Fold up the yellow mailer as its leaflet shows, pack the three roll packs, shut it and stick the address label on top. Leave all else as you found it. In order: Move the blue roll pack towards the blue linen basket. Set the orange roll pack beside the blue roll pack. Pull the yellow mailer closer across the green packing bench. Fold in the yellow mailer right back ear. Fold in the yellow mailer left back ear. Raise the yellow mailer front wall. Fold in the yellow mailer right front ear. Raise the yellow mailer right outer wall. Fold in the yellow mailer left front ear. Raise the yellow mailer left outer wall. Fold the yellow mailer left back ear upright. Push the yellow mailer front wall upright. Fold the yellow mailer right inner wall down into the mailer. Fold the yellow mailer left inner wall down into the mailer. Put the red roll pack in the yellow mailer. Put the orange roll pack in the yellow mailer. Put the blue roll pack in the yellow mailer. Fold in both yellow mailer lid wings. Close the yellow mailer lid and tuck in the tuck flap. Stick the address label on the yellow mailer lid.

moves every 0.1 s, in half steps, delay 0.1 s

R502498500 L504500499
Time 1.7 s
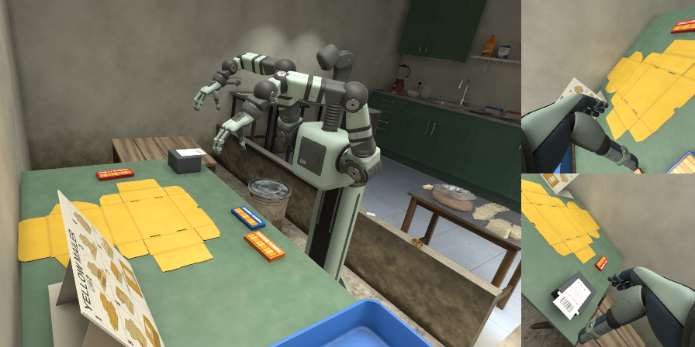C522 R455579599501600500417501444081t513490603i518589604m503590605r489590602e531529589 L488582484500600500582500557080t513510603i518411604m503411605r489410602e577534499

L526514506
L559538515
L572564519
L567590516500498500500
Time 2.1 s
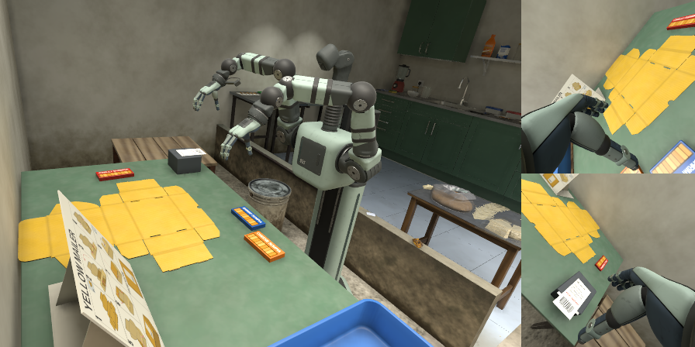C522 R455580599501600500417501444081t513490603i518589604m503590605r489590602e531529589 L495588486500600500582500557080t513510603i518411604m503411605r489410602e583533496

L552606513
L541612511500498500500
L531602509
L522582507
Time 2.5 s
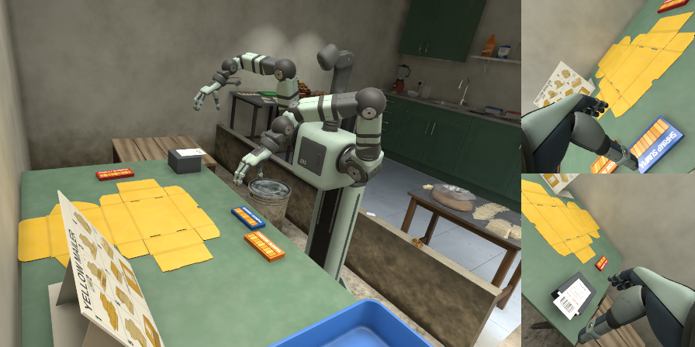C522 R455579599501600500417501444081t513490603i518589604m503590605r489590602e531529589 L506612489500600500582500558080t513510603i518411604m503411605r489410602e587536487

L515552505
R504498501 L509522502
hold
hold
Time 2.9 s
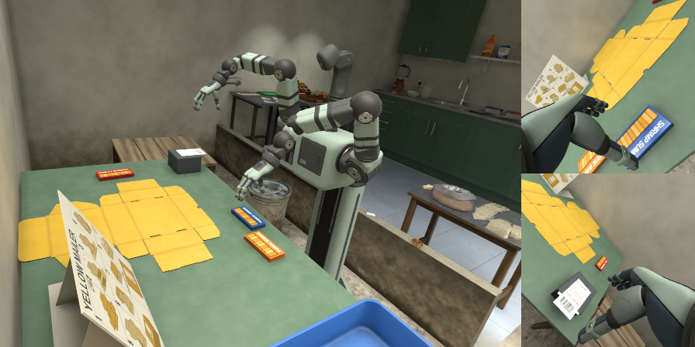C522 R455579599501600500417501444081t513490603i518589604m503590605r489590602e531529589 L508621490500600500582500558080t513510603i518411604m503411605r489410602e584539485

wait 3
L502496500
hold
hold
L502506502
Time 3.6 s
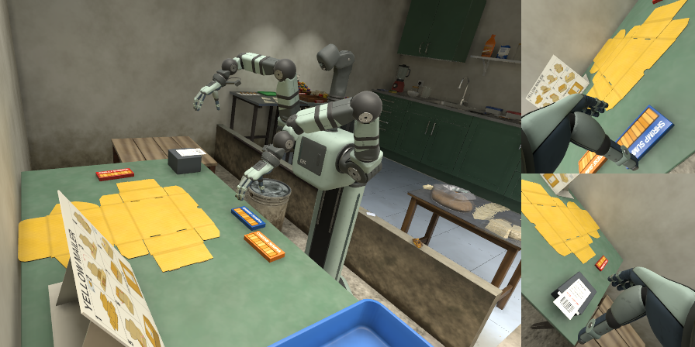C522 R455579599501600500417501444081t513490603i518589604m503590605r489590602e531529589 L508621489500600500582500558080t513510603i518411604m503411605r489410602e584539485

L500536502t500497501i500503501m500504500r500504500e477518489
L497566503t500496501i500505501m500505500r500505500e460530485
L498576502t500495501m500505500r500505500
L500570502t500495500i500505500m500505500r500505500
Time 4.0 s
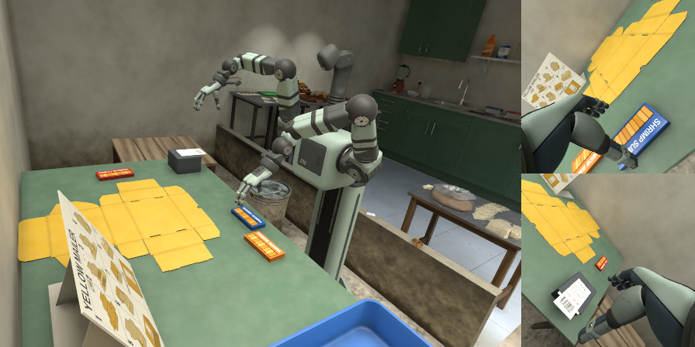C522 R455579599501600500417501444081t513490603i518589604m503590605r489590602e531529589 L508629490500600500582500558080t513508604i518414605m503414605r490414602e579542483

L502552502t500495500i500505500m500505500r500505500
L504534501t500495500i500505500m500505500r500505500
L504520501t500495500i500505500m500505500r500505500
L502510502t500495500i500505500m500505500r500505500
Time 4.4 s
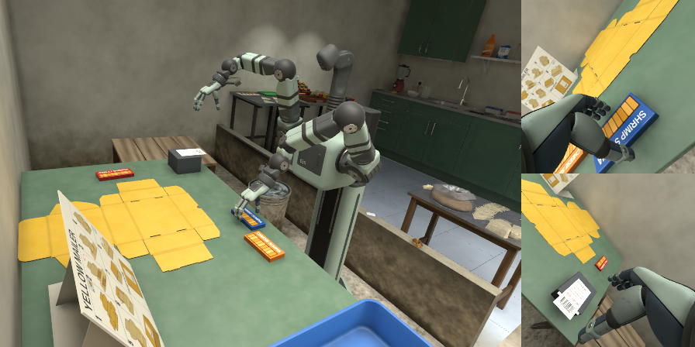C522 R455579599501600500417501444081t513490603i518589604m503590605r489590602e531529589 L508641490500600499582500558068t513501604i518421605m503420605r490420602e573547482

Lt500495500i500505500m500505500r500505500
Lt500495500i500505500m500505500r500505500
L502498500t500495500i500505500m500505500r500505500
Lt499500500i500499500m500505500r500505500
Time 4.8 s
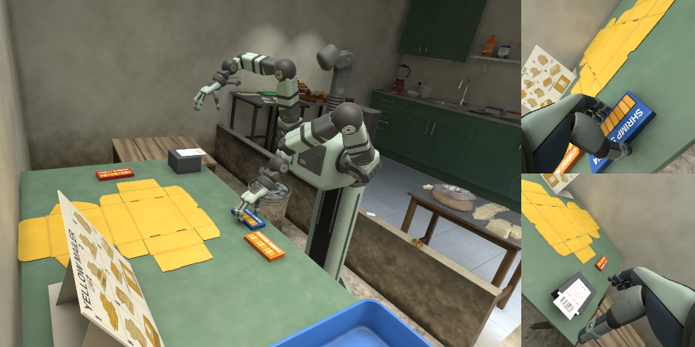C522 R455579599501600500417501444081t513490603i518589604m503590605r489590602e531529589 L508642490500600499582500558057t513496604i518427605m504426605r490426602e572548482

Lt500498500i500501500m499500500r500505500
Lt500491500i500504500m500501500r500501500
L502492498t500483500i500508500m500502500r500501500
L503454487t500480498i500510499m500505499r500503500
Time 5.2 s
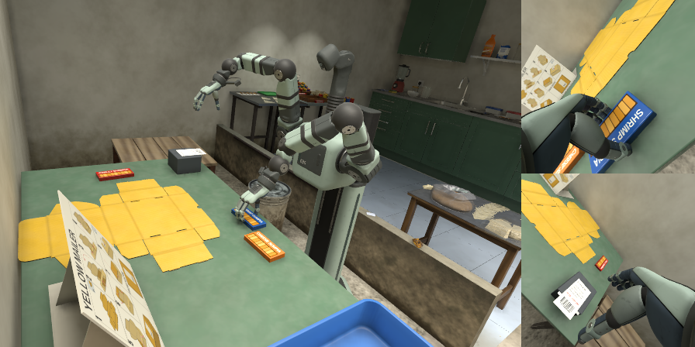C522 R455579599501600500417501444081t513490603i518589604m503590605r489590602e531529589 L508642490500600499582500558055t513496604i518428605m503428605r489429602e572548482

L506420470500498500500t500482498
L514424433i500511499m500506499
L520450399e572508449
L520474381502498500500
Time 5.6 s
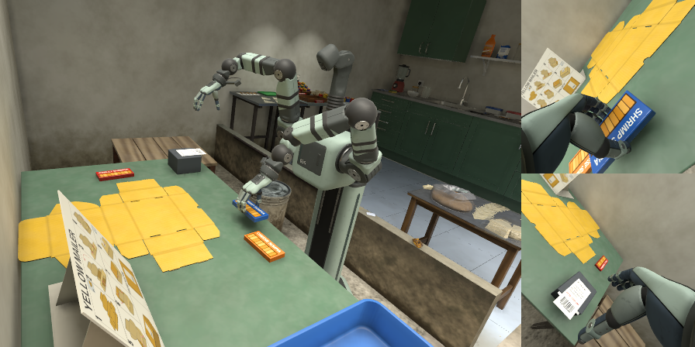C522 R455579599501600500417501444081t513490603i518589604m503590605r489590602e531529589 L509630482500600499581500559052t513494604i518429605m503428605r489429602e583543479

L521490374
L521496374498498500500
L522496378498498500500
L522496378
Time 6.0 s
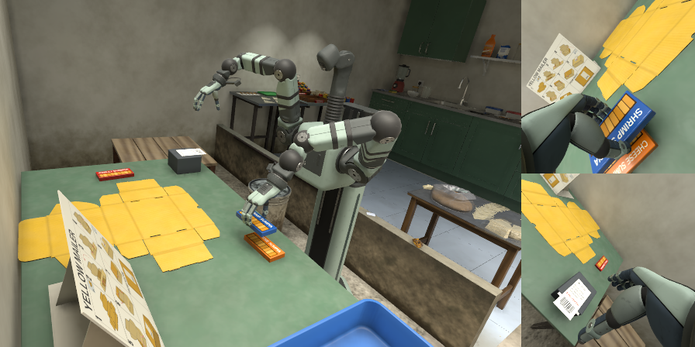C522 R455579599501600500417501444081t513490603i518589604m503590605r489590602e531529589 L513626455500600500580500560052t513494604i518429605m503429605r489429602e596549468

L521498376500498500500
L521500376
L519500377498498500500
L520502379
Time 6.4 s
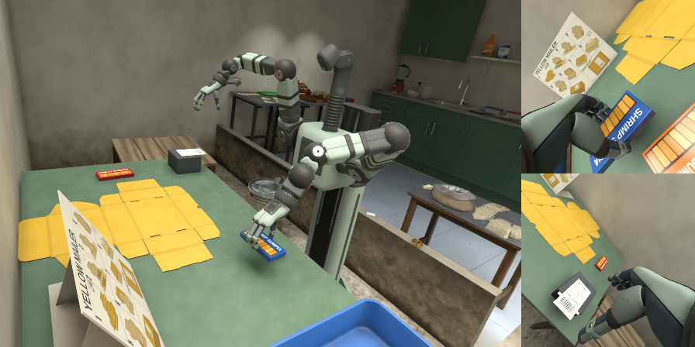C522 R455579599501600500417501444081t513490603i518589604m503590605r489590602e531529589 L518626427500600501580499560052t513494604i518429605m503429605r489429602e600555462

L520510381498498500500
L520528387
L516546400498498502500
L511558438
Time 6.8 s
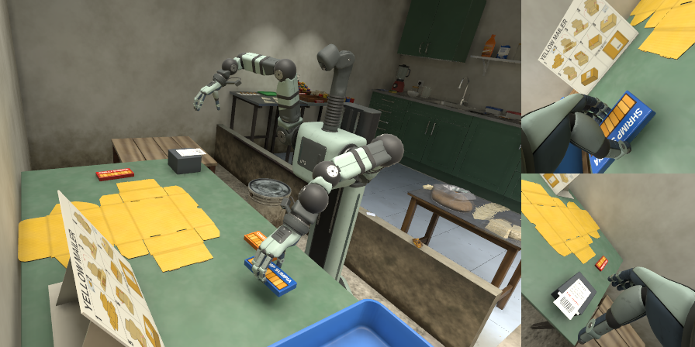C522 R455579599501600500417501444081t513490603i518589604m503590605r489590602e531529589 L522630401501600500579499561052t513494604i518429605m503429605r489429602e595563458

L505562476498498500500
L502540498
L501516504
hold
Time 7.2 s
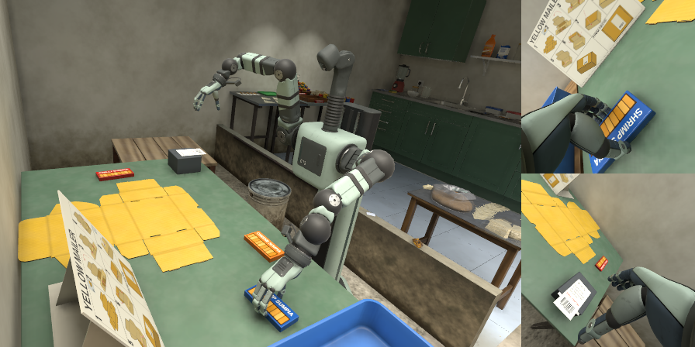C522 R455579598501600500417501444081t513490603i518589604m503590605r489590602e531529589 L523642392500600500578500562052t513494604i518429605m503429605r489429602e591572455

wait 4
L501498504
hold
L501498504
hold
hold
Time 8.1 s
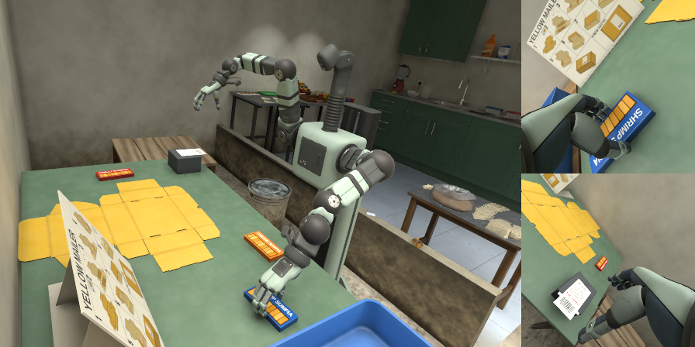C522 R455579599501600500417501444081t513490603i518589604m503590605r489590602e531529589 L523642393500600500578500562052t513494604i518429605m503429605r489429602e591573455

Lt500486499i499507500m500504500
Lt500495500i500502500m500501500r500501500
Lt500501500i500499500m500499500r500499500
hold
Li500499500m500499500r500499500
Lt500501500m500499500r500499500
Lt500503500i500497500m500497500r500497500
Lt500506500i500494500m500494500r500493500
Lt500508500i500491500m500491500r500490500
Lt500509500i500491500m500490500r500490500
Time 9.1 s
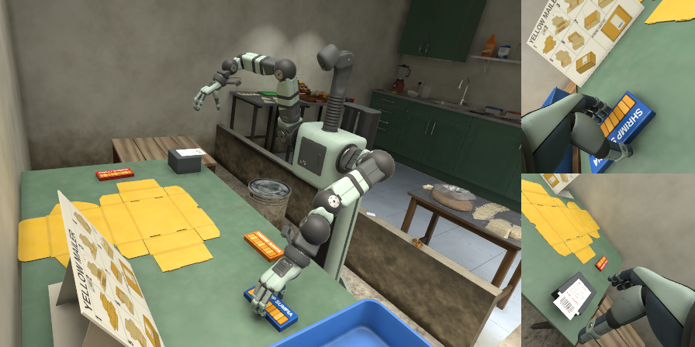C522 R455579599501600500417501444081t513490603i518589604m503590605r489590602e531529589 L523643393500600500578500562062t513499604i518424605m503424605r489424602e591573455

Lt500509499i500490499m500489500r500492500
Lr500493500
hold
hold
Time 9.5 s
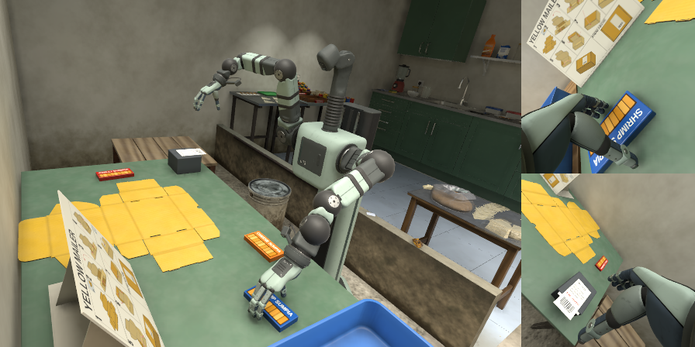C522 R455579599501600500417501444081t513490603i518589604m503590605r489590602e531529589 L523643393500600500578500562080t513510604i518411604m503411605r489412603e591573455

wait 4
L501490504
L501450506
L501412514e507464513
L499408551500502500500
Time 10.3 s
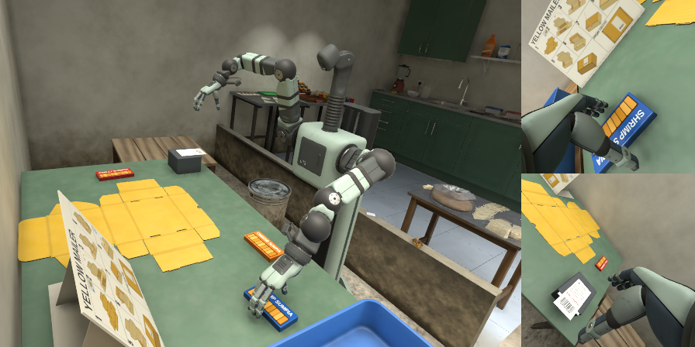C522 R455579598501600500417501444081t513490603i518589604m503590605r489590602e531529589 L523638393500600500578500562080t513511603i518411604m503410605r489410602e592570456

L498426591
L498446611500502500500
L496466620
L495480624502502500500
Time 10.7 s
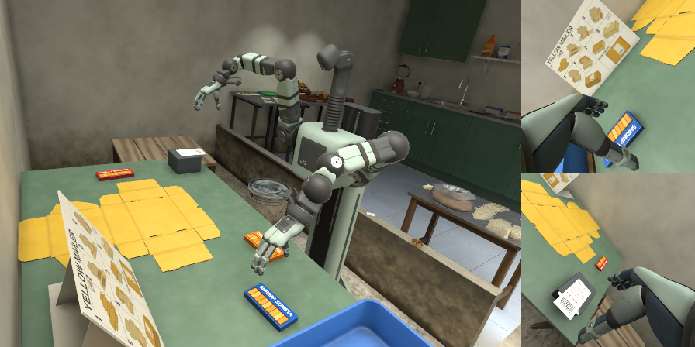C522 R455579599501600500417501444081t513490603i518589604m503590605r489590602e531529589 L523622409499600499579501561080t513511603i518411604m503410605r489410602e601558460

L496486626502504498500
L496490626
L497496622500502500500e504478518
L499506595
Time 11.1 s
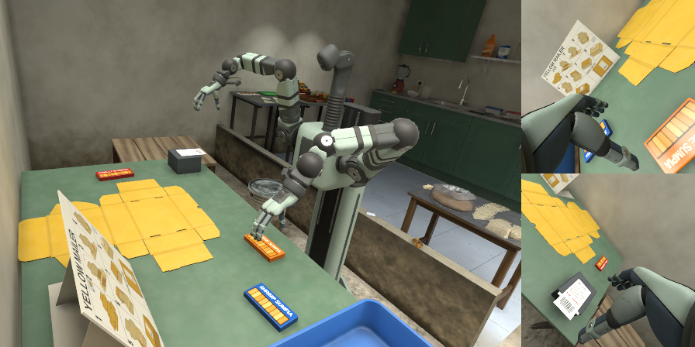C522 R455579599501600500417501444081t513490603i518589604m503590605r489590602e531529589 L521619437500600500580500560080t513511603i518411604m503410605r489410602e606550465

L500514564502502500500
L499512531
L500506510
hold
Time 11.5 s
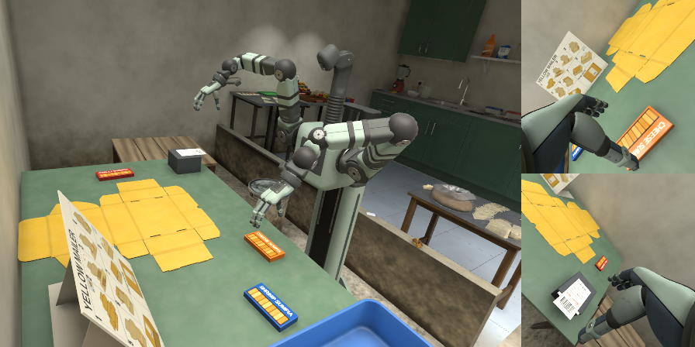C522 R455579599501600500417501444081t513490603i518589604m503590605r489590602e531529589 L521621451500600500581500559080t513511603i518411604m503410605r489410602e605548467

hold
hold
hold
L502498500
hold
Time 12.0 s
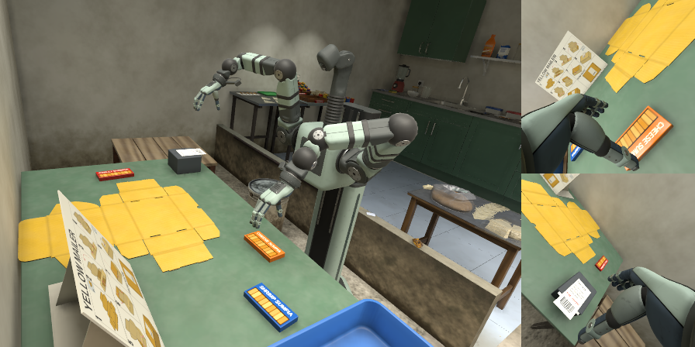C522 R455579599501600500417501444081t513490603i518589604m503590605r489590602e531529589 L521621452500600500581500559080t513511603i518411604m503410605r489410602e605548467

hold
hold
L503534503500498500500t500492501i500503501m501504500r500503500
L503568503500496500500t500491501i500505501m501505500r500505500
L503578503t500492501m500505500
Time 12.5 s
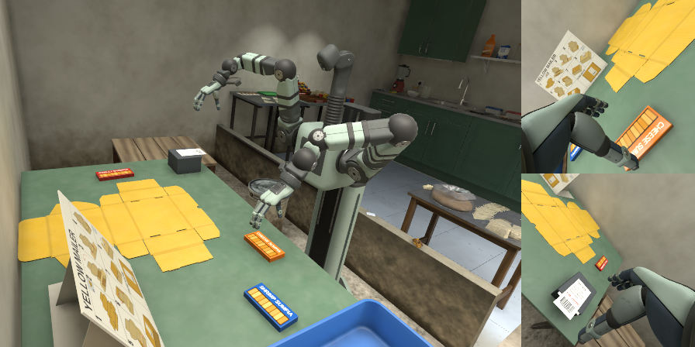C522 R455579599501600500417501444081t513490603i518589604m503590605r489590602e531529589 L521624452500600500581500559080t513509604i518411604m503411605r489411603e605549466

L500570502t499494500i500505500m500505500r500504500
L502554502t499494500i500505500m500505500r500504500
L502536502t500495500i500505500m500505500r500504500
L500518502t500494500i500505500m500505500r500504500
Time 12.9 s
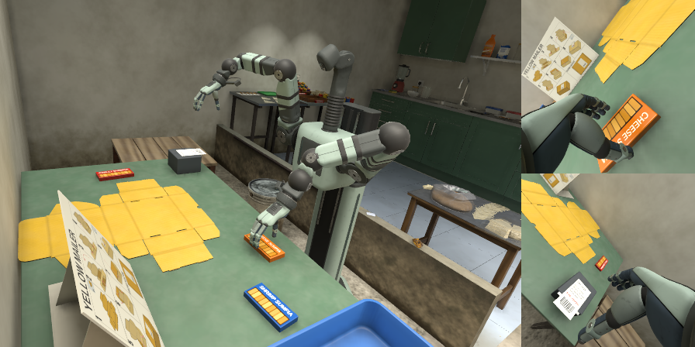C522 R455579599501600500417501444081t513490603i518589604m503590605r489590602e531529589 L521639452501600500580499560067t513499604i518419605m503418605r489417603e600554463

L500508502t500494500i500505500m500505500r500504500
Lt500494500i500505500m500505500r500504500
L502500502t500495500i500505500m500505500r500504500
Lt500501500i500501500m500505500r500504500
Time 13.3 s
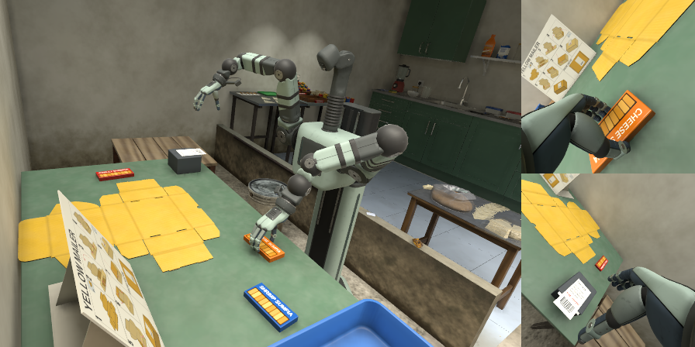C522 R455579599501600500417501444081t513490603i518589604m503590605r489590602e531529589 L521642452500600500580500560056t512493604i517424605m503424605r489422602e599556462

Lt500494500i500503500m500501500r500506500
Lt501487499i500507500m500502499r500506500
Lt501480498i500510500m500503499r500502500
L502492500m500504500
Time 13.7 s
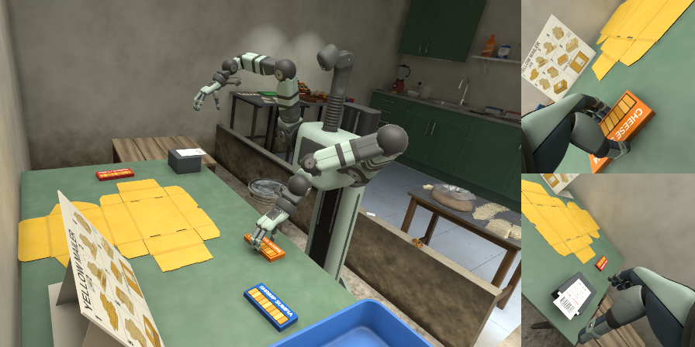C522 R455579599501600500417501444081t513490603i518589604m503590605r489590602e531529589 L521642452500600500580500560054t513493604i517426605m503426605r489426602e599556462

L505456493t501481498i500511500m500505500r501502500
L512422481t500482498m500506500
L530424450e555492500
L547448418500498500500
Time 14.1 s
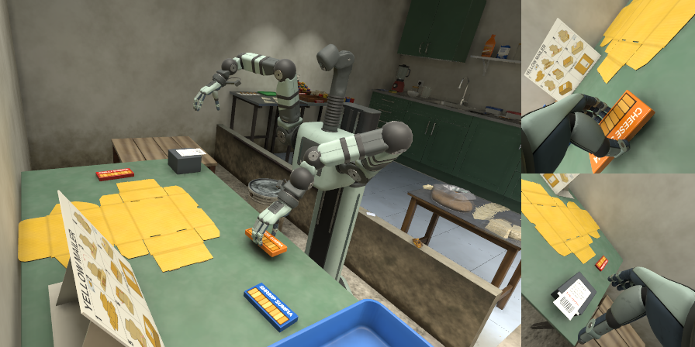C522 R455579599501600500417501444081t513490603i518589604m503590605r489590602e531529589 L522634450500600500580500560052t513491605i518426605m503426605r490426602e603553464

L553472400
L555488397500498500500
R500500502 L557498397
L555508399498498500500
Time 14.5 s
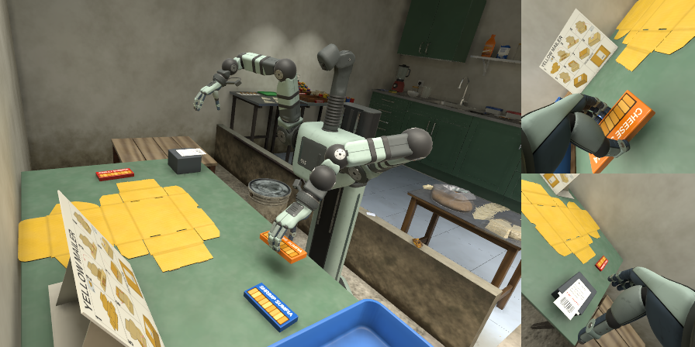C522 R455579599501600500417501444081t513490603i518589604m503590605r489590602e531529589 L533626429500600501579500561052t513491605i518426605m503426605r490426602e617557461

L553530408
L544550422
L526560453e499540480
L511560485e496534482
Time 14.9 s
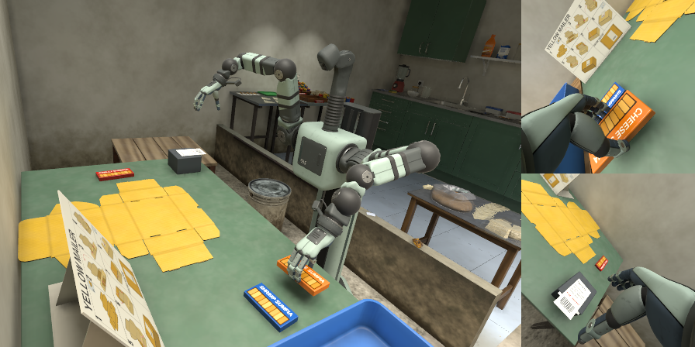C522 R455579599501600500417501444081t513490603i518589604m503590605r489590602e531529589 L544633409500600500579500562052t513491605i518426605m503426605r490426602e621564457

L502540500498498500500e494520491
L501516504
hold
L501498504
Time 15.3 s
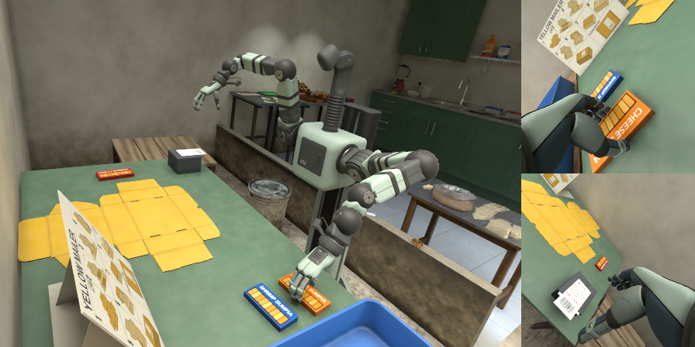C522 R455579599501600500417501444081t513490603i518589604m503590605r489590602e531529589 L545642406500600500578500562052t513491605i518426605m503426605r490426602e621569455

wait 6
Lt500491499i500505500m500503500r500501500
Lt500501500i500501500m500501500r500501500
Li500499500m500499500r500499500
L501498504
Lt500499500i500499500m500498500r500498500
Lt500501500i500499500r500498500
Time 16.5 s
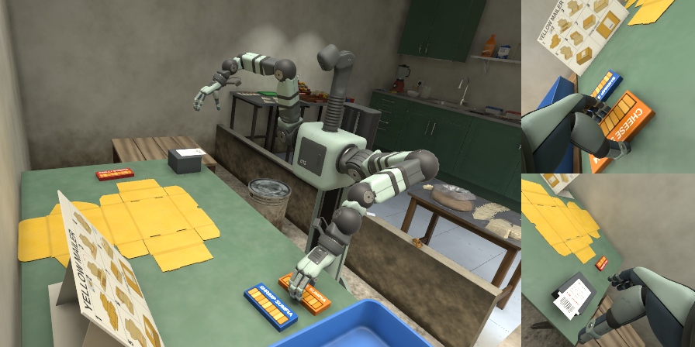C522 R455579599501600500417501444081t513490603i518589604m503590605r489590602e531529589 L545642407500600500578500562056t513494604i518425605m503424605r490425602e621569455

Lt500505500i500495500m500495500r500495500
Lt500511500i500492500m500492500r500492500
Lt500512500i500491500m500490500r500491500
L500498502t500511499i500491499m500491500r500492500
Lr500494500
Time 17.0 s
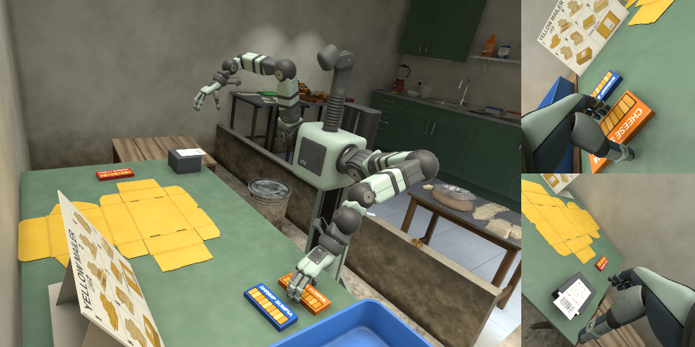C522 R455579599501600500417501444081t513490603i518589604m503590605r489590602e531529589 L545642407500600500578500562075t512504605i518416605m503416606r490416603e621569455

hold
hold
Lt500501500
hold
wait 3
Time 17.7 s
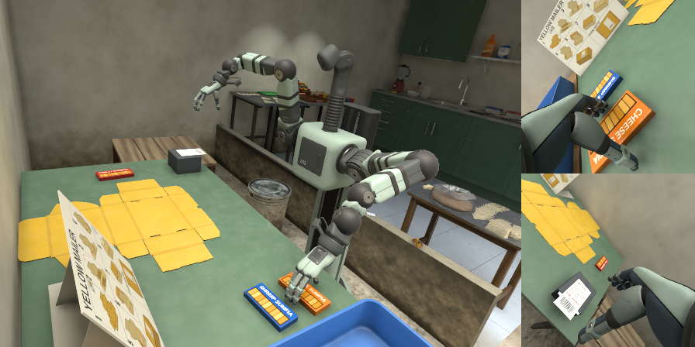C522 R455579599501600500417501444081t513490603i518589604m503590605r489590602e531529589 L545642407500600500578500562080t512510603i518411604m503411606r490410603e621569455

L500480502
L500446502
L498428509
L492432518
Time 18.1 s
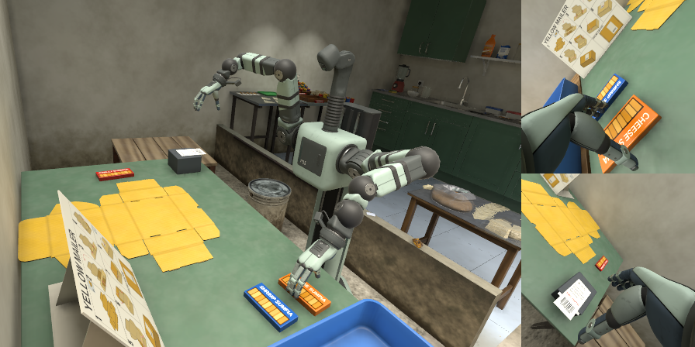C522 R455579599501600500417501444081t513490603i518589604m503590605r489590602e531529589 L545635407500600500578500562080t512510603i518411604m503411606r490410603e622567456

L487440525
L485444526
L483452533
L483464543
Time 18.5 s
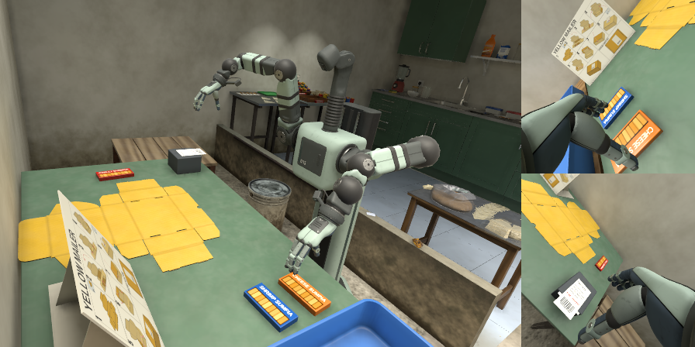C522 R455579599501600500417501444081t513490603i518589604m503590605r489590602e531529589 L542623411500600500578500562080t512510603i518411604m503411606r490410603e621560460

L485472551
L483474551
L486480540e495490505
hold
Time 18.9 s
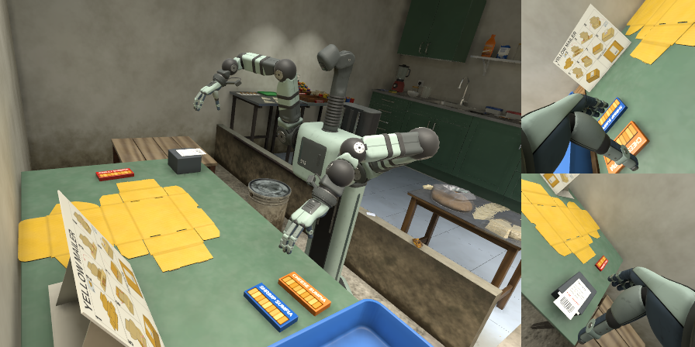C522 R455579599501600500417501444081t513490603i518589604m503590605r489590602e531529589 L538616422500600499578501562080t512510603i518411604m503411606r490410603e621555463

hold
L502500502
hold
hold
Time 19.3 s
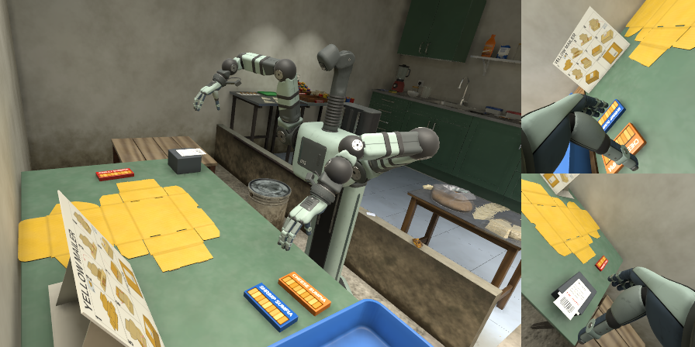C522 R455579599501600500417501444081t513490603i518589604m503590605r489590602e531529589 L538616423500600500578500562080t512510603i518411604m503411606r490410603e621555463

R501496504 L500496502
R500488502e498490498 L500488502e496488499
R500478502e498476498 L500476502e496476499
R502468502e498466498 L502466502e496466499
R503458503e500462500 L502458502e496460501
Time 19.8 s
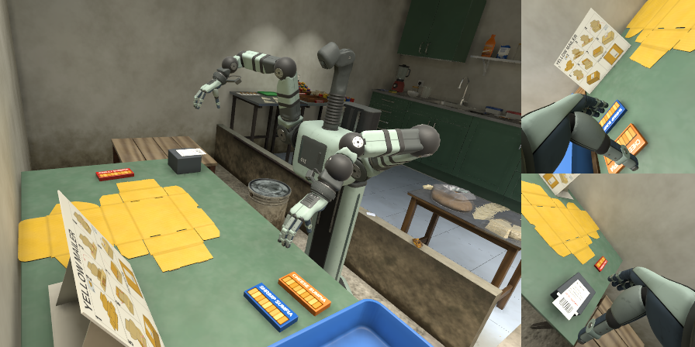C522 R455577599501600500417501444081t513490603i518589604m503590605r489590602e531526589 L538614423500600500578500562080t512510603i518411604m503411606r490410603e621552463

R501448504e501458504 L500448502e497456503
R500450502e499458504 L500448502e496456501
R500458502e498460498 L501454504e496458499
R500460502e498460498 L500458502e496460499
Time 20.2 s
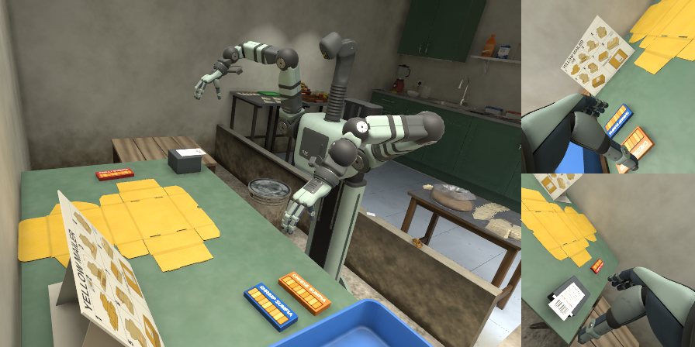C522 R455566599501600500417501444081t513490603i518589604m503590605r489590602e531517590 L538603423500600500578500562080t512510603i518411604m503411606r490410603e621543463

R500460502e498460498 L502460502e496460499
R500458502e498460498 L502458502e496458499
R503458503e498460498 L501456504e496458499
R503458503e498460500 L501456504e496458499
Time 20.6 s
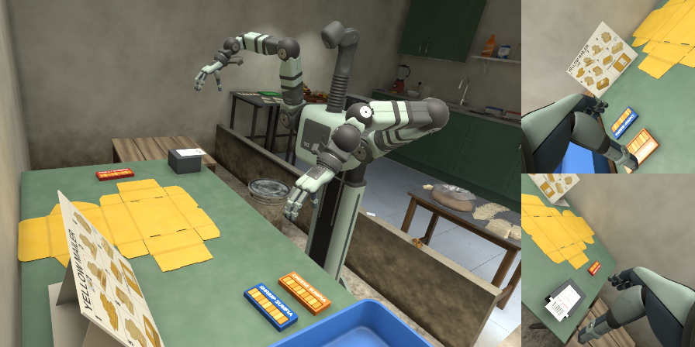C522 R455557599501600500417501444081t513490603i518589604m503590605r489590602e531508589 L538594423500600500578500562080t512510603i518411604m503411606r490410603e621534463

R500460502e498460498 L500460502e496460499
R500458502e498460500 L500458502e496460499
R500458502e498460500 L502458502e496460499
R501462504e498460498 L502460502e498460498
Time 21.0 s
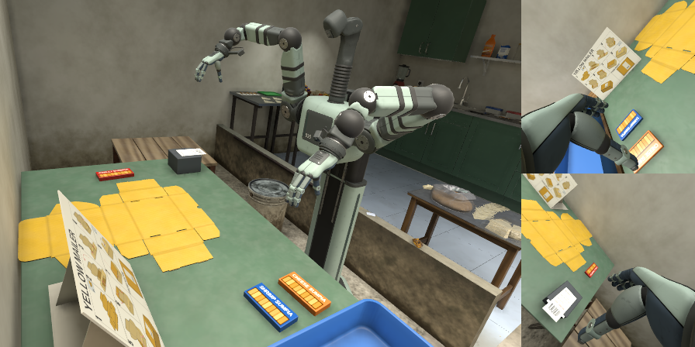C522 R455548599501600500417501444081t513490603i518589604m503590605r489590602e531499590 L538585423500600500578500562080t512510603i518411604m503411606r490410603e621525463

R501460504e498460498 L501458504e496458499
R501458504e498460498 L501456504e496458499
R502458502e498460498 L500458502e496460499
R502464502e497460497 L502462502e496462499
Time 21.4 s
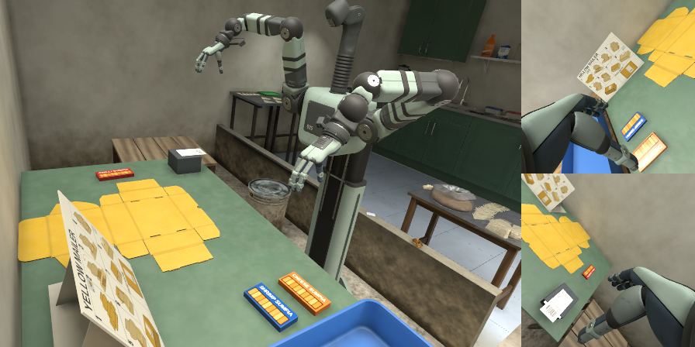C522 R455539599501600500417501444081t513490603i518589604m503590605r489590602e531490590 L538576423500600500578500562080t512510603i518411604m503411606r490410603e621516463

R500472502e497462495 L502470502e497464497
R501482504e497474495 L500480502e497476497
L501492504
hold
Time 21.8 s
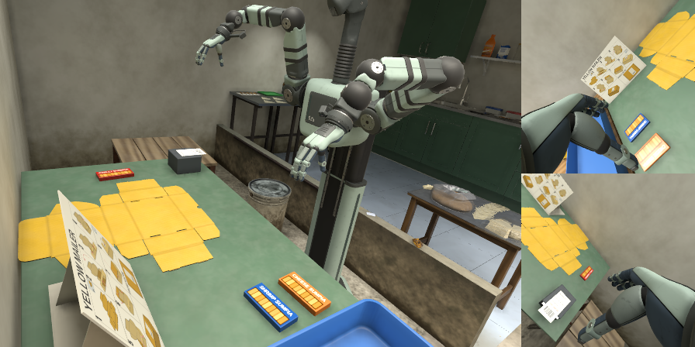C522 R455533599501600500417501444081t513490603i518589604m503590605r489590602e531482589 L538570423500600500578500562080t512510603i518411604m503411606r490410603e621508463

R500496502
hold
hold
B501500500
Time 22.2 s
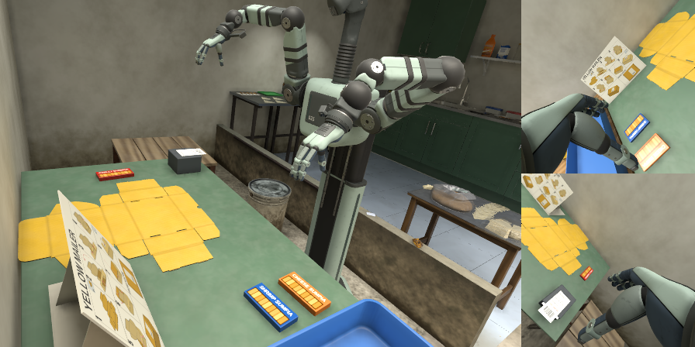C522 R455533599501600500417501444081t513490603i518589604m503590605r489590602e531482589 L538570423500600500578500562080t512510603i518411604m503411606r490410603e621508463

B506501499
R500500502 B515503499
L498500498 B526505498
B535507497
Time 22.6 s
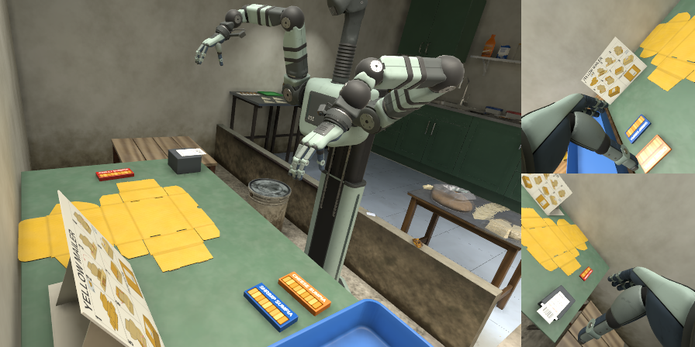C522 R454532598500600500417500444081t513490603i518589604m503590605r489590602e529482587 L536569422499600499578501562080t512510603i518411604m503411606r490410603e618508460

B542508496
B547508496
B551509496
B552510495
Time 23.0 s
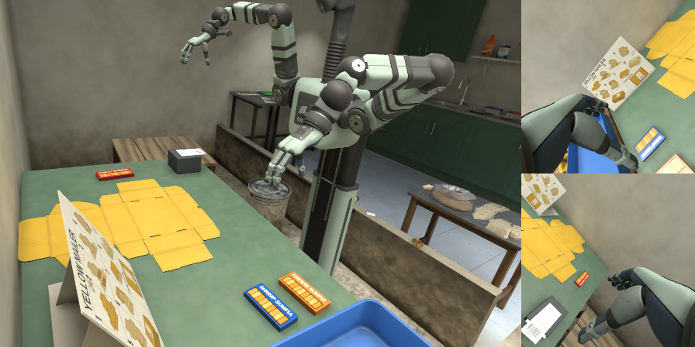C522 R440533585501600500416501445081t513490603i518589604m503590605r489590602e516482575 L521570408500600500579500561080t512510603i518411604m503411606r490410603e604508447

B550509495
B547508496
L503496505500500500500 B542508497
L503496505 B534507497
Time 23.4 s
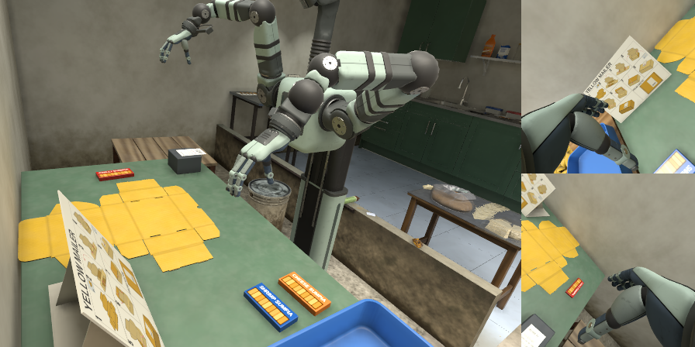C522 R424533572501600500416501446081t513490603i518589604m503590605r489590602e500482560 L502570394500600500580500560080t512510603i518411604m503411606r490410603e586508432

B525505498
B515502499
B506501499
hold
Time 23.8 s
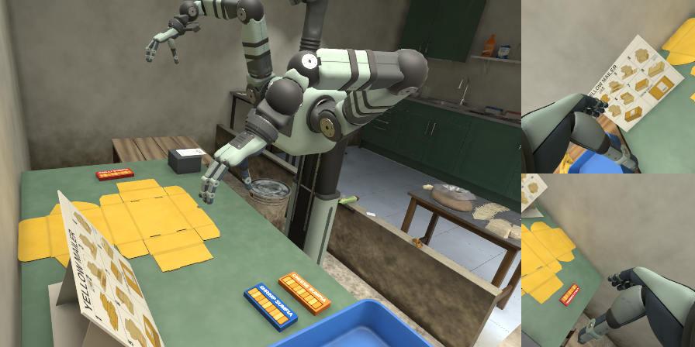C522 R416533564501600500415501447081t513490603i518589604m503590605r489590602e492482552 L493570385500600500580500560080t512510603i518411604m503411606r490410603e577508423

hold
hold
hold
hold
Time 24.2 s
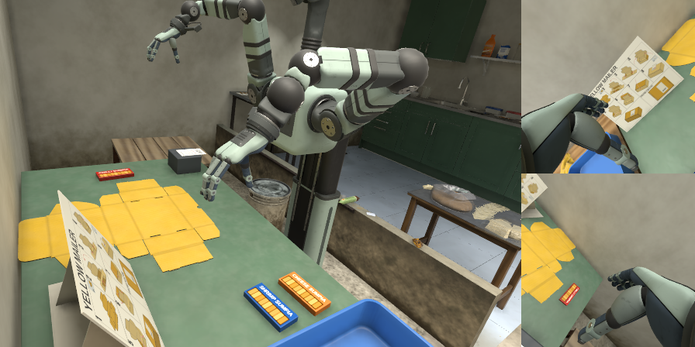C522 R417532565501600500415500447081t513490603i518589604m503590605r489590602e491482552 L493569387500600500580500560080t512510603i518411604m503411606r490410603e577508423

hold
hold
hold
hold
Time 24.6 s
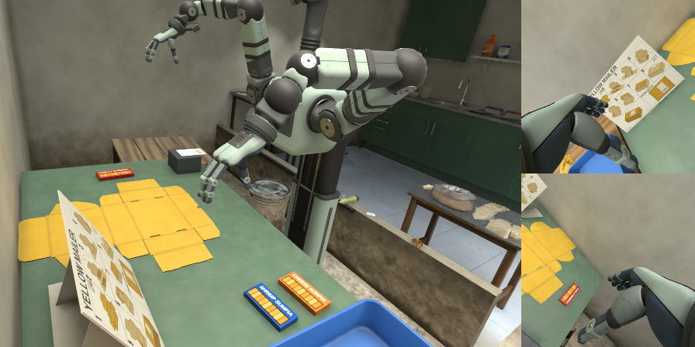C522 R416533565501600500415501447081t513490603i518589604m503590605r489590602e491482552 L492570386500600500580500560080t512510603i518411604m503411606r490410603e577508423

hold
R496506499
R487518495496498499500
R477534491494498499500e480502513
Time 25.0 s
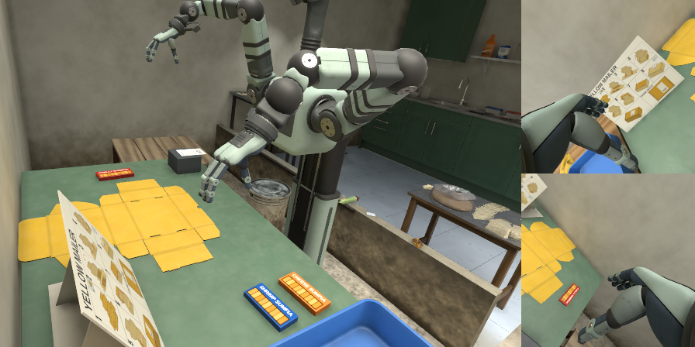C522 R416533564501600500415501447081t513490603i518589604m503590605r489590602e491482552 L493570386500600500580500560080t512510603i518411604m503411606r490410603e577508423

R468552487492498500500e475504516
R462570478488498501500e465508518
R458586470487498499500e458510522
R461600464487496499500e453512527
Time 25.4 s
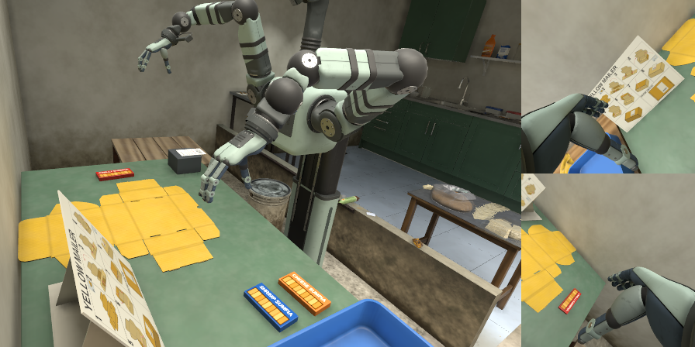C522 R409544560501600493416498445081t513490603i518589604m503590605r489590602e485483555 L493569386500600500580500560080t512510603i518411604m503411606r490410603e577508423

R468612458490496500500e449516528
R479618453492498502500e449522530
R493620450492498502500e448526532
R505618448e446528533
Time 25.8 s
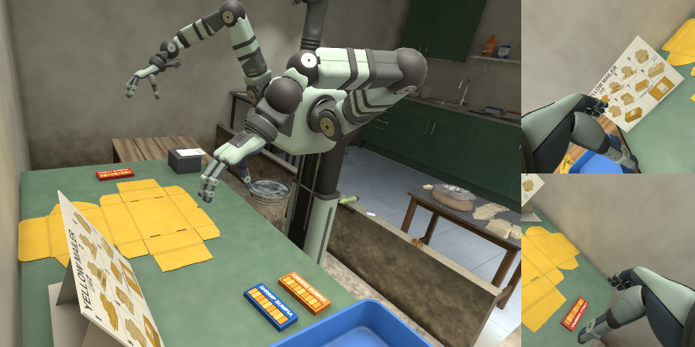C522 R401569551503599486418494444081t513490603i518589604m503590605r489590602e474487562 L492570386500600500580500560080t512510603i518411604m503411606r490410603e577508423

R516610445499498504500e450530534
R527598447501496506500e454532533
R534582449504494507500e458534532
R536566453506492509500e462532531
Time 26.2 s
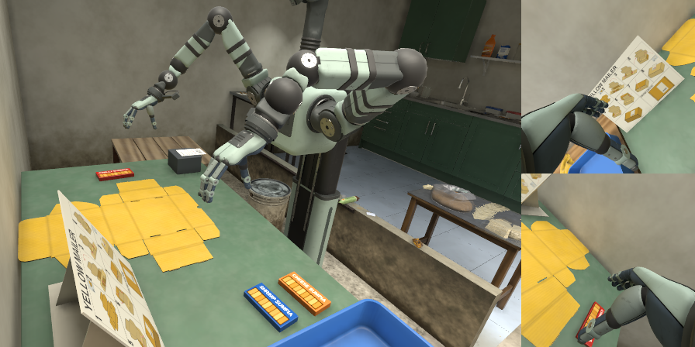C522 R404594538501599484419492442081t513490603i518589604m503590605r489590602e464493570 L493570386500600500580500560080t512510603i518411604m503411606r490410603e577508423

R538550459506492509500e466530530
R535534465504492509500e471528527
R530522471504492509500e479526523
R523514476504494509500e484522518
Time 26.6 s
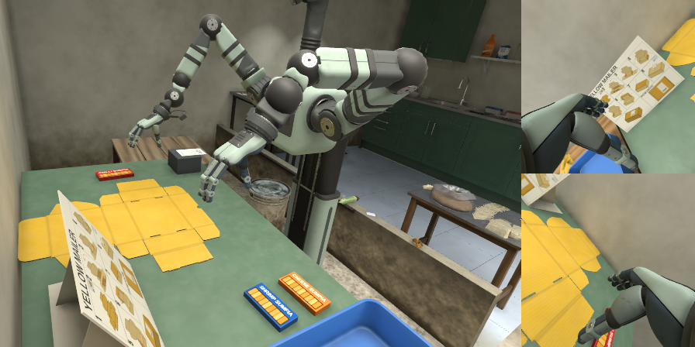C522 R412606529495599488423489437081t513490603i518589604m503590605r489590602e456500577 L493569386500600500580500560080t512510603i518411604m503411606r490410603e577508423

R519506483504494507500e487516513
R512502491501496506500e492510508
R507500496e495506503
hold
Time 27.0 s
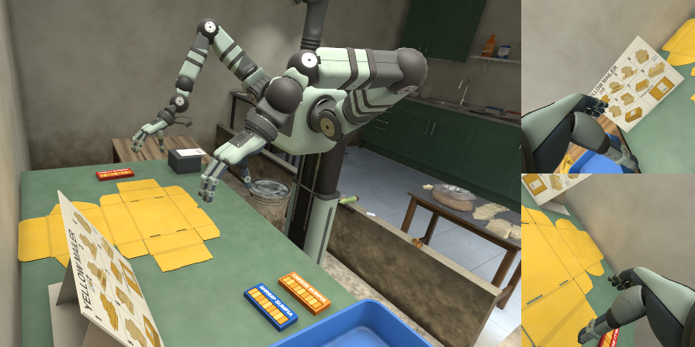C522 R415608525490599491427486433081t513490603i518589604m503590605r489590602e454503580 L493569386500600500580500560080t512510603i518411604m503411606r490410603e577508423

hold
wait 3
R501498504
hold
hold
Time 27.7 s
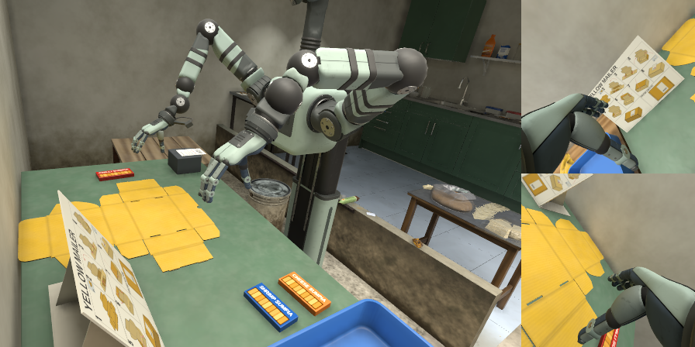C522 R415608524490599490427486433081t513490603i518589604m503590605r489590602e454503581 L493570386500600500580500560080t512510603i518411604m503411606r490410603e577508423

L483498543498504502500
L464498586497508505500
L454498607497510505500
L452500613497510505500
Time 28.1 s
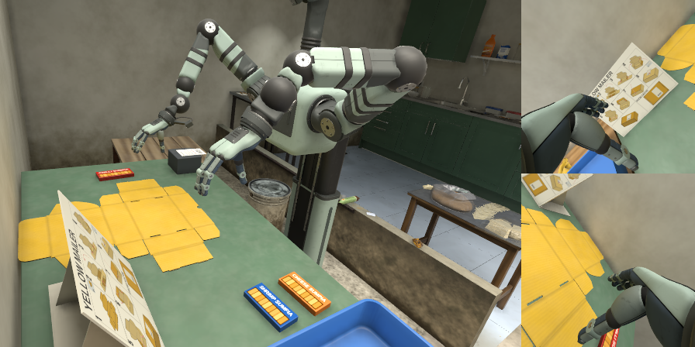C522 R416608524490599491427486433081t513490603i518589604m503590605r489590602e454503581 L489570395498600499582502557080t512510603i518411604m503411606r490410603e576506424

L452510613497510505500
L455520609499510504500
L457538602499510504500e435490513
L460554595497510507500
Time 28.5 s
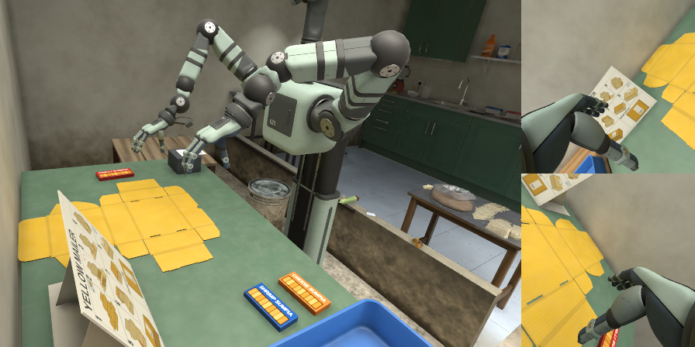C522 R415608525490599490427486434081t513490603i518589604m503590605r489590602e454503581 L478572419495600497586506551080t512510603i518411604m503411606r490410603e566500429

L464572586497510507500
R502498502 L470584575499510504500
L477596561499510504500
L482598549497510507500
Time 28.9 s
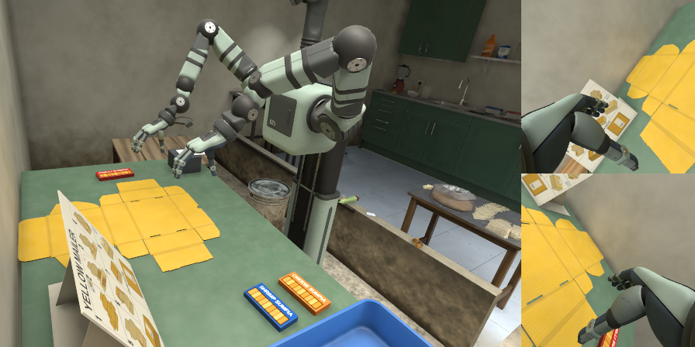C522 R415608525490599490427486433081t513490603i518589604m503590605r489590602e454503581 L469587438491600495589510544080t512510603i518411604m503411606r490410603e548501431

L488586538499508506500
L492568526499508504500e449548491
L499536513e474532492
L503510503
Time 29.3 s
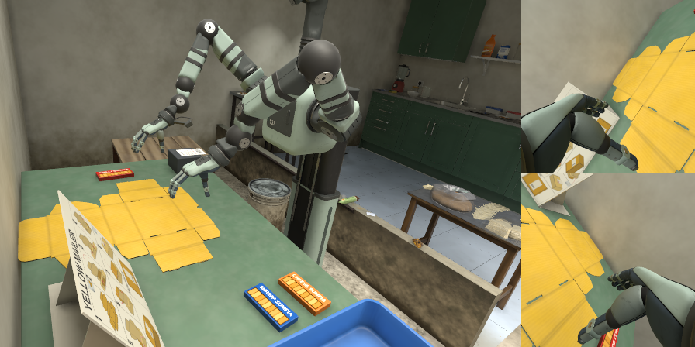C522 R415608525490599490427486433081t513490603i518589604m503590605r489590602e454503581 L465606446487599495591514538080t512510603i518411604m503411606r490410603e533511431

hold
hold
hold
hold
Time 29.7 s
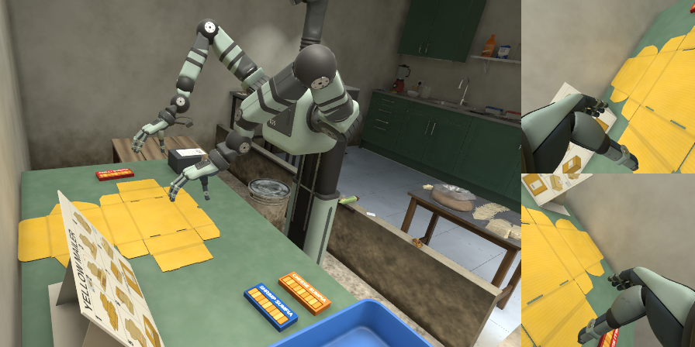C522 R415608525490599490427486434081t513490603i518589604m503590605r489590602e454503581 L465608447487599495592514537080t512510603i518411604m503411606r490410603e532512430

hold
L502498498
hold
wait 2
R460518476492488508500 L473514479498508509500
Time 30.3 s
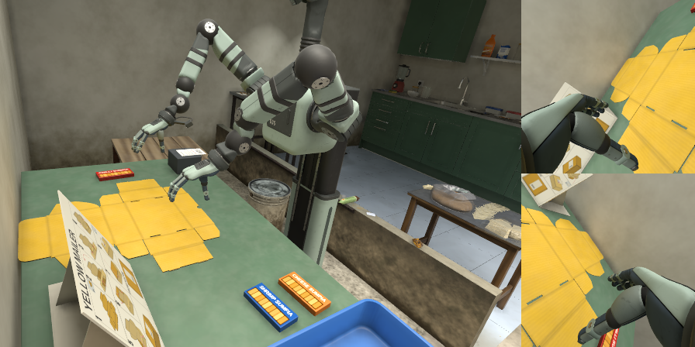C522 R415608525490599490427486433081t513490603i518589604m503590605r489590602e454503581 L465608446487599495592514537080t512510603i518411604m503411606r490410603e532512430

R419538451483478514500 L442528460496514517500
R403550442479476517500 L429534448496516519500
R401548442477476517500 L430534446494518520500
R406546445477476517500 L435532449495518522500
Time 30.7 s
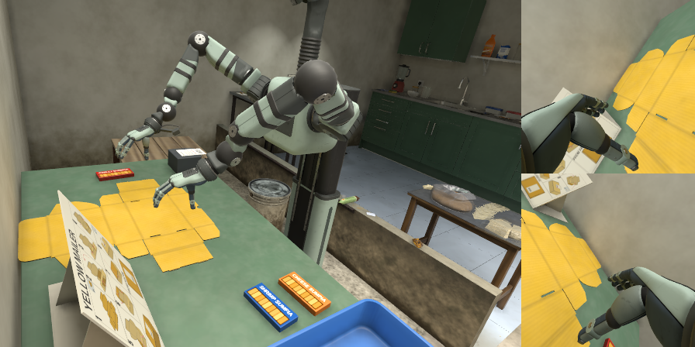C522 R401615516483596479437473427081t513490603i518589604m503590605r489590602e444517579 L454612439477597494593523529080t512510603i518411604m503411606r490410603e532521424

R415544450478478519500 L438528453495518522500
R441560466474486520500 L436530453495518522500
R469578489471494519500 L436534453495518522500
R490568502480500513500 L455556465496512528500
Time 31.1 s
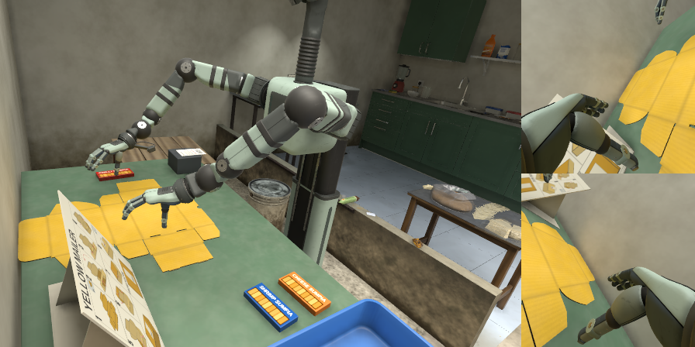C522 R382626505475588460454453425081t513490603i518589604m503590605r489590602e437543573 L439619428462592494591538516080t512510603i518411604m503411606r490410603e529535422

R503542505 L479576480495504534500
R509524502496500501500 L500566492497500523500e489602507
R511522502 L508540500
R517514504 L507526505
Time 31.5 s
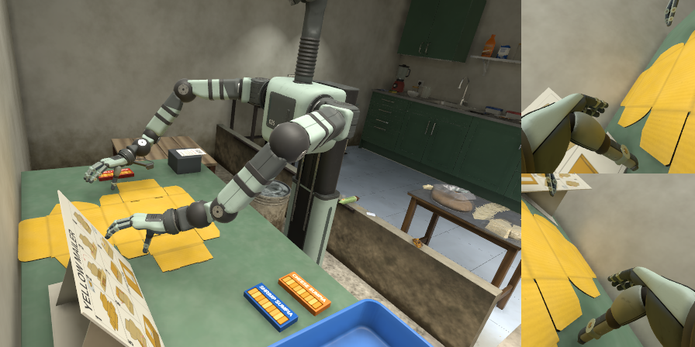C522 R381637505471583453457444429081t513490603i518589604m503590605r489590602e437559572 L432633422445584494583555509080t512510603i518411604m503411606r490410603e525555423

R522504507 L506524507
R518502506 L511516512
L518504514
Rt501497499 L515502511
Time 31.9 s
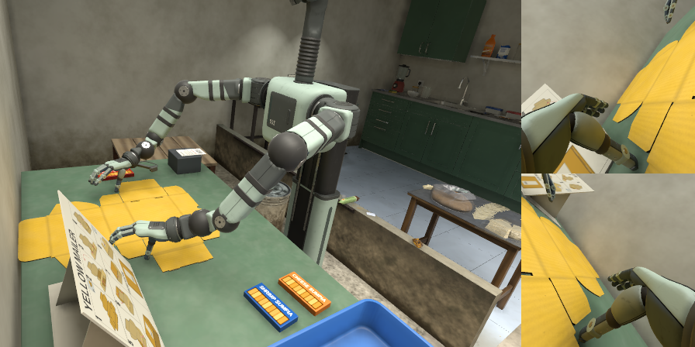C522 R384639506471583452457444429081t512491604i518589604m503590605r489590602e437560572 L433638424445583494582556509080t512510603i518411604m503411606r490410603e524560424

Rt502497499
Lt502503499
Rt502496499
R504502501 L505502503t502504499
R515502505t502496499 L514502507
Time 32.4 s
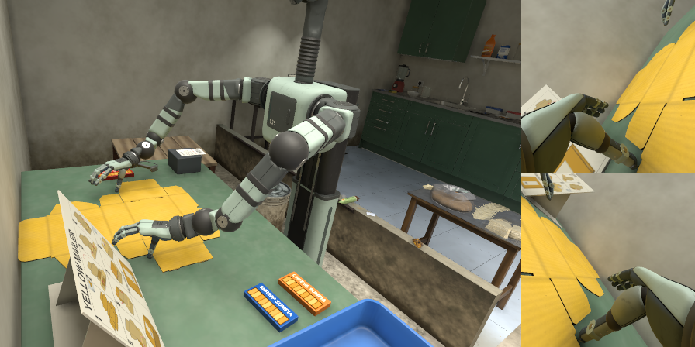C522 R384639506471583452457444429081t512491604i518589604m503590605r489590602e437560572 L434638425445583494583556509080t512509604i518411604m503411606r490410603e525559423

R531502511 L528502514t502504499
R550502520t503496499 L546502522
R565502526 L560502529t502505498
R570502529t503495498e500490527 L566502530t502505498
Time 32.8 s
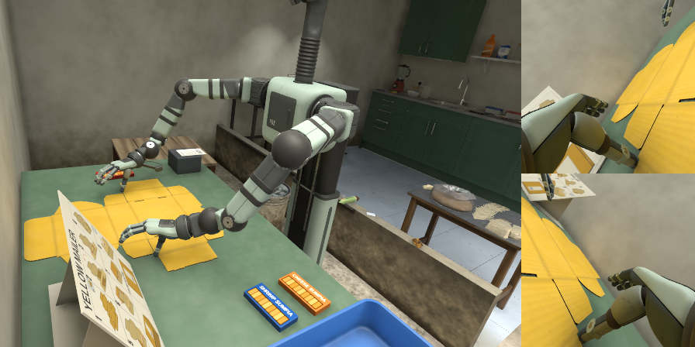C522 R390639508471583452457444429081t512491604i518589604m503590605r489590602e437557574 L440638428445583494583556509080t513509604i518411604m503411606r490410603e527558422

R570504529e501498531 L568502528t502505498
R570504529e501500524 L567502526
R572504527 L569502525500502500500
R571504525500502500500 L571502523
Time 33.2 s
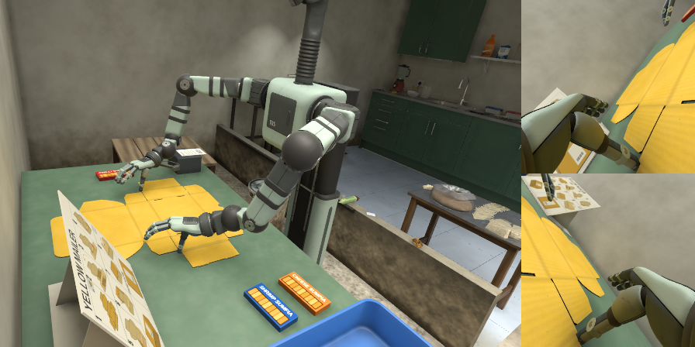C522 R404639514471583452457444429081t513489603i518589604m503590605r489590602e437554580 L454638434445583494583556509080t514511603i518411604m503411606r490410603e532557418

R573504524 L572502521t501502499e534518486
R575504522t502497499 L572502521t500502499
R573504523e506524527 L572502521t500501499
R574504520t501498500e512532544 L574502518e541526489
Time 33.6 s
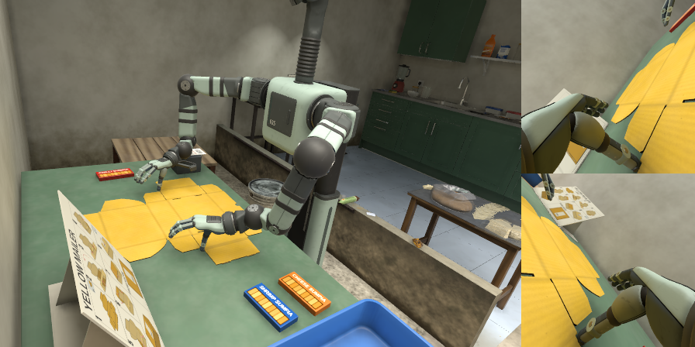C522 R419638519470583453456444430081t513489603i518589604m503590605r489590602e437556584 L468638439445583494583556509080t514512602i518411604m503411606r490410603e539559415

R576504518e516538552 L573502516e564528483
R575506516e520544551 L573500514t500501499e580528484
R575506514t503494498e523548548 L574500512t499503499e587524486
R576504511500498500500t504493498e526550543 L574500510t499503498e590520492
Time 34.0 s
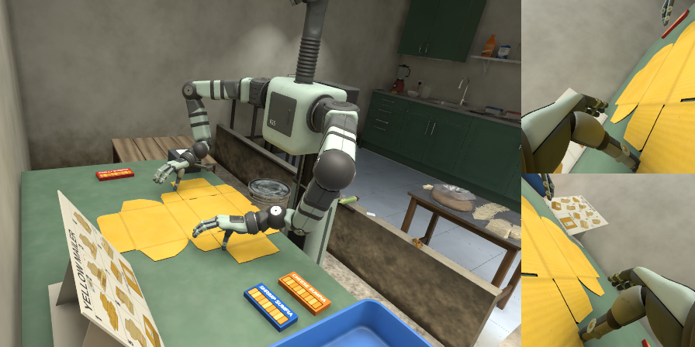C522 R435638523470583453456444430081t511493604i518589604m503590605r489590602e440563595 L484638442445583494583555509080t514512602i518411604m503411606r490410603e552564412

R576504509t504492498e529552537 L574500508e590516498
R574506508t505492498e531556530 L574500508e582510502
R573506506e532558524 L573498506t500502499e579506507
R575506504e535560519 L573498504e572500508
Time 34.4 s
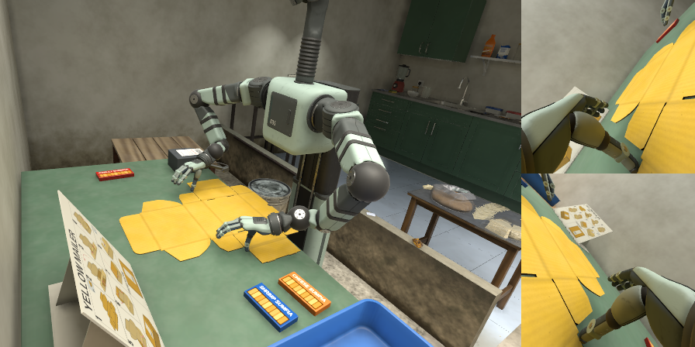C522 R450638524470583453456444429081t511491603i518589604m503590605r489590602e446573603 L500638444445583494583556509080t513514601i518411604m503411606r490410603e571568411

R573506504498498500500t506492497e538560516 L569500505500498500500e564496510
R556506504e531548509 L554500502t500499501e548494512
R537504502e522532505 L535498500t500498501
R507494503e512504516 L510488492
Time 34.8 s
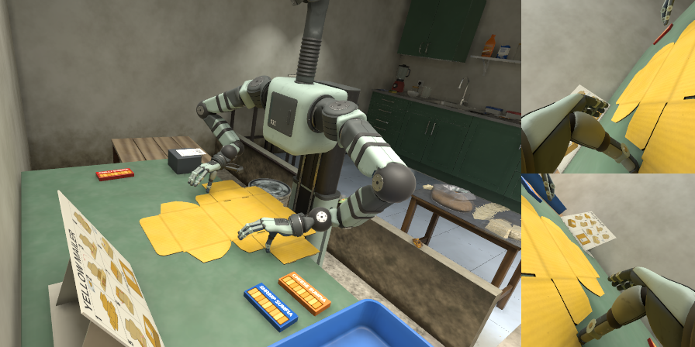C522 R464638525471583453457445429081t513489603i518589604m503590605r489590602e453584607 L514638445445583493582556509080t512514601i518411604m503411606r490410603e585567413

R482482504t505495498e507478529 L492478483t500499502
R480482502t500501501e503476524 L491480488t500499502
Rt497505502 Lt500498502
Rt496505502
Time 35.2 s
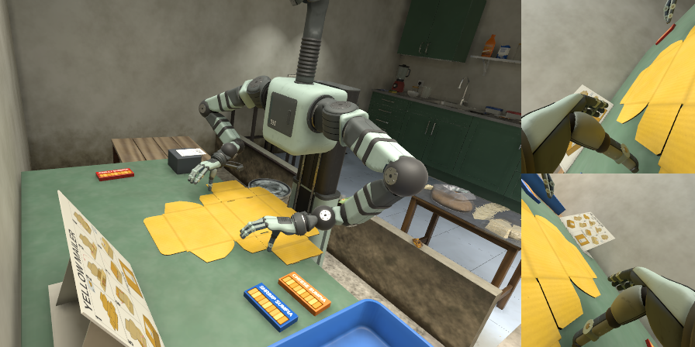C522 R463636525471583453457444429081t517484601i518589604m503590605r489590602e455582612 L515635442445583494583556509080t513512603i518411604m503411606r490410603e591563414

hold
hold
hold
hold
L500500502
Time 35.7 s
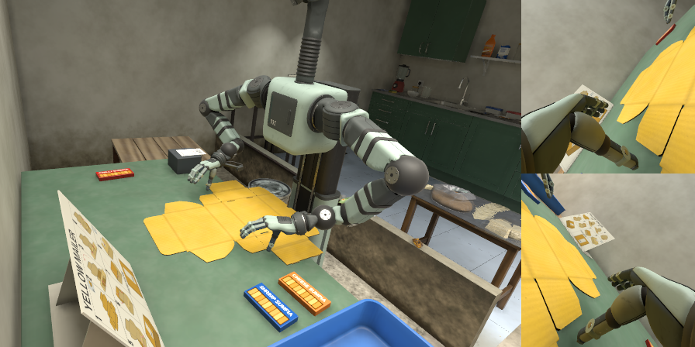C522 R463636525471583452457444429081t513489603i518589604m503590605r489590602e455581612 L515635442445583494583556509080t513510603i518411604m503411606r490410603e591562414

hold
hold
hold
B495501500
B485502500
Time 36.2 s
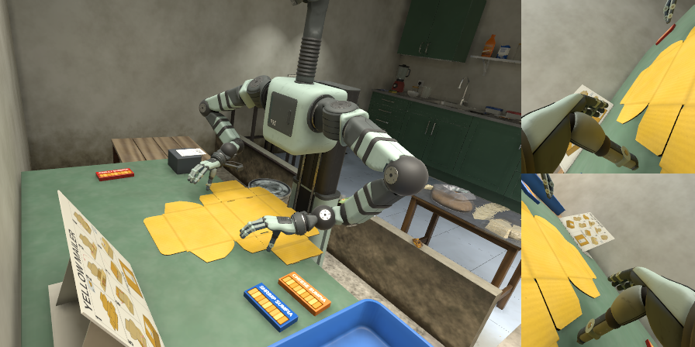C522 R463636525471583452457444429081t513489603i518589604m503590605r489590602e455581612 L515635442445583494583556509080t513510603i518411604m503411606r490410603e591563414

R505496503 B473504500
B463505501
B453506501
B446507500
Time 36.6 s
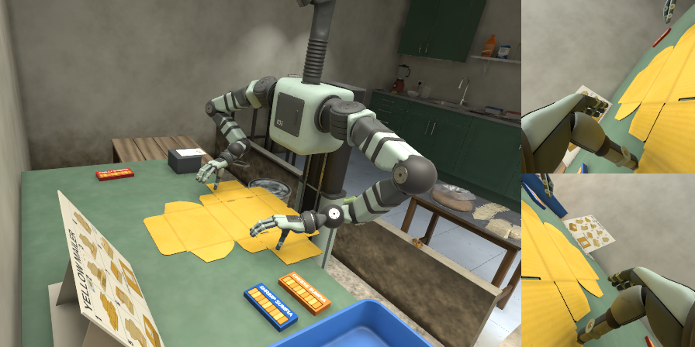C522 R472636529471583452457444429081t513489603i518589604m503590605r489590602e465581616 L524635446445583494583556509080t513510603i518411604m503411606r490410603e601563418

B441509500
B438509501
B436509501
B437509501
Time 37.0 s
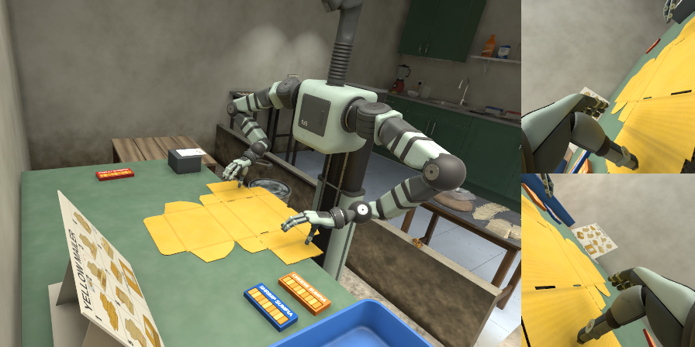C522 R496636540471583452457444429081t513489603i518589604m503590605r489590602e488581627 L548635457445583494582556510080t513510603i518411604m503411606r490410603e624563429

B440508500
B445507500
B453506500
B462506501
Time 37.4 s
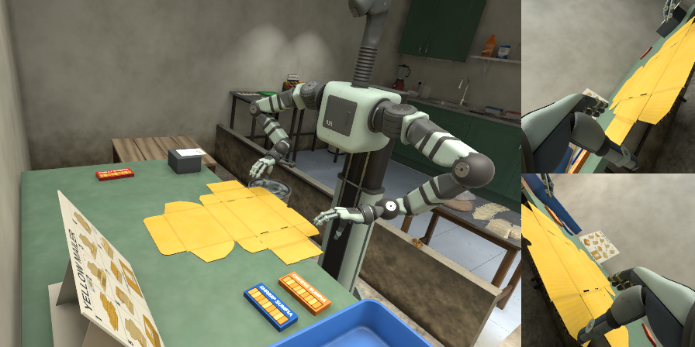C522 R521635551471583452457444429081t513489603i518589604m503590605r489590602e513581638 L573635468444583493582556510080t513510603i518411604m503411606r490410603e649563440

B471504501
B482502500
hold
hold
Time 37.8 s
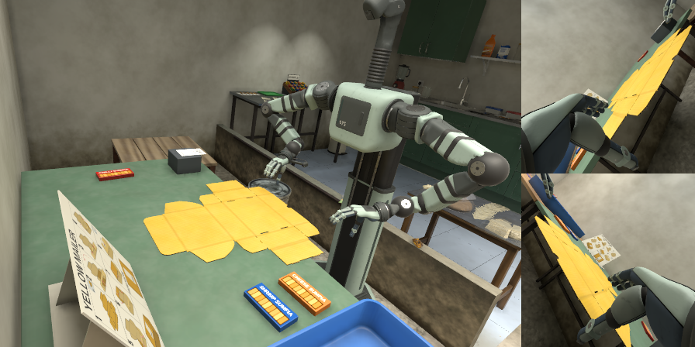C522 R534635557471583452457444429081t513489603i518589604m503590605r489590602e525581643 L586634474444583493582556510080t513510603i518411604m503411606r490410603e661563446

hold
hold
hold
R498496500498498500500 L499496504
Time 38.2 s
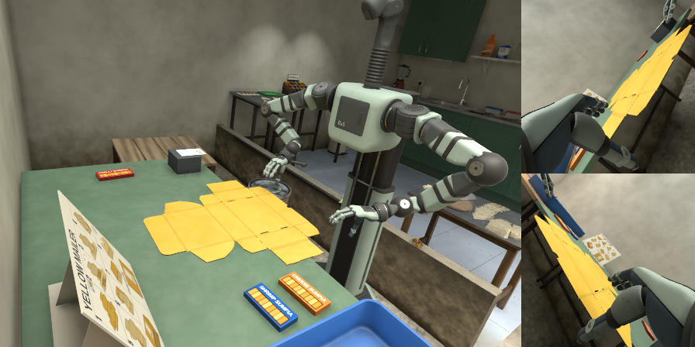C522 R532636556471583452457444429081t513489603i518589604m503590605r489590602e525581643 L584635473445583493583556510080t513510603i518411604m503411606r490410603e661563446

R459496483494490501500 L460496515501496496500
R414494464491484504500 L419494524502494489500
R392492457489480505500 L400494529503494487500
R394492456486480503500 L400492529503494487500
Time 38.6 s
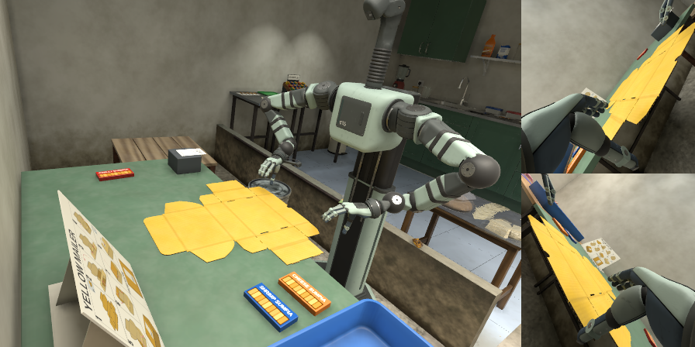C522 R524635552473580447463440429081t513489603i518589604m503590605r489590602e521575643 L576634476448585493584553512080t513510603i518411604m503411606r490410603e652565444

R396490458486480503500 L404492530501492487500
R400486457486480503500e478488466 L408490529501492487500
R400486455487480505500e480504457 L407492531501494487500
R400490455487480505500 L406492529502494489500
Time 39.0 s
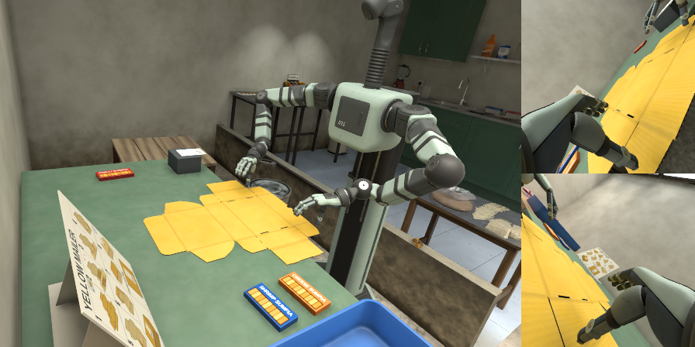C522 R500633542480573435476432431081t513489603i518589604m503590605r489590602e516569638 L554633482457590492588544518080t513510603i518411604m503411606r490410603e629566443

R407492460488482503500 L414492526502494489500e412448518
R416490464490484502500 L423492523502494489500e427454521
R427492467491486504500e499544441 L443496519500494492500
R434492472491488504500e508556443 L471506515498494492500
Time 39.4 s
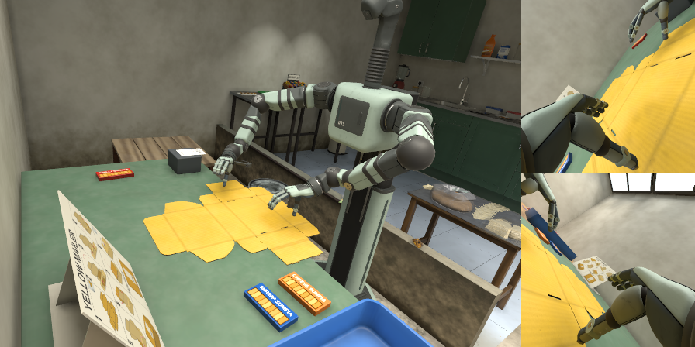C522 R479631532489567427488426434081t513489603i518589604m503590605r489590602e512573624 L534632488465593491591536522080t513510603i518411604m503411606r490410603e609557447

R439492475493488504500e514562435 L491516514498494492500
R445492475493490504500e520560424 L495518513496494493500
R469500489496496501500 L490524519494494491500
L486528522493494489500
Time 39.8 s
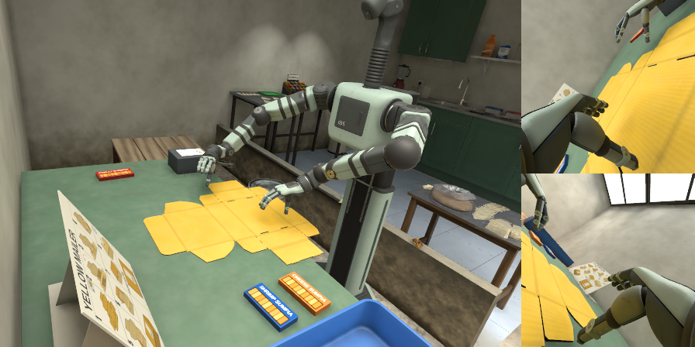C522 R466630525495562421497421438081t513489603i518589604m503590605r489590602e515585611 L530634491470595488591532526080t513510603i518411604m503411606r490410603e603561450

L491530512496496493500
R502498500 L494532499
R502514491 L495530495
R505530485500500500500 L497526495
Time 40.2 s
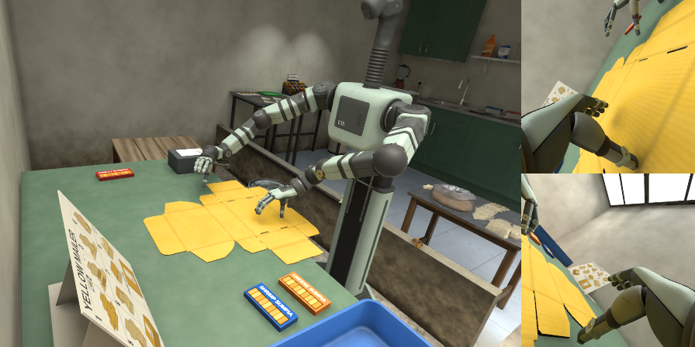C522 R464630525495561421497421439081t513489603i518589604m503590605r489590602e516587608 L527641494476596484592528528080t513511603i518411604m503411606r490410603e599567454

R511524477 L499516494
R519508473 L501506496
R521500473 L502506498m500499500
R516498478 L500506498500500498500
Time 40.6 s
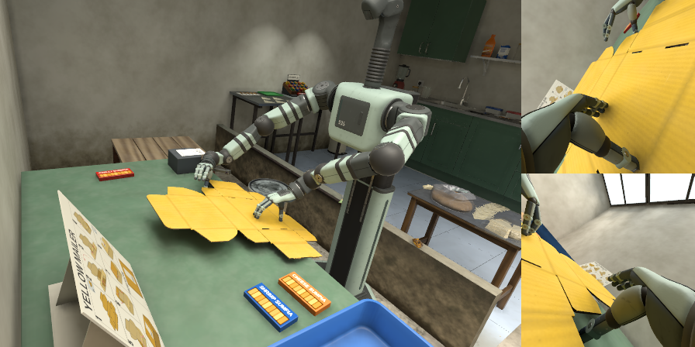C522 R466635521495561421497421439081t513489603i518589604m503590605r489590602e518591602 L526644493476596485592528528080t513512603i518411604m504411605r490410603e597567455

R509498486 L497506497506500488500t500497501
R506498492 L497506497514500480500m500499500
Rt502502501 L499506494517500476500t501496502
Rt503503501 L499504494515500474500t501495502
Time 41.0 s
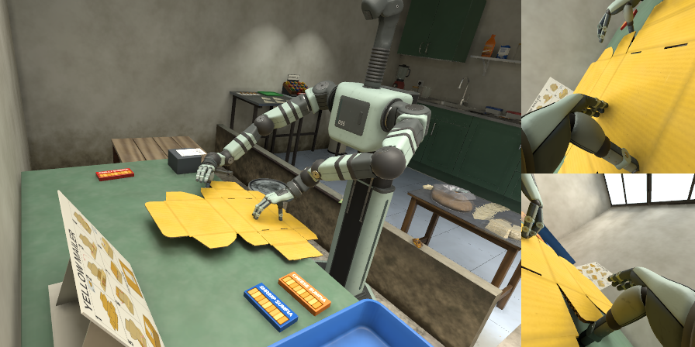C522 R468635518495561421497421439081t510488602i518589604m503590605r489590602e518591601 L525644493483598489594519529080t512513602i518411604m503410605r490410603e599570455

R507494494 L501504496512500479500
R510488490t503502501 L502504498511500483500t501495502
R511486487504500499500t503501501 L502502498509500486500t501495502
R515486484508500500500 L503504497507500486500
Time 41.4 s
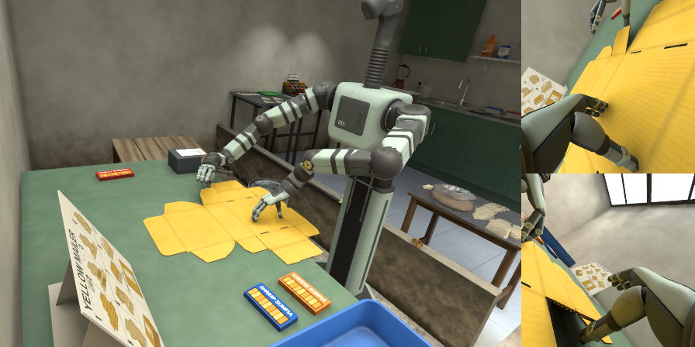C522 R468634517495561421497421439081t512489603i518589604m503590605r489590602e517589602 L525644493499600499595502530080t513511603i518411604m503410605r490410603e597570456

R516474478510498500500t503502501 L503506497506502490500t500501500
R518462469512496499500 Lt500503499m500500501
R523462458520496499500
R530470450529494500500 L506508499501500496500
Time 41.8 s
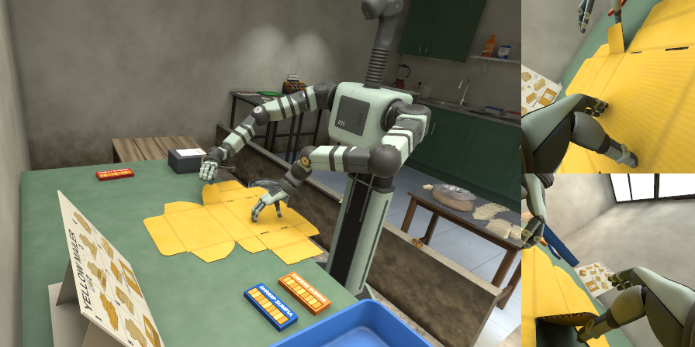C522 R471629512497567426497426433081t514490603i518589604m503590605r489590602e512580605 L525643492503600502595496530080t513509604i518411604m503410605r490410603e596569457

R531484448529492500500t500501500
R533496445529492500500t499501500
R533510445529492500500
R531520448527492500500 Lm500499501
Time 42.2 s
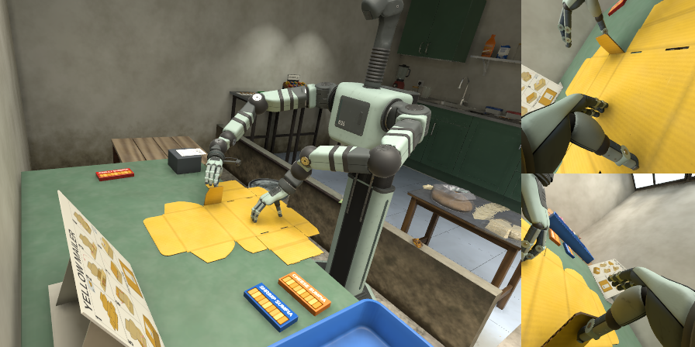C522 R478626502500581441501441419081t514490603i518589604m503590605r489590602e508567600 L525643492503600502595496530080t513510603i518411604m504410605r490410603e596569457

R527530455527494502500
R524536462525494503500
R518540471521496501500 Lm499499501
R516536480516498500500
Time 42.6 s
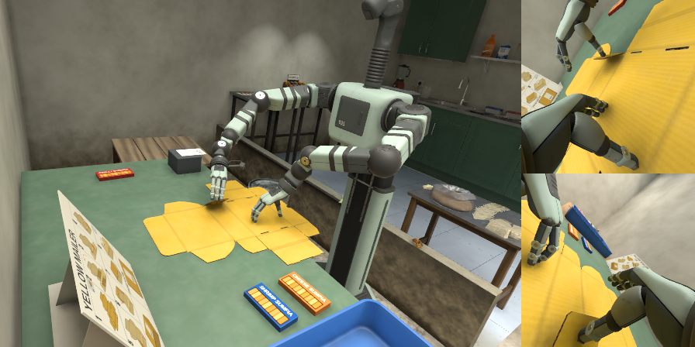C522 R483633492502591459506459409081t513490603i518589604m503590605r489590602e510564586 L525643492503600502595496530080t513510603i518411604m504410605r490410603e596569457

R523500501513502501500
R533462521510506500500 Lm499500501
R544456539513508501500 Lm499499501
R549470544515508501500
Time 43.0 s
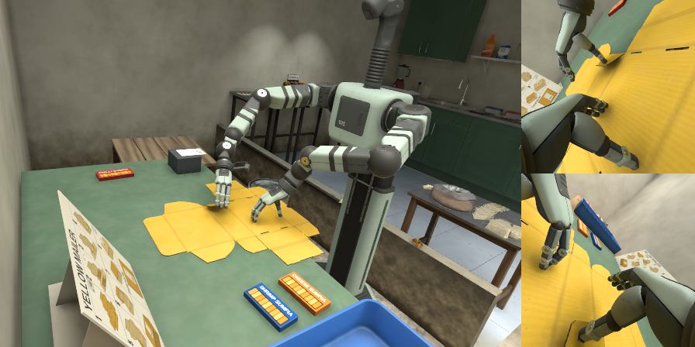C522 R488633492502595469505469405081t513490603i518589604m503590605r489590602e509558585 L525643492503600502595496530080t513510603i518411604m504411605r490410603e596569457

R531484528510504500500
Rt500499500
hold
R500500500500500500500t499499500
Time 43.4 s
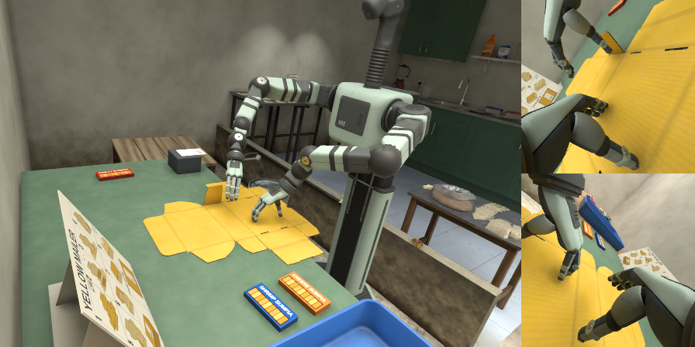C522 R495629499500597475501475403081t513490603i518589604m503590605r489590602e507549590 L525643493503600502595496530080t513510603i518411604m503410606r490410603e596569457

hold
hold
hold
hold
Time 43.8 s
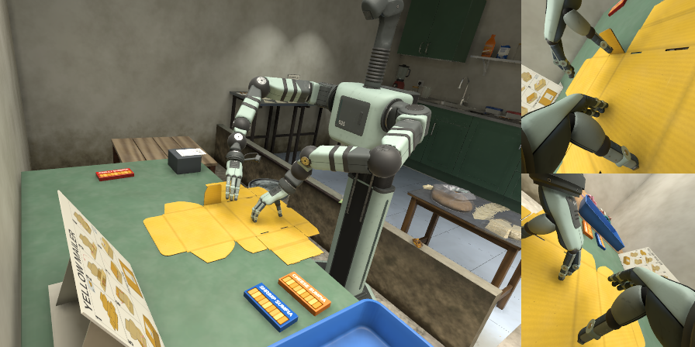C522 R495630499500597475501475403081t513489603i518589604m503590605r489590602e507549590 L525643492503600502595497530080t513510603i518411604m503410606r490410603e596569457

R499500496
Lm499499500
R502500498
hold
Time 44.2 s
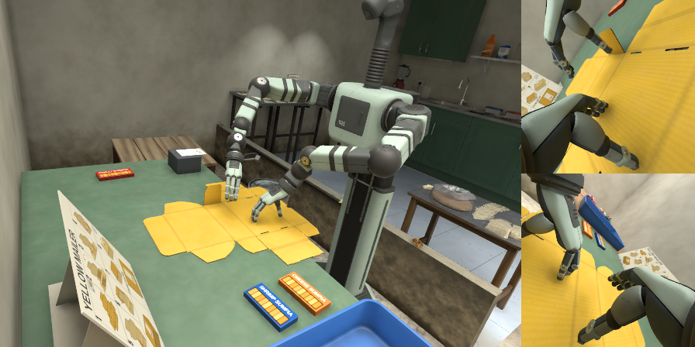C522 R494630498500597475501475403081t513489603i518589604m503590605r489590602e508549590 L525643492503600502595496530080t513510603i518411604m503410605r490410603e596569457

hold
R522504526496524501500 L505486468500514518500
R545508553493548504500 L504460438497528542500e616498435
R558504565491558504500 L506438425496534556500m500501500e636500440
R561504568491560504500 L507434423495536559500m501501500e624498460
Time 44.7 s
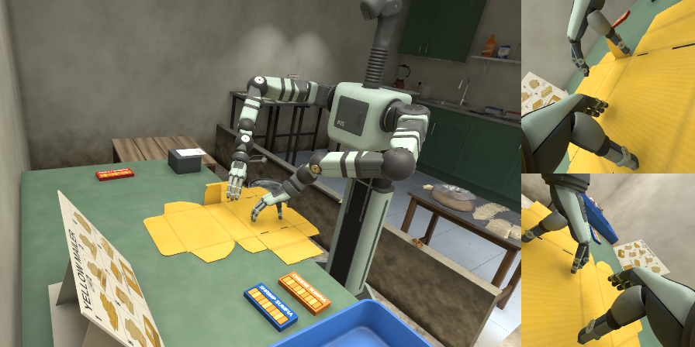C522 R498631503495596473484473405081t512489603i518589604m503590605r489590602e506549597 L524640486489599502597511520080t513510603i518411604m503409606r490410603e608569450

R557508569491560504500 L502434420493534561500
R549512563493556504500e502542516 L498442418493534561500
R535516535498540502500e503542495 L489470416499536551500
R519520502506520501500e505536476 L483502416505538540500
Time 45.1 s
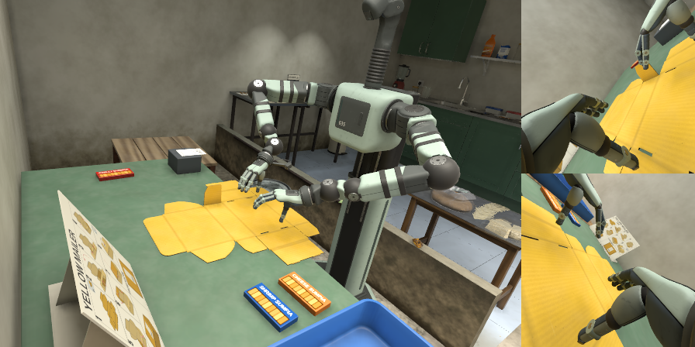C522 R511632518480594473446466423081t512489603i518589604m503590605r489590602e506556605 L523626469448585506585552494080t513510603i518411604m503410606r490410603e630569444

R511520483509508502500e505528468 L481514426507536529500
R507516486509504502500e503522477 L488514445506526519500
R506510492506502501500 L492508463505518515500
R505506497504502501500 L493506471503516514500
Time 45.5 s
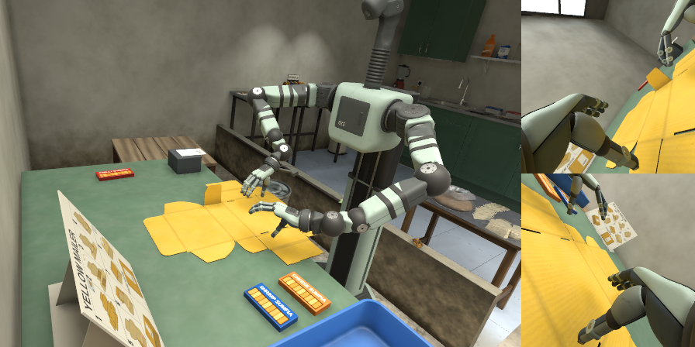C522 R514636516477595480439470427081t512489603i518589604m503590605r489590602e507562600 L519627453434571525567570477080t513510603i518411604m503410606r490410603e625575446

R505506497502504502500 L493506471503516512500
R505508495504504499500 L489506468503516512500
R505512493504502499500 L491508471503514512500
R499522494 L501508485
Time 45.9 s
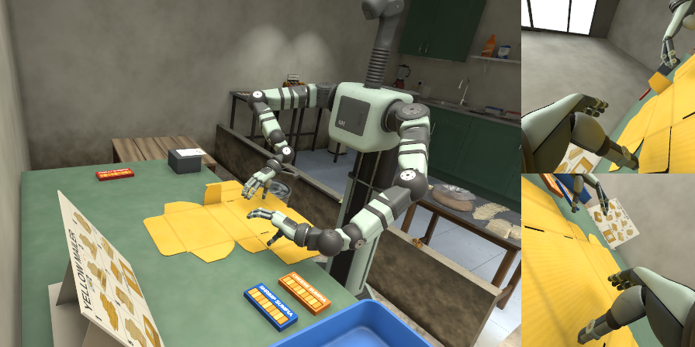C522 R515638515476596483437472428081t512489603i518589604m503590605r489590602e508566598 L517628446431564535557577471080t513510603i518411604m503410606r490410603e615584453

R495528495 L503506497
R495528497 L497514503500500500500
R495526497 L490530508
R496516499 L484524522
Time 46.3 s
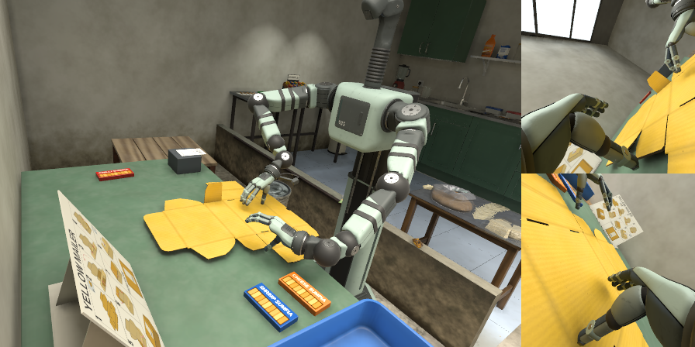C522 R514644514476596484437472428081t512488603i518589604m503590605r489590602e509567594 L516631444431561538553579470080t513510603i518411604m503410606r490410603e607590460

Rt501502501 L482506531
R498504502 L486500528
R500504500502500500500 L489498523
R498504500508500490500t501504501 L493498516
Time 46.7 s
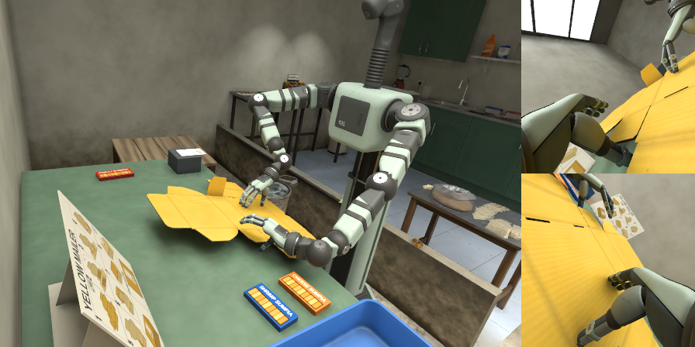C522 R513645513476596484437472428081t512487602i518589604m504589605r489590602e509567593 L512634449431561538554579470080t513510603i518411604m503410606r490410603e603592464

R496504499512500481500 L497496507
R494504501515500476500t502504502
R494502501517500476500t502505502 L499496506
R496502501514500478500 L498492509
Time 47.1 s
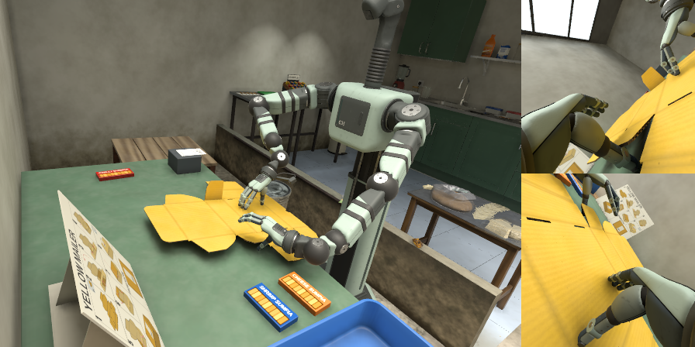C522 R513645513488599492434486426081t512488602i518589604m503590605r489590602e510570595 L511634451431561538554579470080t512511603i518411604m503410606r490410603e603592464

R498500502511502483500t501505502e502506491 L496488511
R498500502509502486500 L493488514497500497500t501498501
R498500502509500488500 L494486518496500493500
Rt500499500 L489472525496500491500
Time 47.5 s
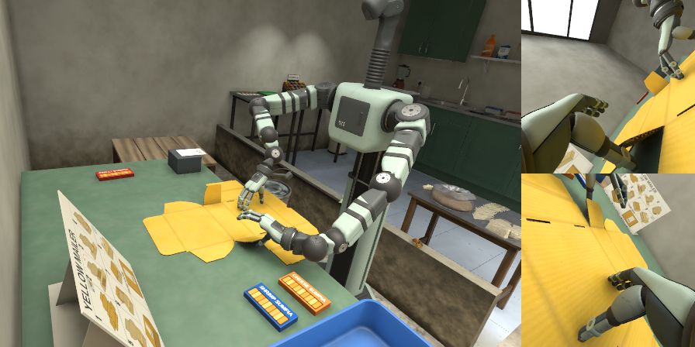C522 R513645513501600500433501426081t513492604i518589604m504590605r489590602e510571593 L510633452432562538554578469080t512512603i518411604m503410606r490410603e605590461

R501504506503500495500t499497499m499499501 L482460531493500489500
Rt499497499 L474462539490500484500
L467470546488500476500
L462484552486500474500
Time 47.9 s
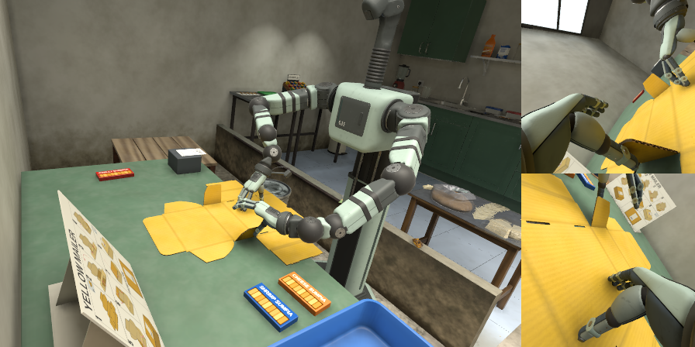C522 R513644512504600502433505426081t513491604i518589604m503591605r489590602e510570592 L506627458438570534561571466080t513510603i518411604m503410606r490410603e607578453

L462498552486500474500
L464510549486500476500t501498501
Rm499498502 L465520547486500476500
L471530543486500476500
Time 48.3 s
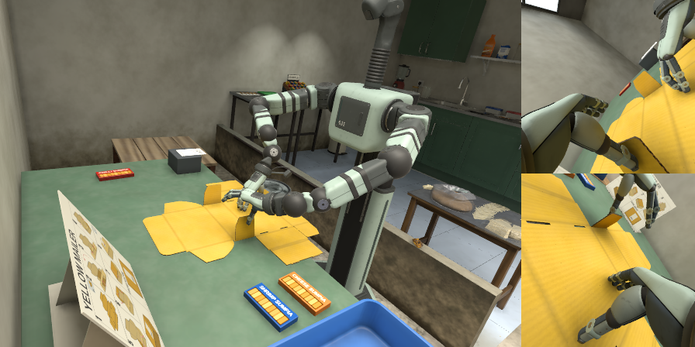C522 R513644513504600502433504426081t513490603i518589604m503591605r489590602e510570592 L499626468452584526573554460080t513511603i518411604m503410606r490410603e600567453

Rm500497502 L475536536487500478500
Rm500497501 L480540529490500484500t501499500
L488536521493498487500
L511500520493496489500
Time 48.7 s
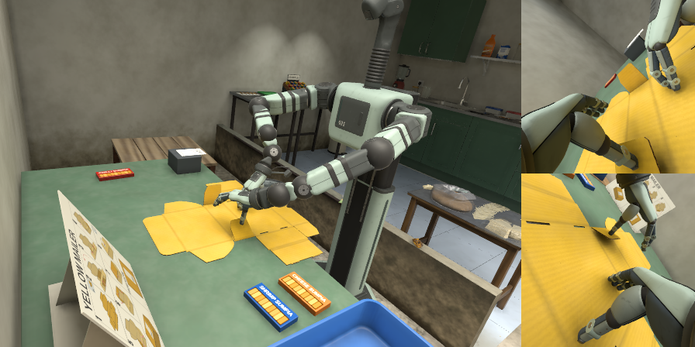C522 R513644513504600502433504426081t513490603i518589604m504590606r489590602e510570592 L493634476466592518581538455080t513510603i518411604m503410606r490410603e590565460

Rm499497500 L533460521493492489500t501500500
L552454523493492489500
L559468526495492487500
L539484518496494491500t500501500
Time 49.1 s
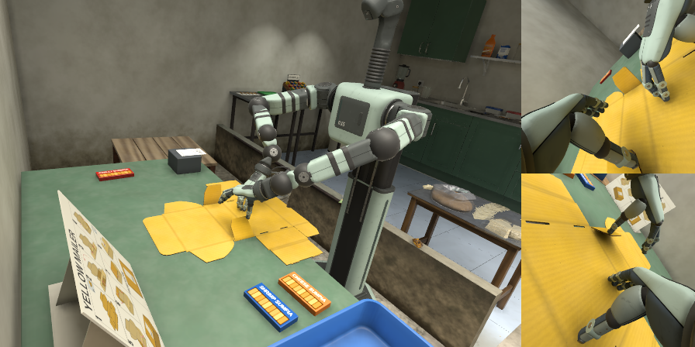C522 R512644513504600502433504426081t513490603i518589604m504590605r489590602e510570592 L499630480474596512586529457080t513510603i518411604m503410606r490410603e593556456

Rm499497501 Lt499501500
L502500502
Rm498496501
hold
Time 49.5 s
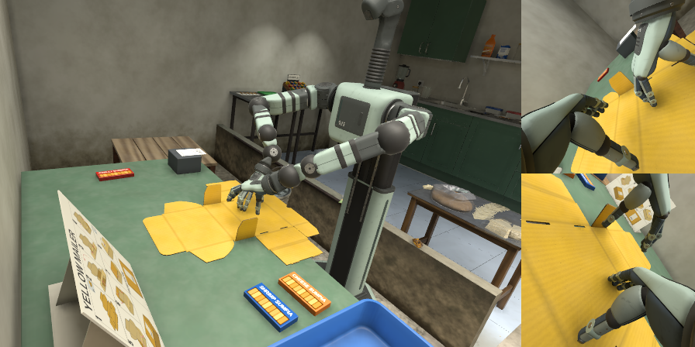C522 R513644513504600502433504426081t513490603i518589604m504591605r489590602e510570592 L504629482477597510588525459080t513511603i518411604m503410606r490410603e595551454

hold
hold
hold
R526486515492486508500m499496502 L533518501491526488500
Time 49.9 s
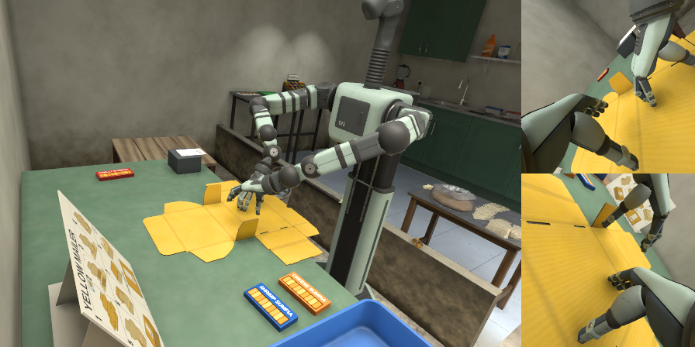C522 R513644512504600502433504426081t513490603i518589604m503590605r489590602e510570592 L504629482477597510588525459080t513511603i518411604m503410606r490410603e595551454

R552466523479472517500 L566538501483552477500
R563454527472468521500m501500500 L579542505480560474500e482486512
R563456527472468521500m501502499 L575540504480556476500
R557474524476472520500m501503499e508522572 L546532504488534484500
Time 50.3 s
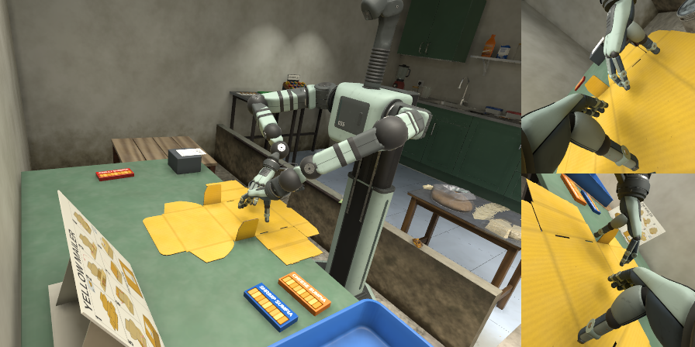C522 R521639516494599489447488416081t513490603i518589604m502587606r489590602e508569603 L516636482493600504573508432080t513511603i518411604m503410606r490410603e593548455

R546492522477476517500e516538562 L516522500497512495500
R542500523479478517500e519540547 L504520499
R547502526476476520500e525550539 L500522500
R556502530470470523500e532556540 L502524502
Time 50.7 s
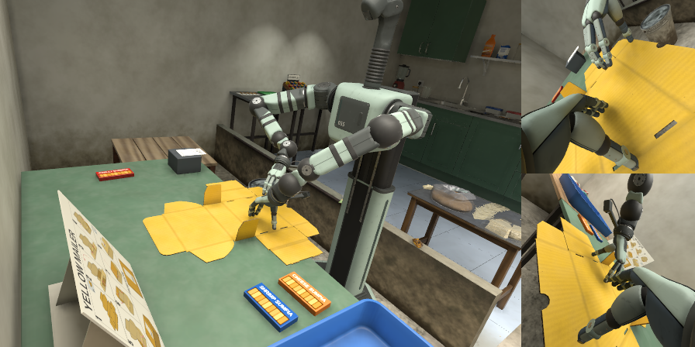C522 R532635520485594471467467411081t513490603i518589604m503590606r489590602e511575616 L522642482500600500562500422080t513511603i518411604m503410606r490410603e591549458

R550510532464472522500 L502520502
R536522525459476519500
R523532519459478518500
R520534516458478516500
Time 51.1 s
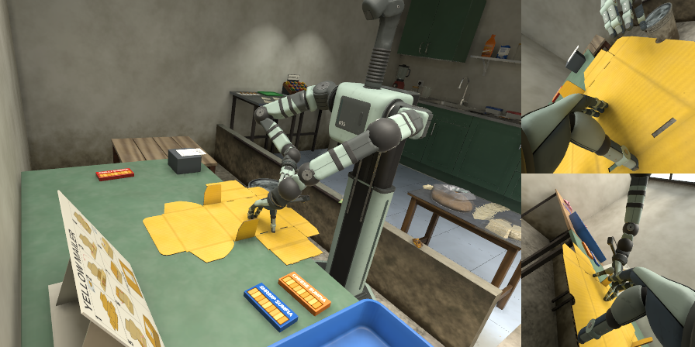C522 R542636526480581445491442419081t513490603i518589604m503590605r489590602e518586624 L522644482498600501562502422080t513511603i518411604m503410605r490410603e590552458

R507528505468482511500
R482520484 L504514501m499499501
R473498473
R482468484
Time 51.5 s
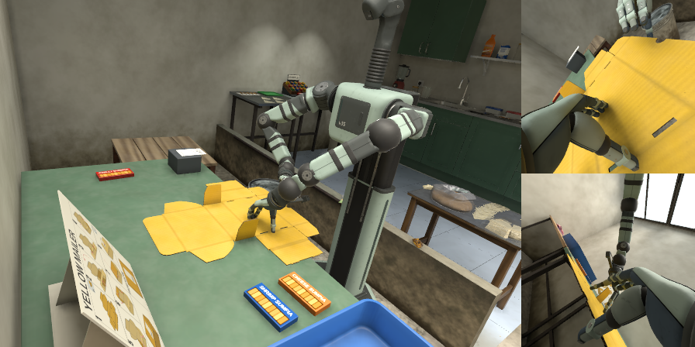C522 R543642526481565426506426433081t513490603i518589604m503590605r489590602e521592623 L522644482498600501562502422080t513511603i518411604m504411605r490410603e590552458

R485446489505508497500 Lm498499501
R473436479517520492500
R460436468526528488500t497504501e477464491 Lt500499500
R448444462527532486500t496507502 L508516500497500495500m502501501
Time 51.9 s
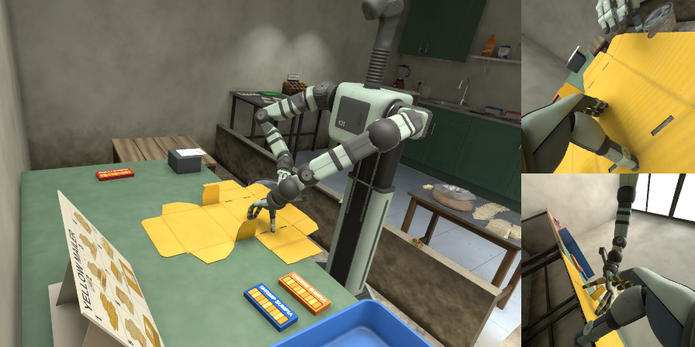C522 R538633522479570432498430429081t516484601i518589604m503590605r489590602e518586623 L521644482498600501562502422080t513511603i518411604m501409605r490410603e590552458

R437460459527532484500t495510504 Lm502502502
R430476454525532482500t494512504 Lt499500500m503503502
R426492455521532483500t495513504e476454456 Lm503504502
R425510459519530483500t496512504e484468458 Lm504505502
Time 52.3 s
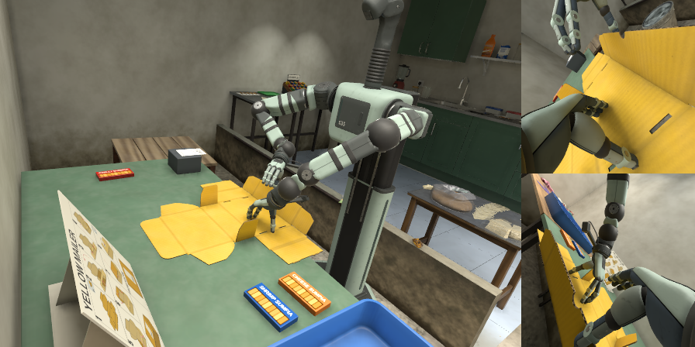C522 R525626514475585453472447420081t514485601i518589604m503590605r489590602e512577616 L521644482498600501563502422080t513510603i518411604m500407605r489410603e590552458

R429526467516528482500t497510503e491484459
R439538475514526482500e497500460 Lm504506502
R455542482511520487500e503514467 L509514502m505507502
R471540488 Lt499501499
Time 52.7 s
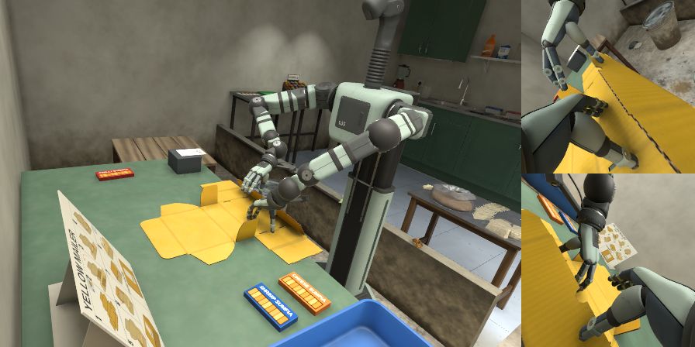C522 R511631507479593469449463422081t512493604i518589604m503590605r489590602e510573607 L521644482498600501563502422080t513510603i518411604m501407605r490410603e590552458

R482536494t497504501 Lm505508502
R487540497
R495526507501496504500 Lm504509502
R511494520499488504500 Lt500500501
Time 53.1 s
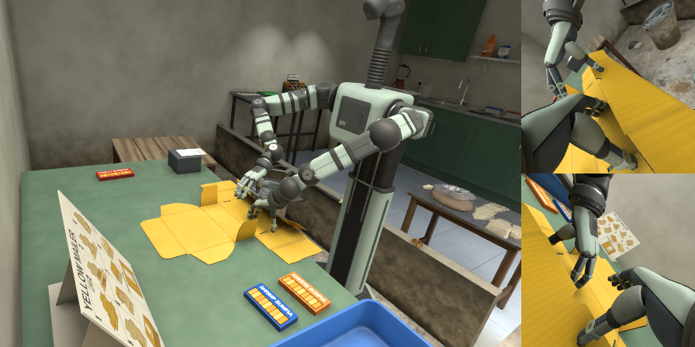C522 R508634505481594472445467424081t513488603i518589604m503590605r489590602e510575603 L522644482498600500563502422080t512510603i518411604m503408605r490410603e590552458

R517468529497482505500 Lm503509502
R513454532497482505500e496474546 Lt500499500m502509502
R511448530497484503500t497501500 Lm501509502
R513448530498486502500t498500500 Lm501509502
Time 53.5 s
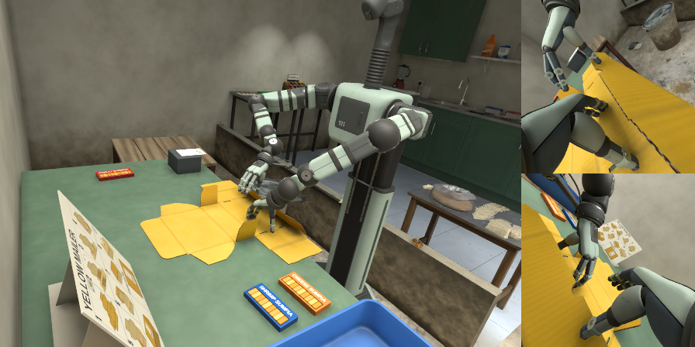C522 R510629510483594471453467418081t512494605i518589604m503590605r489590602e509570611 L521644482498600501563502422080t513511603i518411604m505409605r490410603e590552458

R514458536500484502500t498499500 Lt500498501m501509502
R517476547500480502500t500498499 Lt500497501m500509502
R521486557500476500500t502496499 Lt500496501
R521490559500476500500t503496499 Lt500496501m500510502
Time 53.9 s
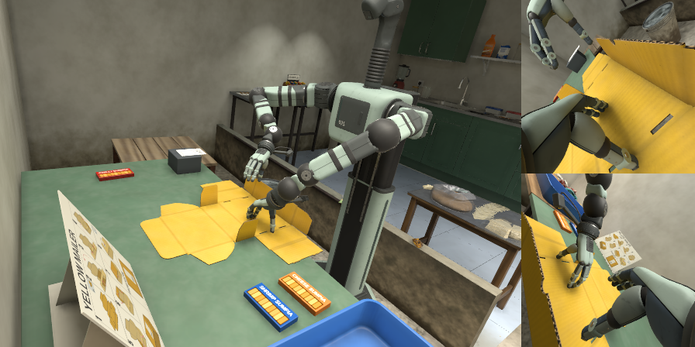C522 R513620518486594469464466413081t510494604i518589604m503590605r489590602e509564621 L521644482498600501562502422080t513510603i518411604m505409605r490410603e590552458

R516494545500482500500 Lt501496501
R509496521 Lt501496501
R503498503500498500500
R502500498
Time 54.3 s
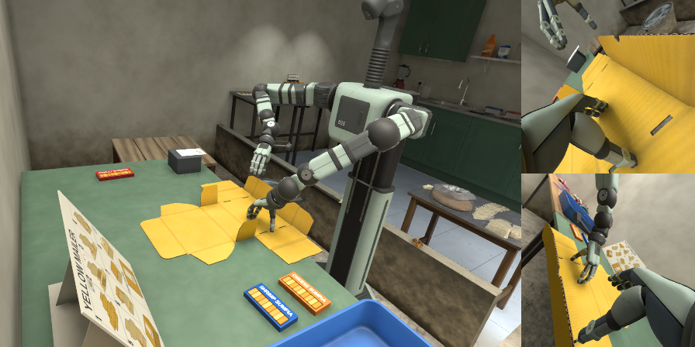C522 R517619527491594467475466410081t513490603i518589604m503590605r489590602e512561632 L521644482498600501562502422080t513508603i518411604m504410605r490410603e590552458

Lt501497500m500510502
Lt500498500
hold
hold
Lt501498500
Lm500510503
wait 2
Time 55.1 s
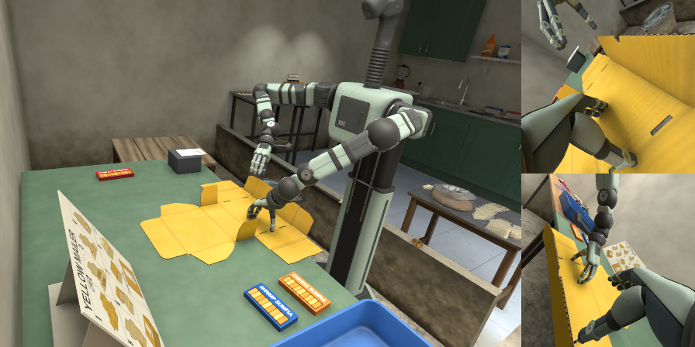C522 R517619527491594467475465410081t513490603i518589604m503590605r489590602e512561633 L521644482498600501562502422080t513507603i518411604m504410605r490410603e590551458

hold
Lm500510502
hold
hold
hold
Lm500510501
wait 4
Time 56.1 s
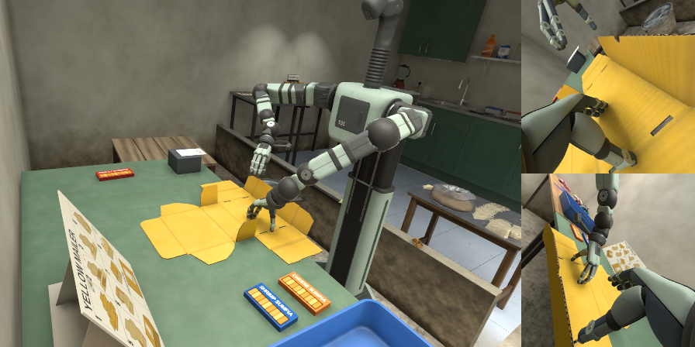C522 R517619527491594467475465410081t513490603i518589604m503590605r489590602e512561632 L521644483498600501562502422080t513507603i518411604m503410605r490410603e590552458

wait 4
R497504523498486500500
R495510548496474501500
R493512559496470501500
R492518555496472501500
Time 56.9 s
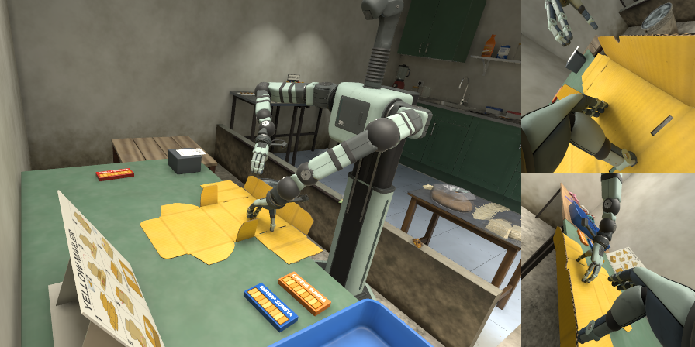C522 R516620534495593464487464408081t513490603i518589604m503590605r489590602e515560639 L521644483498600501562502422080t513507603i518411604m503411605r490410603e590551458

R486546538498482500500e515514519 Lm501509502
R477570517e501528494
R461542492502498500500e488518476
R447498473506496501500e480500466
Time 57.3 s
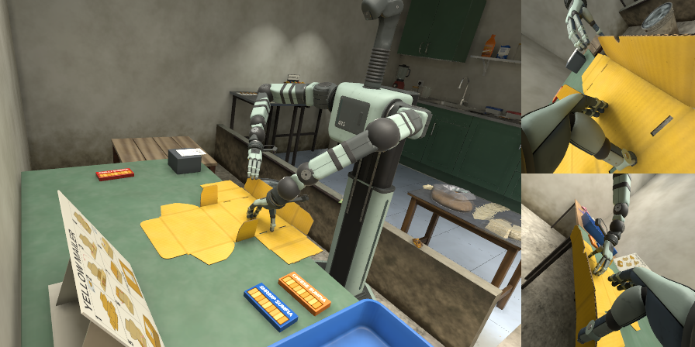C522 R512631541499593463497463407081t513490603i518589604m503590605r489590602e518562644 L521644483498600501562502422080t513507603i518411604m503411605r490410603e590552458

R448480452508494500500
R457484436510492500500
R476492430510492500500
R494500430511492502500t499501500 Lm501509503
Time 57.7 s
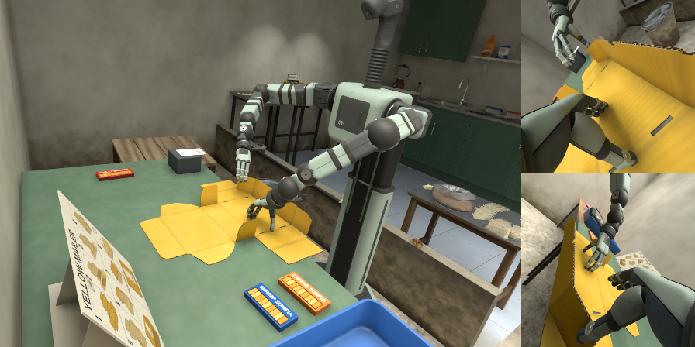C522 R501628530501595468502468405081t514488603i518589604m503590605r489590602e512562633 L521644483498600501562502422080t514507603i518411604m504411605r490410603e590552458

R514508435511490502500 Lt499499500
R530512442511490502500t499502501
R543514453511488502500 Lt499502501m500509502
R550514466511488502500t500503501 Lt499503500
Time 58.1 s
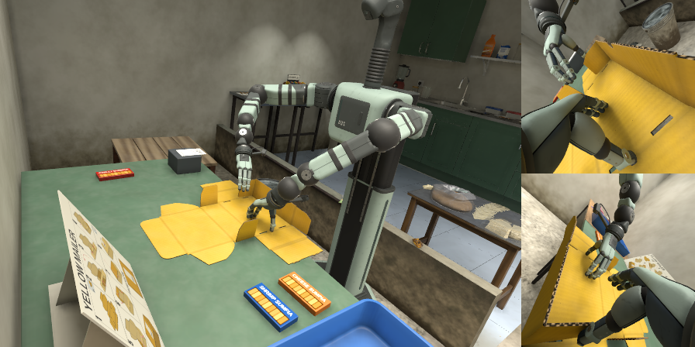C522 R505630517502597476510476403081t512488603i518589604m503590605r489590602e508561617 L521644482498600501562502422080t513507603i518411604m504410606r490410603e590551458

R552516478509488502500e498510464
R554518486509488502500
R554518496508488500500t501502500
R544512502506490501500 Lt500499500m500508501
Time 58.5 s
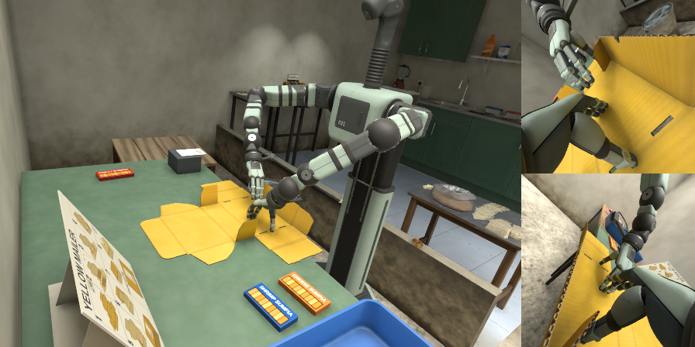C522 R516634513503599483519483403081t511490603i518589604m503590605r489590602e507562609 L521644483498600501562502422080t513509603i518411604m503411606r490410603e590552458

R503492503509498502500
R465472500509504502500 Lt500498500
R467474497t502501500 Lt501497501
hold
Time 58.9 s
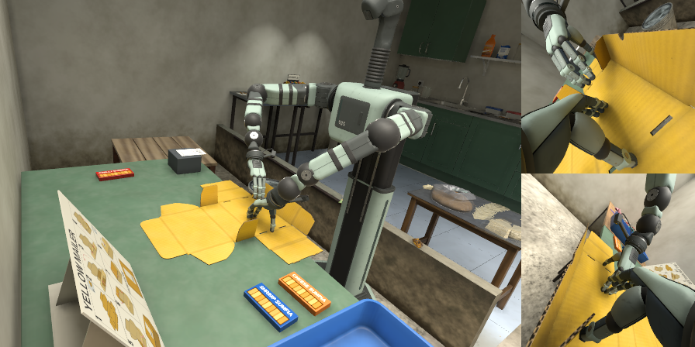C522 R515631514502599489521488403081t512491603i518589604m503590605r489590602e507559606 L521644482498600501562502422080t513508603i518411604m503410605r490410603e590552458

R500498500502500500500t502502500 Lt501498500
hold
R502500500
hold
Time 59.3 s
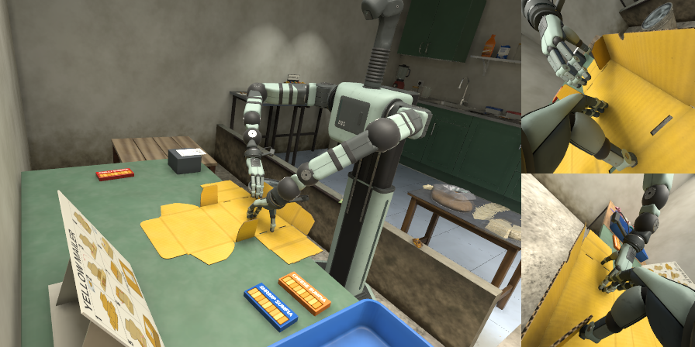C522 R514631514502599490521489403081t513493603i518589604m503590605r489590602e506558606 L521644482498600501562502422080t513508603i518411604m503410605r490410603e590551458

hold
hold
R502502500
hold
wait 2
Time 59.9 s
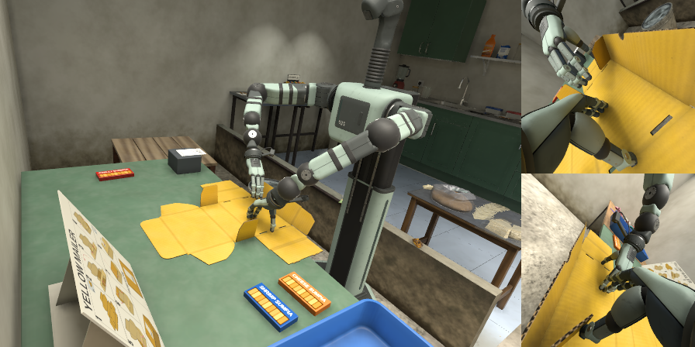C522 R514631514502599490521489403081t514493603i518589604m503590605r489590602e506558606 L521644482498600501562502422080t513508603i518411604m503410605r490410603e590551458

hold
Rt500501500 Lm500510502
hold
R502494500
R506472501496500501500
R508454506492502500500
R501460533487508499500
R495474559487516497500t500499501e511508586 L505512505
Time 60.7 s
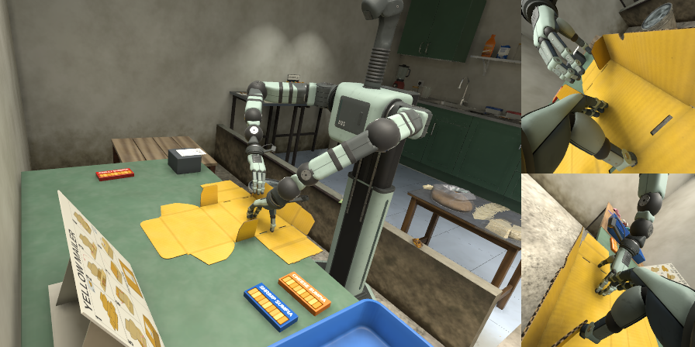C522 R515626514502599486520486403081t513494603i518589604m503590605r489590602e506556609 L521644482498600501562502422080t513508603i518411604m503410605r490410603e590551458

R492482572487518497500t500497501 L490500535497496495500
R492486572485518499500t499496500 L474486565497492497500t500501501
R497496577485516499500 L467476581497492497500t499503501m501501502
R504506581485514499500 L468476575498494498500t499503500m501495500
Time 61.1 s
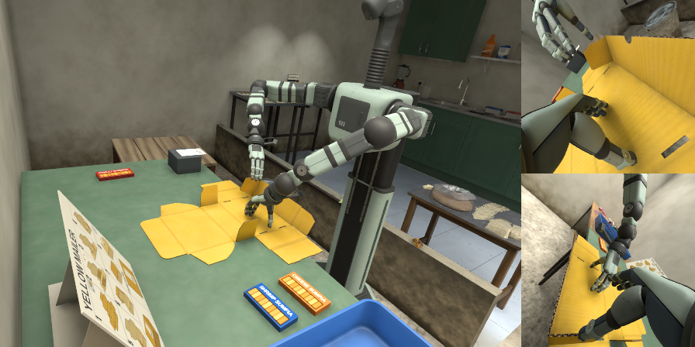C522 R513621528501597476507476403081t513491604i518589604m503590605r489590602e510557629 L518643489500600500564500423079t513507603i518411604m503420607r490410603e587550461

R506510581486514501500t500499500 L482508545500496500500m500492498
R505510579486514501500 L497536513m500493498
R505510577485514499500 L503528497
R506516572484514500500 L505514495m499497500
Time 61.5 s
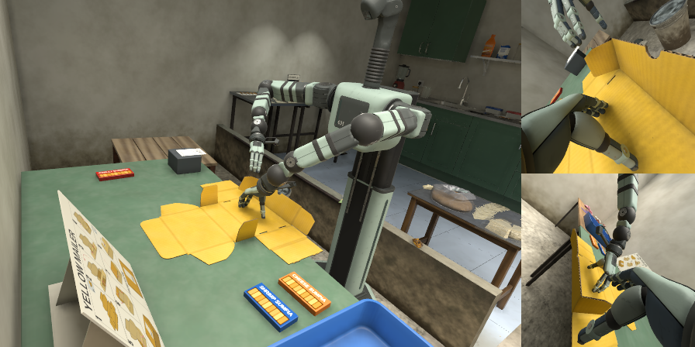C522 R514622545498594465496465406081t513489603i518589604m503590605r489590602e521558649 L513643500500600500567500425080t512510603i518411604m504413605r490410603e582552466

R503534561482514502500
R499550549480512502500
R498556544480510502500 L503510497497500497500m499498501
R499556539480510502500
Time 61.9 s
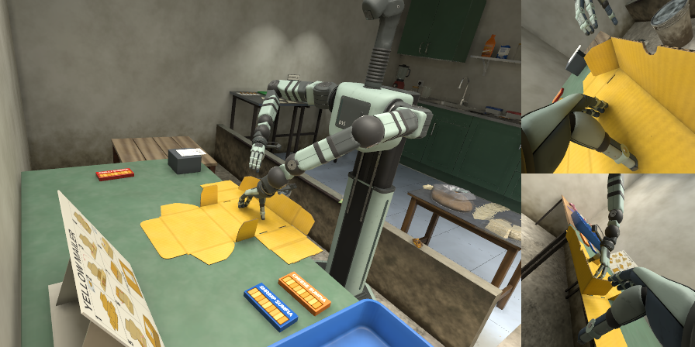C522 R514629559493588453487453413081t513489603i518589604m503590605r489590602e530559659 L513644500499600501567501425080t512510603i518411604m504412605r490410603e582553466

R501554522484510502500 Lm498497501
R502554508488508503500
R500554500488508503500
R499556496486508503500e488558466 L503512497
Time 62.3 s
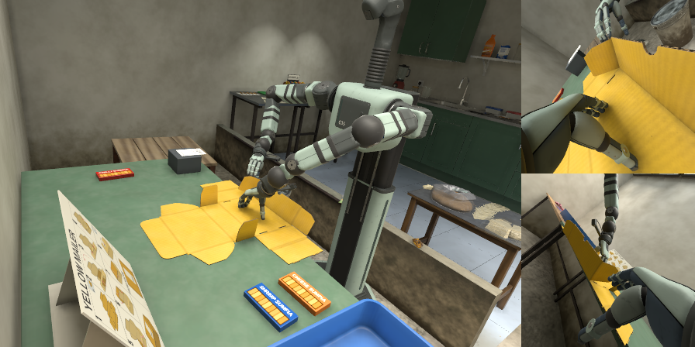C522 R514641565488582444483442420081t513489603i518589604m503590605r489590602e528565656 L513644500499600501567501425080t512510603i518411604m504411605r490410603e582552466

R498560490484508504500e495574458 Lm498496500
R496564484481510506500 Lm497496500
R494566483479510507500
R494560483480510504500
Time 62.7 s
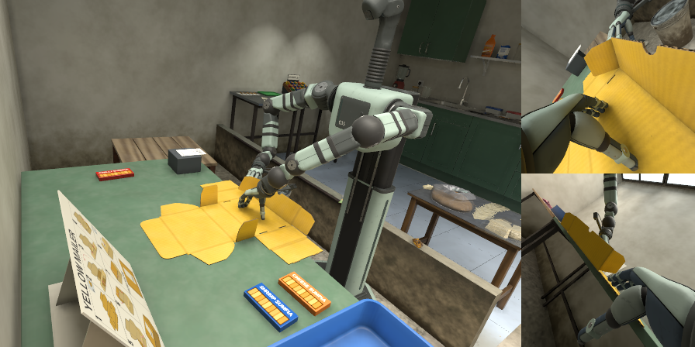C522 R513654563481574435480432429081t513489603i518589604m503590605r489590602e527581646 L513644500498600501566502425080t512510603i518411604m504411605r490410603e582553466

R487534478488506503500
R476512475 Lm497496500
R471504474
R472496476 Lt501500500
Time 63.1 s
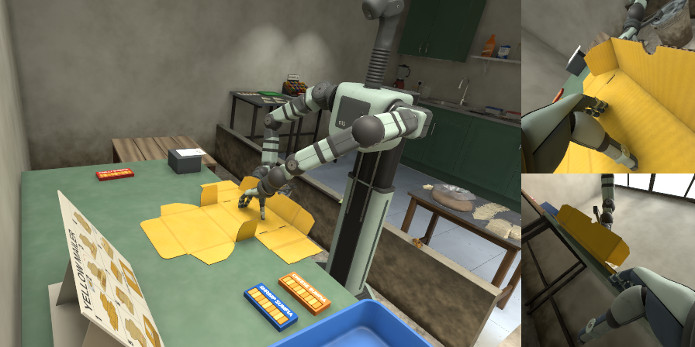C522 R510662558477567429479425437081t513489603i518589604m503590605r489590602e530594637 L513644500498600501566502425080t512510603i518411604m504411605r490410603e582553466

R479466488506496499500 Lm497496501
R486440501510490498500
R491438506508482498500 Lm499500501
R495448503502474502500e485450524 Lm500504502
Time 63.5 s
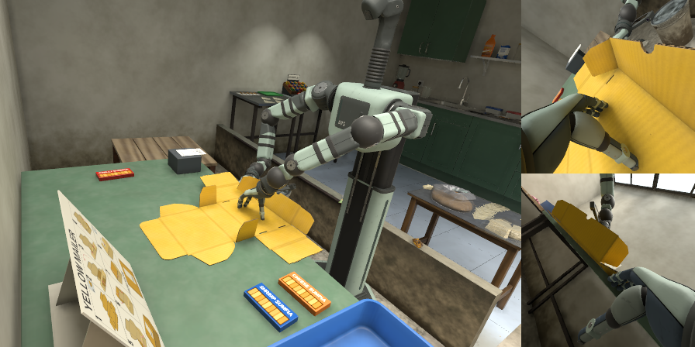C522 R505656556480570431481428433081t513489603i518589604m504588606r489590602e525587639 L513644499499600501567501425080t513511603i518411604m501404605r490410603e582553466

R498448490500468500500m499503499 Lm501505501
R503444475500464500500m499504498 Lt500501499m502506502
R507450459500464500500 Lt500502499m502508502
R515460460502468500500 Lt501503498m503509502
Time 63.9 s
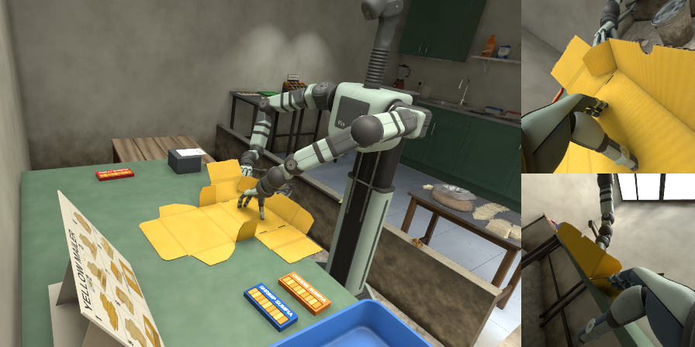C522 R505645554496571429496429430081t513489603i518586605m503589605r489590602e521577642 L513644500499600500567501426080t513511603i518411604m500404604r490410603e582553466

R519468492508484500500i500506498m500500501 Lt498504498m503510502
R521474530517500502500i500507498 Lt501502500m503510502
R523476548521506501500i500506498m500499501 Lt500498502m503511502
R523480546519506502500i500501500m501500500 Lm503511502
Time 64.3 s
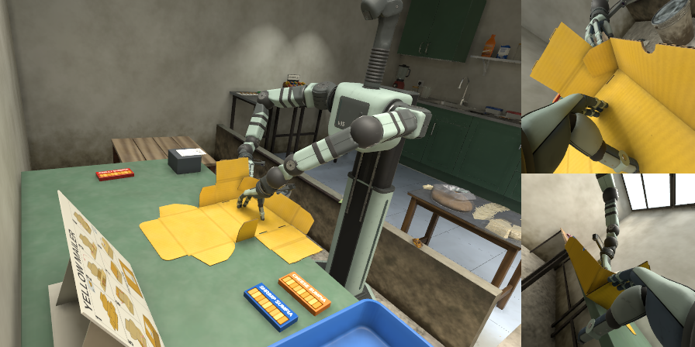C522 R508639552504575434505434425081t513489603i518589604m503590605r489590602e520568644 L512644500498600501567502426080t512514601i518411604m502406604r490410603e582553466

R514488527513504501500 Lt500497501m503511502
Lt500497501m503511502
Ri500499500 Lm503511502
Lt500498501
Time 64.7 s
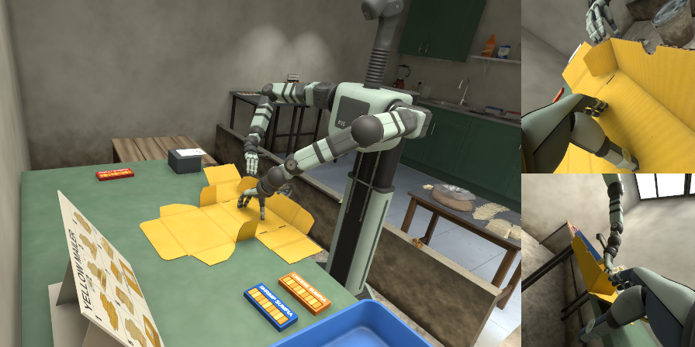C522 R511636559502581441503441419081t513489603i518590604m503590605r489590602e524562652 L512644500498600500567501426080t513512603i518411604m503408605r490410603e582553466

Lm502512502
Lt500498501
R504498499 Lm501512502
Lm501512502
Lt500498501
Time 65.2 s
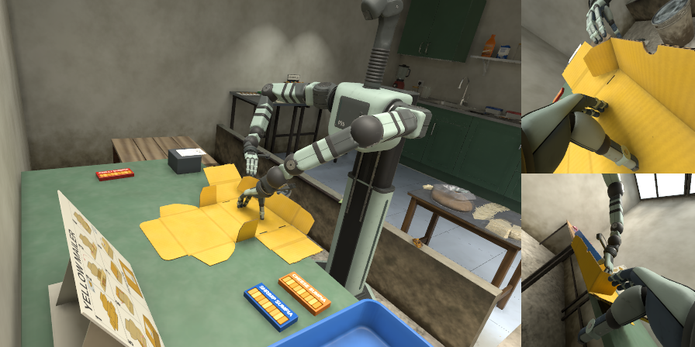C522 R511636559502581441503441419081t513489603i518589604m503590605r489590602e524562652 L512644500498600501567502426080t513511603i518411604m504409605r490410603e582553466

hold
Lm501512502
R502498498
R502482498506498501500 L515490493499498496500
R503458497515492501500 L522460489500492498500e523472474
R508444498521490501500 L524430486502490502500t500501500m500503501
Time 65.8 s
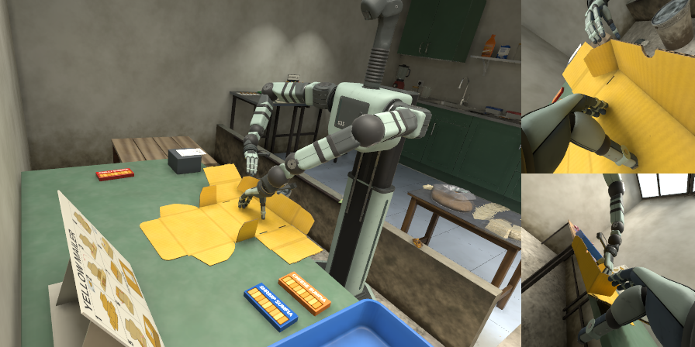C522 R511634559503583444504444417081t513489603i518589604m503590605r489590602e524561652 L514642499500600501568501427080t513509604i518411604m505419606r490410603e583552465

R510440500523488503500 L524420486503490503500m499493499
R503450479524486505500 L535430482506484509500m499491499
R492468444524484505500e456488449 L552450476511474514500m499492499
R486476419526482504500 L565460469514470515500m499496499
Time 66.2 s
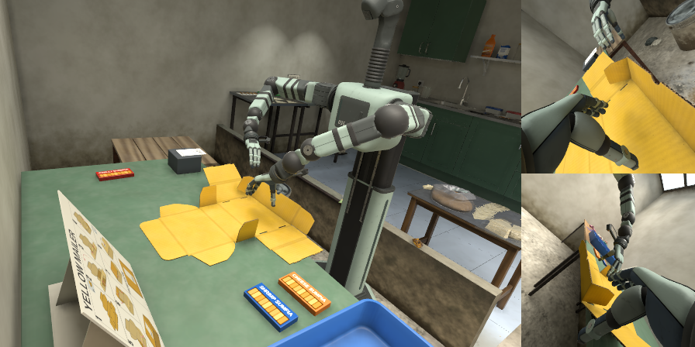C522 R511623556505591459514459410081t513489603i518589604m503590605r489590602e526554655 L520627496494600504576507435080t513510603i518411604m504413606r490410603e593542457

R486478413526482504500 L568464466514468517500
R487476415524484507500 L577474477513468520500
R488478419522482507500 L586490491511468520500
R487488423520482506500 L590500500509470521500
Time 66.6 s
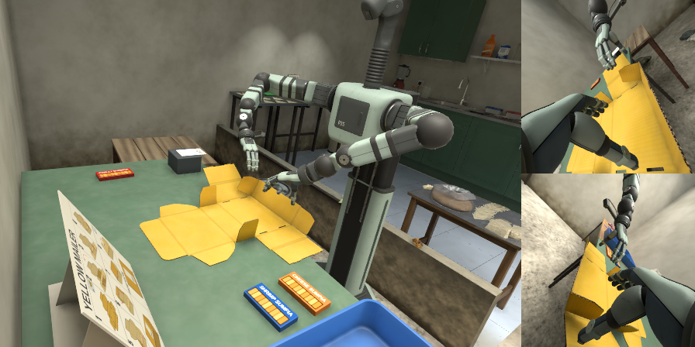C522 R507619538506597478528477407081t513489603i518589604m503590605r489590602e513549635 L535620490478597510587524457080t513510603i518411604m503410605r490410603e616541445

R483506424518482506500 L591506502509470521500
R479520425514482507500 L570532494505476515500
R477524427513482505500 L535568482e527554500
R476526430513484505500 L511566483
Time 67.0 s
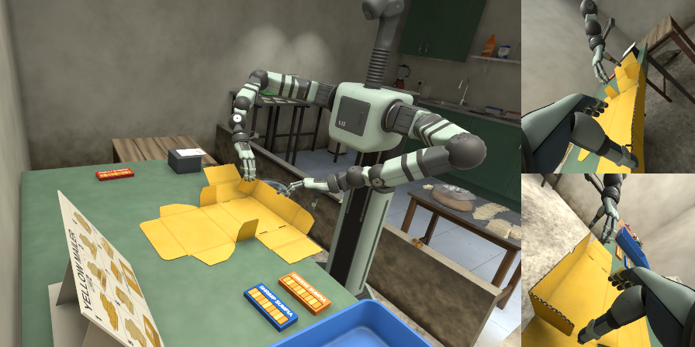C522 R503621521504600491542490410081t513489603i518589604m503590605r489590602e506544610 L552625489464593509590537476080t513510603i518411604m503410605r490410603e638551441

R476524430514484507500 L503530493
R484530446510488506500 L502504500500500502500
R492548473503494503500
R494560493
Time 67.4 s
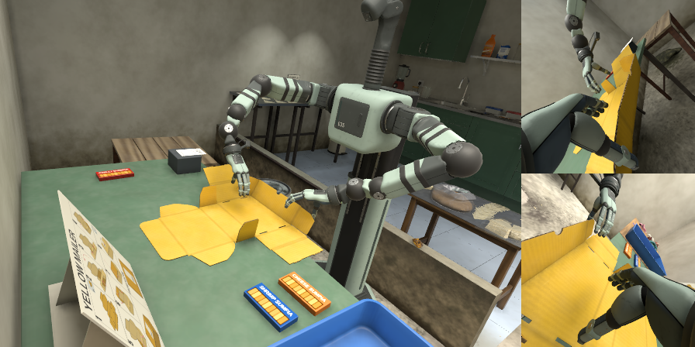C522 R498628508501600500551500414081t513489603i518589604m503590605r489590602e509546586 L552632487463592510589538476080t513510603i518411604m503410605r490410603e638557441

R493564497500500502500
R495564497
R500560498
R500542502 L489490488500502498500
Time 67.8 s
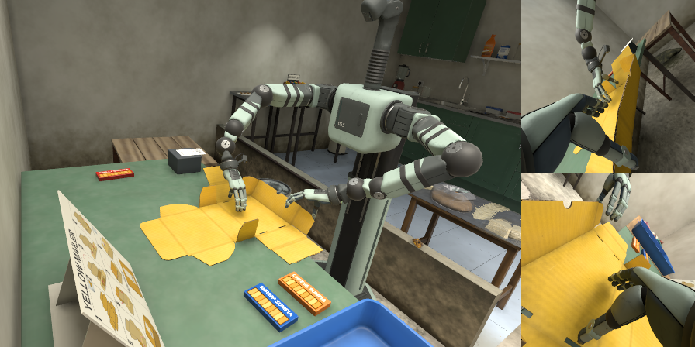C522 R497642507500600501552501414081t513489603i518589604m503590605r489590602e511556579 L552632487463592510589538476080t513510603i518411604m503410605r490410603e638557441

L468476468499504496500
R501508506 L446472463499506494500
Rm500499501 L432478470498508490500
Rm500498501 L428486490495508489500t499500500
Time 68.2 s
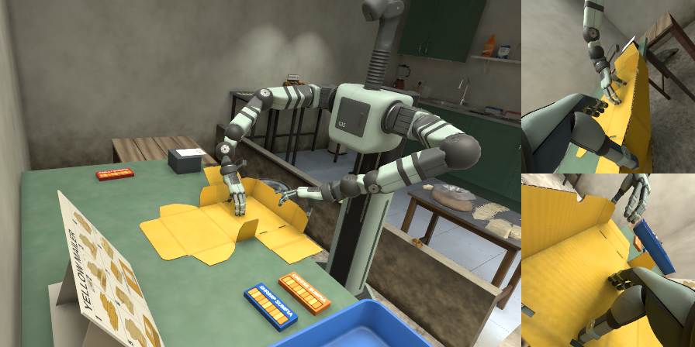C522 R497645506500600499552500414081t513489603i518589604m504591605r489590602e512559578 L544628481467594510590535473080t513511603i518411604m503410605r490410603e634552441

L428492510496508491500
L439502528496510491500e422496518
L450510540496512491500
L464514549496512491500t501497501
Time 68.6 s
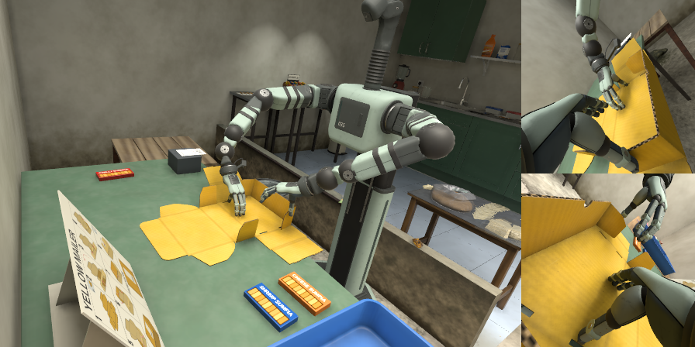C522 R496645506500600499552499415081t513489603i518589604m504590605r489590602e511559578 L530627483475596510590527465080t512512603i518411604m503410605r490410603e618548444

Rm499498501 L477514554496512491500
L490516558496512493500t501497501
L498520556496512493500
L508520552496512493500
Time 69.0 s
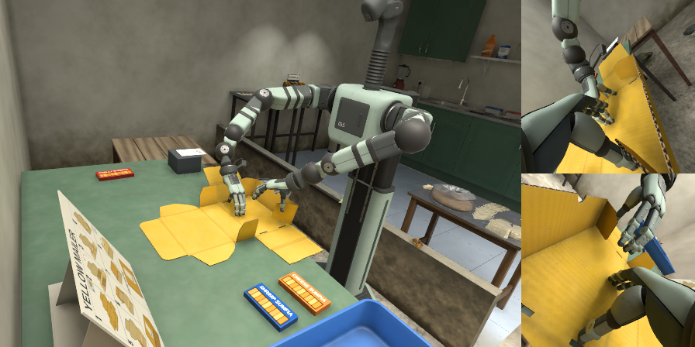C522 R497645506500600499552499415081t513489603i518589604m504590605r489590602e511559578 L525631495483598509588519456080t512510603i518411604m503410605r490410603e605547449

L515518548497510495500
L510502518497506495500t502499500
Rm498497502 L494480475494500493500e502480500
L490474463496496493500
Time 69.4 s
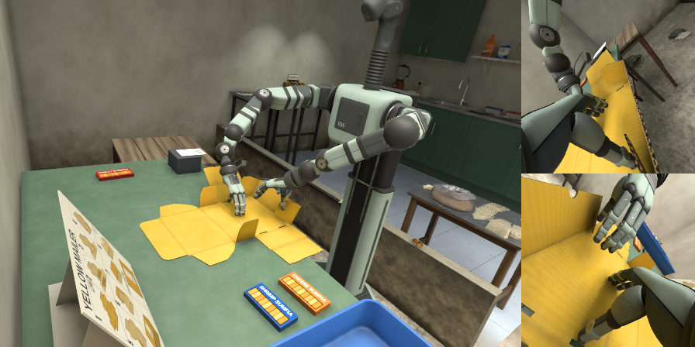C522 R496645506500600499552499415081t513489603i518589604m504591605r489590602e511559578 L527633501488599507586513450080t512509603i518411604m503410605r490410603e599547452

L496486480
Lt501501500
hold
Lt501501499
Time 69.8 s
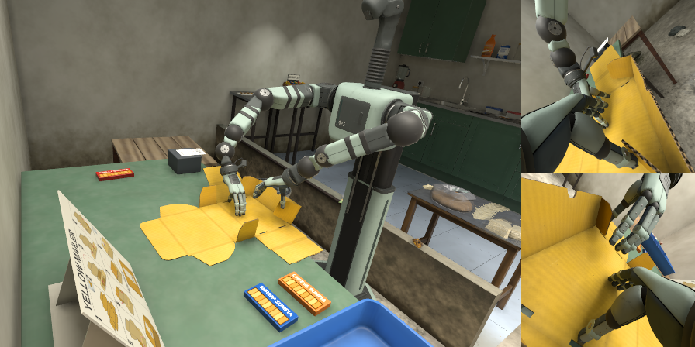C522 R497645506500600499552499415081t513489603i518589604m503590606r489590602e512559578 L526630497491599506587511452080t513510603i518411604m503410605r490410603e600544451

Rm499497501
L500484502500500502500t500499500
L498460502501500506500t502499500
L515454495504494509500t502497501
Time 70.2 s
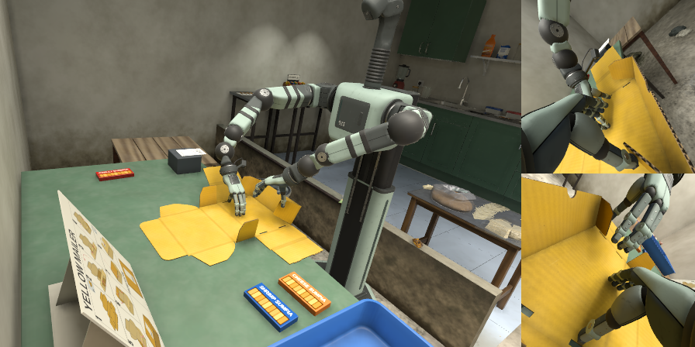C522 R497645506500600499552499415081t513489603i518589604m504590605r489590602e512559578 L526628497490599506587512451080t513510603i518411604m503410605r490410603e601543451

L544468484507488511500t500500501
R520500496 L562478474507484513500t498501500
R547488483e502494500 L565482471505482513500t498502500
R566476473m500499500 L568488472505482513500
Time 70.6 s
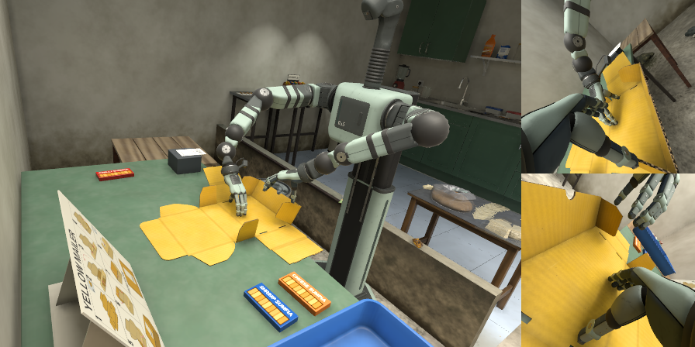C522 R499645505500600499552500414081t513489603i518589604m502587606r489590602e512559578 L535621493480598509589522461080t513510603i518411604m503410605r490410603e613541446

R569468470m501501499 L575500477505484513500e600536479
R552490478m501502499 L580508482505484513500
R523528493 L580510482503484514500
R504536501m500502500 L578510480503486514500
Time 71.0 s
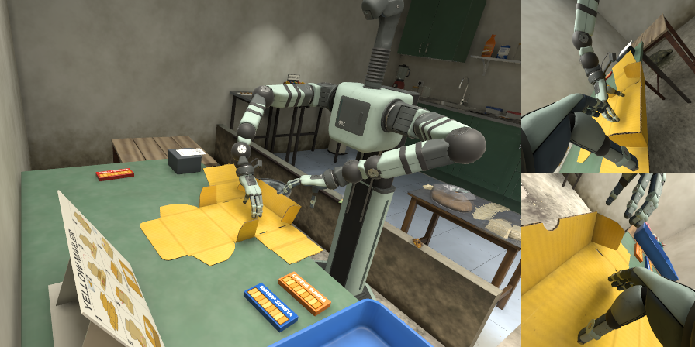C522 R511642499499600501552501414081t513489603i518589604m503588605r489590602e512556577 L551621488469595509591533473080t512511603i518411604m503410605r490410603e636547441

R498518502m500501500 L576510481503486514500
L568522485504486516500
L555542488504488520500
L544554486504488520500
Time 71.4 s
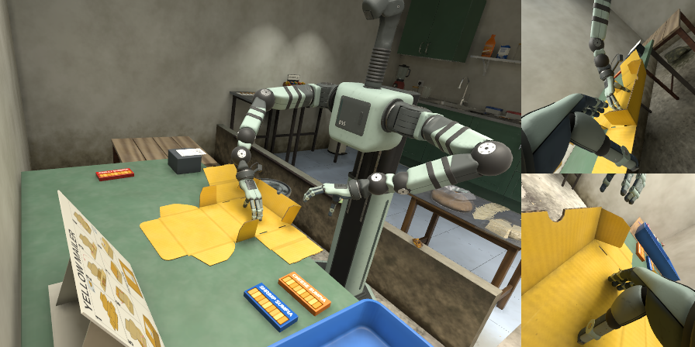C522 R511645499500600499552499414081t513489603i518589604m503589605r489590602e513559576 L566625484457590508588544484080t512511603i518411604m503410605r490410603e659555444

L542556484502488520500
Rm500501501 L530554489502490518500
Rm499501501 L514552497501492514500
L502554502501492512500
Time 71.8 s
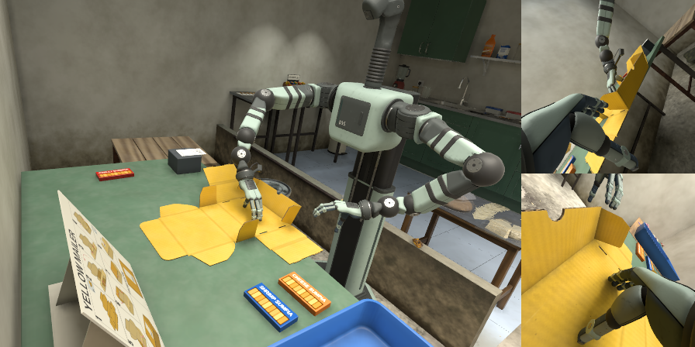C522 R511645499500600499552499414081t513489603i518589604m504589605r489590602e513559576 L574637481444583506583556492080t512511603i518411604m503410605r490410603e657563445

L500554502501492512500
Rm499502500 L496556501501492514500
L488560501500492518500e464588531
Rm498502501 L482564504499490523500e478598546
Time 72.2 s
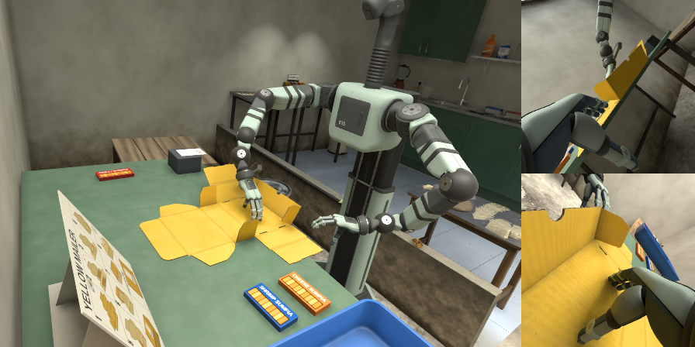C522 R511645499500600499552499414081t513489603i518589604m504589605r489590602e512559576 L573649481436577503576564497080t512511603i518411604m503410605r490410603e646577447

L484564504501490522500e492598557
L481548498500492516500e500570547
L475524487e497532523
L467508481
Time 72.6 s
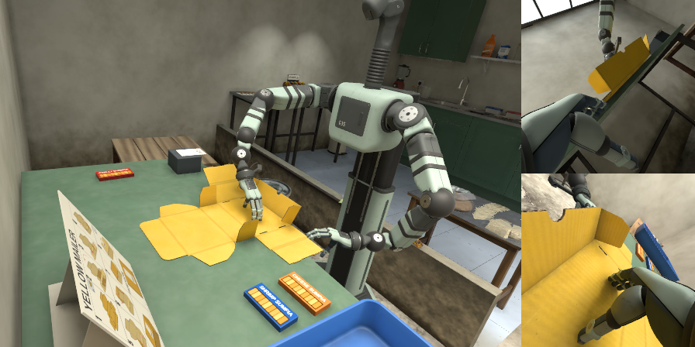C522 R511645499500600499552499414081t513489603i518589604m503589606r489590602e512559576 L568661481425567499567575501080t512511603i518411604m503410605r490410603e644596457

Rm498502500 L467502481500500500500
L476482483501502496500
L493450485500506490500
L501436487500514492500
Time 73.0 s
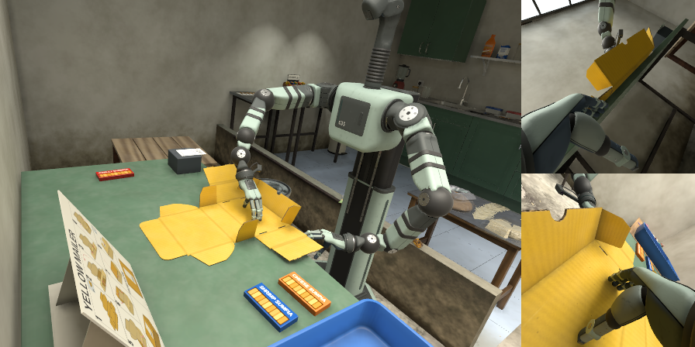C522 R511645499500600499552499414081t513489603i518589604m502592605r489590602e512559576 L562658476427568500568573500080t512511603i518411604m503412605r490410603e642595456

L502446489499522496500
Rm501498501 L495450495500528500500m500496499
Rm502497501 L484446504500534500500m500495499
Rm502496501 L471446515500536500500m500494499
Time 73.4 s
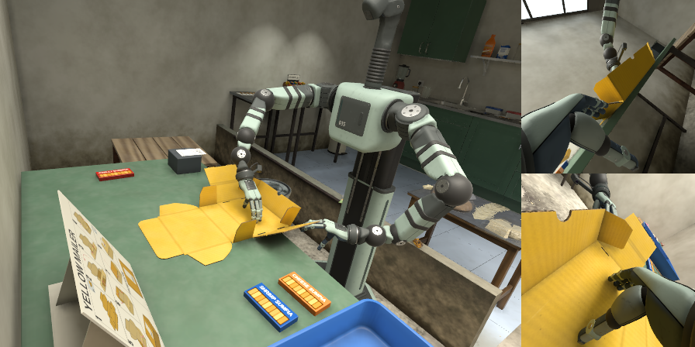C522 R511645499500600499551499414081t512489603i518589604m500593605r489590602e512559576 L562647475430571512570571488080t512511603i518411604m504414606r490410603e645581448

Rm503495501 L459454526500538500500m499493499e482464486
L481466525499526494500
Rm504495501 L522472514495506487500m500495498
Rm504494502 L549476509494494483500
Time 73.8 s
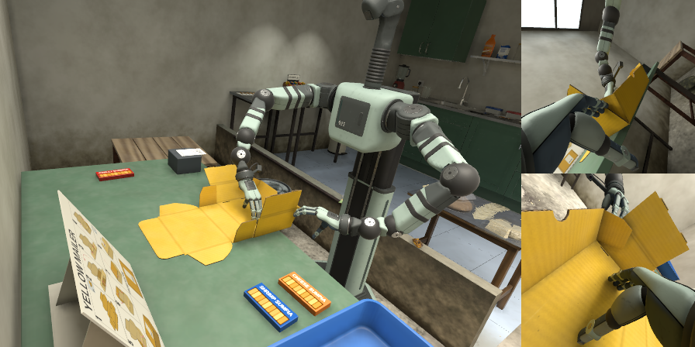C522 R511645499500600499551499414081t513489603i518589604m502592604r489590602e512559576 L558639479436573525568568473080t512511603i518411604m502410606r490410603e644571444

L555478508494492481500m501497499
Rt500501500m503494502 L540484505495494487500m501499500
Rm503494502 L517494502497498495500m500502501
Rm502494502 Lm500503501
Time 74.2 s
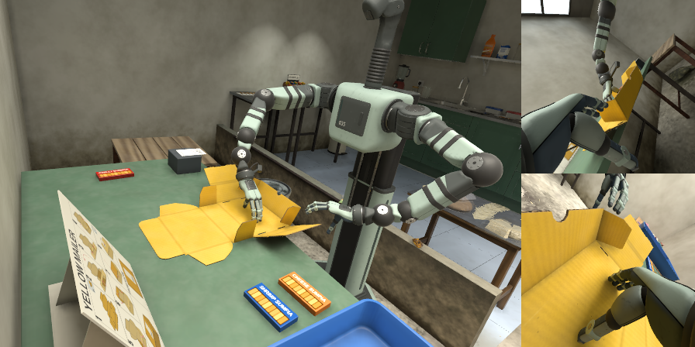C522 R511645499500600499551499414081t513490603i518589604m503591605r489590602e512559576 L568635480444580519576560474080t512511603i518411604m504407604r490411603e656563444

Rm502493501 Lm500503501
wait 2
L501498504
Rm501493502
hold
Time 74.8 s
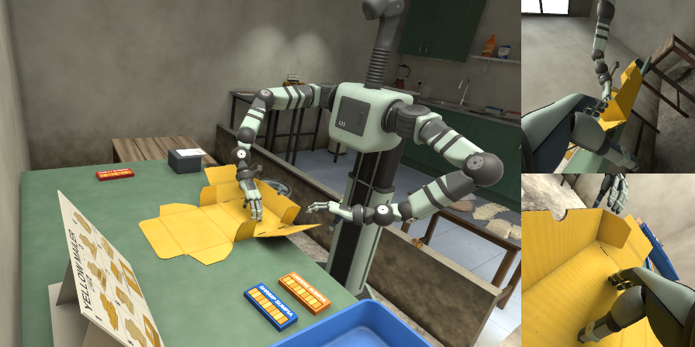C522 R511645499500600499551499414081t513490603i518589604m504591605r489590602e512559576 L567635480444580519576559474080t512510603i518411604m504410605r490411603e656562444

Rm501492502
hold
hold
hold
hold
hold
hold
Rm501492501
hold
Rm501491501
hold
Rm501492502
Rm501492502
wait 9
L498492500500502498500
R500512510 L485462497495512489500t500497501i500503501m500504500r500503499
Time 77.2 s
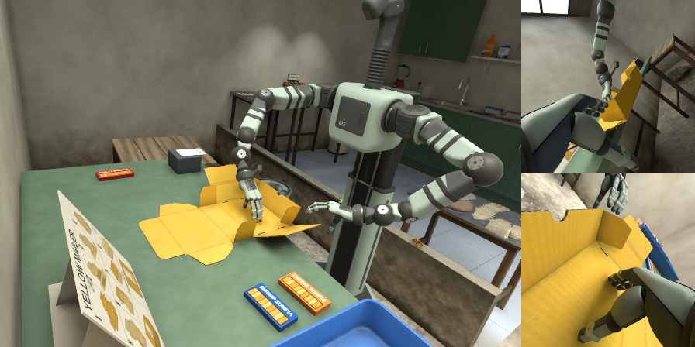C522 R511645498500600499551499414081t513490603i518589604m504590605r489590602e512559576 L567635480444580519576559474080t512510603i518411604m503410605r490411603e656562444

R500514508 L472430494489522480500t500493501i500507501m500507500r500507499
R500516510 L466416493488526476500t500490501i500510501m500510500r500509500
L463422492488528474500t500489500i500510500m500510500r500510500
L443450484484528475500t500490500i500510500m500511500r500510500
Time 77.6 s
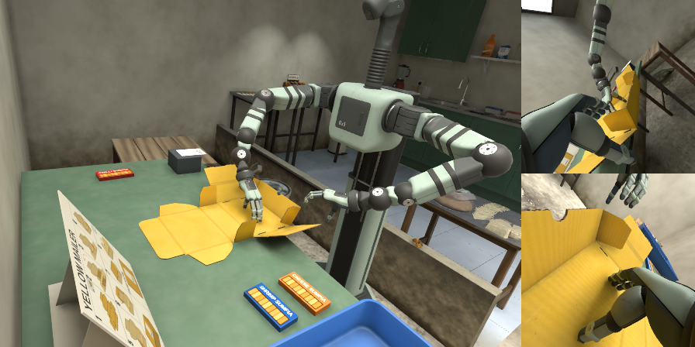C522 R511645498500600498551498414081t513490603i518589604m504589605r489590602e513560576 L563623479457588521578548460073t512504605i518419606m504417605r490417602e659554444

Rt500499500m500493502 L421478475478526476500t500490500i500510500m500511500r500511500e389462480
L408490474479526478500t500489500i500510500m500511500r500511500
L406492476479526478500t500489500i500511500m500511500r500511500
R500514510 L408490476477526479500t500489500i500511500m500511500r500511500
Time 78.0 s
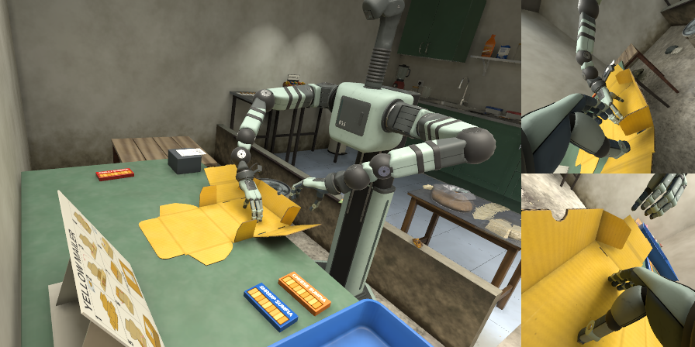C522 R511645498500600498552498414081t513489603i518589604m504589605r489590602e513560576 L548616473477596515574527439047t512491605i518432606m504431605r490431602e638546441

L412492475477524481500t500491500i500505500m500505500r500505500
Rm500494502 L420500473483518489500t500497500i500505500m500505500r500505500
L427510469489510498500t500497500
L433518468490506500500t501497499i500504499m500502499
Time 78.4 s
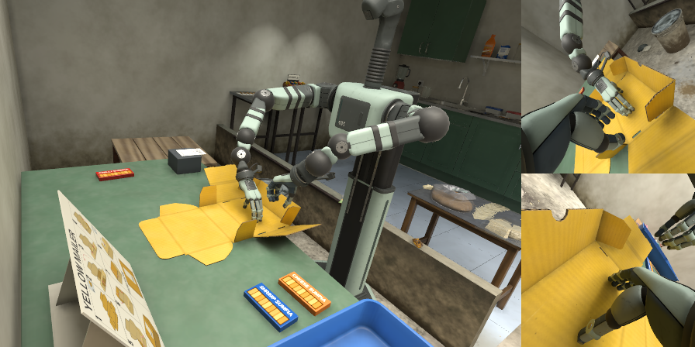C522 R511645498500600498552498414081t513489603i518589604m504589605r489590602e513560576 L529615467492600503565507424026t512480605i518441606m504441606r490441602e610538447

L433520466490504500500t500499500i500501500m500501500
L431518466490504502500t500499500
Rt500500499 L436520469492504502500
L459530481494504501500
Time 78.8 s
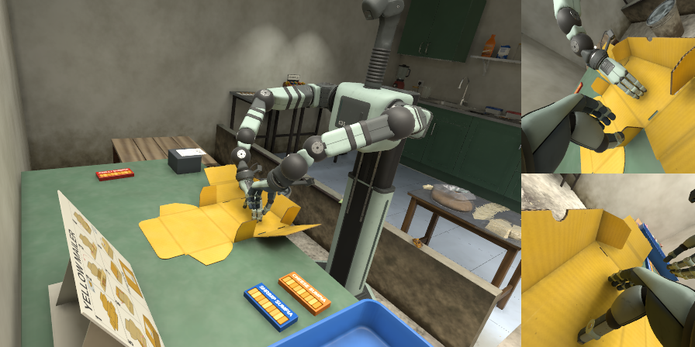C522 R511645498500600498552498414081t513489603i518589604m504589605r489590602e512560576 L514619459492600496561502421022t513478604i518444606m504443605r490443602e593543456

Rm499494501 L484542491
L497548495
Rt500502501 L499546496
Rt500503501 L500528498
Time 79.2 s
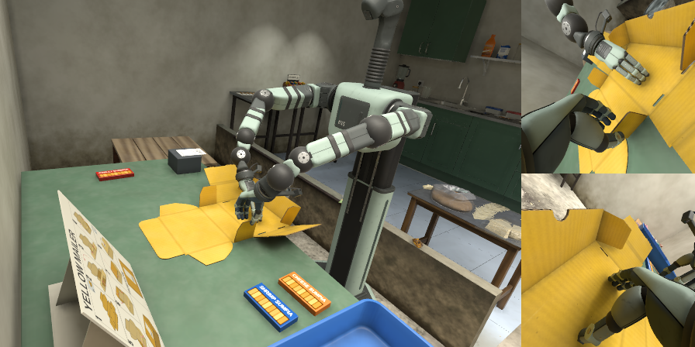C522 R511645499500600498552498414081t513489602i518589604m503590605r489590602e512560576 L508627456491599494560501420022t513478604i518444606m504443606r490443602e585552462

Rt500504501m500494502
Rt500505501
hold
Rt501505501
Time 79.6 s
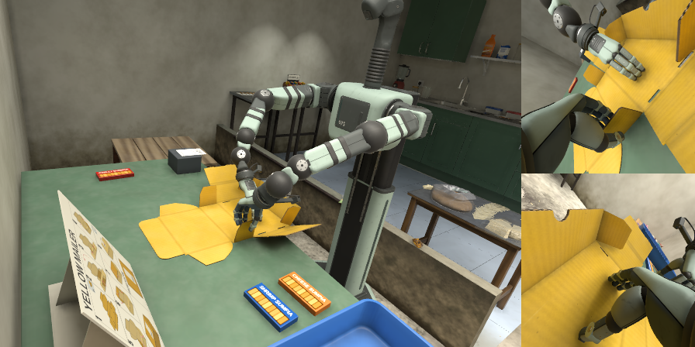C522 R511645499500600498552498414081t512491603i518589604m503590605r489590602e512560576 L508631455491599494560501420022t513478604i518444606m504443606r490443602e584555463

Rt501505501
hold
Lt500498500i500504500m500503500r500503500
Rt501503500 Lt500495500i500506500m500506500r500505500
Rt501502500m500492502 Li500506500r500505500
Rt501501500 Lt500496500i500507500m500506500r500505500
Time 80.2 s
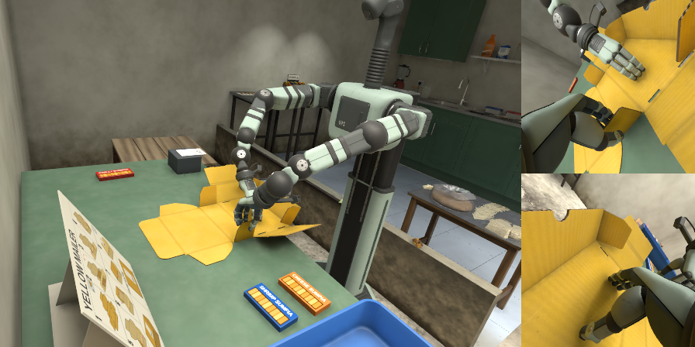C522 R511645499500600498552499414081t513493603i518589604m503590605r489590602e513559576 L508631455491599494560501420015t513475604i518448606m504447606r490447602e585555463

Lt500496500i500507500m500506500r500505500
Lt500496500i500507500m500506500r500505500
Lt500496500i500506499m500506499r500505500
Lt500495500r500505500
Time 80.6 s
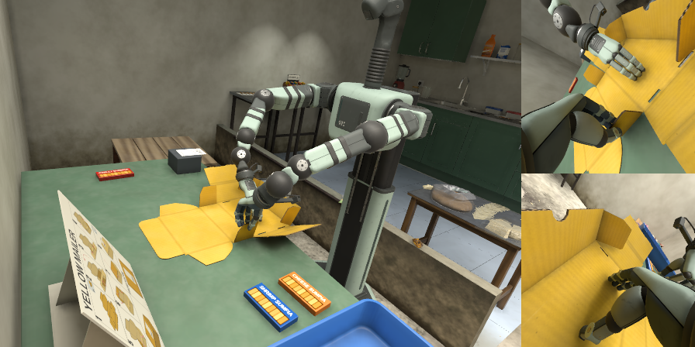C522 R511645498500600498552498414081t513492603i518589604m504590605r489590602e513559576 L508631455491599494560501420003t513470605i518455606m504454606r490453602e585555463

Lt500497499m500501499r500506500
Rm500493502 Lt501486494i499509496m500503498r500507500
Lt503475488i498515493m500506496
Rm499493503 Lt504471484i498518491m500508496r501506497
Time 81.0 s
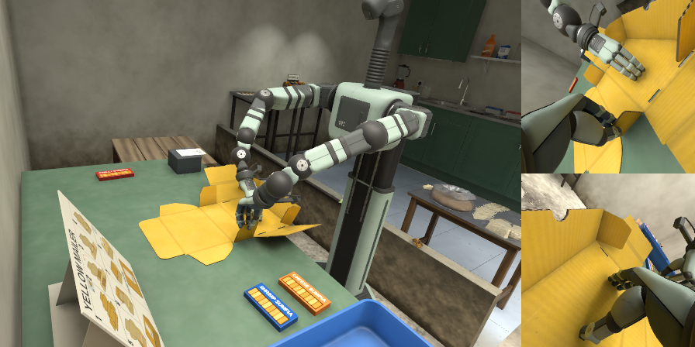C522 R511645498500600498552498414081t513492603i518589604m504590605r489590602e513559576 L508631455491599494560501420000t513469604i518458605m504457605r489458603e585555463

Lt504471485r502507496
hold
Rt500498501 Lr501506497
Rt499497500
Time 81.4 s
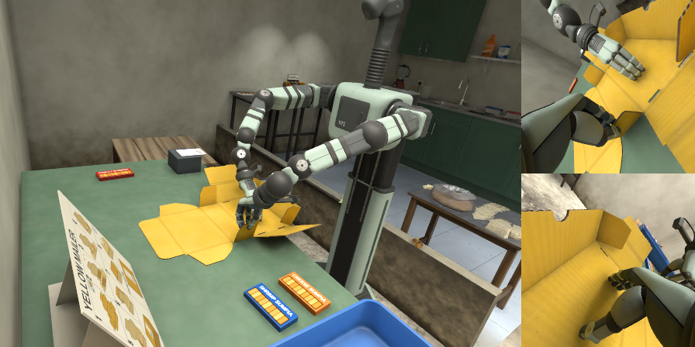C522 R511645499500600498552498415081t513493603i518589604m503590606r489590602e512560576 L508631455491599494560501420000t513469604i517459605m502458604r490459603e585555463

Rm500493501
Rt500498499
Rt500498499
hold
Rt500500499 L507496505497498505500
Rt500501500 L516488515489498515500e544474459
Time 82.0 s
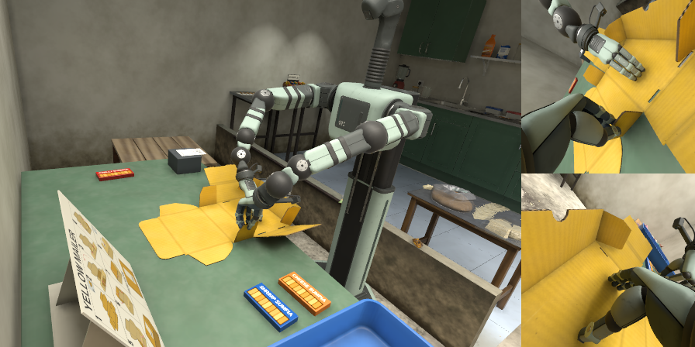C522 R511645498500600498552498414081t513490603i518589604m503589605r489590602e512560576 L508631455491599494560501420000t513469604i517459605m502458604r489459603e585555463

Rt500503501 L528484522483498522500t504471485i499516492m502506497r502507497
Rt500504502 L537484527481500525500
Rt500505502 L539486528483500526500
L535490529483500526500
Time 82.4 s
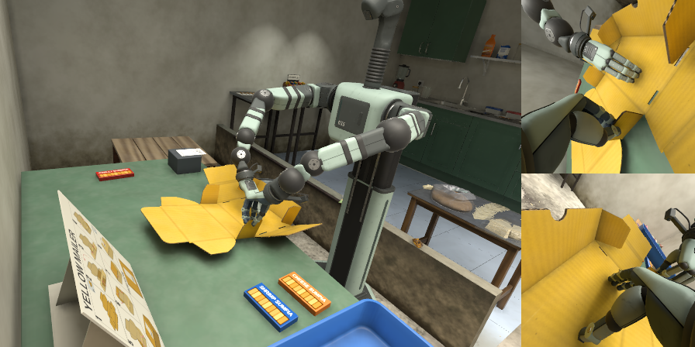C522 R512645498501600498552498415081t513491603i518589604m505590605r489590602e512560576 L512629459477596483560501420000t512468604i517458605m504458604r489459603e597549453

Rt501505501m497493502 L533496529483500524500
Rm496493502 L533498527483500524500
L533502527486500522500e543514482
Rt499502500 L533506527491500516500m500505497r502508496e538518485
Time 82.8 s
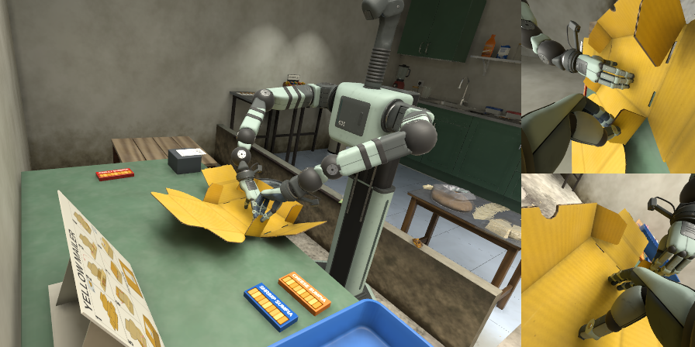C522 R512645499500600498553498415081t514493604i518589604m506590605r489590602e513559576 L518628463459586471560501420000t512468604i517458605m504458604r489459603e609547447

Rt499501499m495492501 L532512525499500504500
L530518524506502490500
Rt499501500 L526524523514502480500
Rm496493502 L523530519519500473500
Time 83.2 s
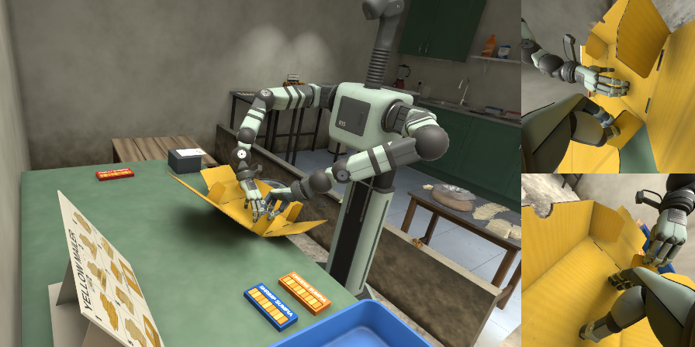C522 R512645499500600498552498415081t513493603i518589604m504589605r489590602e513560576 L524629467454583468560503420000t511468604i517458605m504458604r488460603e615549445

L517532513515500476500
L512528506509500484500
Li499517492m499504499r503508496
Rm498493502
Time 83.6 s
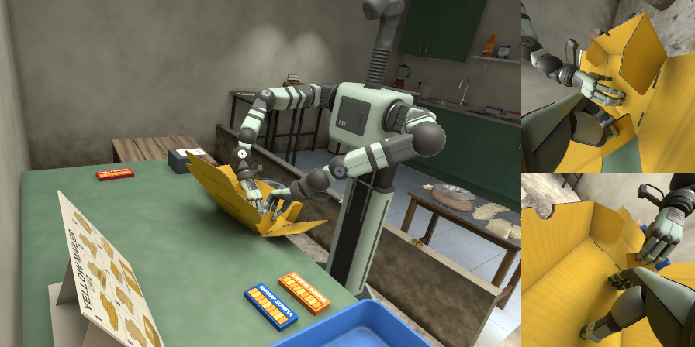C522 R512645499500600498553498415081t512493603i518589604m502590605r489590602e513560575 L527630470464590476560502420000t510468604i517458605m504458604r488460603e613548445

hold
hold
Rt501501500
Lt507472485m501504498r501507496
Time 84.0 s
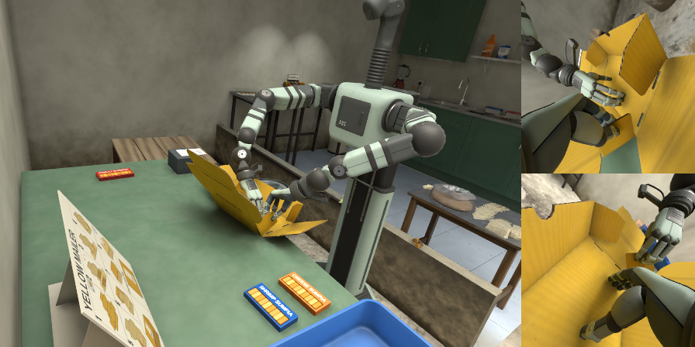C522 R512645499500600498553498415081t512493603i518589604m503590605r489590602e513560575 L527631470465591476560502420000t511468604i518458605m503458605r490459603e612548445

hold
Rm499493501
hold
Rt501500500
Rt501501500
Lt508472485
hold
Rm498493502
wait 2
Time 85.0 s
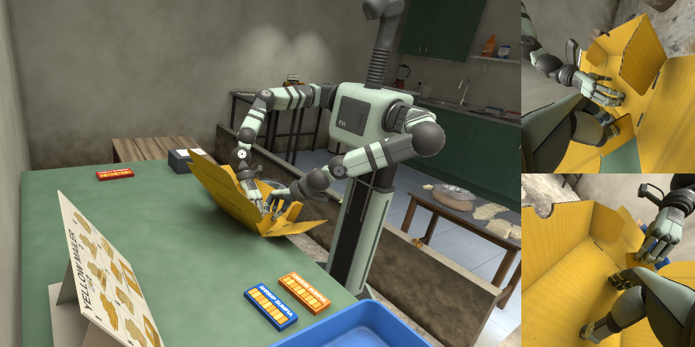C522 R512645499500600498552498415081t513493603i518589604m503590605r489590602e513560575 L527631470465591476560502420000t512468604i518458605m503458604r489459602e612548445

hold
hold
hold
Rt501500500
hold
hold
Rm498493502
hold
hold
Rt502501500 Lt509472485i498518491r502507496
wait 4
Lm500503499r501506496
hold
Rm499493502
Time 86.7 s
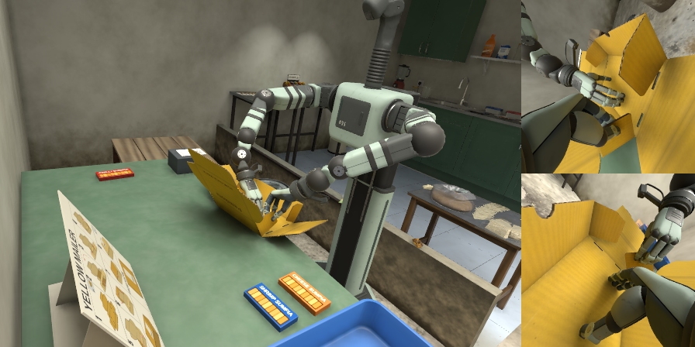C522 R512645499500600498552498415081t514493603i518589604m503590605r489590602e513560576 L527631470465591477560502420000t512468604i517458605m503458604r490459601e612548445

Lr500505497
Rt501500500
Rm498493502
hold
Rt500500501
hold
Rm498493502 Lm501504498r501504498
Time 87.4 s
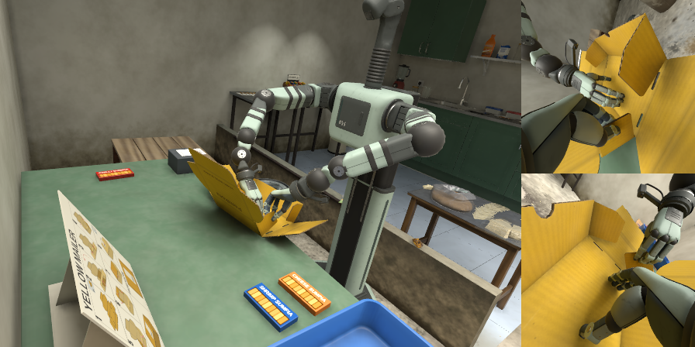C522 R512645499500600498552498415081t514493603i518589604m504590605r489590602e513560576 L527631470465591477560502420000t512467604i517458605m503458605r489459601e612548445

hold
Rt499500500
hold
hold
hold
Rt499501500
Rm498494501
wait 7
Lm500505498r501503499
hold
hold
hold
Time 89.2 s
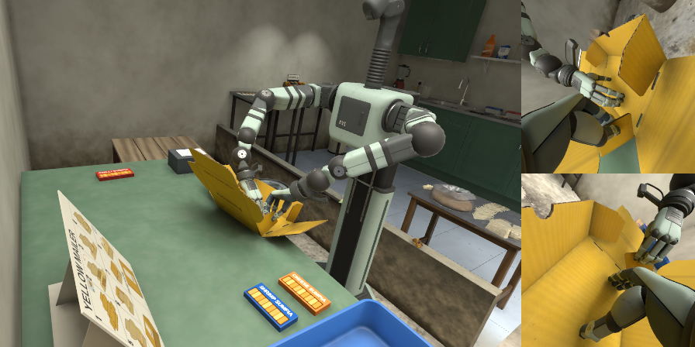C522 R512645499500600498552498415081t513493603i518589604m503590605r489590602e513560575 L527631470465591477560502420000t512467603i517458605m503458605r490458601e612548445

Rt499501500
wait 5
L511522502504500491500
L518526506507500486500
L520528508509502484500
L520526508511502483500
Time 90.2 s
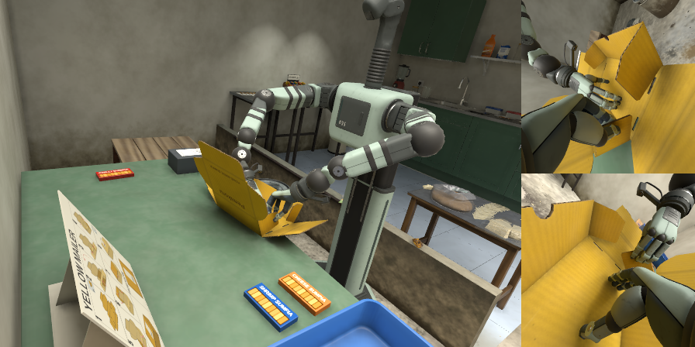C522 R512645499500600498552498415081t513493603i518589604m503589605r489590602e513560575 L529632472470593480560502420000t513467604i517458605m503457605r490458601e612548446

Rt498502500 L521524510511500483500
R494514508504504501500 L518522508509502486500
R491508506504510501500 L504518501506510490500
R489502505505516503500 L490514492503516493500
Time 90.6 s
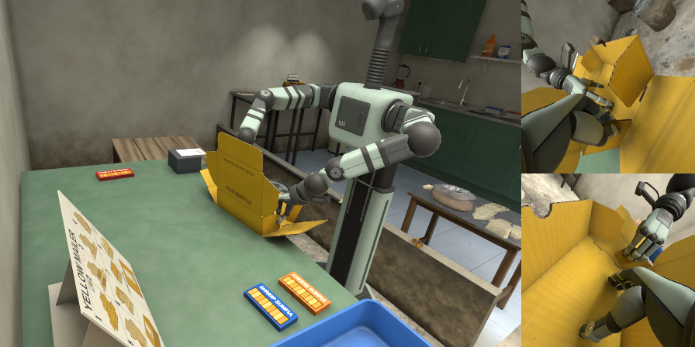C522 R512645499501600499551498414081t514494603i518589604m504590605r489590602e513560576 L531635473477596486557502418000t513467604i517458605m503457605r489457601e610548446

R486502503504520501500t499500501 L480512484501516496500
R488504501502520500500t501496501m498495501 L475512479500516498500t505474486i499519490m500506497
R490504500502520502500m499496501 L473512481500518498500
R490504502502520502500t501496500m500497501 L473512481500518498500
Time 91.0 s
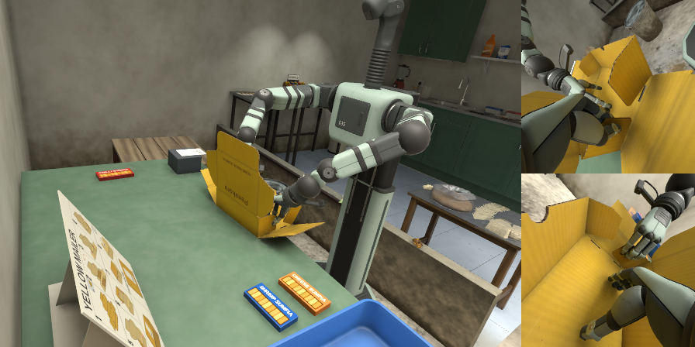C522 R510645498500600499539499408081t512492604i518589604m501588606r489590602e512560578 L527636471477597490546502411000t516466603i517457606m503458605r490459601e605548449

R490504502502520500500 L473512481500518498500t503475487i498521489m501505497r500502499
R490504502502518500500m501496500 L474512483500518498500
R495504503502512500500m502496500 L483510489
Rm502497500
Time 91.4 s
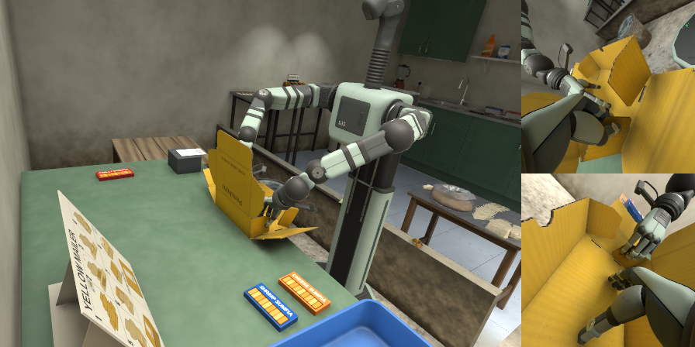C522 R507645498500600500526500403081t513489603i518589604m501588606r489590602e511560579 L521636468476597493534502406000t517466603i518456606m503458604r490460600e597550453

Lt501475487
Rm502498500
Lt500478489i498518491m501504498r500500501
Rm502499500 L505508497t499482492i498516493m501502499r500499501
Rm502500501 L511506495t498485494i498514494
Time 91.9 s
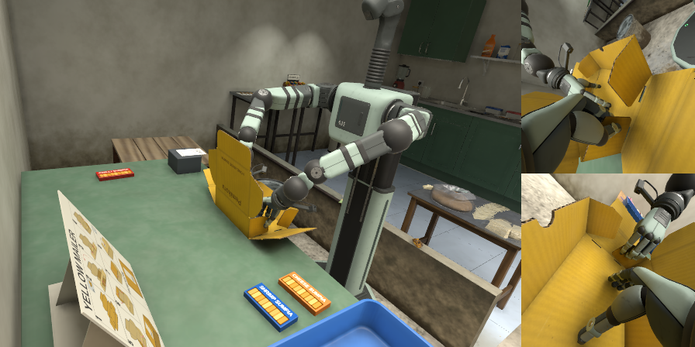C522 R507645498500600500525500403081t513489603i518589604m503587605r489590602e511560580 L521636467476597493534502406000t516466603i518456606m503458604r489460601e596550454

L509508496t498488495i499514494m500502499r500501500
R503496503502496500500m501500501 L506510499t498488496i497512495m500502499r500501500
R514462509498480498500m500501500 L505510503t498487496i494509497m500501500
R524424517491468498500m500501500 Lt498488496m501500500
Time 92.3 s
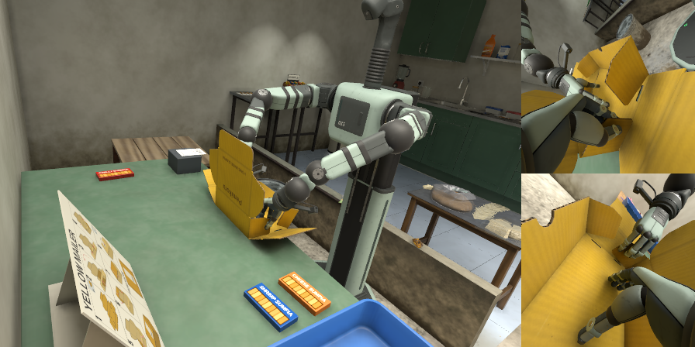C522 R507645498500600500526500403081t513489603i518589604m504588606r489590602e511560580 L522636466476597493534501406000t515468604i521458606m503458604r489459602e597550453

R531420528491484498500m499502499e485462551 Lt499490497i499511496m500501500
R535438537491508498500e483478569 Lt499490496i500509496e494514501
R536446541491520498500
R538450543491524496500
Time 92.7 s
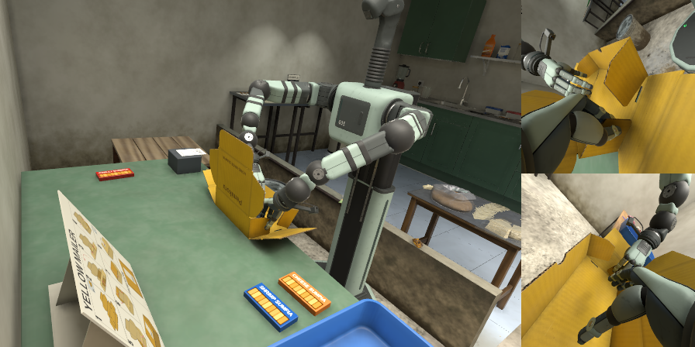C522 R514630503502600493535493407081t513489603i518589604m504590605r489590602e507552591 L522637467477597493534501406000t513468604i518458606m503457605r489459602e597550453

R549470546489524496500
R562492549487526497500 Lt499490497i498509497
R567500552487526497500
R567504551485526497500e505536560
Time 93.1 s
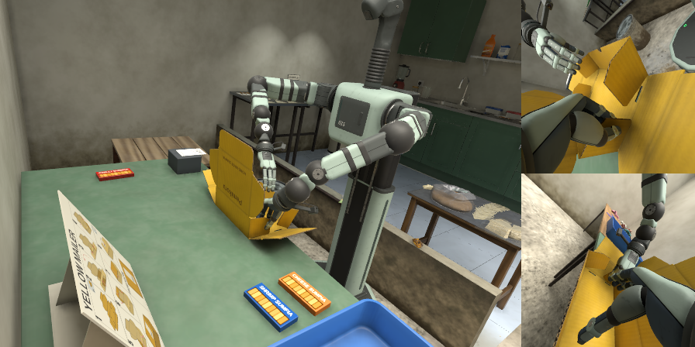C522 R525623513502599485516485403081t513489603i518589604m504590605r489590602e506551607 L522637467477597493534501406000t513468604i519457606m503457605r489459602e598551453

R562524539484522500500e509556547
R554542529484518500500e513572538
R550550523482518500500
R546554522484518500500
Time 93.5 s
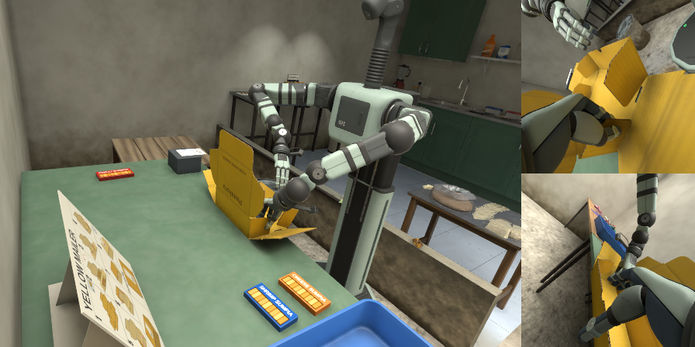C522 R538627521499596473499473404081t513489603i518589604m504590605r489590602e508562618 L522637467477597493534501406000t513469604i518458606m503458605r489459602e597551453

R521556512490512500500
R495552495 L502506500
R473520481 L502506500500502500500
R463486473
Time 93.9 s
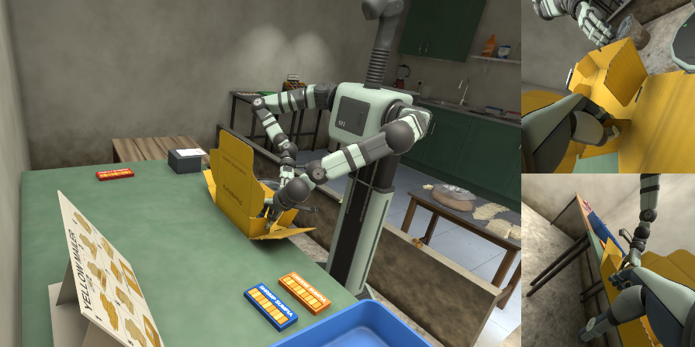C522 R543639524496594466490466407081t513489603i518589604m504590605r489590602e512576620 L522637467477597493534501406000t513469604i518458606m503458605r489459602e597551453

R461476474
R467484479 L502506502500498502500
R481492488 L505510503495494515500
Rr499503499 L507514505493490530500
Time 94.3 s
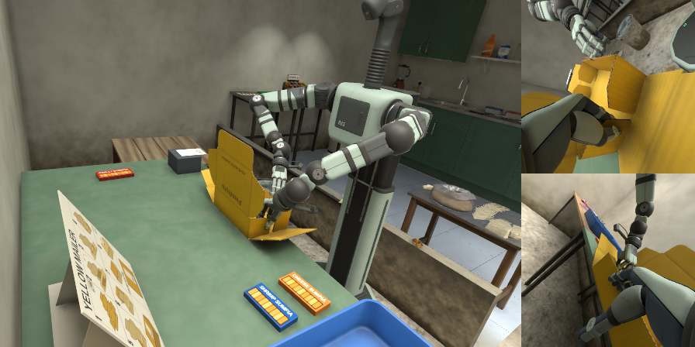C522 R535636518496594466491466407081t513489603i518589604m504590605r490588603e510571618 L522637467475597493534502406000t513469604i518458606m503458605r489459602e598551452

L508516506490486537500
Rr499503499 L507518505490484537500
L505520505490486537500
L505520505490486539500i499507497r501503499
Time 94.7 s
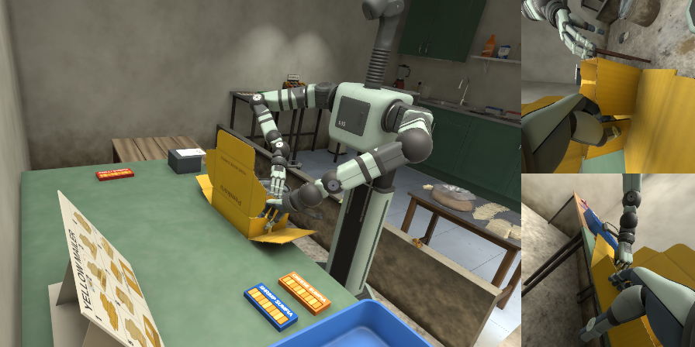C522 R535636518496594466491465407081t513489603i518589604m504590605r489590602e510571617 L522638467453586483542505409000t512469604i518458605m503457605r489458602e609554447

L505520505490484539500
L505520503491486535500
L504518501495492522500t503489496i499504498m500500499r501504498
R499498506
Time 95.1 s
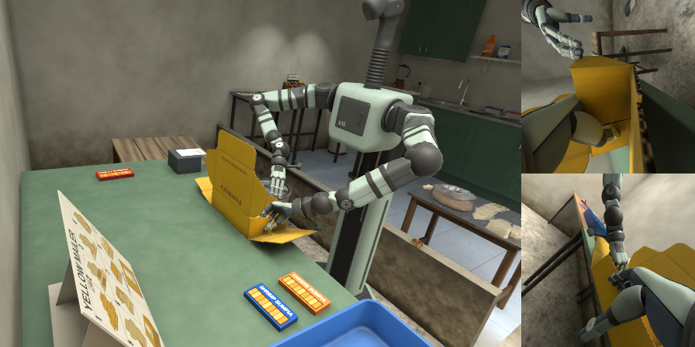C522 R535636518496594466491465407081t513489603i518589604m504590605r489591602e510571617 L522639468433568471549512414000t511470604i517460605m503457605r489458603e616563445

R495490534500498500500r500499500e507494539 Lt503488496i500505498m500502499r500503499
R490480566500496500500 Le505520503
R489474580500494500500 L504518501496500501500
R486474583500494500500
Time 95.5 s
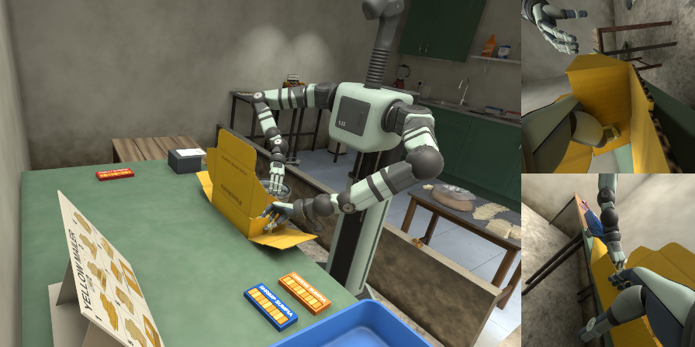C522 R533633525497594465492465407081t513489603i518589604m504590605r489590602e511569626 L522639468432567470550513415000t511470604i518460605m503458605r489458603e617564445

R466478586498494500500 Lr501504498
R445482590496492501500
R433484593496490499500
R431484594496490499500
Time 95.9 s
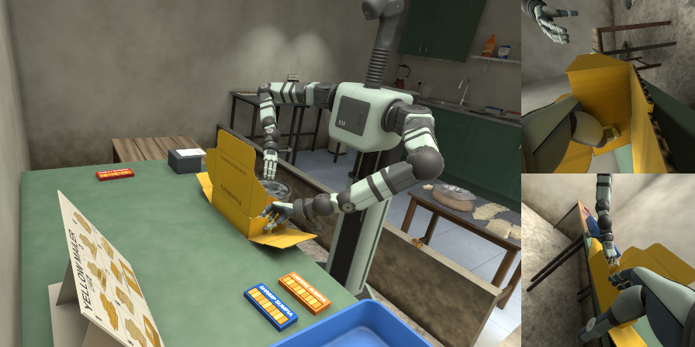C522 R526628544498593463497463407081t513489603i518589604m504590605r489590602e520560647 L521638468432567470550513415000t511471604i518460605m503458605r489458603e618564445

R431484594496490499500
R428484590496492499500
R414488573496492499500
R398494556496490499500
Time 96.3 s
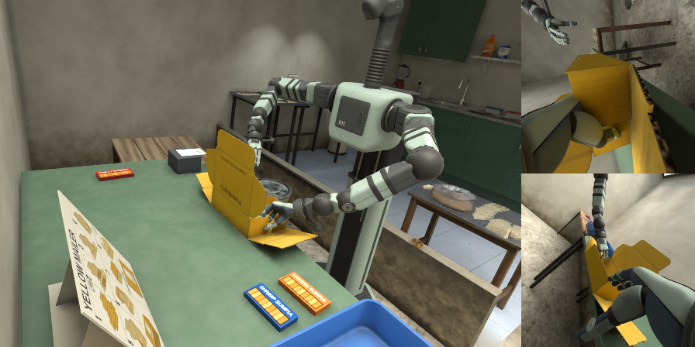C522 R511625565501591459503459409081t513489603i518589604m503590605r489590602e532555661 L521638468432567470550513415000t511471604i518460605m503458605r489458603e618564445

R390496547496490499500
R395494544496492499500
R438496526
R481498508500498500500
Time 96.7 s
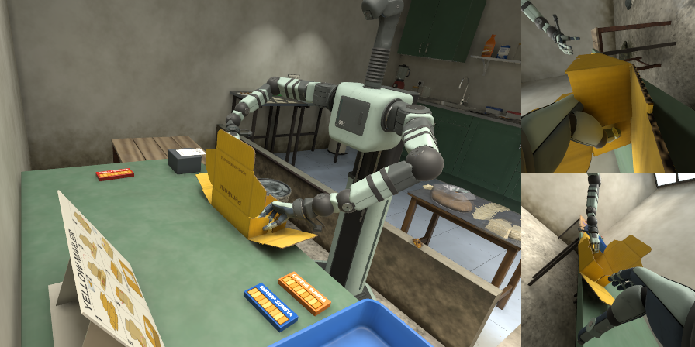C522 R487624577505590456509456411081t513489603i518589604m503590605r489590602e527554657 L521638468432567470550513415000t511471604i518461605m503458605r489458603e618564445

hold
hold
hold
hold
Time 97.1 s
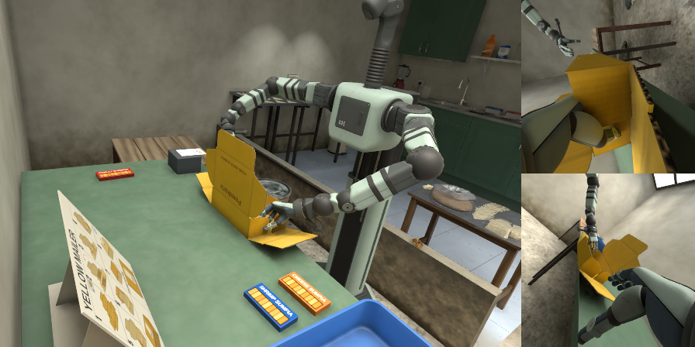C522 R485623578505590456510456411081t513489603i518589604m503590605r489590602e526554656 L521638468432567470550513415000t511471604i518460605m503458605r489458603e618564445

R502500498
R501502496
hold
hold
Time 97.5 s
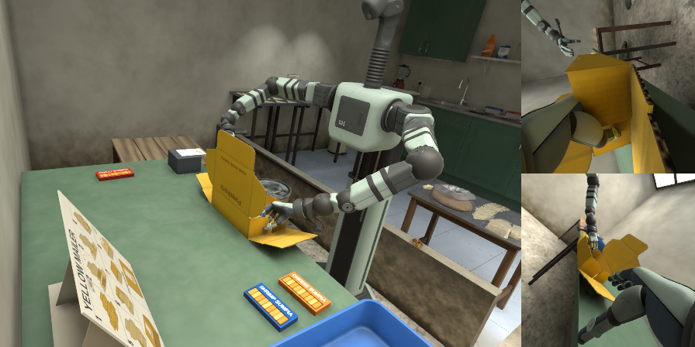C522 R485624578505590456510456411081t513489603i518589604m503590605r489590602e526554655 L521638468432567470550513415000t511471604i518460605m503458605r489458603e618564445

hold
R457510471509496502500t500505501i500492501m500496500r500495500e465512455
R413524444515490503500t500509501i500488501m500492500r500492500e426516400
R403532432519488502500t500511501i500487501m500490500r500490500e421516370
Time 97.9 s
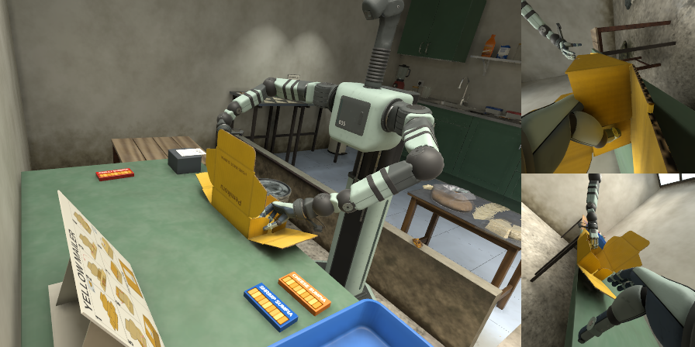C522 R478626574505591460513459410081t513492603i518584605m504588605r489587602e523555652 L522638468432567469551513415000t511471604i518460605m503458605r489458603e617564445

R409528432519490504500t500510501i500494501m500489501r500490500e434516361
R456536440519490504500i500495500m500494500e460512388
R505542448515490505500t500503499m500495500r500494500
R531512448487488499500t500501499i500501500m500499500
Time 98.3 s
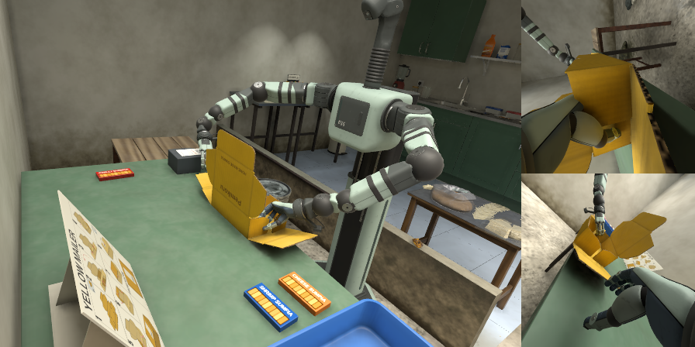C522 R464634561507596474522473406058t513504606i518573605m504576605r489576602e509559624 L521639468432567470550513415000t511471604i518460605m503458605r489458603e618564445

R539476446457486489500t500499500i500497500m500496500
R536464451451484484500t500506500i500496500m500496500
R535470455460486486500t500509500i500495500m500496500
R533472454464488488500t500509500
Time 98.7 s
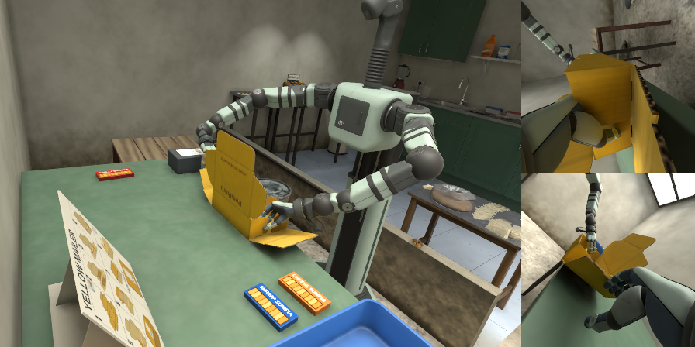C522 R471629550517585450527447420050t513507605i517568605m503570605r489573602e510566622 L521638468432566469551513415000t511471604i518460605m503458605r489459603e618564445

R535472453466486487500t500497499i501505500m501504500
R542474441466482485500m501505501
R551474425468480485500m501505501
R546480424477482489500i500502500
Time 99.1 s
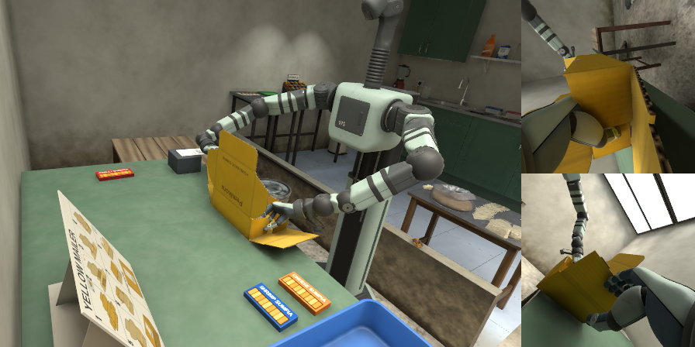C522 R479623538532567433529426440052t513507604i518571605m503572605r489573602e511576616 L522639468432567470551513415000t511471604i518460605m503458605r489459603e618564445

R540490433488484494500
R531498446500488500500m500499500
R525502455510490506500
R520508463514492509500
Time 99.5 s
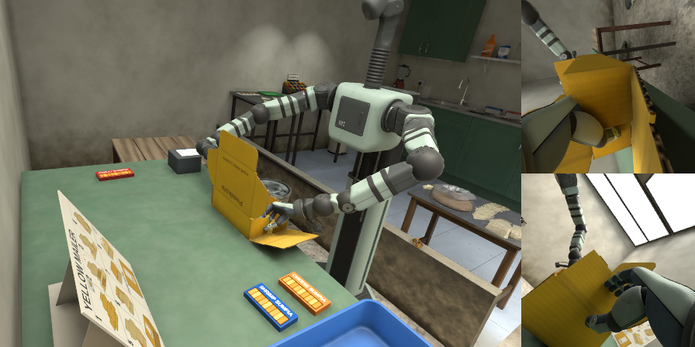C522 R487621524541562433533421448055t513506604i518572605m504574606r489573602e512580604 L522639468432567470550513415000t511471604i518460605m503458605r489459603e618564445

R519514467517494511500 Lr501502499
R518516469519496512500
R518518469524496517500i499501500m500499500
R515522474529496520500
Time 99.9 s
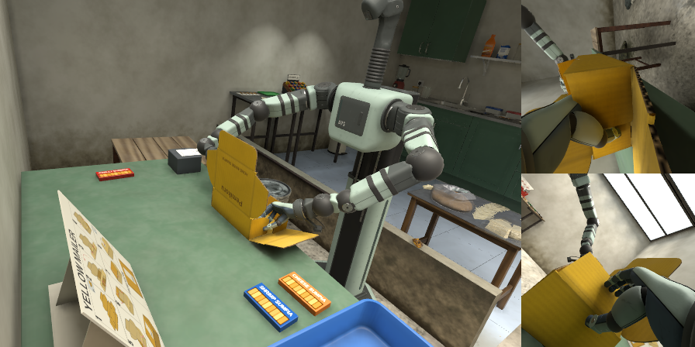C522 R491624518538573444541432440054t513506604i518572605m504573605r489573602e510575599 L521639468432567470551513415000t511471604i518460605m503458605r490459603e618564445

R512526481529496520500m499500500
R508530488524498517500
R505532493517500513500i501500500m499501500
R503522495
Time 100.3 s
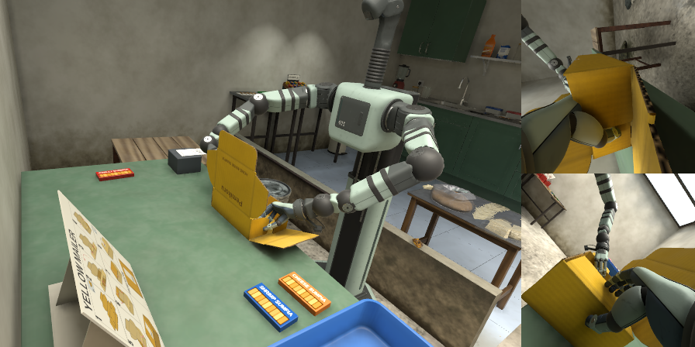C522 R492631515529587460551451429054t513506604i517573605m503573605r489573602e509567595 L522639468432567470551513415000t511471604i518460605m503458605r490458603e618564445

hold
R500502500 Lr500501499
Ri500499500
R502502500502500502500t500503500i499500500r500498500
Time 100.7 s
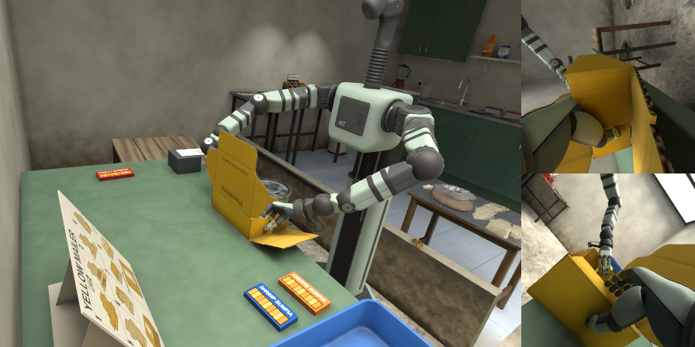C522 R492632514527588461552453429055t513506604i518573605m503573605r489573602e509567593 L522639468432567469551513415000t511471604i518460605m503458605r489458602e618564445

R501506496505500503500t500506500m501500500r500495500
R500510490505500503500r500495500
R500516490510500506500t500506500i500496500m500498500
R500522492512500509500t499507500i500495500m500497500r500499500
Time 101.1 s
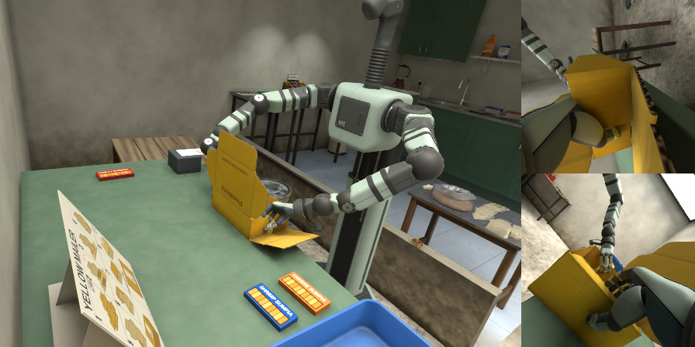C522 R492634514526590464552456427053t513508604i517573605m504573605r489569602e509567592 L522639468432567469551512415000t511471604i518460605m503458605r489458602e618564445

R498524492515500511500t499508500
R496526493517500511500r500499500
R496524493515500511500
R497520495515500511500t500505500r500498500
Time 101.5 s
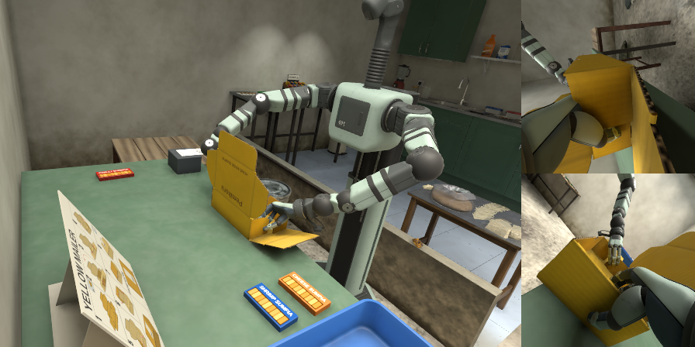C522 R490639513518595475556469423047t513511604i517570605m504571605r489569602e510565587 L522639468432567469551513415000t511471604i518460605m503458605r489458602e618564445

R497514497514500509500t500506500i500496500m500497500 Li499506497r500501500
R498510498512500509500t500507499i500495500
R500508500512500509500t499508499i500494500m500496500r500498500
R500506502515500511500t499509499i500494500m500496500r500497500
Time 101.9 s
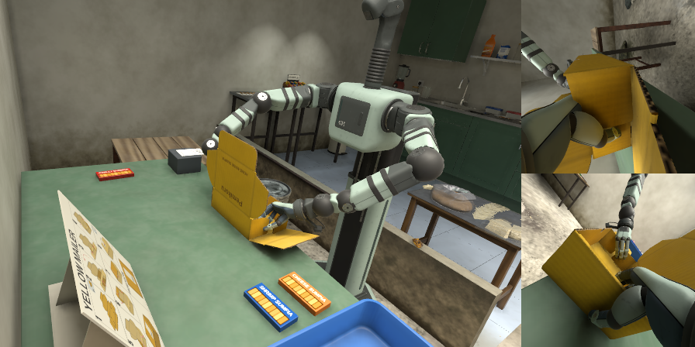C522 R489641513511598484558481421041t514514604i518568605m504569605r489567602e510563583 L522639468432567469551513415000t511471604i518460605m503458605r489458603e618564445

R500504502514500509500t499510498i500493499m500496499r500499500
R500504502510500508500t500511498i500492499m500495499r500499500
R498502502500500502500t500511498i500492499r500499500
R495500507492500494500t500512498i500493499m500496500
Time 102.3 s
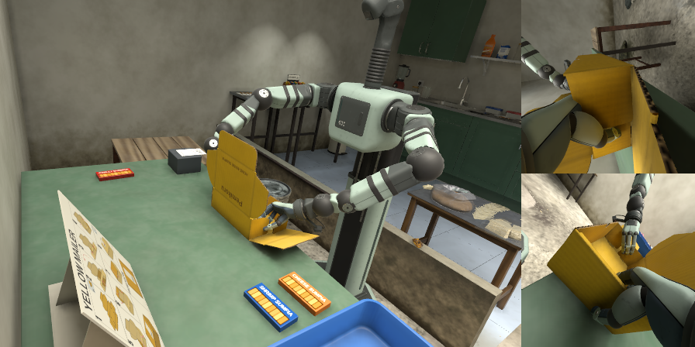C522 R489642514505600493558491419030t513520604i518562605m504563604r489565602e511559581 L522639468432567469551513415000t511471604i518460605m503458605r489458603e618564445

R495500507488500491500t500513498i500493499m500496500r500498500
R495498507488500491500t500512497i500491498m500496499
R497498507490500494500t500513497i500489498m500494499r500498500
R497500505493500497500t500513496i499488497m500493498r500498500
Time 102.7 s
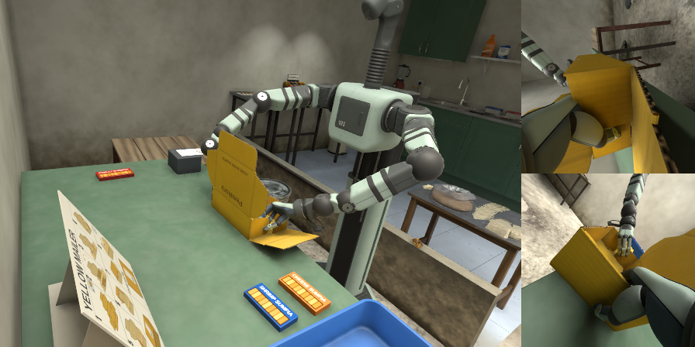C522 R488642515511598485557481420022t513526603i518560605m504561604r489563602e510563583 L522639468432567469551513415000t511471604i518460605m503458605r489458603e618564445

Rt500514496i499487497r500498500
Rt500515495i499486496m500492498r500498500
Rt501516495i500485496r500497500
Rt501517494i500484496m500491498
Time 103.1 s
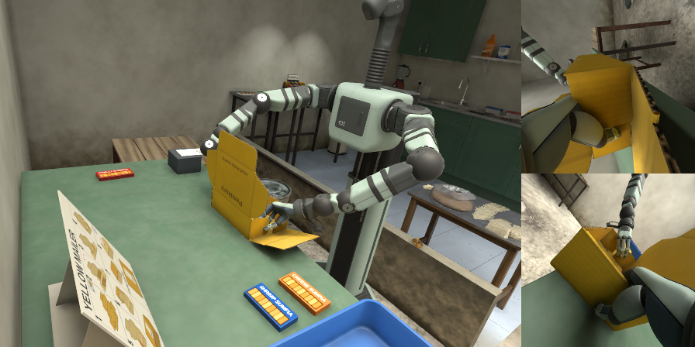C522 R488642515512598483557479421021t513526603i517560605m503560605r489561602e510564584 L522639468432567469551513415000t511471604i518460605m503458605r489458603e618564445

hold
Rt501519492i499484495r500497500
Rt501520492i499484495m500491497
R500498502504500501500t501521492i499483495r500496499
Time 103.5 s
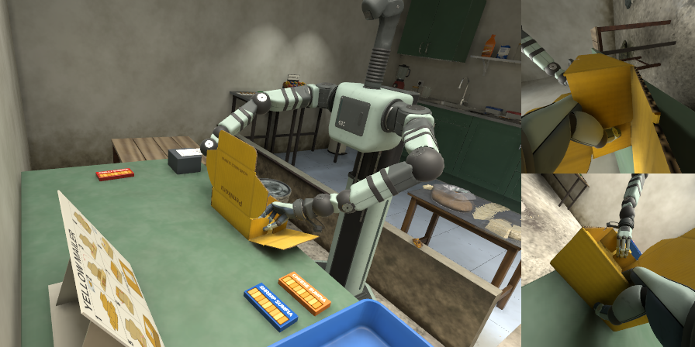C522 R487642515512598482557479421020t513526603i518559605m503560605r489560602e510564584 L521639468432567469551513415000t511471604i518460605m503458605r489458603e618564445

R500498502507500503500t502522491
R500498502505500503500t502525490i500480494m501489496
hold
Rt502527488i499480493m501489496
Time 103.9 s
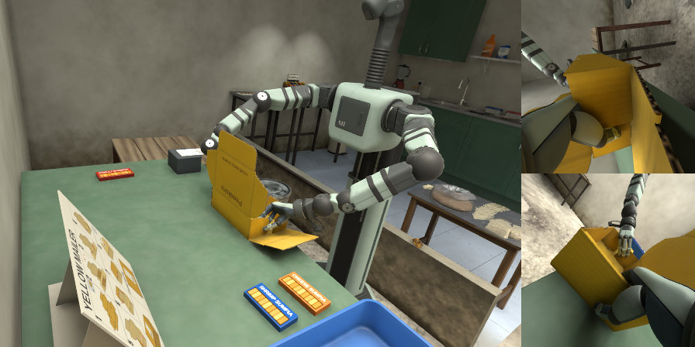C522 R487642515511598486558482421019t513526603i518558605m504558605r489559602e510563583 L521639468432567469551513415000t511471604i518460605m503458605r489458603e618564445

Rt502528487i499480493m500489497r501497500
R502500500t502528487i499481493m500490497
Rt503528486i499482493m500491497r500497500
Rt503529485i499482493m500491497r500497499
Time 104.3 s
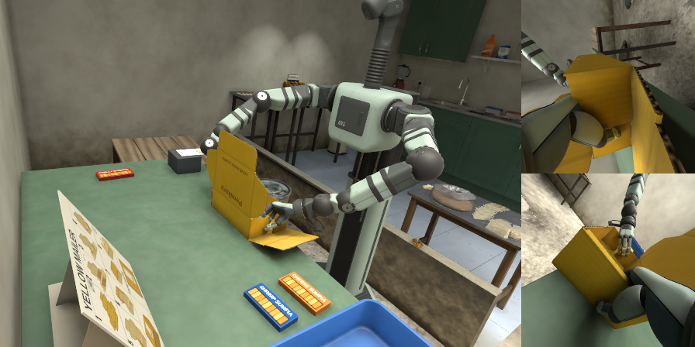C522 R487642516510598486558482420010t513530603i518552604m504553603r490555601e510562584 L521639468432567469551513415000t511471604i518460605m503458605r489458603e618564445

Rt503530484i499483493r500497499
Rt504528484m500493498r500497500 Lr501503499
Rt504528484i498484493r500498500
R505498497495500497500r500498500
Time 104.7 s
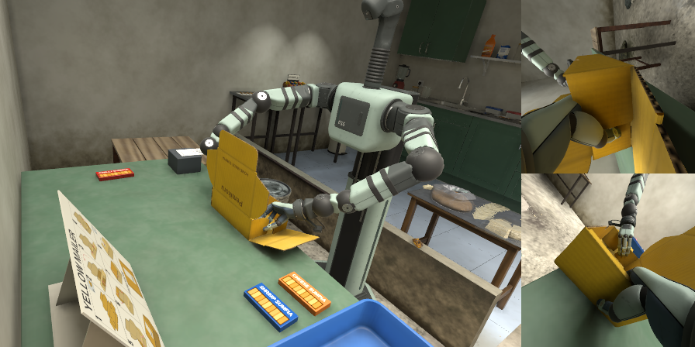C522 R487642516510598486557482420004t512533602i516549604m503550603r490552601e510563584 L521639468432567469551513415000t511471604i518460605m503459604r490459603e618564445

R505496497486500491500m501492496r500497499
R504498499483500489500
R504500499490498492500
hold
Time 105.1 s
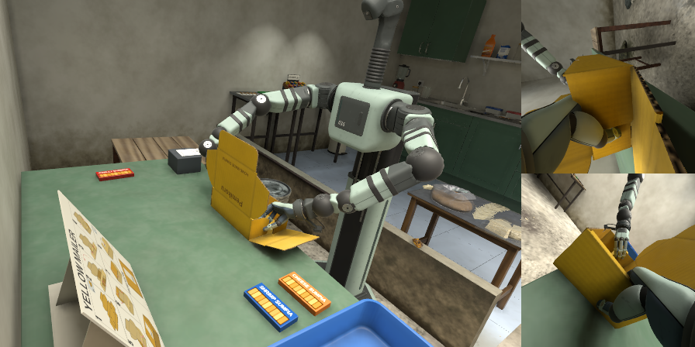C522 R487642516515597479556474422004t511532603i514548603m504549603r490551601e510566585 L521639468432567469551513415000t511471604i518460605m503459604r490459603e618564445

hold
hold
hold
R507500496503502522500t506527485i503487494m500494497 L505514503t501493498i499503499m501500500r500501500
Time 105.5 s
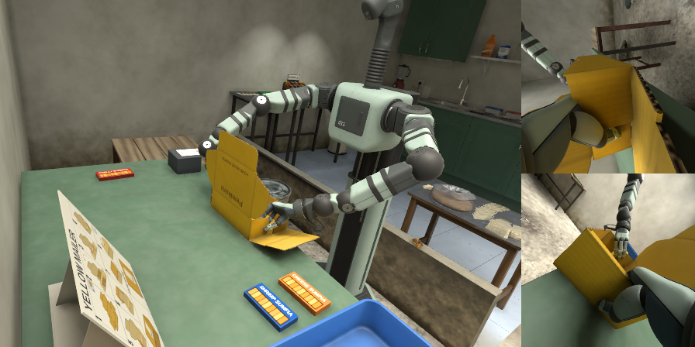C522 R487642516515597479557474422004t511532603i514548603m504549603r490551601e511567584 L521639468432567469551512415000t511471604i518460605m503459604r490459603e618564445

R510504498510502545500t505522490i503490496m500496498r500499500e481438525 L503512505t500499500i500501500m501500500r500501500
R513502501497502542500t504518493i502492497m500497499 L501512506t500501500i500499500m500499500r500499500
R511502504480500531500t502516494i500494498 L499514504
R505502505473498525500t502514494i500494498m500497499 L494512501t500500499i500499500m499498500r500498500
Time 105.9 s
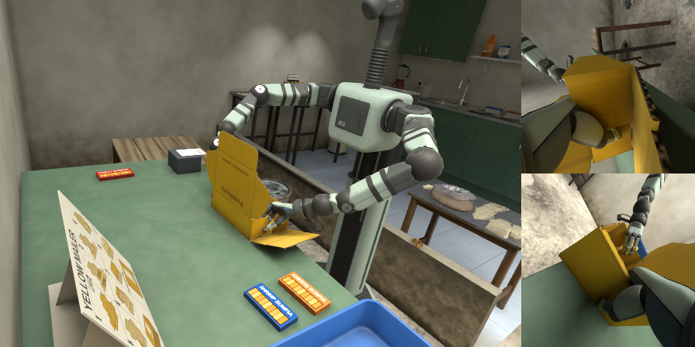C522 R487643515489597479560489421005t513532603i518549604m504550604r490551601e508557590 L521639468432567469551513415002t511474605i518460605m504458604r490459603e617564445

R505504505473496525500t501514495i500495499 L492512500t501500500i500498501r500498500
R505506503475496524500t501513495m500498498 L493510497t501502500i500493502m500495500r500495500
R507510503478498519500t500512495r500499500 Lt502506500i500486501m500490501r500488500
R507516503487498513500i499496498m500498499 Lt502507499i500487499m500490501r500491500
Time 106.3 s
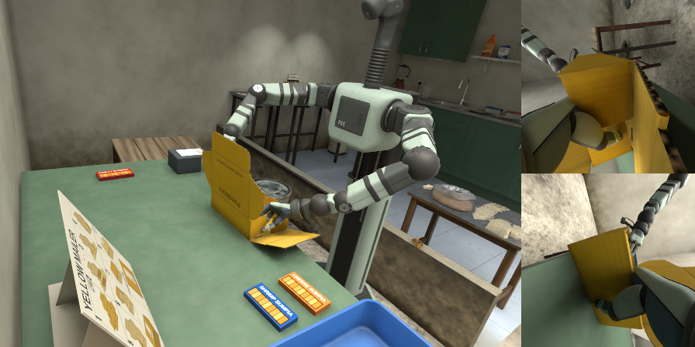C522 R487642515474588460564485424005t515531604i518549604m504550603r490551601e507558600 L519639468432567470550512414008t511476605i518457606m503454604r490455603e616565446

R507524505t497513495 Lt501504499i500489499r500492500
R507526505i500497499m500499500 Lt500501500i500495500
Rt499514494i500496498
R508516506504504509500
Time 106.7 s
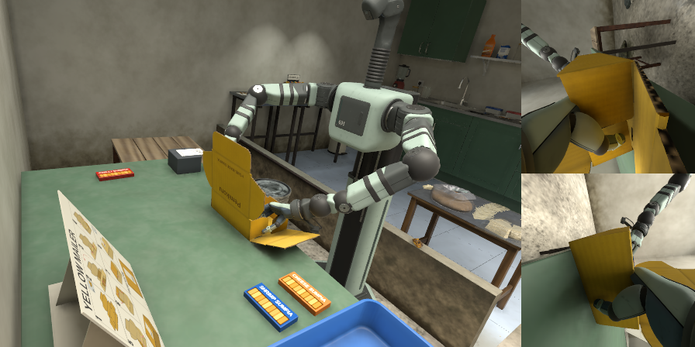C522 R487642515472586458564484425006t516531604i518549604m504550603r490551601e507559601 L519639468432566469550512414023t512481604i518445605m503446605r490445603e616565446

R508508506509508514500t499514495 Lt500499500
R507506505507504513500i499494498m500498500 L502506500
Rm500497499
Ri499492498m500496499
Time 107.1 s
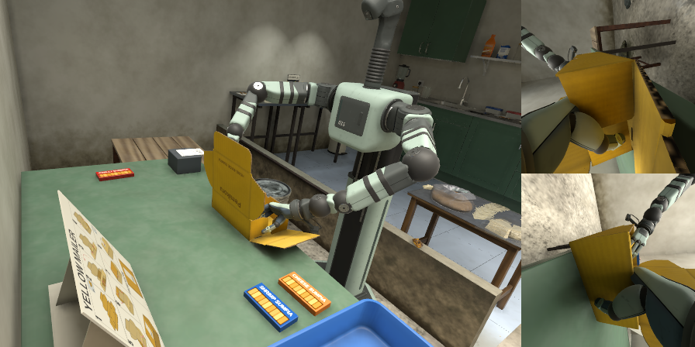C522 R487641515467587464562492422005t516533603i518550604m504551604r489551602e506556601 L519639468432567469550512415023t512481604i518445606m503446605r490445603e616565446

hold
L504504501500500500500t500503500i500497500m500497500r500497500
L517490502505500493500t500506500i500494500m500493500r500494500
L532472505509502484500t500509500i500491500m500490500r500491500
L539460508512502479500t500511500i500490500m501489500r500490499
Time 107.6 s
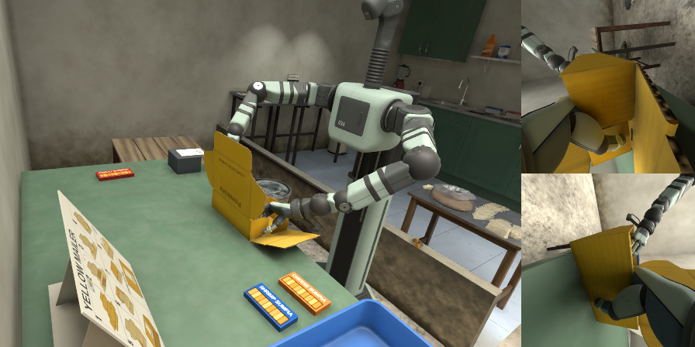C522 R487641515467587463563491422005t516532603i517550605m504550604r489551602e506556601 L521639468434569470551512415028t512483604i518442606m503443605r490442603e617563445

L539458510513502477500t500511500i500489500m501489500r500489499
L532454507516502478500i500491500m500492500r500491500
L524448505518502480500r500495500
L520446506520504479500t501500500
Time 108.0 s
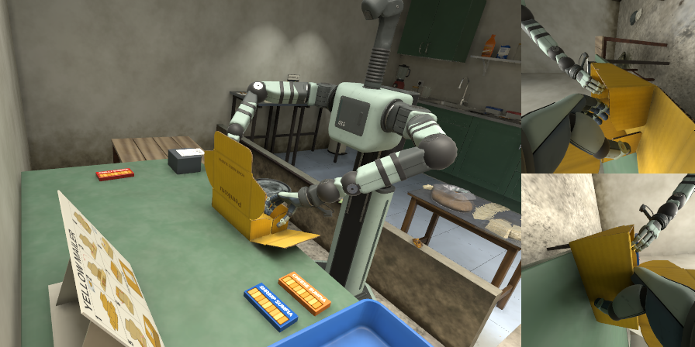C522 R487641515467587463563491422005t516532603i517550605m504550604r489551602e506556601 L529630470446581479552512415053t512496605i518429606m504429605r490429602e622553443

L517444504520502479500
L521442485524494480500t500498500
L527438465530486479500t500498500
Rt499513495i500492497m500495498 L531436454532482480500
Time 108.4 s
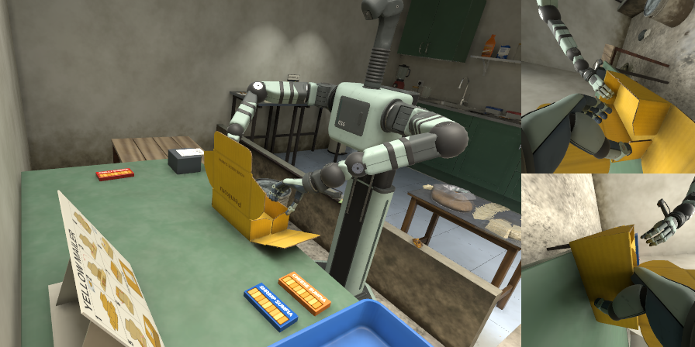C522 R487641515467587463563491422005t516532603i517550605m504550604r489551602e506556601 L534618470459591493555518418055t513496605i518427606m503428605r490427602e626545442

L530438450532482480500
L528456442527482486500
L526476435522482489500e524510499
L527488428519482492500
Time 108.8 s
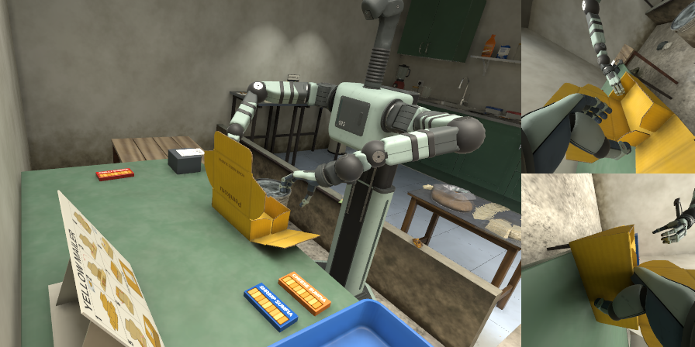C522 R487641515467587463563491422005t516532604i517549605m504550604r490551602e506556601 L540606459472595510568528432054t513494604i518427606m503428605r490427602e635541442

L529492428517482494500
L539512436512486499500
L549540444507490505500
L554552447504490507500
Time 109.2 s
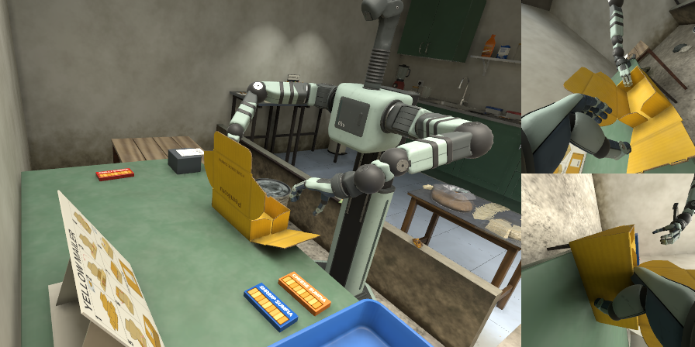C522 R487641515467587463563491422005t516532604i517549605m504550604r490551602e506556601 L547605444474595519577533445054t513494604i518427606m503428605r490427602e641544441

L552552449504492507500
L536556461500494502500
L519560473497494497500
L510562479497494495500
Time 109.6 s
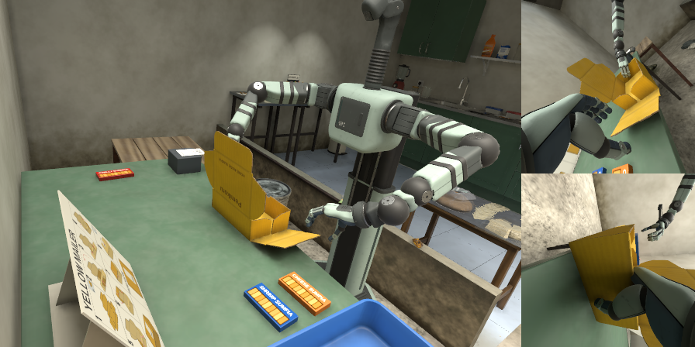C522 R488641515466587463563492422005t516532604i517549605m504550604r490551602e506556601 L557617433469593520579537451054t513494604i518427606m503428605r490427602e646550442

L508562482497496495500
L495560503494502491500
L474552530494506491500
L462516548507510513500
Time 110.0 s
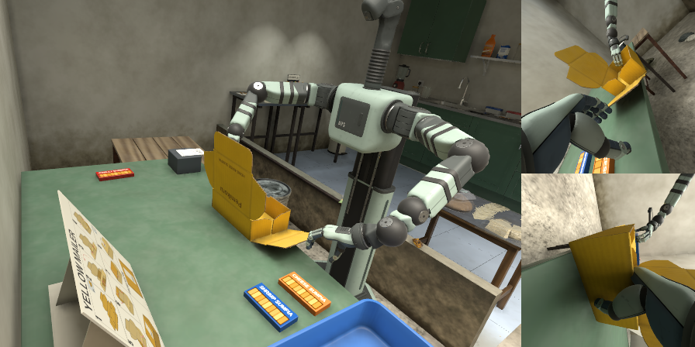C522 R488641515466587464562492422005t516532604i517549605m504550604r490551602e506556601 L559631430473595517582532451054t513494604i518427606m503428605r490427602e640555441

L457472557525516537500
L452450568536520549500
Rt501516494i500495498m500498499 L443450576538524551500m501497500
L443454572534522543500m501498500
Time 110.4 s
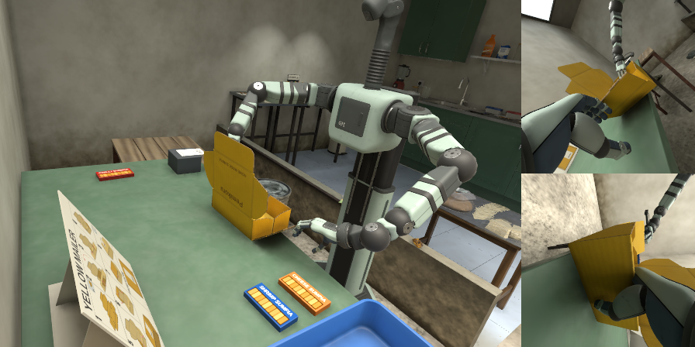C522 R488642515465586463562492422005t514531604i517548604m504549604r490550601e506556601 L549628442456583534567555450053t513494605i518428606m503429605r490427602e636564442

L441466575530522532500
Ri500494498 L446478568519520520500m500498500
L452490558508516508500
L460496548500512500500m499500500
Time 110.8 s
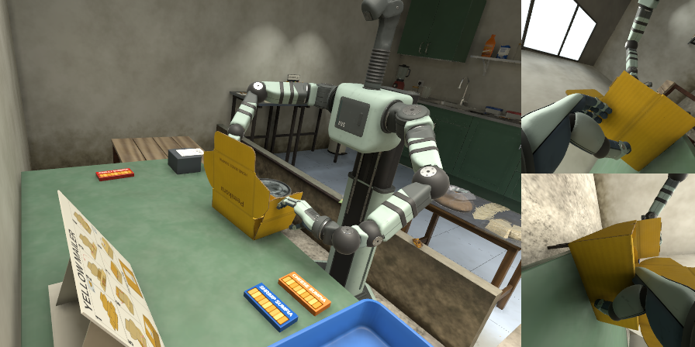C522 R488642515465586463562492422005t515531604i518548604m504549604r490551601e506556601 L535620458446561557542579455054t513494604i518428606m504427605r490427602e625578447

L466500539492510494500m500501500
L472508531488508491500
L476514528485504489500
Rt502514495 L478516528480504486500i499499499
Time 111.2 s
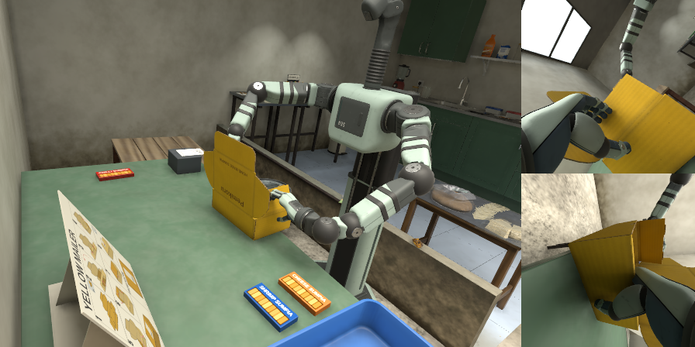C522 R488642515465586463562492422005t515531604i518548604m504549604r490551601e506556601 L528621466453565559541576449054t513494604i518428606m503427605r490427602e617576449

L479516525476504483500
L481520523473504479500
L486526520472504478500e466462506
L492530512477504481500i501500501
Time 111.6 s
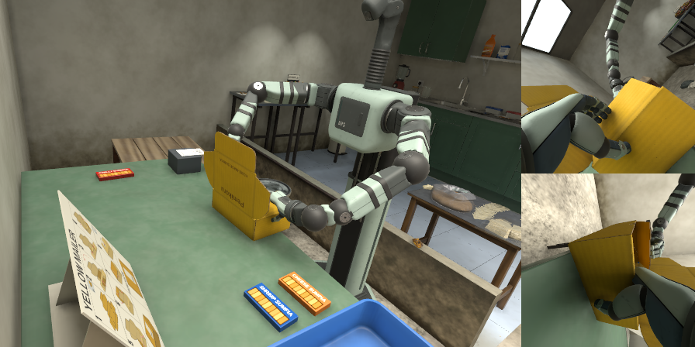C522 R488642515465586463562492422005t515531604i518548604m504549604r490551601e506556601 L523625471463580548548561436054t513494604i517427605m504429605r490427602e610567448

L495532507483502487500m500498500
L497524505490500494500t500498500
Li500501500
Rt503515494 Lt500496500m500501500r500502500
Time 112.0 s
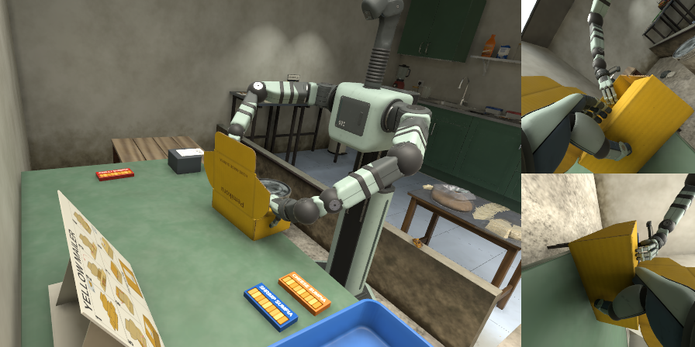C522 R488642515465586463562492422005t515531604i518548604m504549604r490551601e506556601 L522631472472588538552547429057t513496604i518427606m504426605r490427602e606564450

Lt500491500i499504500m500503500r500505500
L503502503
L506506507498494498500
L510510510495490497500
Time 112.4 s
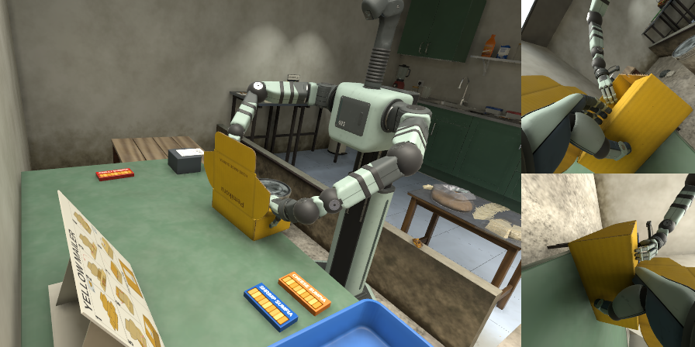C522 R488642515465586463562492422005t515531604i518548604m504549604r490551601e506556601 L522632472472589537552546428054t513494604i518428605m504427605r490431602e606564449

L508516508492492494500i500503500
L501522504490496490500t502494500
L498524500487500489500t502493500i500505500m500503500r500501500
L496524499487500489500i500505500m500504500r500502500
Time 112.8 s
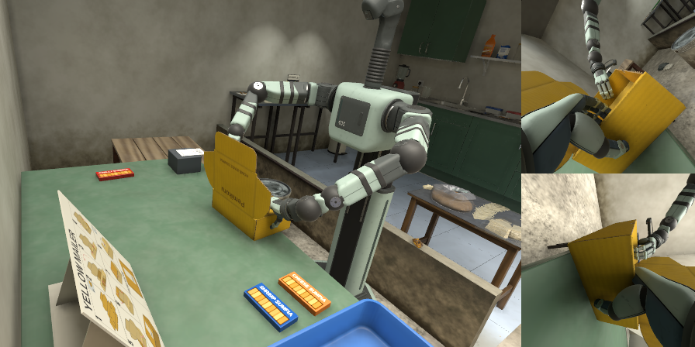C522 R488642515465586463562492422005t515531604i518548604m504550604r490551601e506556601 L523634472475592530558539428050t512491604i517429605m504428605r490432602e606561449

L495522497487500487500t501494500i500505500m500504500
L497520497487500487500t500494500m500503500r500501500
L497514497488498491500t500493500i500505500m500503500r500501500
L499510496488498492500t499492499i500506499m500504499
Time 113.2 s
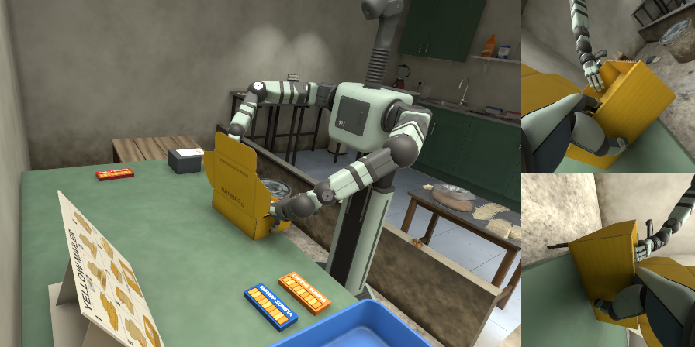C522 R488642515465586463562492422005t515531604i518548604m504550604r490551601e506556601 L523639471484597520561526425043t514488604i517432605m504432605r490433602e601559451

L502506498488500491500t499491499i500507499m500504500r500501500
L502506498487500489500t499491498i500507499m500505499r500501500
L502504498488500491500t499491498i500507499m500505499r500502500
L503502497490500492500t499490498i500507499m500504500
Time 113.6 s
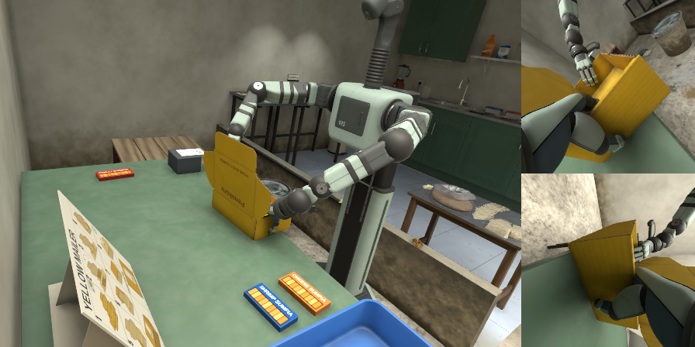C522 R488642515465586463562492422005t515531604i518548604m504550604r490551601e506556601 L523641470491599511562514423032t513482604i518438605m504437605r490434602e598555453

L503500497500500498500t500490498i500507499m500503500r500502500
L505498495508500506500t500489498i500507499m500503500r500502500
L509498494512500509500t500488498i500508499m500504500r500502500
L509498494510500510500t500488497i500510498m500506499r500502500
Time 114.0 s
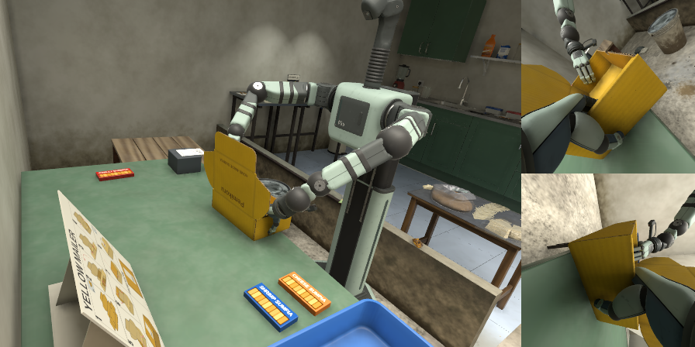C522 R487642515465586463562492422005t515531604i518548604m504550604r490551601e506556601 L524641469492599510563512423025t513477603i518440605m504439605r490436602e598555453

L507500494508500508500t500488497i499512497m500507498r500503500
L505500495505500505500t500487496i499514496m500509497
Lt500486496r500503499
Rt504514495i499493497m500495498 Lt501485495i500515496m500509497r500503499
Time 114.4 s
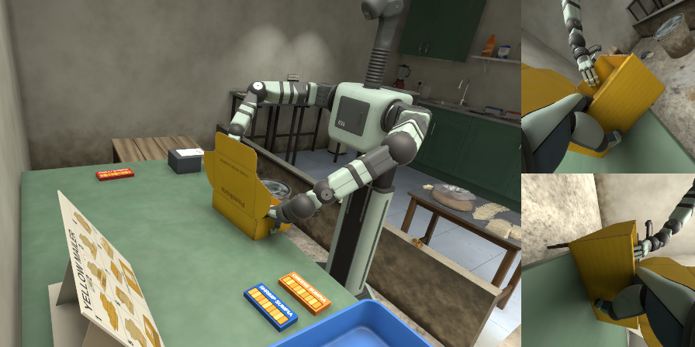C522 R488642515465586463563492422005t515532604i518549604m504550604r490551601e506556601 L524641468487598516561521424022t513475603i517440605m503440605r490439602e601558451

Lt501484495i500515496m500510497
hold
Lt501482494i499516496
Lt501480493i499517495m501510496r500502500
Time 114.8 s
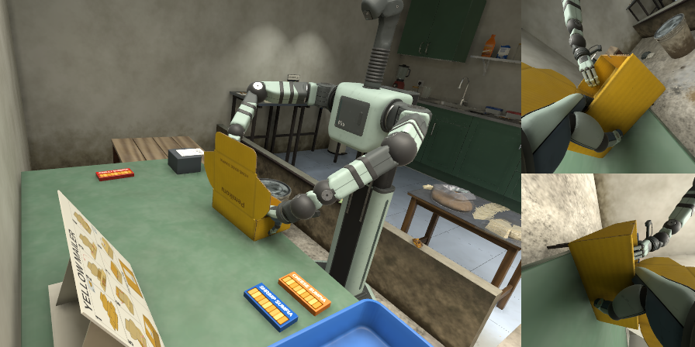C522 R488642515465586463563492422005t516532604i517549604m503550604r490551601e506556601 L524641468487598516561521424020t513474603i518442605m503442605r490441601e601558451

Lt502479492m501510496r500502500
Lt502479491i499517494m500510496r500502500
Lt502478491m500510497r500502500
hold
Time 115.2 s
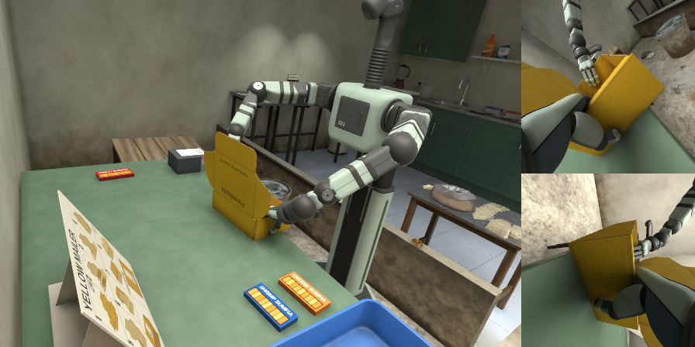C522 R488642515465586463563492422005t516531604i517548604m503549604r490551601e506556601 L525641467487598516562521424013t513471603i517446605m504445604r490443601e601558451

L501498504498500498500t503477490i500516494m501509497r500503500
L501496504495500497500t503475488i500516494m500509496
L499496504497500497500
Lt503475487i500514494m500507497r500503499
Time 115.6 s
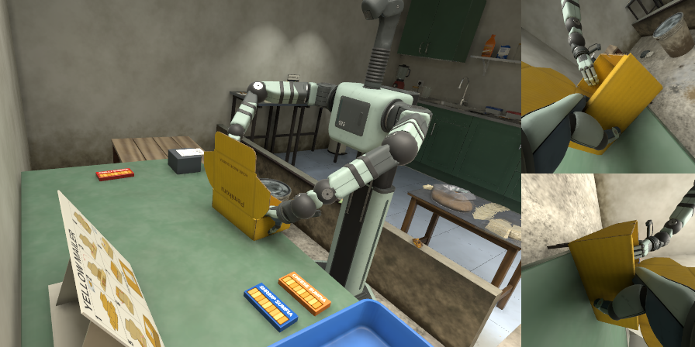C522 R488642515465586463563492422005t516531604i517548604m503549604r490551601e506556601 L525641467488598514562519424005t513468602i517451603m504450603r490446601e601557451

Lt504475487i500515494m501508497
Lt504474487i500516494r500503500
Rt503515494m500496498r500500501 Lt504472485i500517493m501509496r500502500
hold
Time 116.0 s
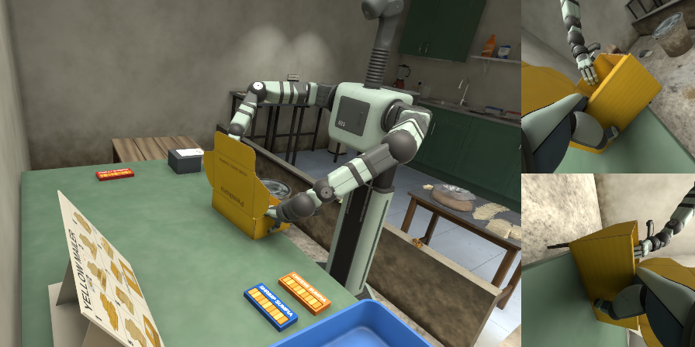C522 R487642515465586463563492422005t516531604i517548604m503549604r490551601e506556601 L525641467489598514562518424004t512468602i516452604m504451603r490449601e600556451

L499498504498500500500m500510496r500503499
Rr500497499 L501500506487500505500t502477489i498512495m499508497r500502500
L504504507472500511500t501480491i497509496m499507497r500501500
L504504507469500519500t501483493m500506497e518486490
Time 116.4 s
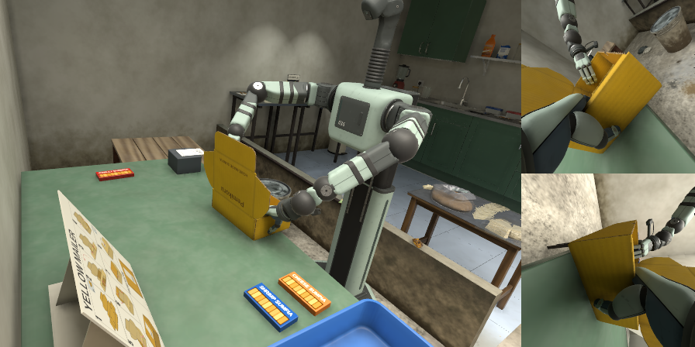C522 R487642515465586463563492422005t516531604i517548604m503549604r489550602e506556601 L525641467486599507562514423004t513468603i519452604m503451604r490450601e601555451

L504502507476500528500t500485494i498508497m501505497
L505502505483502533500t500486495i499506498m500504498
L505502505483504535500m500504498
L505506505485502532500t500486495
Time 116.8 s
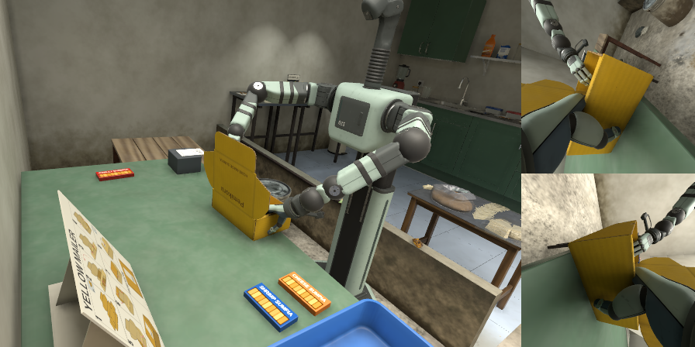C522 R487642515465586463562492422005t515531604i517548604m503549604r489550602e506556601 L525641468466594490559513420005t513469603i517452604m503452604r490450601e606553448

L505510505486502528500t500486495i500505498m500503498
L505516505488502519500i500504499
L505522505t498486495
L505524505t499485494i500505498m500501500
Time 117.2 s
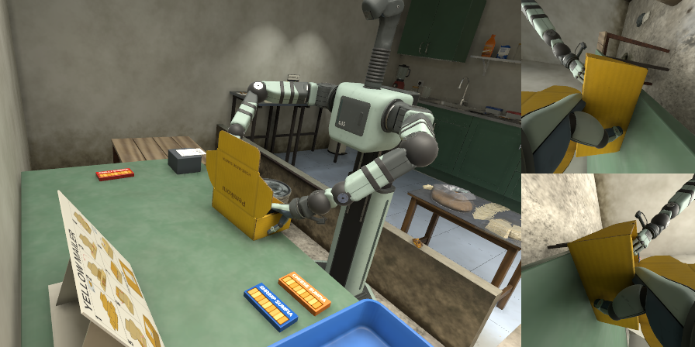C522 R488641515465586463562492422005t515531604i517548604m503549604r489550602e506556601 L524640468452586484556516419006t515471604i517453604m503452603r490450601e611555446

hold
L505518505490500500500i500504498
L505508505485496495500
L505506505485496495500
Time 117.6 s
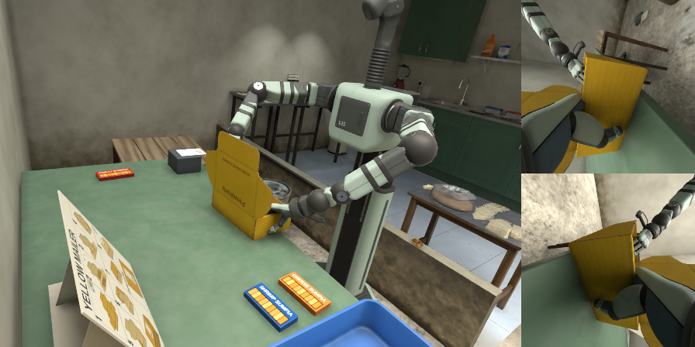C522 R488642515465586463562492422005t515531604i517548604m503549604r489550602e506556601 L524641467454587481558513419005t515470604i517452604m503451604r490450601e610555446

L505506505i500507498m500503499
Rr500499500 Lt500486495
hold
L503504503498500502500
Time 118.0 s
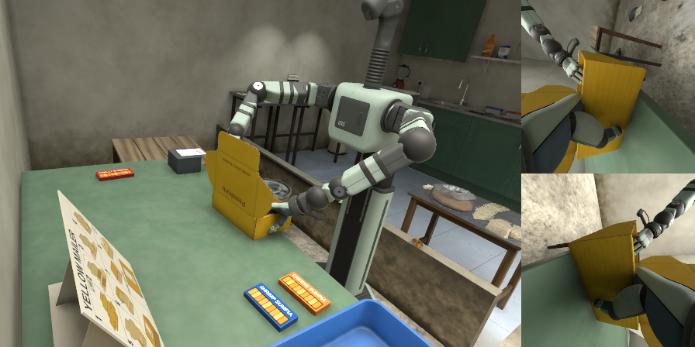C522 R488642515465586463563492422005t515531604i517548604m503549604r489550602e506556601 L525641468456587476559507420005t514470604i518452604m503452604r490450601e609552447

R504500501500496500500 L503500503
R505494497500490500500 L503494503
R493492487500494500500 L483492489500504502500
R472494476500502498500i500494498r500497499 L453494474500508502500t501485494
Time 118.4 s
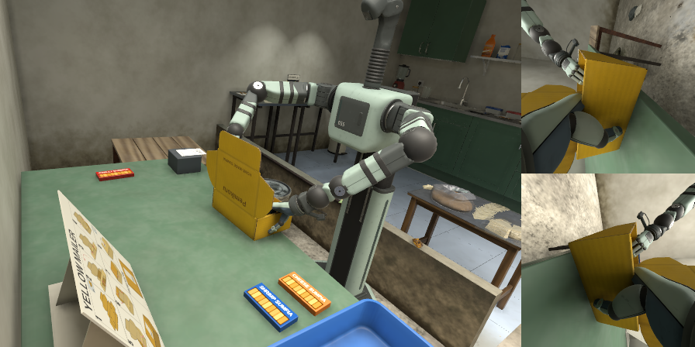C522 R487641515466586462566493425005t516531604i517548604m503549604r489550602e506555600 L525640467457587475559507420005t515470604i518453604m503452604r490450601e610552446

R458498470498508498500 L437498467500510502500
R454500469498510498500 L432498464500510502500
R456496469498510500500t502516494 L432498464500510502500
R458496468500510500500 L435496466500510502500
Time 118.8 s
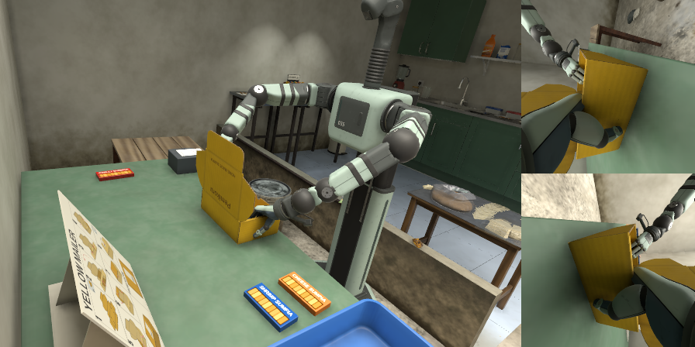C522 R478641509464586464561492421005t516531604i518548604m503548603r489549602e507558594 L511640459455586478554507416005t515470604i518453604m503452604r490450601e601555451

R472496478 L456496479500508502500
R492498490 L483498496
L497496505
hold
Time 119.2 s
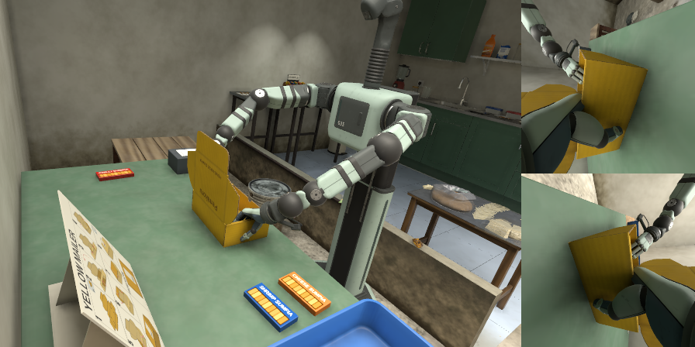C522 R472641505463587466558493419005t516530604i518548604m503548603r489549602e509561588 L504640454453586480551508414005t515470604i518453604m503452604r490450601e594560456

Rt501515494m500498499r500499500 Lt501486495i499505498
Rt501507498i500498499m500499500 Lt500494498i500502499m500501500
Rt500499500i500501500m500501500r500501500 Lt500501500i501500500m500499500
Li500499500r500499500
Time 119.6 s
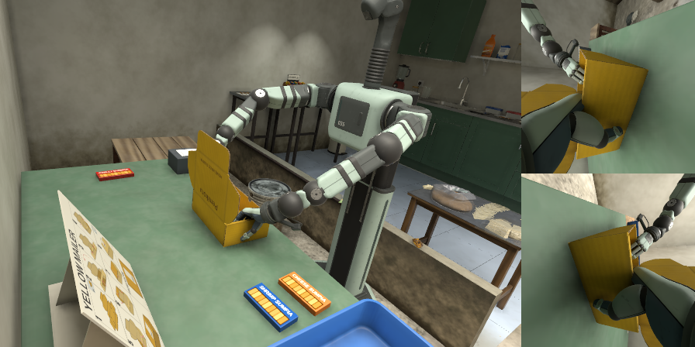C522 R472641505463586466558493419006t516530604i518548604m503549604r489549602e509561588 L504640454453586480551508414006t515471604i518453604m503452604r490450601e594560456

Ri500501500m500501500
Rt500501499i500501500m500501500r500502500 Lt500499499i500498500m500498500r500498500
Rt500500499i500502500m500502500r500503500 Lt500500499i500497500m500497500r500497500
Rt500495499i500506500m500506500r500507500 Lt500504499i500493500m500494500r500494500
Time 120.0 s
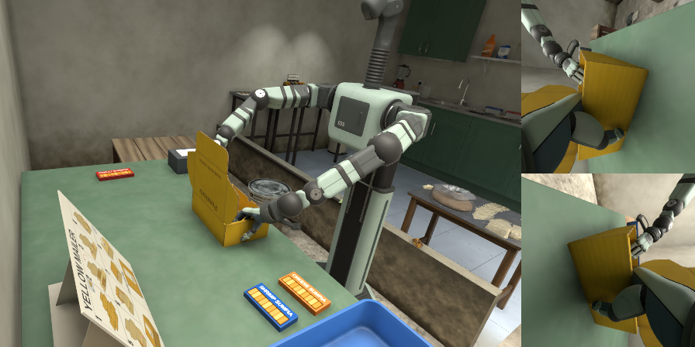C522 R472641505463586465558493419010t516527605i518549604m503550604r489550602e509561588 L503640454453586481550508414011t515474604i518451604m503450604r490449601e594560456

Rt498490500i500511501m500510501r500509500 Lt498508500i500490501m500490501r500490501
Rt497487500i500513501m500513501r500512500 Lt498513500i500488501m500488501r500488501
Rt497488500i500513501m500513501r500511500 Lt498512501i500488501m500488501r500488501
Rt498493500i500508500m500508501r500508500 Lt499507500i500491500r500493500
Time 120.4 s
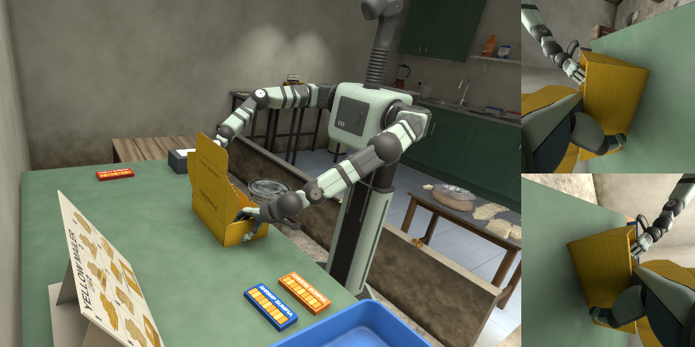C522 R472641505463586465558492419034t514516604i518562605m503562605r489562602e509561588 L503640455453586481550508414033t513484604i518439605m503439605r490437602e593560456

Lr500497500
Ri500501500 Lt500501500
hold
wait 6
R508482508495498495500 L510484506506504501500
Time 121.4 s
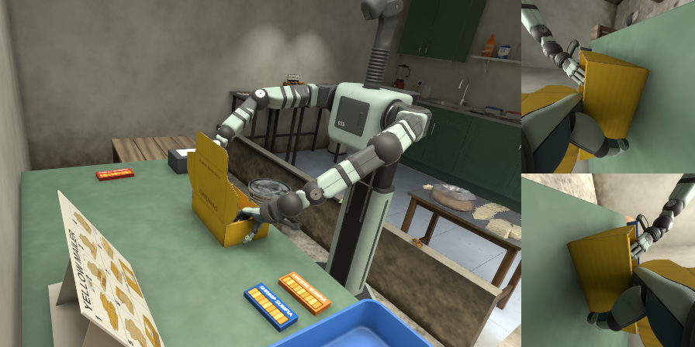C522 R472641505463586465558493419044t513511604i518568605m503568605r489568602e509561588 L503640454453586481550508414044t513489604i518432605m503433605r489432602e593560456

R516462515491492488500 L521462510515508501500
R525442521491492488500e489476541 L530442516513506501500e532472476
R534430525e489454552 L537430520506502501500
R534426531498504498500e490446558 L541426517503498503500
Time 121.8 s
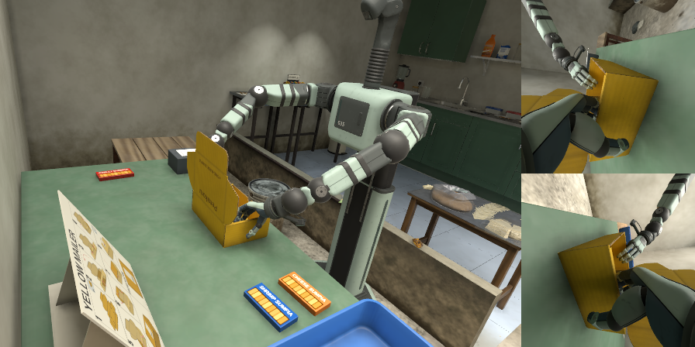C522 R475634507470587460561485422044t513511604i518568605m503568605r489568602e507557594 L507633456452587489547515413044t513489604i518432605m503433605r489432602e598556452

R528432533498508498500e497454558 L541430509505492503500
R520436532495510497500 L538436506507490503500
R518438533495512495500 L536440504505488503500
R514456524497508497500 L525458503502492502500
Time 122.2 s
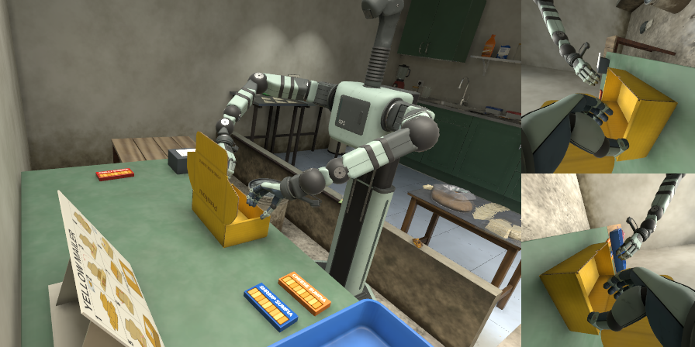C522 R481619514470586459556482419044t513511604i518568605m503568605r489568602e506546608 L515618459450586489551519416044t513489604i518432605m503433605r489432602e610544446

L511480502
R500498502 L502496500502500500500
hold
L500500502
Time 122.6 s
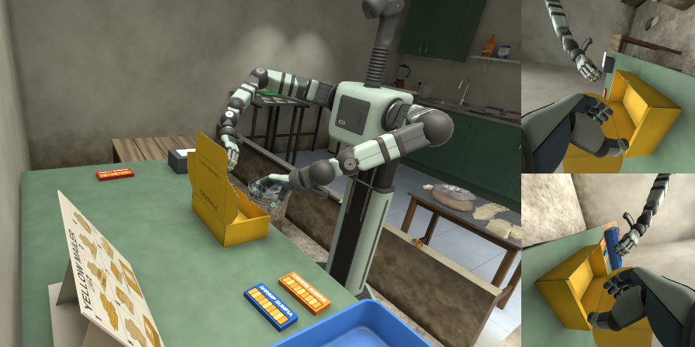C522 R483613517469586459553480417044t513511604i518568605m503568605r489568602e507543613 L518612459450586489554520418044t513489604i518432605m503433605r489432602e615540445

hold
hold
R503496505 L505496503
hold
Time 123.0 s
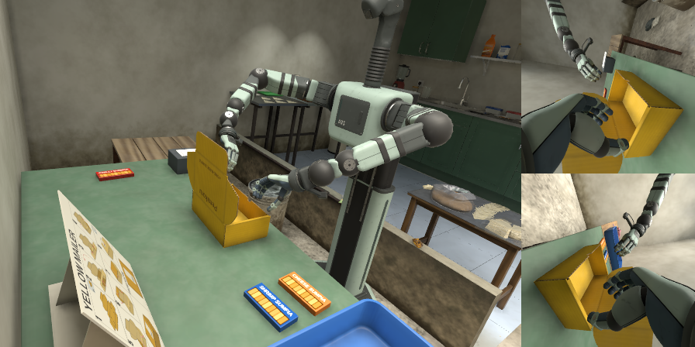C522 R483613516469586459553480418044t513511604i518568605m503568605r489568602e507543613 L518612459450586489554521418044t513489604i518432605m503433605r489432602e615540445

hold
hold
R503456505496522493500t500497500i500503500m500503500r501503500 L504458501508478500500t500503500i500497500m500496500r500497500
R502412510491544486500t500494500i500506500m500507500r501507500 L508416498516456500500t500506500i500494500m500493500r500493500
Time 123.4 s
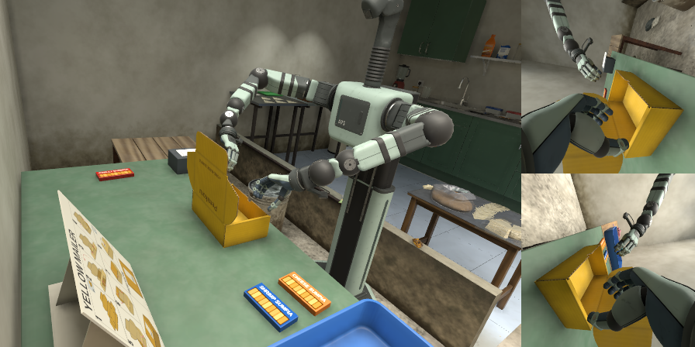C522 R483612517469586460551479416044t513511604i518568605m503568605r489568602e507543613 L518612459451586489555521420044t513490604i518432605m503433605r489432602e615540445

R503388522488552484500t500491500i500509500m500509500r500510500 L518394496519448502500t500509500i500491500m500490500r500490500e558466495
R502390534490554482500t500489500i500510500m500511500r500511500 L527396492521446501500t500511500i500489500m500489500r500489500e561472497
R496396548489556480500t500489500i500511500m500511500r500510500 L535400482521444503500t500511500i499491500m500489500r500490500e564472500
R491404559489556480500t500489499i500508500m500511500r500510500 L545406473521444501500t500511499i500490499m501489500r500490500e564474502
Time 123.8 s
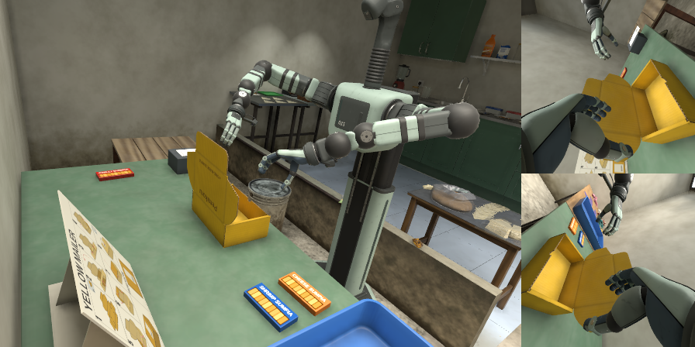C522 R482589523466588466511468406067t513500604i518579605m503579606r490580602e511535626 L523589457455588483581532452067t513500605i518421605m503421605r489420602e628533444

R488418574489556480500t500492499i500507499m500509500 L558420466523444501500t500508499i500492499m501492500e566484503
R487430587490558482500t500495499i500505499r500505500 L569430460521444501500m500495500r500495500e567484507
R488446599490558482500r500503500 L578444456521446501500r500497500e563496508
R487458605489556480500 L586456452523444501500
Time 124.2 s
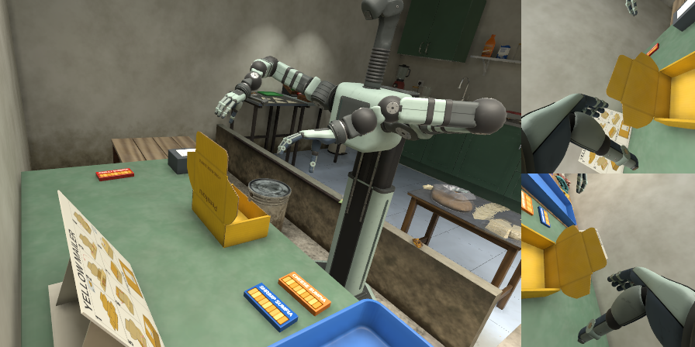C522 R479572540466590474465462414081t513490603i518589604m503590606r489589602e518531640 L536573449462590480592538496080t513510603i518411604m503411605r489411602e644529445

R483472608489556480500 L589470451523444501500
R483482606492554481500 L587482450520448499500
R485492589492546483500 L574490457516456500500
R489496568495536487500 L558496466514464499500
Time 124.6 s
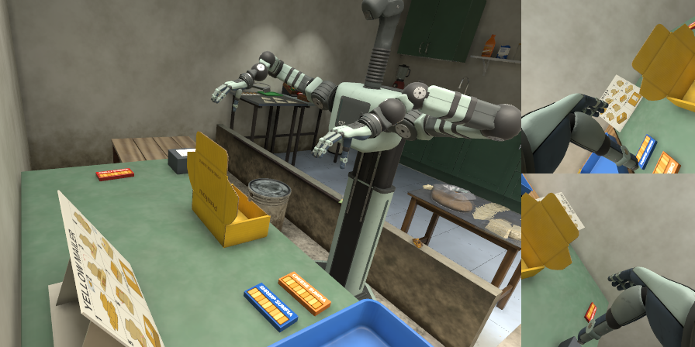C522 R476567563469593480429463439081t512489603i518589604m503590606r489590602e526533652 L555567438468593481585537538080t513510603i518411604m503410605r489410602e658532446

R494500538498520492500 L532500480508480498500
R499500513
hold
hold
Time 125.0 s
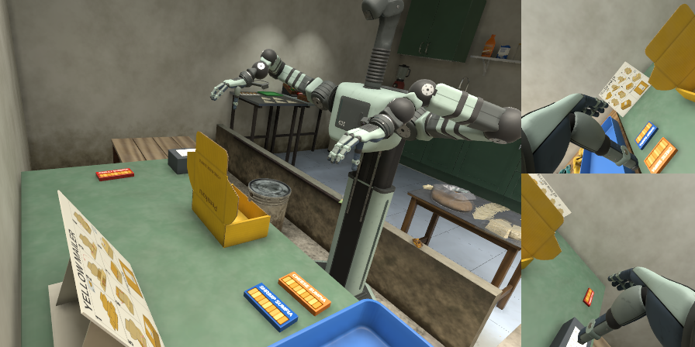C522 R475567570471594482421466450081t513489603i518589604m503590606r489590602e528534655 L561567435471594481579535550080t513510603i518411604m503410605r489410602e661533447

hold
R504498501
B503500502
B509500509
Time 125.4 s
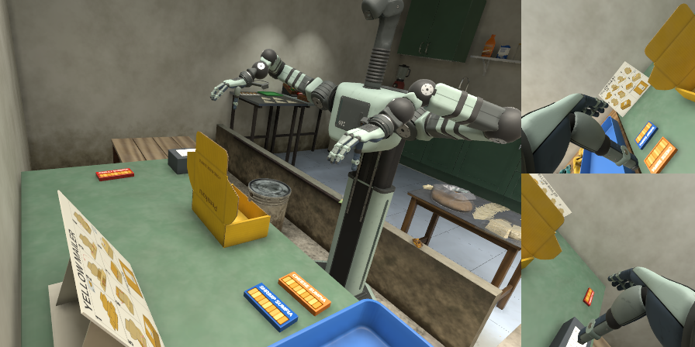C522 R475567570471594482421466449081t513489603i518589604m503590606r489590602e528534655 L561567435471594481579534550080t513510603i518411604m503410605r489410602e661533447

B519499518
L497502497 B528499528
B537500536
B544500543
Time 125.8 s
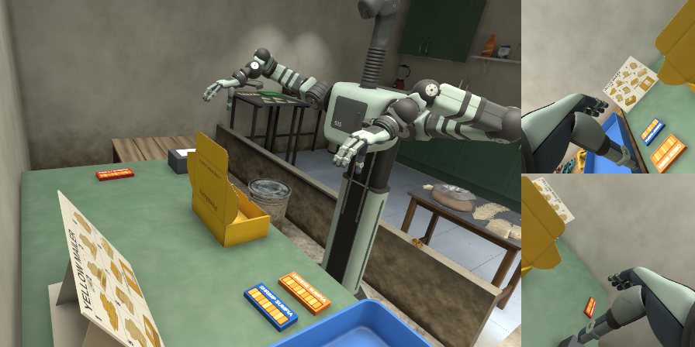C522 R468566555472594480424466444081t513489603i518589604m503590606r489590602e517534646 L562566427472594479576535555080t513510603i518411604m503410605r489410602e661533445

B549500548
B552500552
B554500554
B554500553
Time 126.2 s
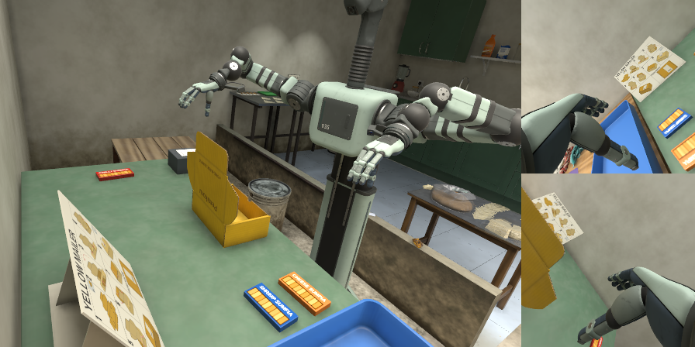C522 R453567519476594476434466433081t513489603i518589604m503590606r489590602e490534618 L566567406476594476567534566080t513510603i518411604m503410605r489410602e661533440

B552501551
B549501548
B543500542
B535499535
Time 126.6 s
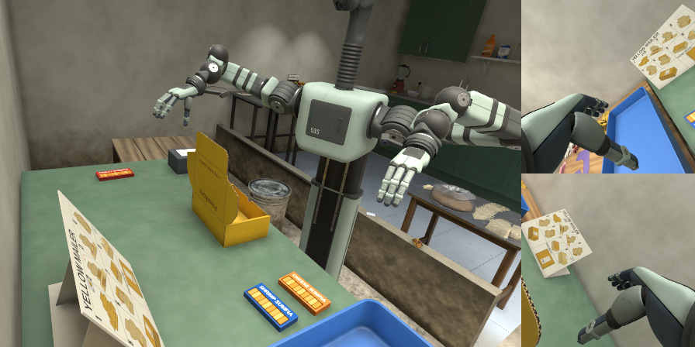C522 R444567480480594473444466424081t513489603i518589604m503590606r489590602e465534583 L573567386480594472556534575080t513510603i518411604m503410605r489410602e662533435

B527499527
B518500518
B508500508
hold
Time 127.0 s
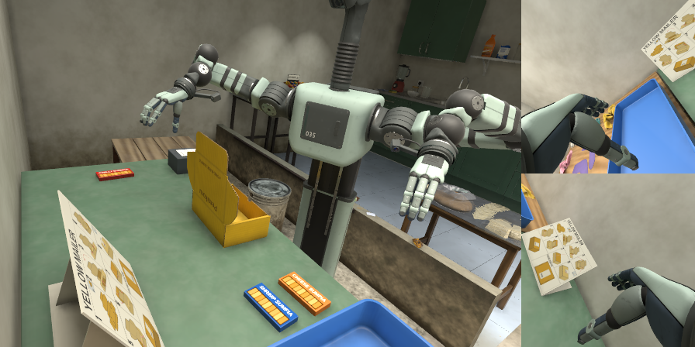C522 R442567462482594471450466420081t513489603i518589604m503590606r489590602e454534563 L577567377482594471550534579080t513510603i518411604m503410605r489410602e663533432

hold
L500498502500498500500
hold
hold
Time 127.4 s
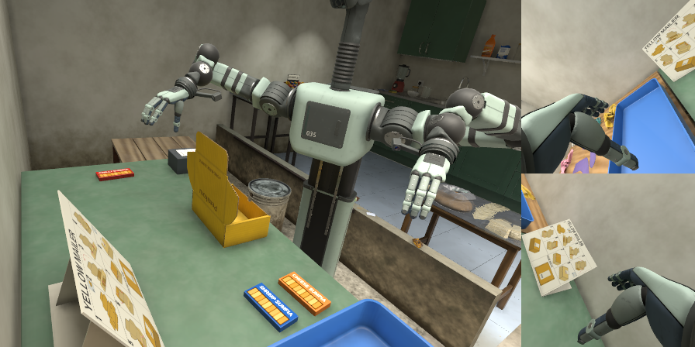C522 R443566463482594471450466420081t513489603i518589604m503590606r489590602e453534562 L578566378482594471550534580080t513510603i518411604m503410605r489410602e663533432

hold
hold
hold
R466498532499518496500
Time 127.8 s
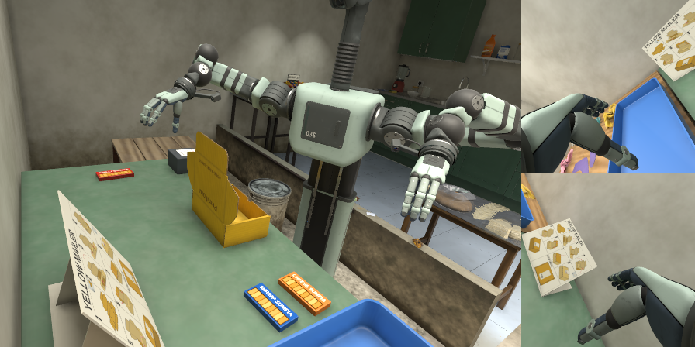C522 R442567462482594471450466420081t513489603i518589604m503590606r489590602e453534562 L578567377482594471550534580080t513510603i518411604m503410605r489410602e663533432

R427500559500538492500
R407500568500546490500
R398502566500548490500
R397504562500548490500
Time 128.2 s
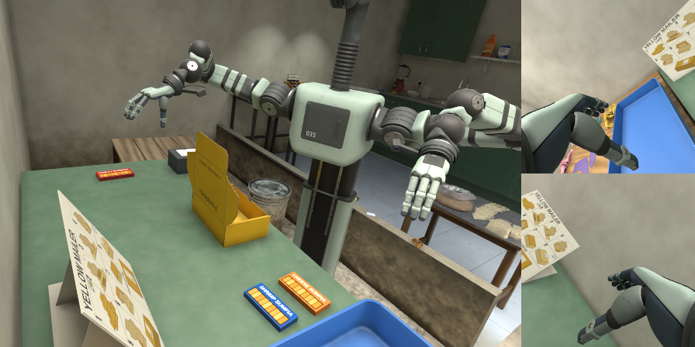C522 R426567474480595476429470437081t513489603i518589604m503590606r489590602e454537565 L578567378482594471550534580080t513510603i518411604m503410605r489410602e663533432

R397506562500548490500
R400508564502550489500
R402512567502550491500
R408516574500550492500
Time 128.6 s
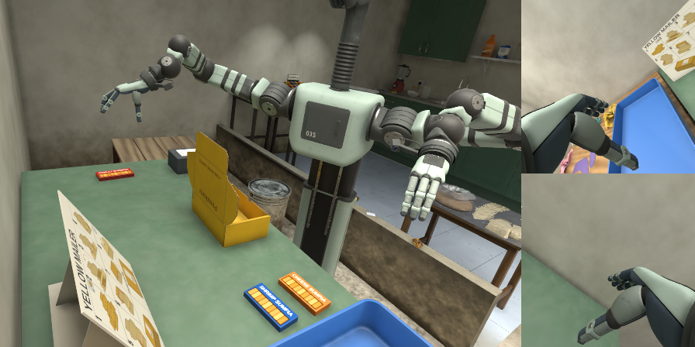C522 R403569488481597484408477468081t513489603i518589604m503590606r489590602e454537565 L578567378482594471550534580080t513510603i518411604m503410605r489410602e663533432

R413520579500548492500
R421526586500548490500
R430534592500548490500
R442542595502548491500
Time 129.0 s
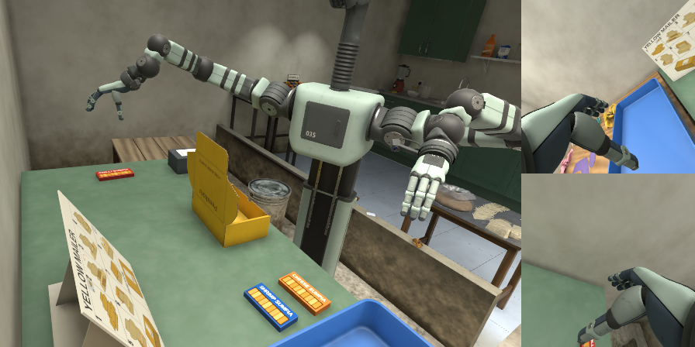C522 R384575506485598491401485504081t513489603i518589604m503590606r489590602e453535563 L578567378482594471550534580080t513510603i518411604m503410605r489410602e663533432

R452550597502550491500
R464560596500550490500
R472568593500548490500
R482580584500548492500
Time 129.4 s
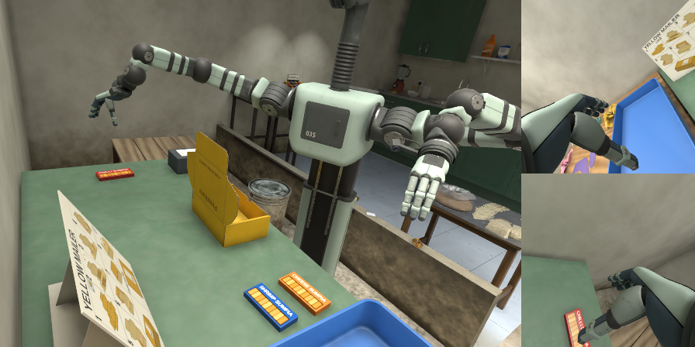C522 R374587528490599496409492540081t513489603i518589604m503590606r489590602e452536560 L578567378482594471550534580080t513510603i518411604m503410605r489410602e663533432

R492590576502548491500
R502602561502548489500e484532446
R506604544500546490500
R509594529500536492500 L502500500
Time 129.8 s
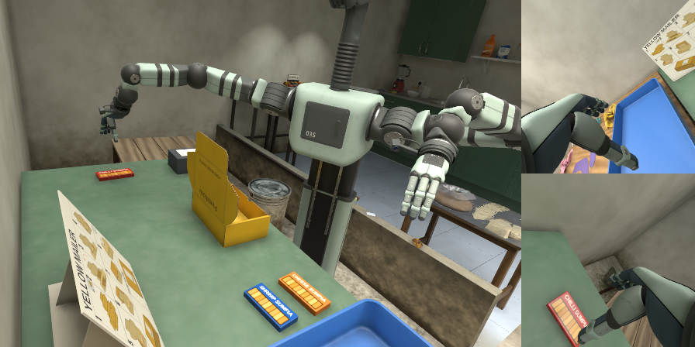C522 R373608544497600500429498570081t513489603i518589604m503590606r489590602e450541552 L578567378482594471550534580080t513510603i518411604m503410605r489410602e663533432

R507572513499524496500
R507540505500512498500
hold
R505498503
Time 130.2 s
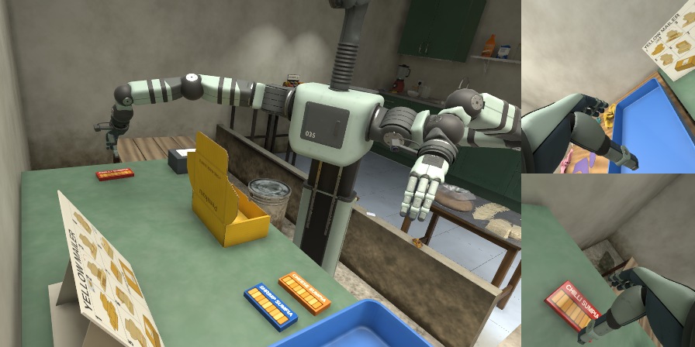C522 R374621546500600500441500581081t513489603i518589604m503590606r489590602e448549541 L577567377482594471550534580080t513510603i518411604m503410605r489410602e663533432

R504498501500500500500
hold
R502498500
hold
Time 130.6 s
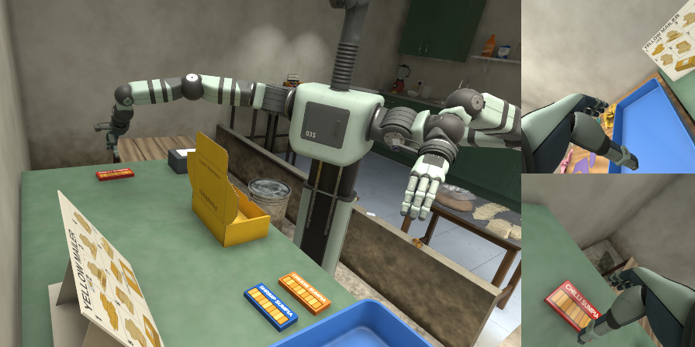C522 R374621546500600500441500581081t513489603i518589604m503590606r489590602e448549540 L577567378482594471550534580080t513510603i518411604m503410605r489410602e663533432

hold
R504496501 L504500501
L506500501
hold
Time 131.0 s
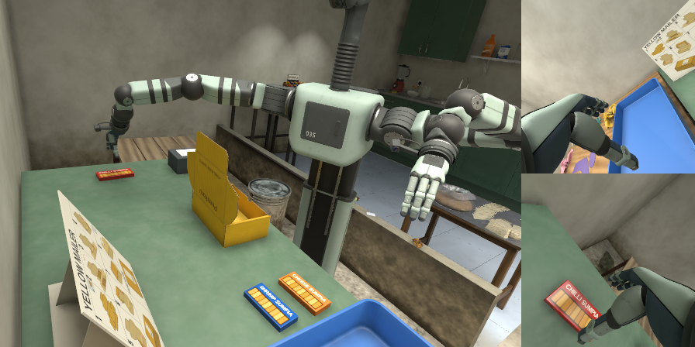C522 R374621546500600500441500581081t513489603i518589604m503590606r489590602e448549540 L578567377482594471550534580080t513510603i518411604m503410605r489410602e663533432

hold
hold
R501540506500498500500t500503501i500497501m500496500r500496500
R502580508t500505501i500495501m500495499r500495500
R501590506500498500500m500496500r500496500
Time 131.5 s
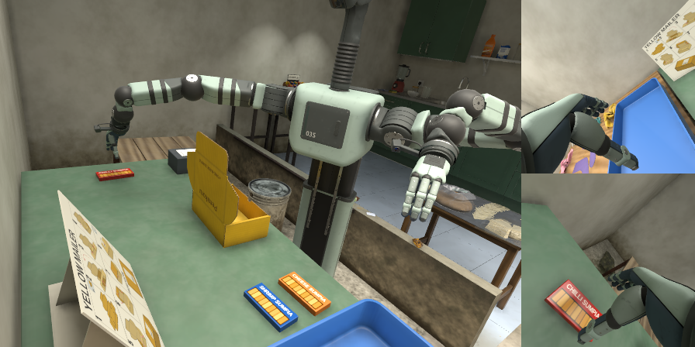C522 R374624547500600500440500580081t513490603i518589604m503589606r489589602e448551540 L578567377482594471550534580080t513510603i518411604m503410605r489410602e663533432

R501578504t500504500i500495500m500495500r500496500
R502558502t500506500i500495500m500495500r500496500
R504538501t500506500i500495500m500495500r500495500
R504520501t500506500i500495500m500495500r500495500
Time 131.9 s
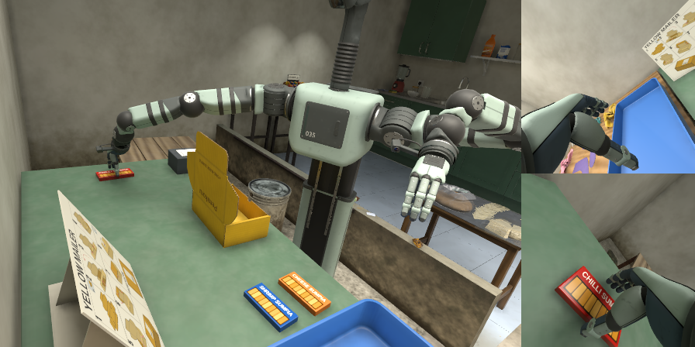C522 R373641548500600500439500580072t513497604i518581605m503582605r490583602e449564533 L578567377482594471550534580080t513510603i518411604m503410605r489410602e663533432

R504508501t500506500i500495500m500495500r500495500
Rt500506500i500495500m500495500r500495500
Rt500506500i500495500m500495500r500495500
Rt500505500i500495500m500495500r500495500
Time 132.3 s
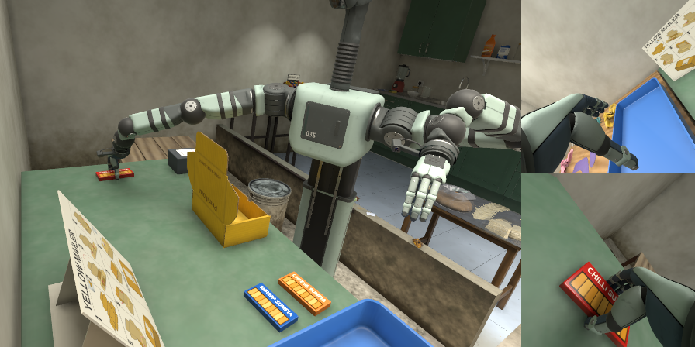C522 R374644548500600500439500580059t513504604i518575605m503578605r490577602e451568530 L578567377482594471550534580080t513510603i518411604m503410605r489410602e663533432

Rt499500500i500499500m500495500r500495500
Rm500495500r499500500
Rm500495500r500501500
R502496502t500501500m500495500
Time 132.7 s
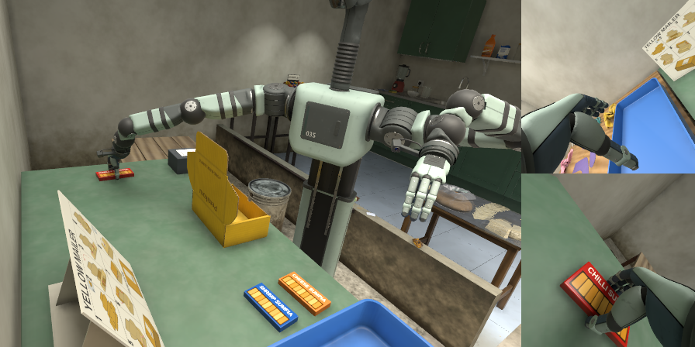C522 R374644548500600500439500580056t512504604i518573605m503574605r489573602e451568530 L578567377482594471550534580080t513510603i518411604m503410605r489410602e663533432

R502472502500496500500t500504500i500498500m500499500
R500444500500490502500t501512500i500494500m500499500r500499500
R500428498499486504500t501518499i500491500m500497500r500498500
R498416490499478506500t501519499i500490500m500495500e499440578
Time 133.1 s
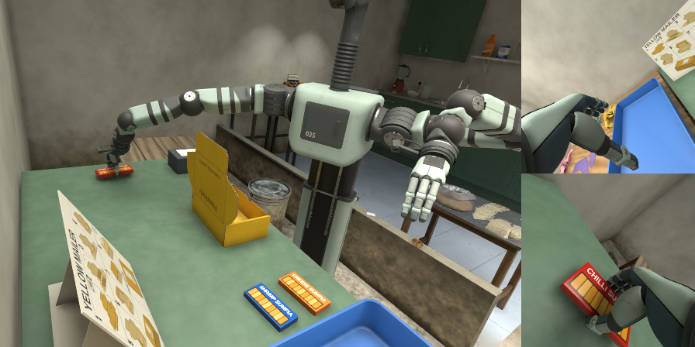C522 R373639547499600501437499577055t512505604i518573605m503573605r490574602e448560537 L578567377482594471550534580080t513510603i518411604m503410605r489410602e663533432

R493394479500466508500t501518498i499488499m500493499r500497500
R493380467500458510500 L502500500
R496382454500454510500
R501388442500454510500t500518498
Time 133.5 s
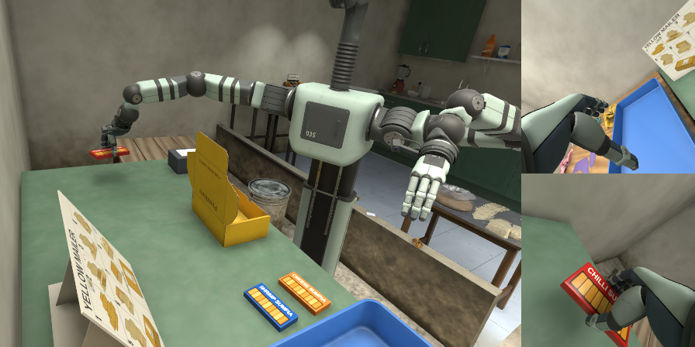C522 R372618542494600499420496560052t513507605i517572605m503572605r489573602e450547556 L578567377482594471550534580080t513510603i518411604m503410605r489410602e663533432

R510392434500456508500
R518400426498456509500
R529408420498456511500
R543418417500456510500
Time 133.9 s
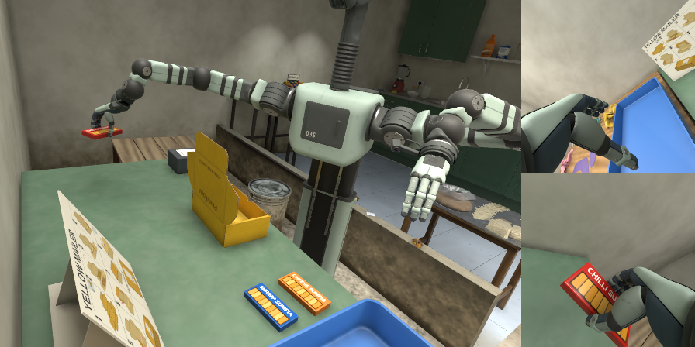C522 R373595527488599495405490530052t513507604i517572605m503572605r489572602e453544564 L578567377482594471550534580080t513510603i518411604m503410605r489410602e663533432

R554428414500456510500
R565438414500456510500
R575446415500454508500
R584456419498454509500
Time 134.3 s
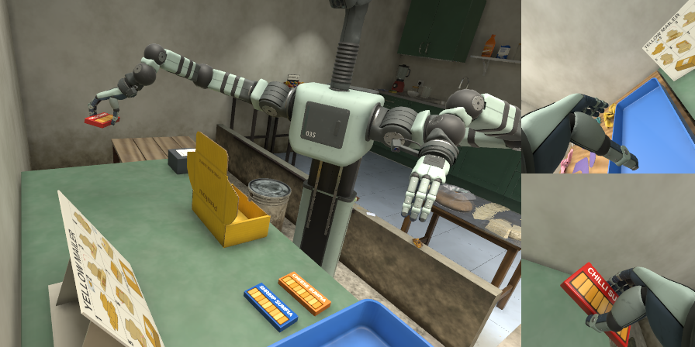C522 R383579508482598491402482496052t513507604i517572605m503572605r489572602e454542566 L578567377482594471550534580080t513510603i518411604m503410605r489410602e663533432

R591464424498456509500
R597472429500456508500
R601478432500456508500
R606482433500456508500
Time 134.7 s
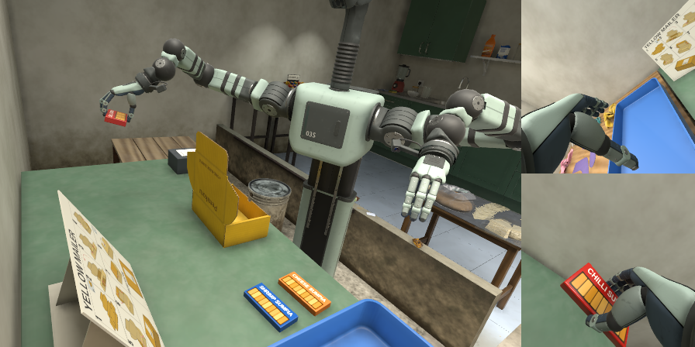C522 R403571490480597484410475463052t513507604i517572605m503572605r489572602e454541568 L578567377482594471550534580080t513510603i518411604m503410605r489410602e663533432

R608486435498454509500
R606492435498454509500t499518498i501489500
R604496433500456508500
R592498436500460508500
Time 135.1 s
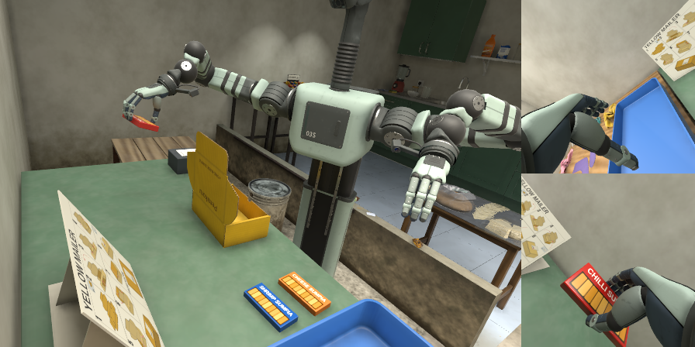C522 R426568475480595476430469436052t512507604i517572605m503572605r489572602e454540567 L578567377482594471550534580080t513510603i518411604m503410605r489410602e663533432

R573498442499466506500
R547500463499478504500
R519500485
R504498499500498500500
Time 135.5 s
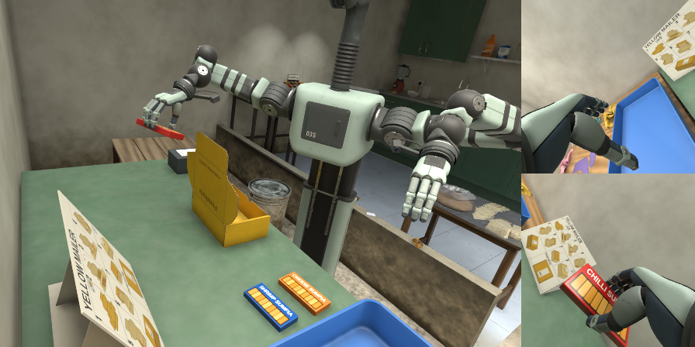C522 R442568463481594471449466421052t512507604i518571606m503572605r489572602e453536562 L578567377482594471550534580080t513510603i518411604m503410605r489410602e663533432

hold
hold
hold
hold
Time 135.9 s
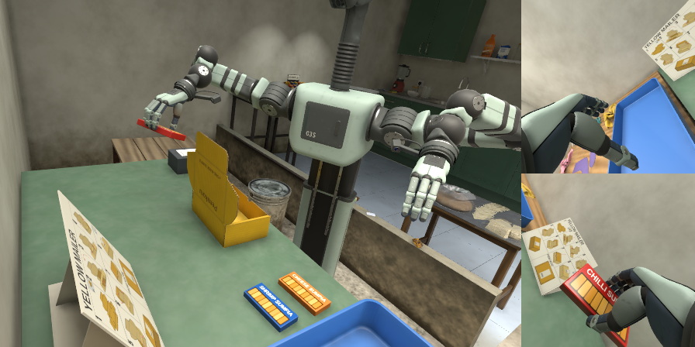C522 R442568462482594471450466420052t512507604i518571606m503572605r489572602e453535562 L578567377482594471550534580080t513510603i518411604m503410605r489410602e663533432

R500500502
hold
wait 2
Rt501518498 B498500497
B494500487
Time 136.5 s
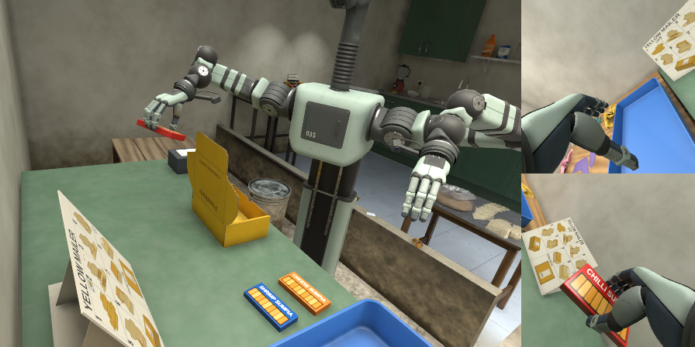C522 R442568462482594471450466420052t512507604i518571606m503572605r489572602e453535562 L578567377482594471550534580080t513510603i518411604m503410605r489410602e663533432

B488500473
B482500460
B477500448
B473501439
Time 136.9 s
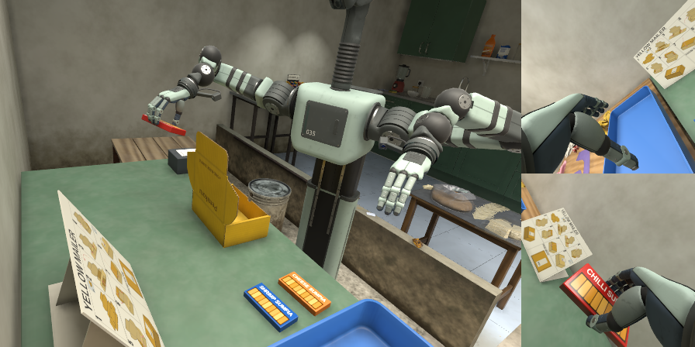C522 R440568480479594473443466425052t512507604i518571606m503572605r489572602e459536575 L567567383479594473557534575080t513510603i518411604m503410605r489410602e658533430

B470501433
B468501429
B468501427
B469501430
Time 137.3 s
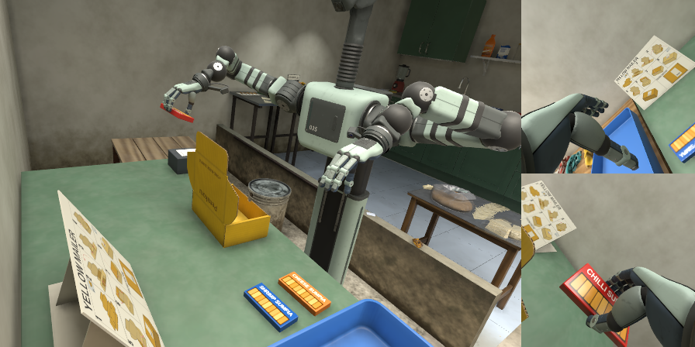C522 R441568521474594478428466439052t512507604i518571606m503572605r489572602e479536608 L545567399474594478571534561080t513510603i518411604m503410605r489410602e645533426

B471501435
Rt502519498i499490499 B474501442
B479501453
B485500465
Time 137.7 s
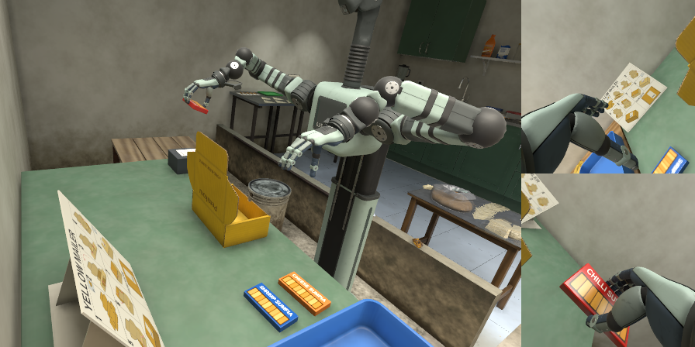C522 R450568557470594483418466454052t512507604i517572605m503572605r489572602e505535637 L529567418470594483582534546080t513510603i518411604m503410605r489410602e631533424

B491500478
hold
hold
hold
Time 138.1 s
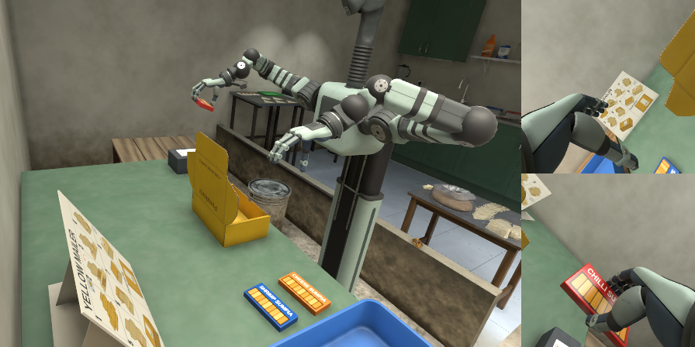C522 R454568567469594485416466459052t513507604i517572605m503572605r489572602e515535645 L525567423470594484584534542080t513510603i518411604m503410605r489410602e625533424

hold
hold
hold
hold
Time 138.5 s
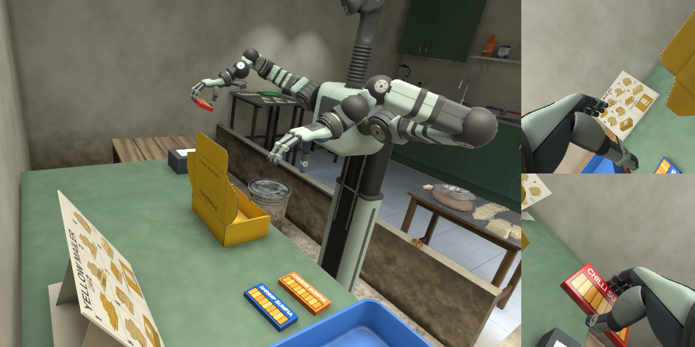C522 R454568566469594485416466458052t513507604i517572605m503572605r489572602e515535645 L525567422469594485584534542080t513510603i518411604m503410605r489410602e626533424

hold
R505500493
R521500456502498498500
R541500417505498493500t500518498
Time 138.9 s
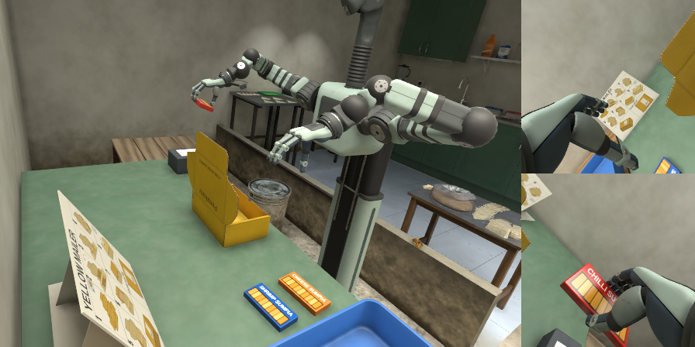C522 R454568565470594485416466458052t513507604i517572605m503572605r489572602e515535645 L525567423470594484584534542080t513510603i518411604m503410605r489410602e626533424

R549502392506498490500
R552504384504496491500 L503500497
R554508383504496491500e462434377
R554512387504496491500e470446369
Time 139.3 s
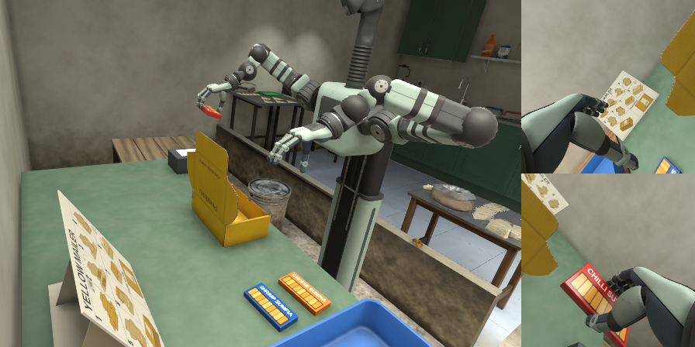C522 R465569541476596488415474455052t513507604i517572605m503572605r489572602e506519626 L525567422470594485584534542080t513510603i518411604m503410605r489410602e626533424

R553518390504496491500e482458367
R553524390504496489500e501458367
R551530390504496489500
R550536394504496491500
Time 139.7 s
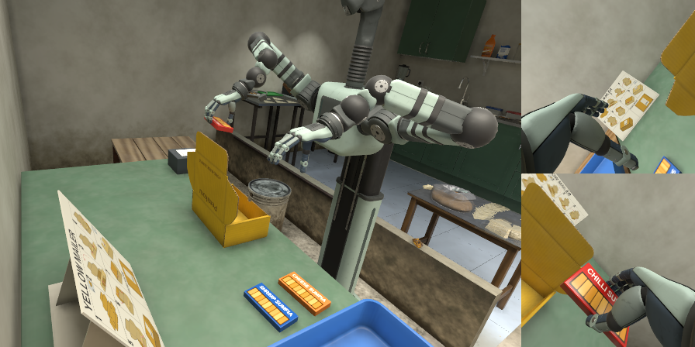C522 R476574516484598492414482452052t513507604i517572605m503572605r489572602e502508597 L525567422470594484584534542080t513510603i518411604m503410605r489410602e626533424

R549548399506496490500
R546558404504496491500
R540572413504498491500
R536586424504498491500
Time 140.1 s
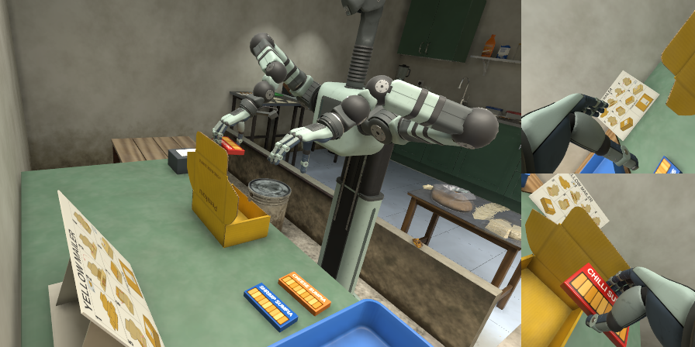C522 R486586494491600496414490450052t513507604i517572605m503572605r489572602e505509569 L525567422469594485584534542080t513510603i518411604m503410605r489410602e626533424

R528598442504496491500e499570422
R519604459504496491500t499518498i501489499m501494499e493576442
R510594479503498493500
R505574493501498496500
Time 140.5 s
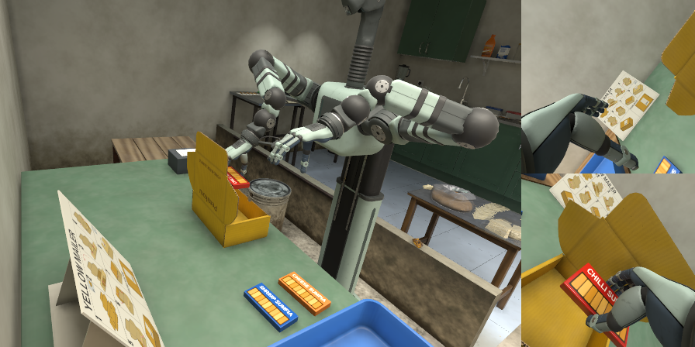C522 R492608481499600500415499448052t512507604i518571605m503572605r489572602e505522552 L525567422469594485584534542080t513510603i518411604m503410605r489410602e626533424

R504540501
R503510503
hold
hold
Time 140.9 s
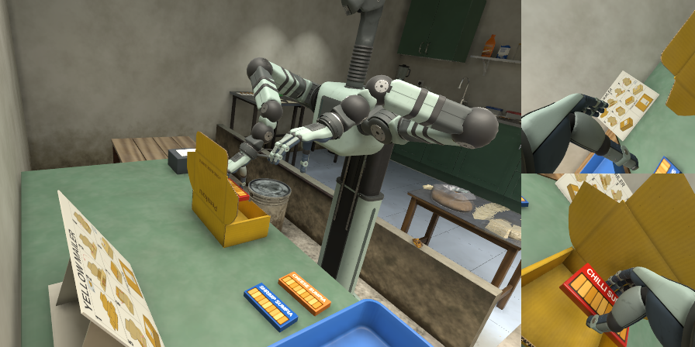C522 R492615481500600500415500447052t511506604i518571605m504572605r490572602e505529548 L525567422469594485584534542080t513510603i518411604m503410605r489410602e626533424

hold
hold
R499498504t502519499i499490500
hold
hold
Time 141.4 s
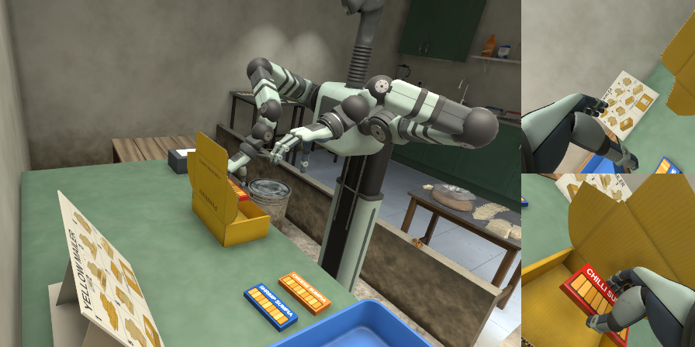C522 R492615481500600500415500447052t512507605i518571605m504572605r490572602e505529549 L525567422469594485584534542080t513510603i518411604m503410605r489410602e626533424

hold
hold
R500542502
R499586504
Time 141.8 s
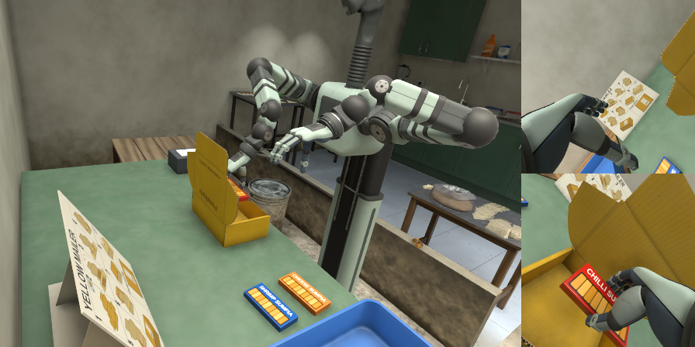C522 R492616481500600500415500447052t512507605i518572606m504572605r490572602e505529549 L525567422469594485584534542080t513510603i518411604m503410605r489410602e626533424

R497602503
R498594502500498500500e497572486
R501570504
R501546504498500500500
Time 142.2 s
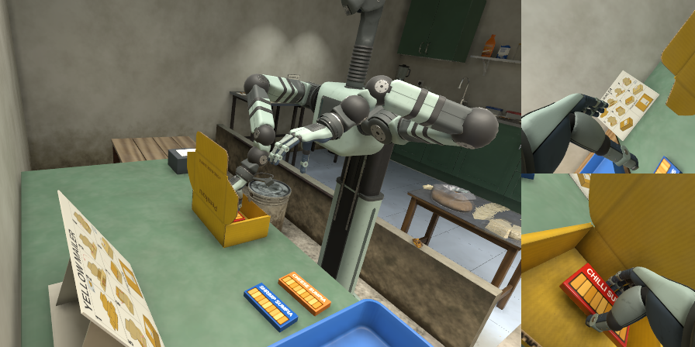C522 R491638481500600501416501446052t513507605i518572606m504572605r490572602e504542545 L525567422470594485584534542080t513510603i518411604m503410605r489410602e626533424

R502526502
R502514502
R500506502
hold
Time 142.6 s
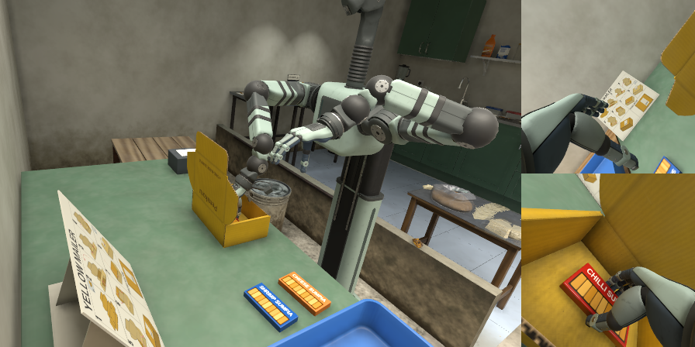C522 R491643481500600500416500446052t513507605i518572606m504572605r490572602e504548544 L525567422469594485584534542080t513510603i518411604m503410605r489410602e626533424

hold
R501498504
Rt500514499i500492500m500496500 L506502499
Rt500505500i500497500m500499500r500499500 L532520478505494493500
Rt500499500i500501500m500501500r500501500 L558544458509490488500
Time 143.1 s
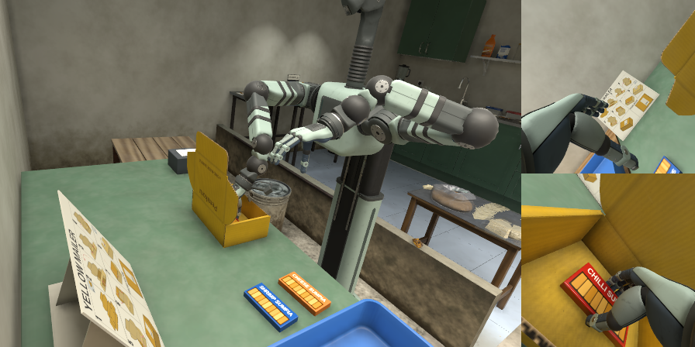C522 R491644481500600500416500446053t513507605i518572606m504572605r490572602e504548544 L525567422470594485584534542080t513510603i518411604m503410605r489410602e626533424

L562574455511488485500
R502490502i500501500m500501500r500501500 L551598462511486483500
R501452504t500499500i500501500m500501500r500502500 L539612471510486481500
R499410504t500497500i500503500m500503500r500504500 L530616479510486481500
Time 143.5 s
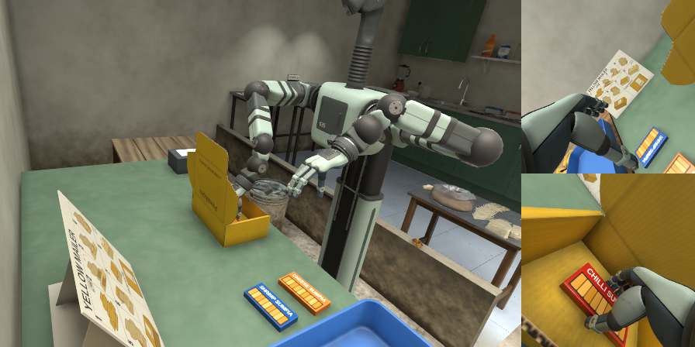C522 R491643481500600500416500446056t513504605i518573606m504573605r489573602e504548544 L537583413481598490583521552080t513510603i518411604m503410605r489410602e633544425

R499386506498500502500t500493500i500506500m500507500r500507500 L525616482511486483500
R500380510497502505500t500491500i500509500m500509500r500509500 L523614485511488483500
R498380517495504507500t500490499i500509500m500511500r500509500 L520598487509490486500
R492382526496504509500t500492498i500508499m500509500r500507500e503428540 L513574493506492490500
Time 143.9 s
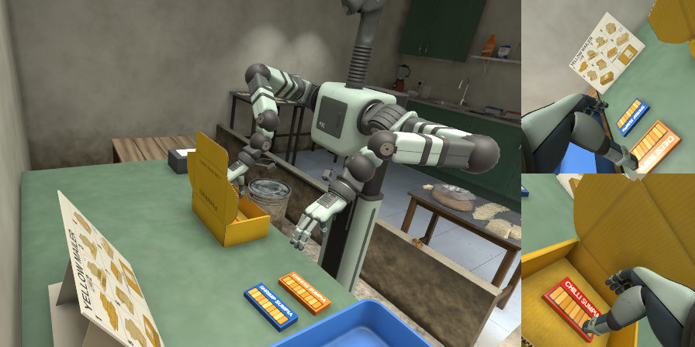C522 R491620482498600499415498447070t512497605i518580606m504580605r489581603e504531548 L543609408496600497579505561080t513510603i518411604m503410605r489410602e632547424

R485386542496502509500i500505499m500506500r500506500e498432556 L506540499
R478392556496502509500e497434568
R473402570495502507500e495442579
R467414581495504507500e494452592
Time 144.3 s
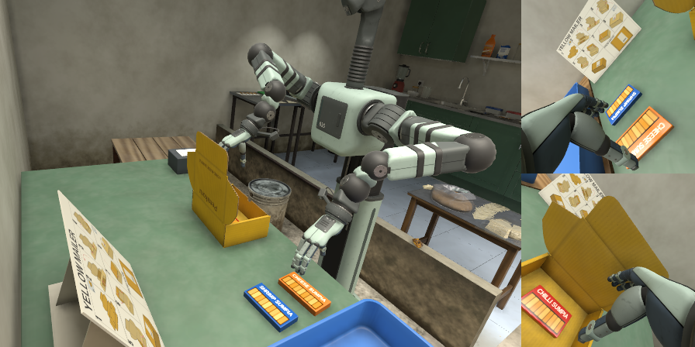C522 R487596490491599495415490449081t512490603i518588605m503589605r489589602e504515561 L545620407500600500577500564080t513510603i518411604m503410605r489410602e629547423

R463428590496504509500e496464599
R458436596496502509500e496476610
R455446602496502509500e498490617
R454456607496504509500e501504621
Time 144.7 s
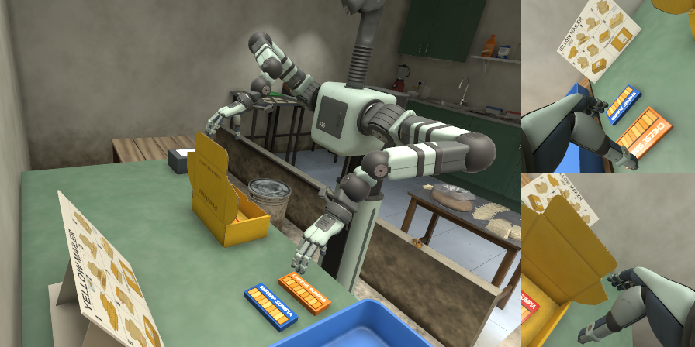C522 R479579509485598492414482451081t512490603i518588605m503589605r489590602e503507584 L545620407500600500577500564080t513510603i518411604m503410605r489410602e629547423

R453466609497504507500e505518622
R451472611497504507500e512532624
R452478613496504509500e518546627
R452482613496502509500e525560621
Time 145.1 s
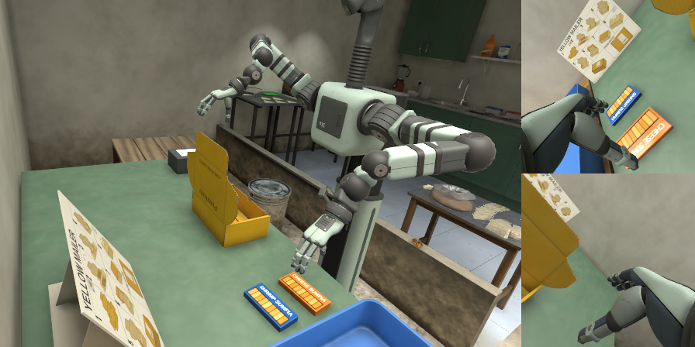C522 R468571532479597489414476454081t512490603i518588605m503590605r489590602e504510612 L545620407500600500577500564080t513510603i518411604m503410605r489410602e629547423

R452488613496504509500e532572614
R453492611496504509500
R462496593497502507500
R471498570497502505500
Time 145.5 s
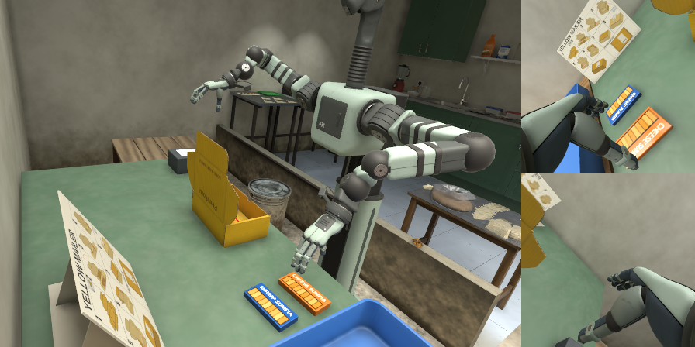C522 R458568556472595486415469457081t512490603i518588605m503590605r489590602e511526638 L545620407500600500577500564080t513510603i518411604m503410605r489410602e629547423

R486498538 L502500500
hold
R502498500
hold
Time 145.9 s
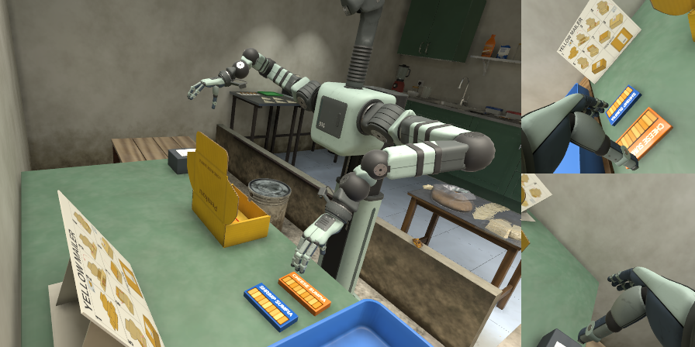C522 R453568566470594485416466458081t512490603i518588605m503590605r489590602e516533645 L545620407500600500577500564080t513510603i518411604m503410605r489410602e629547423

hold
hold
L501498504
L499498504
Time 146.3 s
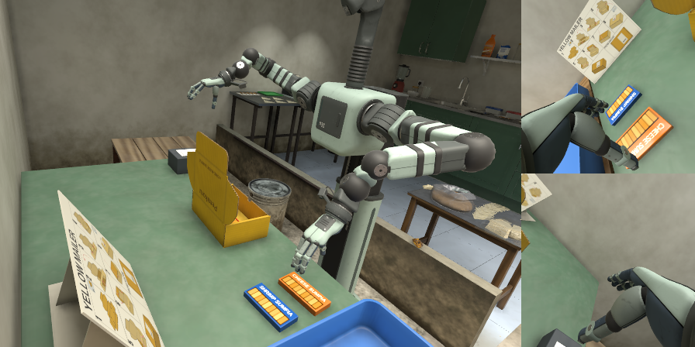C522 R453568566470594485416466458081t512490603i518588605m503590605r489590602e516533645 L545620407500600500577500564080t513510603i518411604m503410605r489410602e629547423

hold
hold
hold
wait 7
L500540500t500498501i500505501m500503500r500503500
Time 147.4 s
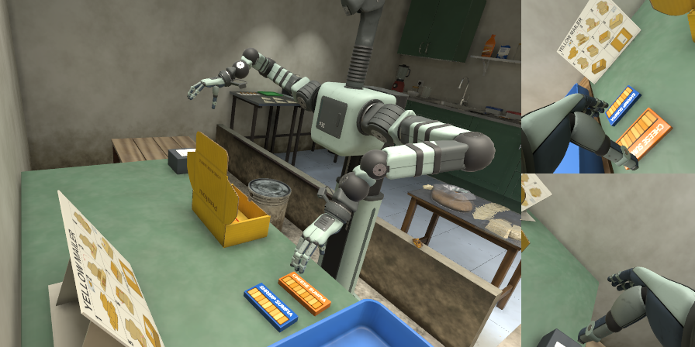C522 R453568565470594485416466458081t512490603i518588605m503590605r489590602e516533645 L545620407500600500577500564080t513510603i518411604m503410605r489410602e629546423

L500580500500502500500t500496501i500507501m500505500r500505500
L500588500t500495501i500506501m500505500
L500578500t500495501i500505500m500505500r500504500
L502558502i500504500m500505500r500504500
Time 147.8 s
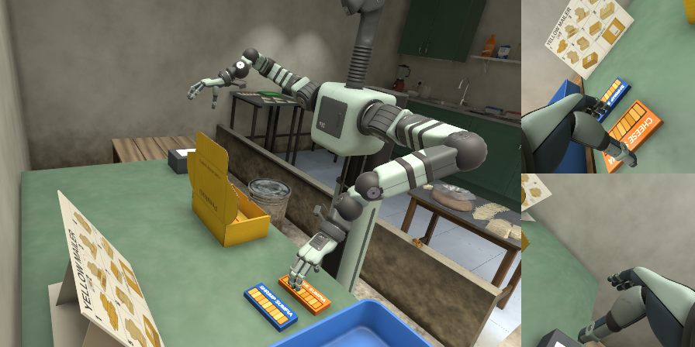C522 R453568565470594485416466458081t512490603i518588605m503590605r489590602e516533645 L544635407501600500578499563077t513506604i518418606m503415605r489415602e623546422

L502538502i500504500m500505500r500505500
L502520502i500504500m500505500r500505500
L502510502t500498499i500504500m500505500r500505500
Li500504500m500505500r500505500
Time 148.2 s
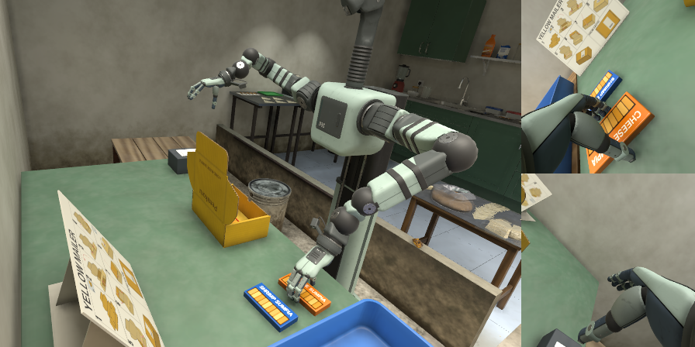C522 R453568566470594485416466458081t512490603i518588605m503590605r489590602e516533645 L545643407500600500578500563067t513503605i518424606m503422605r489421602e618548421

Lt500497500i500504500m500505500r500505500
Lt500495500i500504500m500505500r500505500
Lt500495500i500504500m500505500r500505500
Li500504500m500505500r500505500
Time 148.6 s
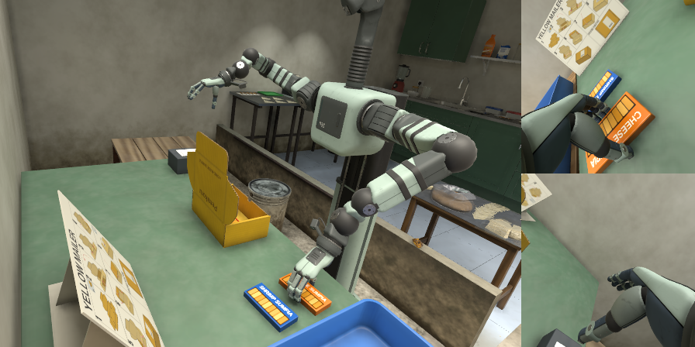C522 R453568565470594485416466458081t512490603i518588605m503590605r489590602e516533645 L545643407500600500578500563057t513498605i518429606m503428605r490427602e617548421

Lt500501500i500499500m500505500r500505500
Lt500495500i500501500m500501500r500505500
Lt500487500i500505499
Lt500479499i500509499m500502499r500502500
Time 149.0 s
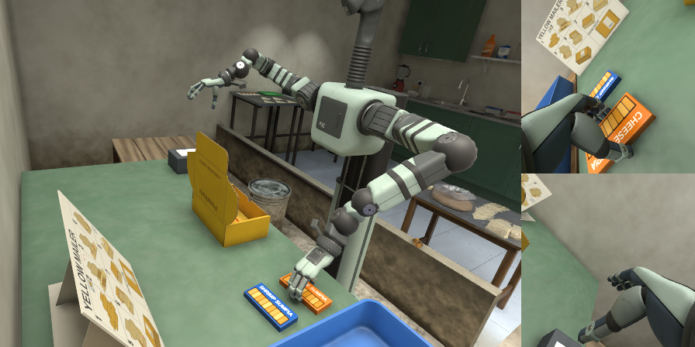C522 R453568565470594485416466458081t512490603i518588605m503590605r489590602e516533645 L545643407500600500578500563055t513498604i518430606m503431605r489432602e617548421

Lm500504499
L500482502t500480499i500511499m500506499
L499442504t500481499
L489412517500502500500
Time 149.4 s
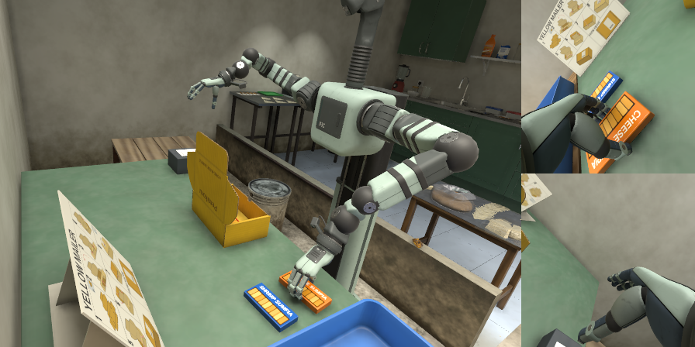C522 R453568565470594485416466458081t512490603i518588605m503590605r489590602e516533645 L544641407500600500578500563052t513496605i518431605m503431605r489431603e618547421

L473410545500504500500
L456422567500504500500e458464497
R500500502 L442440581500504500500e426454498
L436458588500504500500e398446504
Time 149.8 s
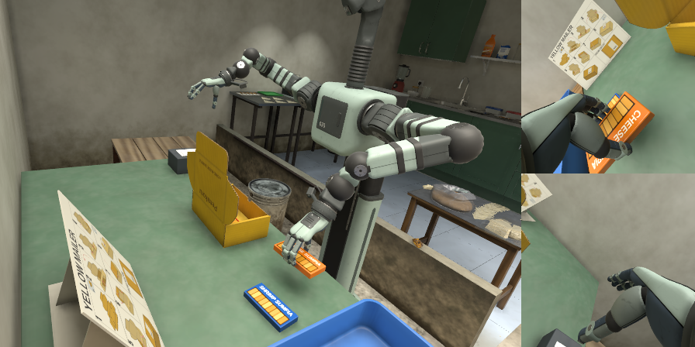C522 R454568566470594485416466458081t512490603i518588605m503590605r489590602e516533645 L537622418499600500579500561052t513496605i518431605m503431605r489431603e619542421

L435468593500504498500e384448514
L435474595500504500500
L436480597502504500500
L436484597502504500500t500481498r500503499
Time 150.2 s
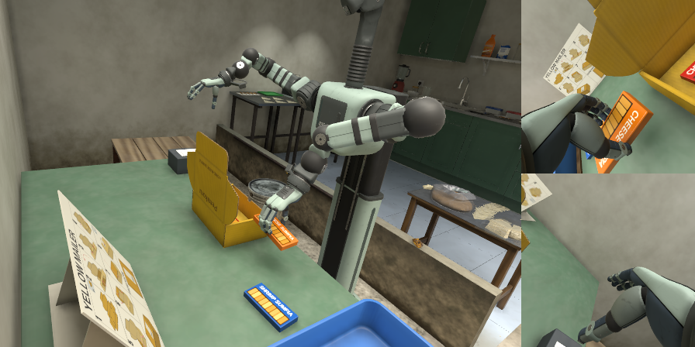C522 R453568565470594485416466458081t512490603i518588605m503590605r489590602e516533645 L522616438500600500581500558052t513496605i518431605m503431605r489433602e595531424

L435488595500504500500
L435490595500504500500
L433492595e403492571
L435494595500504502500e412500575
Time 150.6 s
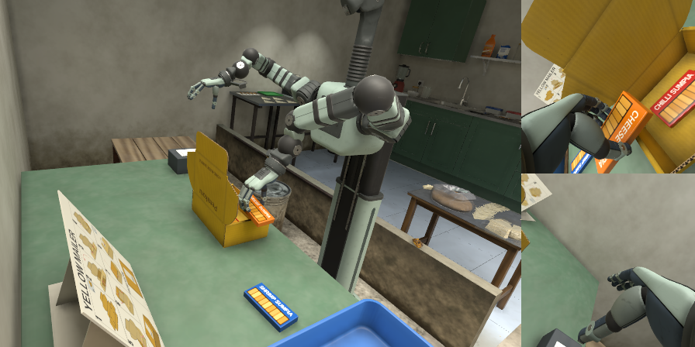C522 R453568566470594485416466458081t512490603i518588605m503590605r489590602e516533645 L507614459500600500583500556052t513496604i518431605m503431605r489435602e570524437

L437494594e421506577
L443498585500504500500
L455504565
L472506541
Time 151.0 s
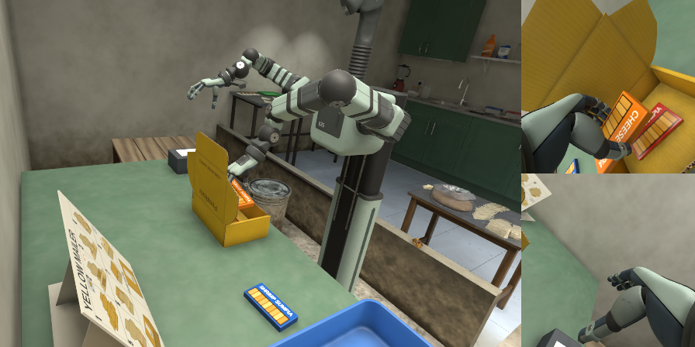C522 R453568566470594485416466458081t512490603i518588605m503590605r489590602e516533645 L493613478500600500584500554052t513496604i518431605m503431605r489435602e553525454

L489502517
L500500502500502502500
hold
hold
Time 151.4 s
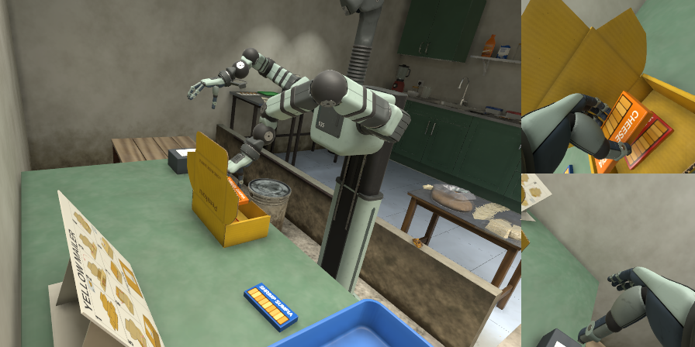C522 R453568566470594485416466458081t512490603i518588605m503590605r489590602e516533645 L490614482500600500585500553052t513496604i518431605m503431605r489435602e549526459

L502498500
hold
L502498498
hold
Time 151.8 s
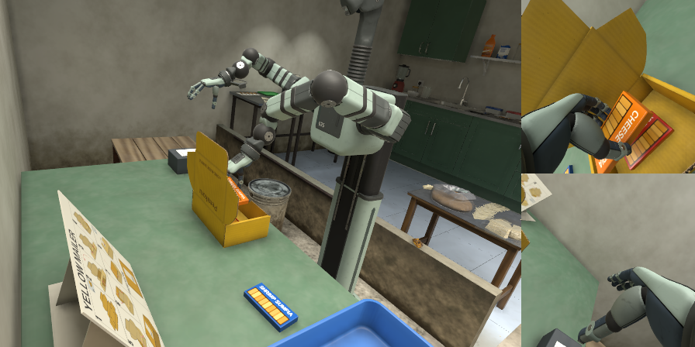C522 R453568566470594485416466458081t512490603i518588605m503590605r489590602e516533645 L490614482500600500585500553052t513496604i518431605m503431605r489435602e549526459

hold
hold
hold
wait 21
L504534499
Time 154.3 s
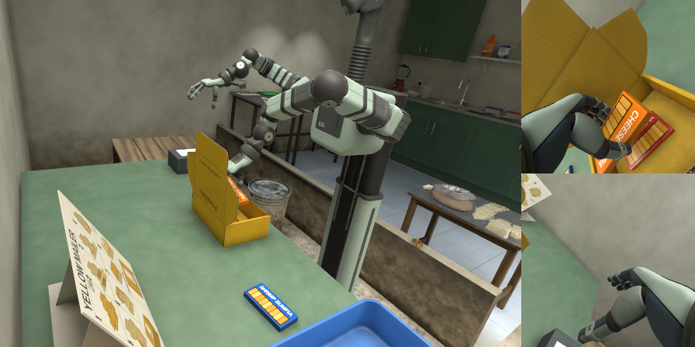C522 R453568566470594485416466458081t512490603i518588605m503590605r489590602e516533645 L490614482500600500585500553052t513496604i518431605m503431605r489435602e549526459

L504570499
L502584500
L500580500e482562504
L502562500
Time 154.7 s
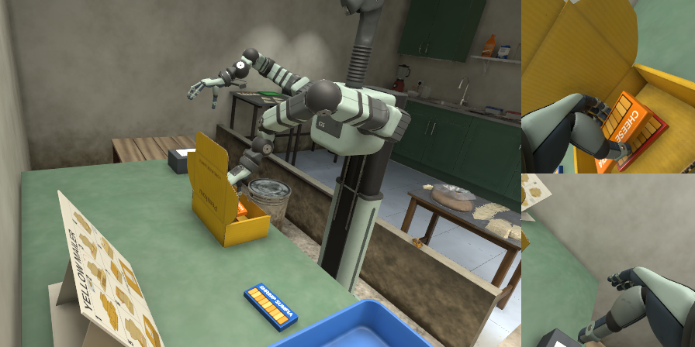C522 R453568566470594485416466458081t512490603i518588605m503590605r489590602e516533645 L490627482500600500585500553052t513496604i518431605m503431605r489435602e546534460

L504542499
L504526499
L504518499t501481499i498511499m501506499
hold
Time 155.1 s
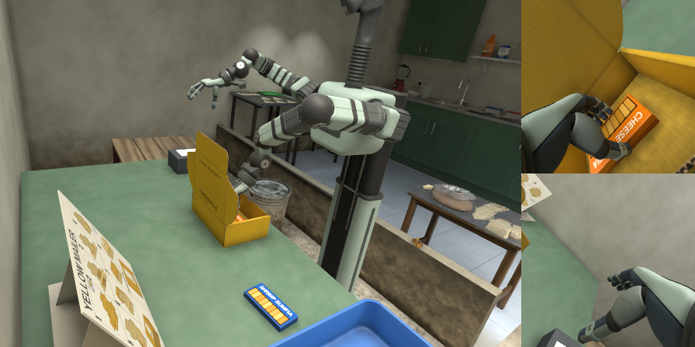C522 R454568566470594485416466458081t512490603i518588605m503590605r489590602e516533645 L490637482499600499585501553052t513496604i518431605m503431605r489434601e544542461

L504512499
hold
L506512499503498497500
hold
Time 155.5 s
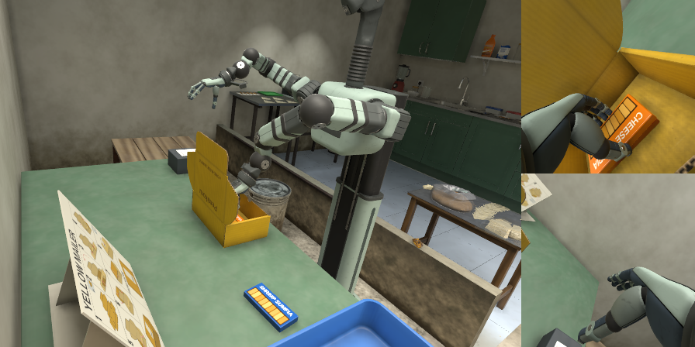C522 R454568566470594485416466458081t512490603i518588605m503590605r489590602e516533645 L490637482499600498585502553052t513497604i517432605m504431605r489435600e544542461

L506512501503500497500
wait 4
Lt501489500i500505500m500503500r500500501
Lt500499500i500501500m500501500r500500501
Lt500501500i500499500m500499500r500499500
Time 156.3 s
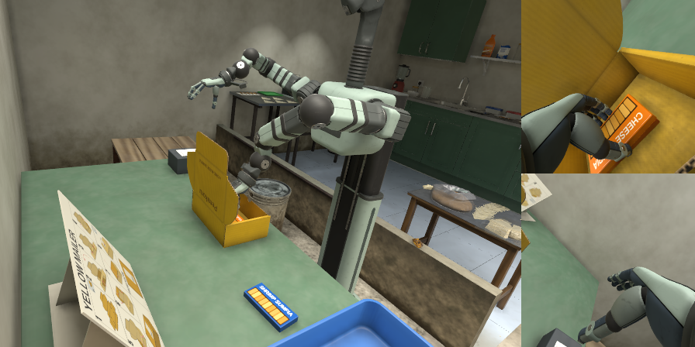C522 R454568566470594485416466458081t512490603i518588605m503590605r489590602e516533645 L490637482499600498584502553053t513497604i517431605m504431605r489435600e544542461

hold
L506510501t500499500i500499500m500499500r500498501
Lt500501500i500499500m500498500r500497501
Lt500504500i500496500m500495500r500494501
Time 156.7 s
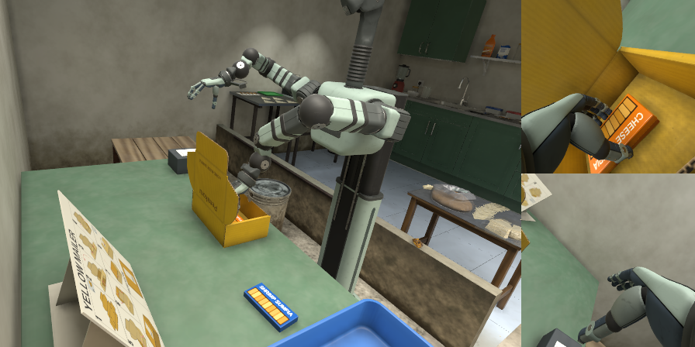C522 R454568566470594485416466458081t512490603i518588605m503590605r489590602e516533645 L490637482499600498584502554057t513499604i517430605m504430605r489435599e544542461

Lt500507500i500490500m500490500r500484502
Lt500508500i500488500m500488500r500478502
Lt500508499i500488500m500488500r500483501
Li501491499m500490500r500492500
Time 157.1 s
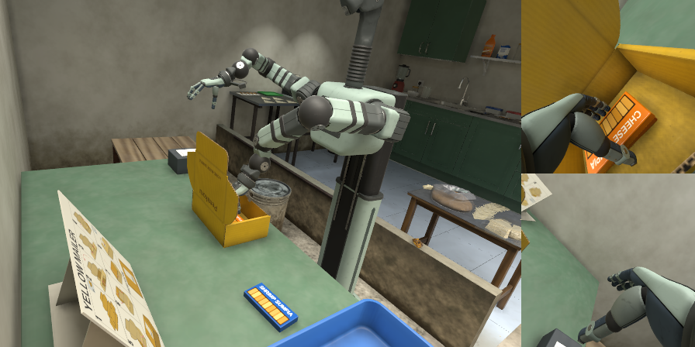C522 R453568566470594485416466458081t512490603i518588605m503590605r489590602e516533645 L490639482500600500584500554077t512508604i517418605m503418605r489416602e544543461

Lr500496500
Li500498499
hold
hold
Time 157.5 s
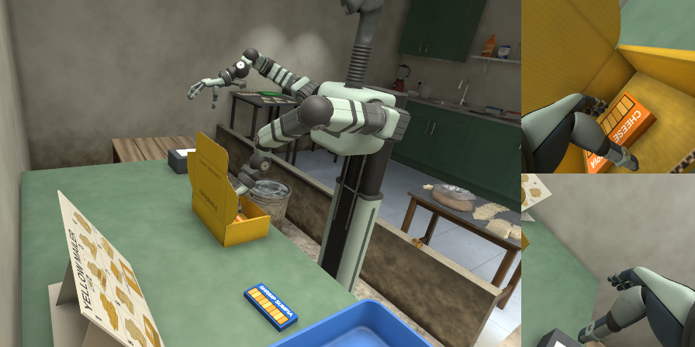C522 R454568566470594485416466458081t512490603i518588605m503590605r489590602e516533645 L490638482500600500584500554080t512511603i518412604m503411605r489410602e544543461

Lt500499500r500500501
L502478500
L502438500
L510412490
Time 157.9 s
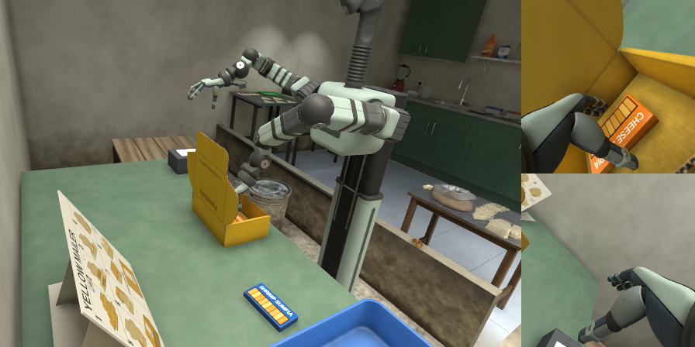C522 R453568566470594485416466458081t512490603i518588605m503590605r489590602e516533645 L490635482500600500584500554080t513510603i517411604m503411605r489409602e544542461

L524414470500498500500
L544436449500496500500
L566466430500496500500e559474433
L582488420500496500500e571488423
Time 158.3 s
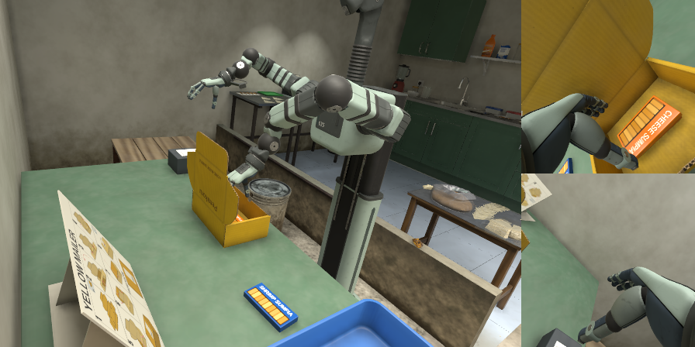C522 R453568566470594485416466458081t512490603i518588605m503590605r489590602e516533645 L497619474499600500583501555080t512510603i517411604m503411605r489409602e551528454

L588494417500496500500e579492425
L584494417500496500500e590496426
L579496413500496498500e601504430
L567496405500496498500e611514436
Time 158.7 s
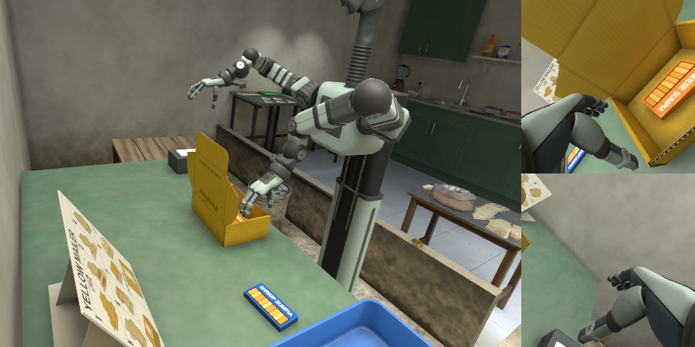C522 R453568566470594485416466458081t512490603i518588605m503590605r489590602e516533645 L515618456500600500582500558080t512510603i517411604m503411605r489409602e569526437

L550496396500494500500
L534498388
L517500383500496500500
L503498385500496500500
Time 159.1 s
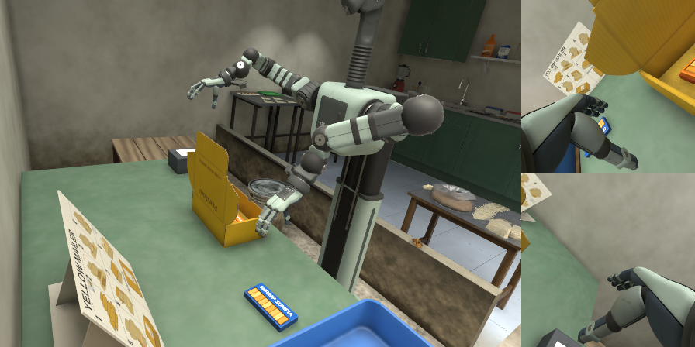C522 R454568566470594485416466458081t512490603i518588605m503590605r489590602e516533645 L525617432500600500580500560080t512510603i517411604m503411605r489409602e594530425

L492498385500496500500
L488498384498496500500
L489498386498496500500e497516497
L494502401498496500500e493516497
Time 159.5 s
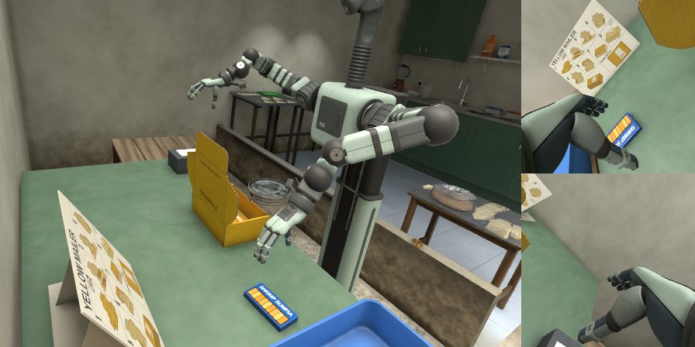C522 R453568566470594485416466458081t512490603i518588605m503590605r489590602e516533645 L523617407500600500578500563080t512510603i517411604m503411605r489409602e603534423

L503512430
L505514460500498500500
L505506485
L502500500
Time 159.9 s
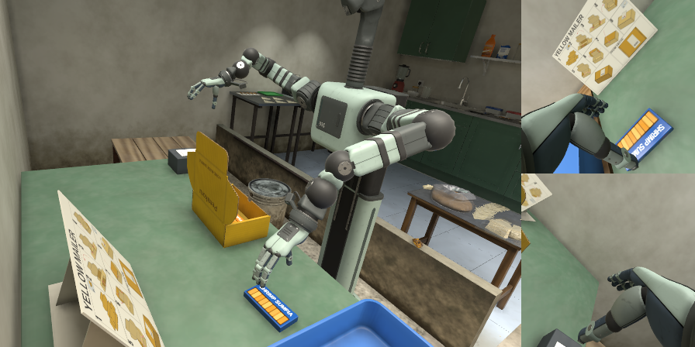C522 R454568565470594485416466458081t512490603i518588605m503590605r489590602e516533645 L523620393500600501577499564080t512510603i517411604m503411605r489409602e602537422

hold
hold
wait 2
L500500502
L501500504
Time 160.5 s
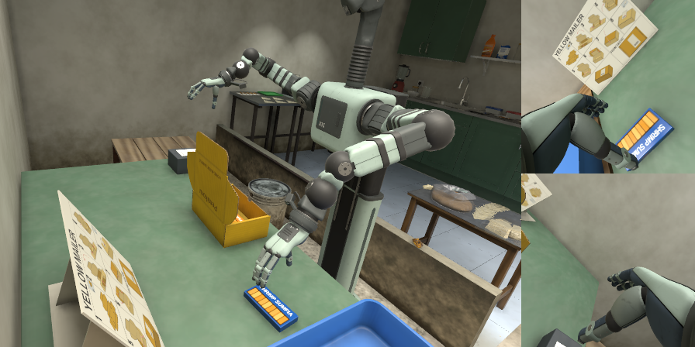C522 R454568565470594485416466458081t512490603i518588605m503590605r489590602e516533645 L523620393500600500577500564080t512510603i517411604m503411605r489409602e601537422

hold
hold
hold
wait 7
L502540500t500493501i500506501m500502500r500502500
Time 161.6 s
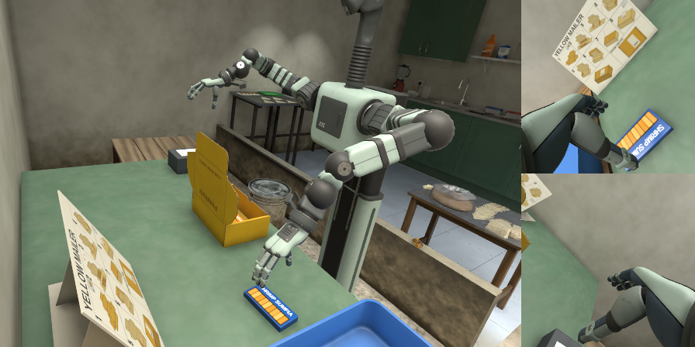C522 R454568565470594485416466458081t512490603i518588605m503590605r489590602e516533645 L522620393500600500577500564080t512510603i517411604m503411605r489409602e601537422

L504580499t500490501i500510501m500505500r500505500
L504590499t500491501m500505500
L502578500t500493500i500507500m500505500r500504500
L502558502t500493500i500507500m500505500r500504500
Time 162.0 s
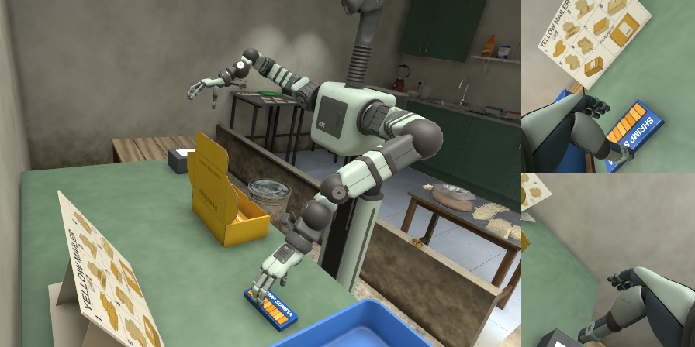C522 R453568565470594485416466458081t512490603i518588605m503590605r489590602e516533645 L523636393501600501577499564070t513501604i517421605m503415605r489414603e597543422

L502536502t500493500i500507500m500505500r500504500
L502520502t500493500i500507500m500505500r500504500
L502508502t500499500i500502500m500505500r500504500
L502504502m500505500r500504500
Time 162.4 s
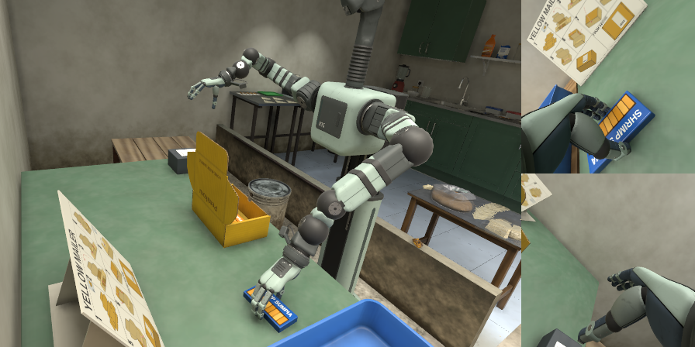C522 R454568566470594485416466458081t512490603i518588605m503590605r489590602e516533645 L523643393500600500577500564057t513495604i517427605m504422605r489419603e593547422

Lm500505500r500504500
Lm500505500r500504500
Lm500505500r500504500
Lt500496501i500503501m500501500r500505500
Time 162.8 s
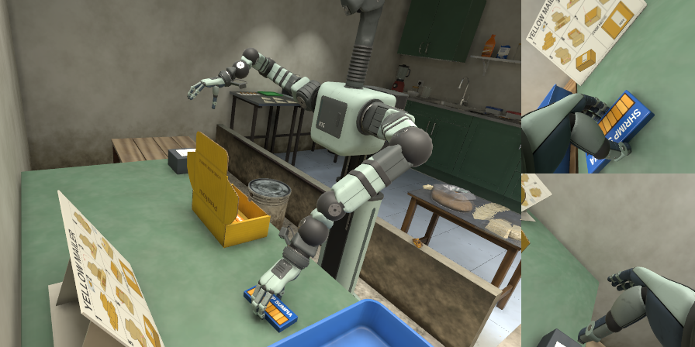C522 R454568565470594485416466458081t512490603i518588605m503590605r489590602e516533645 L523644393500600500577500564056t513495604i517427605m504427605r490424602e593548422

Lt500489500i500507500m500501500r500507500
Lt501482499i500510500m500503500r500506500
Lt501480498i500511499m500505499r500502500
hold
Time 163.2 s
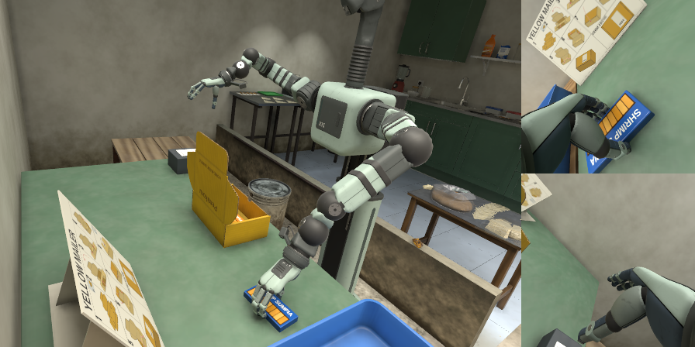C522 R454568566470594485416466458081t512490603i518588605m503590605r489590602e516533645 L523644393500600500577500564053t513494604i517429605m504428605r489428603e593548422

L500496502
L504464507
L505420513e538464496
L511404541500502500500e552458496
L518416578500504500500e547458500
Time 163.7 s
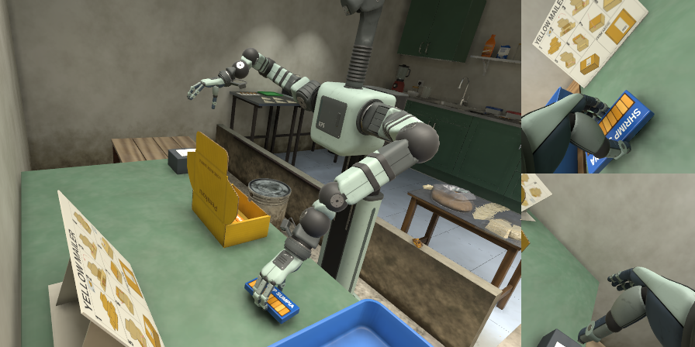C522 R453568565470594485416466458081t512490603i518588605m503590605r489590602e516533645 L523636394500600500577500564052t513493604i517429605m503428605r489428603e597544422

L519434602500504500500e535464502
L516450615500504500500e511474504
L509464621500506498500
L501472623
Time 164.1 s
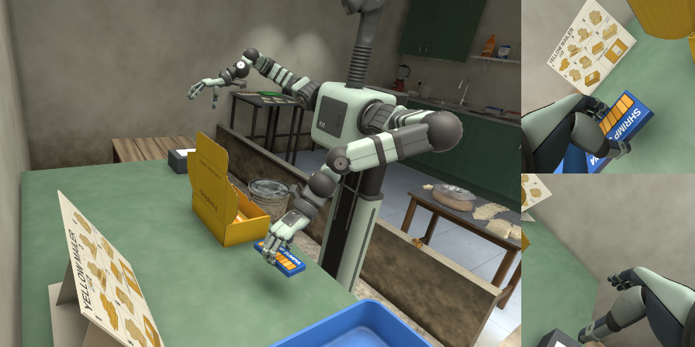C522 R454568566470594485416466458081t512490603i518588605m503590605r489590602e516533645 L526621415499600500579501562052t513493604i517429605m503428605r489428603e606536422

L485478622500504500500
L468482620502504500500
L452486615502504500500
L438490608500504500500e375476563
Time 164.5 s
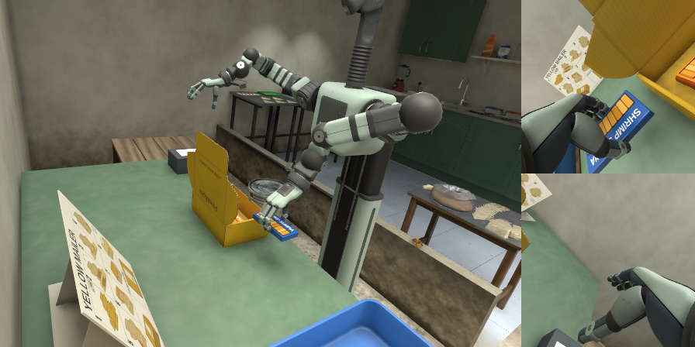C522 R454568565470594485416466458081t512490603i518588605m503590605r489590602e516533645 L523615441500600500581500559052t513493604i517429605m503428605r489428603e590528427

L426492599500506500500e386488569
L418492592502506500500e396494577
L416494591502504500500e407502580
L417498588500504500500e418510582
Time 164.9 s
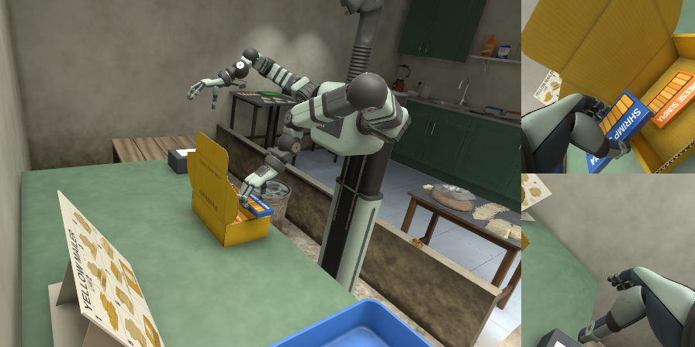C522 R453568566470594485416466458081t512490603i518588605m503590605r489590602e516533645 L506614463500600500583500556052t513493604i517429605m503428605r489428603e565523442

L433500577500504500500t499481498e436514572
L454504562
L478506538
L494502512
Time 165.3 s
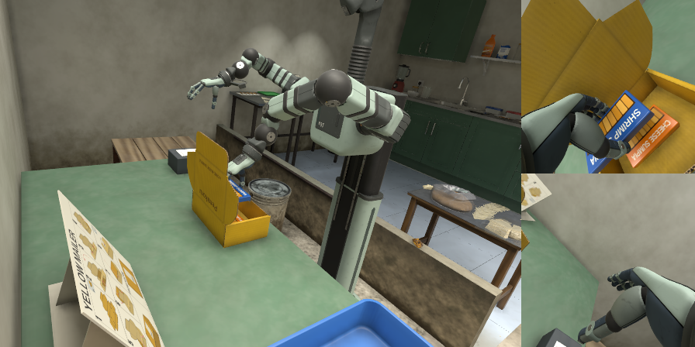C522 R453568566470594485416466458081t512490603i518588605m503590605r489590602e516533645 L491614480501600500584499554052t512493604i517429605m503428605r489428603e550526458

L502498500500502502500
hold
hold
hold
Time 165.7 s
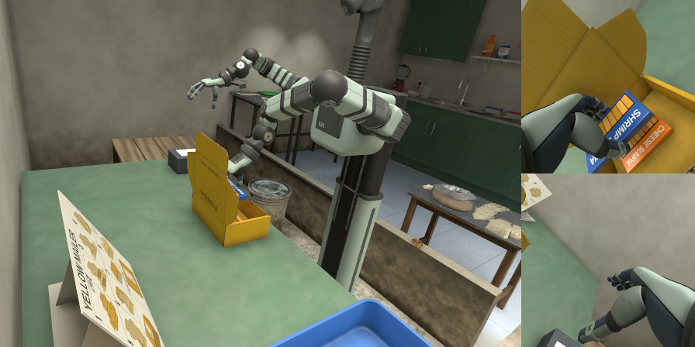C522 R454568566470594485416466458081t512490603i518588605m503590605r489590602e516533645 L490614482500600500585500553052t512493604i517429605m503428605r489428603e549526459

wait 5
Lt501482498
hold
hold
hold
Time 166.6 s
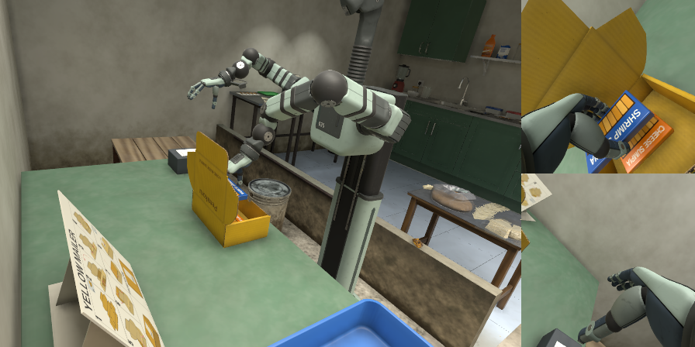C522 R453568566470594485416466458081t512490603i518588605m503590605r489590602e516533645 L490614482500600500585500553052t512493604i517429605m503428605r489428603e549526459

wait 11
L504526499
L504554499
L504566499
L502562498t502482498m500504500
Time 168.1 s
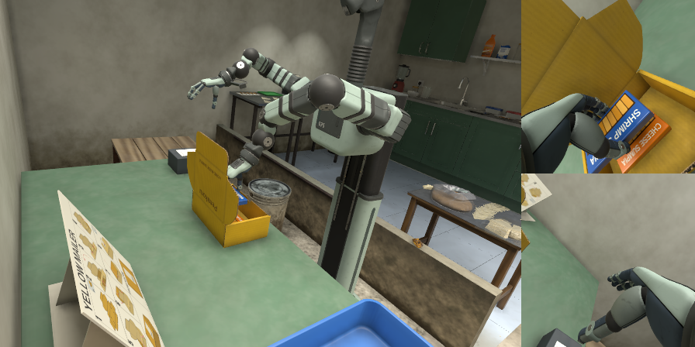C522 R454568566470594485416466458081t512490603i518588605m503590605r489590602e516533645 L490620482500600500585500553052t512493604i517429605m503428605r489428603e547530460

L502552500
L504538499
L504524501
L504516499
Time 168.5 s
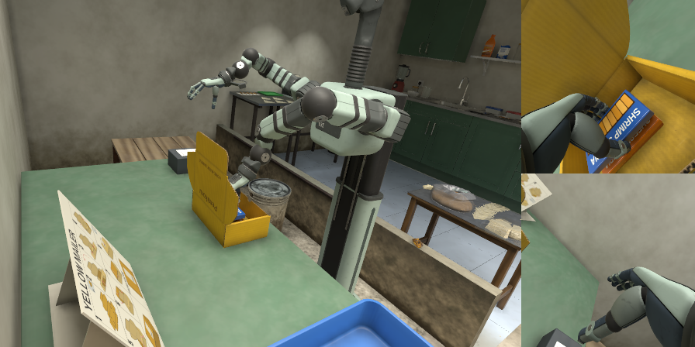C522 R453568566470594485416466458081t512490603i518588605m503590605r489590602e516533645 L490632482500600500585500553052t513493604i517428605m503428605r489428603e545538461

hold
hold
L502498500
hold
hold
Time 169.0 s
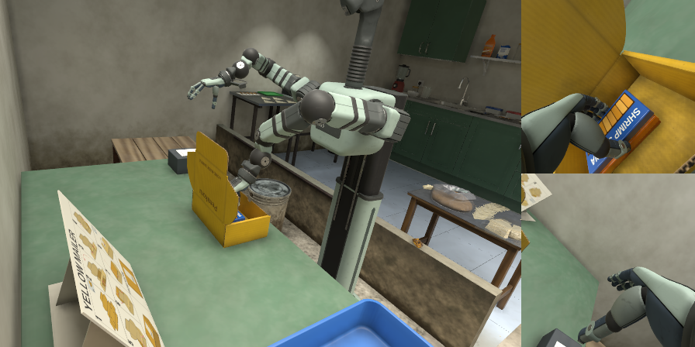C522 R453568566470594485416466458081t512490603i518588605m503590605r489590602e516533645 L490635482500600500585500553052t513493604i517428605m503428605r489428603e544539461

Lt499482498
hold
L503498497
hold
hold
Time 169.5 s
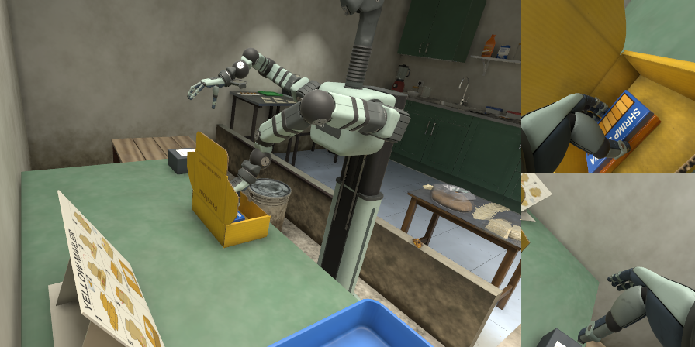C522 R453568566470594485416466458081t512490603i518588605m503590605r489590602e516533645 L490635482500600500585500553052t513493604i517428605m503427605r489427603e544539461

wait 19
Lt500490500i500506500m500503500r500502500
Lt500499500i500501500m500501500r500501500
Lt500501500i500499500m500499500r500499500
hold
Li500499500m500498500r500498500
Lt500501500i500499500r500498500
Lt500504500i500495500m500496500r500495500
Lt500508500i500492500m500493500r500492500
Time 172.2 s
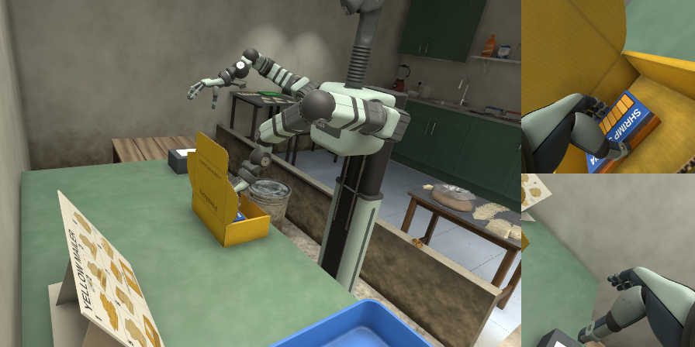C522 R453568566470594485416466458081t512490603i518588605m503590605r489590602e516533645 L490635482500600500585500553057t513496604i517426605m503426605r489426603e544539461

Lt500509500i500491500m500491500r500491500
Lt500506500m500494500r500495499
Lt500502500i500498500
hold
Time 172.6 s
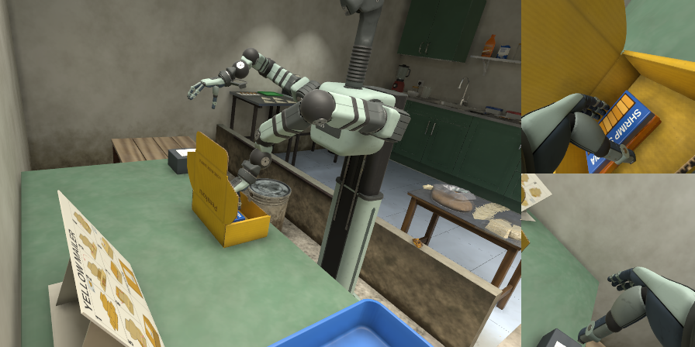C522 R453568566470594485416466458081t512490603i518588605m503590605r489590602e516533645 L490635482500600500585500553076t513505604i518416605m503417606r489416602e544539461

hold
hold
L504482499
L504446499e510470492
L502416500
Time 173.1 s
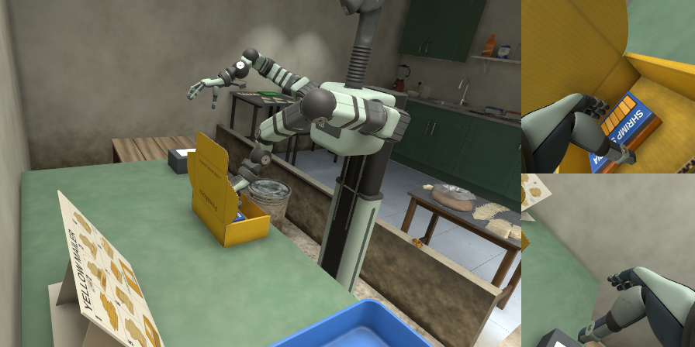C522 R453568566470594485416466458081t512490603i518588605m503590605r489590602e516533645 L490632482500600500585500553076t512505605i518416605m503416606r489416602e545538461

L502408500
L504426499
L504462499
hold
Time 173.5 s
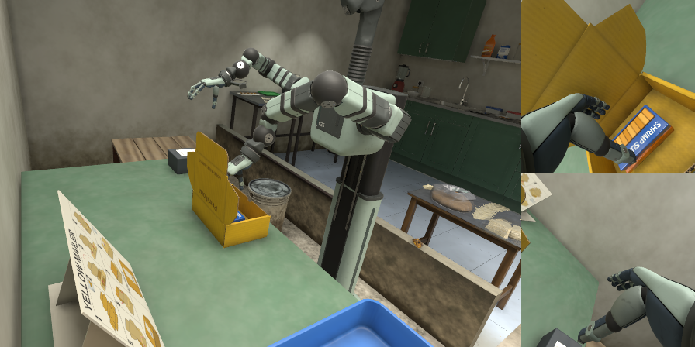C522 R454568566470594485416466458081t512490603i518588605m503590605r489590602e516533645 L490615482500600500585500553076t512505605i518416605m503416606r489416602e549526459

hold
hold
hold
hold
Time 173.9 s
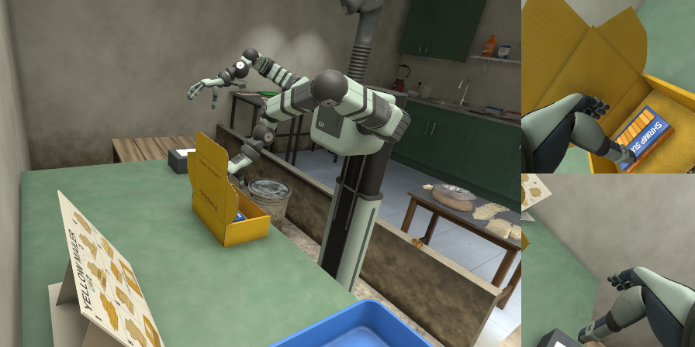C522 R453568566470594485416466458081t512490603i518588605m503590605r489590602e516533645 L490615482500600500585500553076t512505605i518416605m503416606r489416602e549526459

hold
hold
R501500475508474506500t500508502i500498501m500498500r500498500 L503466497496518501500t500498500i500503500m500502500r500504500
R501502451516446515500t500510502i500494501m500494500r500494500 L505436493490540502500t500495500i500506500m500504500r500506500
R502502444518436516500t500509501i500491501m500491500r500491500 L510430481486556503500m500504500r500506500e558462448
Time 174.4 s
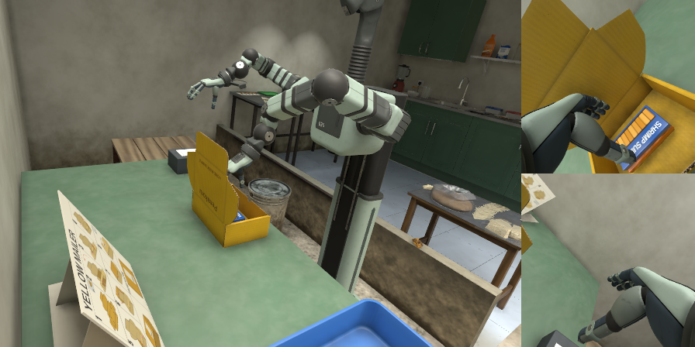C522 R453568564470594485420466451081t512491603i518588605m503589605r489589603e515534645 L490612482500600499587501549075t513504605i518417605m503417606r489417602e551524458

R501506442518436516500i500490500m500490500r500490500 L515440468484564504500t500496500i500505500m500504500r500504500e572476430
R499508441516436517500t500503500i500497500m500495500r500496500 L517452455484566504500t500496500m500505500e581490424
R499512443516436517500t500503500i500497500m500495500r500496500 L520464444484566504500m500501499
R498518447516436517500t500505500i500499500m500499500 L521474440484566504500t500491500i500506500m500502499
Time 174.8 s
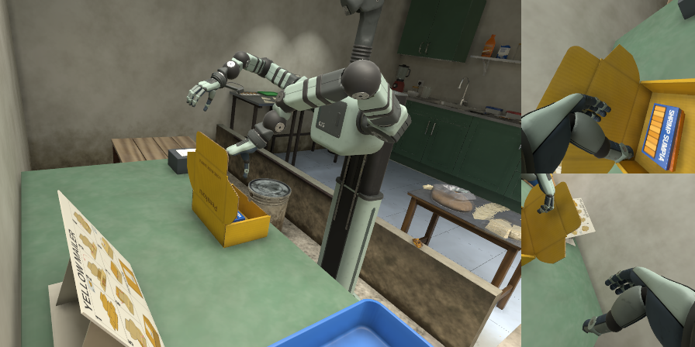C522 R453570551466592481457467416065t513500605i518577606m504579605r489579603e512533642 L492599475495599489600506504063t513499605i517424605m503422606r489423602e566517444

R499520449516436515500t500501500i500501500m500499500r500500499 L523482439484568504500t500501500i500501500m500501500
R499522451516436515500t500501500i500501500m500499500r500499500 L524486435482568504500t500501500i500499500
R502526452516438517500t500507500i500496500m500497500r500499500 L526492433482568504500i500497500
R502530452516438517500t500499500i500500499m500499500e461486427 L526496433484568504500
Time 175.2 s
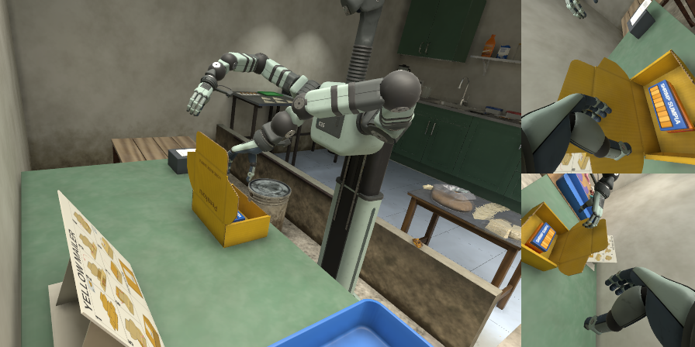C522 R452574540466591475506476403061t513503605i518577606m504577605r489577602e505528632 L497594461484597482589506454058t513496605i517426605m503424605r489424602e584520432

R500534455518436516500t500500499i500501500m500499500e461488417 L524498433484566504500
R499538459518436516500t500496500i500501500m500501500 L524500433482566504500
R499540461516438515500t500498500 L524500435482568504500
R500542465516438515500 L524500435484568504500
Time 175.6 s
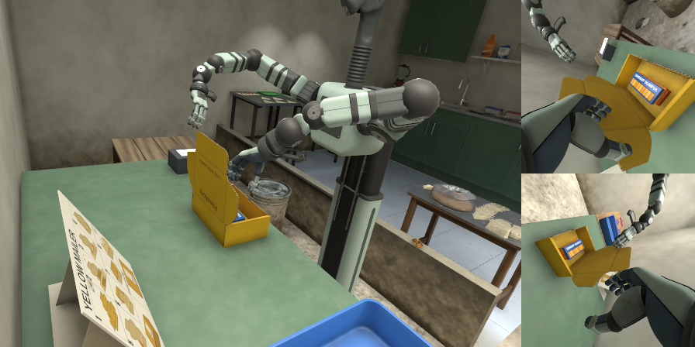C522 R451582530468590471554492416059t513504604i518577605m504575605r489576602e497524614 L501594447472594482555500416059t513497605i517425605m503424605r489424602e592522428

R501544467516436517500 L525500437484566504500
R499544469516438517500 L525500437482564502500
R502544471516444515500 L519500447484560502500
R510534465510464510500 L498506484490538502500
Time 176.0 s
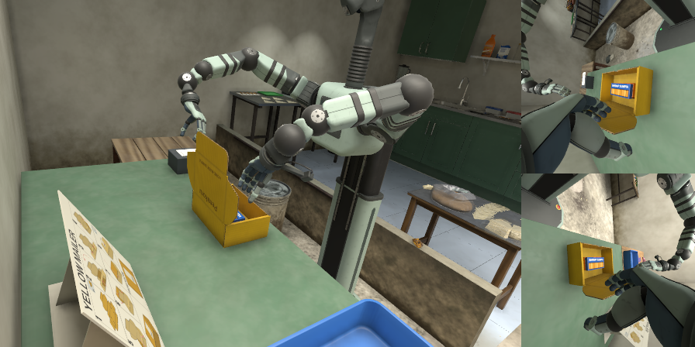C522 R450592522472590467587509451060t512503605i518576605m504576605r489576602e493523591 L506594432461591487508490401059t513497605i517425605m503424605r489424602e587520431

R517522457 L477514524
R520516454 L466516540
R521514456 L466514540
R513510475 L479508525
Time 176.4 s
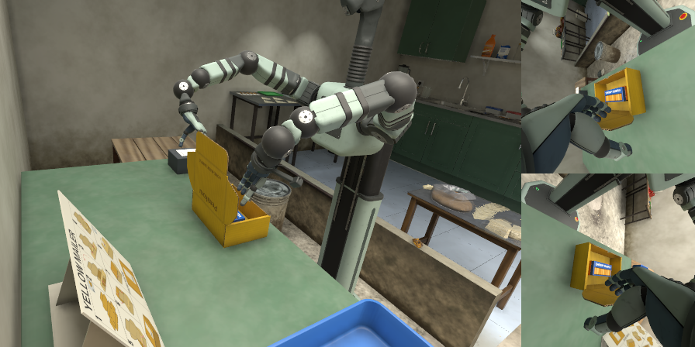C522 R453598513474591467593515466060t512503605i518576605m504576605r489576602e493526579 L502597433459591490491485401059t513497605i517425605m503424605r489424602e579520434

hold
L503498503
hold
hold
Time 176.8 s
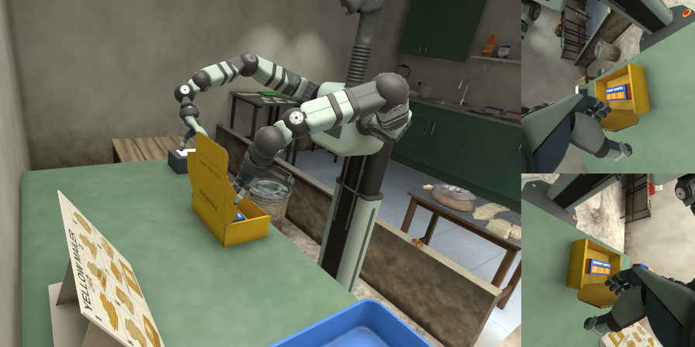C522 R454599509474591467593515466060t512503605i518576605m504576605r489576602e493527577 L499598436459591490491485401059t513497605i517425605m503424605r489424602e577521435

R502498502
L500498502
hold
hold
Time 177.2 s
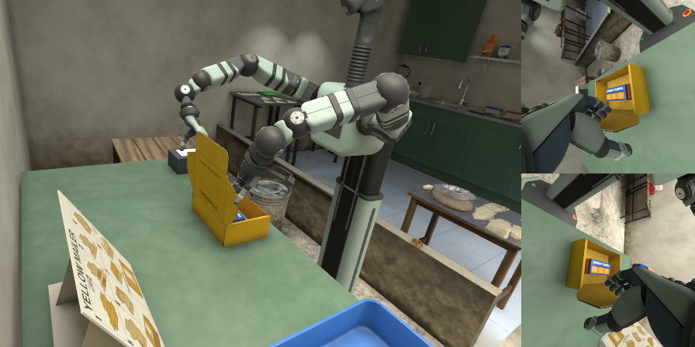C522 R454599509473591467593515466060t512503605i518576605m504576605r489576602e493527577 L499598436459590490492485401059t513497605i517425605m503424605r489424602e577521435

R519502473t500501500i500499500m500498500r500499500 L484500530t500499500i500502500m500502500r500502500
R533504447t500505500i500496500m500495500r500495500 L469504552t500496500i500505500m500505500r500506500
R530506458i500496500 L479506544500498500500i500505500m500505500
R519504485498504498500t500505500i500496500m500495500r500495500 L497504525502496502500t500496500i500505500m500505500r500506500
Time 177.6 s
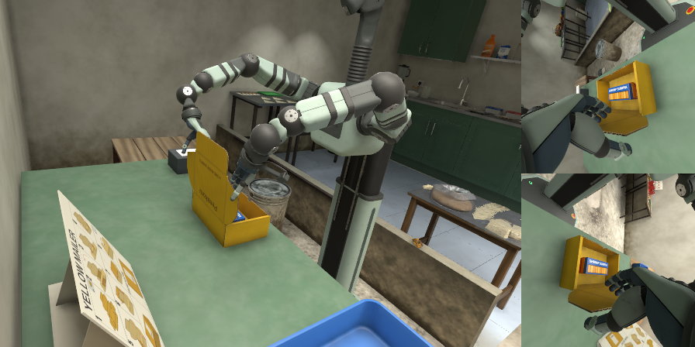C522 R458600503473591467593515466057t512504605i518575605m504574605r489575602e494527573 L495598442459591490491485401056t513495605i517427605m503426605r489426602e574521436

R518500506495508497500t500504500i500495500m500495500r500495500 L512498516505492503500t500496500i500505500m500505500r500505500
R518496516493512497500t500504500m500495500r500495500 L519496512505488505500t500496500i500505500m500505500r500505500
R520494516490518494500t500499500i500495500m500495500r500495500e494496544 L523494511510482506500t500496500i500505500m500505500r500505500
R522494514488524492500i500495500m500495500r500495500e493498551 L522494516512476508500t500501500i500505500m500505500r500505500
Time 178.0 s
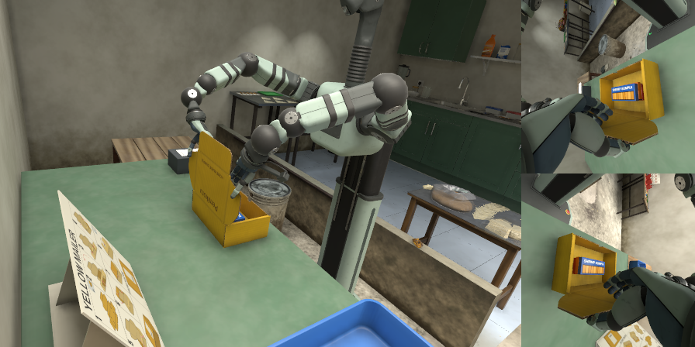C522 R461600502473590466591512460046t512509605i518569605m504568605r489568602e493527577 L496599445458590490498488401045t513491605i517433605m503433605r489433602e577521434

R525494509486528491500i500495500m500495500r500500499e494504555 L517496519514470509500i500505500m500505500r500499500
R528494504484530491500i500495500m500495500r500501500 L514494524514468509500i500505500m500505500
R529496500484532491500i500495500m500495500 L510494526514468509500i500505500m500505500
R527494494483532489500i500494500m500495500 L505494530517470511500i500505500m500505500
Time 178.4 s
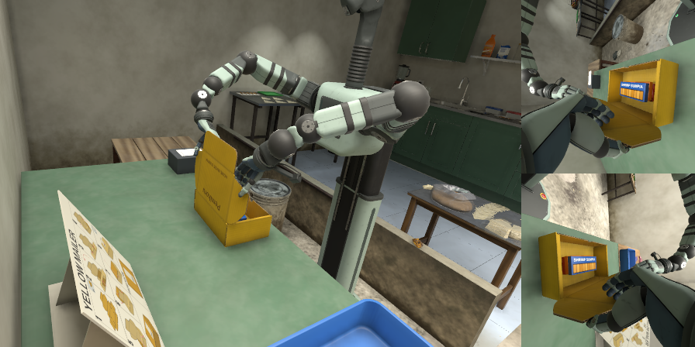C522 R466600503471588463581502441043t511506604i518563605m504561605r490566602e492526590 L500598449454588490519498402041t511493605i517439605m504439605r490434602e588524429

R526496490483530489500t502502500i500494500m500495500 L501496531517470511500t502499500i500505500m500505500
R522496487486528491500t502502500i500494500m500495500 L496496528514470509500i500505500m500505500
R517496486486524493500i500494500m500495500 L493496522512474509500t501498500i500505500m500505500
R513498487488522492500i500494500m500495500 L494498518510478508500i500505500m500505500
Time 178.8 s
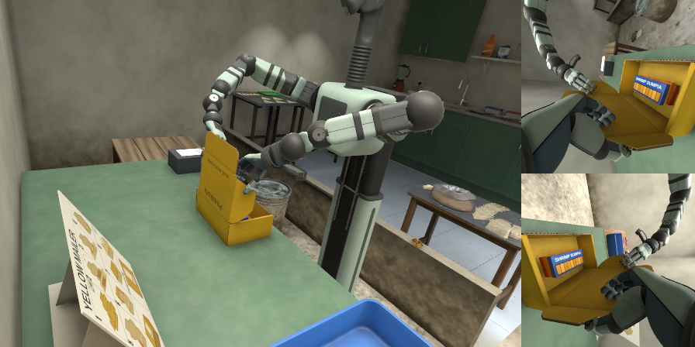C522 R471599501469586460565489425040t511502604i518555606m504555605r490566602e492530598 L500597455451586489541511409039t512497604i517446605m504445605r490433602e595528425

R508500492490518494500i500494500m500495500 L496498511510482506500i500505500m500505500
R505502495493512495500i500494500m500495500 L497500507507488505500i500505500m500505500
R502502498i500494500m500495500 L499502504503494503500i500506500m500505500
R502504500500502500500i500493500m500495500 L500502502i500506500m500505500
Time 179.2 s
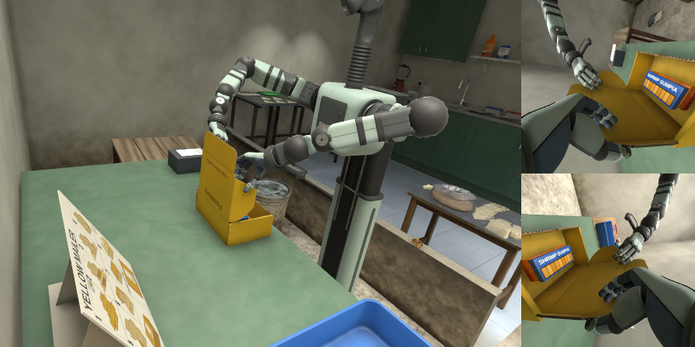C522 R473598499467584458553480418033t511503604i518548606m504549606r490566602e491532601 L499597457448585487552519417033t510497604i517452606m504451606r490433602e597531424

R500504502m500494500
Rt502514500i499494497m500498498r500499500 L502504500t503486500i500505497m500502498r500501500
Rt503524498i499491495m500497497r500497499 Lt503475498i499510494m500504497r500503500
Rt504533494i499489493m500496496r500496499 Lt504468495i499512493m500505496r500504500
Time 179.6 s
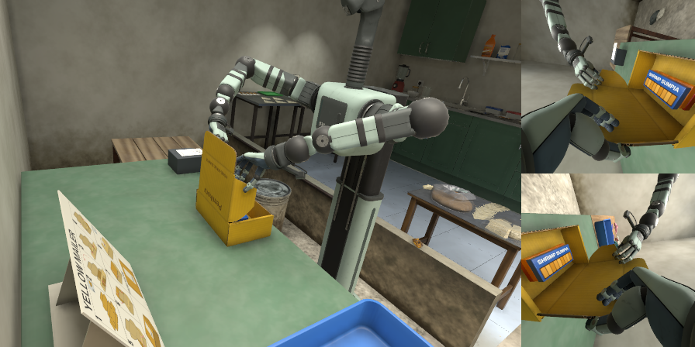C522 R472598500466584458552480417024t511505604i517539604m504543605r490567602e491532601 L499597456448584487553520417025t510495604i517459605m504456605r490433602e597531424

Rr500496499 Li500508496r500504500
Rt503524492i499492495m501491498r500497500 Lt503477493i499509497m501508498r500504500
R504498501t502519494i498490494r500497500 Lt502481494i499510496m501507500
Ri498488494m501494500 Lt502481494i499512494m500507500r500503500
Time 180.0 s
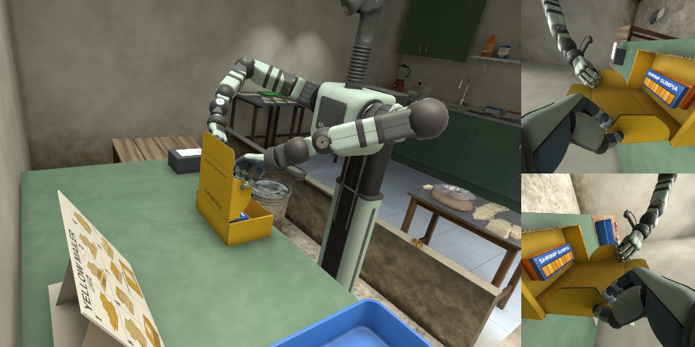C522 R472599500466585459552480417000t513523603i517534601m503537601r490562601e491532601 L499598456448584487553520418000t513477603i516466602m504462601r490438602e597531424

Rt502521493i498488493m501495499r500497500 Lt502478492i498512492r500503500
Rt502524492m501495498 Lt503476491i498511493r500503500
Rr500498500 Lt503474490i498510494m500505497r500503499
R506498499498500500500r500498500 L501500506r500503499
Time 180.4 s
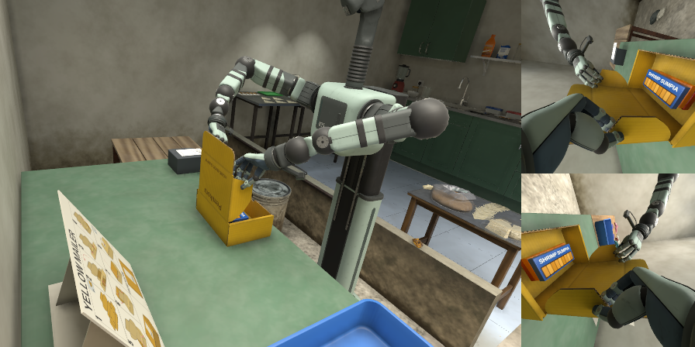C522 R472599500466584459552480417000t512522603i517532602m504534603r490559601e491532601 L499598456448584487553520418000t512478604i517468601m504465604r490442602e597531424

R512500497 L503500512500504502500t503475491i498511493
R521506501495500505500 L512504518500506508500
R534514513488498511500t503525491m500495497r500498500 L528514524498508517500
R545522525483496516500e500540543 L543524529496510526500
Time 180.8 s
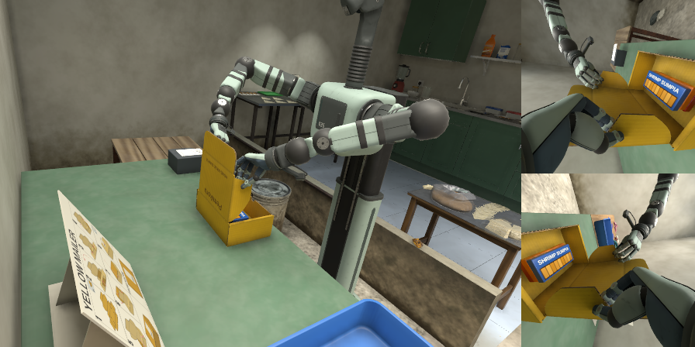C522 R474599500464583457552479417000t512522604i517533602m504534603r490557601e491533602 L500598458445583488551522417000t513477604i517467602m504466603r490444601e598532424

R548532530480494521500e502550547 L550534532494512530500e545556484
R548540530478492521500t503524491r500498500 L550542530495512532500
R545548527478492521500 L545548527495512532500i498513492r500501500
R538554524478492521500 L540554524495514532500
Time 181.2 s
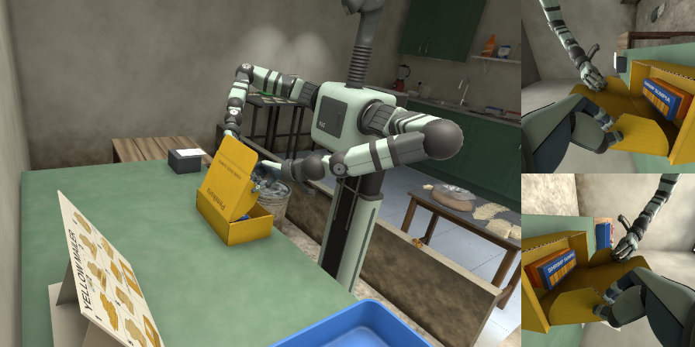C522 R483605505455570445557476422000t512523603i517533602m504534603r490555601e492542612 L509604464428569489540528413000t512477604i517466602m504466603r490444601e608543421

R530558524480490521500i498487492r500498500 L537560516494514530500
R524560523480490521500 L531560509494514528500
R514556517484492518500t505523492i498486491m500494496 L522558507494514526500t506477492i498515491m500506496r500501500e445526502
R511552512485494516500e486524458 L517554504495512524500e403506508
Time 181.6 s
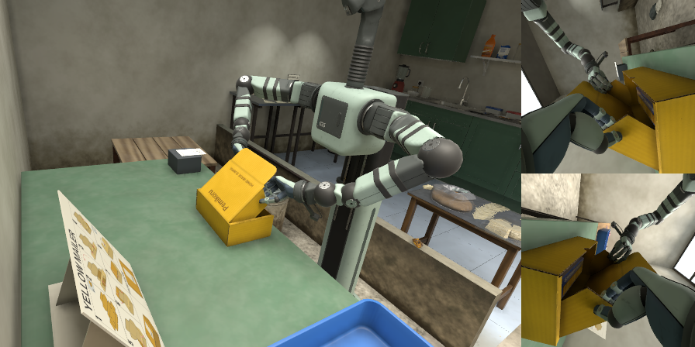C522 R490615510448553433566474429000t510523603i517534602m504535604r490554602e493555616 L516614467414550494525532409000t510476603i517465603m504464604r490445601e610553420

R506542509488494511500t508523492m501493495e478496431 L513540501496510517500t508478492i497516490m501508494e406506511
R501522506495496505500e486492454 L506522499e445504510
Re496498484 Lt510478492m501509494e482506504
L506506501
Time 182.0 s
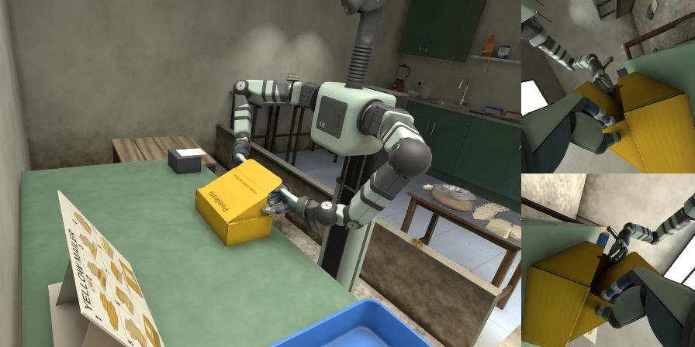C522 R491622512446542427571475434000t509524603i517534602m503535604r491554602e490556608 L518621467408539498515531406000t508476603i517465603m503464604r490445601e594554422

Rt510522492m502492494 L506506501500502498500
Lt511478492i497517489
hold
Rt506513497i499492495m501495497r499499500 Lt507487497i498510495m501506497
Rt500501500i500499500m500499500r500499500 Lt500499500i500501500m500501500r499500500
Rt500499500i500501500m500501500r500501500 Lt500501500i500499500m500499500r500499500
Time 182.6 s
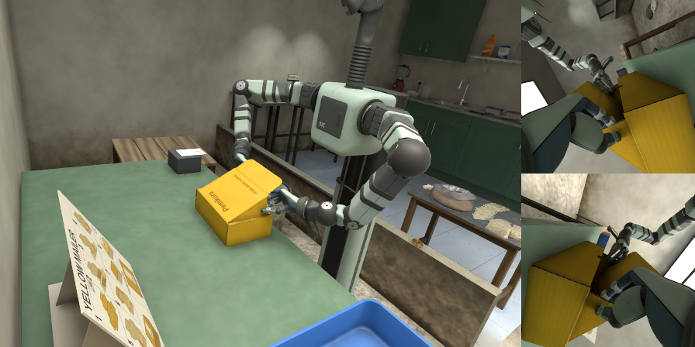C522 R491622512446542427571476434000t509524603i517534602m504536604r491554602e490556607 L518621467408538497515531406000t509476603i517465603m503463605r490446601e594554422

R500504502
Rt501499500m500501499r500502500 Lt501500500m500499499r500498500
Ri500500501r500502500 Lt501500499i500499500m500499499r500498500
Rt501495500i500503501m499504500r500505500 Lt501504500i500496501m500496500r500494500
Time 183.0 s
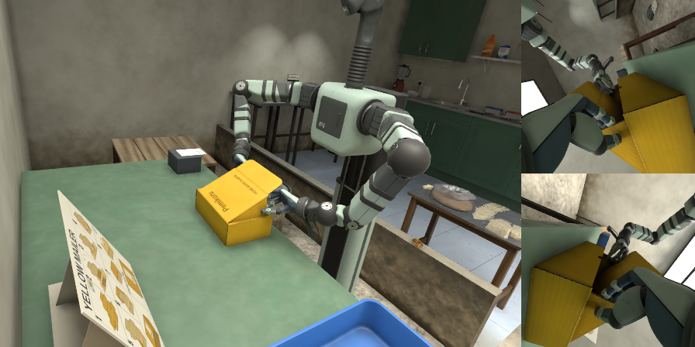C522 R491622512446543427570475434002t509522603i517536603m503538604r491556602e490556607 L518621467408539498515531406003t508478603i517463604m503462604r490444601e594554422

Rt502493501i501515503m500510500r499508500 Lt503507501i501486502m500488501r500491501
Rt502491501i500520501m499515500r499507500 Lt504510501i501477500m500484501r500487501
Rt502491501i500519501m500516501r499508501 Lt503510501i500477499m500483500r499487501
Rt502490500i500516500m500514501r499509501 Lt502510501i500483500m500486501r499488500
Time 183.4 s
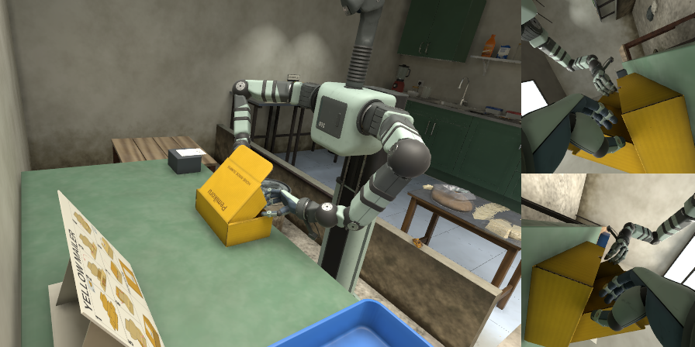C522 R491623512447543427570475434024t511514604i517552605m502550604r490564602e490556607 L519622467408539498515531406025t511486604i518447605m503448605r490432602e594554422

Rt501489500i500513500m501514501r500509500 Lt501510500i500488501m500486500r500489500
Rt501492500i500510500m501512500r500511499 L500498502t501507500i500492501m500489500
Rt501496500m501508500r500507499 Lt501503500r500497500
Rt501500500r500503500 Lt501500500
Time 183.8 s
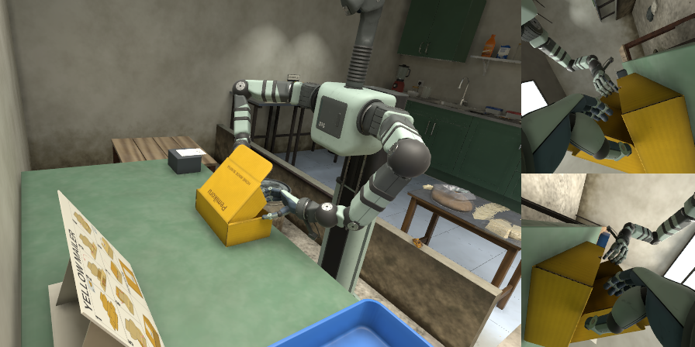C522 R491623512447543427570475434052t512503604i517568605m503567605r490576602e490556607 L519622467408539498515531406052t512497604i518431605m503432605r490420602e594554422

Rt500502500r500499500 Lt500498500r500502500
Rt500503500r500498500 Lt500497500
Rt500503500r500497500 Lr500503500
Rt500503500 Lt500497500r500503500
Rt500503500r500497500 Lt500497500r500503500
Rt500503500 Lr500503500
Rr500497500 Lr500503500
Rr500497500 Lr500503500
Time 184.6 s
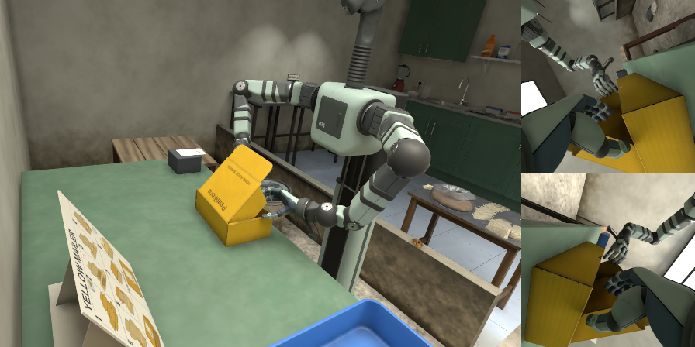C522 R491623512447543427570475434048t513508604i517569605m504569605r490573602e490556607 L519622467408539498515531406049t513492604i518430605m503430605r490425602e594554422

Lr500503500
Lr500503500
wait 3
R503494505502500498500 L506494501502500498500
R509480512506500490500 L516480500505500493500
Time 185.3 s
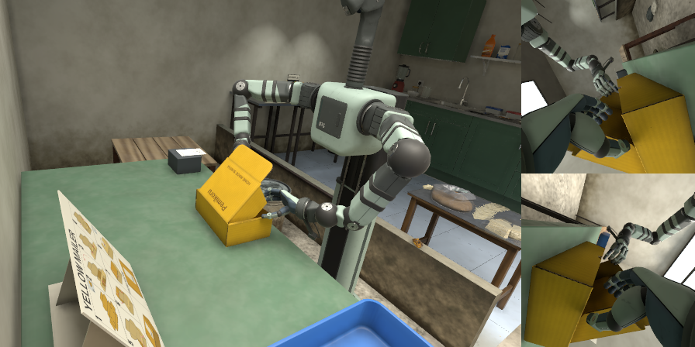C522 R491623512447543427570475434048t513509604i517569605m504569605r490571602e490556607 L519622467408539498515531406049t513492604i518430605m503430605r490429602e594554422

R512464526512500481500 L530466495511500483500
R508450543518500471500 L542452484518500469500
R497446558523500464500 L549446471522500462500e562410502
R479446568526500459500 L549446452526500459500e542406513
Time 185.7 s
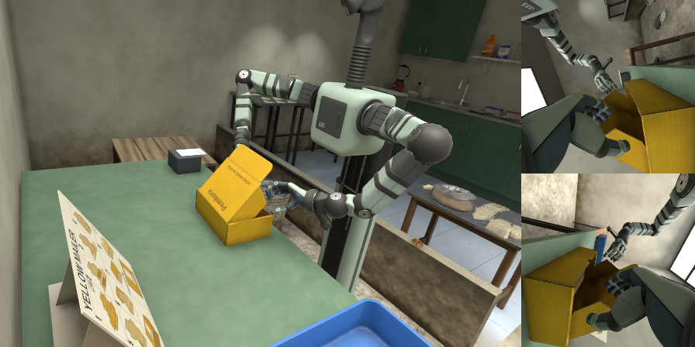C522 R493615519455559432565470431048t513509604i517569605m504569605r490571602e492546614 L526614465416554503521538410049t513492604i518430605m503430605r490429602e602544421

R469456562525500464500 L541456444522500462500
R479476535514500478500 L523476464512500479500
R492494512505500493500 L506492488505500493500
hold
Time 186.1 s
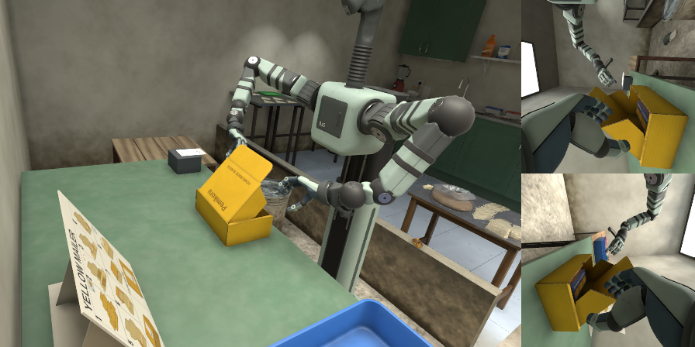C522 R489608530470575441559466427048t513509604i517569605m504569605r490571602e499532625 L533607456429570511530544415049t513492604i518430605m503430605r490429602e610528424

R500498500
R505494503494506499500t500503500i500498500m500498500r500498500 L499496496503496493500t500502500i500497500m500497500r500498500
R511482514477520497500t500505500i500495500m500495500r500495500 L486492483515486474500t500506500i500494500m500494500r500494500
R517472523460532495500t500505500 L471488472525478455500t500509500i500491500m500491500r500491500
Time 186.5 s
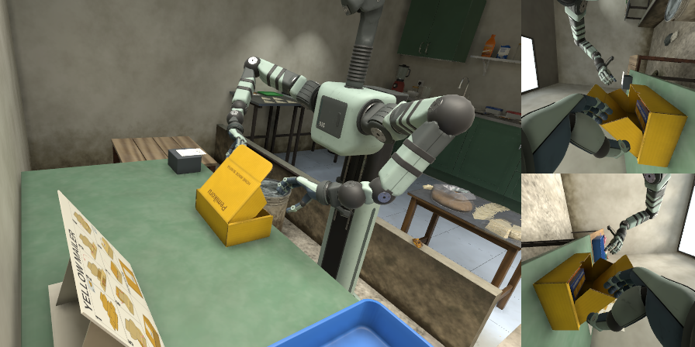C522 R489607530468573439556463426045t513510604i517568605m504568605r490570602e500533626 L533607455433573511534545417051t513493604i518429605m503429605r490428602e610528424

R518466527453538492500t500505500i500495500m500496500r500495500 L464486467527472449500t500511500i500490500m500490500r500490500
R518466525453538492500t500505500m500499500 L463488465529470446500t500511499i500492500m500489500r500491500
R517466521453538492500t500499500i500499500r499500500 L467490462529472446500t500510499i500492499m500489500r500492500
R517468513458534485500t500499500i500499500r500499500 L466492460529472448500i500493499r500493500
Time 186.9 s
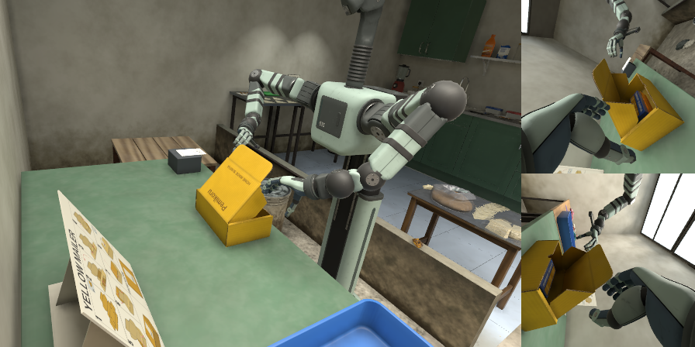C522 R492599535452552429532435431035t513516604i517563605m504564605r490564602e506546639 L526605448462591518567540437077t513506604i518417605m503416605r490416602e605521426

R518468490470518468500t500508499i500494499m500497500r500499500 L466492460529472448500
R517468467481502453500t500501500i500499500m500499500 L466492460529472446500
R517468459486496448500i500502500 L465492463529470446500r500499500
R517468459486494448500 L464494469529468448500
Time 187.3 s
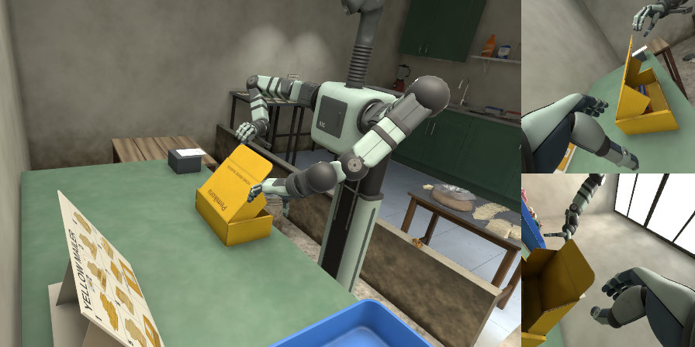C522 R496592531458551425503418443030t513518604i517560605m504562605r490564602e504553636 L519604439495594534590519461080t513511603i518411604m503410605r490410602e596520428

R519468459486494448500i500501500 L459500493533464454500
R517470459486494448500 L454506514533458458500
R517470459486496446500 L451510521532454458500
R522474452487500454500 L452510523532454458500
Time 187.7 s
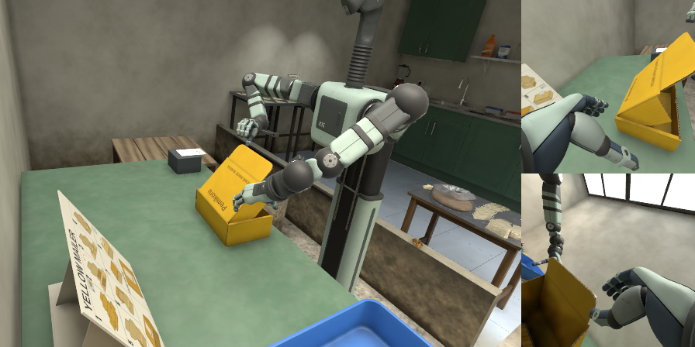C522 R500586521483555418471418451034t513516604i517562605m504563605r490563602e499550629 L510604439513580558599491490080t513511603i518411604m503410605r490410602e586525429

R537482428488512474500 L454510523532456458500
R548492411490522492500 L457510520530458460500
R547498416493522497500 L463508517527462467500
R541498427495520497500e516632381 L471506515522468472500
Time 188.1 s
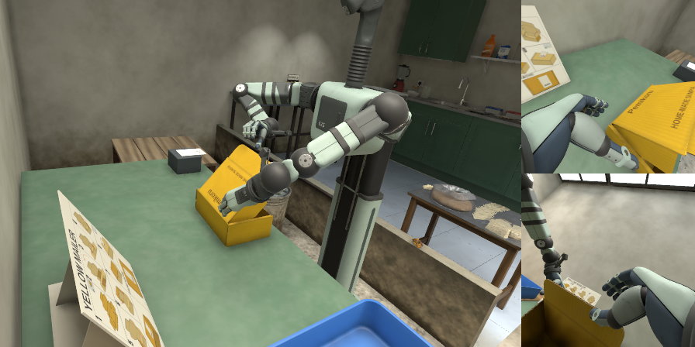C522 R507583505484551415453421461034t513516604i517562605m504563605r490563602e491560607 L499606444513560579590460516080t513511603i518411604m503410605r490410602e578532430

R536498443496518499500e543640418 L470506523519472473500
R521498473496512501500e536588461 L457514557512478473500
L444524587507484470500
L436530597503486469500
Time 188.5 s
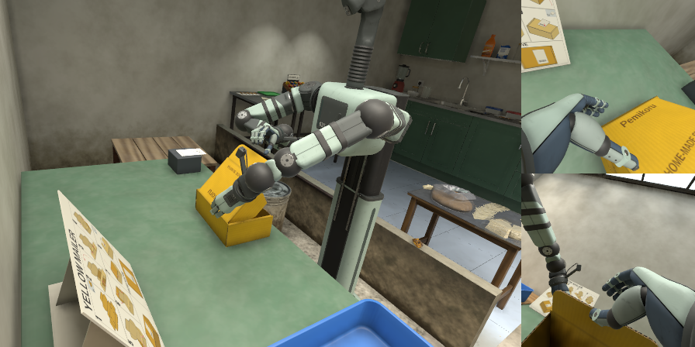C522 R513583494476549416448420468034t513516604i517562605m504563605r490563602e497585588 L490609453508547588575439526080t513511603i518411604m503410605r490410602e571536433

L436532597504486470500
R502500502500500500500 L439530594506484470500
L449528583504486472500
R504498501 L473514551503492485500
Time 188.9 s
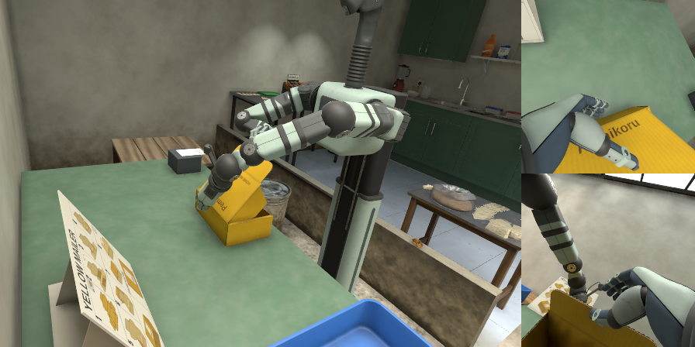C522 R512583495476549416448420468034t513516604i517562605m504563605r490563602e497586588 L476616473509541591555422530080t513511603i518411604m503410605r490410602e554542446

L494502518
L502498500
hold
hold
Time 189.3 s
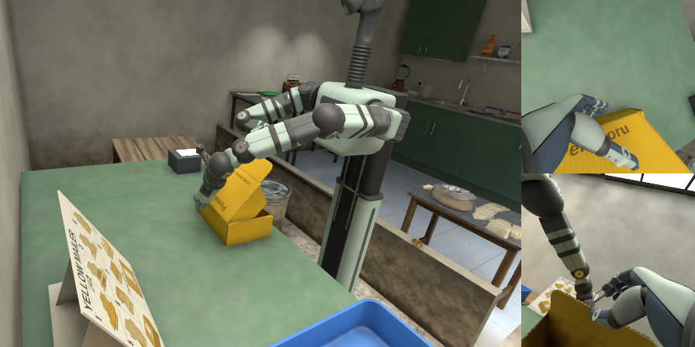C522 R512583495476549416448420468034t513516604i517562605m504563605r490563602e497586588 L473617477508540591551420531080t513511603i518411604m503410605r490410602e550545451

hold
hold
hold
hold
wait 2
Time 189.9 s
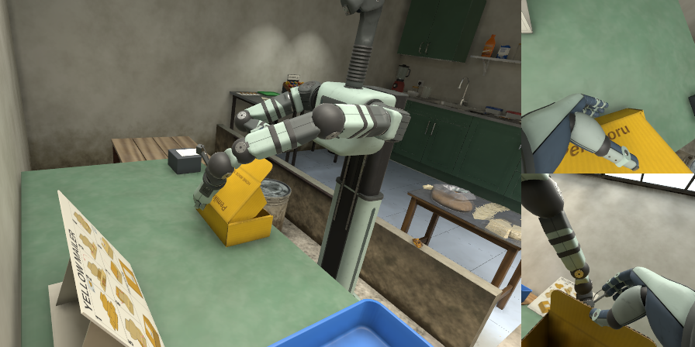C522 R512583495476549416448420468034t513516604i517562605m504563605r490563602e497586588 L473617477508540591551420531080t513511603i518411604m503410605r490410602e550545451

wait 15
R487518489t500503500i500497500m500497500r500497500e500502516 L511504502503498497500
R472538476t500505500i500496500m500496500r500495500e504508528 L517510502507496494500
R468544476i500496500m500496500e506508525 L515508505
R474536483t500504500i500496500m500496500r500495500e502502516 L512502506
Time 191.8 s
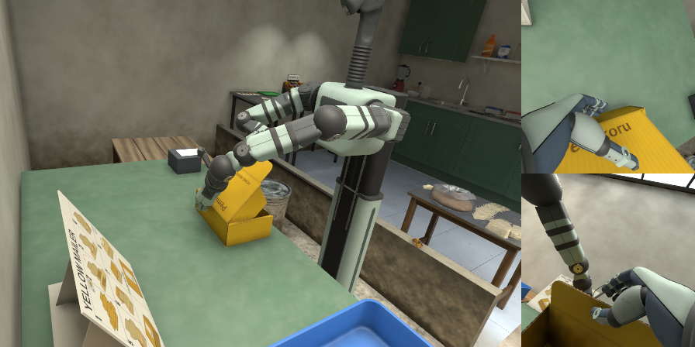C522 R508588491475549416448420469028t513519604i517559605m504560605r490560602e498587591 L475618477507537592549418529080t513511603i518411604m503410605r490410602e550546450

R486522493t500503500i500496500m500496500r500495500e499498506 L509498504
Rt500503500i500496500m500496500r500495500
Rt499504500i500496500m500496500r500495500
Ri500495500m500496500r500495500
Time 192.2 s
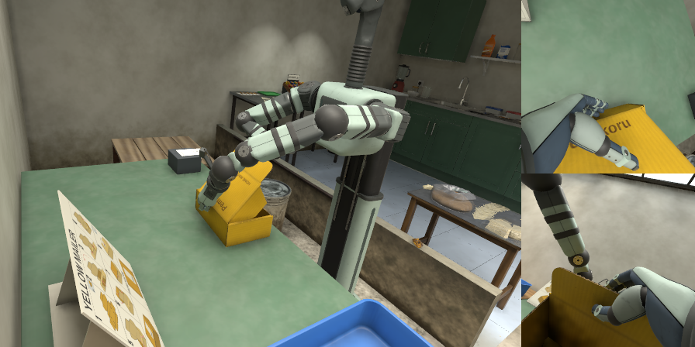C522 R505592490476549416448420469019t513523604i517554605m504555605r490554602e498587593 L476618478508537592549418529080t513511603i518411604m503410605r490410602e551545449

Rt500504500i500495500m500496500r500495500
Rt500504500i500495500m500496500r500495500
Rt500504500i500495500m500496500r500495500
Rt500504500i500495500m500496500r500495500
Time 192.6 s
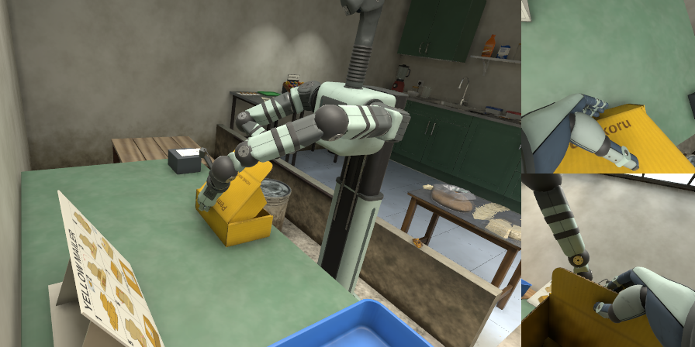C522 R505592490476549416448420469009t513528604i517549605m504550605r490548602e498587593 L476619478508537592549418529080t513511603i518411604m503410605r490410602e551545449

Rt500504500i500495500m500495500r500495500
Rt500505500i500495500m500495500
Rt500500499m500495500
R504498499t501507498i500495498m500499499r500497500
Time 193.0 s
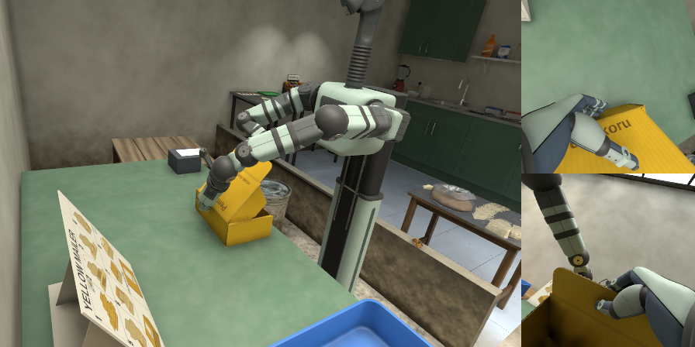C522 R505592490476549416448420469001t513531605i518544606m504544605r490542602e498587593 L476619478508537592549418529080t513511603i518411604m503410605r490410602e551545449

Rt503522491i499487494m500497497
Rt505534481i498481489m500493495
Rt505535479i498479488r501494497
Ri497477487m501492495r501493496
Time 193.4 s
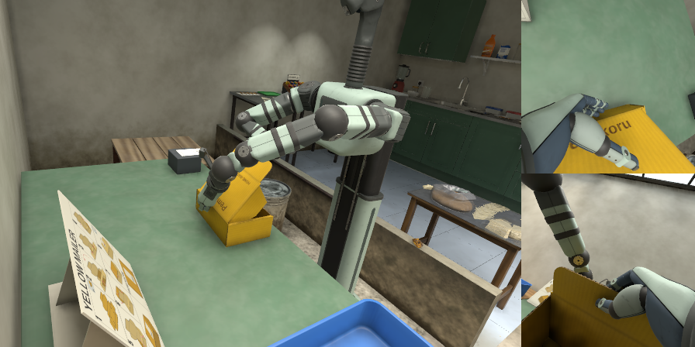C522 R505592489476549416448420468000t513534604i518544606m503543604r489541603e498587593 L476619478508537592549418529080t513511603i518411604m503410605r490410602e551545449

hold
hold
Rr502493497
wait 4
Rt504533480r502492496
hold
R504502501491500512500
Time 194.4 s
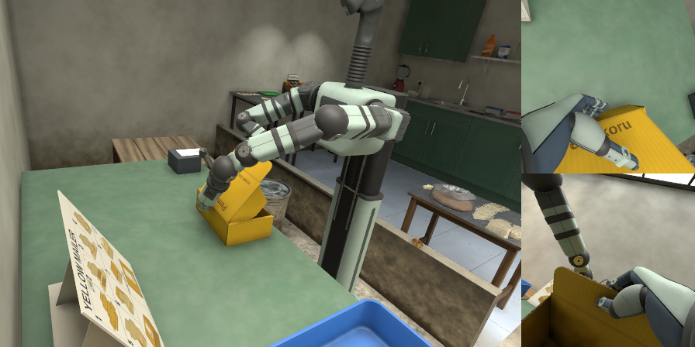C522 R505592489476549416449420468000t514534604i518543605m506543604r489540603e498587593 L476619478508537592549418529080t513511603i518411604m503410605r490410602e551545449

R505506503476500538500e530546506
R507512505466502557500e546566512
R506518507464502559500e548562504 L505496503
R507520505465500555500e551556497
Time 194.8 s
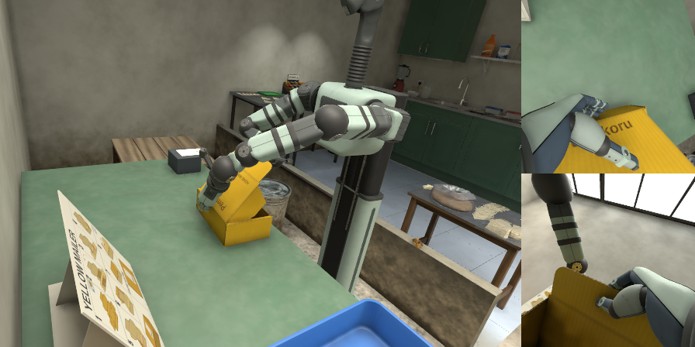C522 R506593490466528410470406482000t514534604i518544606m506542603r489538602e503596594 L476619478508537592549418529080t513511603i518411604m503410605r490410602e551545449

R505524505467500553500t502533480i497476487m498493497r502496498e552554484
R505526503466500551500e551550472 L505500503r499502500
R500526502469500546500e555548463
R498522500474500541500i497475486m501495497e556542457 L505498503500500498500r498504501
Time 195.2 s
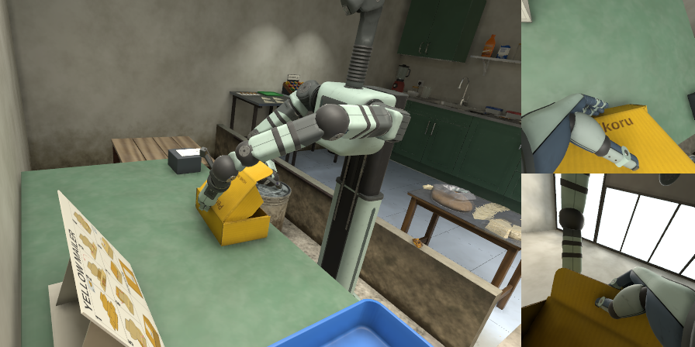C522 R507597490462491408510401506000t515534604i518544606m503541603r490538602e514607592 L477618478507538592549418529080t513511603i518411604m503410605r491407601e551545449

R496522501479500533500e555534453 L507498505
R496520499484500522500e548528456 Lr498505502
R493520497493500506500e533518474 Lr498507502
R491518496501500494500t502531481m502493496r501492495e520510489
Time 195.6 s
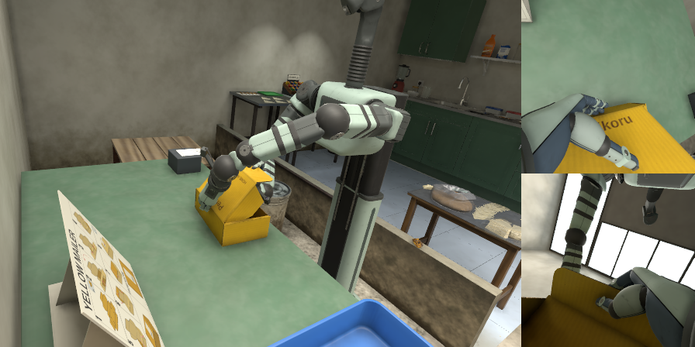C522 R507601490468468411535408521000t514535603i518544606m502543604r490540603e525614584 L477618478507538592549418530080t513511603i518411604m503410605r491406601e552545448

R488516494506500488500 Lr497509503
R488516494509500486500t502530482m502490495r501489494 Lr497510503
R488514494511500483500
R487512495509500486500i497477487r503486492 Lr496511503
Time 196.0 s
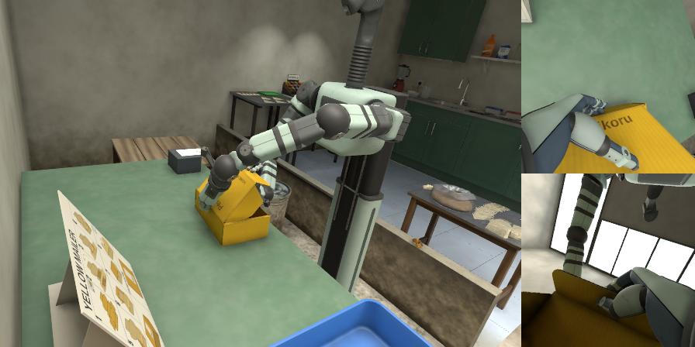C522 R506604490466471410530406518000t512534603i518543606m504545605r489545604e527615584 L477618478507538592549418530080t513511603i518411604m503410605r491406601e552545448

R489510496506500490500t505533481i498479489r505484492 Lr496512504
Lr496513504
R493508497 Lr496514504
Lr496515504
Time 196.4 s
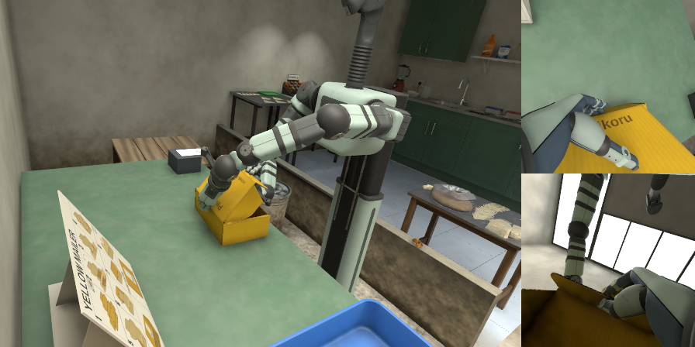C522 R505605489465476410526405516000t511533604i517541605m505544605r488546604e526615585 L477618478507538592550419530080t513511603i518411604m503410605r491406601e552545448

Lr496515504
Lr496516504
hold
Lr495517504
Rt506533480i498480489r504483491
Lr496518504
hold
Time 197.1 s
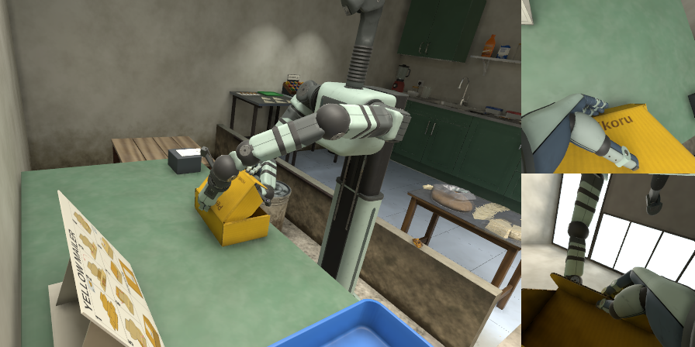C522 R505605489465476410526405516000t511533604i518541605m505544605r489546604e526615585 L476618478507539592550419530080t513511603i518411604m503410605r490407601e552545448

Lr496518503
Rt506533480i498481489m499490494r502485491 Lr496518503
Lr496519503
hold
Rr501486492
Lr496519503
hold
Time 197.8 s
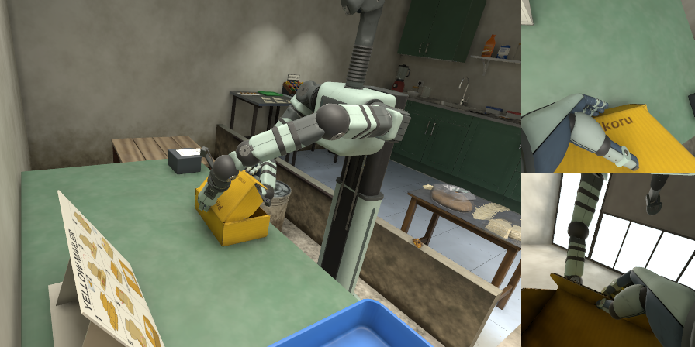C522 R505605489465476410526405516000t511533604i517541605m505545604r489547603e526615585 L476618478507539592550419530080t513511603i518411604m503410605r489409602e552545448

Rt508533481r505483491
hold
Rr504485492 Lr497519503
Rm499488494r499490494
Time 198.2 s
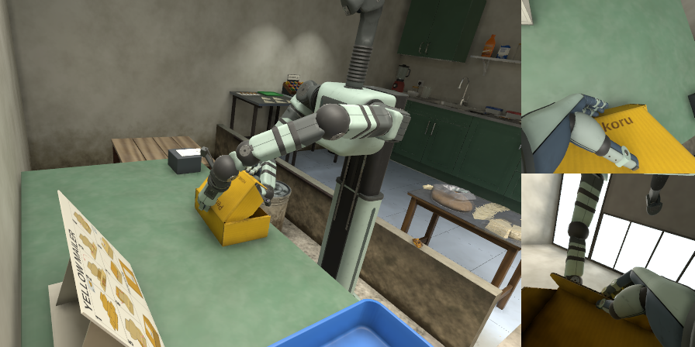C522 R505605489465476409526405516000t512533604i517542605m505545604r492546602e526615585 L476618478507539592550419530080t513511603i518411604m503410605r489409602e552545448

Rr497492495
Lr498519503
hold
hold
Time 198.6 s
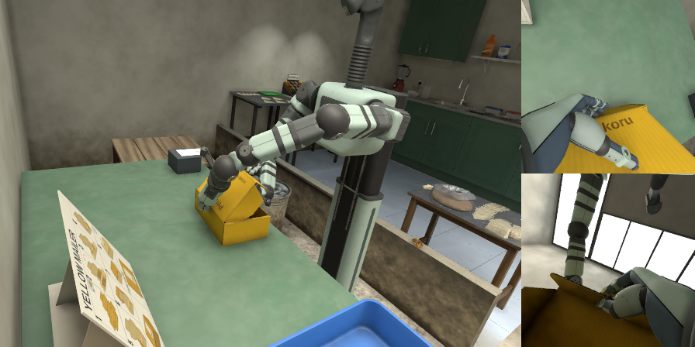C522 R505605489465476409525405516000t511533604i517542605m506545605r490548602e526615585 L476618478507539592550419530080t513511603i518411604m503410605r489410602e552545448

Rt508532481r500490495
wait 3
Lr498519504
Rt509533481i498481490m499487493
R496506499t507527486i499484492m498489494r501492496
R508516508506506490500t503511496i499494498m500495498r501497499 L500500510501504496500
R520530518509510486500t501500500i500501500m505498499r500501500 L493500514501508496500
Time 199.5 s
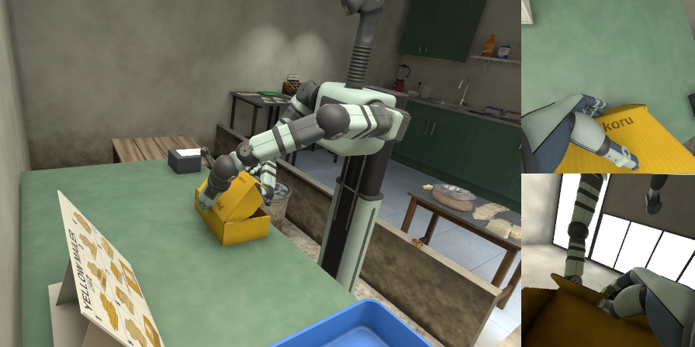C522 R506605489465476409525405516000t511533604i517542605m501547605r489548601e526615585 L476618478507539592550419530080t513511603i518411604m503410605r489410602e552545448

R518532516511506477500t501499500m505499499 L497498515500508498500r498518502
R508524508514502470500i500500499r500500499 L505498515495508503500r500514501
R503522503519502467500t501500500i500500499m500499499r500498499 L509500512493506506500r500511501
R500522500521500467500t501499499i500500499m500499498r500497499 L508500510493506506500r500510501
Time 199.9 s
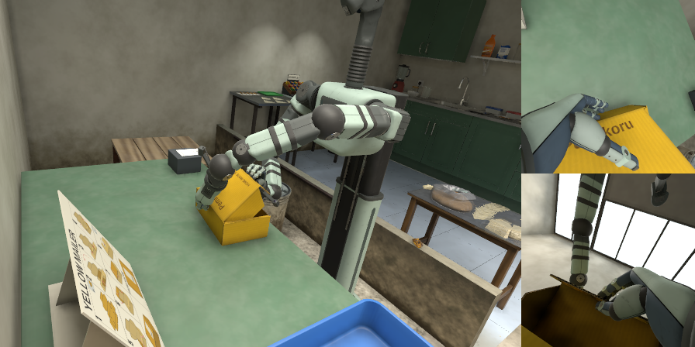C522 R509610492459487410513401508005t511530604i517546606m506551606r490555603e528616591 L475619479511541590553420530080t513511603i518411604m503410605r488416604e550545451

R500524498522500462500t502496500i500505499m500501498r499498498e499496533 L508502508493506506500r500509501
R498526498524500460500t503493499i500511498m499504497r499500498e501496533 L507502511493504506500r500509501
R498526498524500460500t503490499i500515498m499506497r499501498e496494530 L508504510491504506500r500509501
R497524497524498460500t503488499i500513500m497509498r499501498e495494524 L510506510491506506500
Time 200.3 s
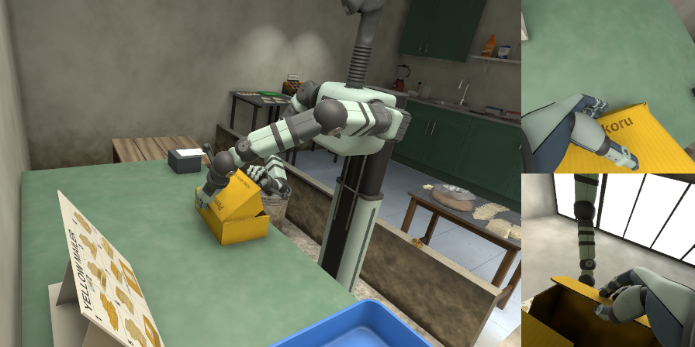C522 R511614493458510410489401494019t511523604i518551605m507558606r490565603e528616599 L476619480512548587559426533080t513511603i518411604m503410605r489413603e550542451

R498524498523498458500t502487499i500509501m497511499r498500499 L511506512489508507500r499509502
R500522498523500458500t500494500m498505501 L511506512486508509500
R500524500521500465500t499500501i500502501m499500502r498495501 L515508513485506514500r499508502
R500520500515500474500t499503501r497495501 L518508514481506517500r499507502
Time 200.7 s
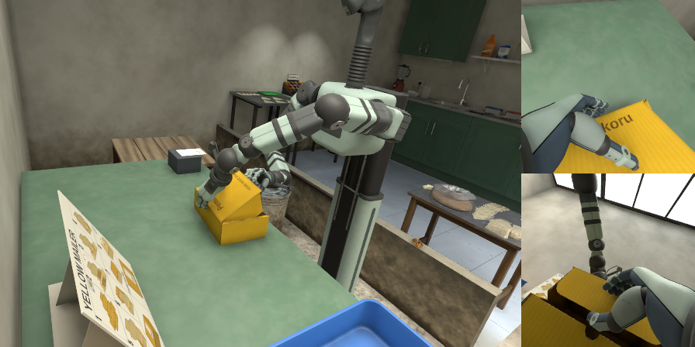C522 R511619493465535413462410479045t514509603i518565605m503568604r491572600e527614603 L477620481512557581566435537080t513511603i518411604m503410605r490413603e551538451

R503520503512500479500r497497501 L518510514482504520500r498506502
R507522505509498484500m500499500r497499501 L518512514485502524500r498505502
R509524504507500486500t500501500r498502501 L517514513487500523500t499499500r499503501e513498485
R510522506506500488500r499504502 L517514511488500521500t498499500r499502501e511504485
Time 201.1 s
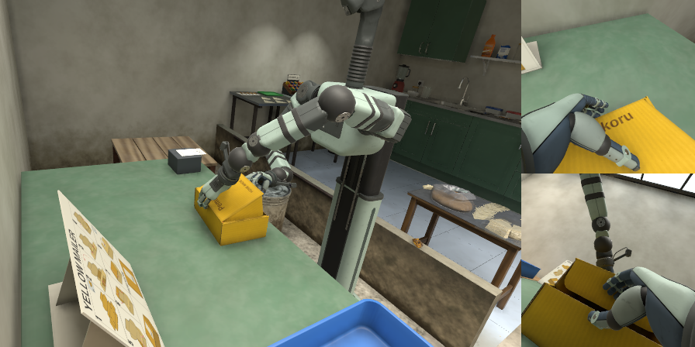C522 R513624494471547417449419472041t513512604i518566605m503566606r489565601e527614605 L479622482503569572577452543080t514511603i518411604m503410605r489414604e553533449

R514508507r499505501 L514514509489500517500
R519494512r499506501 L510514510491500514500t496498500r499501500
R525478521503500493500r499507501 L510514510490500519500r499500500
R529466530506500488500r500508501 L512516509487500523500t495497501r500499499
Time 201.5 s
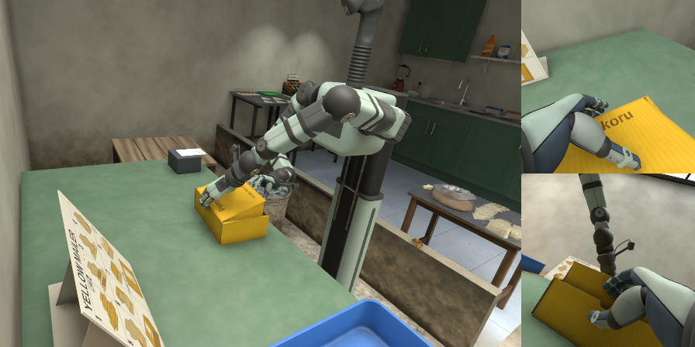C522 R516627496473550418445422470041t513513604i518566605m503566606r488565602e529615607 L480623482493574567582467546080t515512603i518411604m503410605r489414604e555533447

R526456535508498488500r501502500e502490534 L512514508487498523500r500499499
R516446535508498488500r502498499 L510512506486500522500r500499499
R501442531508500488500r501496499 L509512504488500521500r500498500
R489444525506500488500r500496499 L507514503490500519500t496498500r501498500
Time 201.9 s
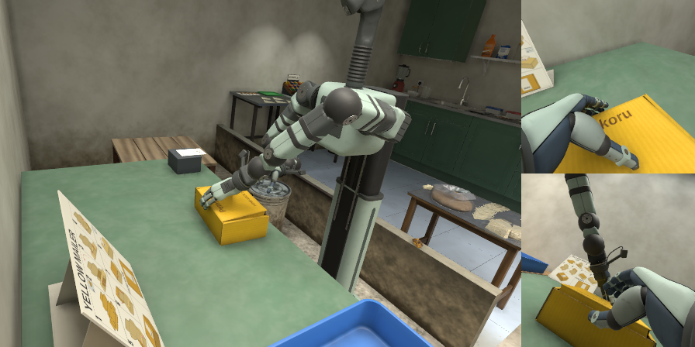C522 R521618503478557421439429466040t513513604i518566605m503566606r489570603e529613613 L481626484480578560587485548080t513510603i518411604m503410605r489413603e556534446

R479448517506500488500r500497500 L504512501493500514500t496499500r501498500
R476454512506500488500 L504506501495500507500
R483470506 L504506501497500503500t496498500
R495488503502500498500
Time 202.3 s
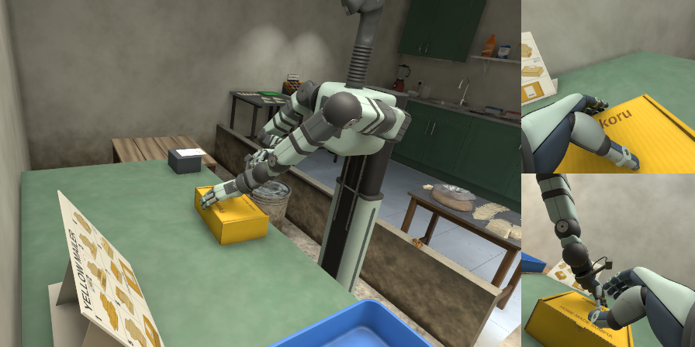C522 R517607507483562424433436463040t513513604i518566605m503566606r489566602e523608616 L481627484473578556587496548080t514511603i518411604m503410605r489410603e556536445

hold
Lt495497500
R502500500
Lt494497500
Lt494496500
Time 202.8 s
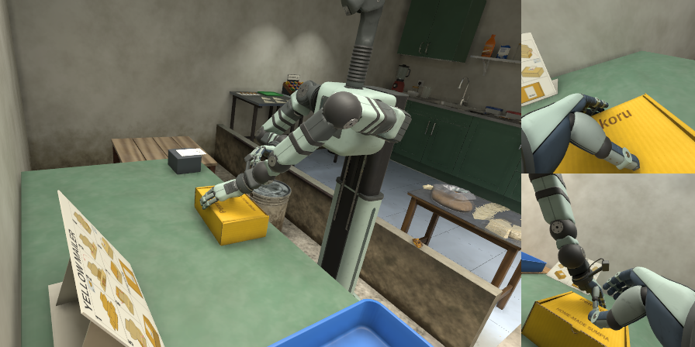C522 R516606507484563424432437462040t513513604i518566605m503566606r489566602e522607616 L481627484473578556588496548080t514511603i518411604m503410605r489410603e556536445

hold
Lt494495500
Lt493495500
Lt493494500
hold
Lt494495500
hold
hold
Lt493495500
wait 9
Lt493495500
hold
hold
hold
hold
Lt492495500
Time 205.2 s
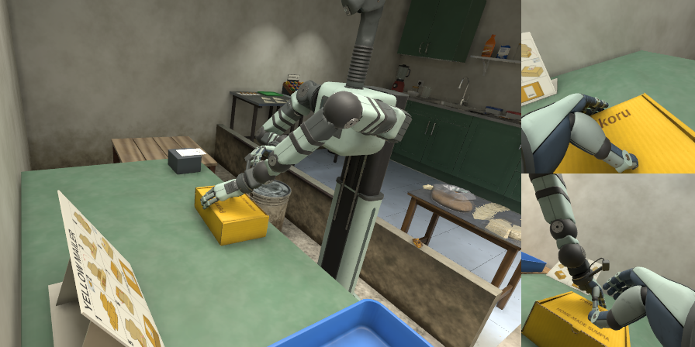C522 R516606507484563424432437462040t513513604i518566605m503566606r489566602e522607616 L481627484473578556588495548080t513510602i518411604m503410605r489410603e556536445

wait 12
Lt493495500
hold
hold
hold
hold
hold
hold
hold
Lt494495500
hold
hold
hold
hold
hold
hold
hold
hold
hold
hold
Lt494496500
hold
hold
hold
hold
Lt495495501
L498500498501500496500
L487482497511502477500
L486460491516502472500
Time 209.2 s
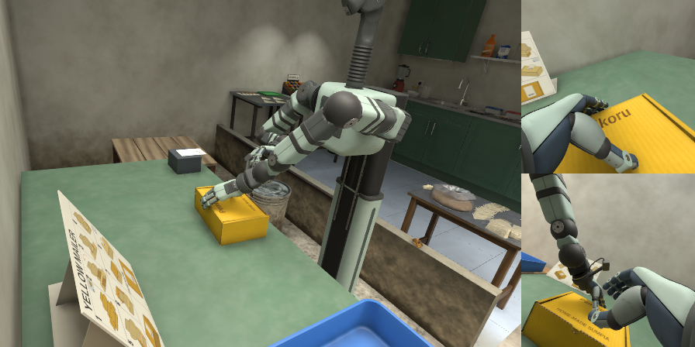C522 R516606507484563424432437462040t513513604i518566605m503566606r489566602e522607616 L481627484475579557588493548080t512509602i518411604m503410605r489410603e556536445

L500446482t502502501
L517444476498500500500t504504500
L522446472495500507500t504504500
L525452466490508508500
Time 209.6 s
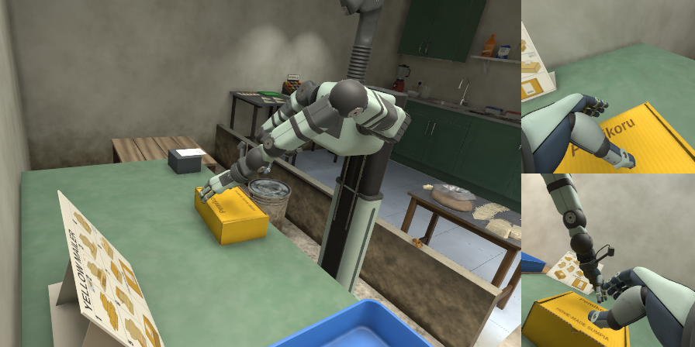C522 R515606508484563424432437462040t513513604i518566605m503566606r489566602e522607616 L481617480485577562586480546080t511508603i518411604m503410605r489410603e559527445

L534462451476526510500
L542470441464542512500
L547474436459546511500
L549476438459546511500
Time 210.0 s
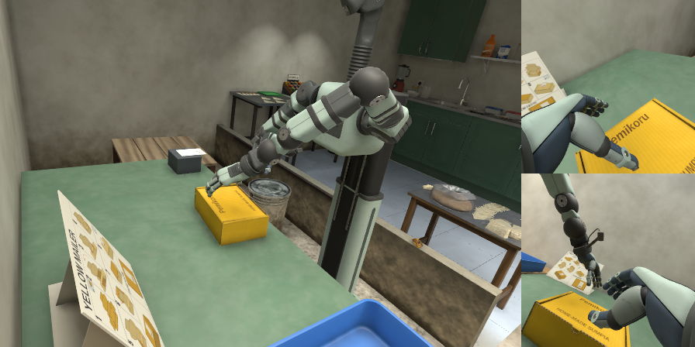C522 R516606507484563424432437462040t513513604i518566605m503566606r489566602e522607616 L488608470488586550594494533080t513511603i518411604m503410605r489410603e569519441

L547476438459548511500e544476486
L540480448465540510500
L522488472481520506500
L507496494494506501500
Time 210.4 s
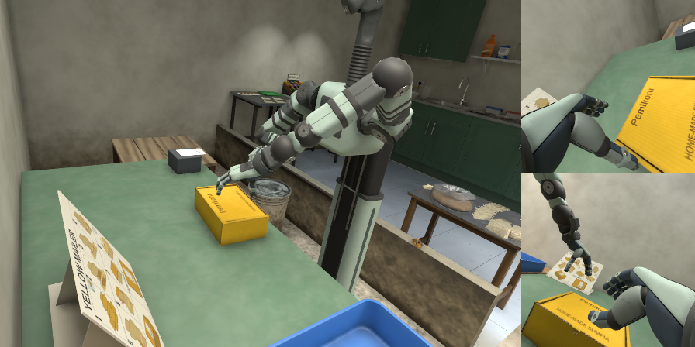C522 R516606507484563424432437462040t513513604i518566605m503566606r489566602e522607616 L498604456494596527600507500080t513511603i518411604m503410605r489410603e578513438

hold
hold
hold
hold
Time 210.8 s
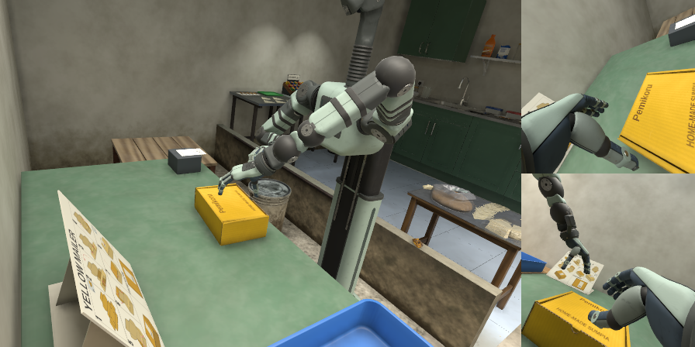C522 R516606507484563424432437462040t513513604i518566605m503566606r489566602e522607616 L499604455494597524600507497080t513511603i518411604m503410605r489410603e579512438

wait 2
B500500499
B501499490
B503497474
B504495458
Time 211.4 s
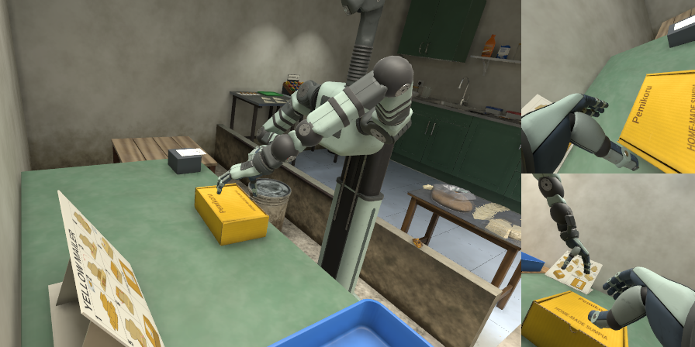C522 R515606509482563424431437464040t513513604i518566605m503566606r489566602e523607617 L497604457494597525600507495080t513511603i518411604m503410605r489410603e578512439

B504494451
B504494454
B503496467
B502498485
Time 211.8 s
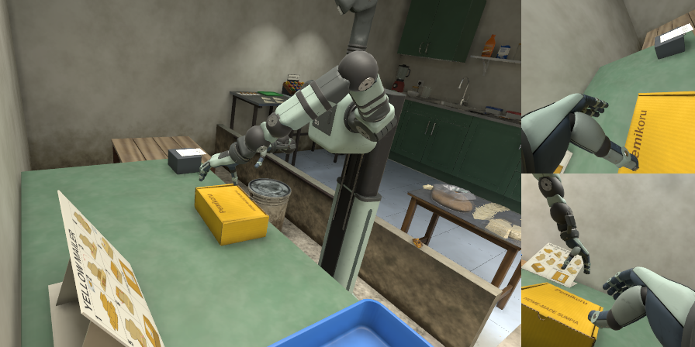C522 R507606524472563427427437474040t513513604i518566605m503566606r489566602e530607628 L481604474498597525598507481080t513511603i518411604m503410605r489410603e560512444

hold
hold
hold
hold
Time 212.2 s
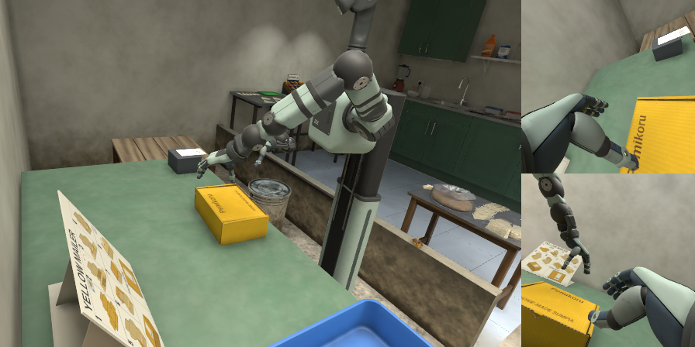C522 R507606524471563428426437474040t513513604i518566605m503566606r489566602e531607630 L481604475498597525598507480080t513511603i518411604m503410605r489410603e557512446

hold
hold
hold
hold
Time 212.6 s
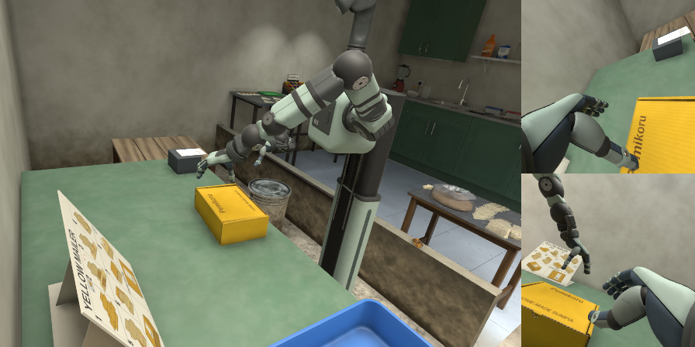C522 R506606524471563428426437475040t513513604i518566605m503566606r489566602e531607630 L480604476498597525598507480080t513511603i518411604m503410605r489410603e557512446

hold
hold
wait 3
R479492542497496507500t500503500i500497500m500497500r500497500
R455484584494494512500t500504500m500498500
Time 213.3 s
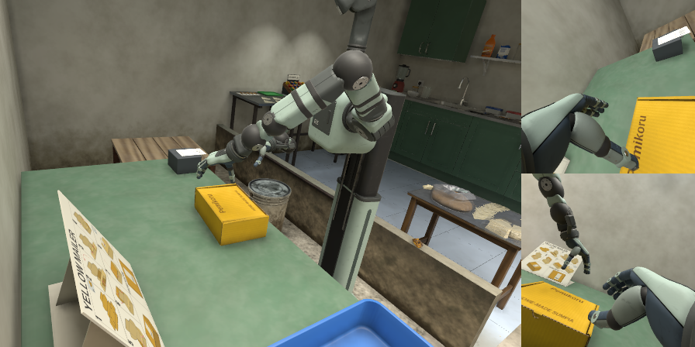C522 R506606524471563428426437474040t513513604i518566605m503566606r489566602e531607630 L480604476498597525598507480080t513511603i518411604m503410605r489410603e557512446

R444486607493492514500t500514498i500492499m500496499
R442492614493490514500t499501500i500499500m500499500
R440496614493490514500
R439498610493492514500
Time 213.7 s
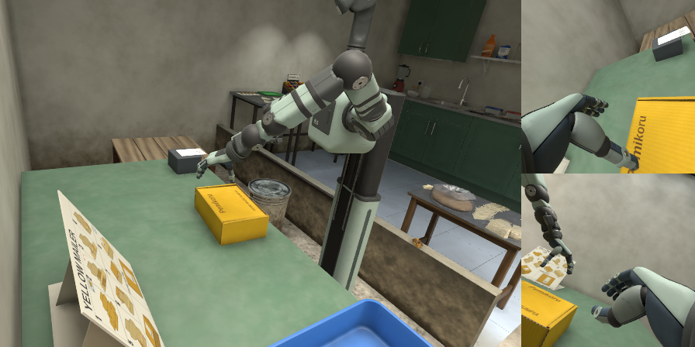C522 R494603546469557423434429474027t513521604i518560605m503562605r489563602e529581655 L480604476498597525598507480080t513511603i518411604m503410605r489410603e557512446

R438498608495492513500
R437498611493492516500
R437498613493492516500
R439500610493492514500
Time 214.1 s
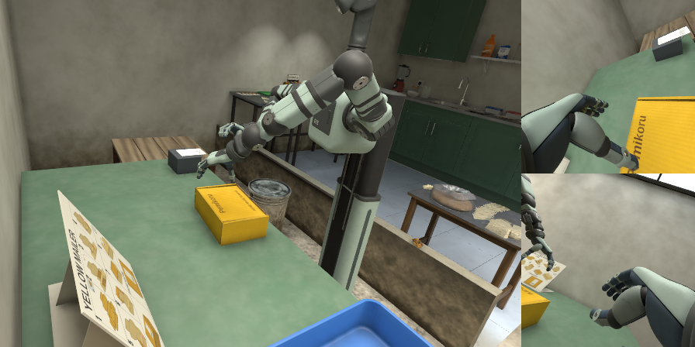C522 R480603570468549419445421474034t512516604i518563605m503563605r489563602e536564664 L480604476498597525598507480080t513511603i518411604m503410605r489410603e557512446

R439500610493492514500
R440500606493492516500e490526490
R448500590493494514500e486540485
R463502570496496509500
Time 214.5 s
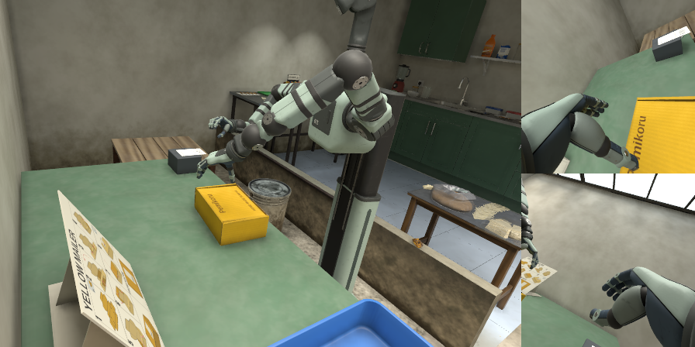C522 R466602595469541414456414474034t512516604i518563605m503563605r489563602e536564664 L480604476498597525598507480080t513511603i518411604m503410605r489410603e557512446

R480498537497498505500
R496498509
hold
hold
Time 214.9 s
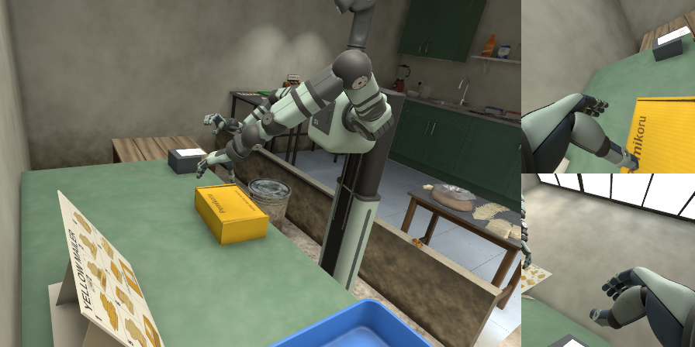C522 R461603604470538413460412475034t512516604i518563605m503563605r489563602e534570662 L480604476498597525598507480080t513511603i518411604m503410605r489410603e557512446

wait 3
R502498498
hold
R502498498
hold
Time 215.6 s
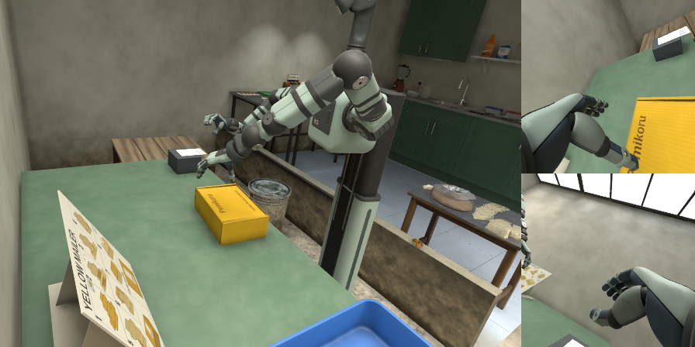C522 R461603604469538413460412476034t512516604i518563605m503563605r489563602e534570662 L480604476498597525598507480080t513511603i518411604m503410605r489410603e557512446

hold
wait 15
R500526498
R498552498500498500500
R498562498
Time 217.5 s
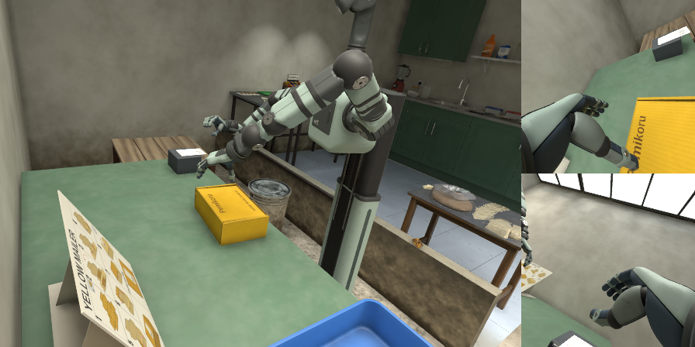C522 R460607604470538413460412475034t512516604i518563605m503563605r489563602e533572661 L480604476498597525598507480080t513511603i518411604m503410605r489410603e557512446

R496560499
R495554495
R494548493
R494548493
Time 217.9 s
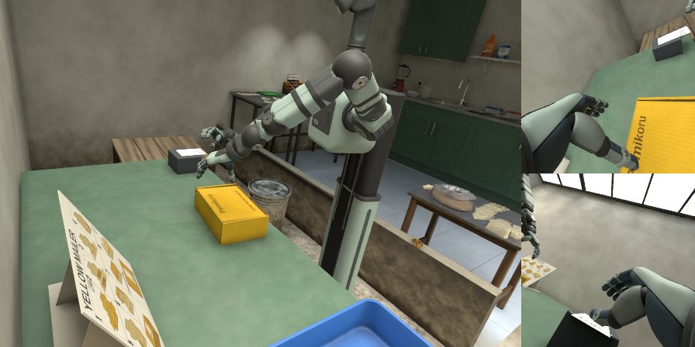C522 R459620603470538412460412475034t512516604i518563605m503563605r489563602e530585653 L480604476498597525598507480080t513511603i518411604m503410605r489410603e557512446

R490546492e496562446
R478532483e488548445
R466518475e478530450
R466506475
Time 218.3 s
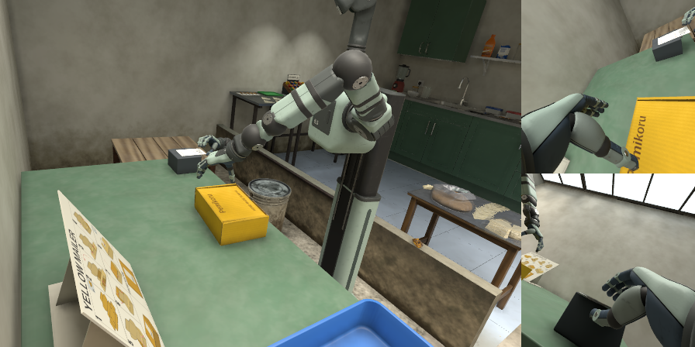C522 R455628600471538412461412475034t512516604i518563605m503563605r489563602e529597641 L480604476498597525598507480080t513511603i518411604m503410605r489410603e557512446

R473500479
R487496489500500500500
R497496497
hold
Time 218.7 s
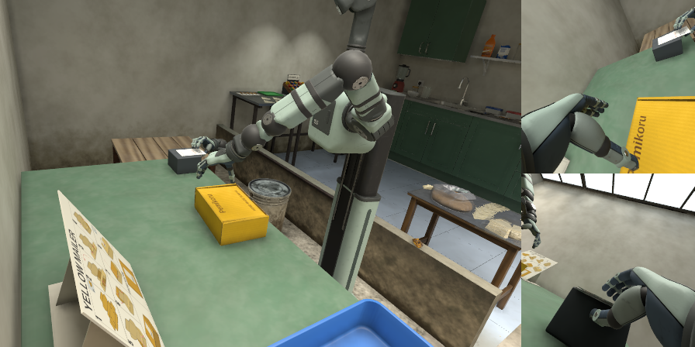C522 R450629597471538412461412475034t512516604i518563605m503563605r489563602e525599635 L480604476498597525598507480080t513511603i518411604m503410605r489410603e557512446

hold
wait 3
Rt501502500i500497500m500497500r500498500
Rt501504500i500494500m500495500r500495500
Rt500504500m500495500r500495500
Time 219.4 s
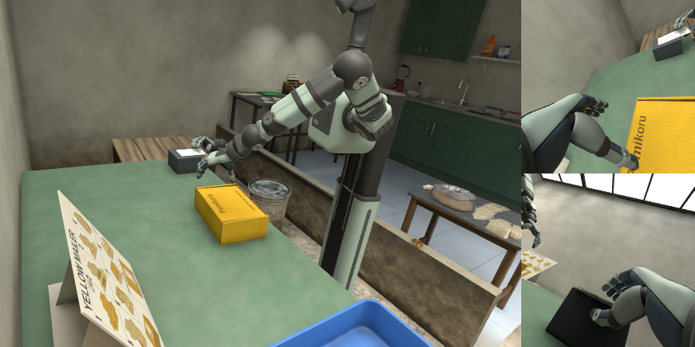C522 R449629597471538412461412475031t512517604i518561606m503561605r489562602e525600635 L480604476498597525598507480080t513511603i518411604m503410605r489410603e557512446

Rt500504500i500494500m500494500r500495500
Rt500504500i500494500m500494500r500495500
Rt500504500i500494500m500494500r500495500
Rt500504500i500494500m500494500r500495500
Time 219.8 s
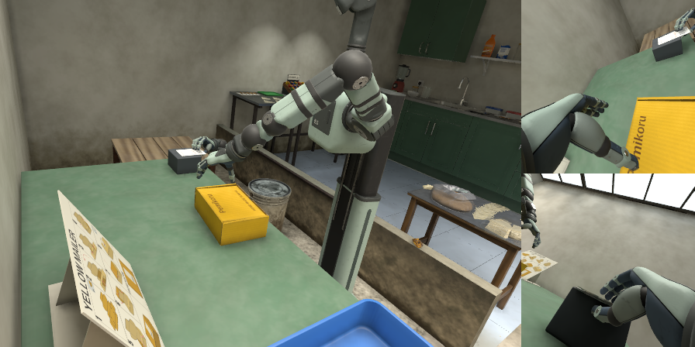C522 R449629597471538412461412475019t513522604i518553606m503554606r489555602e525599635 L480604476498597525598507480080t513511603i518411604m503410605r489410603e557512446

Rt500504500i500494500m500494500r500494500
Rt500504500i500494500m500494500r500499500
Rt500505500i500493500m500499499
Rt500505500m500500499r500501499
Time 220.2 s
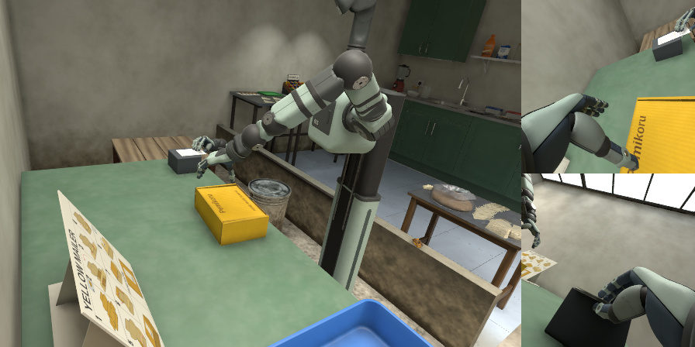C522 R449629597470538412461411475009t513527605i518546606m503549607r489552603e525599635 L480604476498597525598507480080t513511603i518411604m503410605r489410603e557512446

Rt500505500
Rt500505500i500498499
Rt500505500
Rt500503500i500497499m500499499
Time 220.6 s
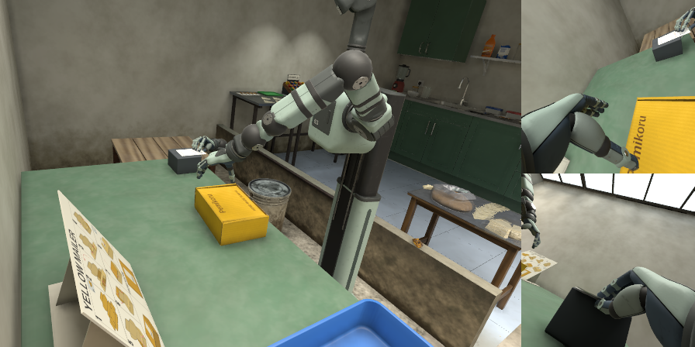C522 R449629597471538412461412475003t513532605i518544606m503550606r489553602e525599635 L480604476498597525598507480080t513511603i518411604m503410605r489410603e557512446

Rt500506498i499493498m500496499r500499500
Rt501511495i499489496m501494498
Rt502515493i498487494m501493497r500498499
Ri498487494
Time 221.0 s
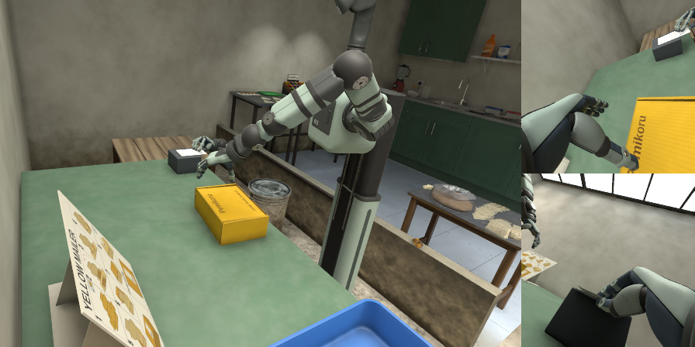C522 R449629597470538412461411475000t513535604i518544606m503549606r489553602e525599635 L480604476498597525598507480080t513511603i518411604m503410605r489410603e557512446

hold
Rt503513495i502488495
Rm500496498
R500500502i501487495
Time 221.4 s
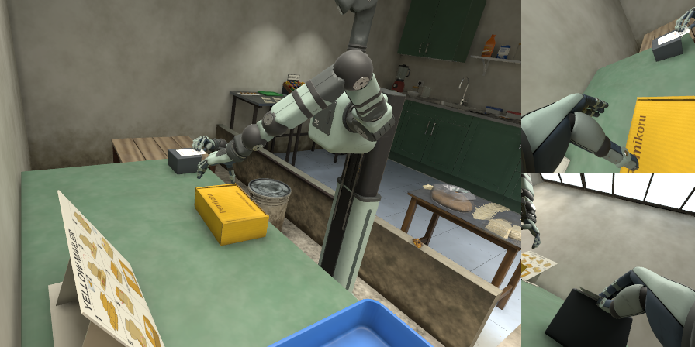C522 R450629597470538412461411475000t512536603i517544606m504548605r489552601e525600635 L481604476498597525598507480080t513511603i518411604m503410605r489410603e557512446

R504492501
R504480501
R507466503
R509452504
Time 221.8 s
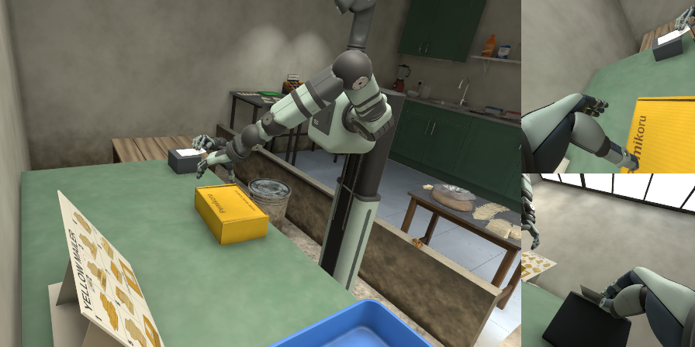C522 R450626597471538412460412475000t511535604i516543606m504546604r489551601e525598637 L480604476498597525598507480080t513511603i518411604m503410605r489410603e557512446

R510438506t504512495m500498500
R512426506500498502500t503508497i501490496m500499500r500501501
R516418507
R520410508
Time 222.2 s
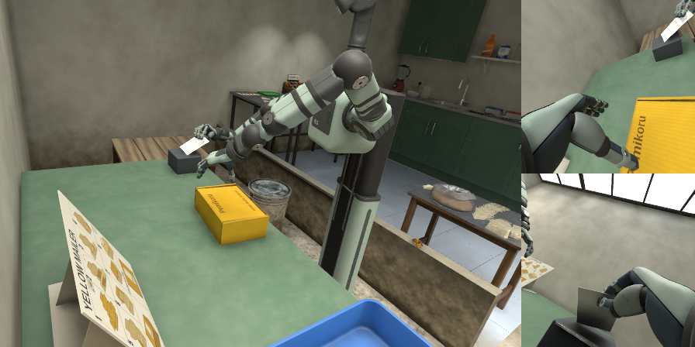C522 R452613599471538412461412475000t512535604i516543606m504547605r489552602e525584649 L480604476498597525598507480080t513511603i518411604m503410605r489410603e557512446

R525406513t503510496r500499500
R525422513t503511496i500490496r500498499
R516458507t503513495i499489495m500498499
Rt502509497i499491497m500499500
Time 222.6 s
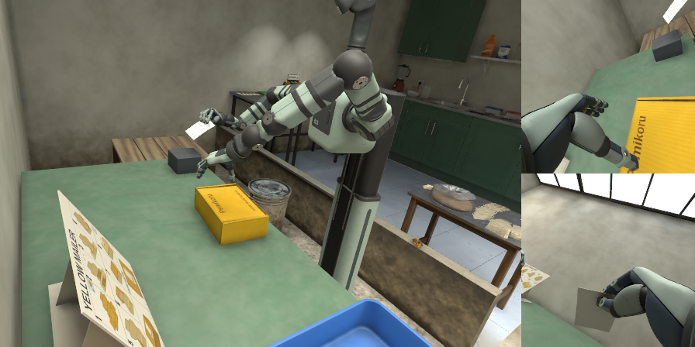C522 R456595601470538412461412475000t513535604i518542606m504547605r489551601e530567661 L481603476498597525598507480080t513511603i518411604m503410605r489410603e557512446

hold
Rt503508497i500490496
Rm500498499
hold
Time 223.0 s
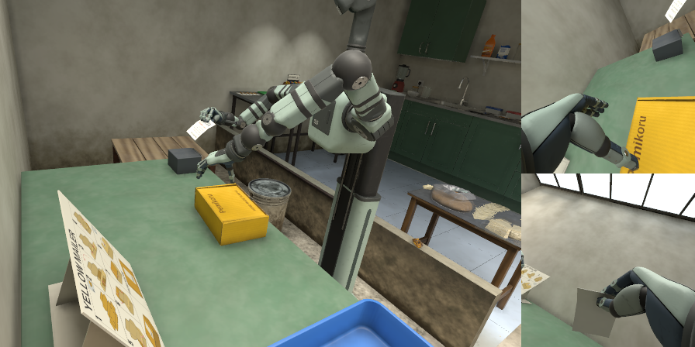C522 R456595601471538412461412475000t512535604i517542606m504547605r489551601e531566661 L480604476498597525598507480080t513511603i518411604m503410605r489410603e557513446

hold
hold
hold
hold
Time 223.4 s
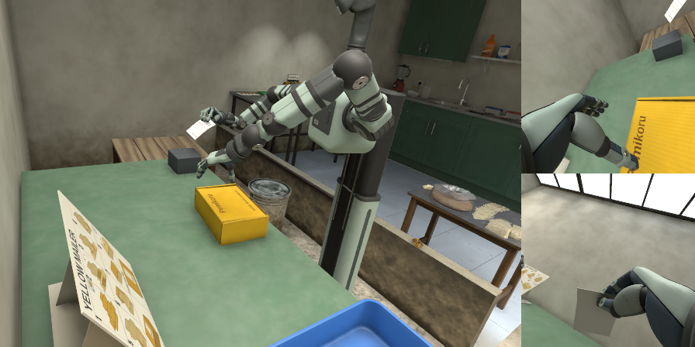C522 R456595601471538412461412475000t512535604i517542605m504547605r489551601e531566661 L480604476498597525598507480080t513511603i518411604m503410605r489410603e557512446

hold
hold
hold
hold
hold
hold
hold
hold
hold
hold
hold
hold
hold
hold
hold
hold
hold
hold
hold
Rt504509497
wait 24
R518498453 L514502482495522505500t500492501i500506501m500503500r500503500
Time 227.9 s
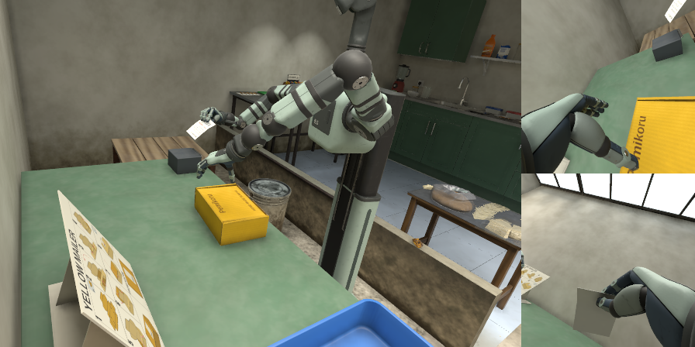C522 R456595601471538412461412475000t513535604i517542605m504547605r489551601e531566661 L480604476498597525598507480080t513511603i518411604m503410605r489410603e557512446

R534498406502502500500 L527506465491546512500t500490501i500508501m500505500r500505500
R543496384 L532514458491554514500i500507501m500505500
R544496379502502502500t504511496e492514492 L530520460491552512500t500494500i500505500m500505500r500504500
R543498380500504502500t504509497 L525526468489552513500t500494500i500505500m500505500r500504500
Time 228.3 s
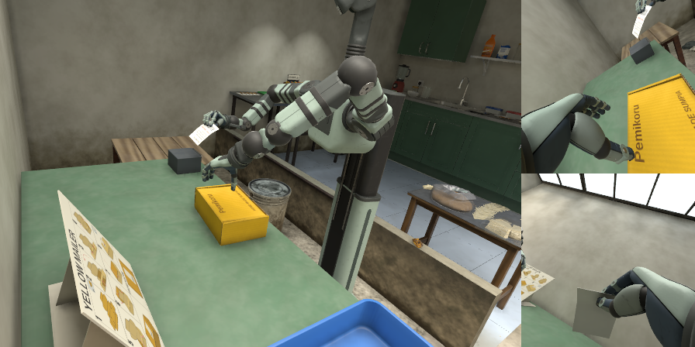C522 R462595582470538413460412475000t513535604i517542605m504547605r489551601e531564662 L485606469498598519585512449071t513501604i518419605m503415605r489415603e559515442

R543500382t504510496 L524530472489554515500t500493500i500504500m500505500r500504500
R541498382500502500500t504509497 L523532474491554514500t500493500i500505500m500505500r500504500
R543498382500502500500 L521532475491548512500t500493500i500505500m500505500r500504500
R543496382500502500500 L515520484494528508500t500494500i500505500m500505500r500504500
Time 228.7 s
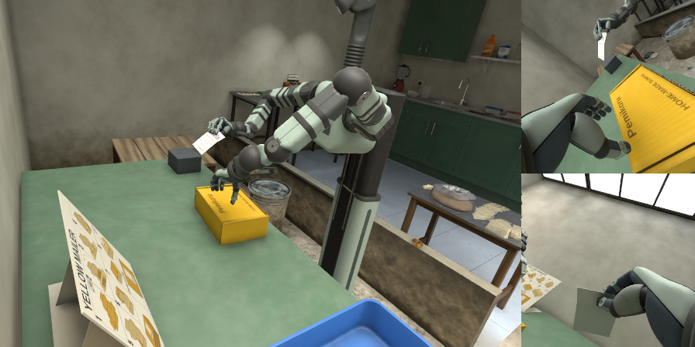C522 R471595555467538414460412476000t513535604i517542606m504547605r489551601e525570656 L490613462494599513557515419057t513493604i518425605m503422605r490420603e557521440

R543498382500502500500e458558434 Lt500495500i500505500m500505500r500504500
R543500384500504500500e462564422 L502498502500502500500t500496500i500505500m500505500r500504500
R543502384e465566409 Lt500497500i500505500m500505500r500504500
R541508382500502500500 Lt500497500i500505500m500505500r500504500
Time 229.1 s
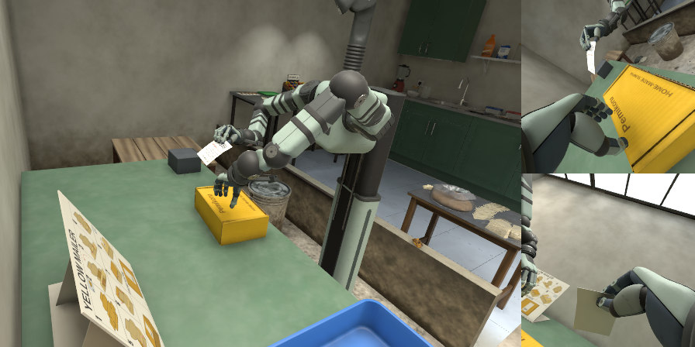C522 R480595529466538414459412477000t513535604i517542606m504547605r489551601e516582642 L491614461493599512549514414044t513487604i518432605m503428605r490425602e555523440

R541516382500504500500 Lt500497500i500505500m500505500r500504500
R542526386 Lt500497500i500505500m500505500r500505500
R540532395500502500500e510558389 Lt500497500i500505500m500505500r500505500
R532536417500502500500t504510496 Lt500497500i500505500m500505500r500505500
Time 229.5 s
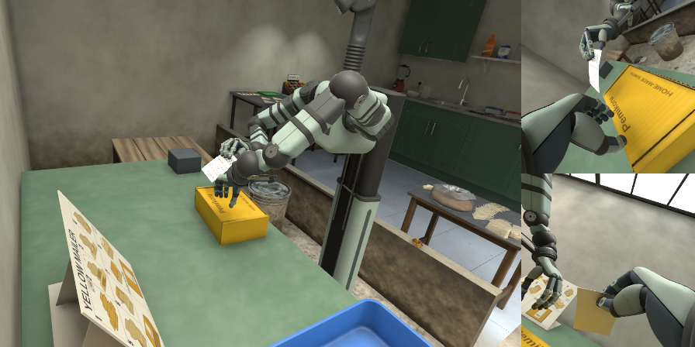C522 R488600503464539415459412477000t513535604i517542606m504547605r489551601e512596618 L491615461493599512549514414035t513484604i518438605m503434605r490431602e555523440

R522540444t504512495i500489495 Lt500497500i500505500m500505500r500505500
R510544473t504510496i500490496 Lt500497500i500505500m500505500r500505500
R505546495t503509497i498492497 L498498511t500497500i500505500m500505500r500505500
R510540508i497494498 L486506546t500497500i500506500m500505500r500506500
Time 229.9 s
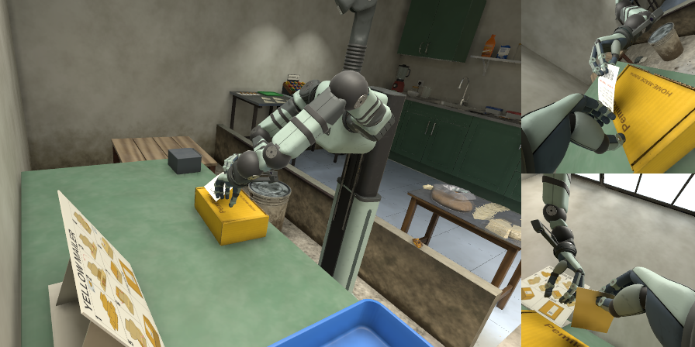C522 R492610491463539415459412477000t514535604i520542606m504548605r489551601e516604604 L491615461493599512549514414025t513480604i518444605m503440605r490437603e555523440

R517534513500502500500i498492497 L472514584t500497500i500506500m500505500r500506500
R520534514 L466516602t500496500i500506500m500505500r500506500
R519538512 L467518598t500496500i500506500m500505500r500506500
R517540511e523518501 L485528563t500496500i500506500m500505500r500506500
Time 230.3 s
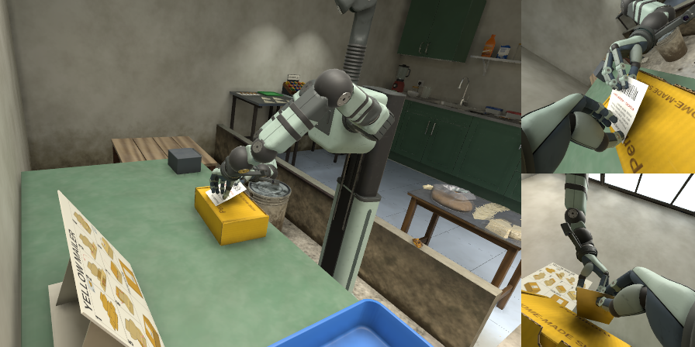C522 R496618494463539416459412478000t514535604i519542606m504547605r489551601e519607603 L484618478493599512549514414015t513477604i518451606m503447605r490444603e548524446

R514536507e522518499 L503536524t500496500i500506500m500505500r500506500
R509522502 L507534505t500496500m500505500r500506500
L504526499t500496500m500505500r500506499
Rt500506497i498493497r500501501 L502514500t499496500m500505500r500506499
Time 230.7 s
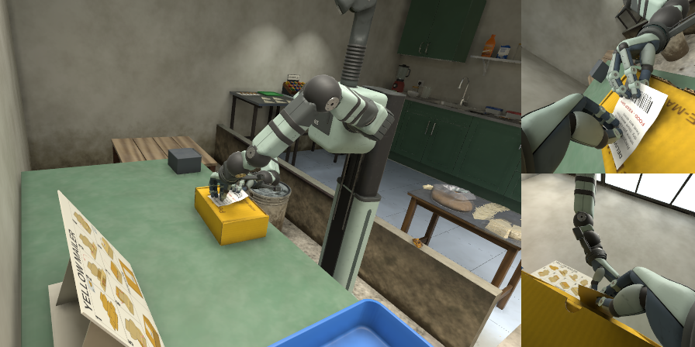C522 R498624495463539416459412478000t514535604i519542606m504547605r489551601e523611603 L484624484492599512549514414004t513472604i518457606m503453605r490452603e543528449

Rt500505498i498494498 Lt499496500m500505500r500505500
L500514502t499496500
Rr500499500 Lt499495500
Lt499494500
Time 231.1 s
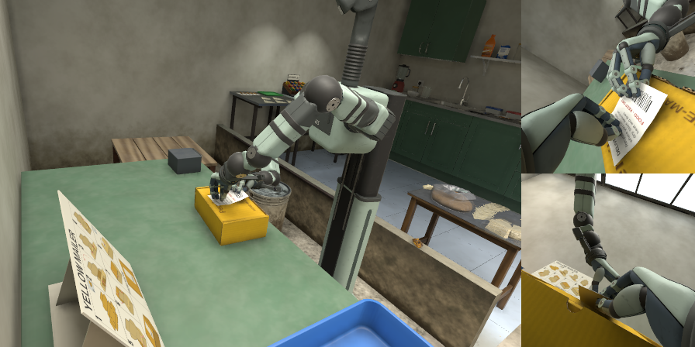C522 R498624494463539416459412478000t513533604i518542605m504546604r489552602e523611603 L484624483492599512549514414000t514469605i518458605m503458605r490457602e543529449

Lt499496500i500501500
R497500503 Lt500488496i499506498m500503499
R493500506 Lt501481492i499510496m501504497
Lt502478490i499512495m501505497
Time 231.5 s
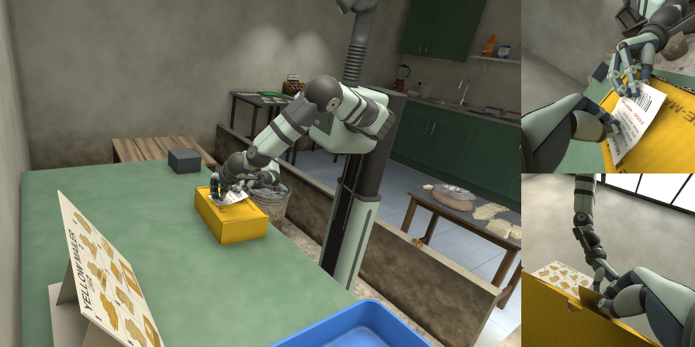C522 R498624495463539415459412478000t513533604i518542605m504546604r489551602e523611603 L484624483493599512549514414000t513466605i518458605m503460605r490458602e543529450

R497498505t501508498r500499500 Lt504472484i498518491m501507496
Lt505468478i498522487m500509494
Rt501507498 Lt504474484i500518491m499506496
Rt501505498i499496498 Lt504473483i499519490m499507496
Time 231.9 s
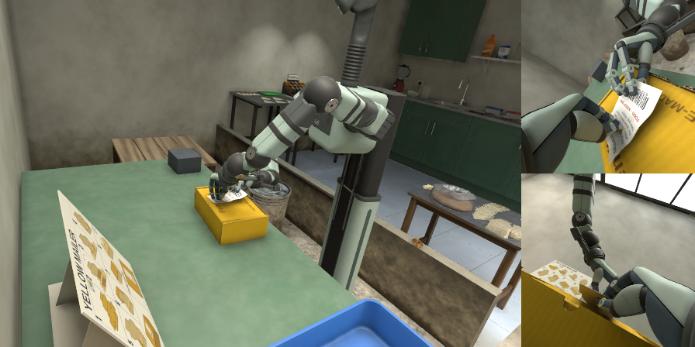C522 R497624495463539416459412478000t513534604i518542605m504546604r489550602e523610604 L483625484492599512549514414000t512461603i517458605m505461604r490458602e542529450

Rt500502499i500499499 Lt506471480i498521488m500508495
Rt500499500i500501500r500501500 Lm502507496
Rm500501500
Ri500502501m500502500r500502500 Lt506472481m501509495
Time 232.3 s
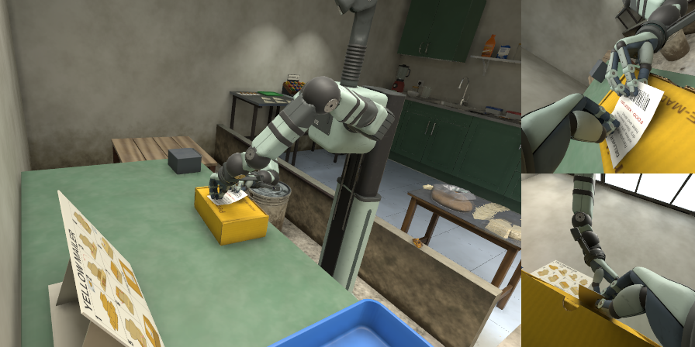C522 R497624495463539416459412478000t513532605i518541605m504546604r489550602e523610604 L483625484492599512549515414000t511459602i518460605m504461603r490458602e542530450

Rt500499500i500503501r500502500
Rt500498500i500505501m500504500r500504500
Rt500493500i500512501m500507501r500507500 Lt505475484i498518491m501507497
Rt500488499i500510499m500510501r500509500 Lt504483490i499513494m501505498
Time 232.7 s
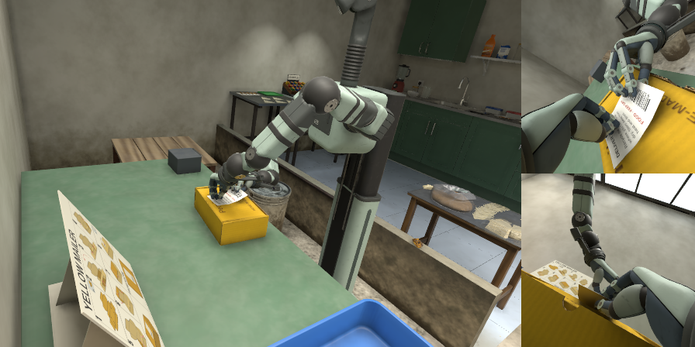C522 R497624495463539416459412478004t513530605i517544606m504549604r489554602e523610604 L483625484492599512549515414000t511458601i518460605m503461603r490458602e542530449

Rt500485499i500514499m500512501r500511500 Lt502490494i500508497m500503499
Rt500484498i500512499m500510500r500509500 Lt501498498i501503499m499500501
Rt500485499r500505500 Lt500504500i501499500m500498502
Rt500485499m500501500r500501500
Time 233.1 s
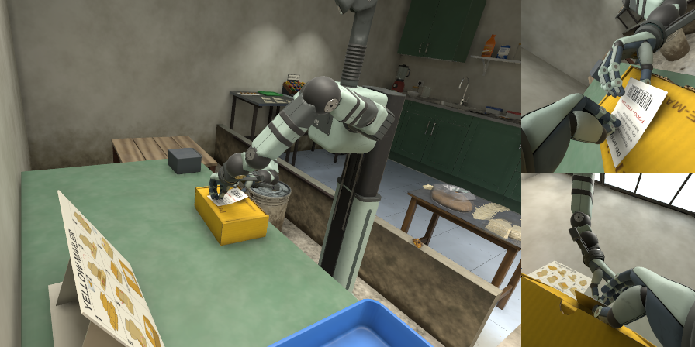C522 R497623495463538415459411478027t513522603i517560605m504562605r489566602e523610604 L483625484492599512549515414000t512461602i520460605m503461603r490458602e542529449

Rt500484500i500501500m500499500r500498500 Li500499501
Rt500483501r500497500 Lm499497502
Rt499482501r500497500
R507510503t499482501 Lt499502500
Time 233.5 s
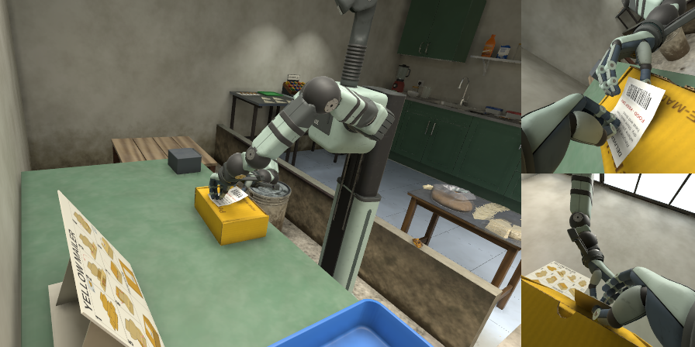C522 R496622495462538415459411479029t513520603i517562605m504562605r489564602e522610604 L483625484492599512549515414000t512462601i520458605m503462604r490458602e542529449

R507508503t499482501
R507506503t499482500r500499500
Rt499483500
Lm499496502
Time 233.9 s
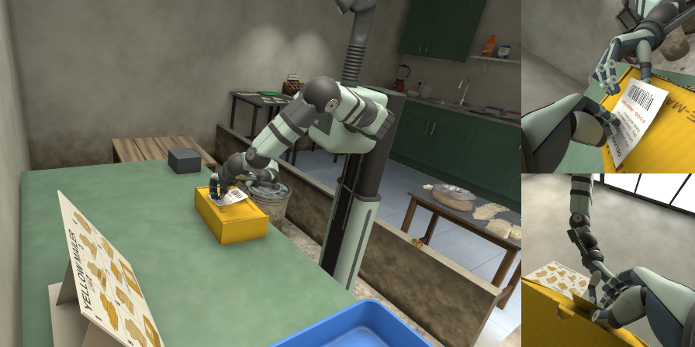C522 R497622495463538415459411478034t513515604i517562605m504562605r489562602e522610604 L483625484492599512549515414000t512463601i520458605m503462604r490458602e542529449

hold
hold
hold
hold
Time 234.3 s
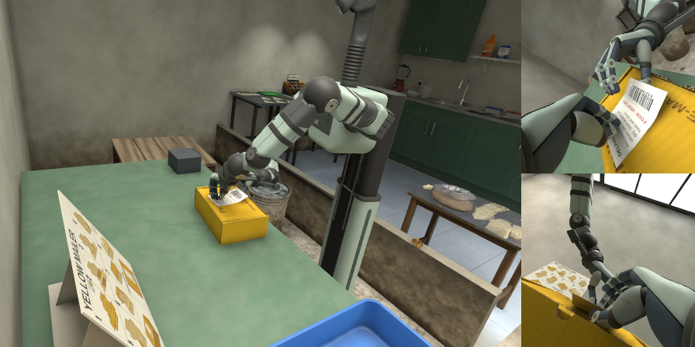C522 R497622495463538415459411478035t513514605i517562605m504562605r489562602e522610604 L483625484492599512549515414000t512463601i520458605m503461604r490458602e542529449

Rt500487499
R508506506
R509504514t500488499 Lt499502500
R514500524t499490499
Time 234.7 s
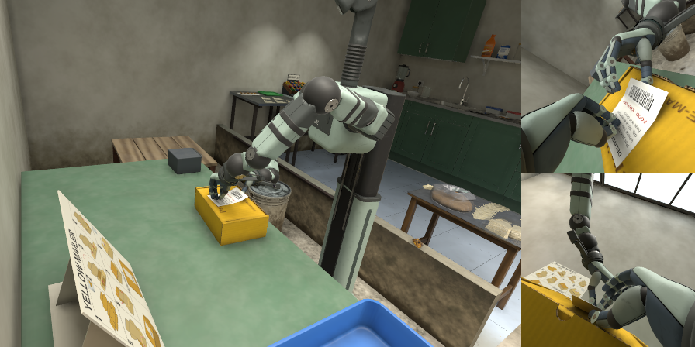C522 R497622496463538415459412478037t513512604i517562605m504562605r489562602e522610604 L483625484492599513549515414000t512463601i520458605m503461604r490458602e542529449

R516494533t498493499
R520476543t498495499
R524456550t499497500 L504506499
R520430545t500506501 L506492499
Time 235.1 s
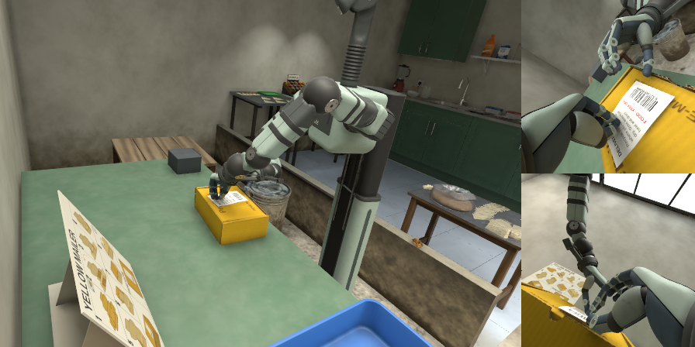C522 R501618503463539416458412478043t512507603i517562605m504562605r489562602e522608611 L483625484492599513549515414000t512463601i520458605m503461604r490458602e542529449

R516420535t500509501e487476542 L511478502
R511446520t500509500 L532480513
Rt500505500 L553496527t501494498i500504498m500502499
L540516522t503481491i497512495m501506497e506500492
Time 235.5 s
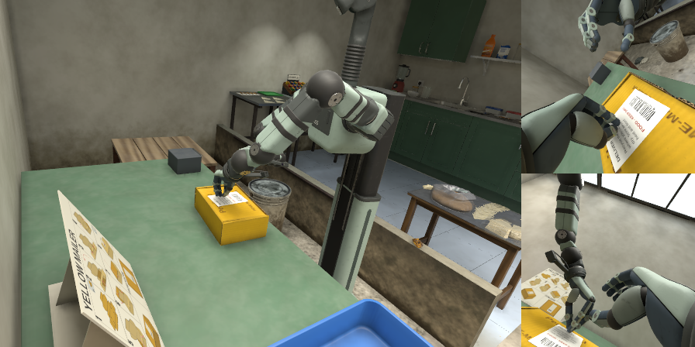C522 R503605509463539416458412478034t512515604i517562605m504562605r489562602e519604619 L488622486493599512549514414000t511464601i520458605m502458605r490458602e544526449

R502500502498498500500 L516526509t505471482i497518491m502510494
L504520501t503479488i497512495m502507496
L502504502t501493496i499505497m500504498
L506490501t500502502i503502499m499501501
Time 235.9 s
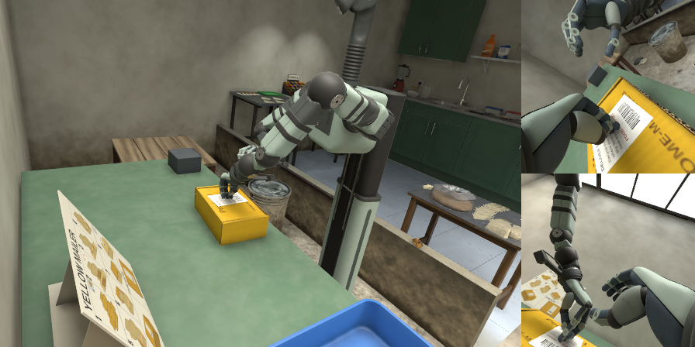C522 R503605510464538415458412478033t513517604i517562605m504562605r489562602e519603620 L491625488492599512549515414000t511453597i516464603m503461603r490458602e545526448

R500500500 L511478504t500510505i503496501m500498502
L535482519t499512506i501493502
L556496528i500495501
L542514523t498509504
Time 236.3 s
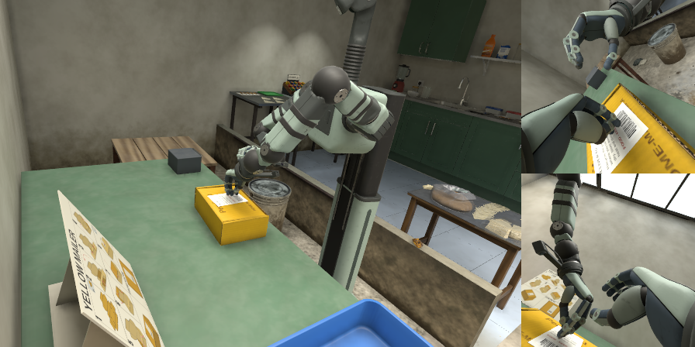C522 R503605509464538415458412478033t513517604i517562605m504562605r489562602e519603620 L497623491493599512549514414000t512456599i520460604m503460605r490458602e547523448

L519524510
L505520503t498509503i501498501
hold
hold
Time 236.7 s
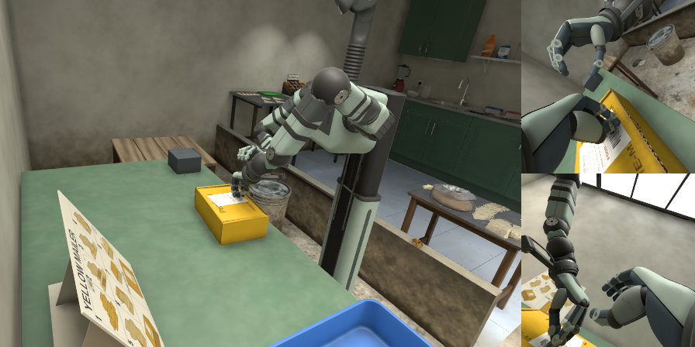C522 R503605510464538415458412478033t513517604i517562605m504562605r489562602e519603620 L500626493492599512549515414000t512456599i520460604m503461604r490458602e547523448

Lt497509503i501498501
hold
R504500499
hold
R504500499 L502506498500498498500t497509503
Li501498501
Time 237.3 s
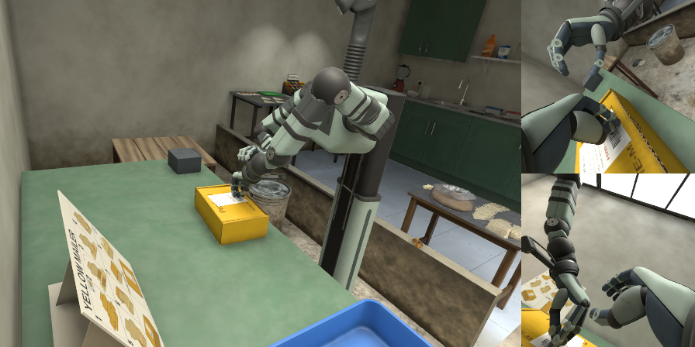C522 R504605509464538415459412478033t513517604i517562605m504562605r489562602e519604619 L500626493492599512549515414000t512457599i521460604m503461604r490458602e547524448

Lm500498501
hold
R495494505t500496500i500504500m500504500r500504500 L503496497t496511504i502496502m500496502r500498500
R480484519t500493500i500507500m500507500r500507500 L503476497t496523505i502485504m499485504r499491501
R470478531t500490500i500510500m500510500r500510500 L504456491500498500500t496537505i502472503m500469503r499476501
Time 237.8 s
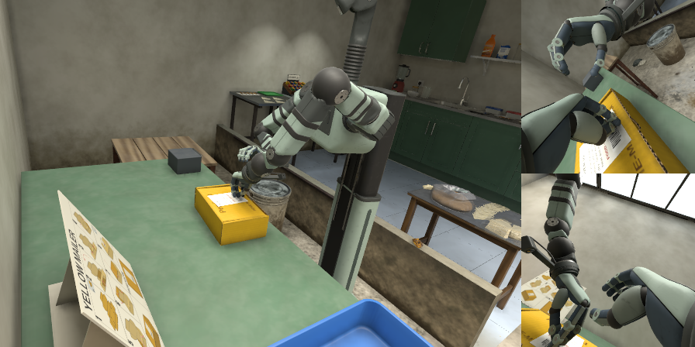C522 R503605510464538415458412478034t512516604i517563605m504563605r489563602e519603620 L501625493493599512550514414000t512457599i521459605m503460604r490457602e547523448

R469476536t500491500i500509500m500509500r500509500 L509452475502490502500t498535501i501469500m500473500r500475500
R469474536 L514454462503484503500t501521499i498479498m501485498
R469476534 L515454458503482503500t502509499i499489497m501490498r501489499
R475482526 L520454450505482503500i497494497r500493499
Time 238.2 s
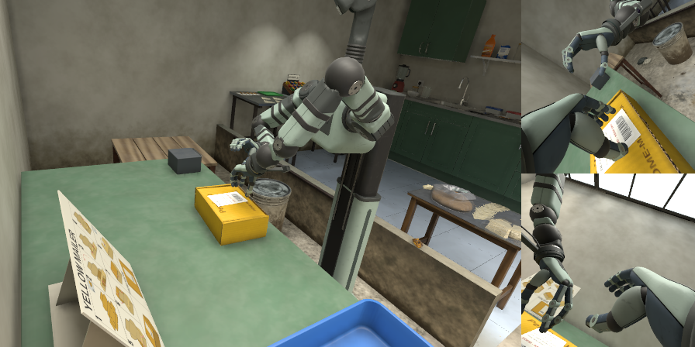C522 R496600517464538415458412478056t512506604i518574605m504574605r489574602e516596627 L502616488491599513555516418052t509495604i523430608m503431606r489432603e555516445

R487490513t500499500 L533456439505480503500t501500501m500496500
L544456433503478503500i498498499
L548454432503478503500t501499501
L550454431505480503500t501499500i499501500
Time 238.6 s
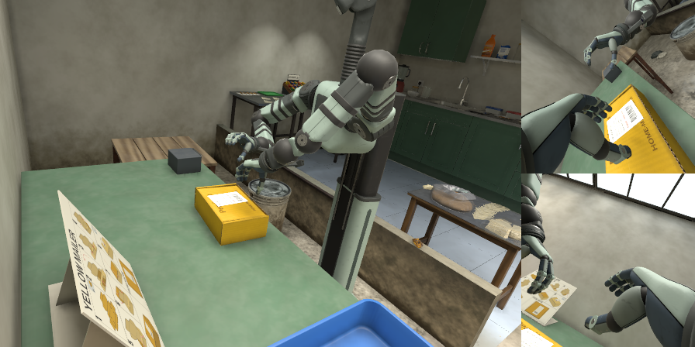C522 R492598520464538415458412478058t512504604i518574605m504575605r489574602e515592631 L508606475486598514567520428060t511498604i520424606m503425605r489425602e572510439

L548454432505480503500
L537464446503484503500i499501500
L519482475500492502500t501499501i499501500e524488507
hold
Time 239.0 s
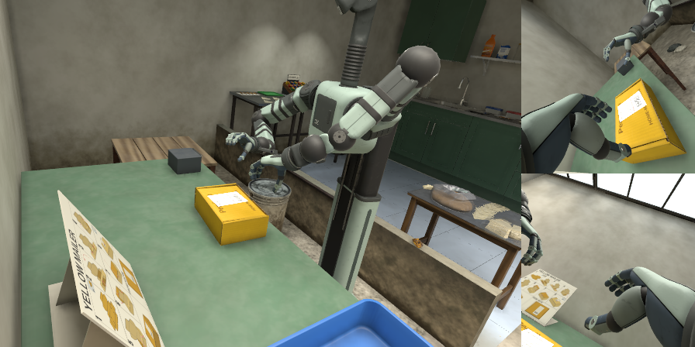C522 R492598520464538415458412478058t512504604i518574605m504575605r489574602e515592631 L518597461481597515576525440059t512497604i519425606m503425605r489425602e591505437

Lt501499500
hold
hold
L504498501
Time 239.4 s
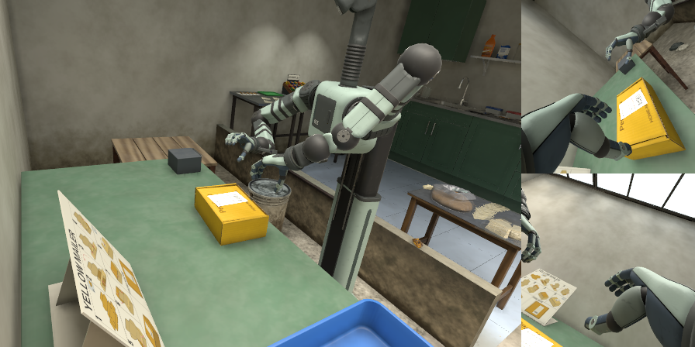C522 R492598520463538415458412478058t512504604i518574605m504575605r489574602e515592631 L518597460481597515576524440057t513496605i518425606m503425605r489425602e591504438

hold
hold
hold
hold
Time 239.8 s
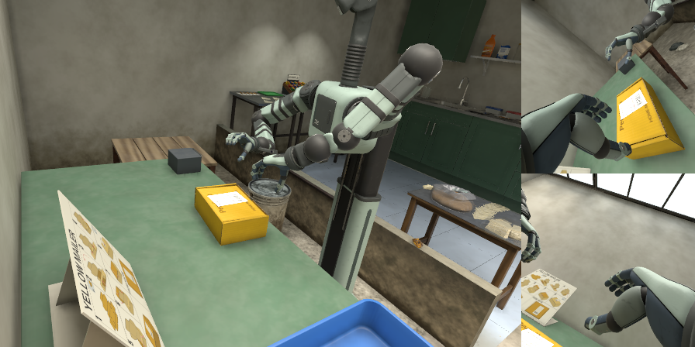C522 R492598520463538415458412478058t512504604i518574605m504575605r489574602e515592631 L518596460481597515576524440058t513496604i518425606m503425605r489425602e591504438

hold
hold
hold
hold
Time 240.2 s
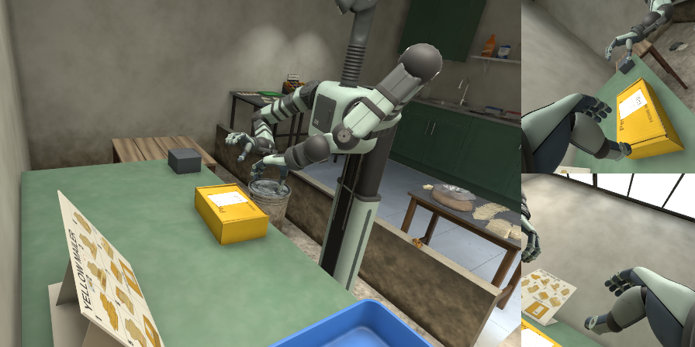C522 R492598520463538415458412478058t512504604i518574605m504575605r489574602e515592631 L518596460481597515576524440058t513496604i518425606m503425605r489425602e591504438

hold
hold
hold
hold
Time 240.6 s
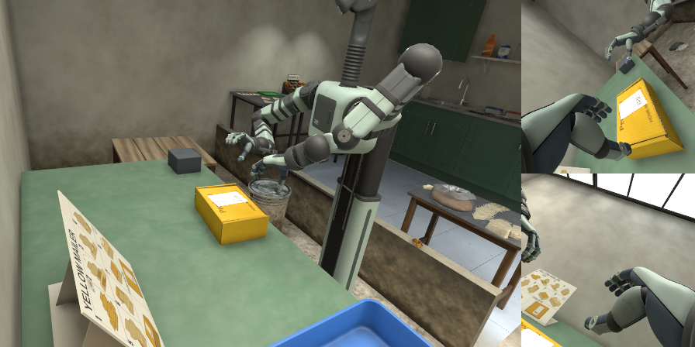C522 R492598520463538415458412478058t512504604i518574605m504575605r489574602e515592631 L518596460481597515576524440058t513496604i518425606m503425605r489425602e591504438

done
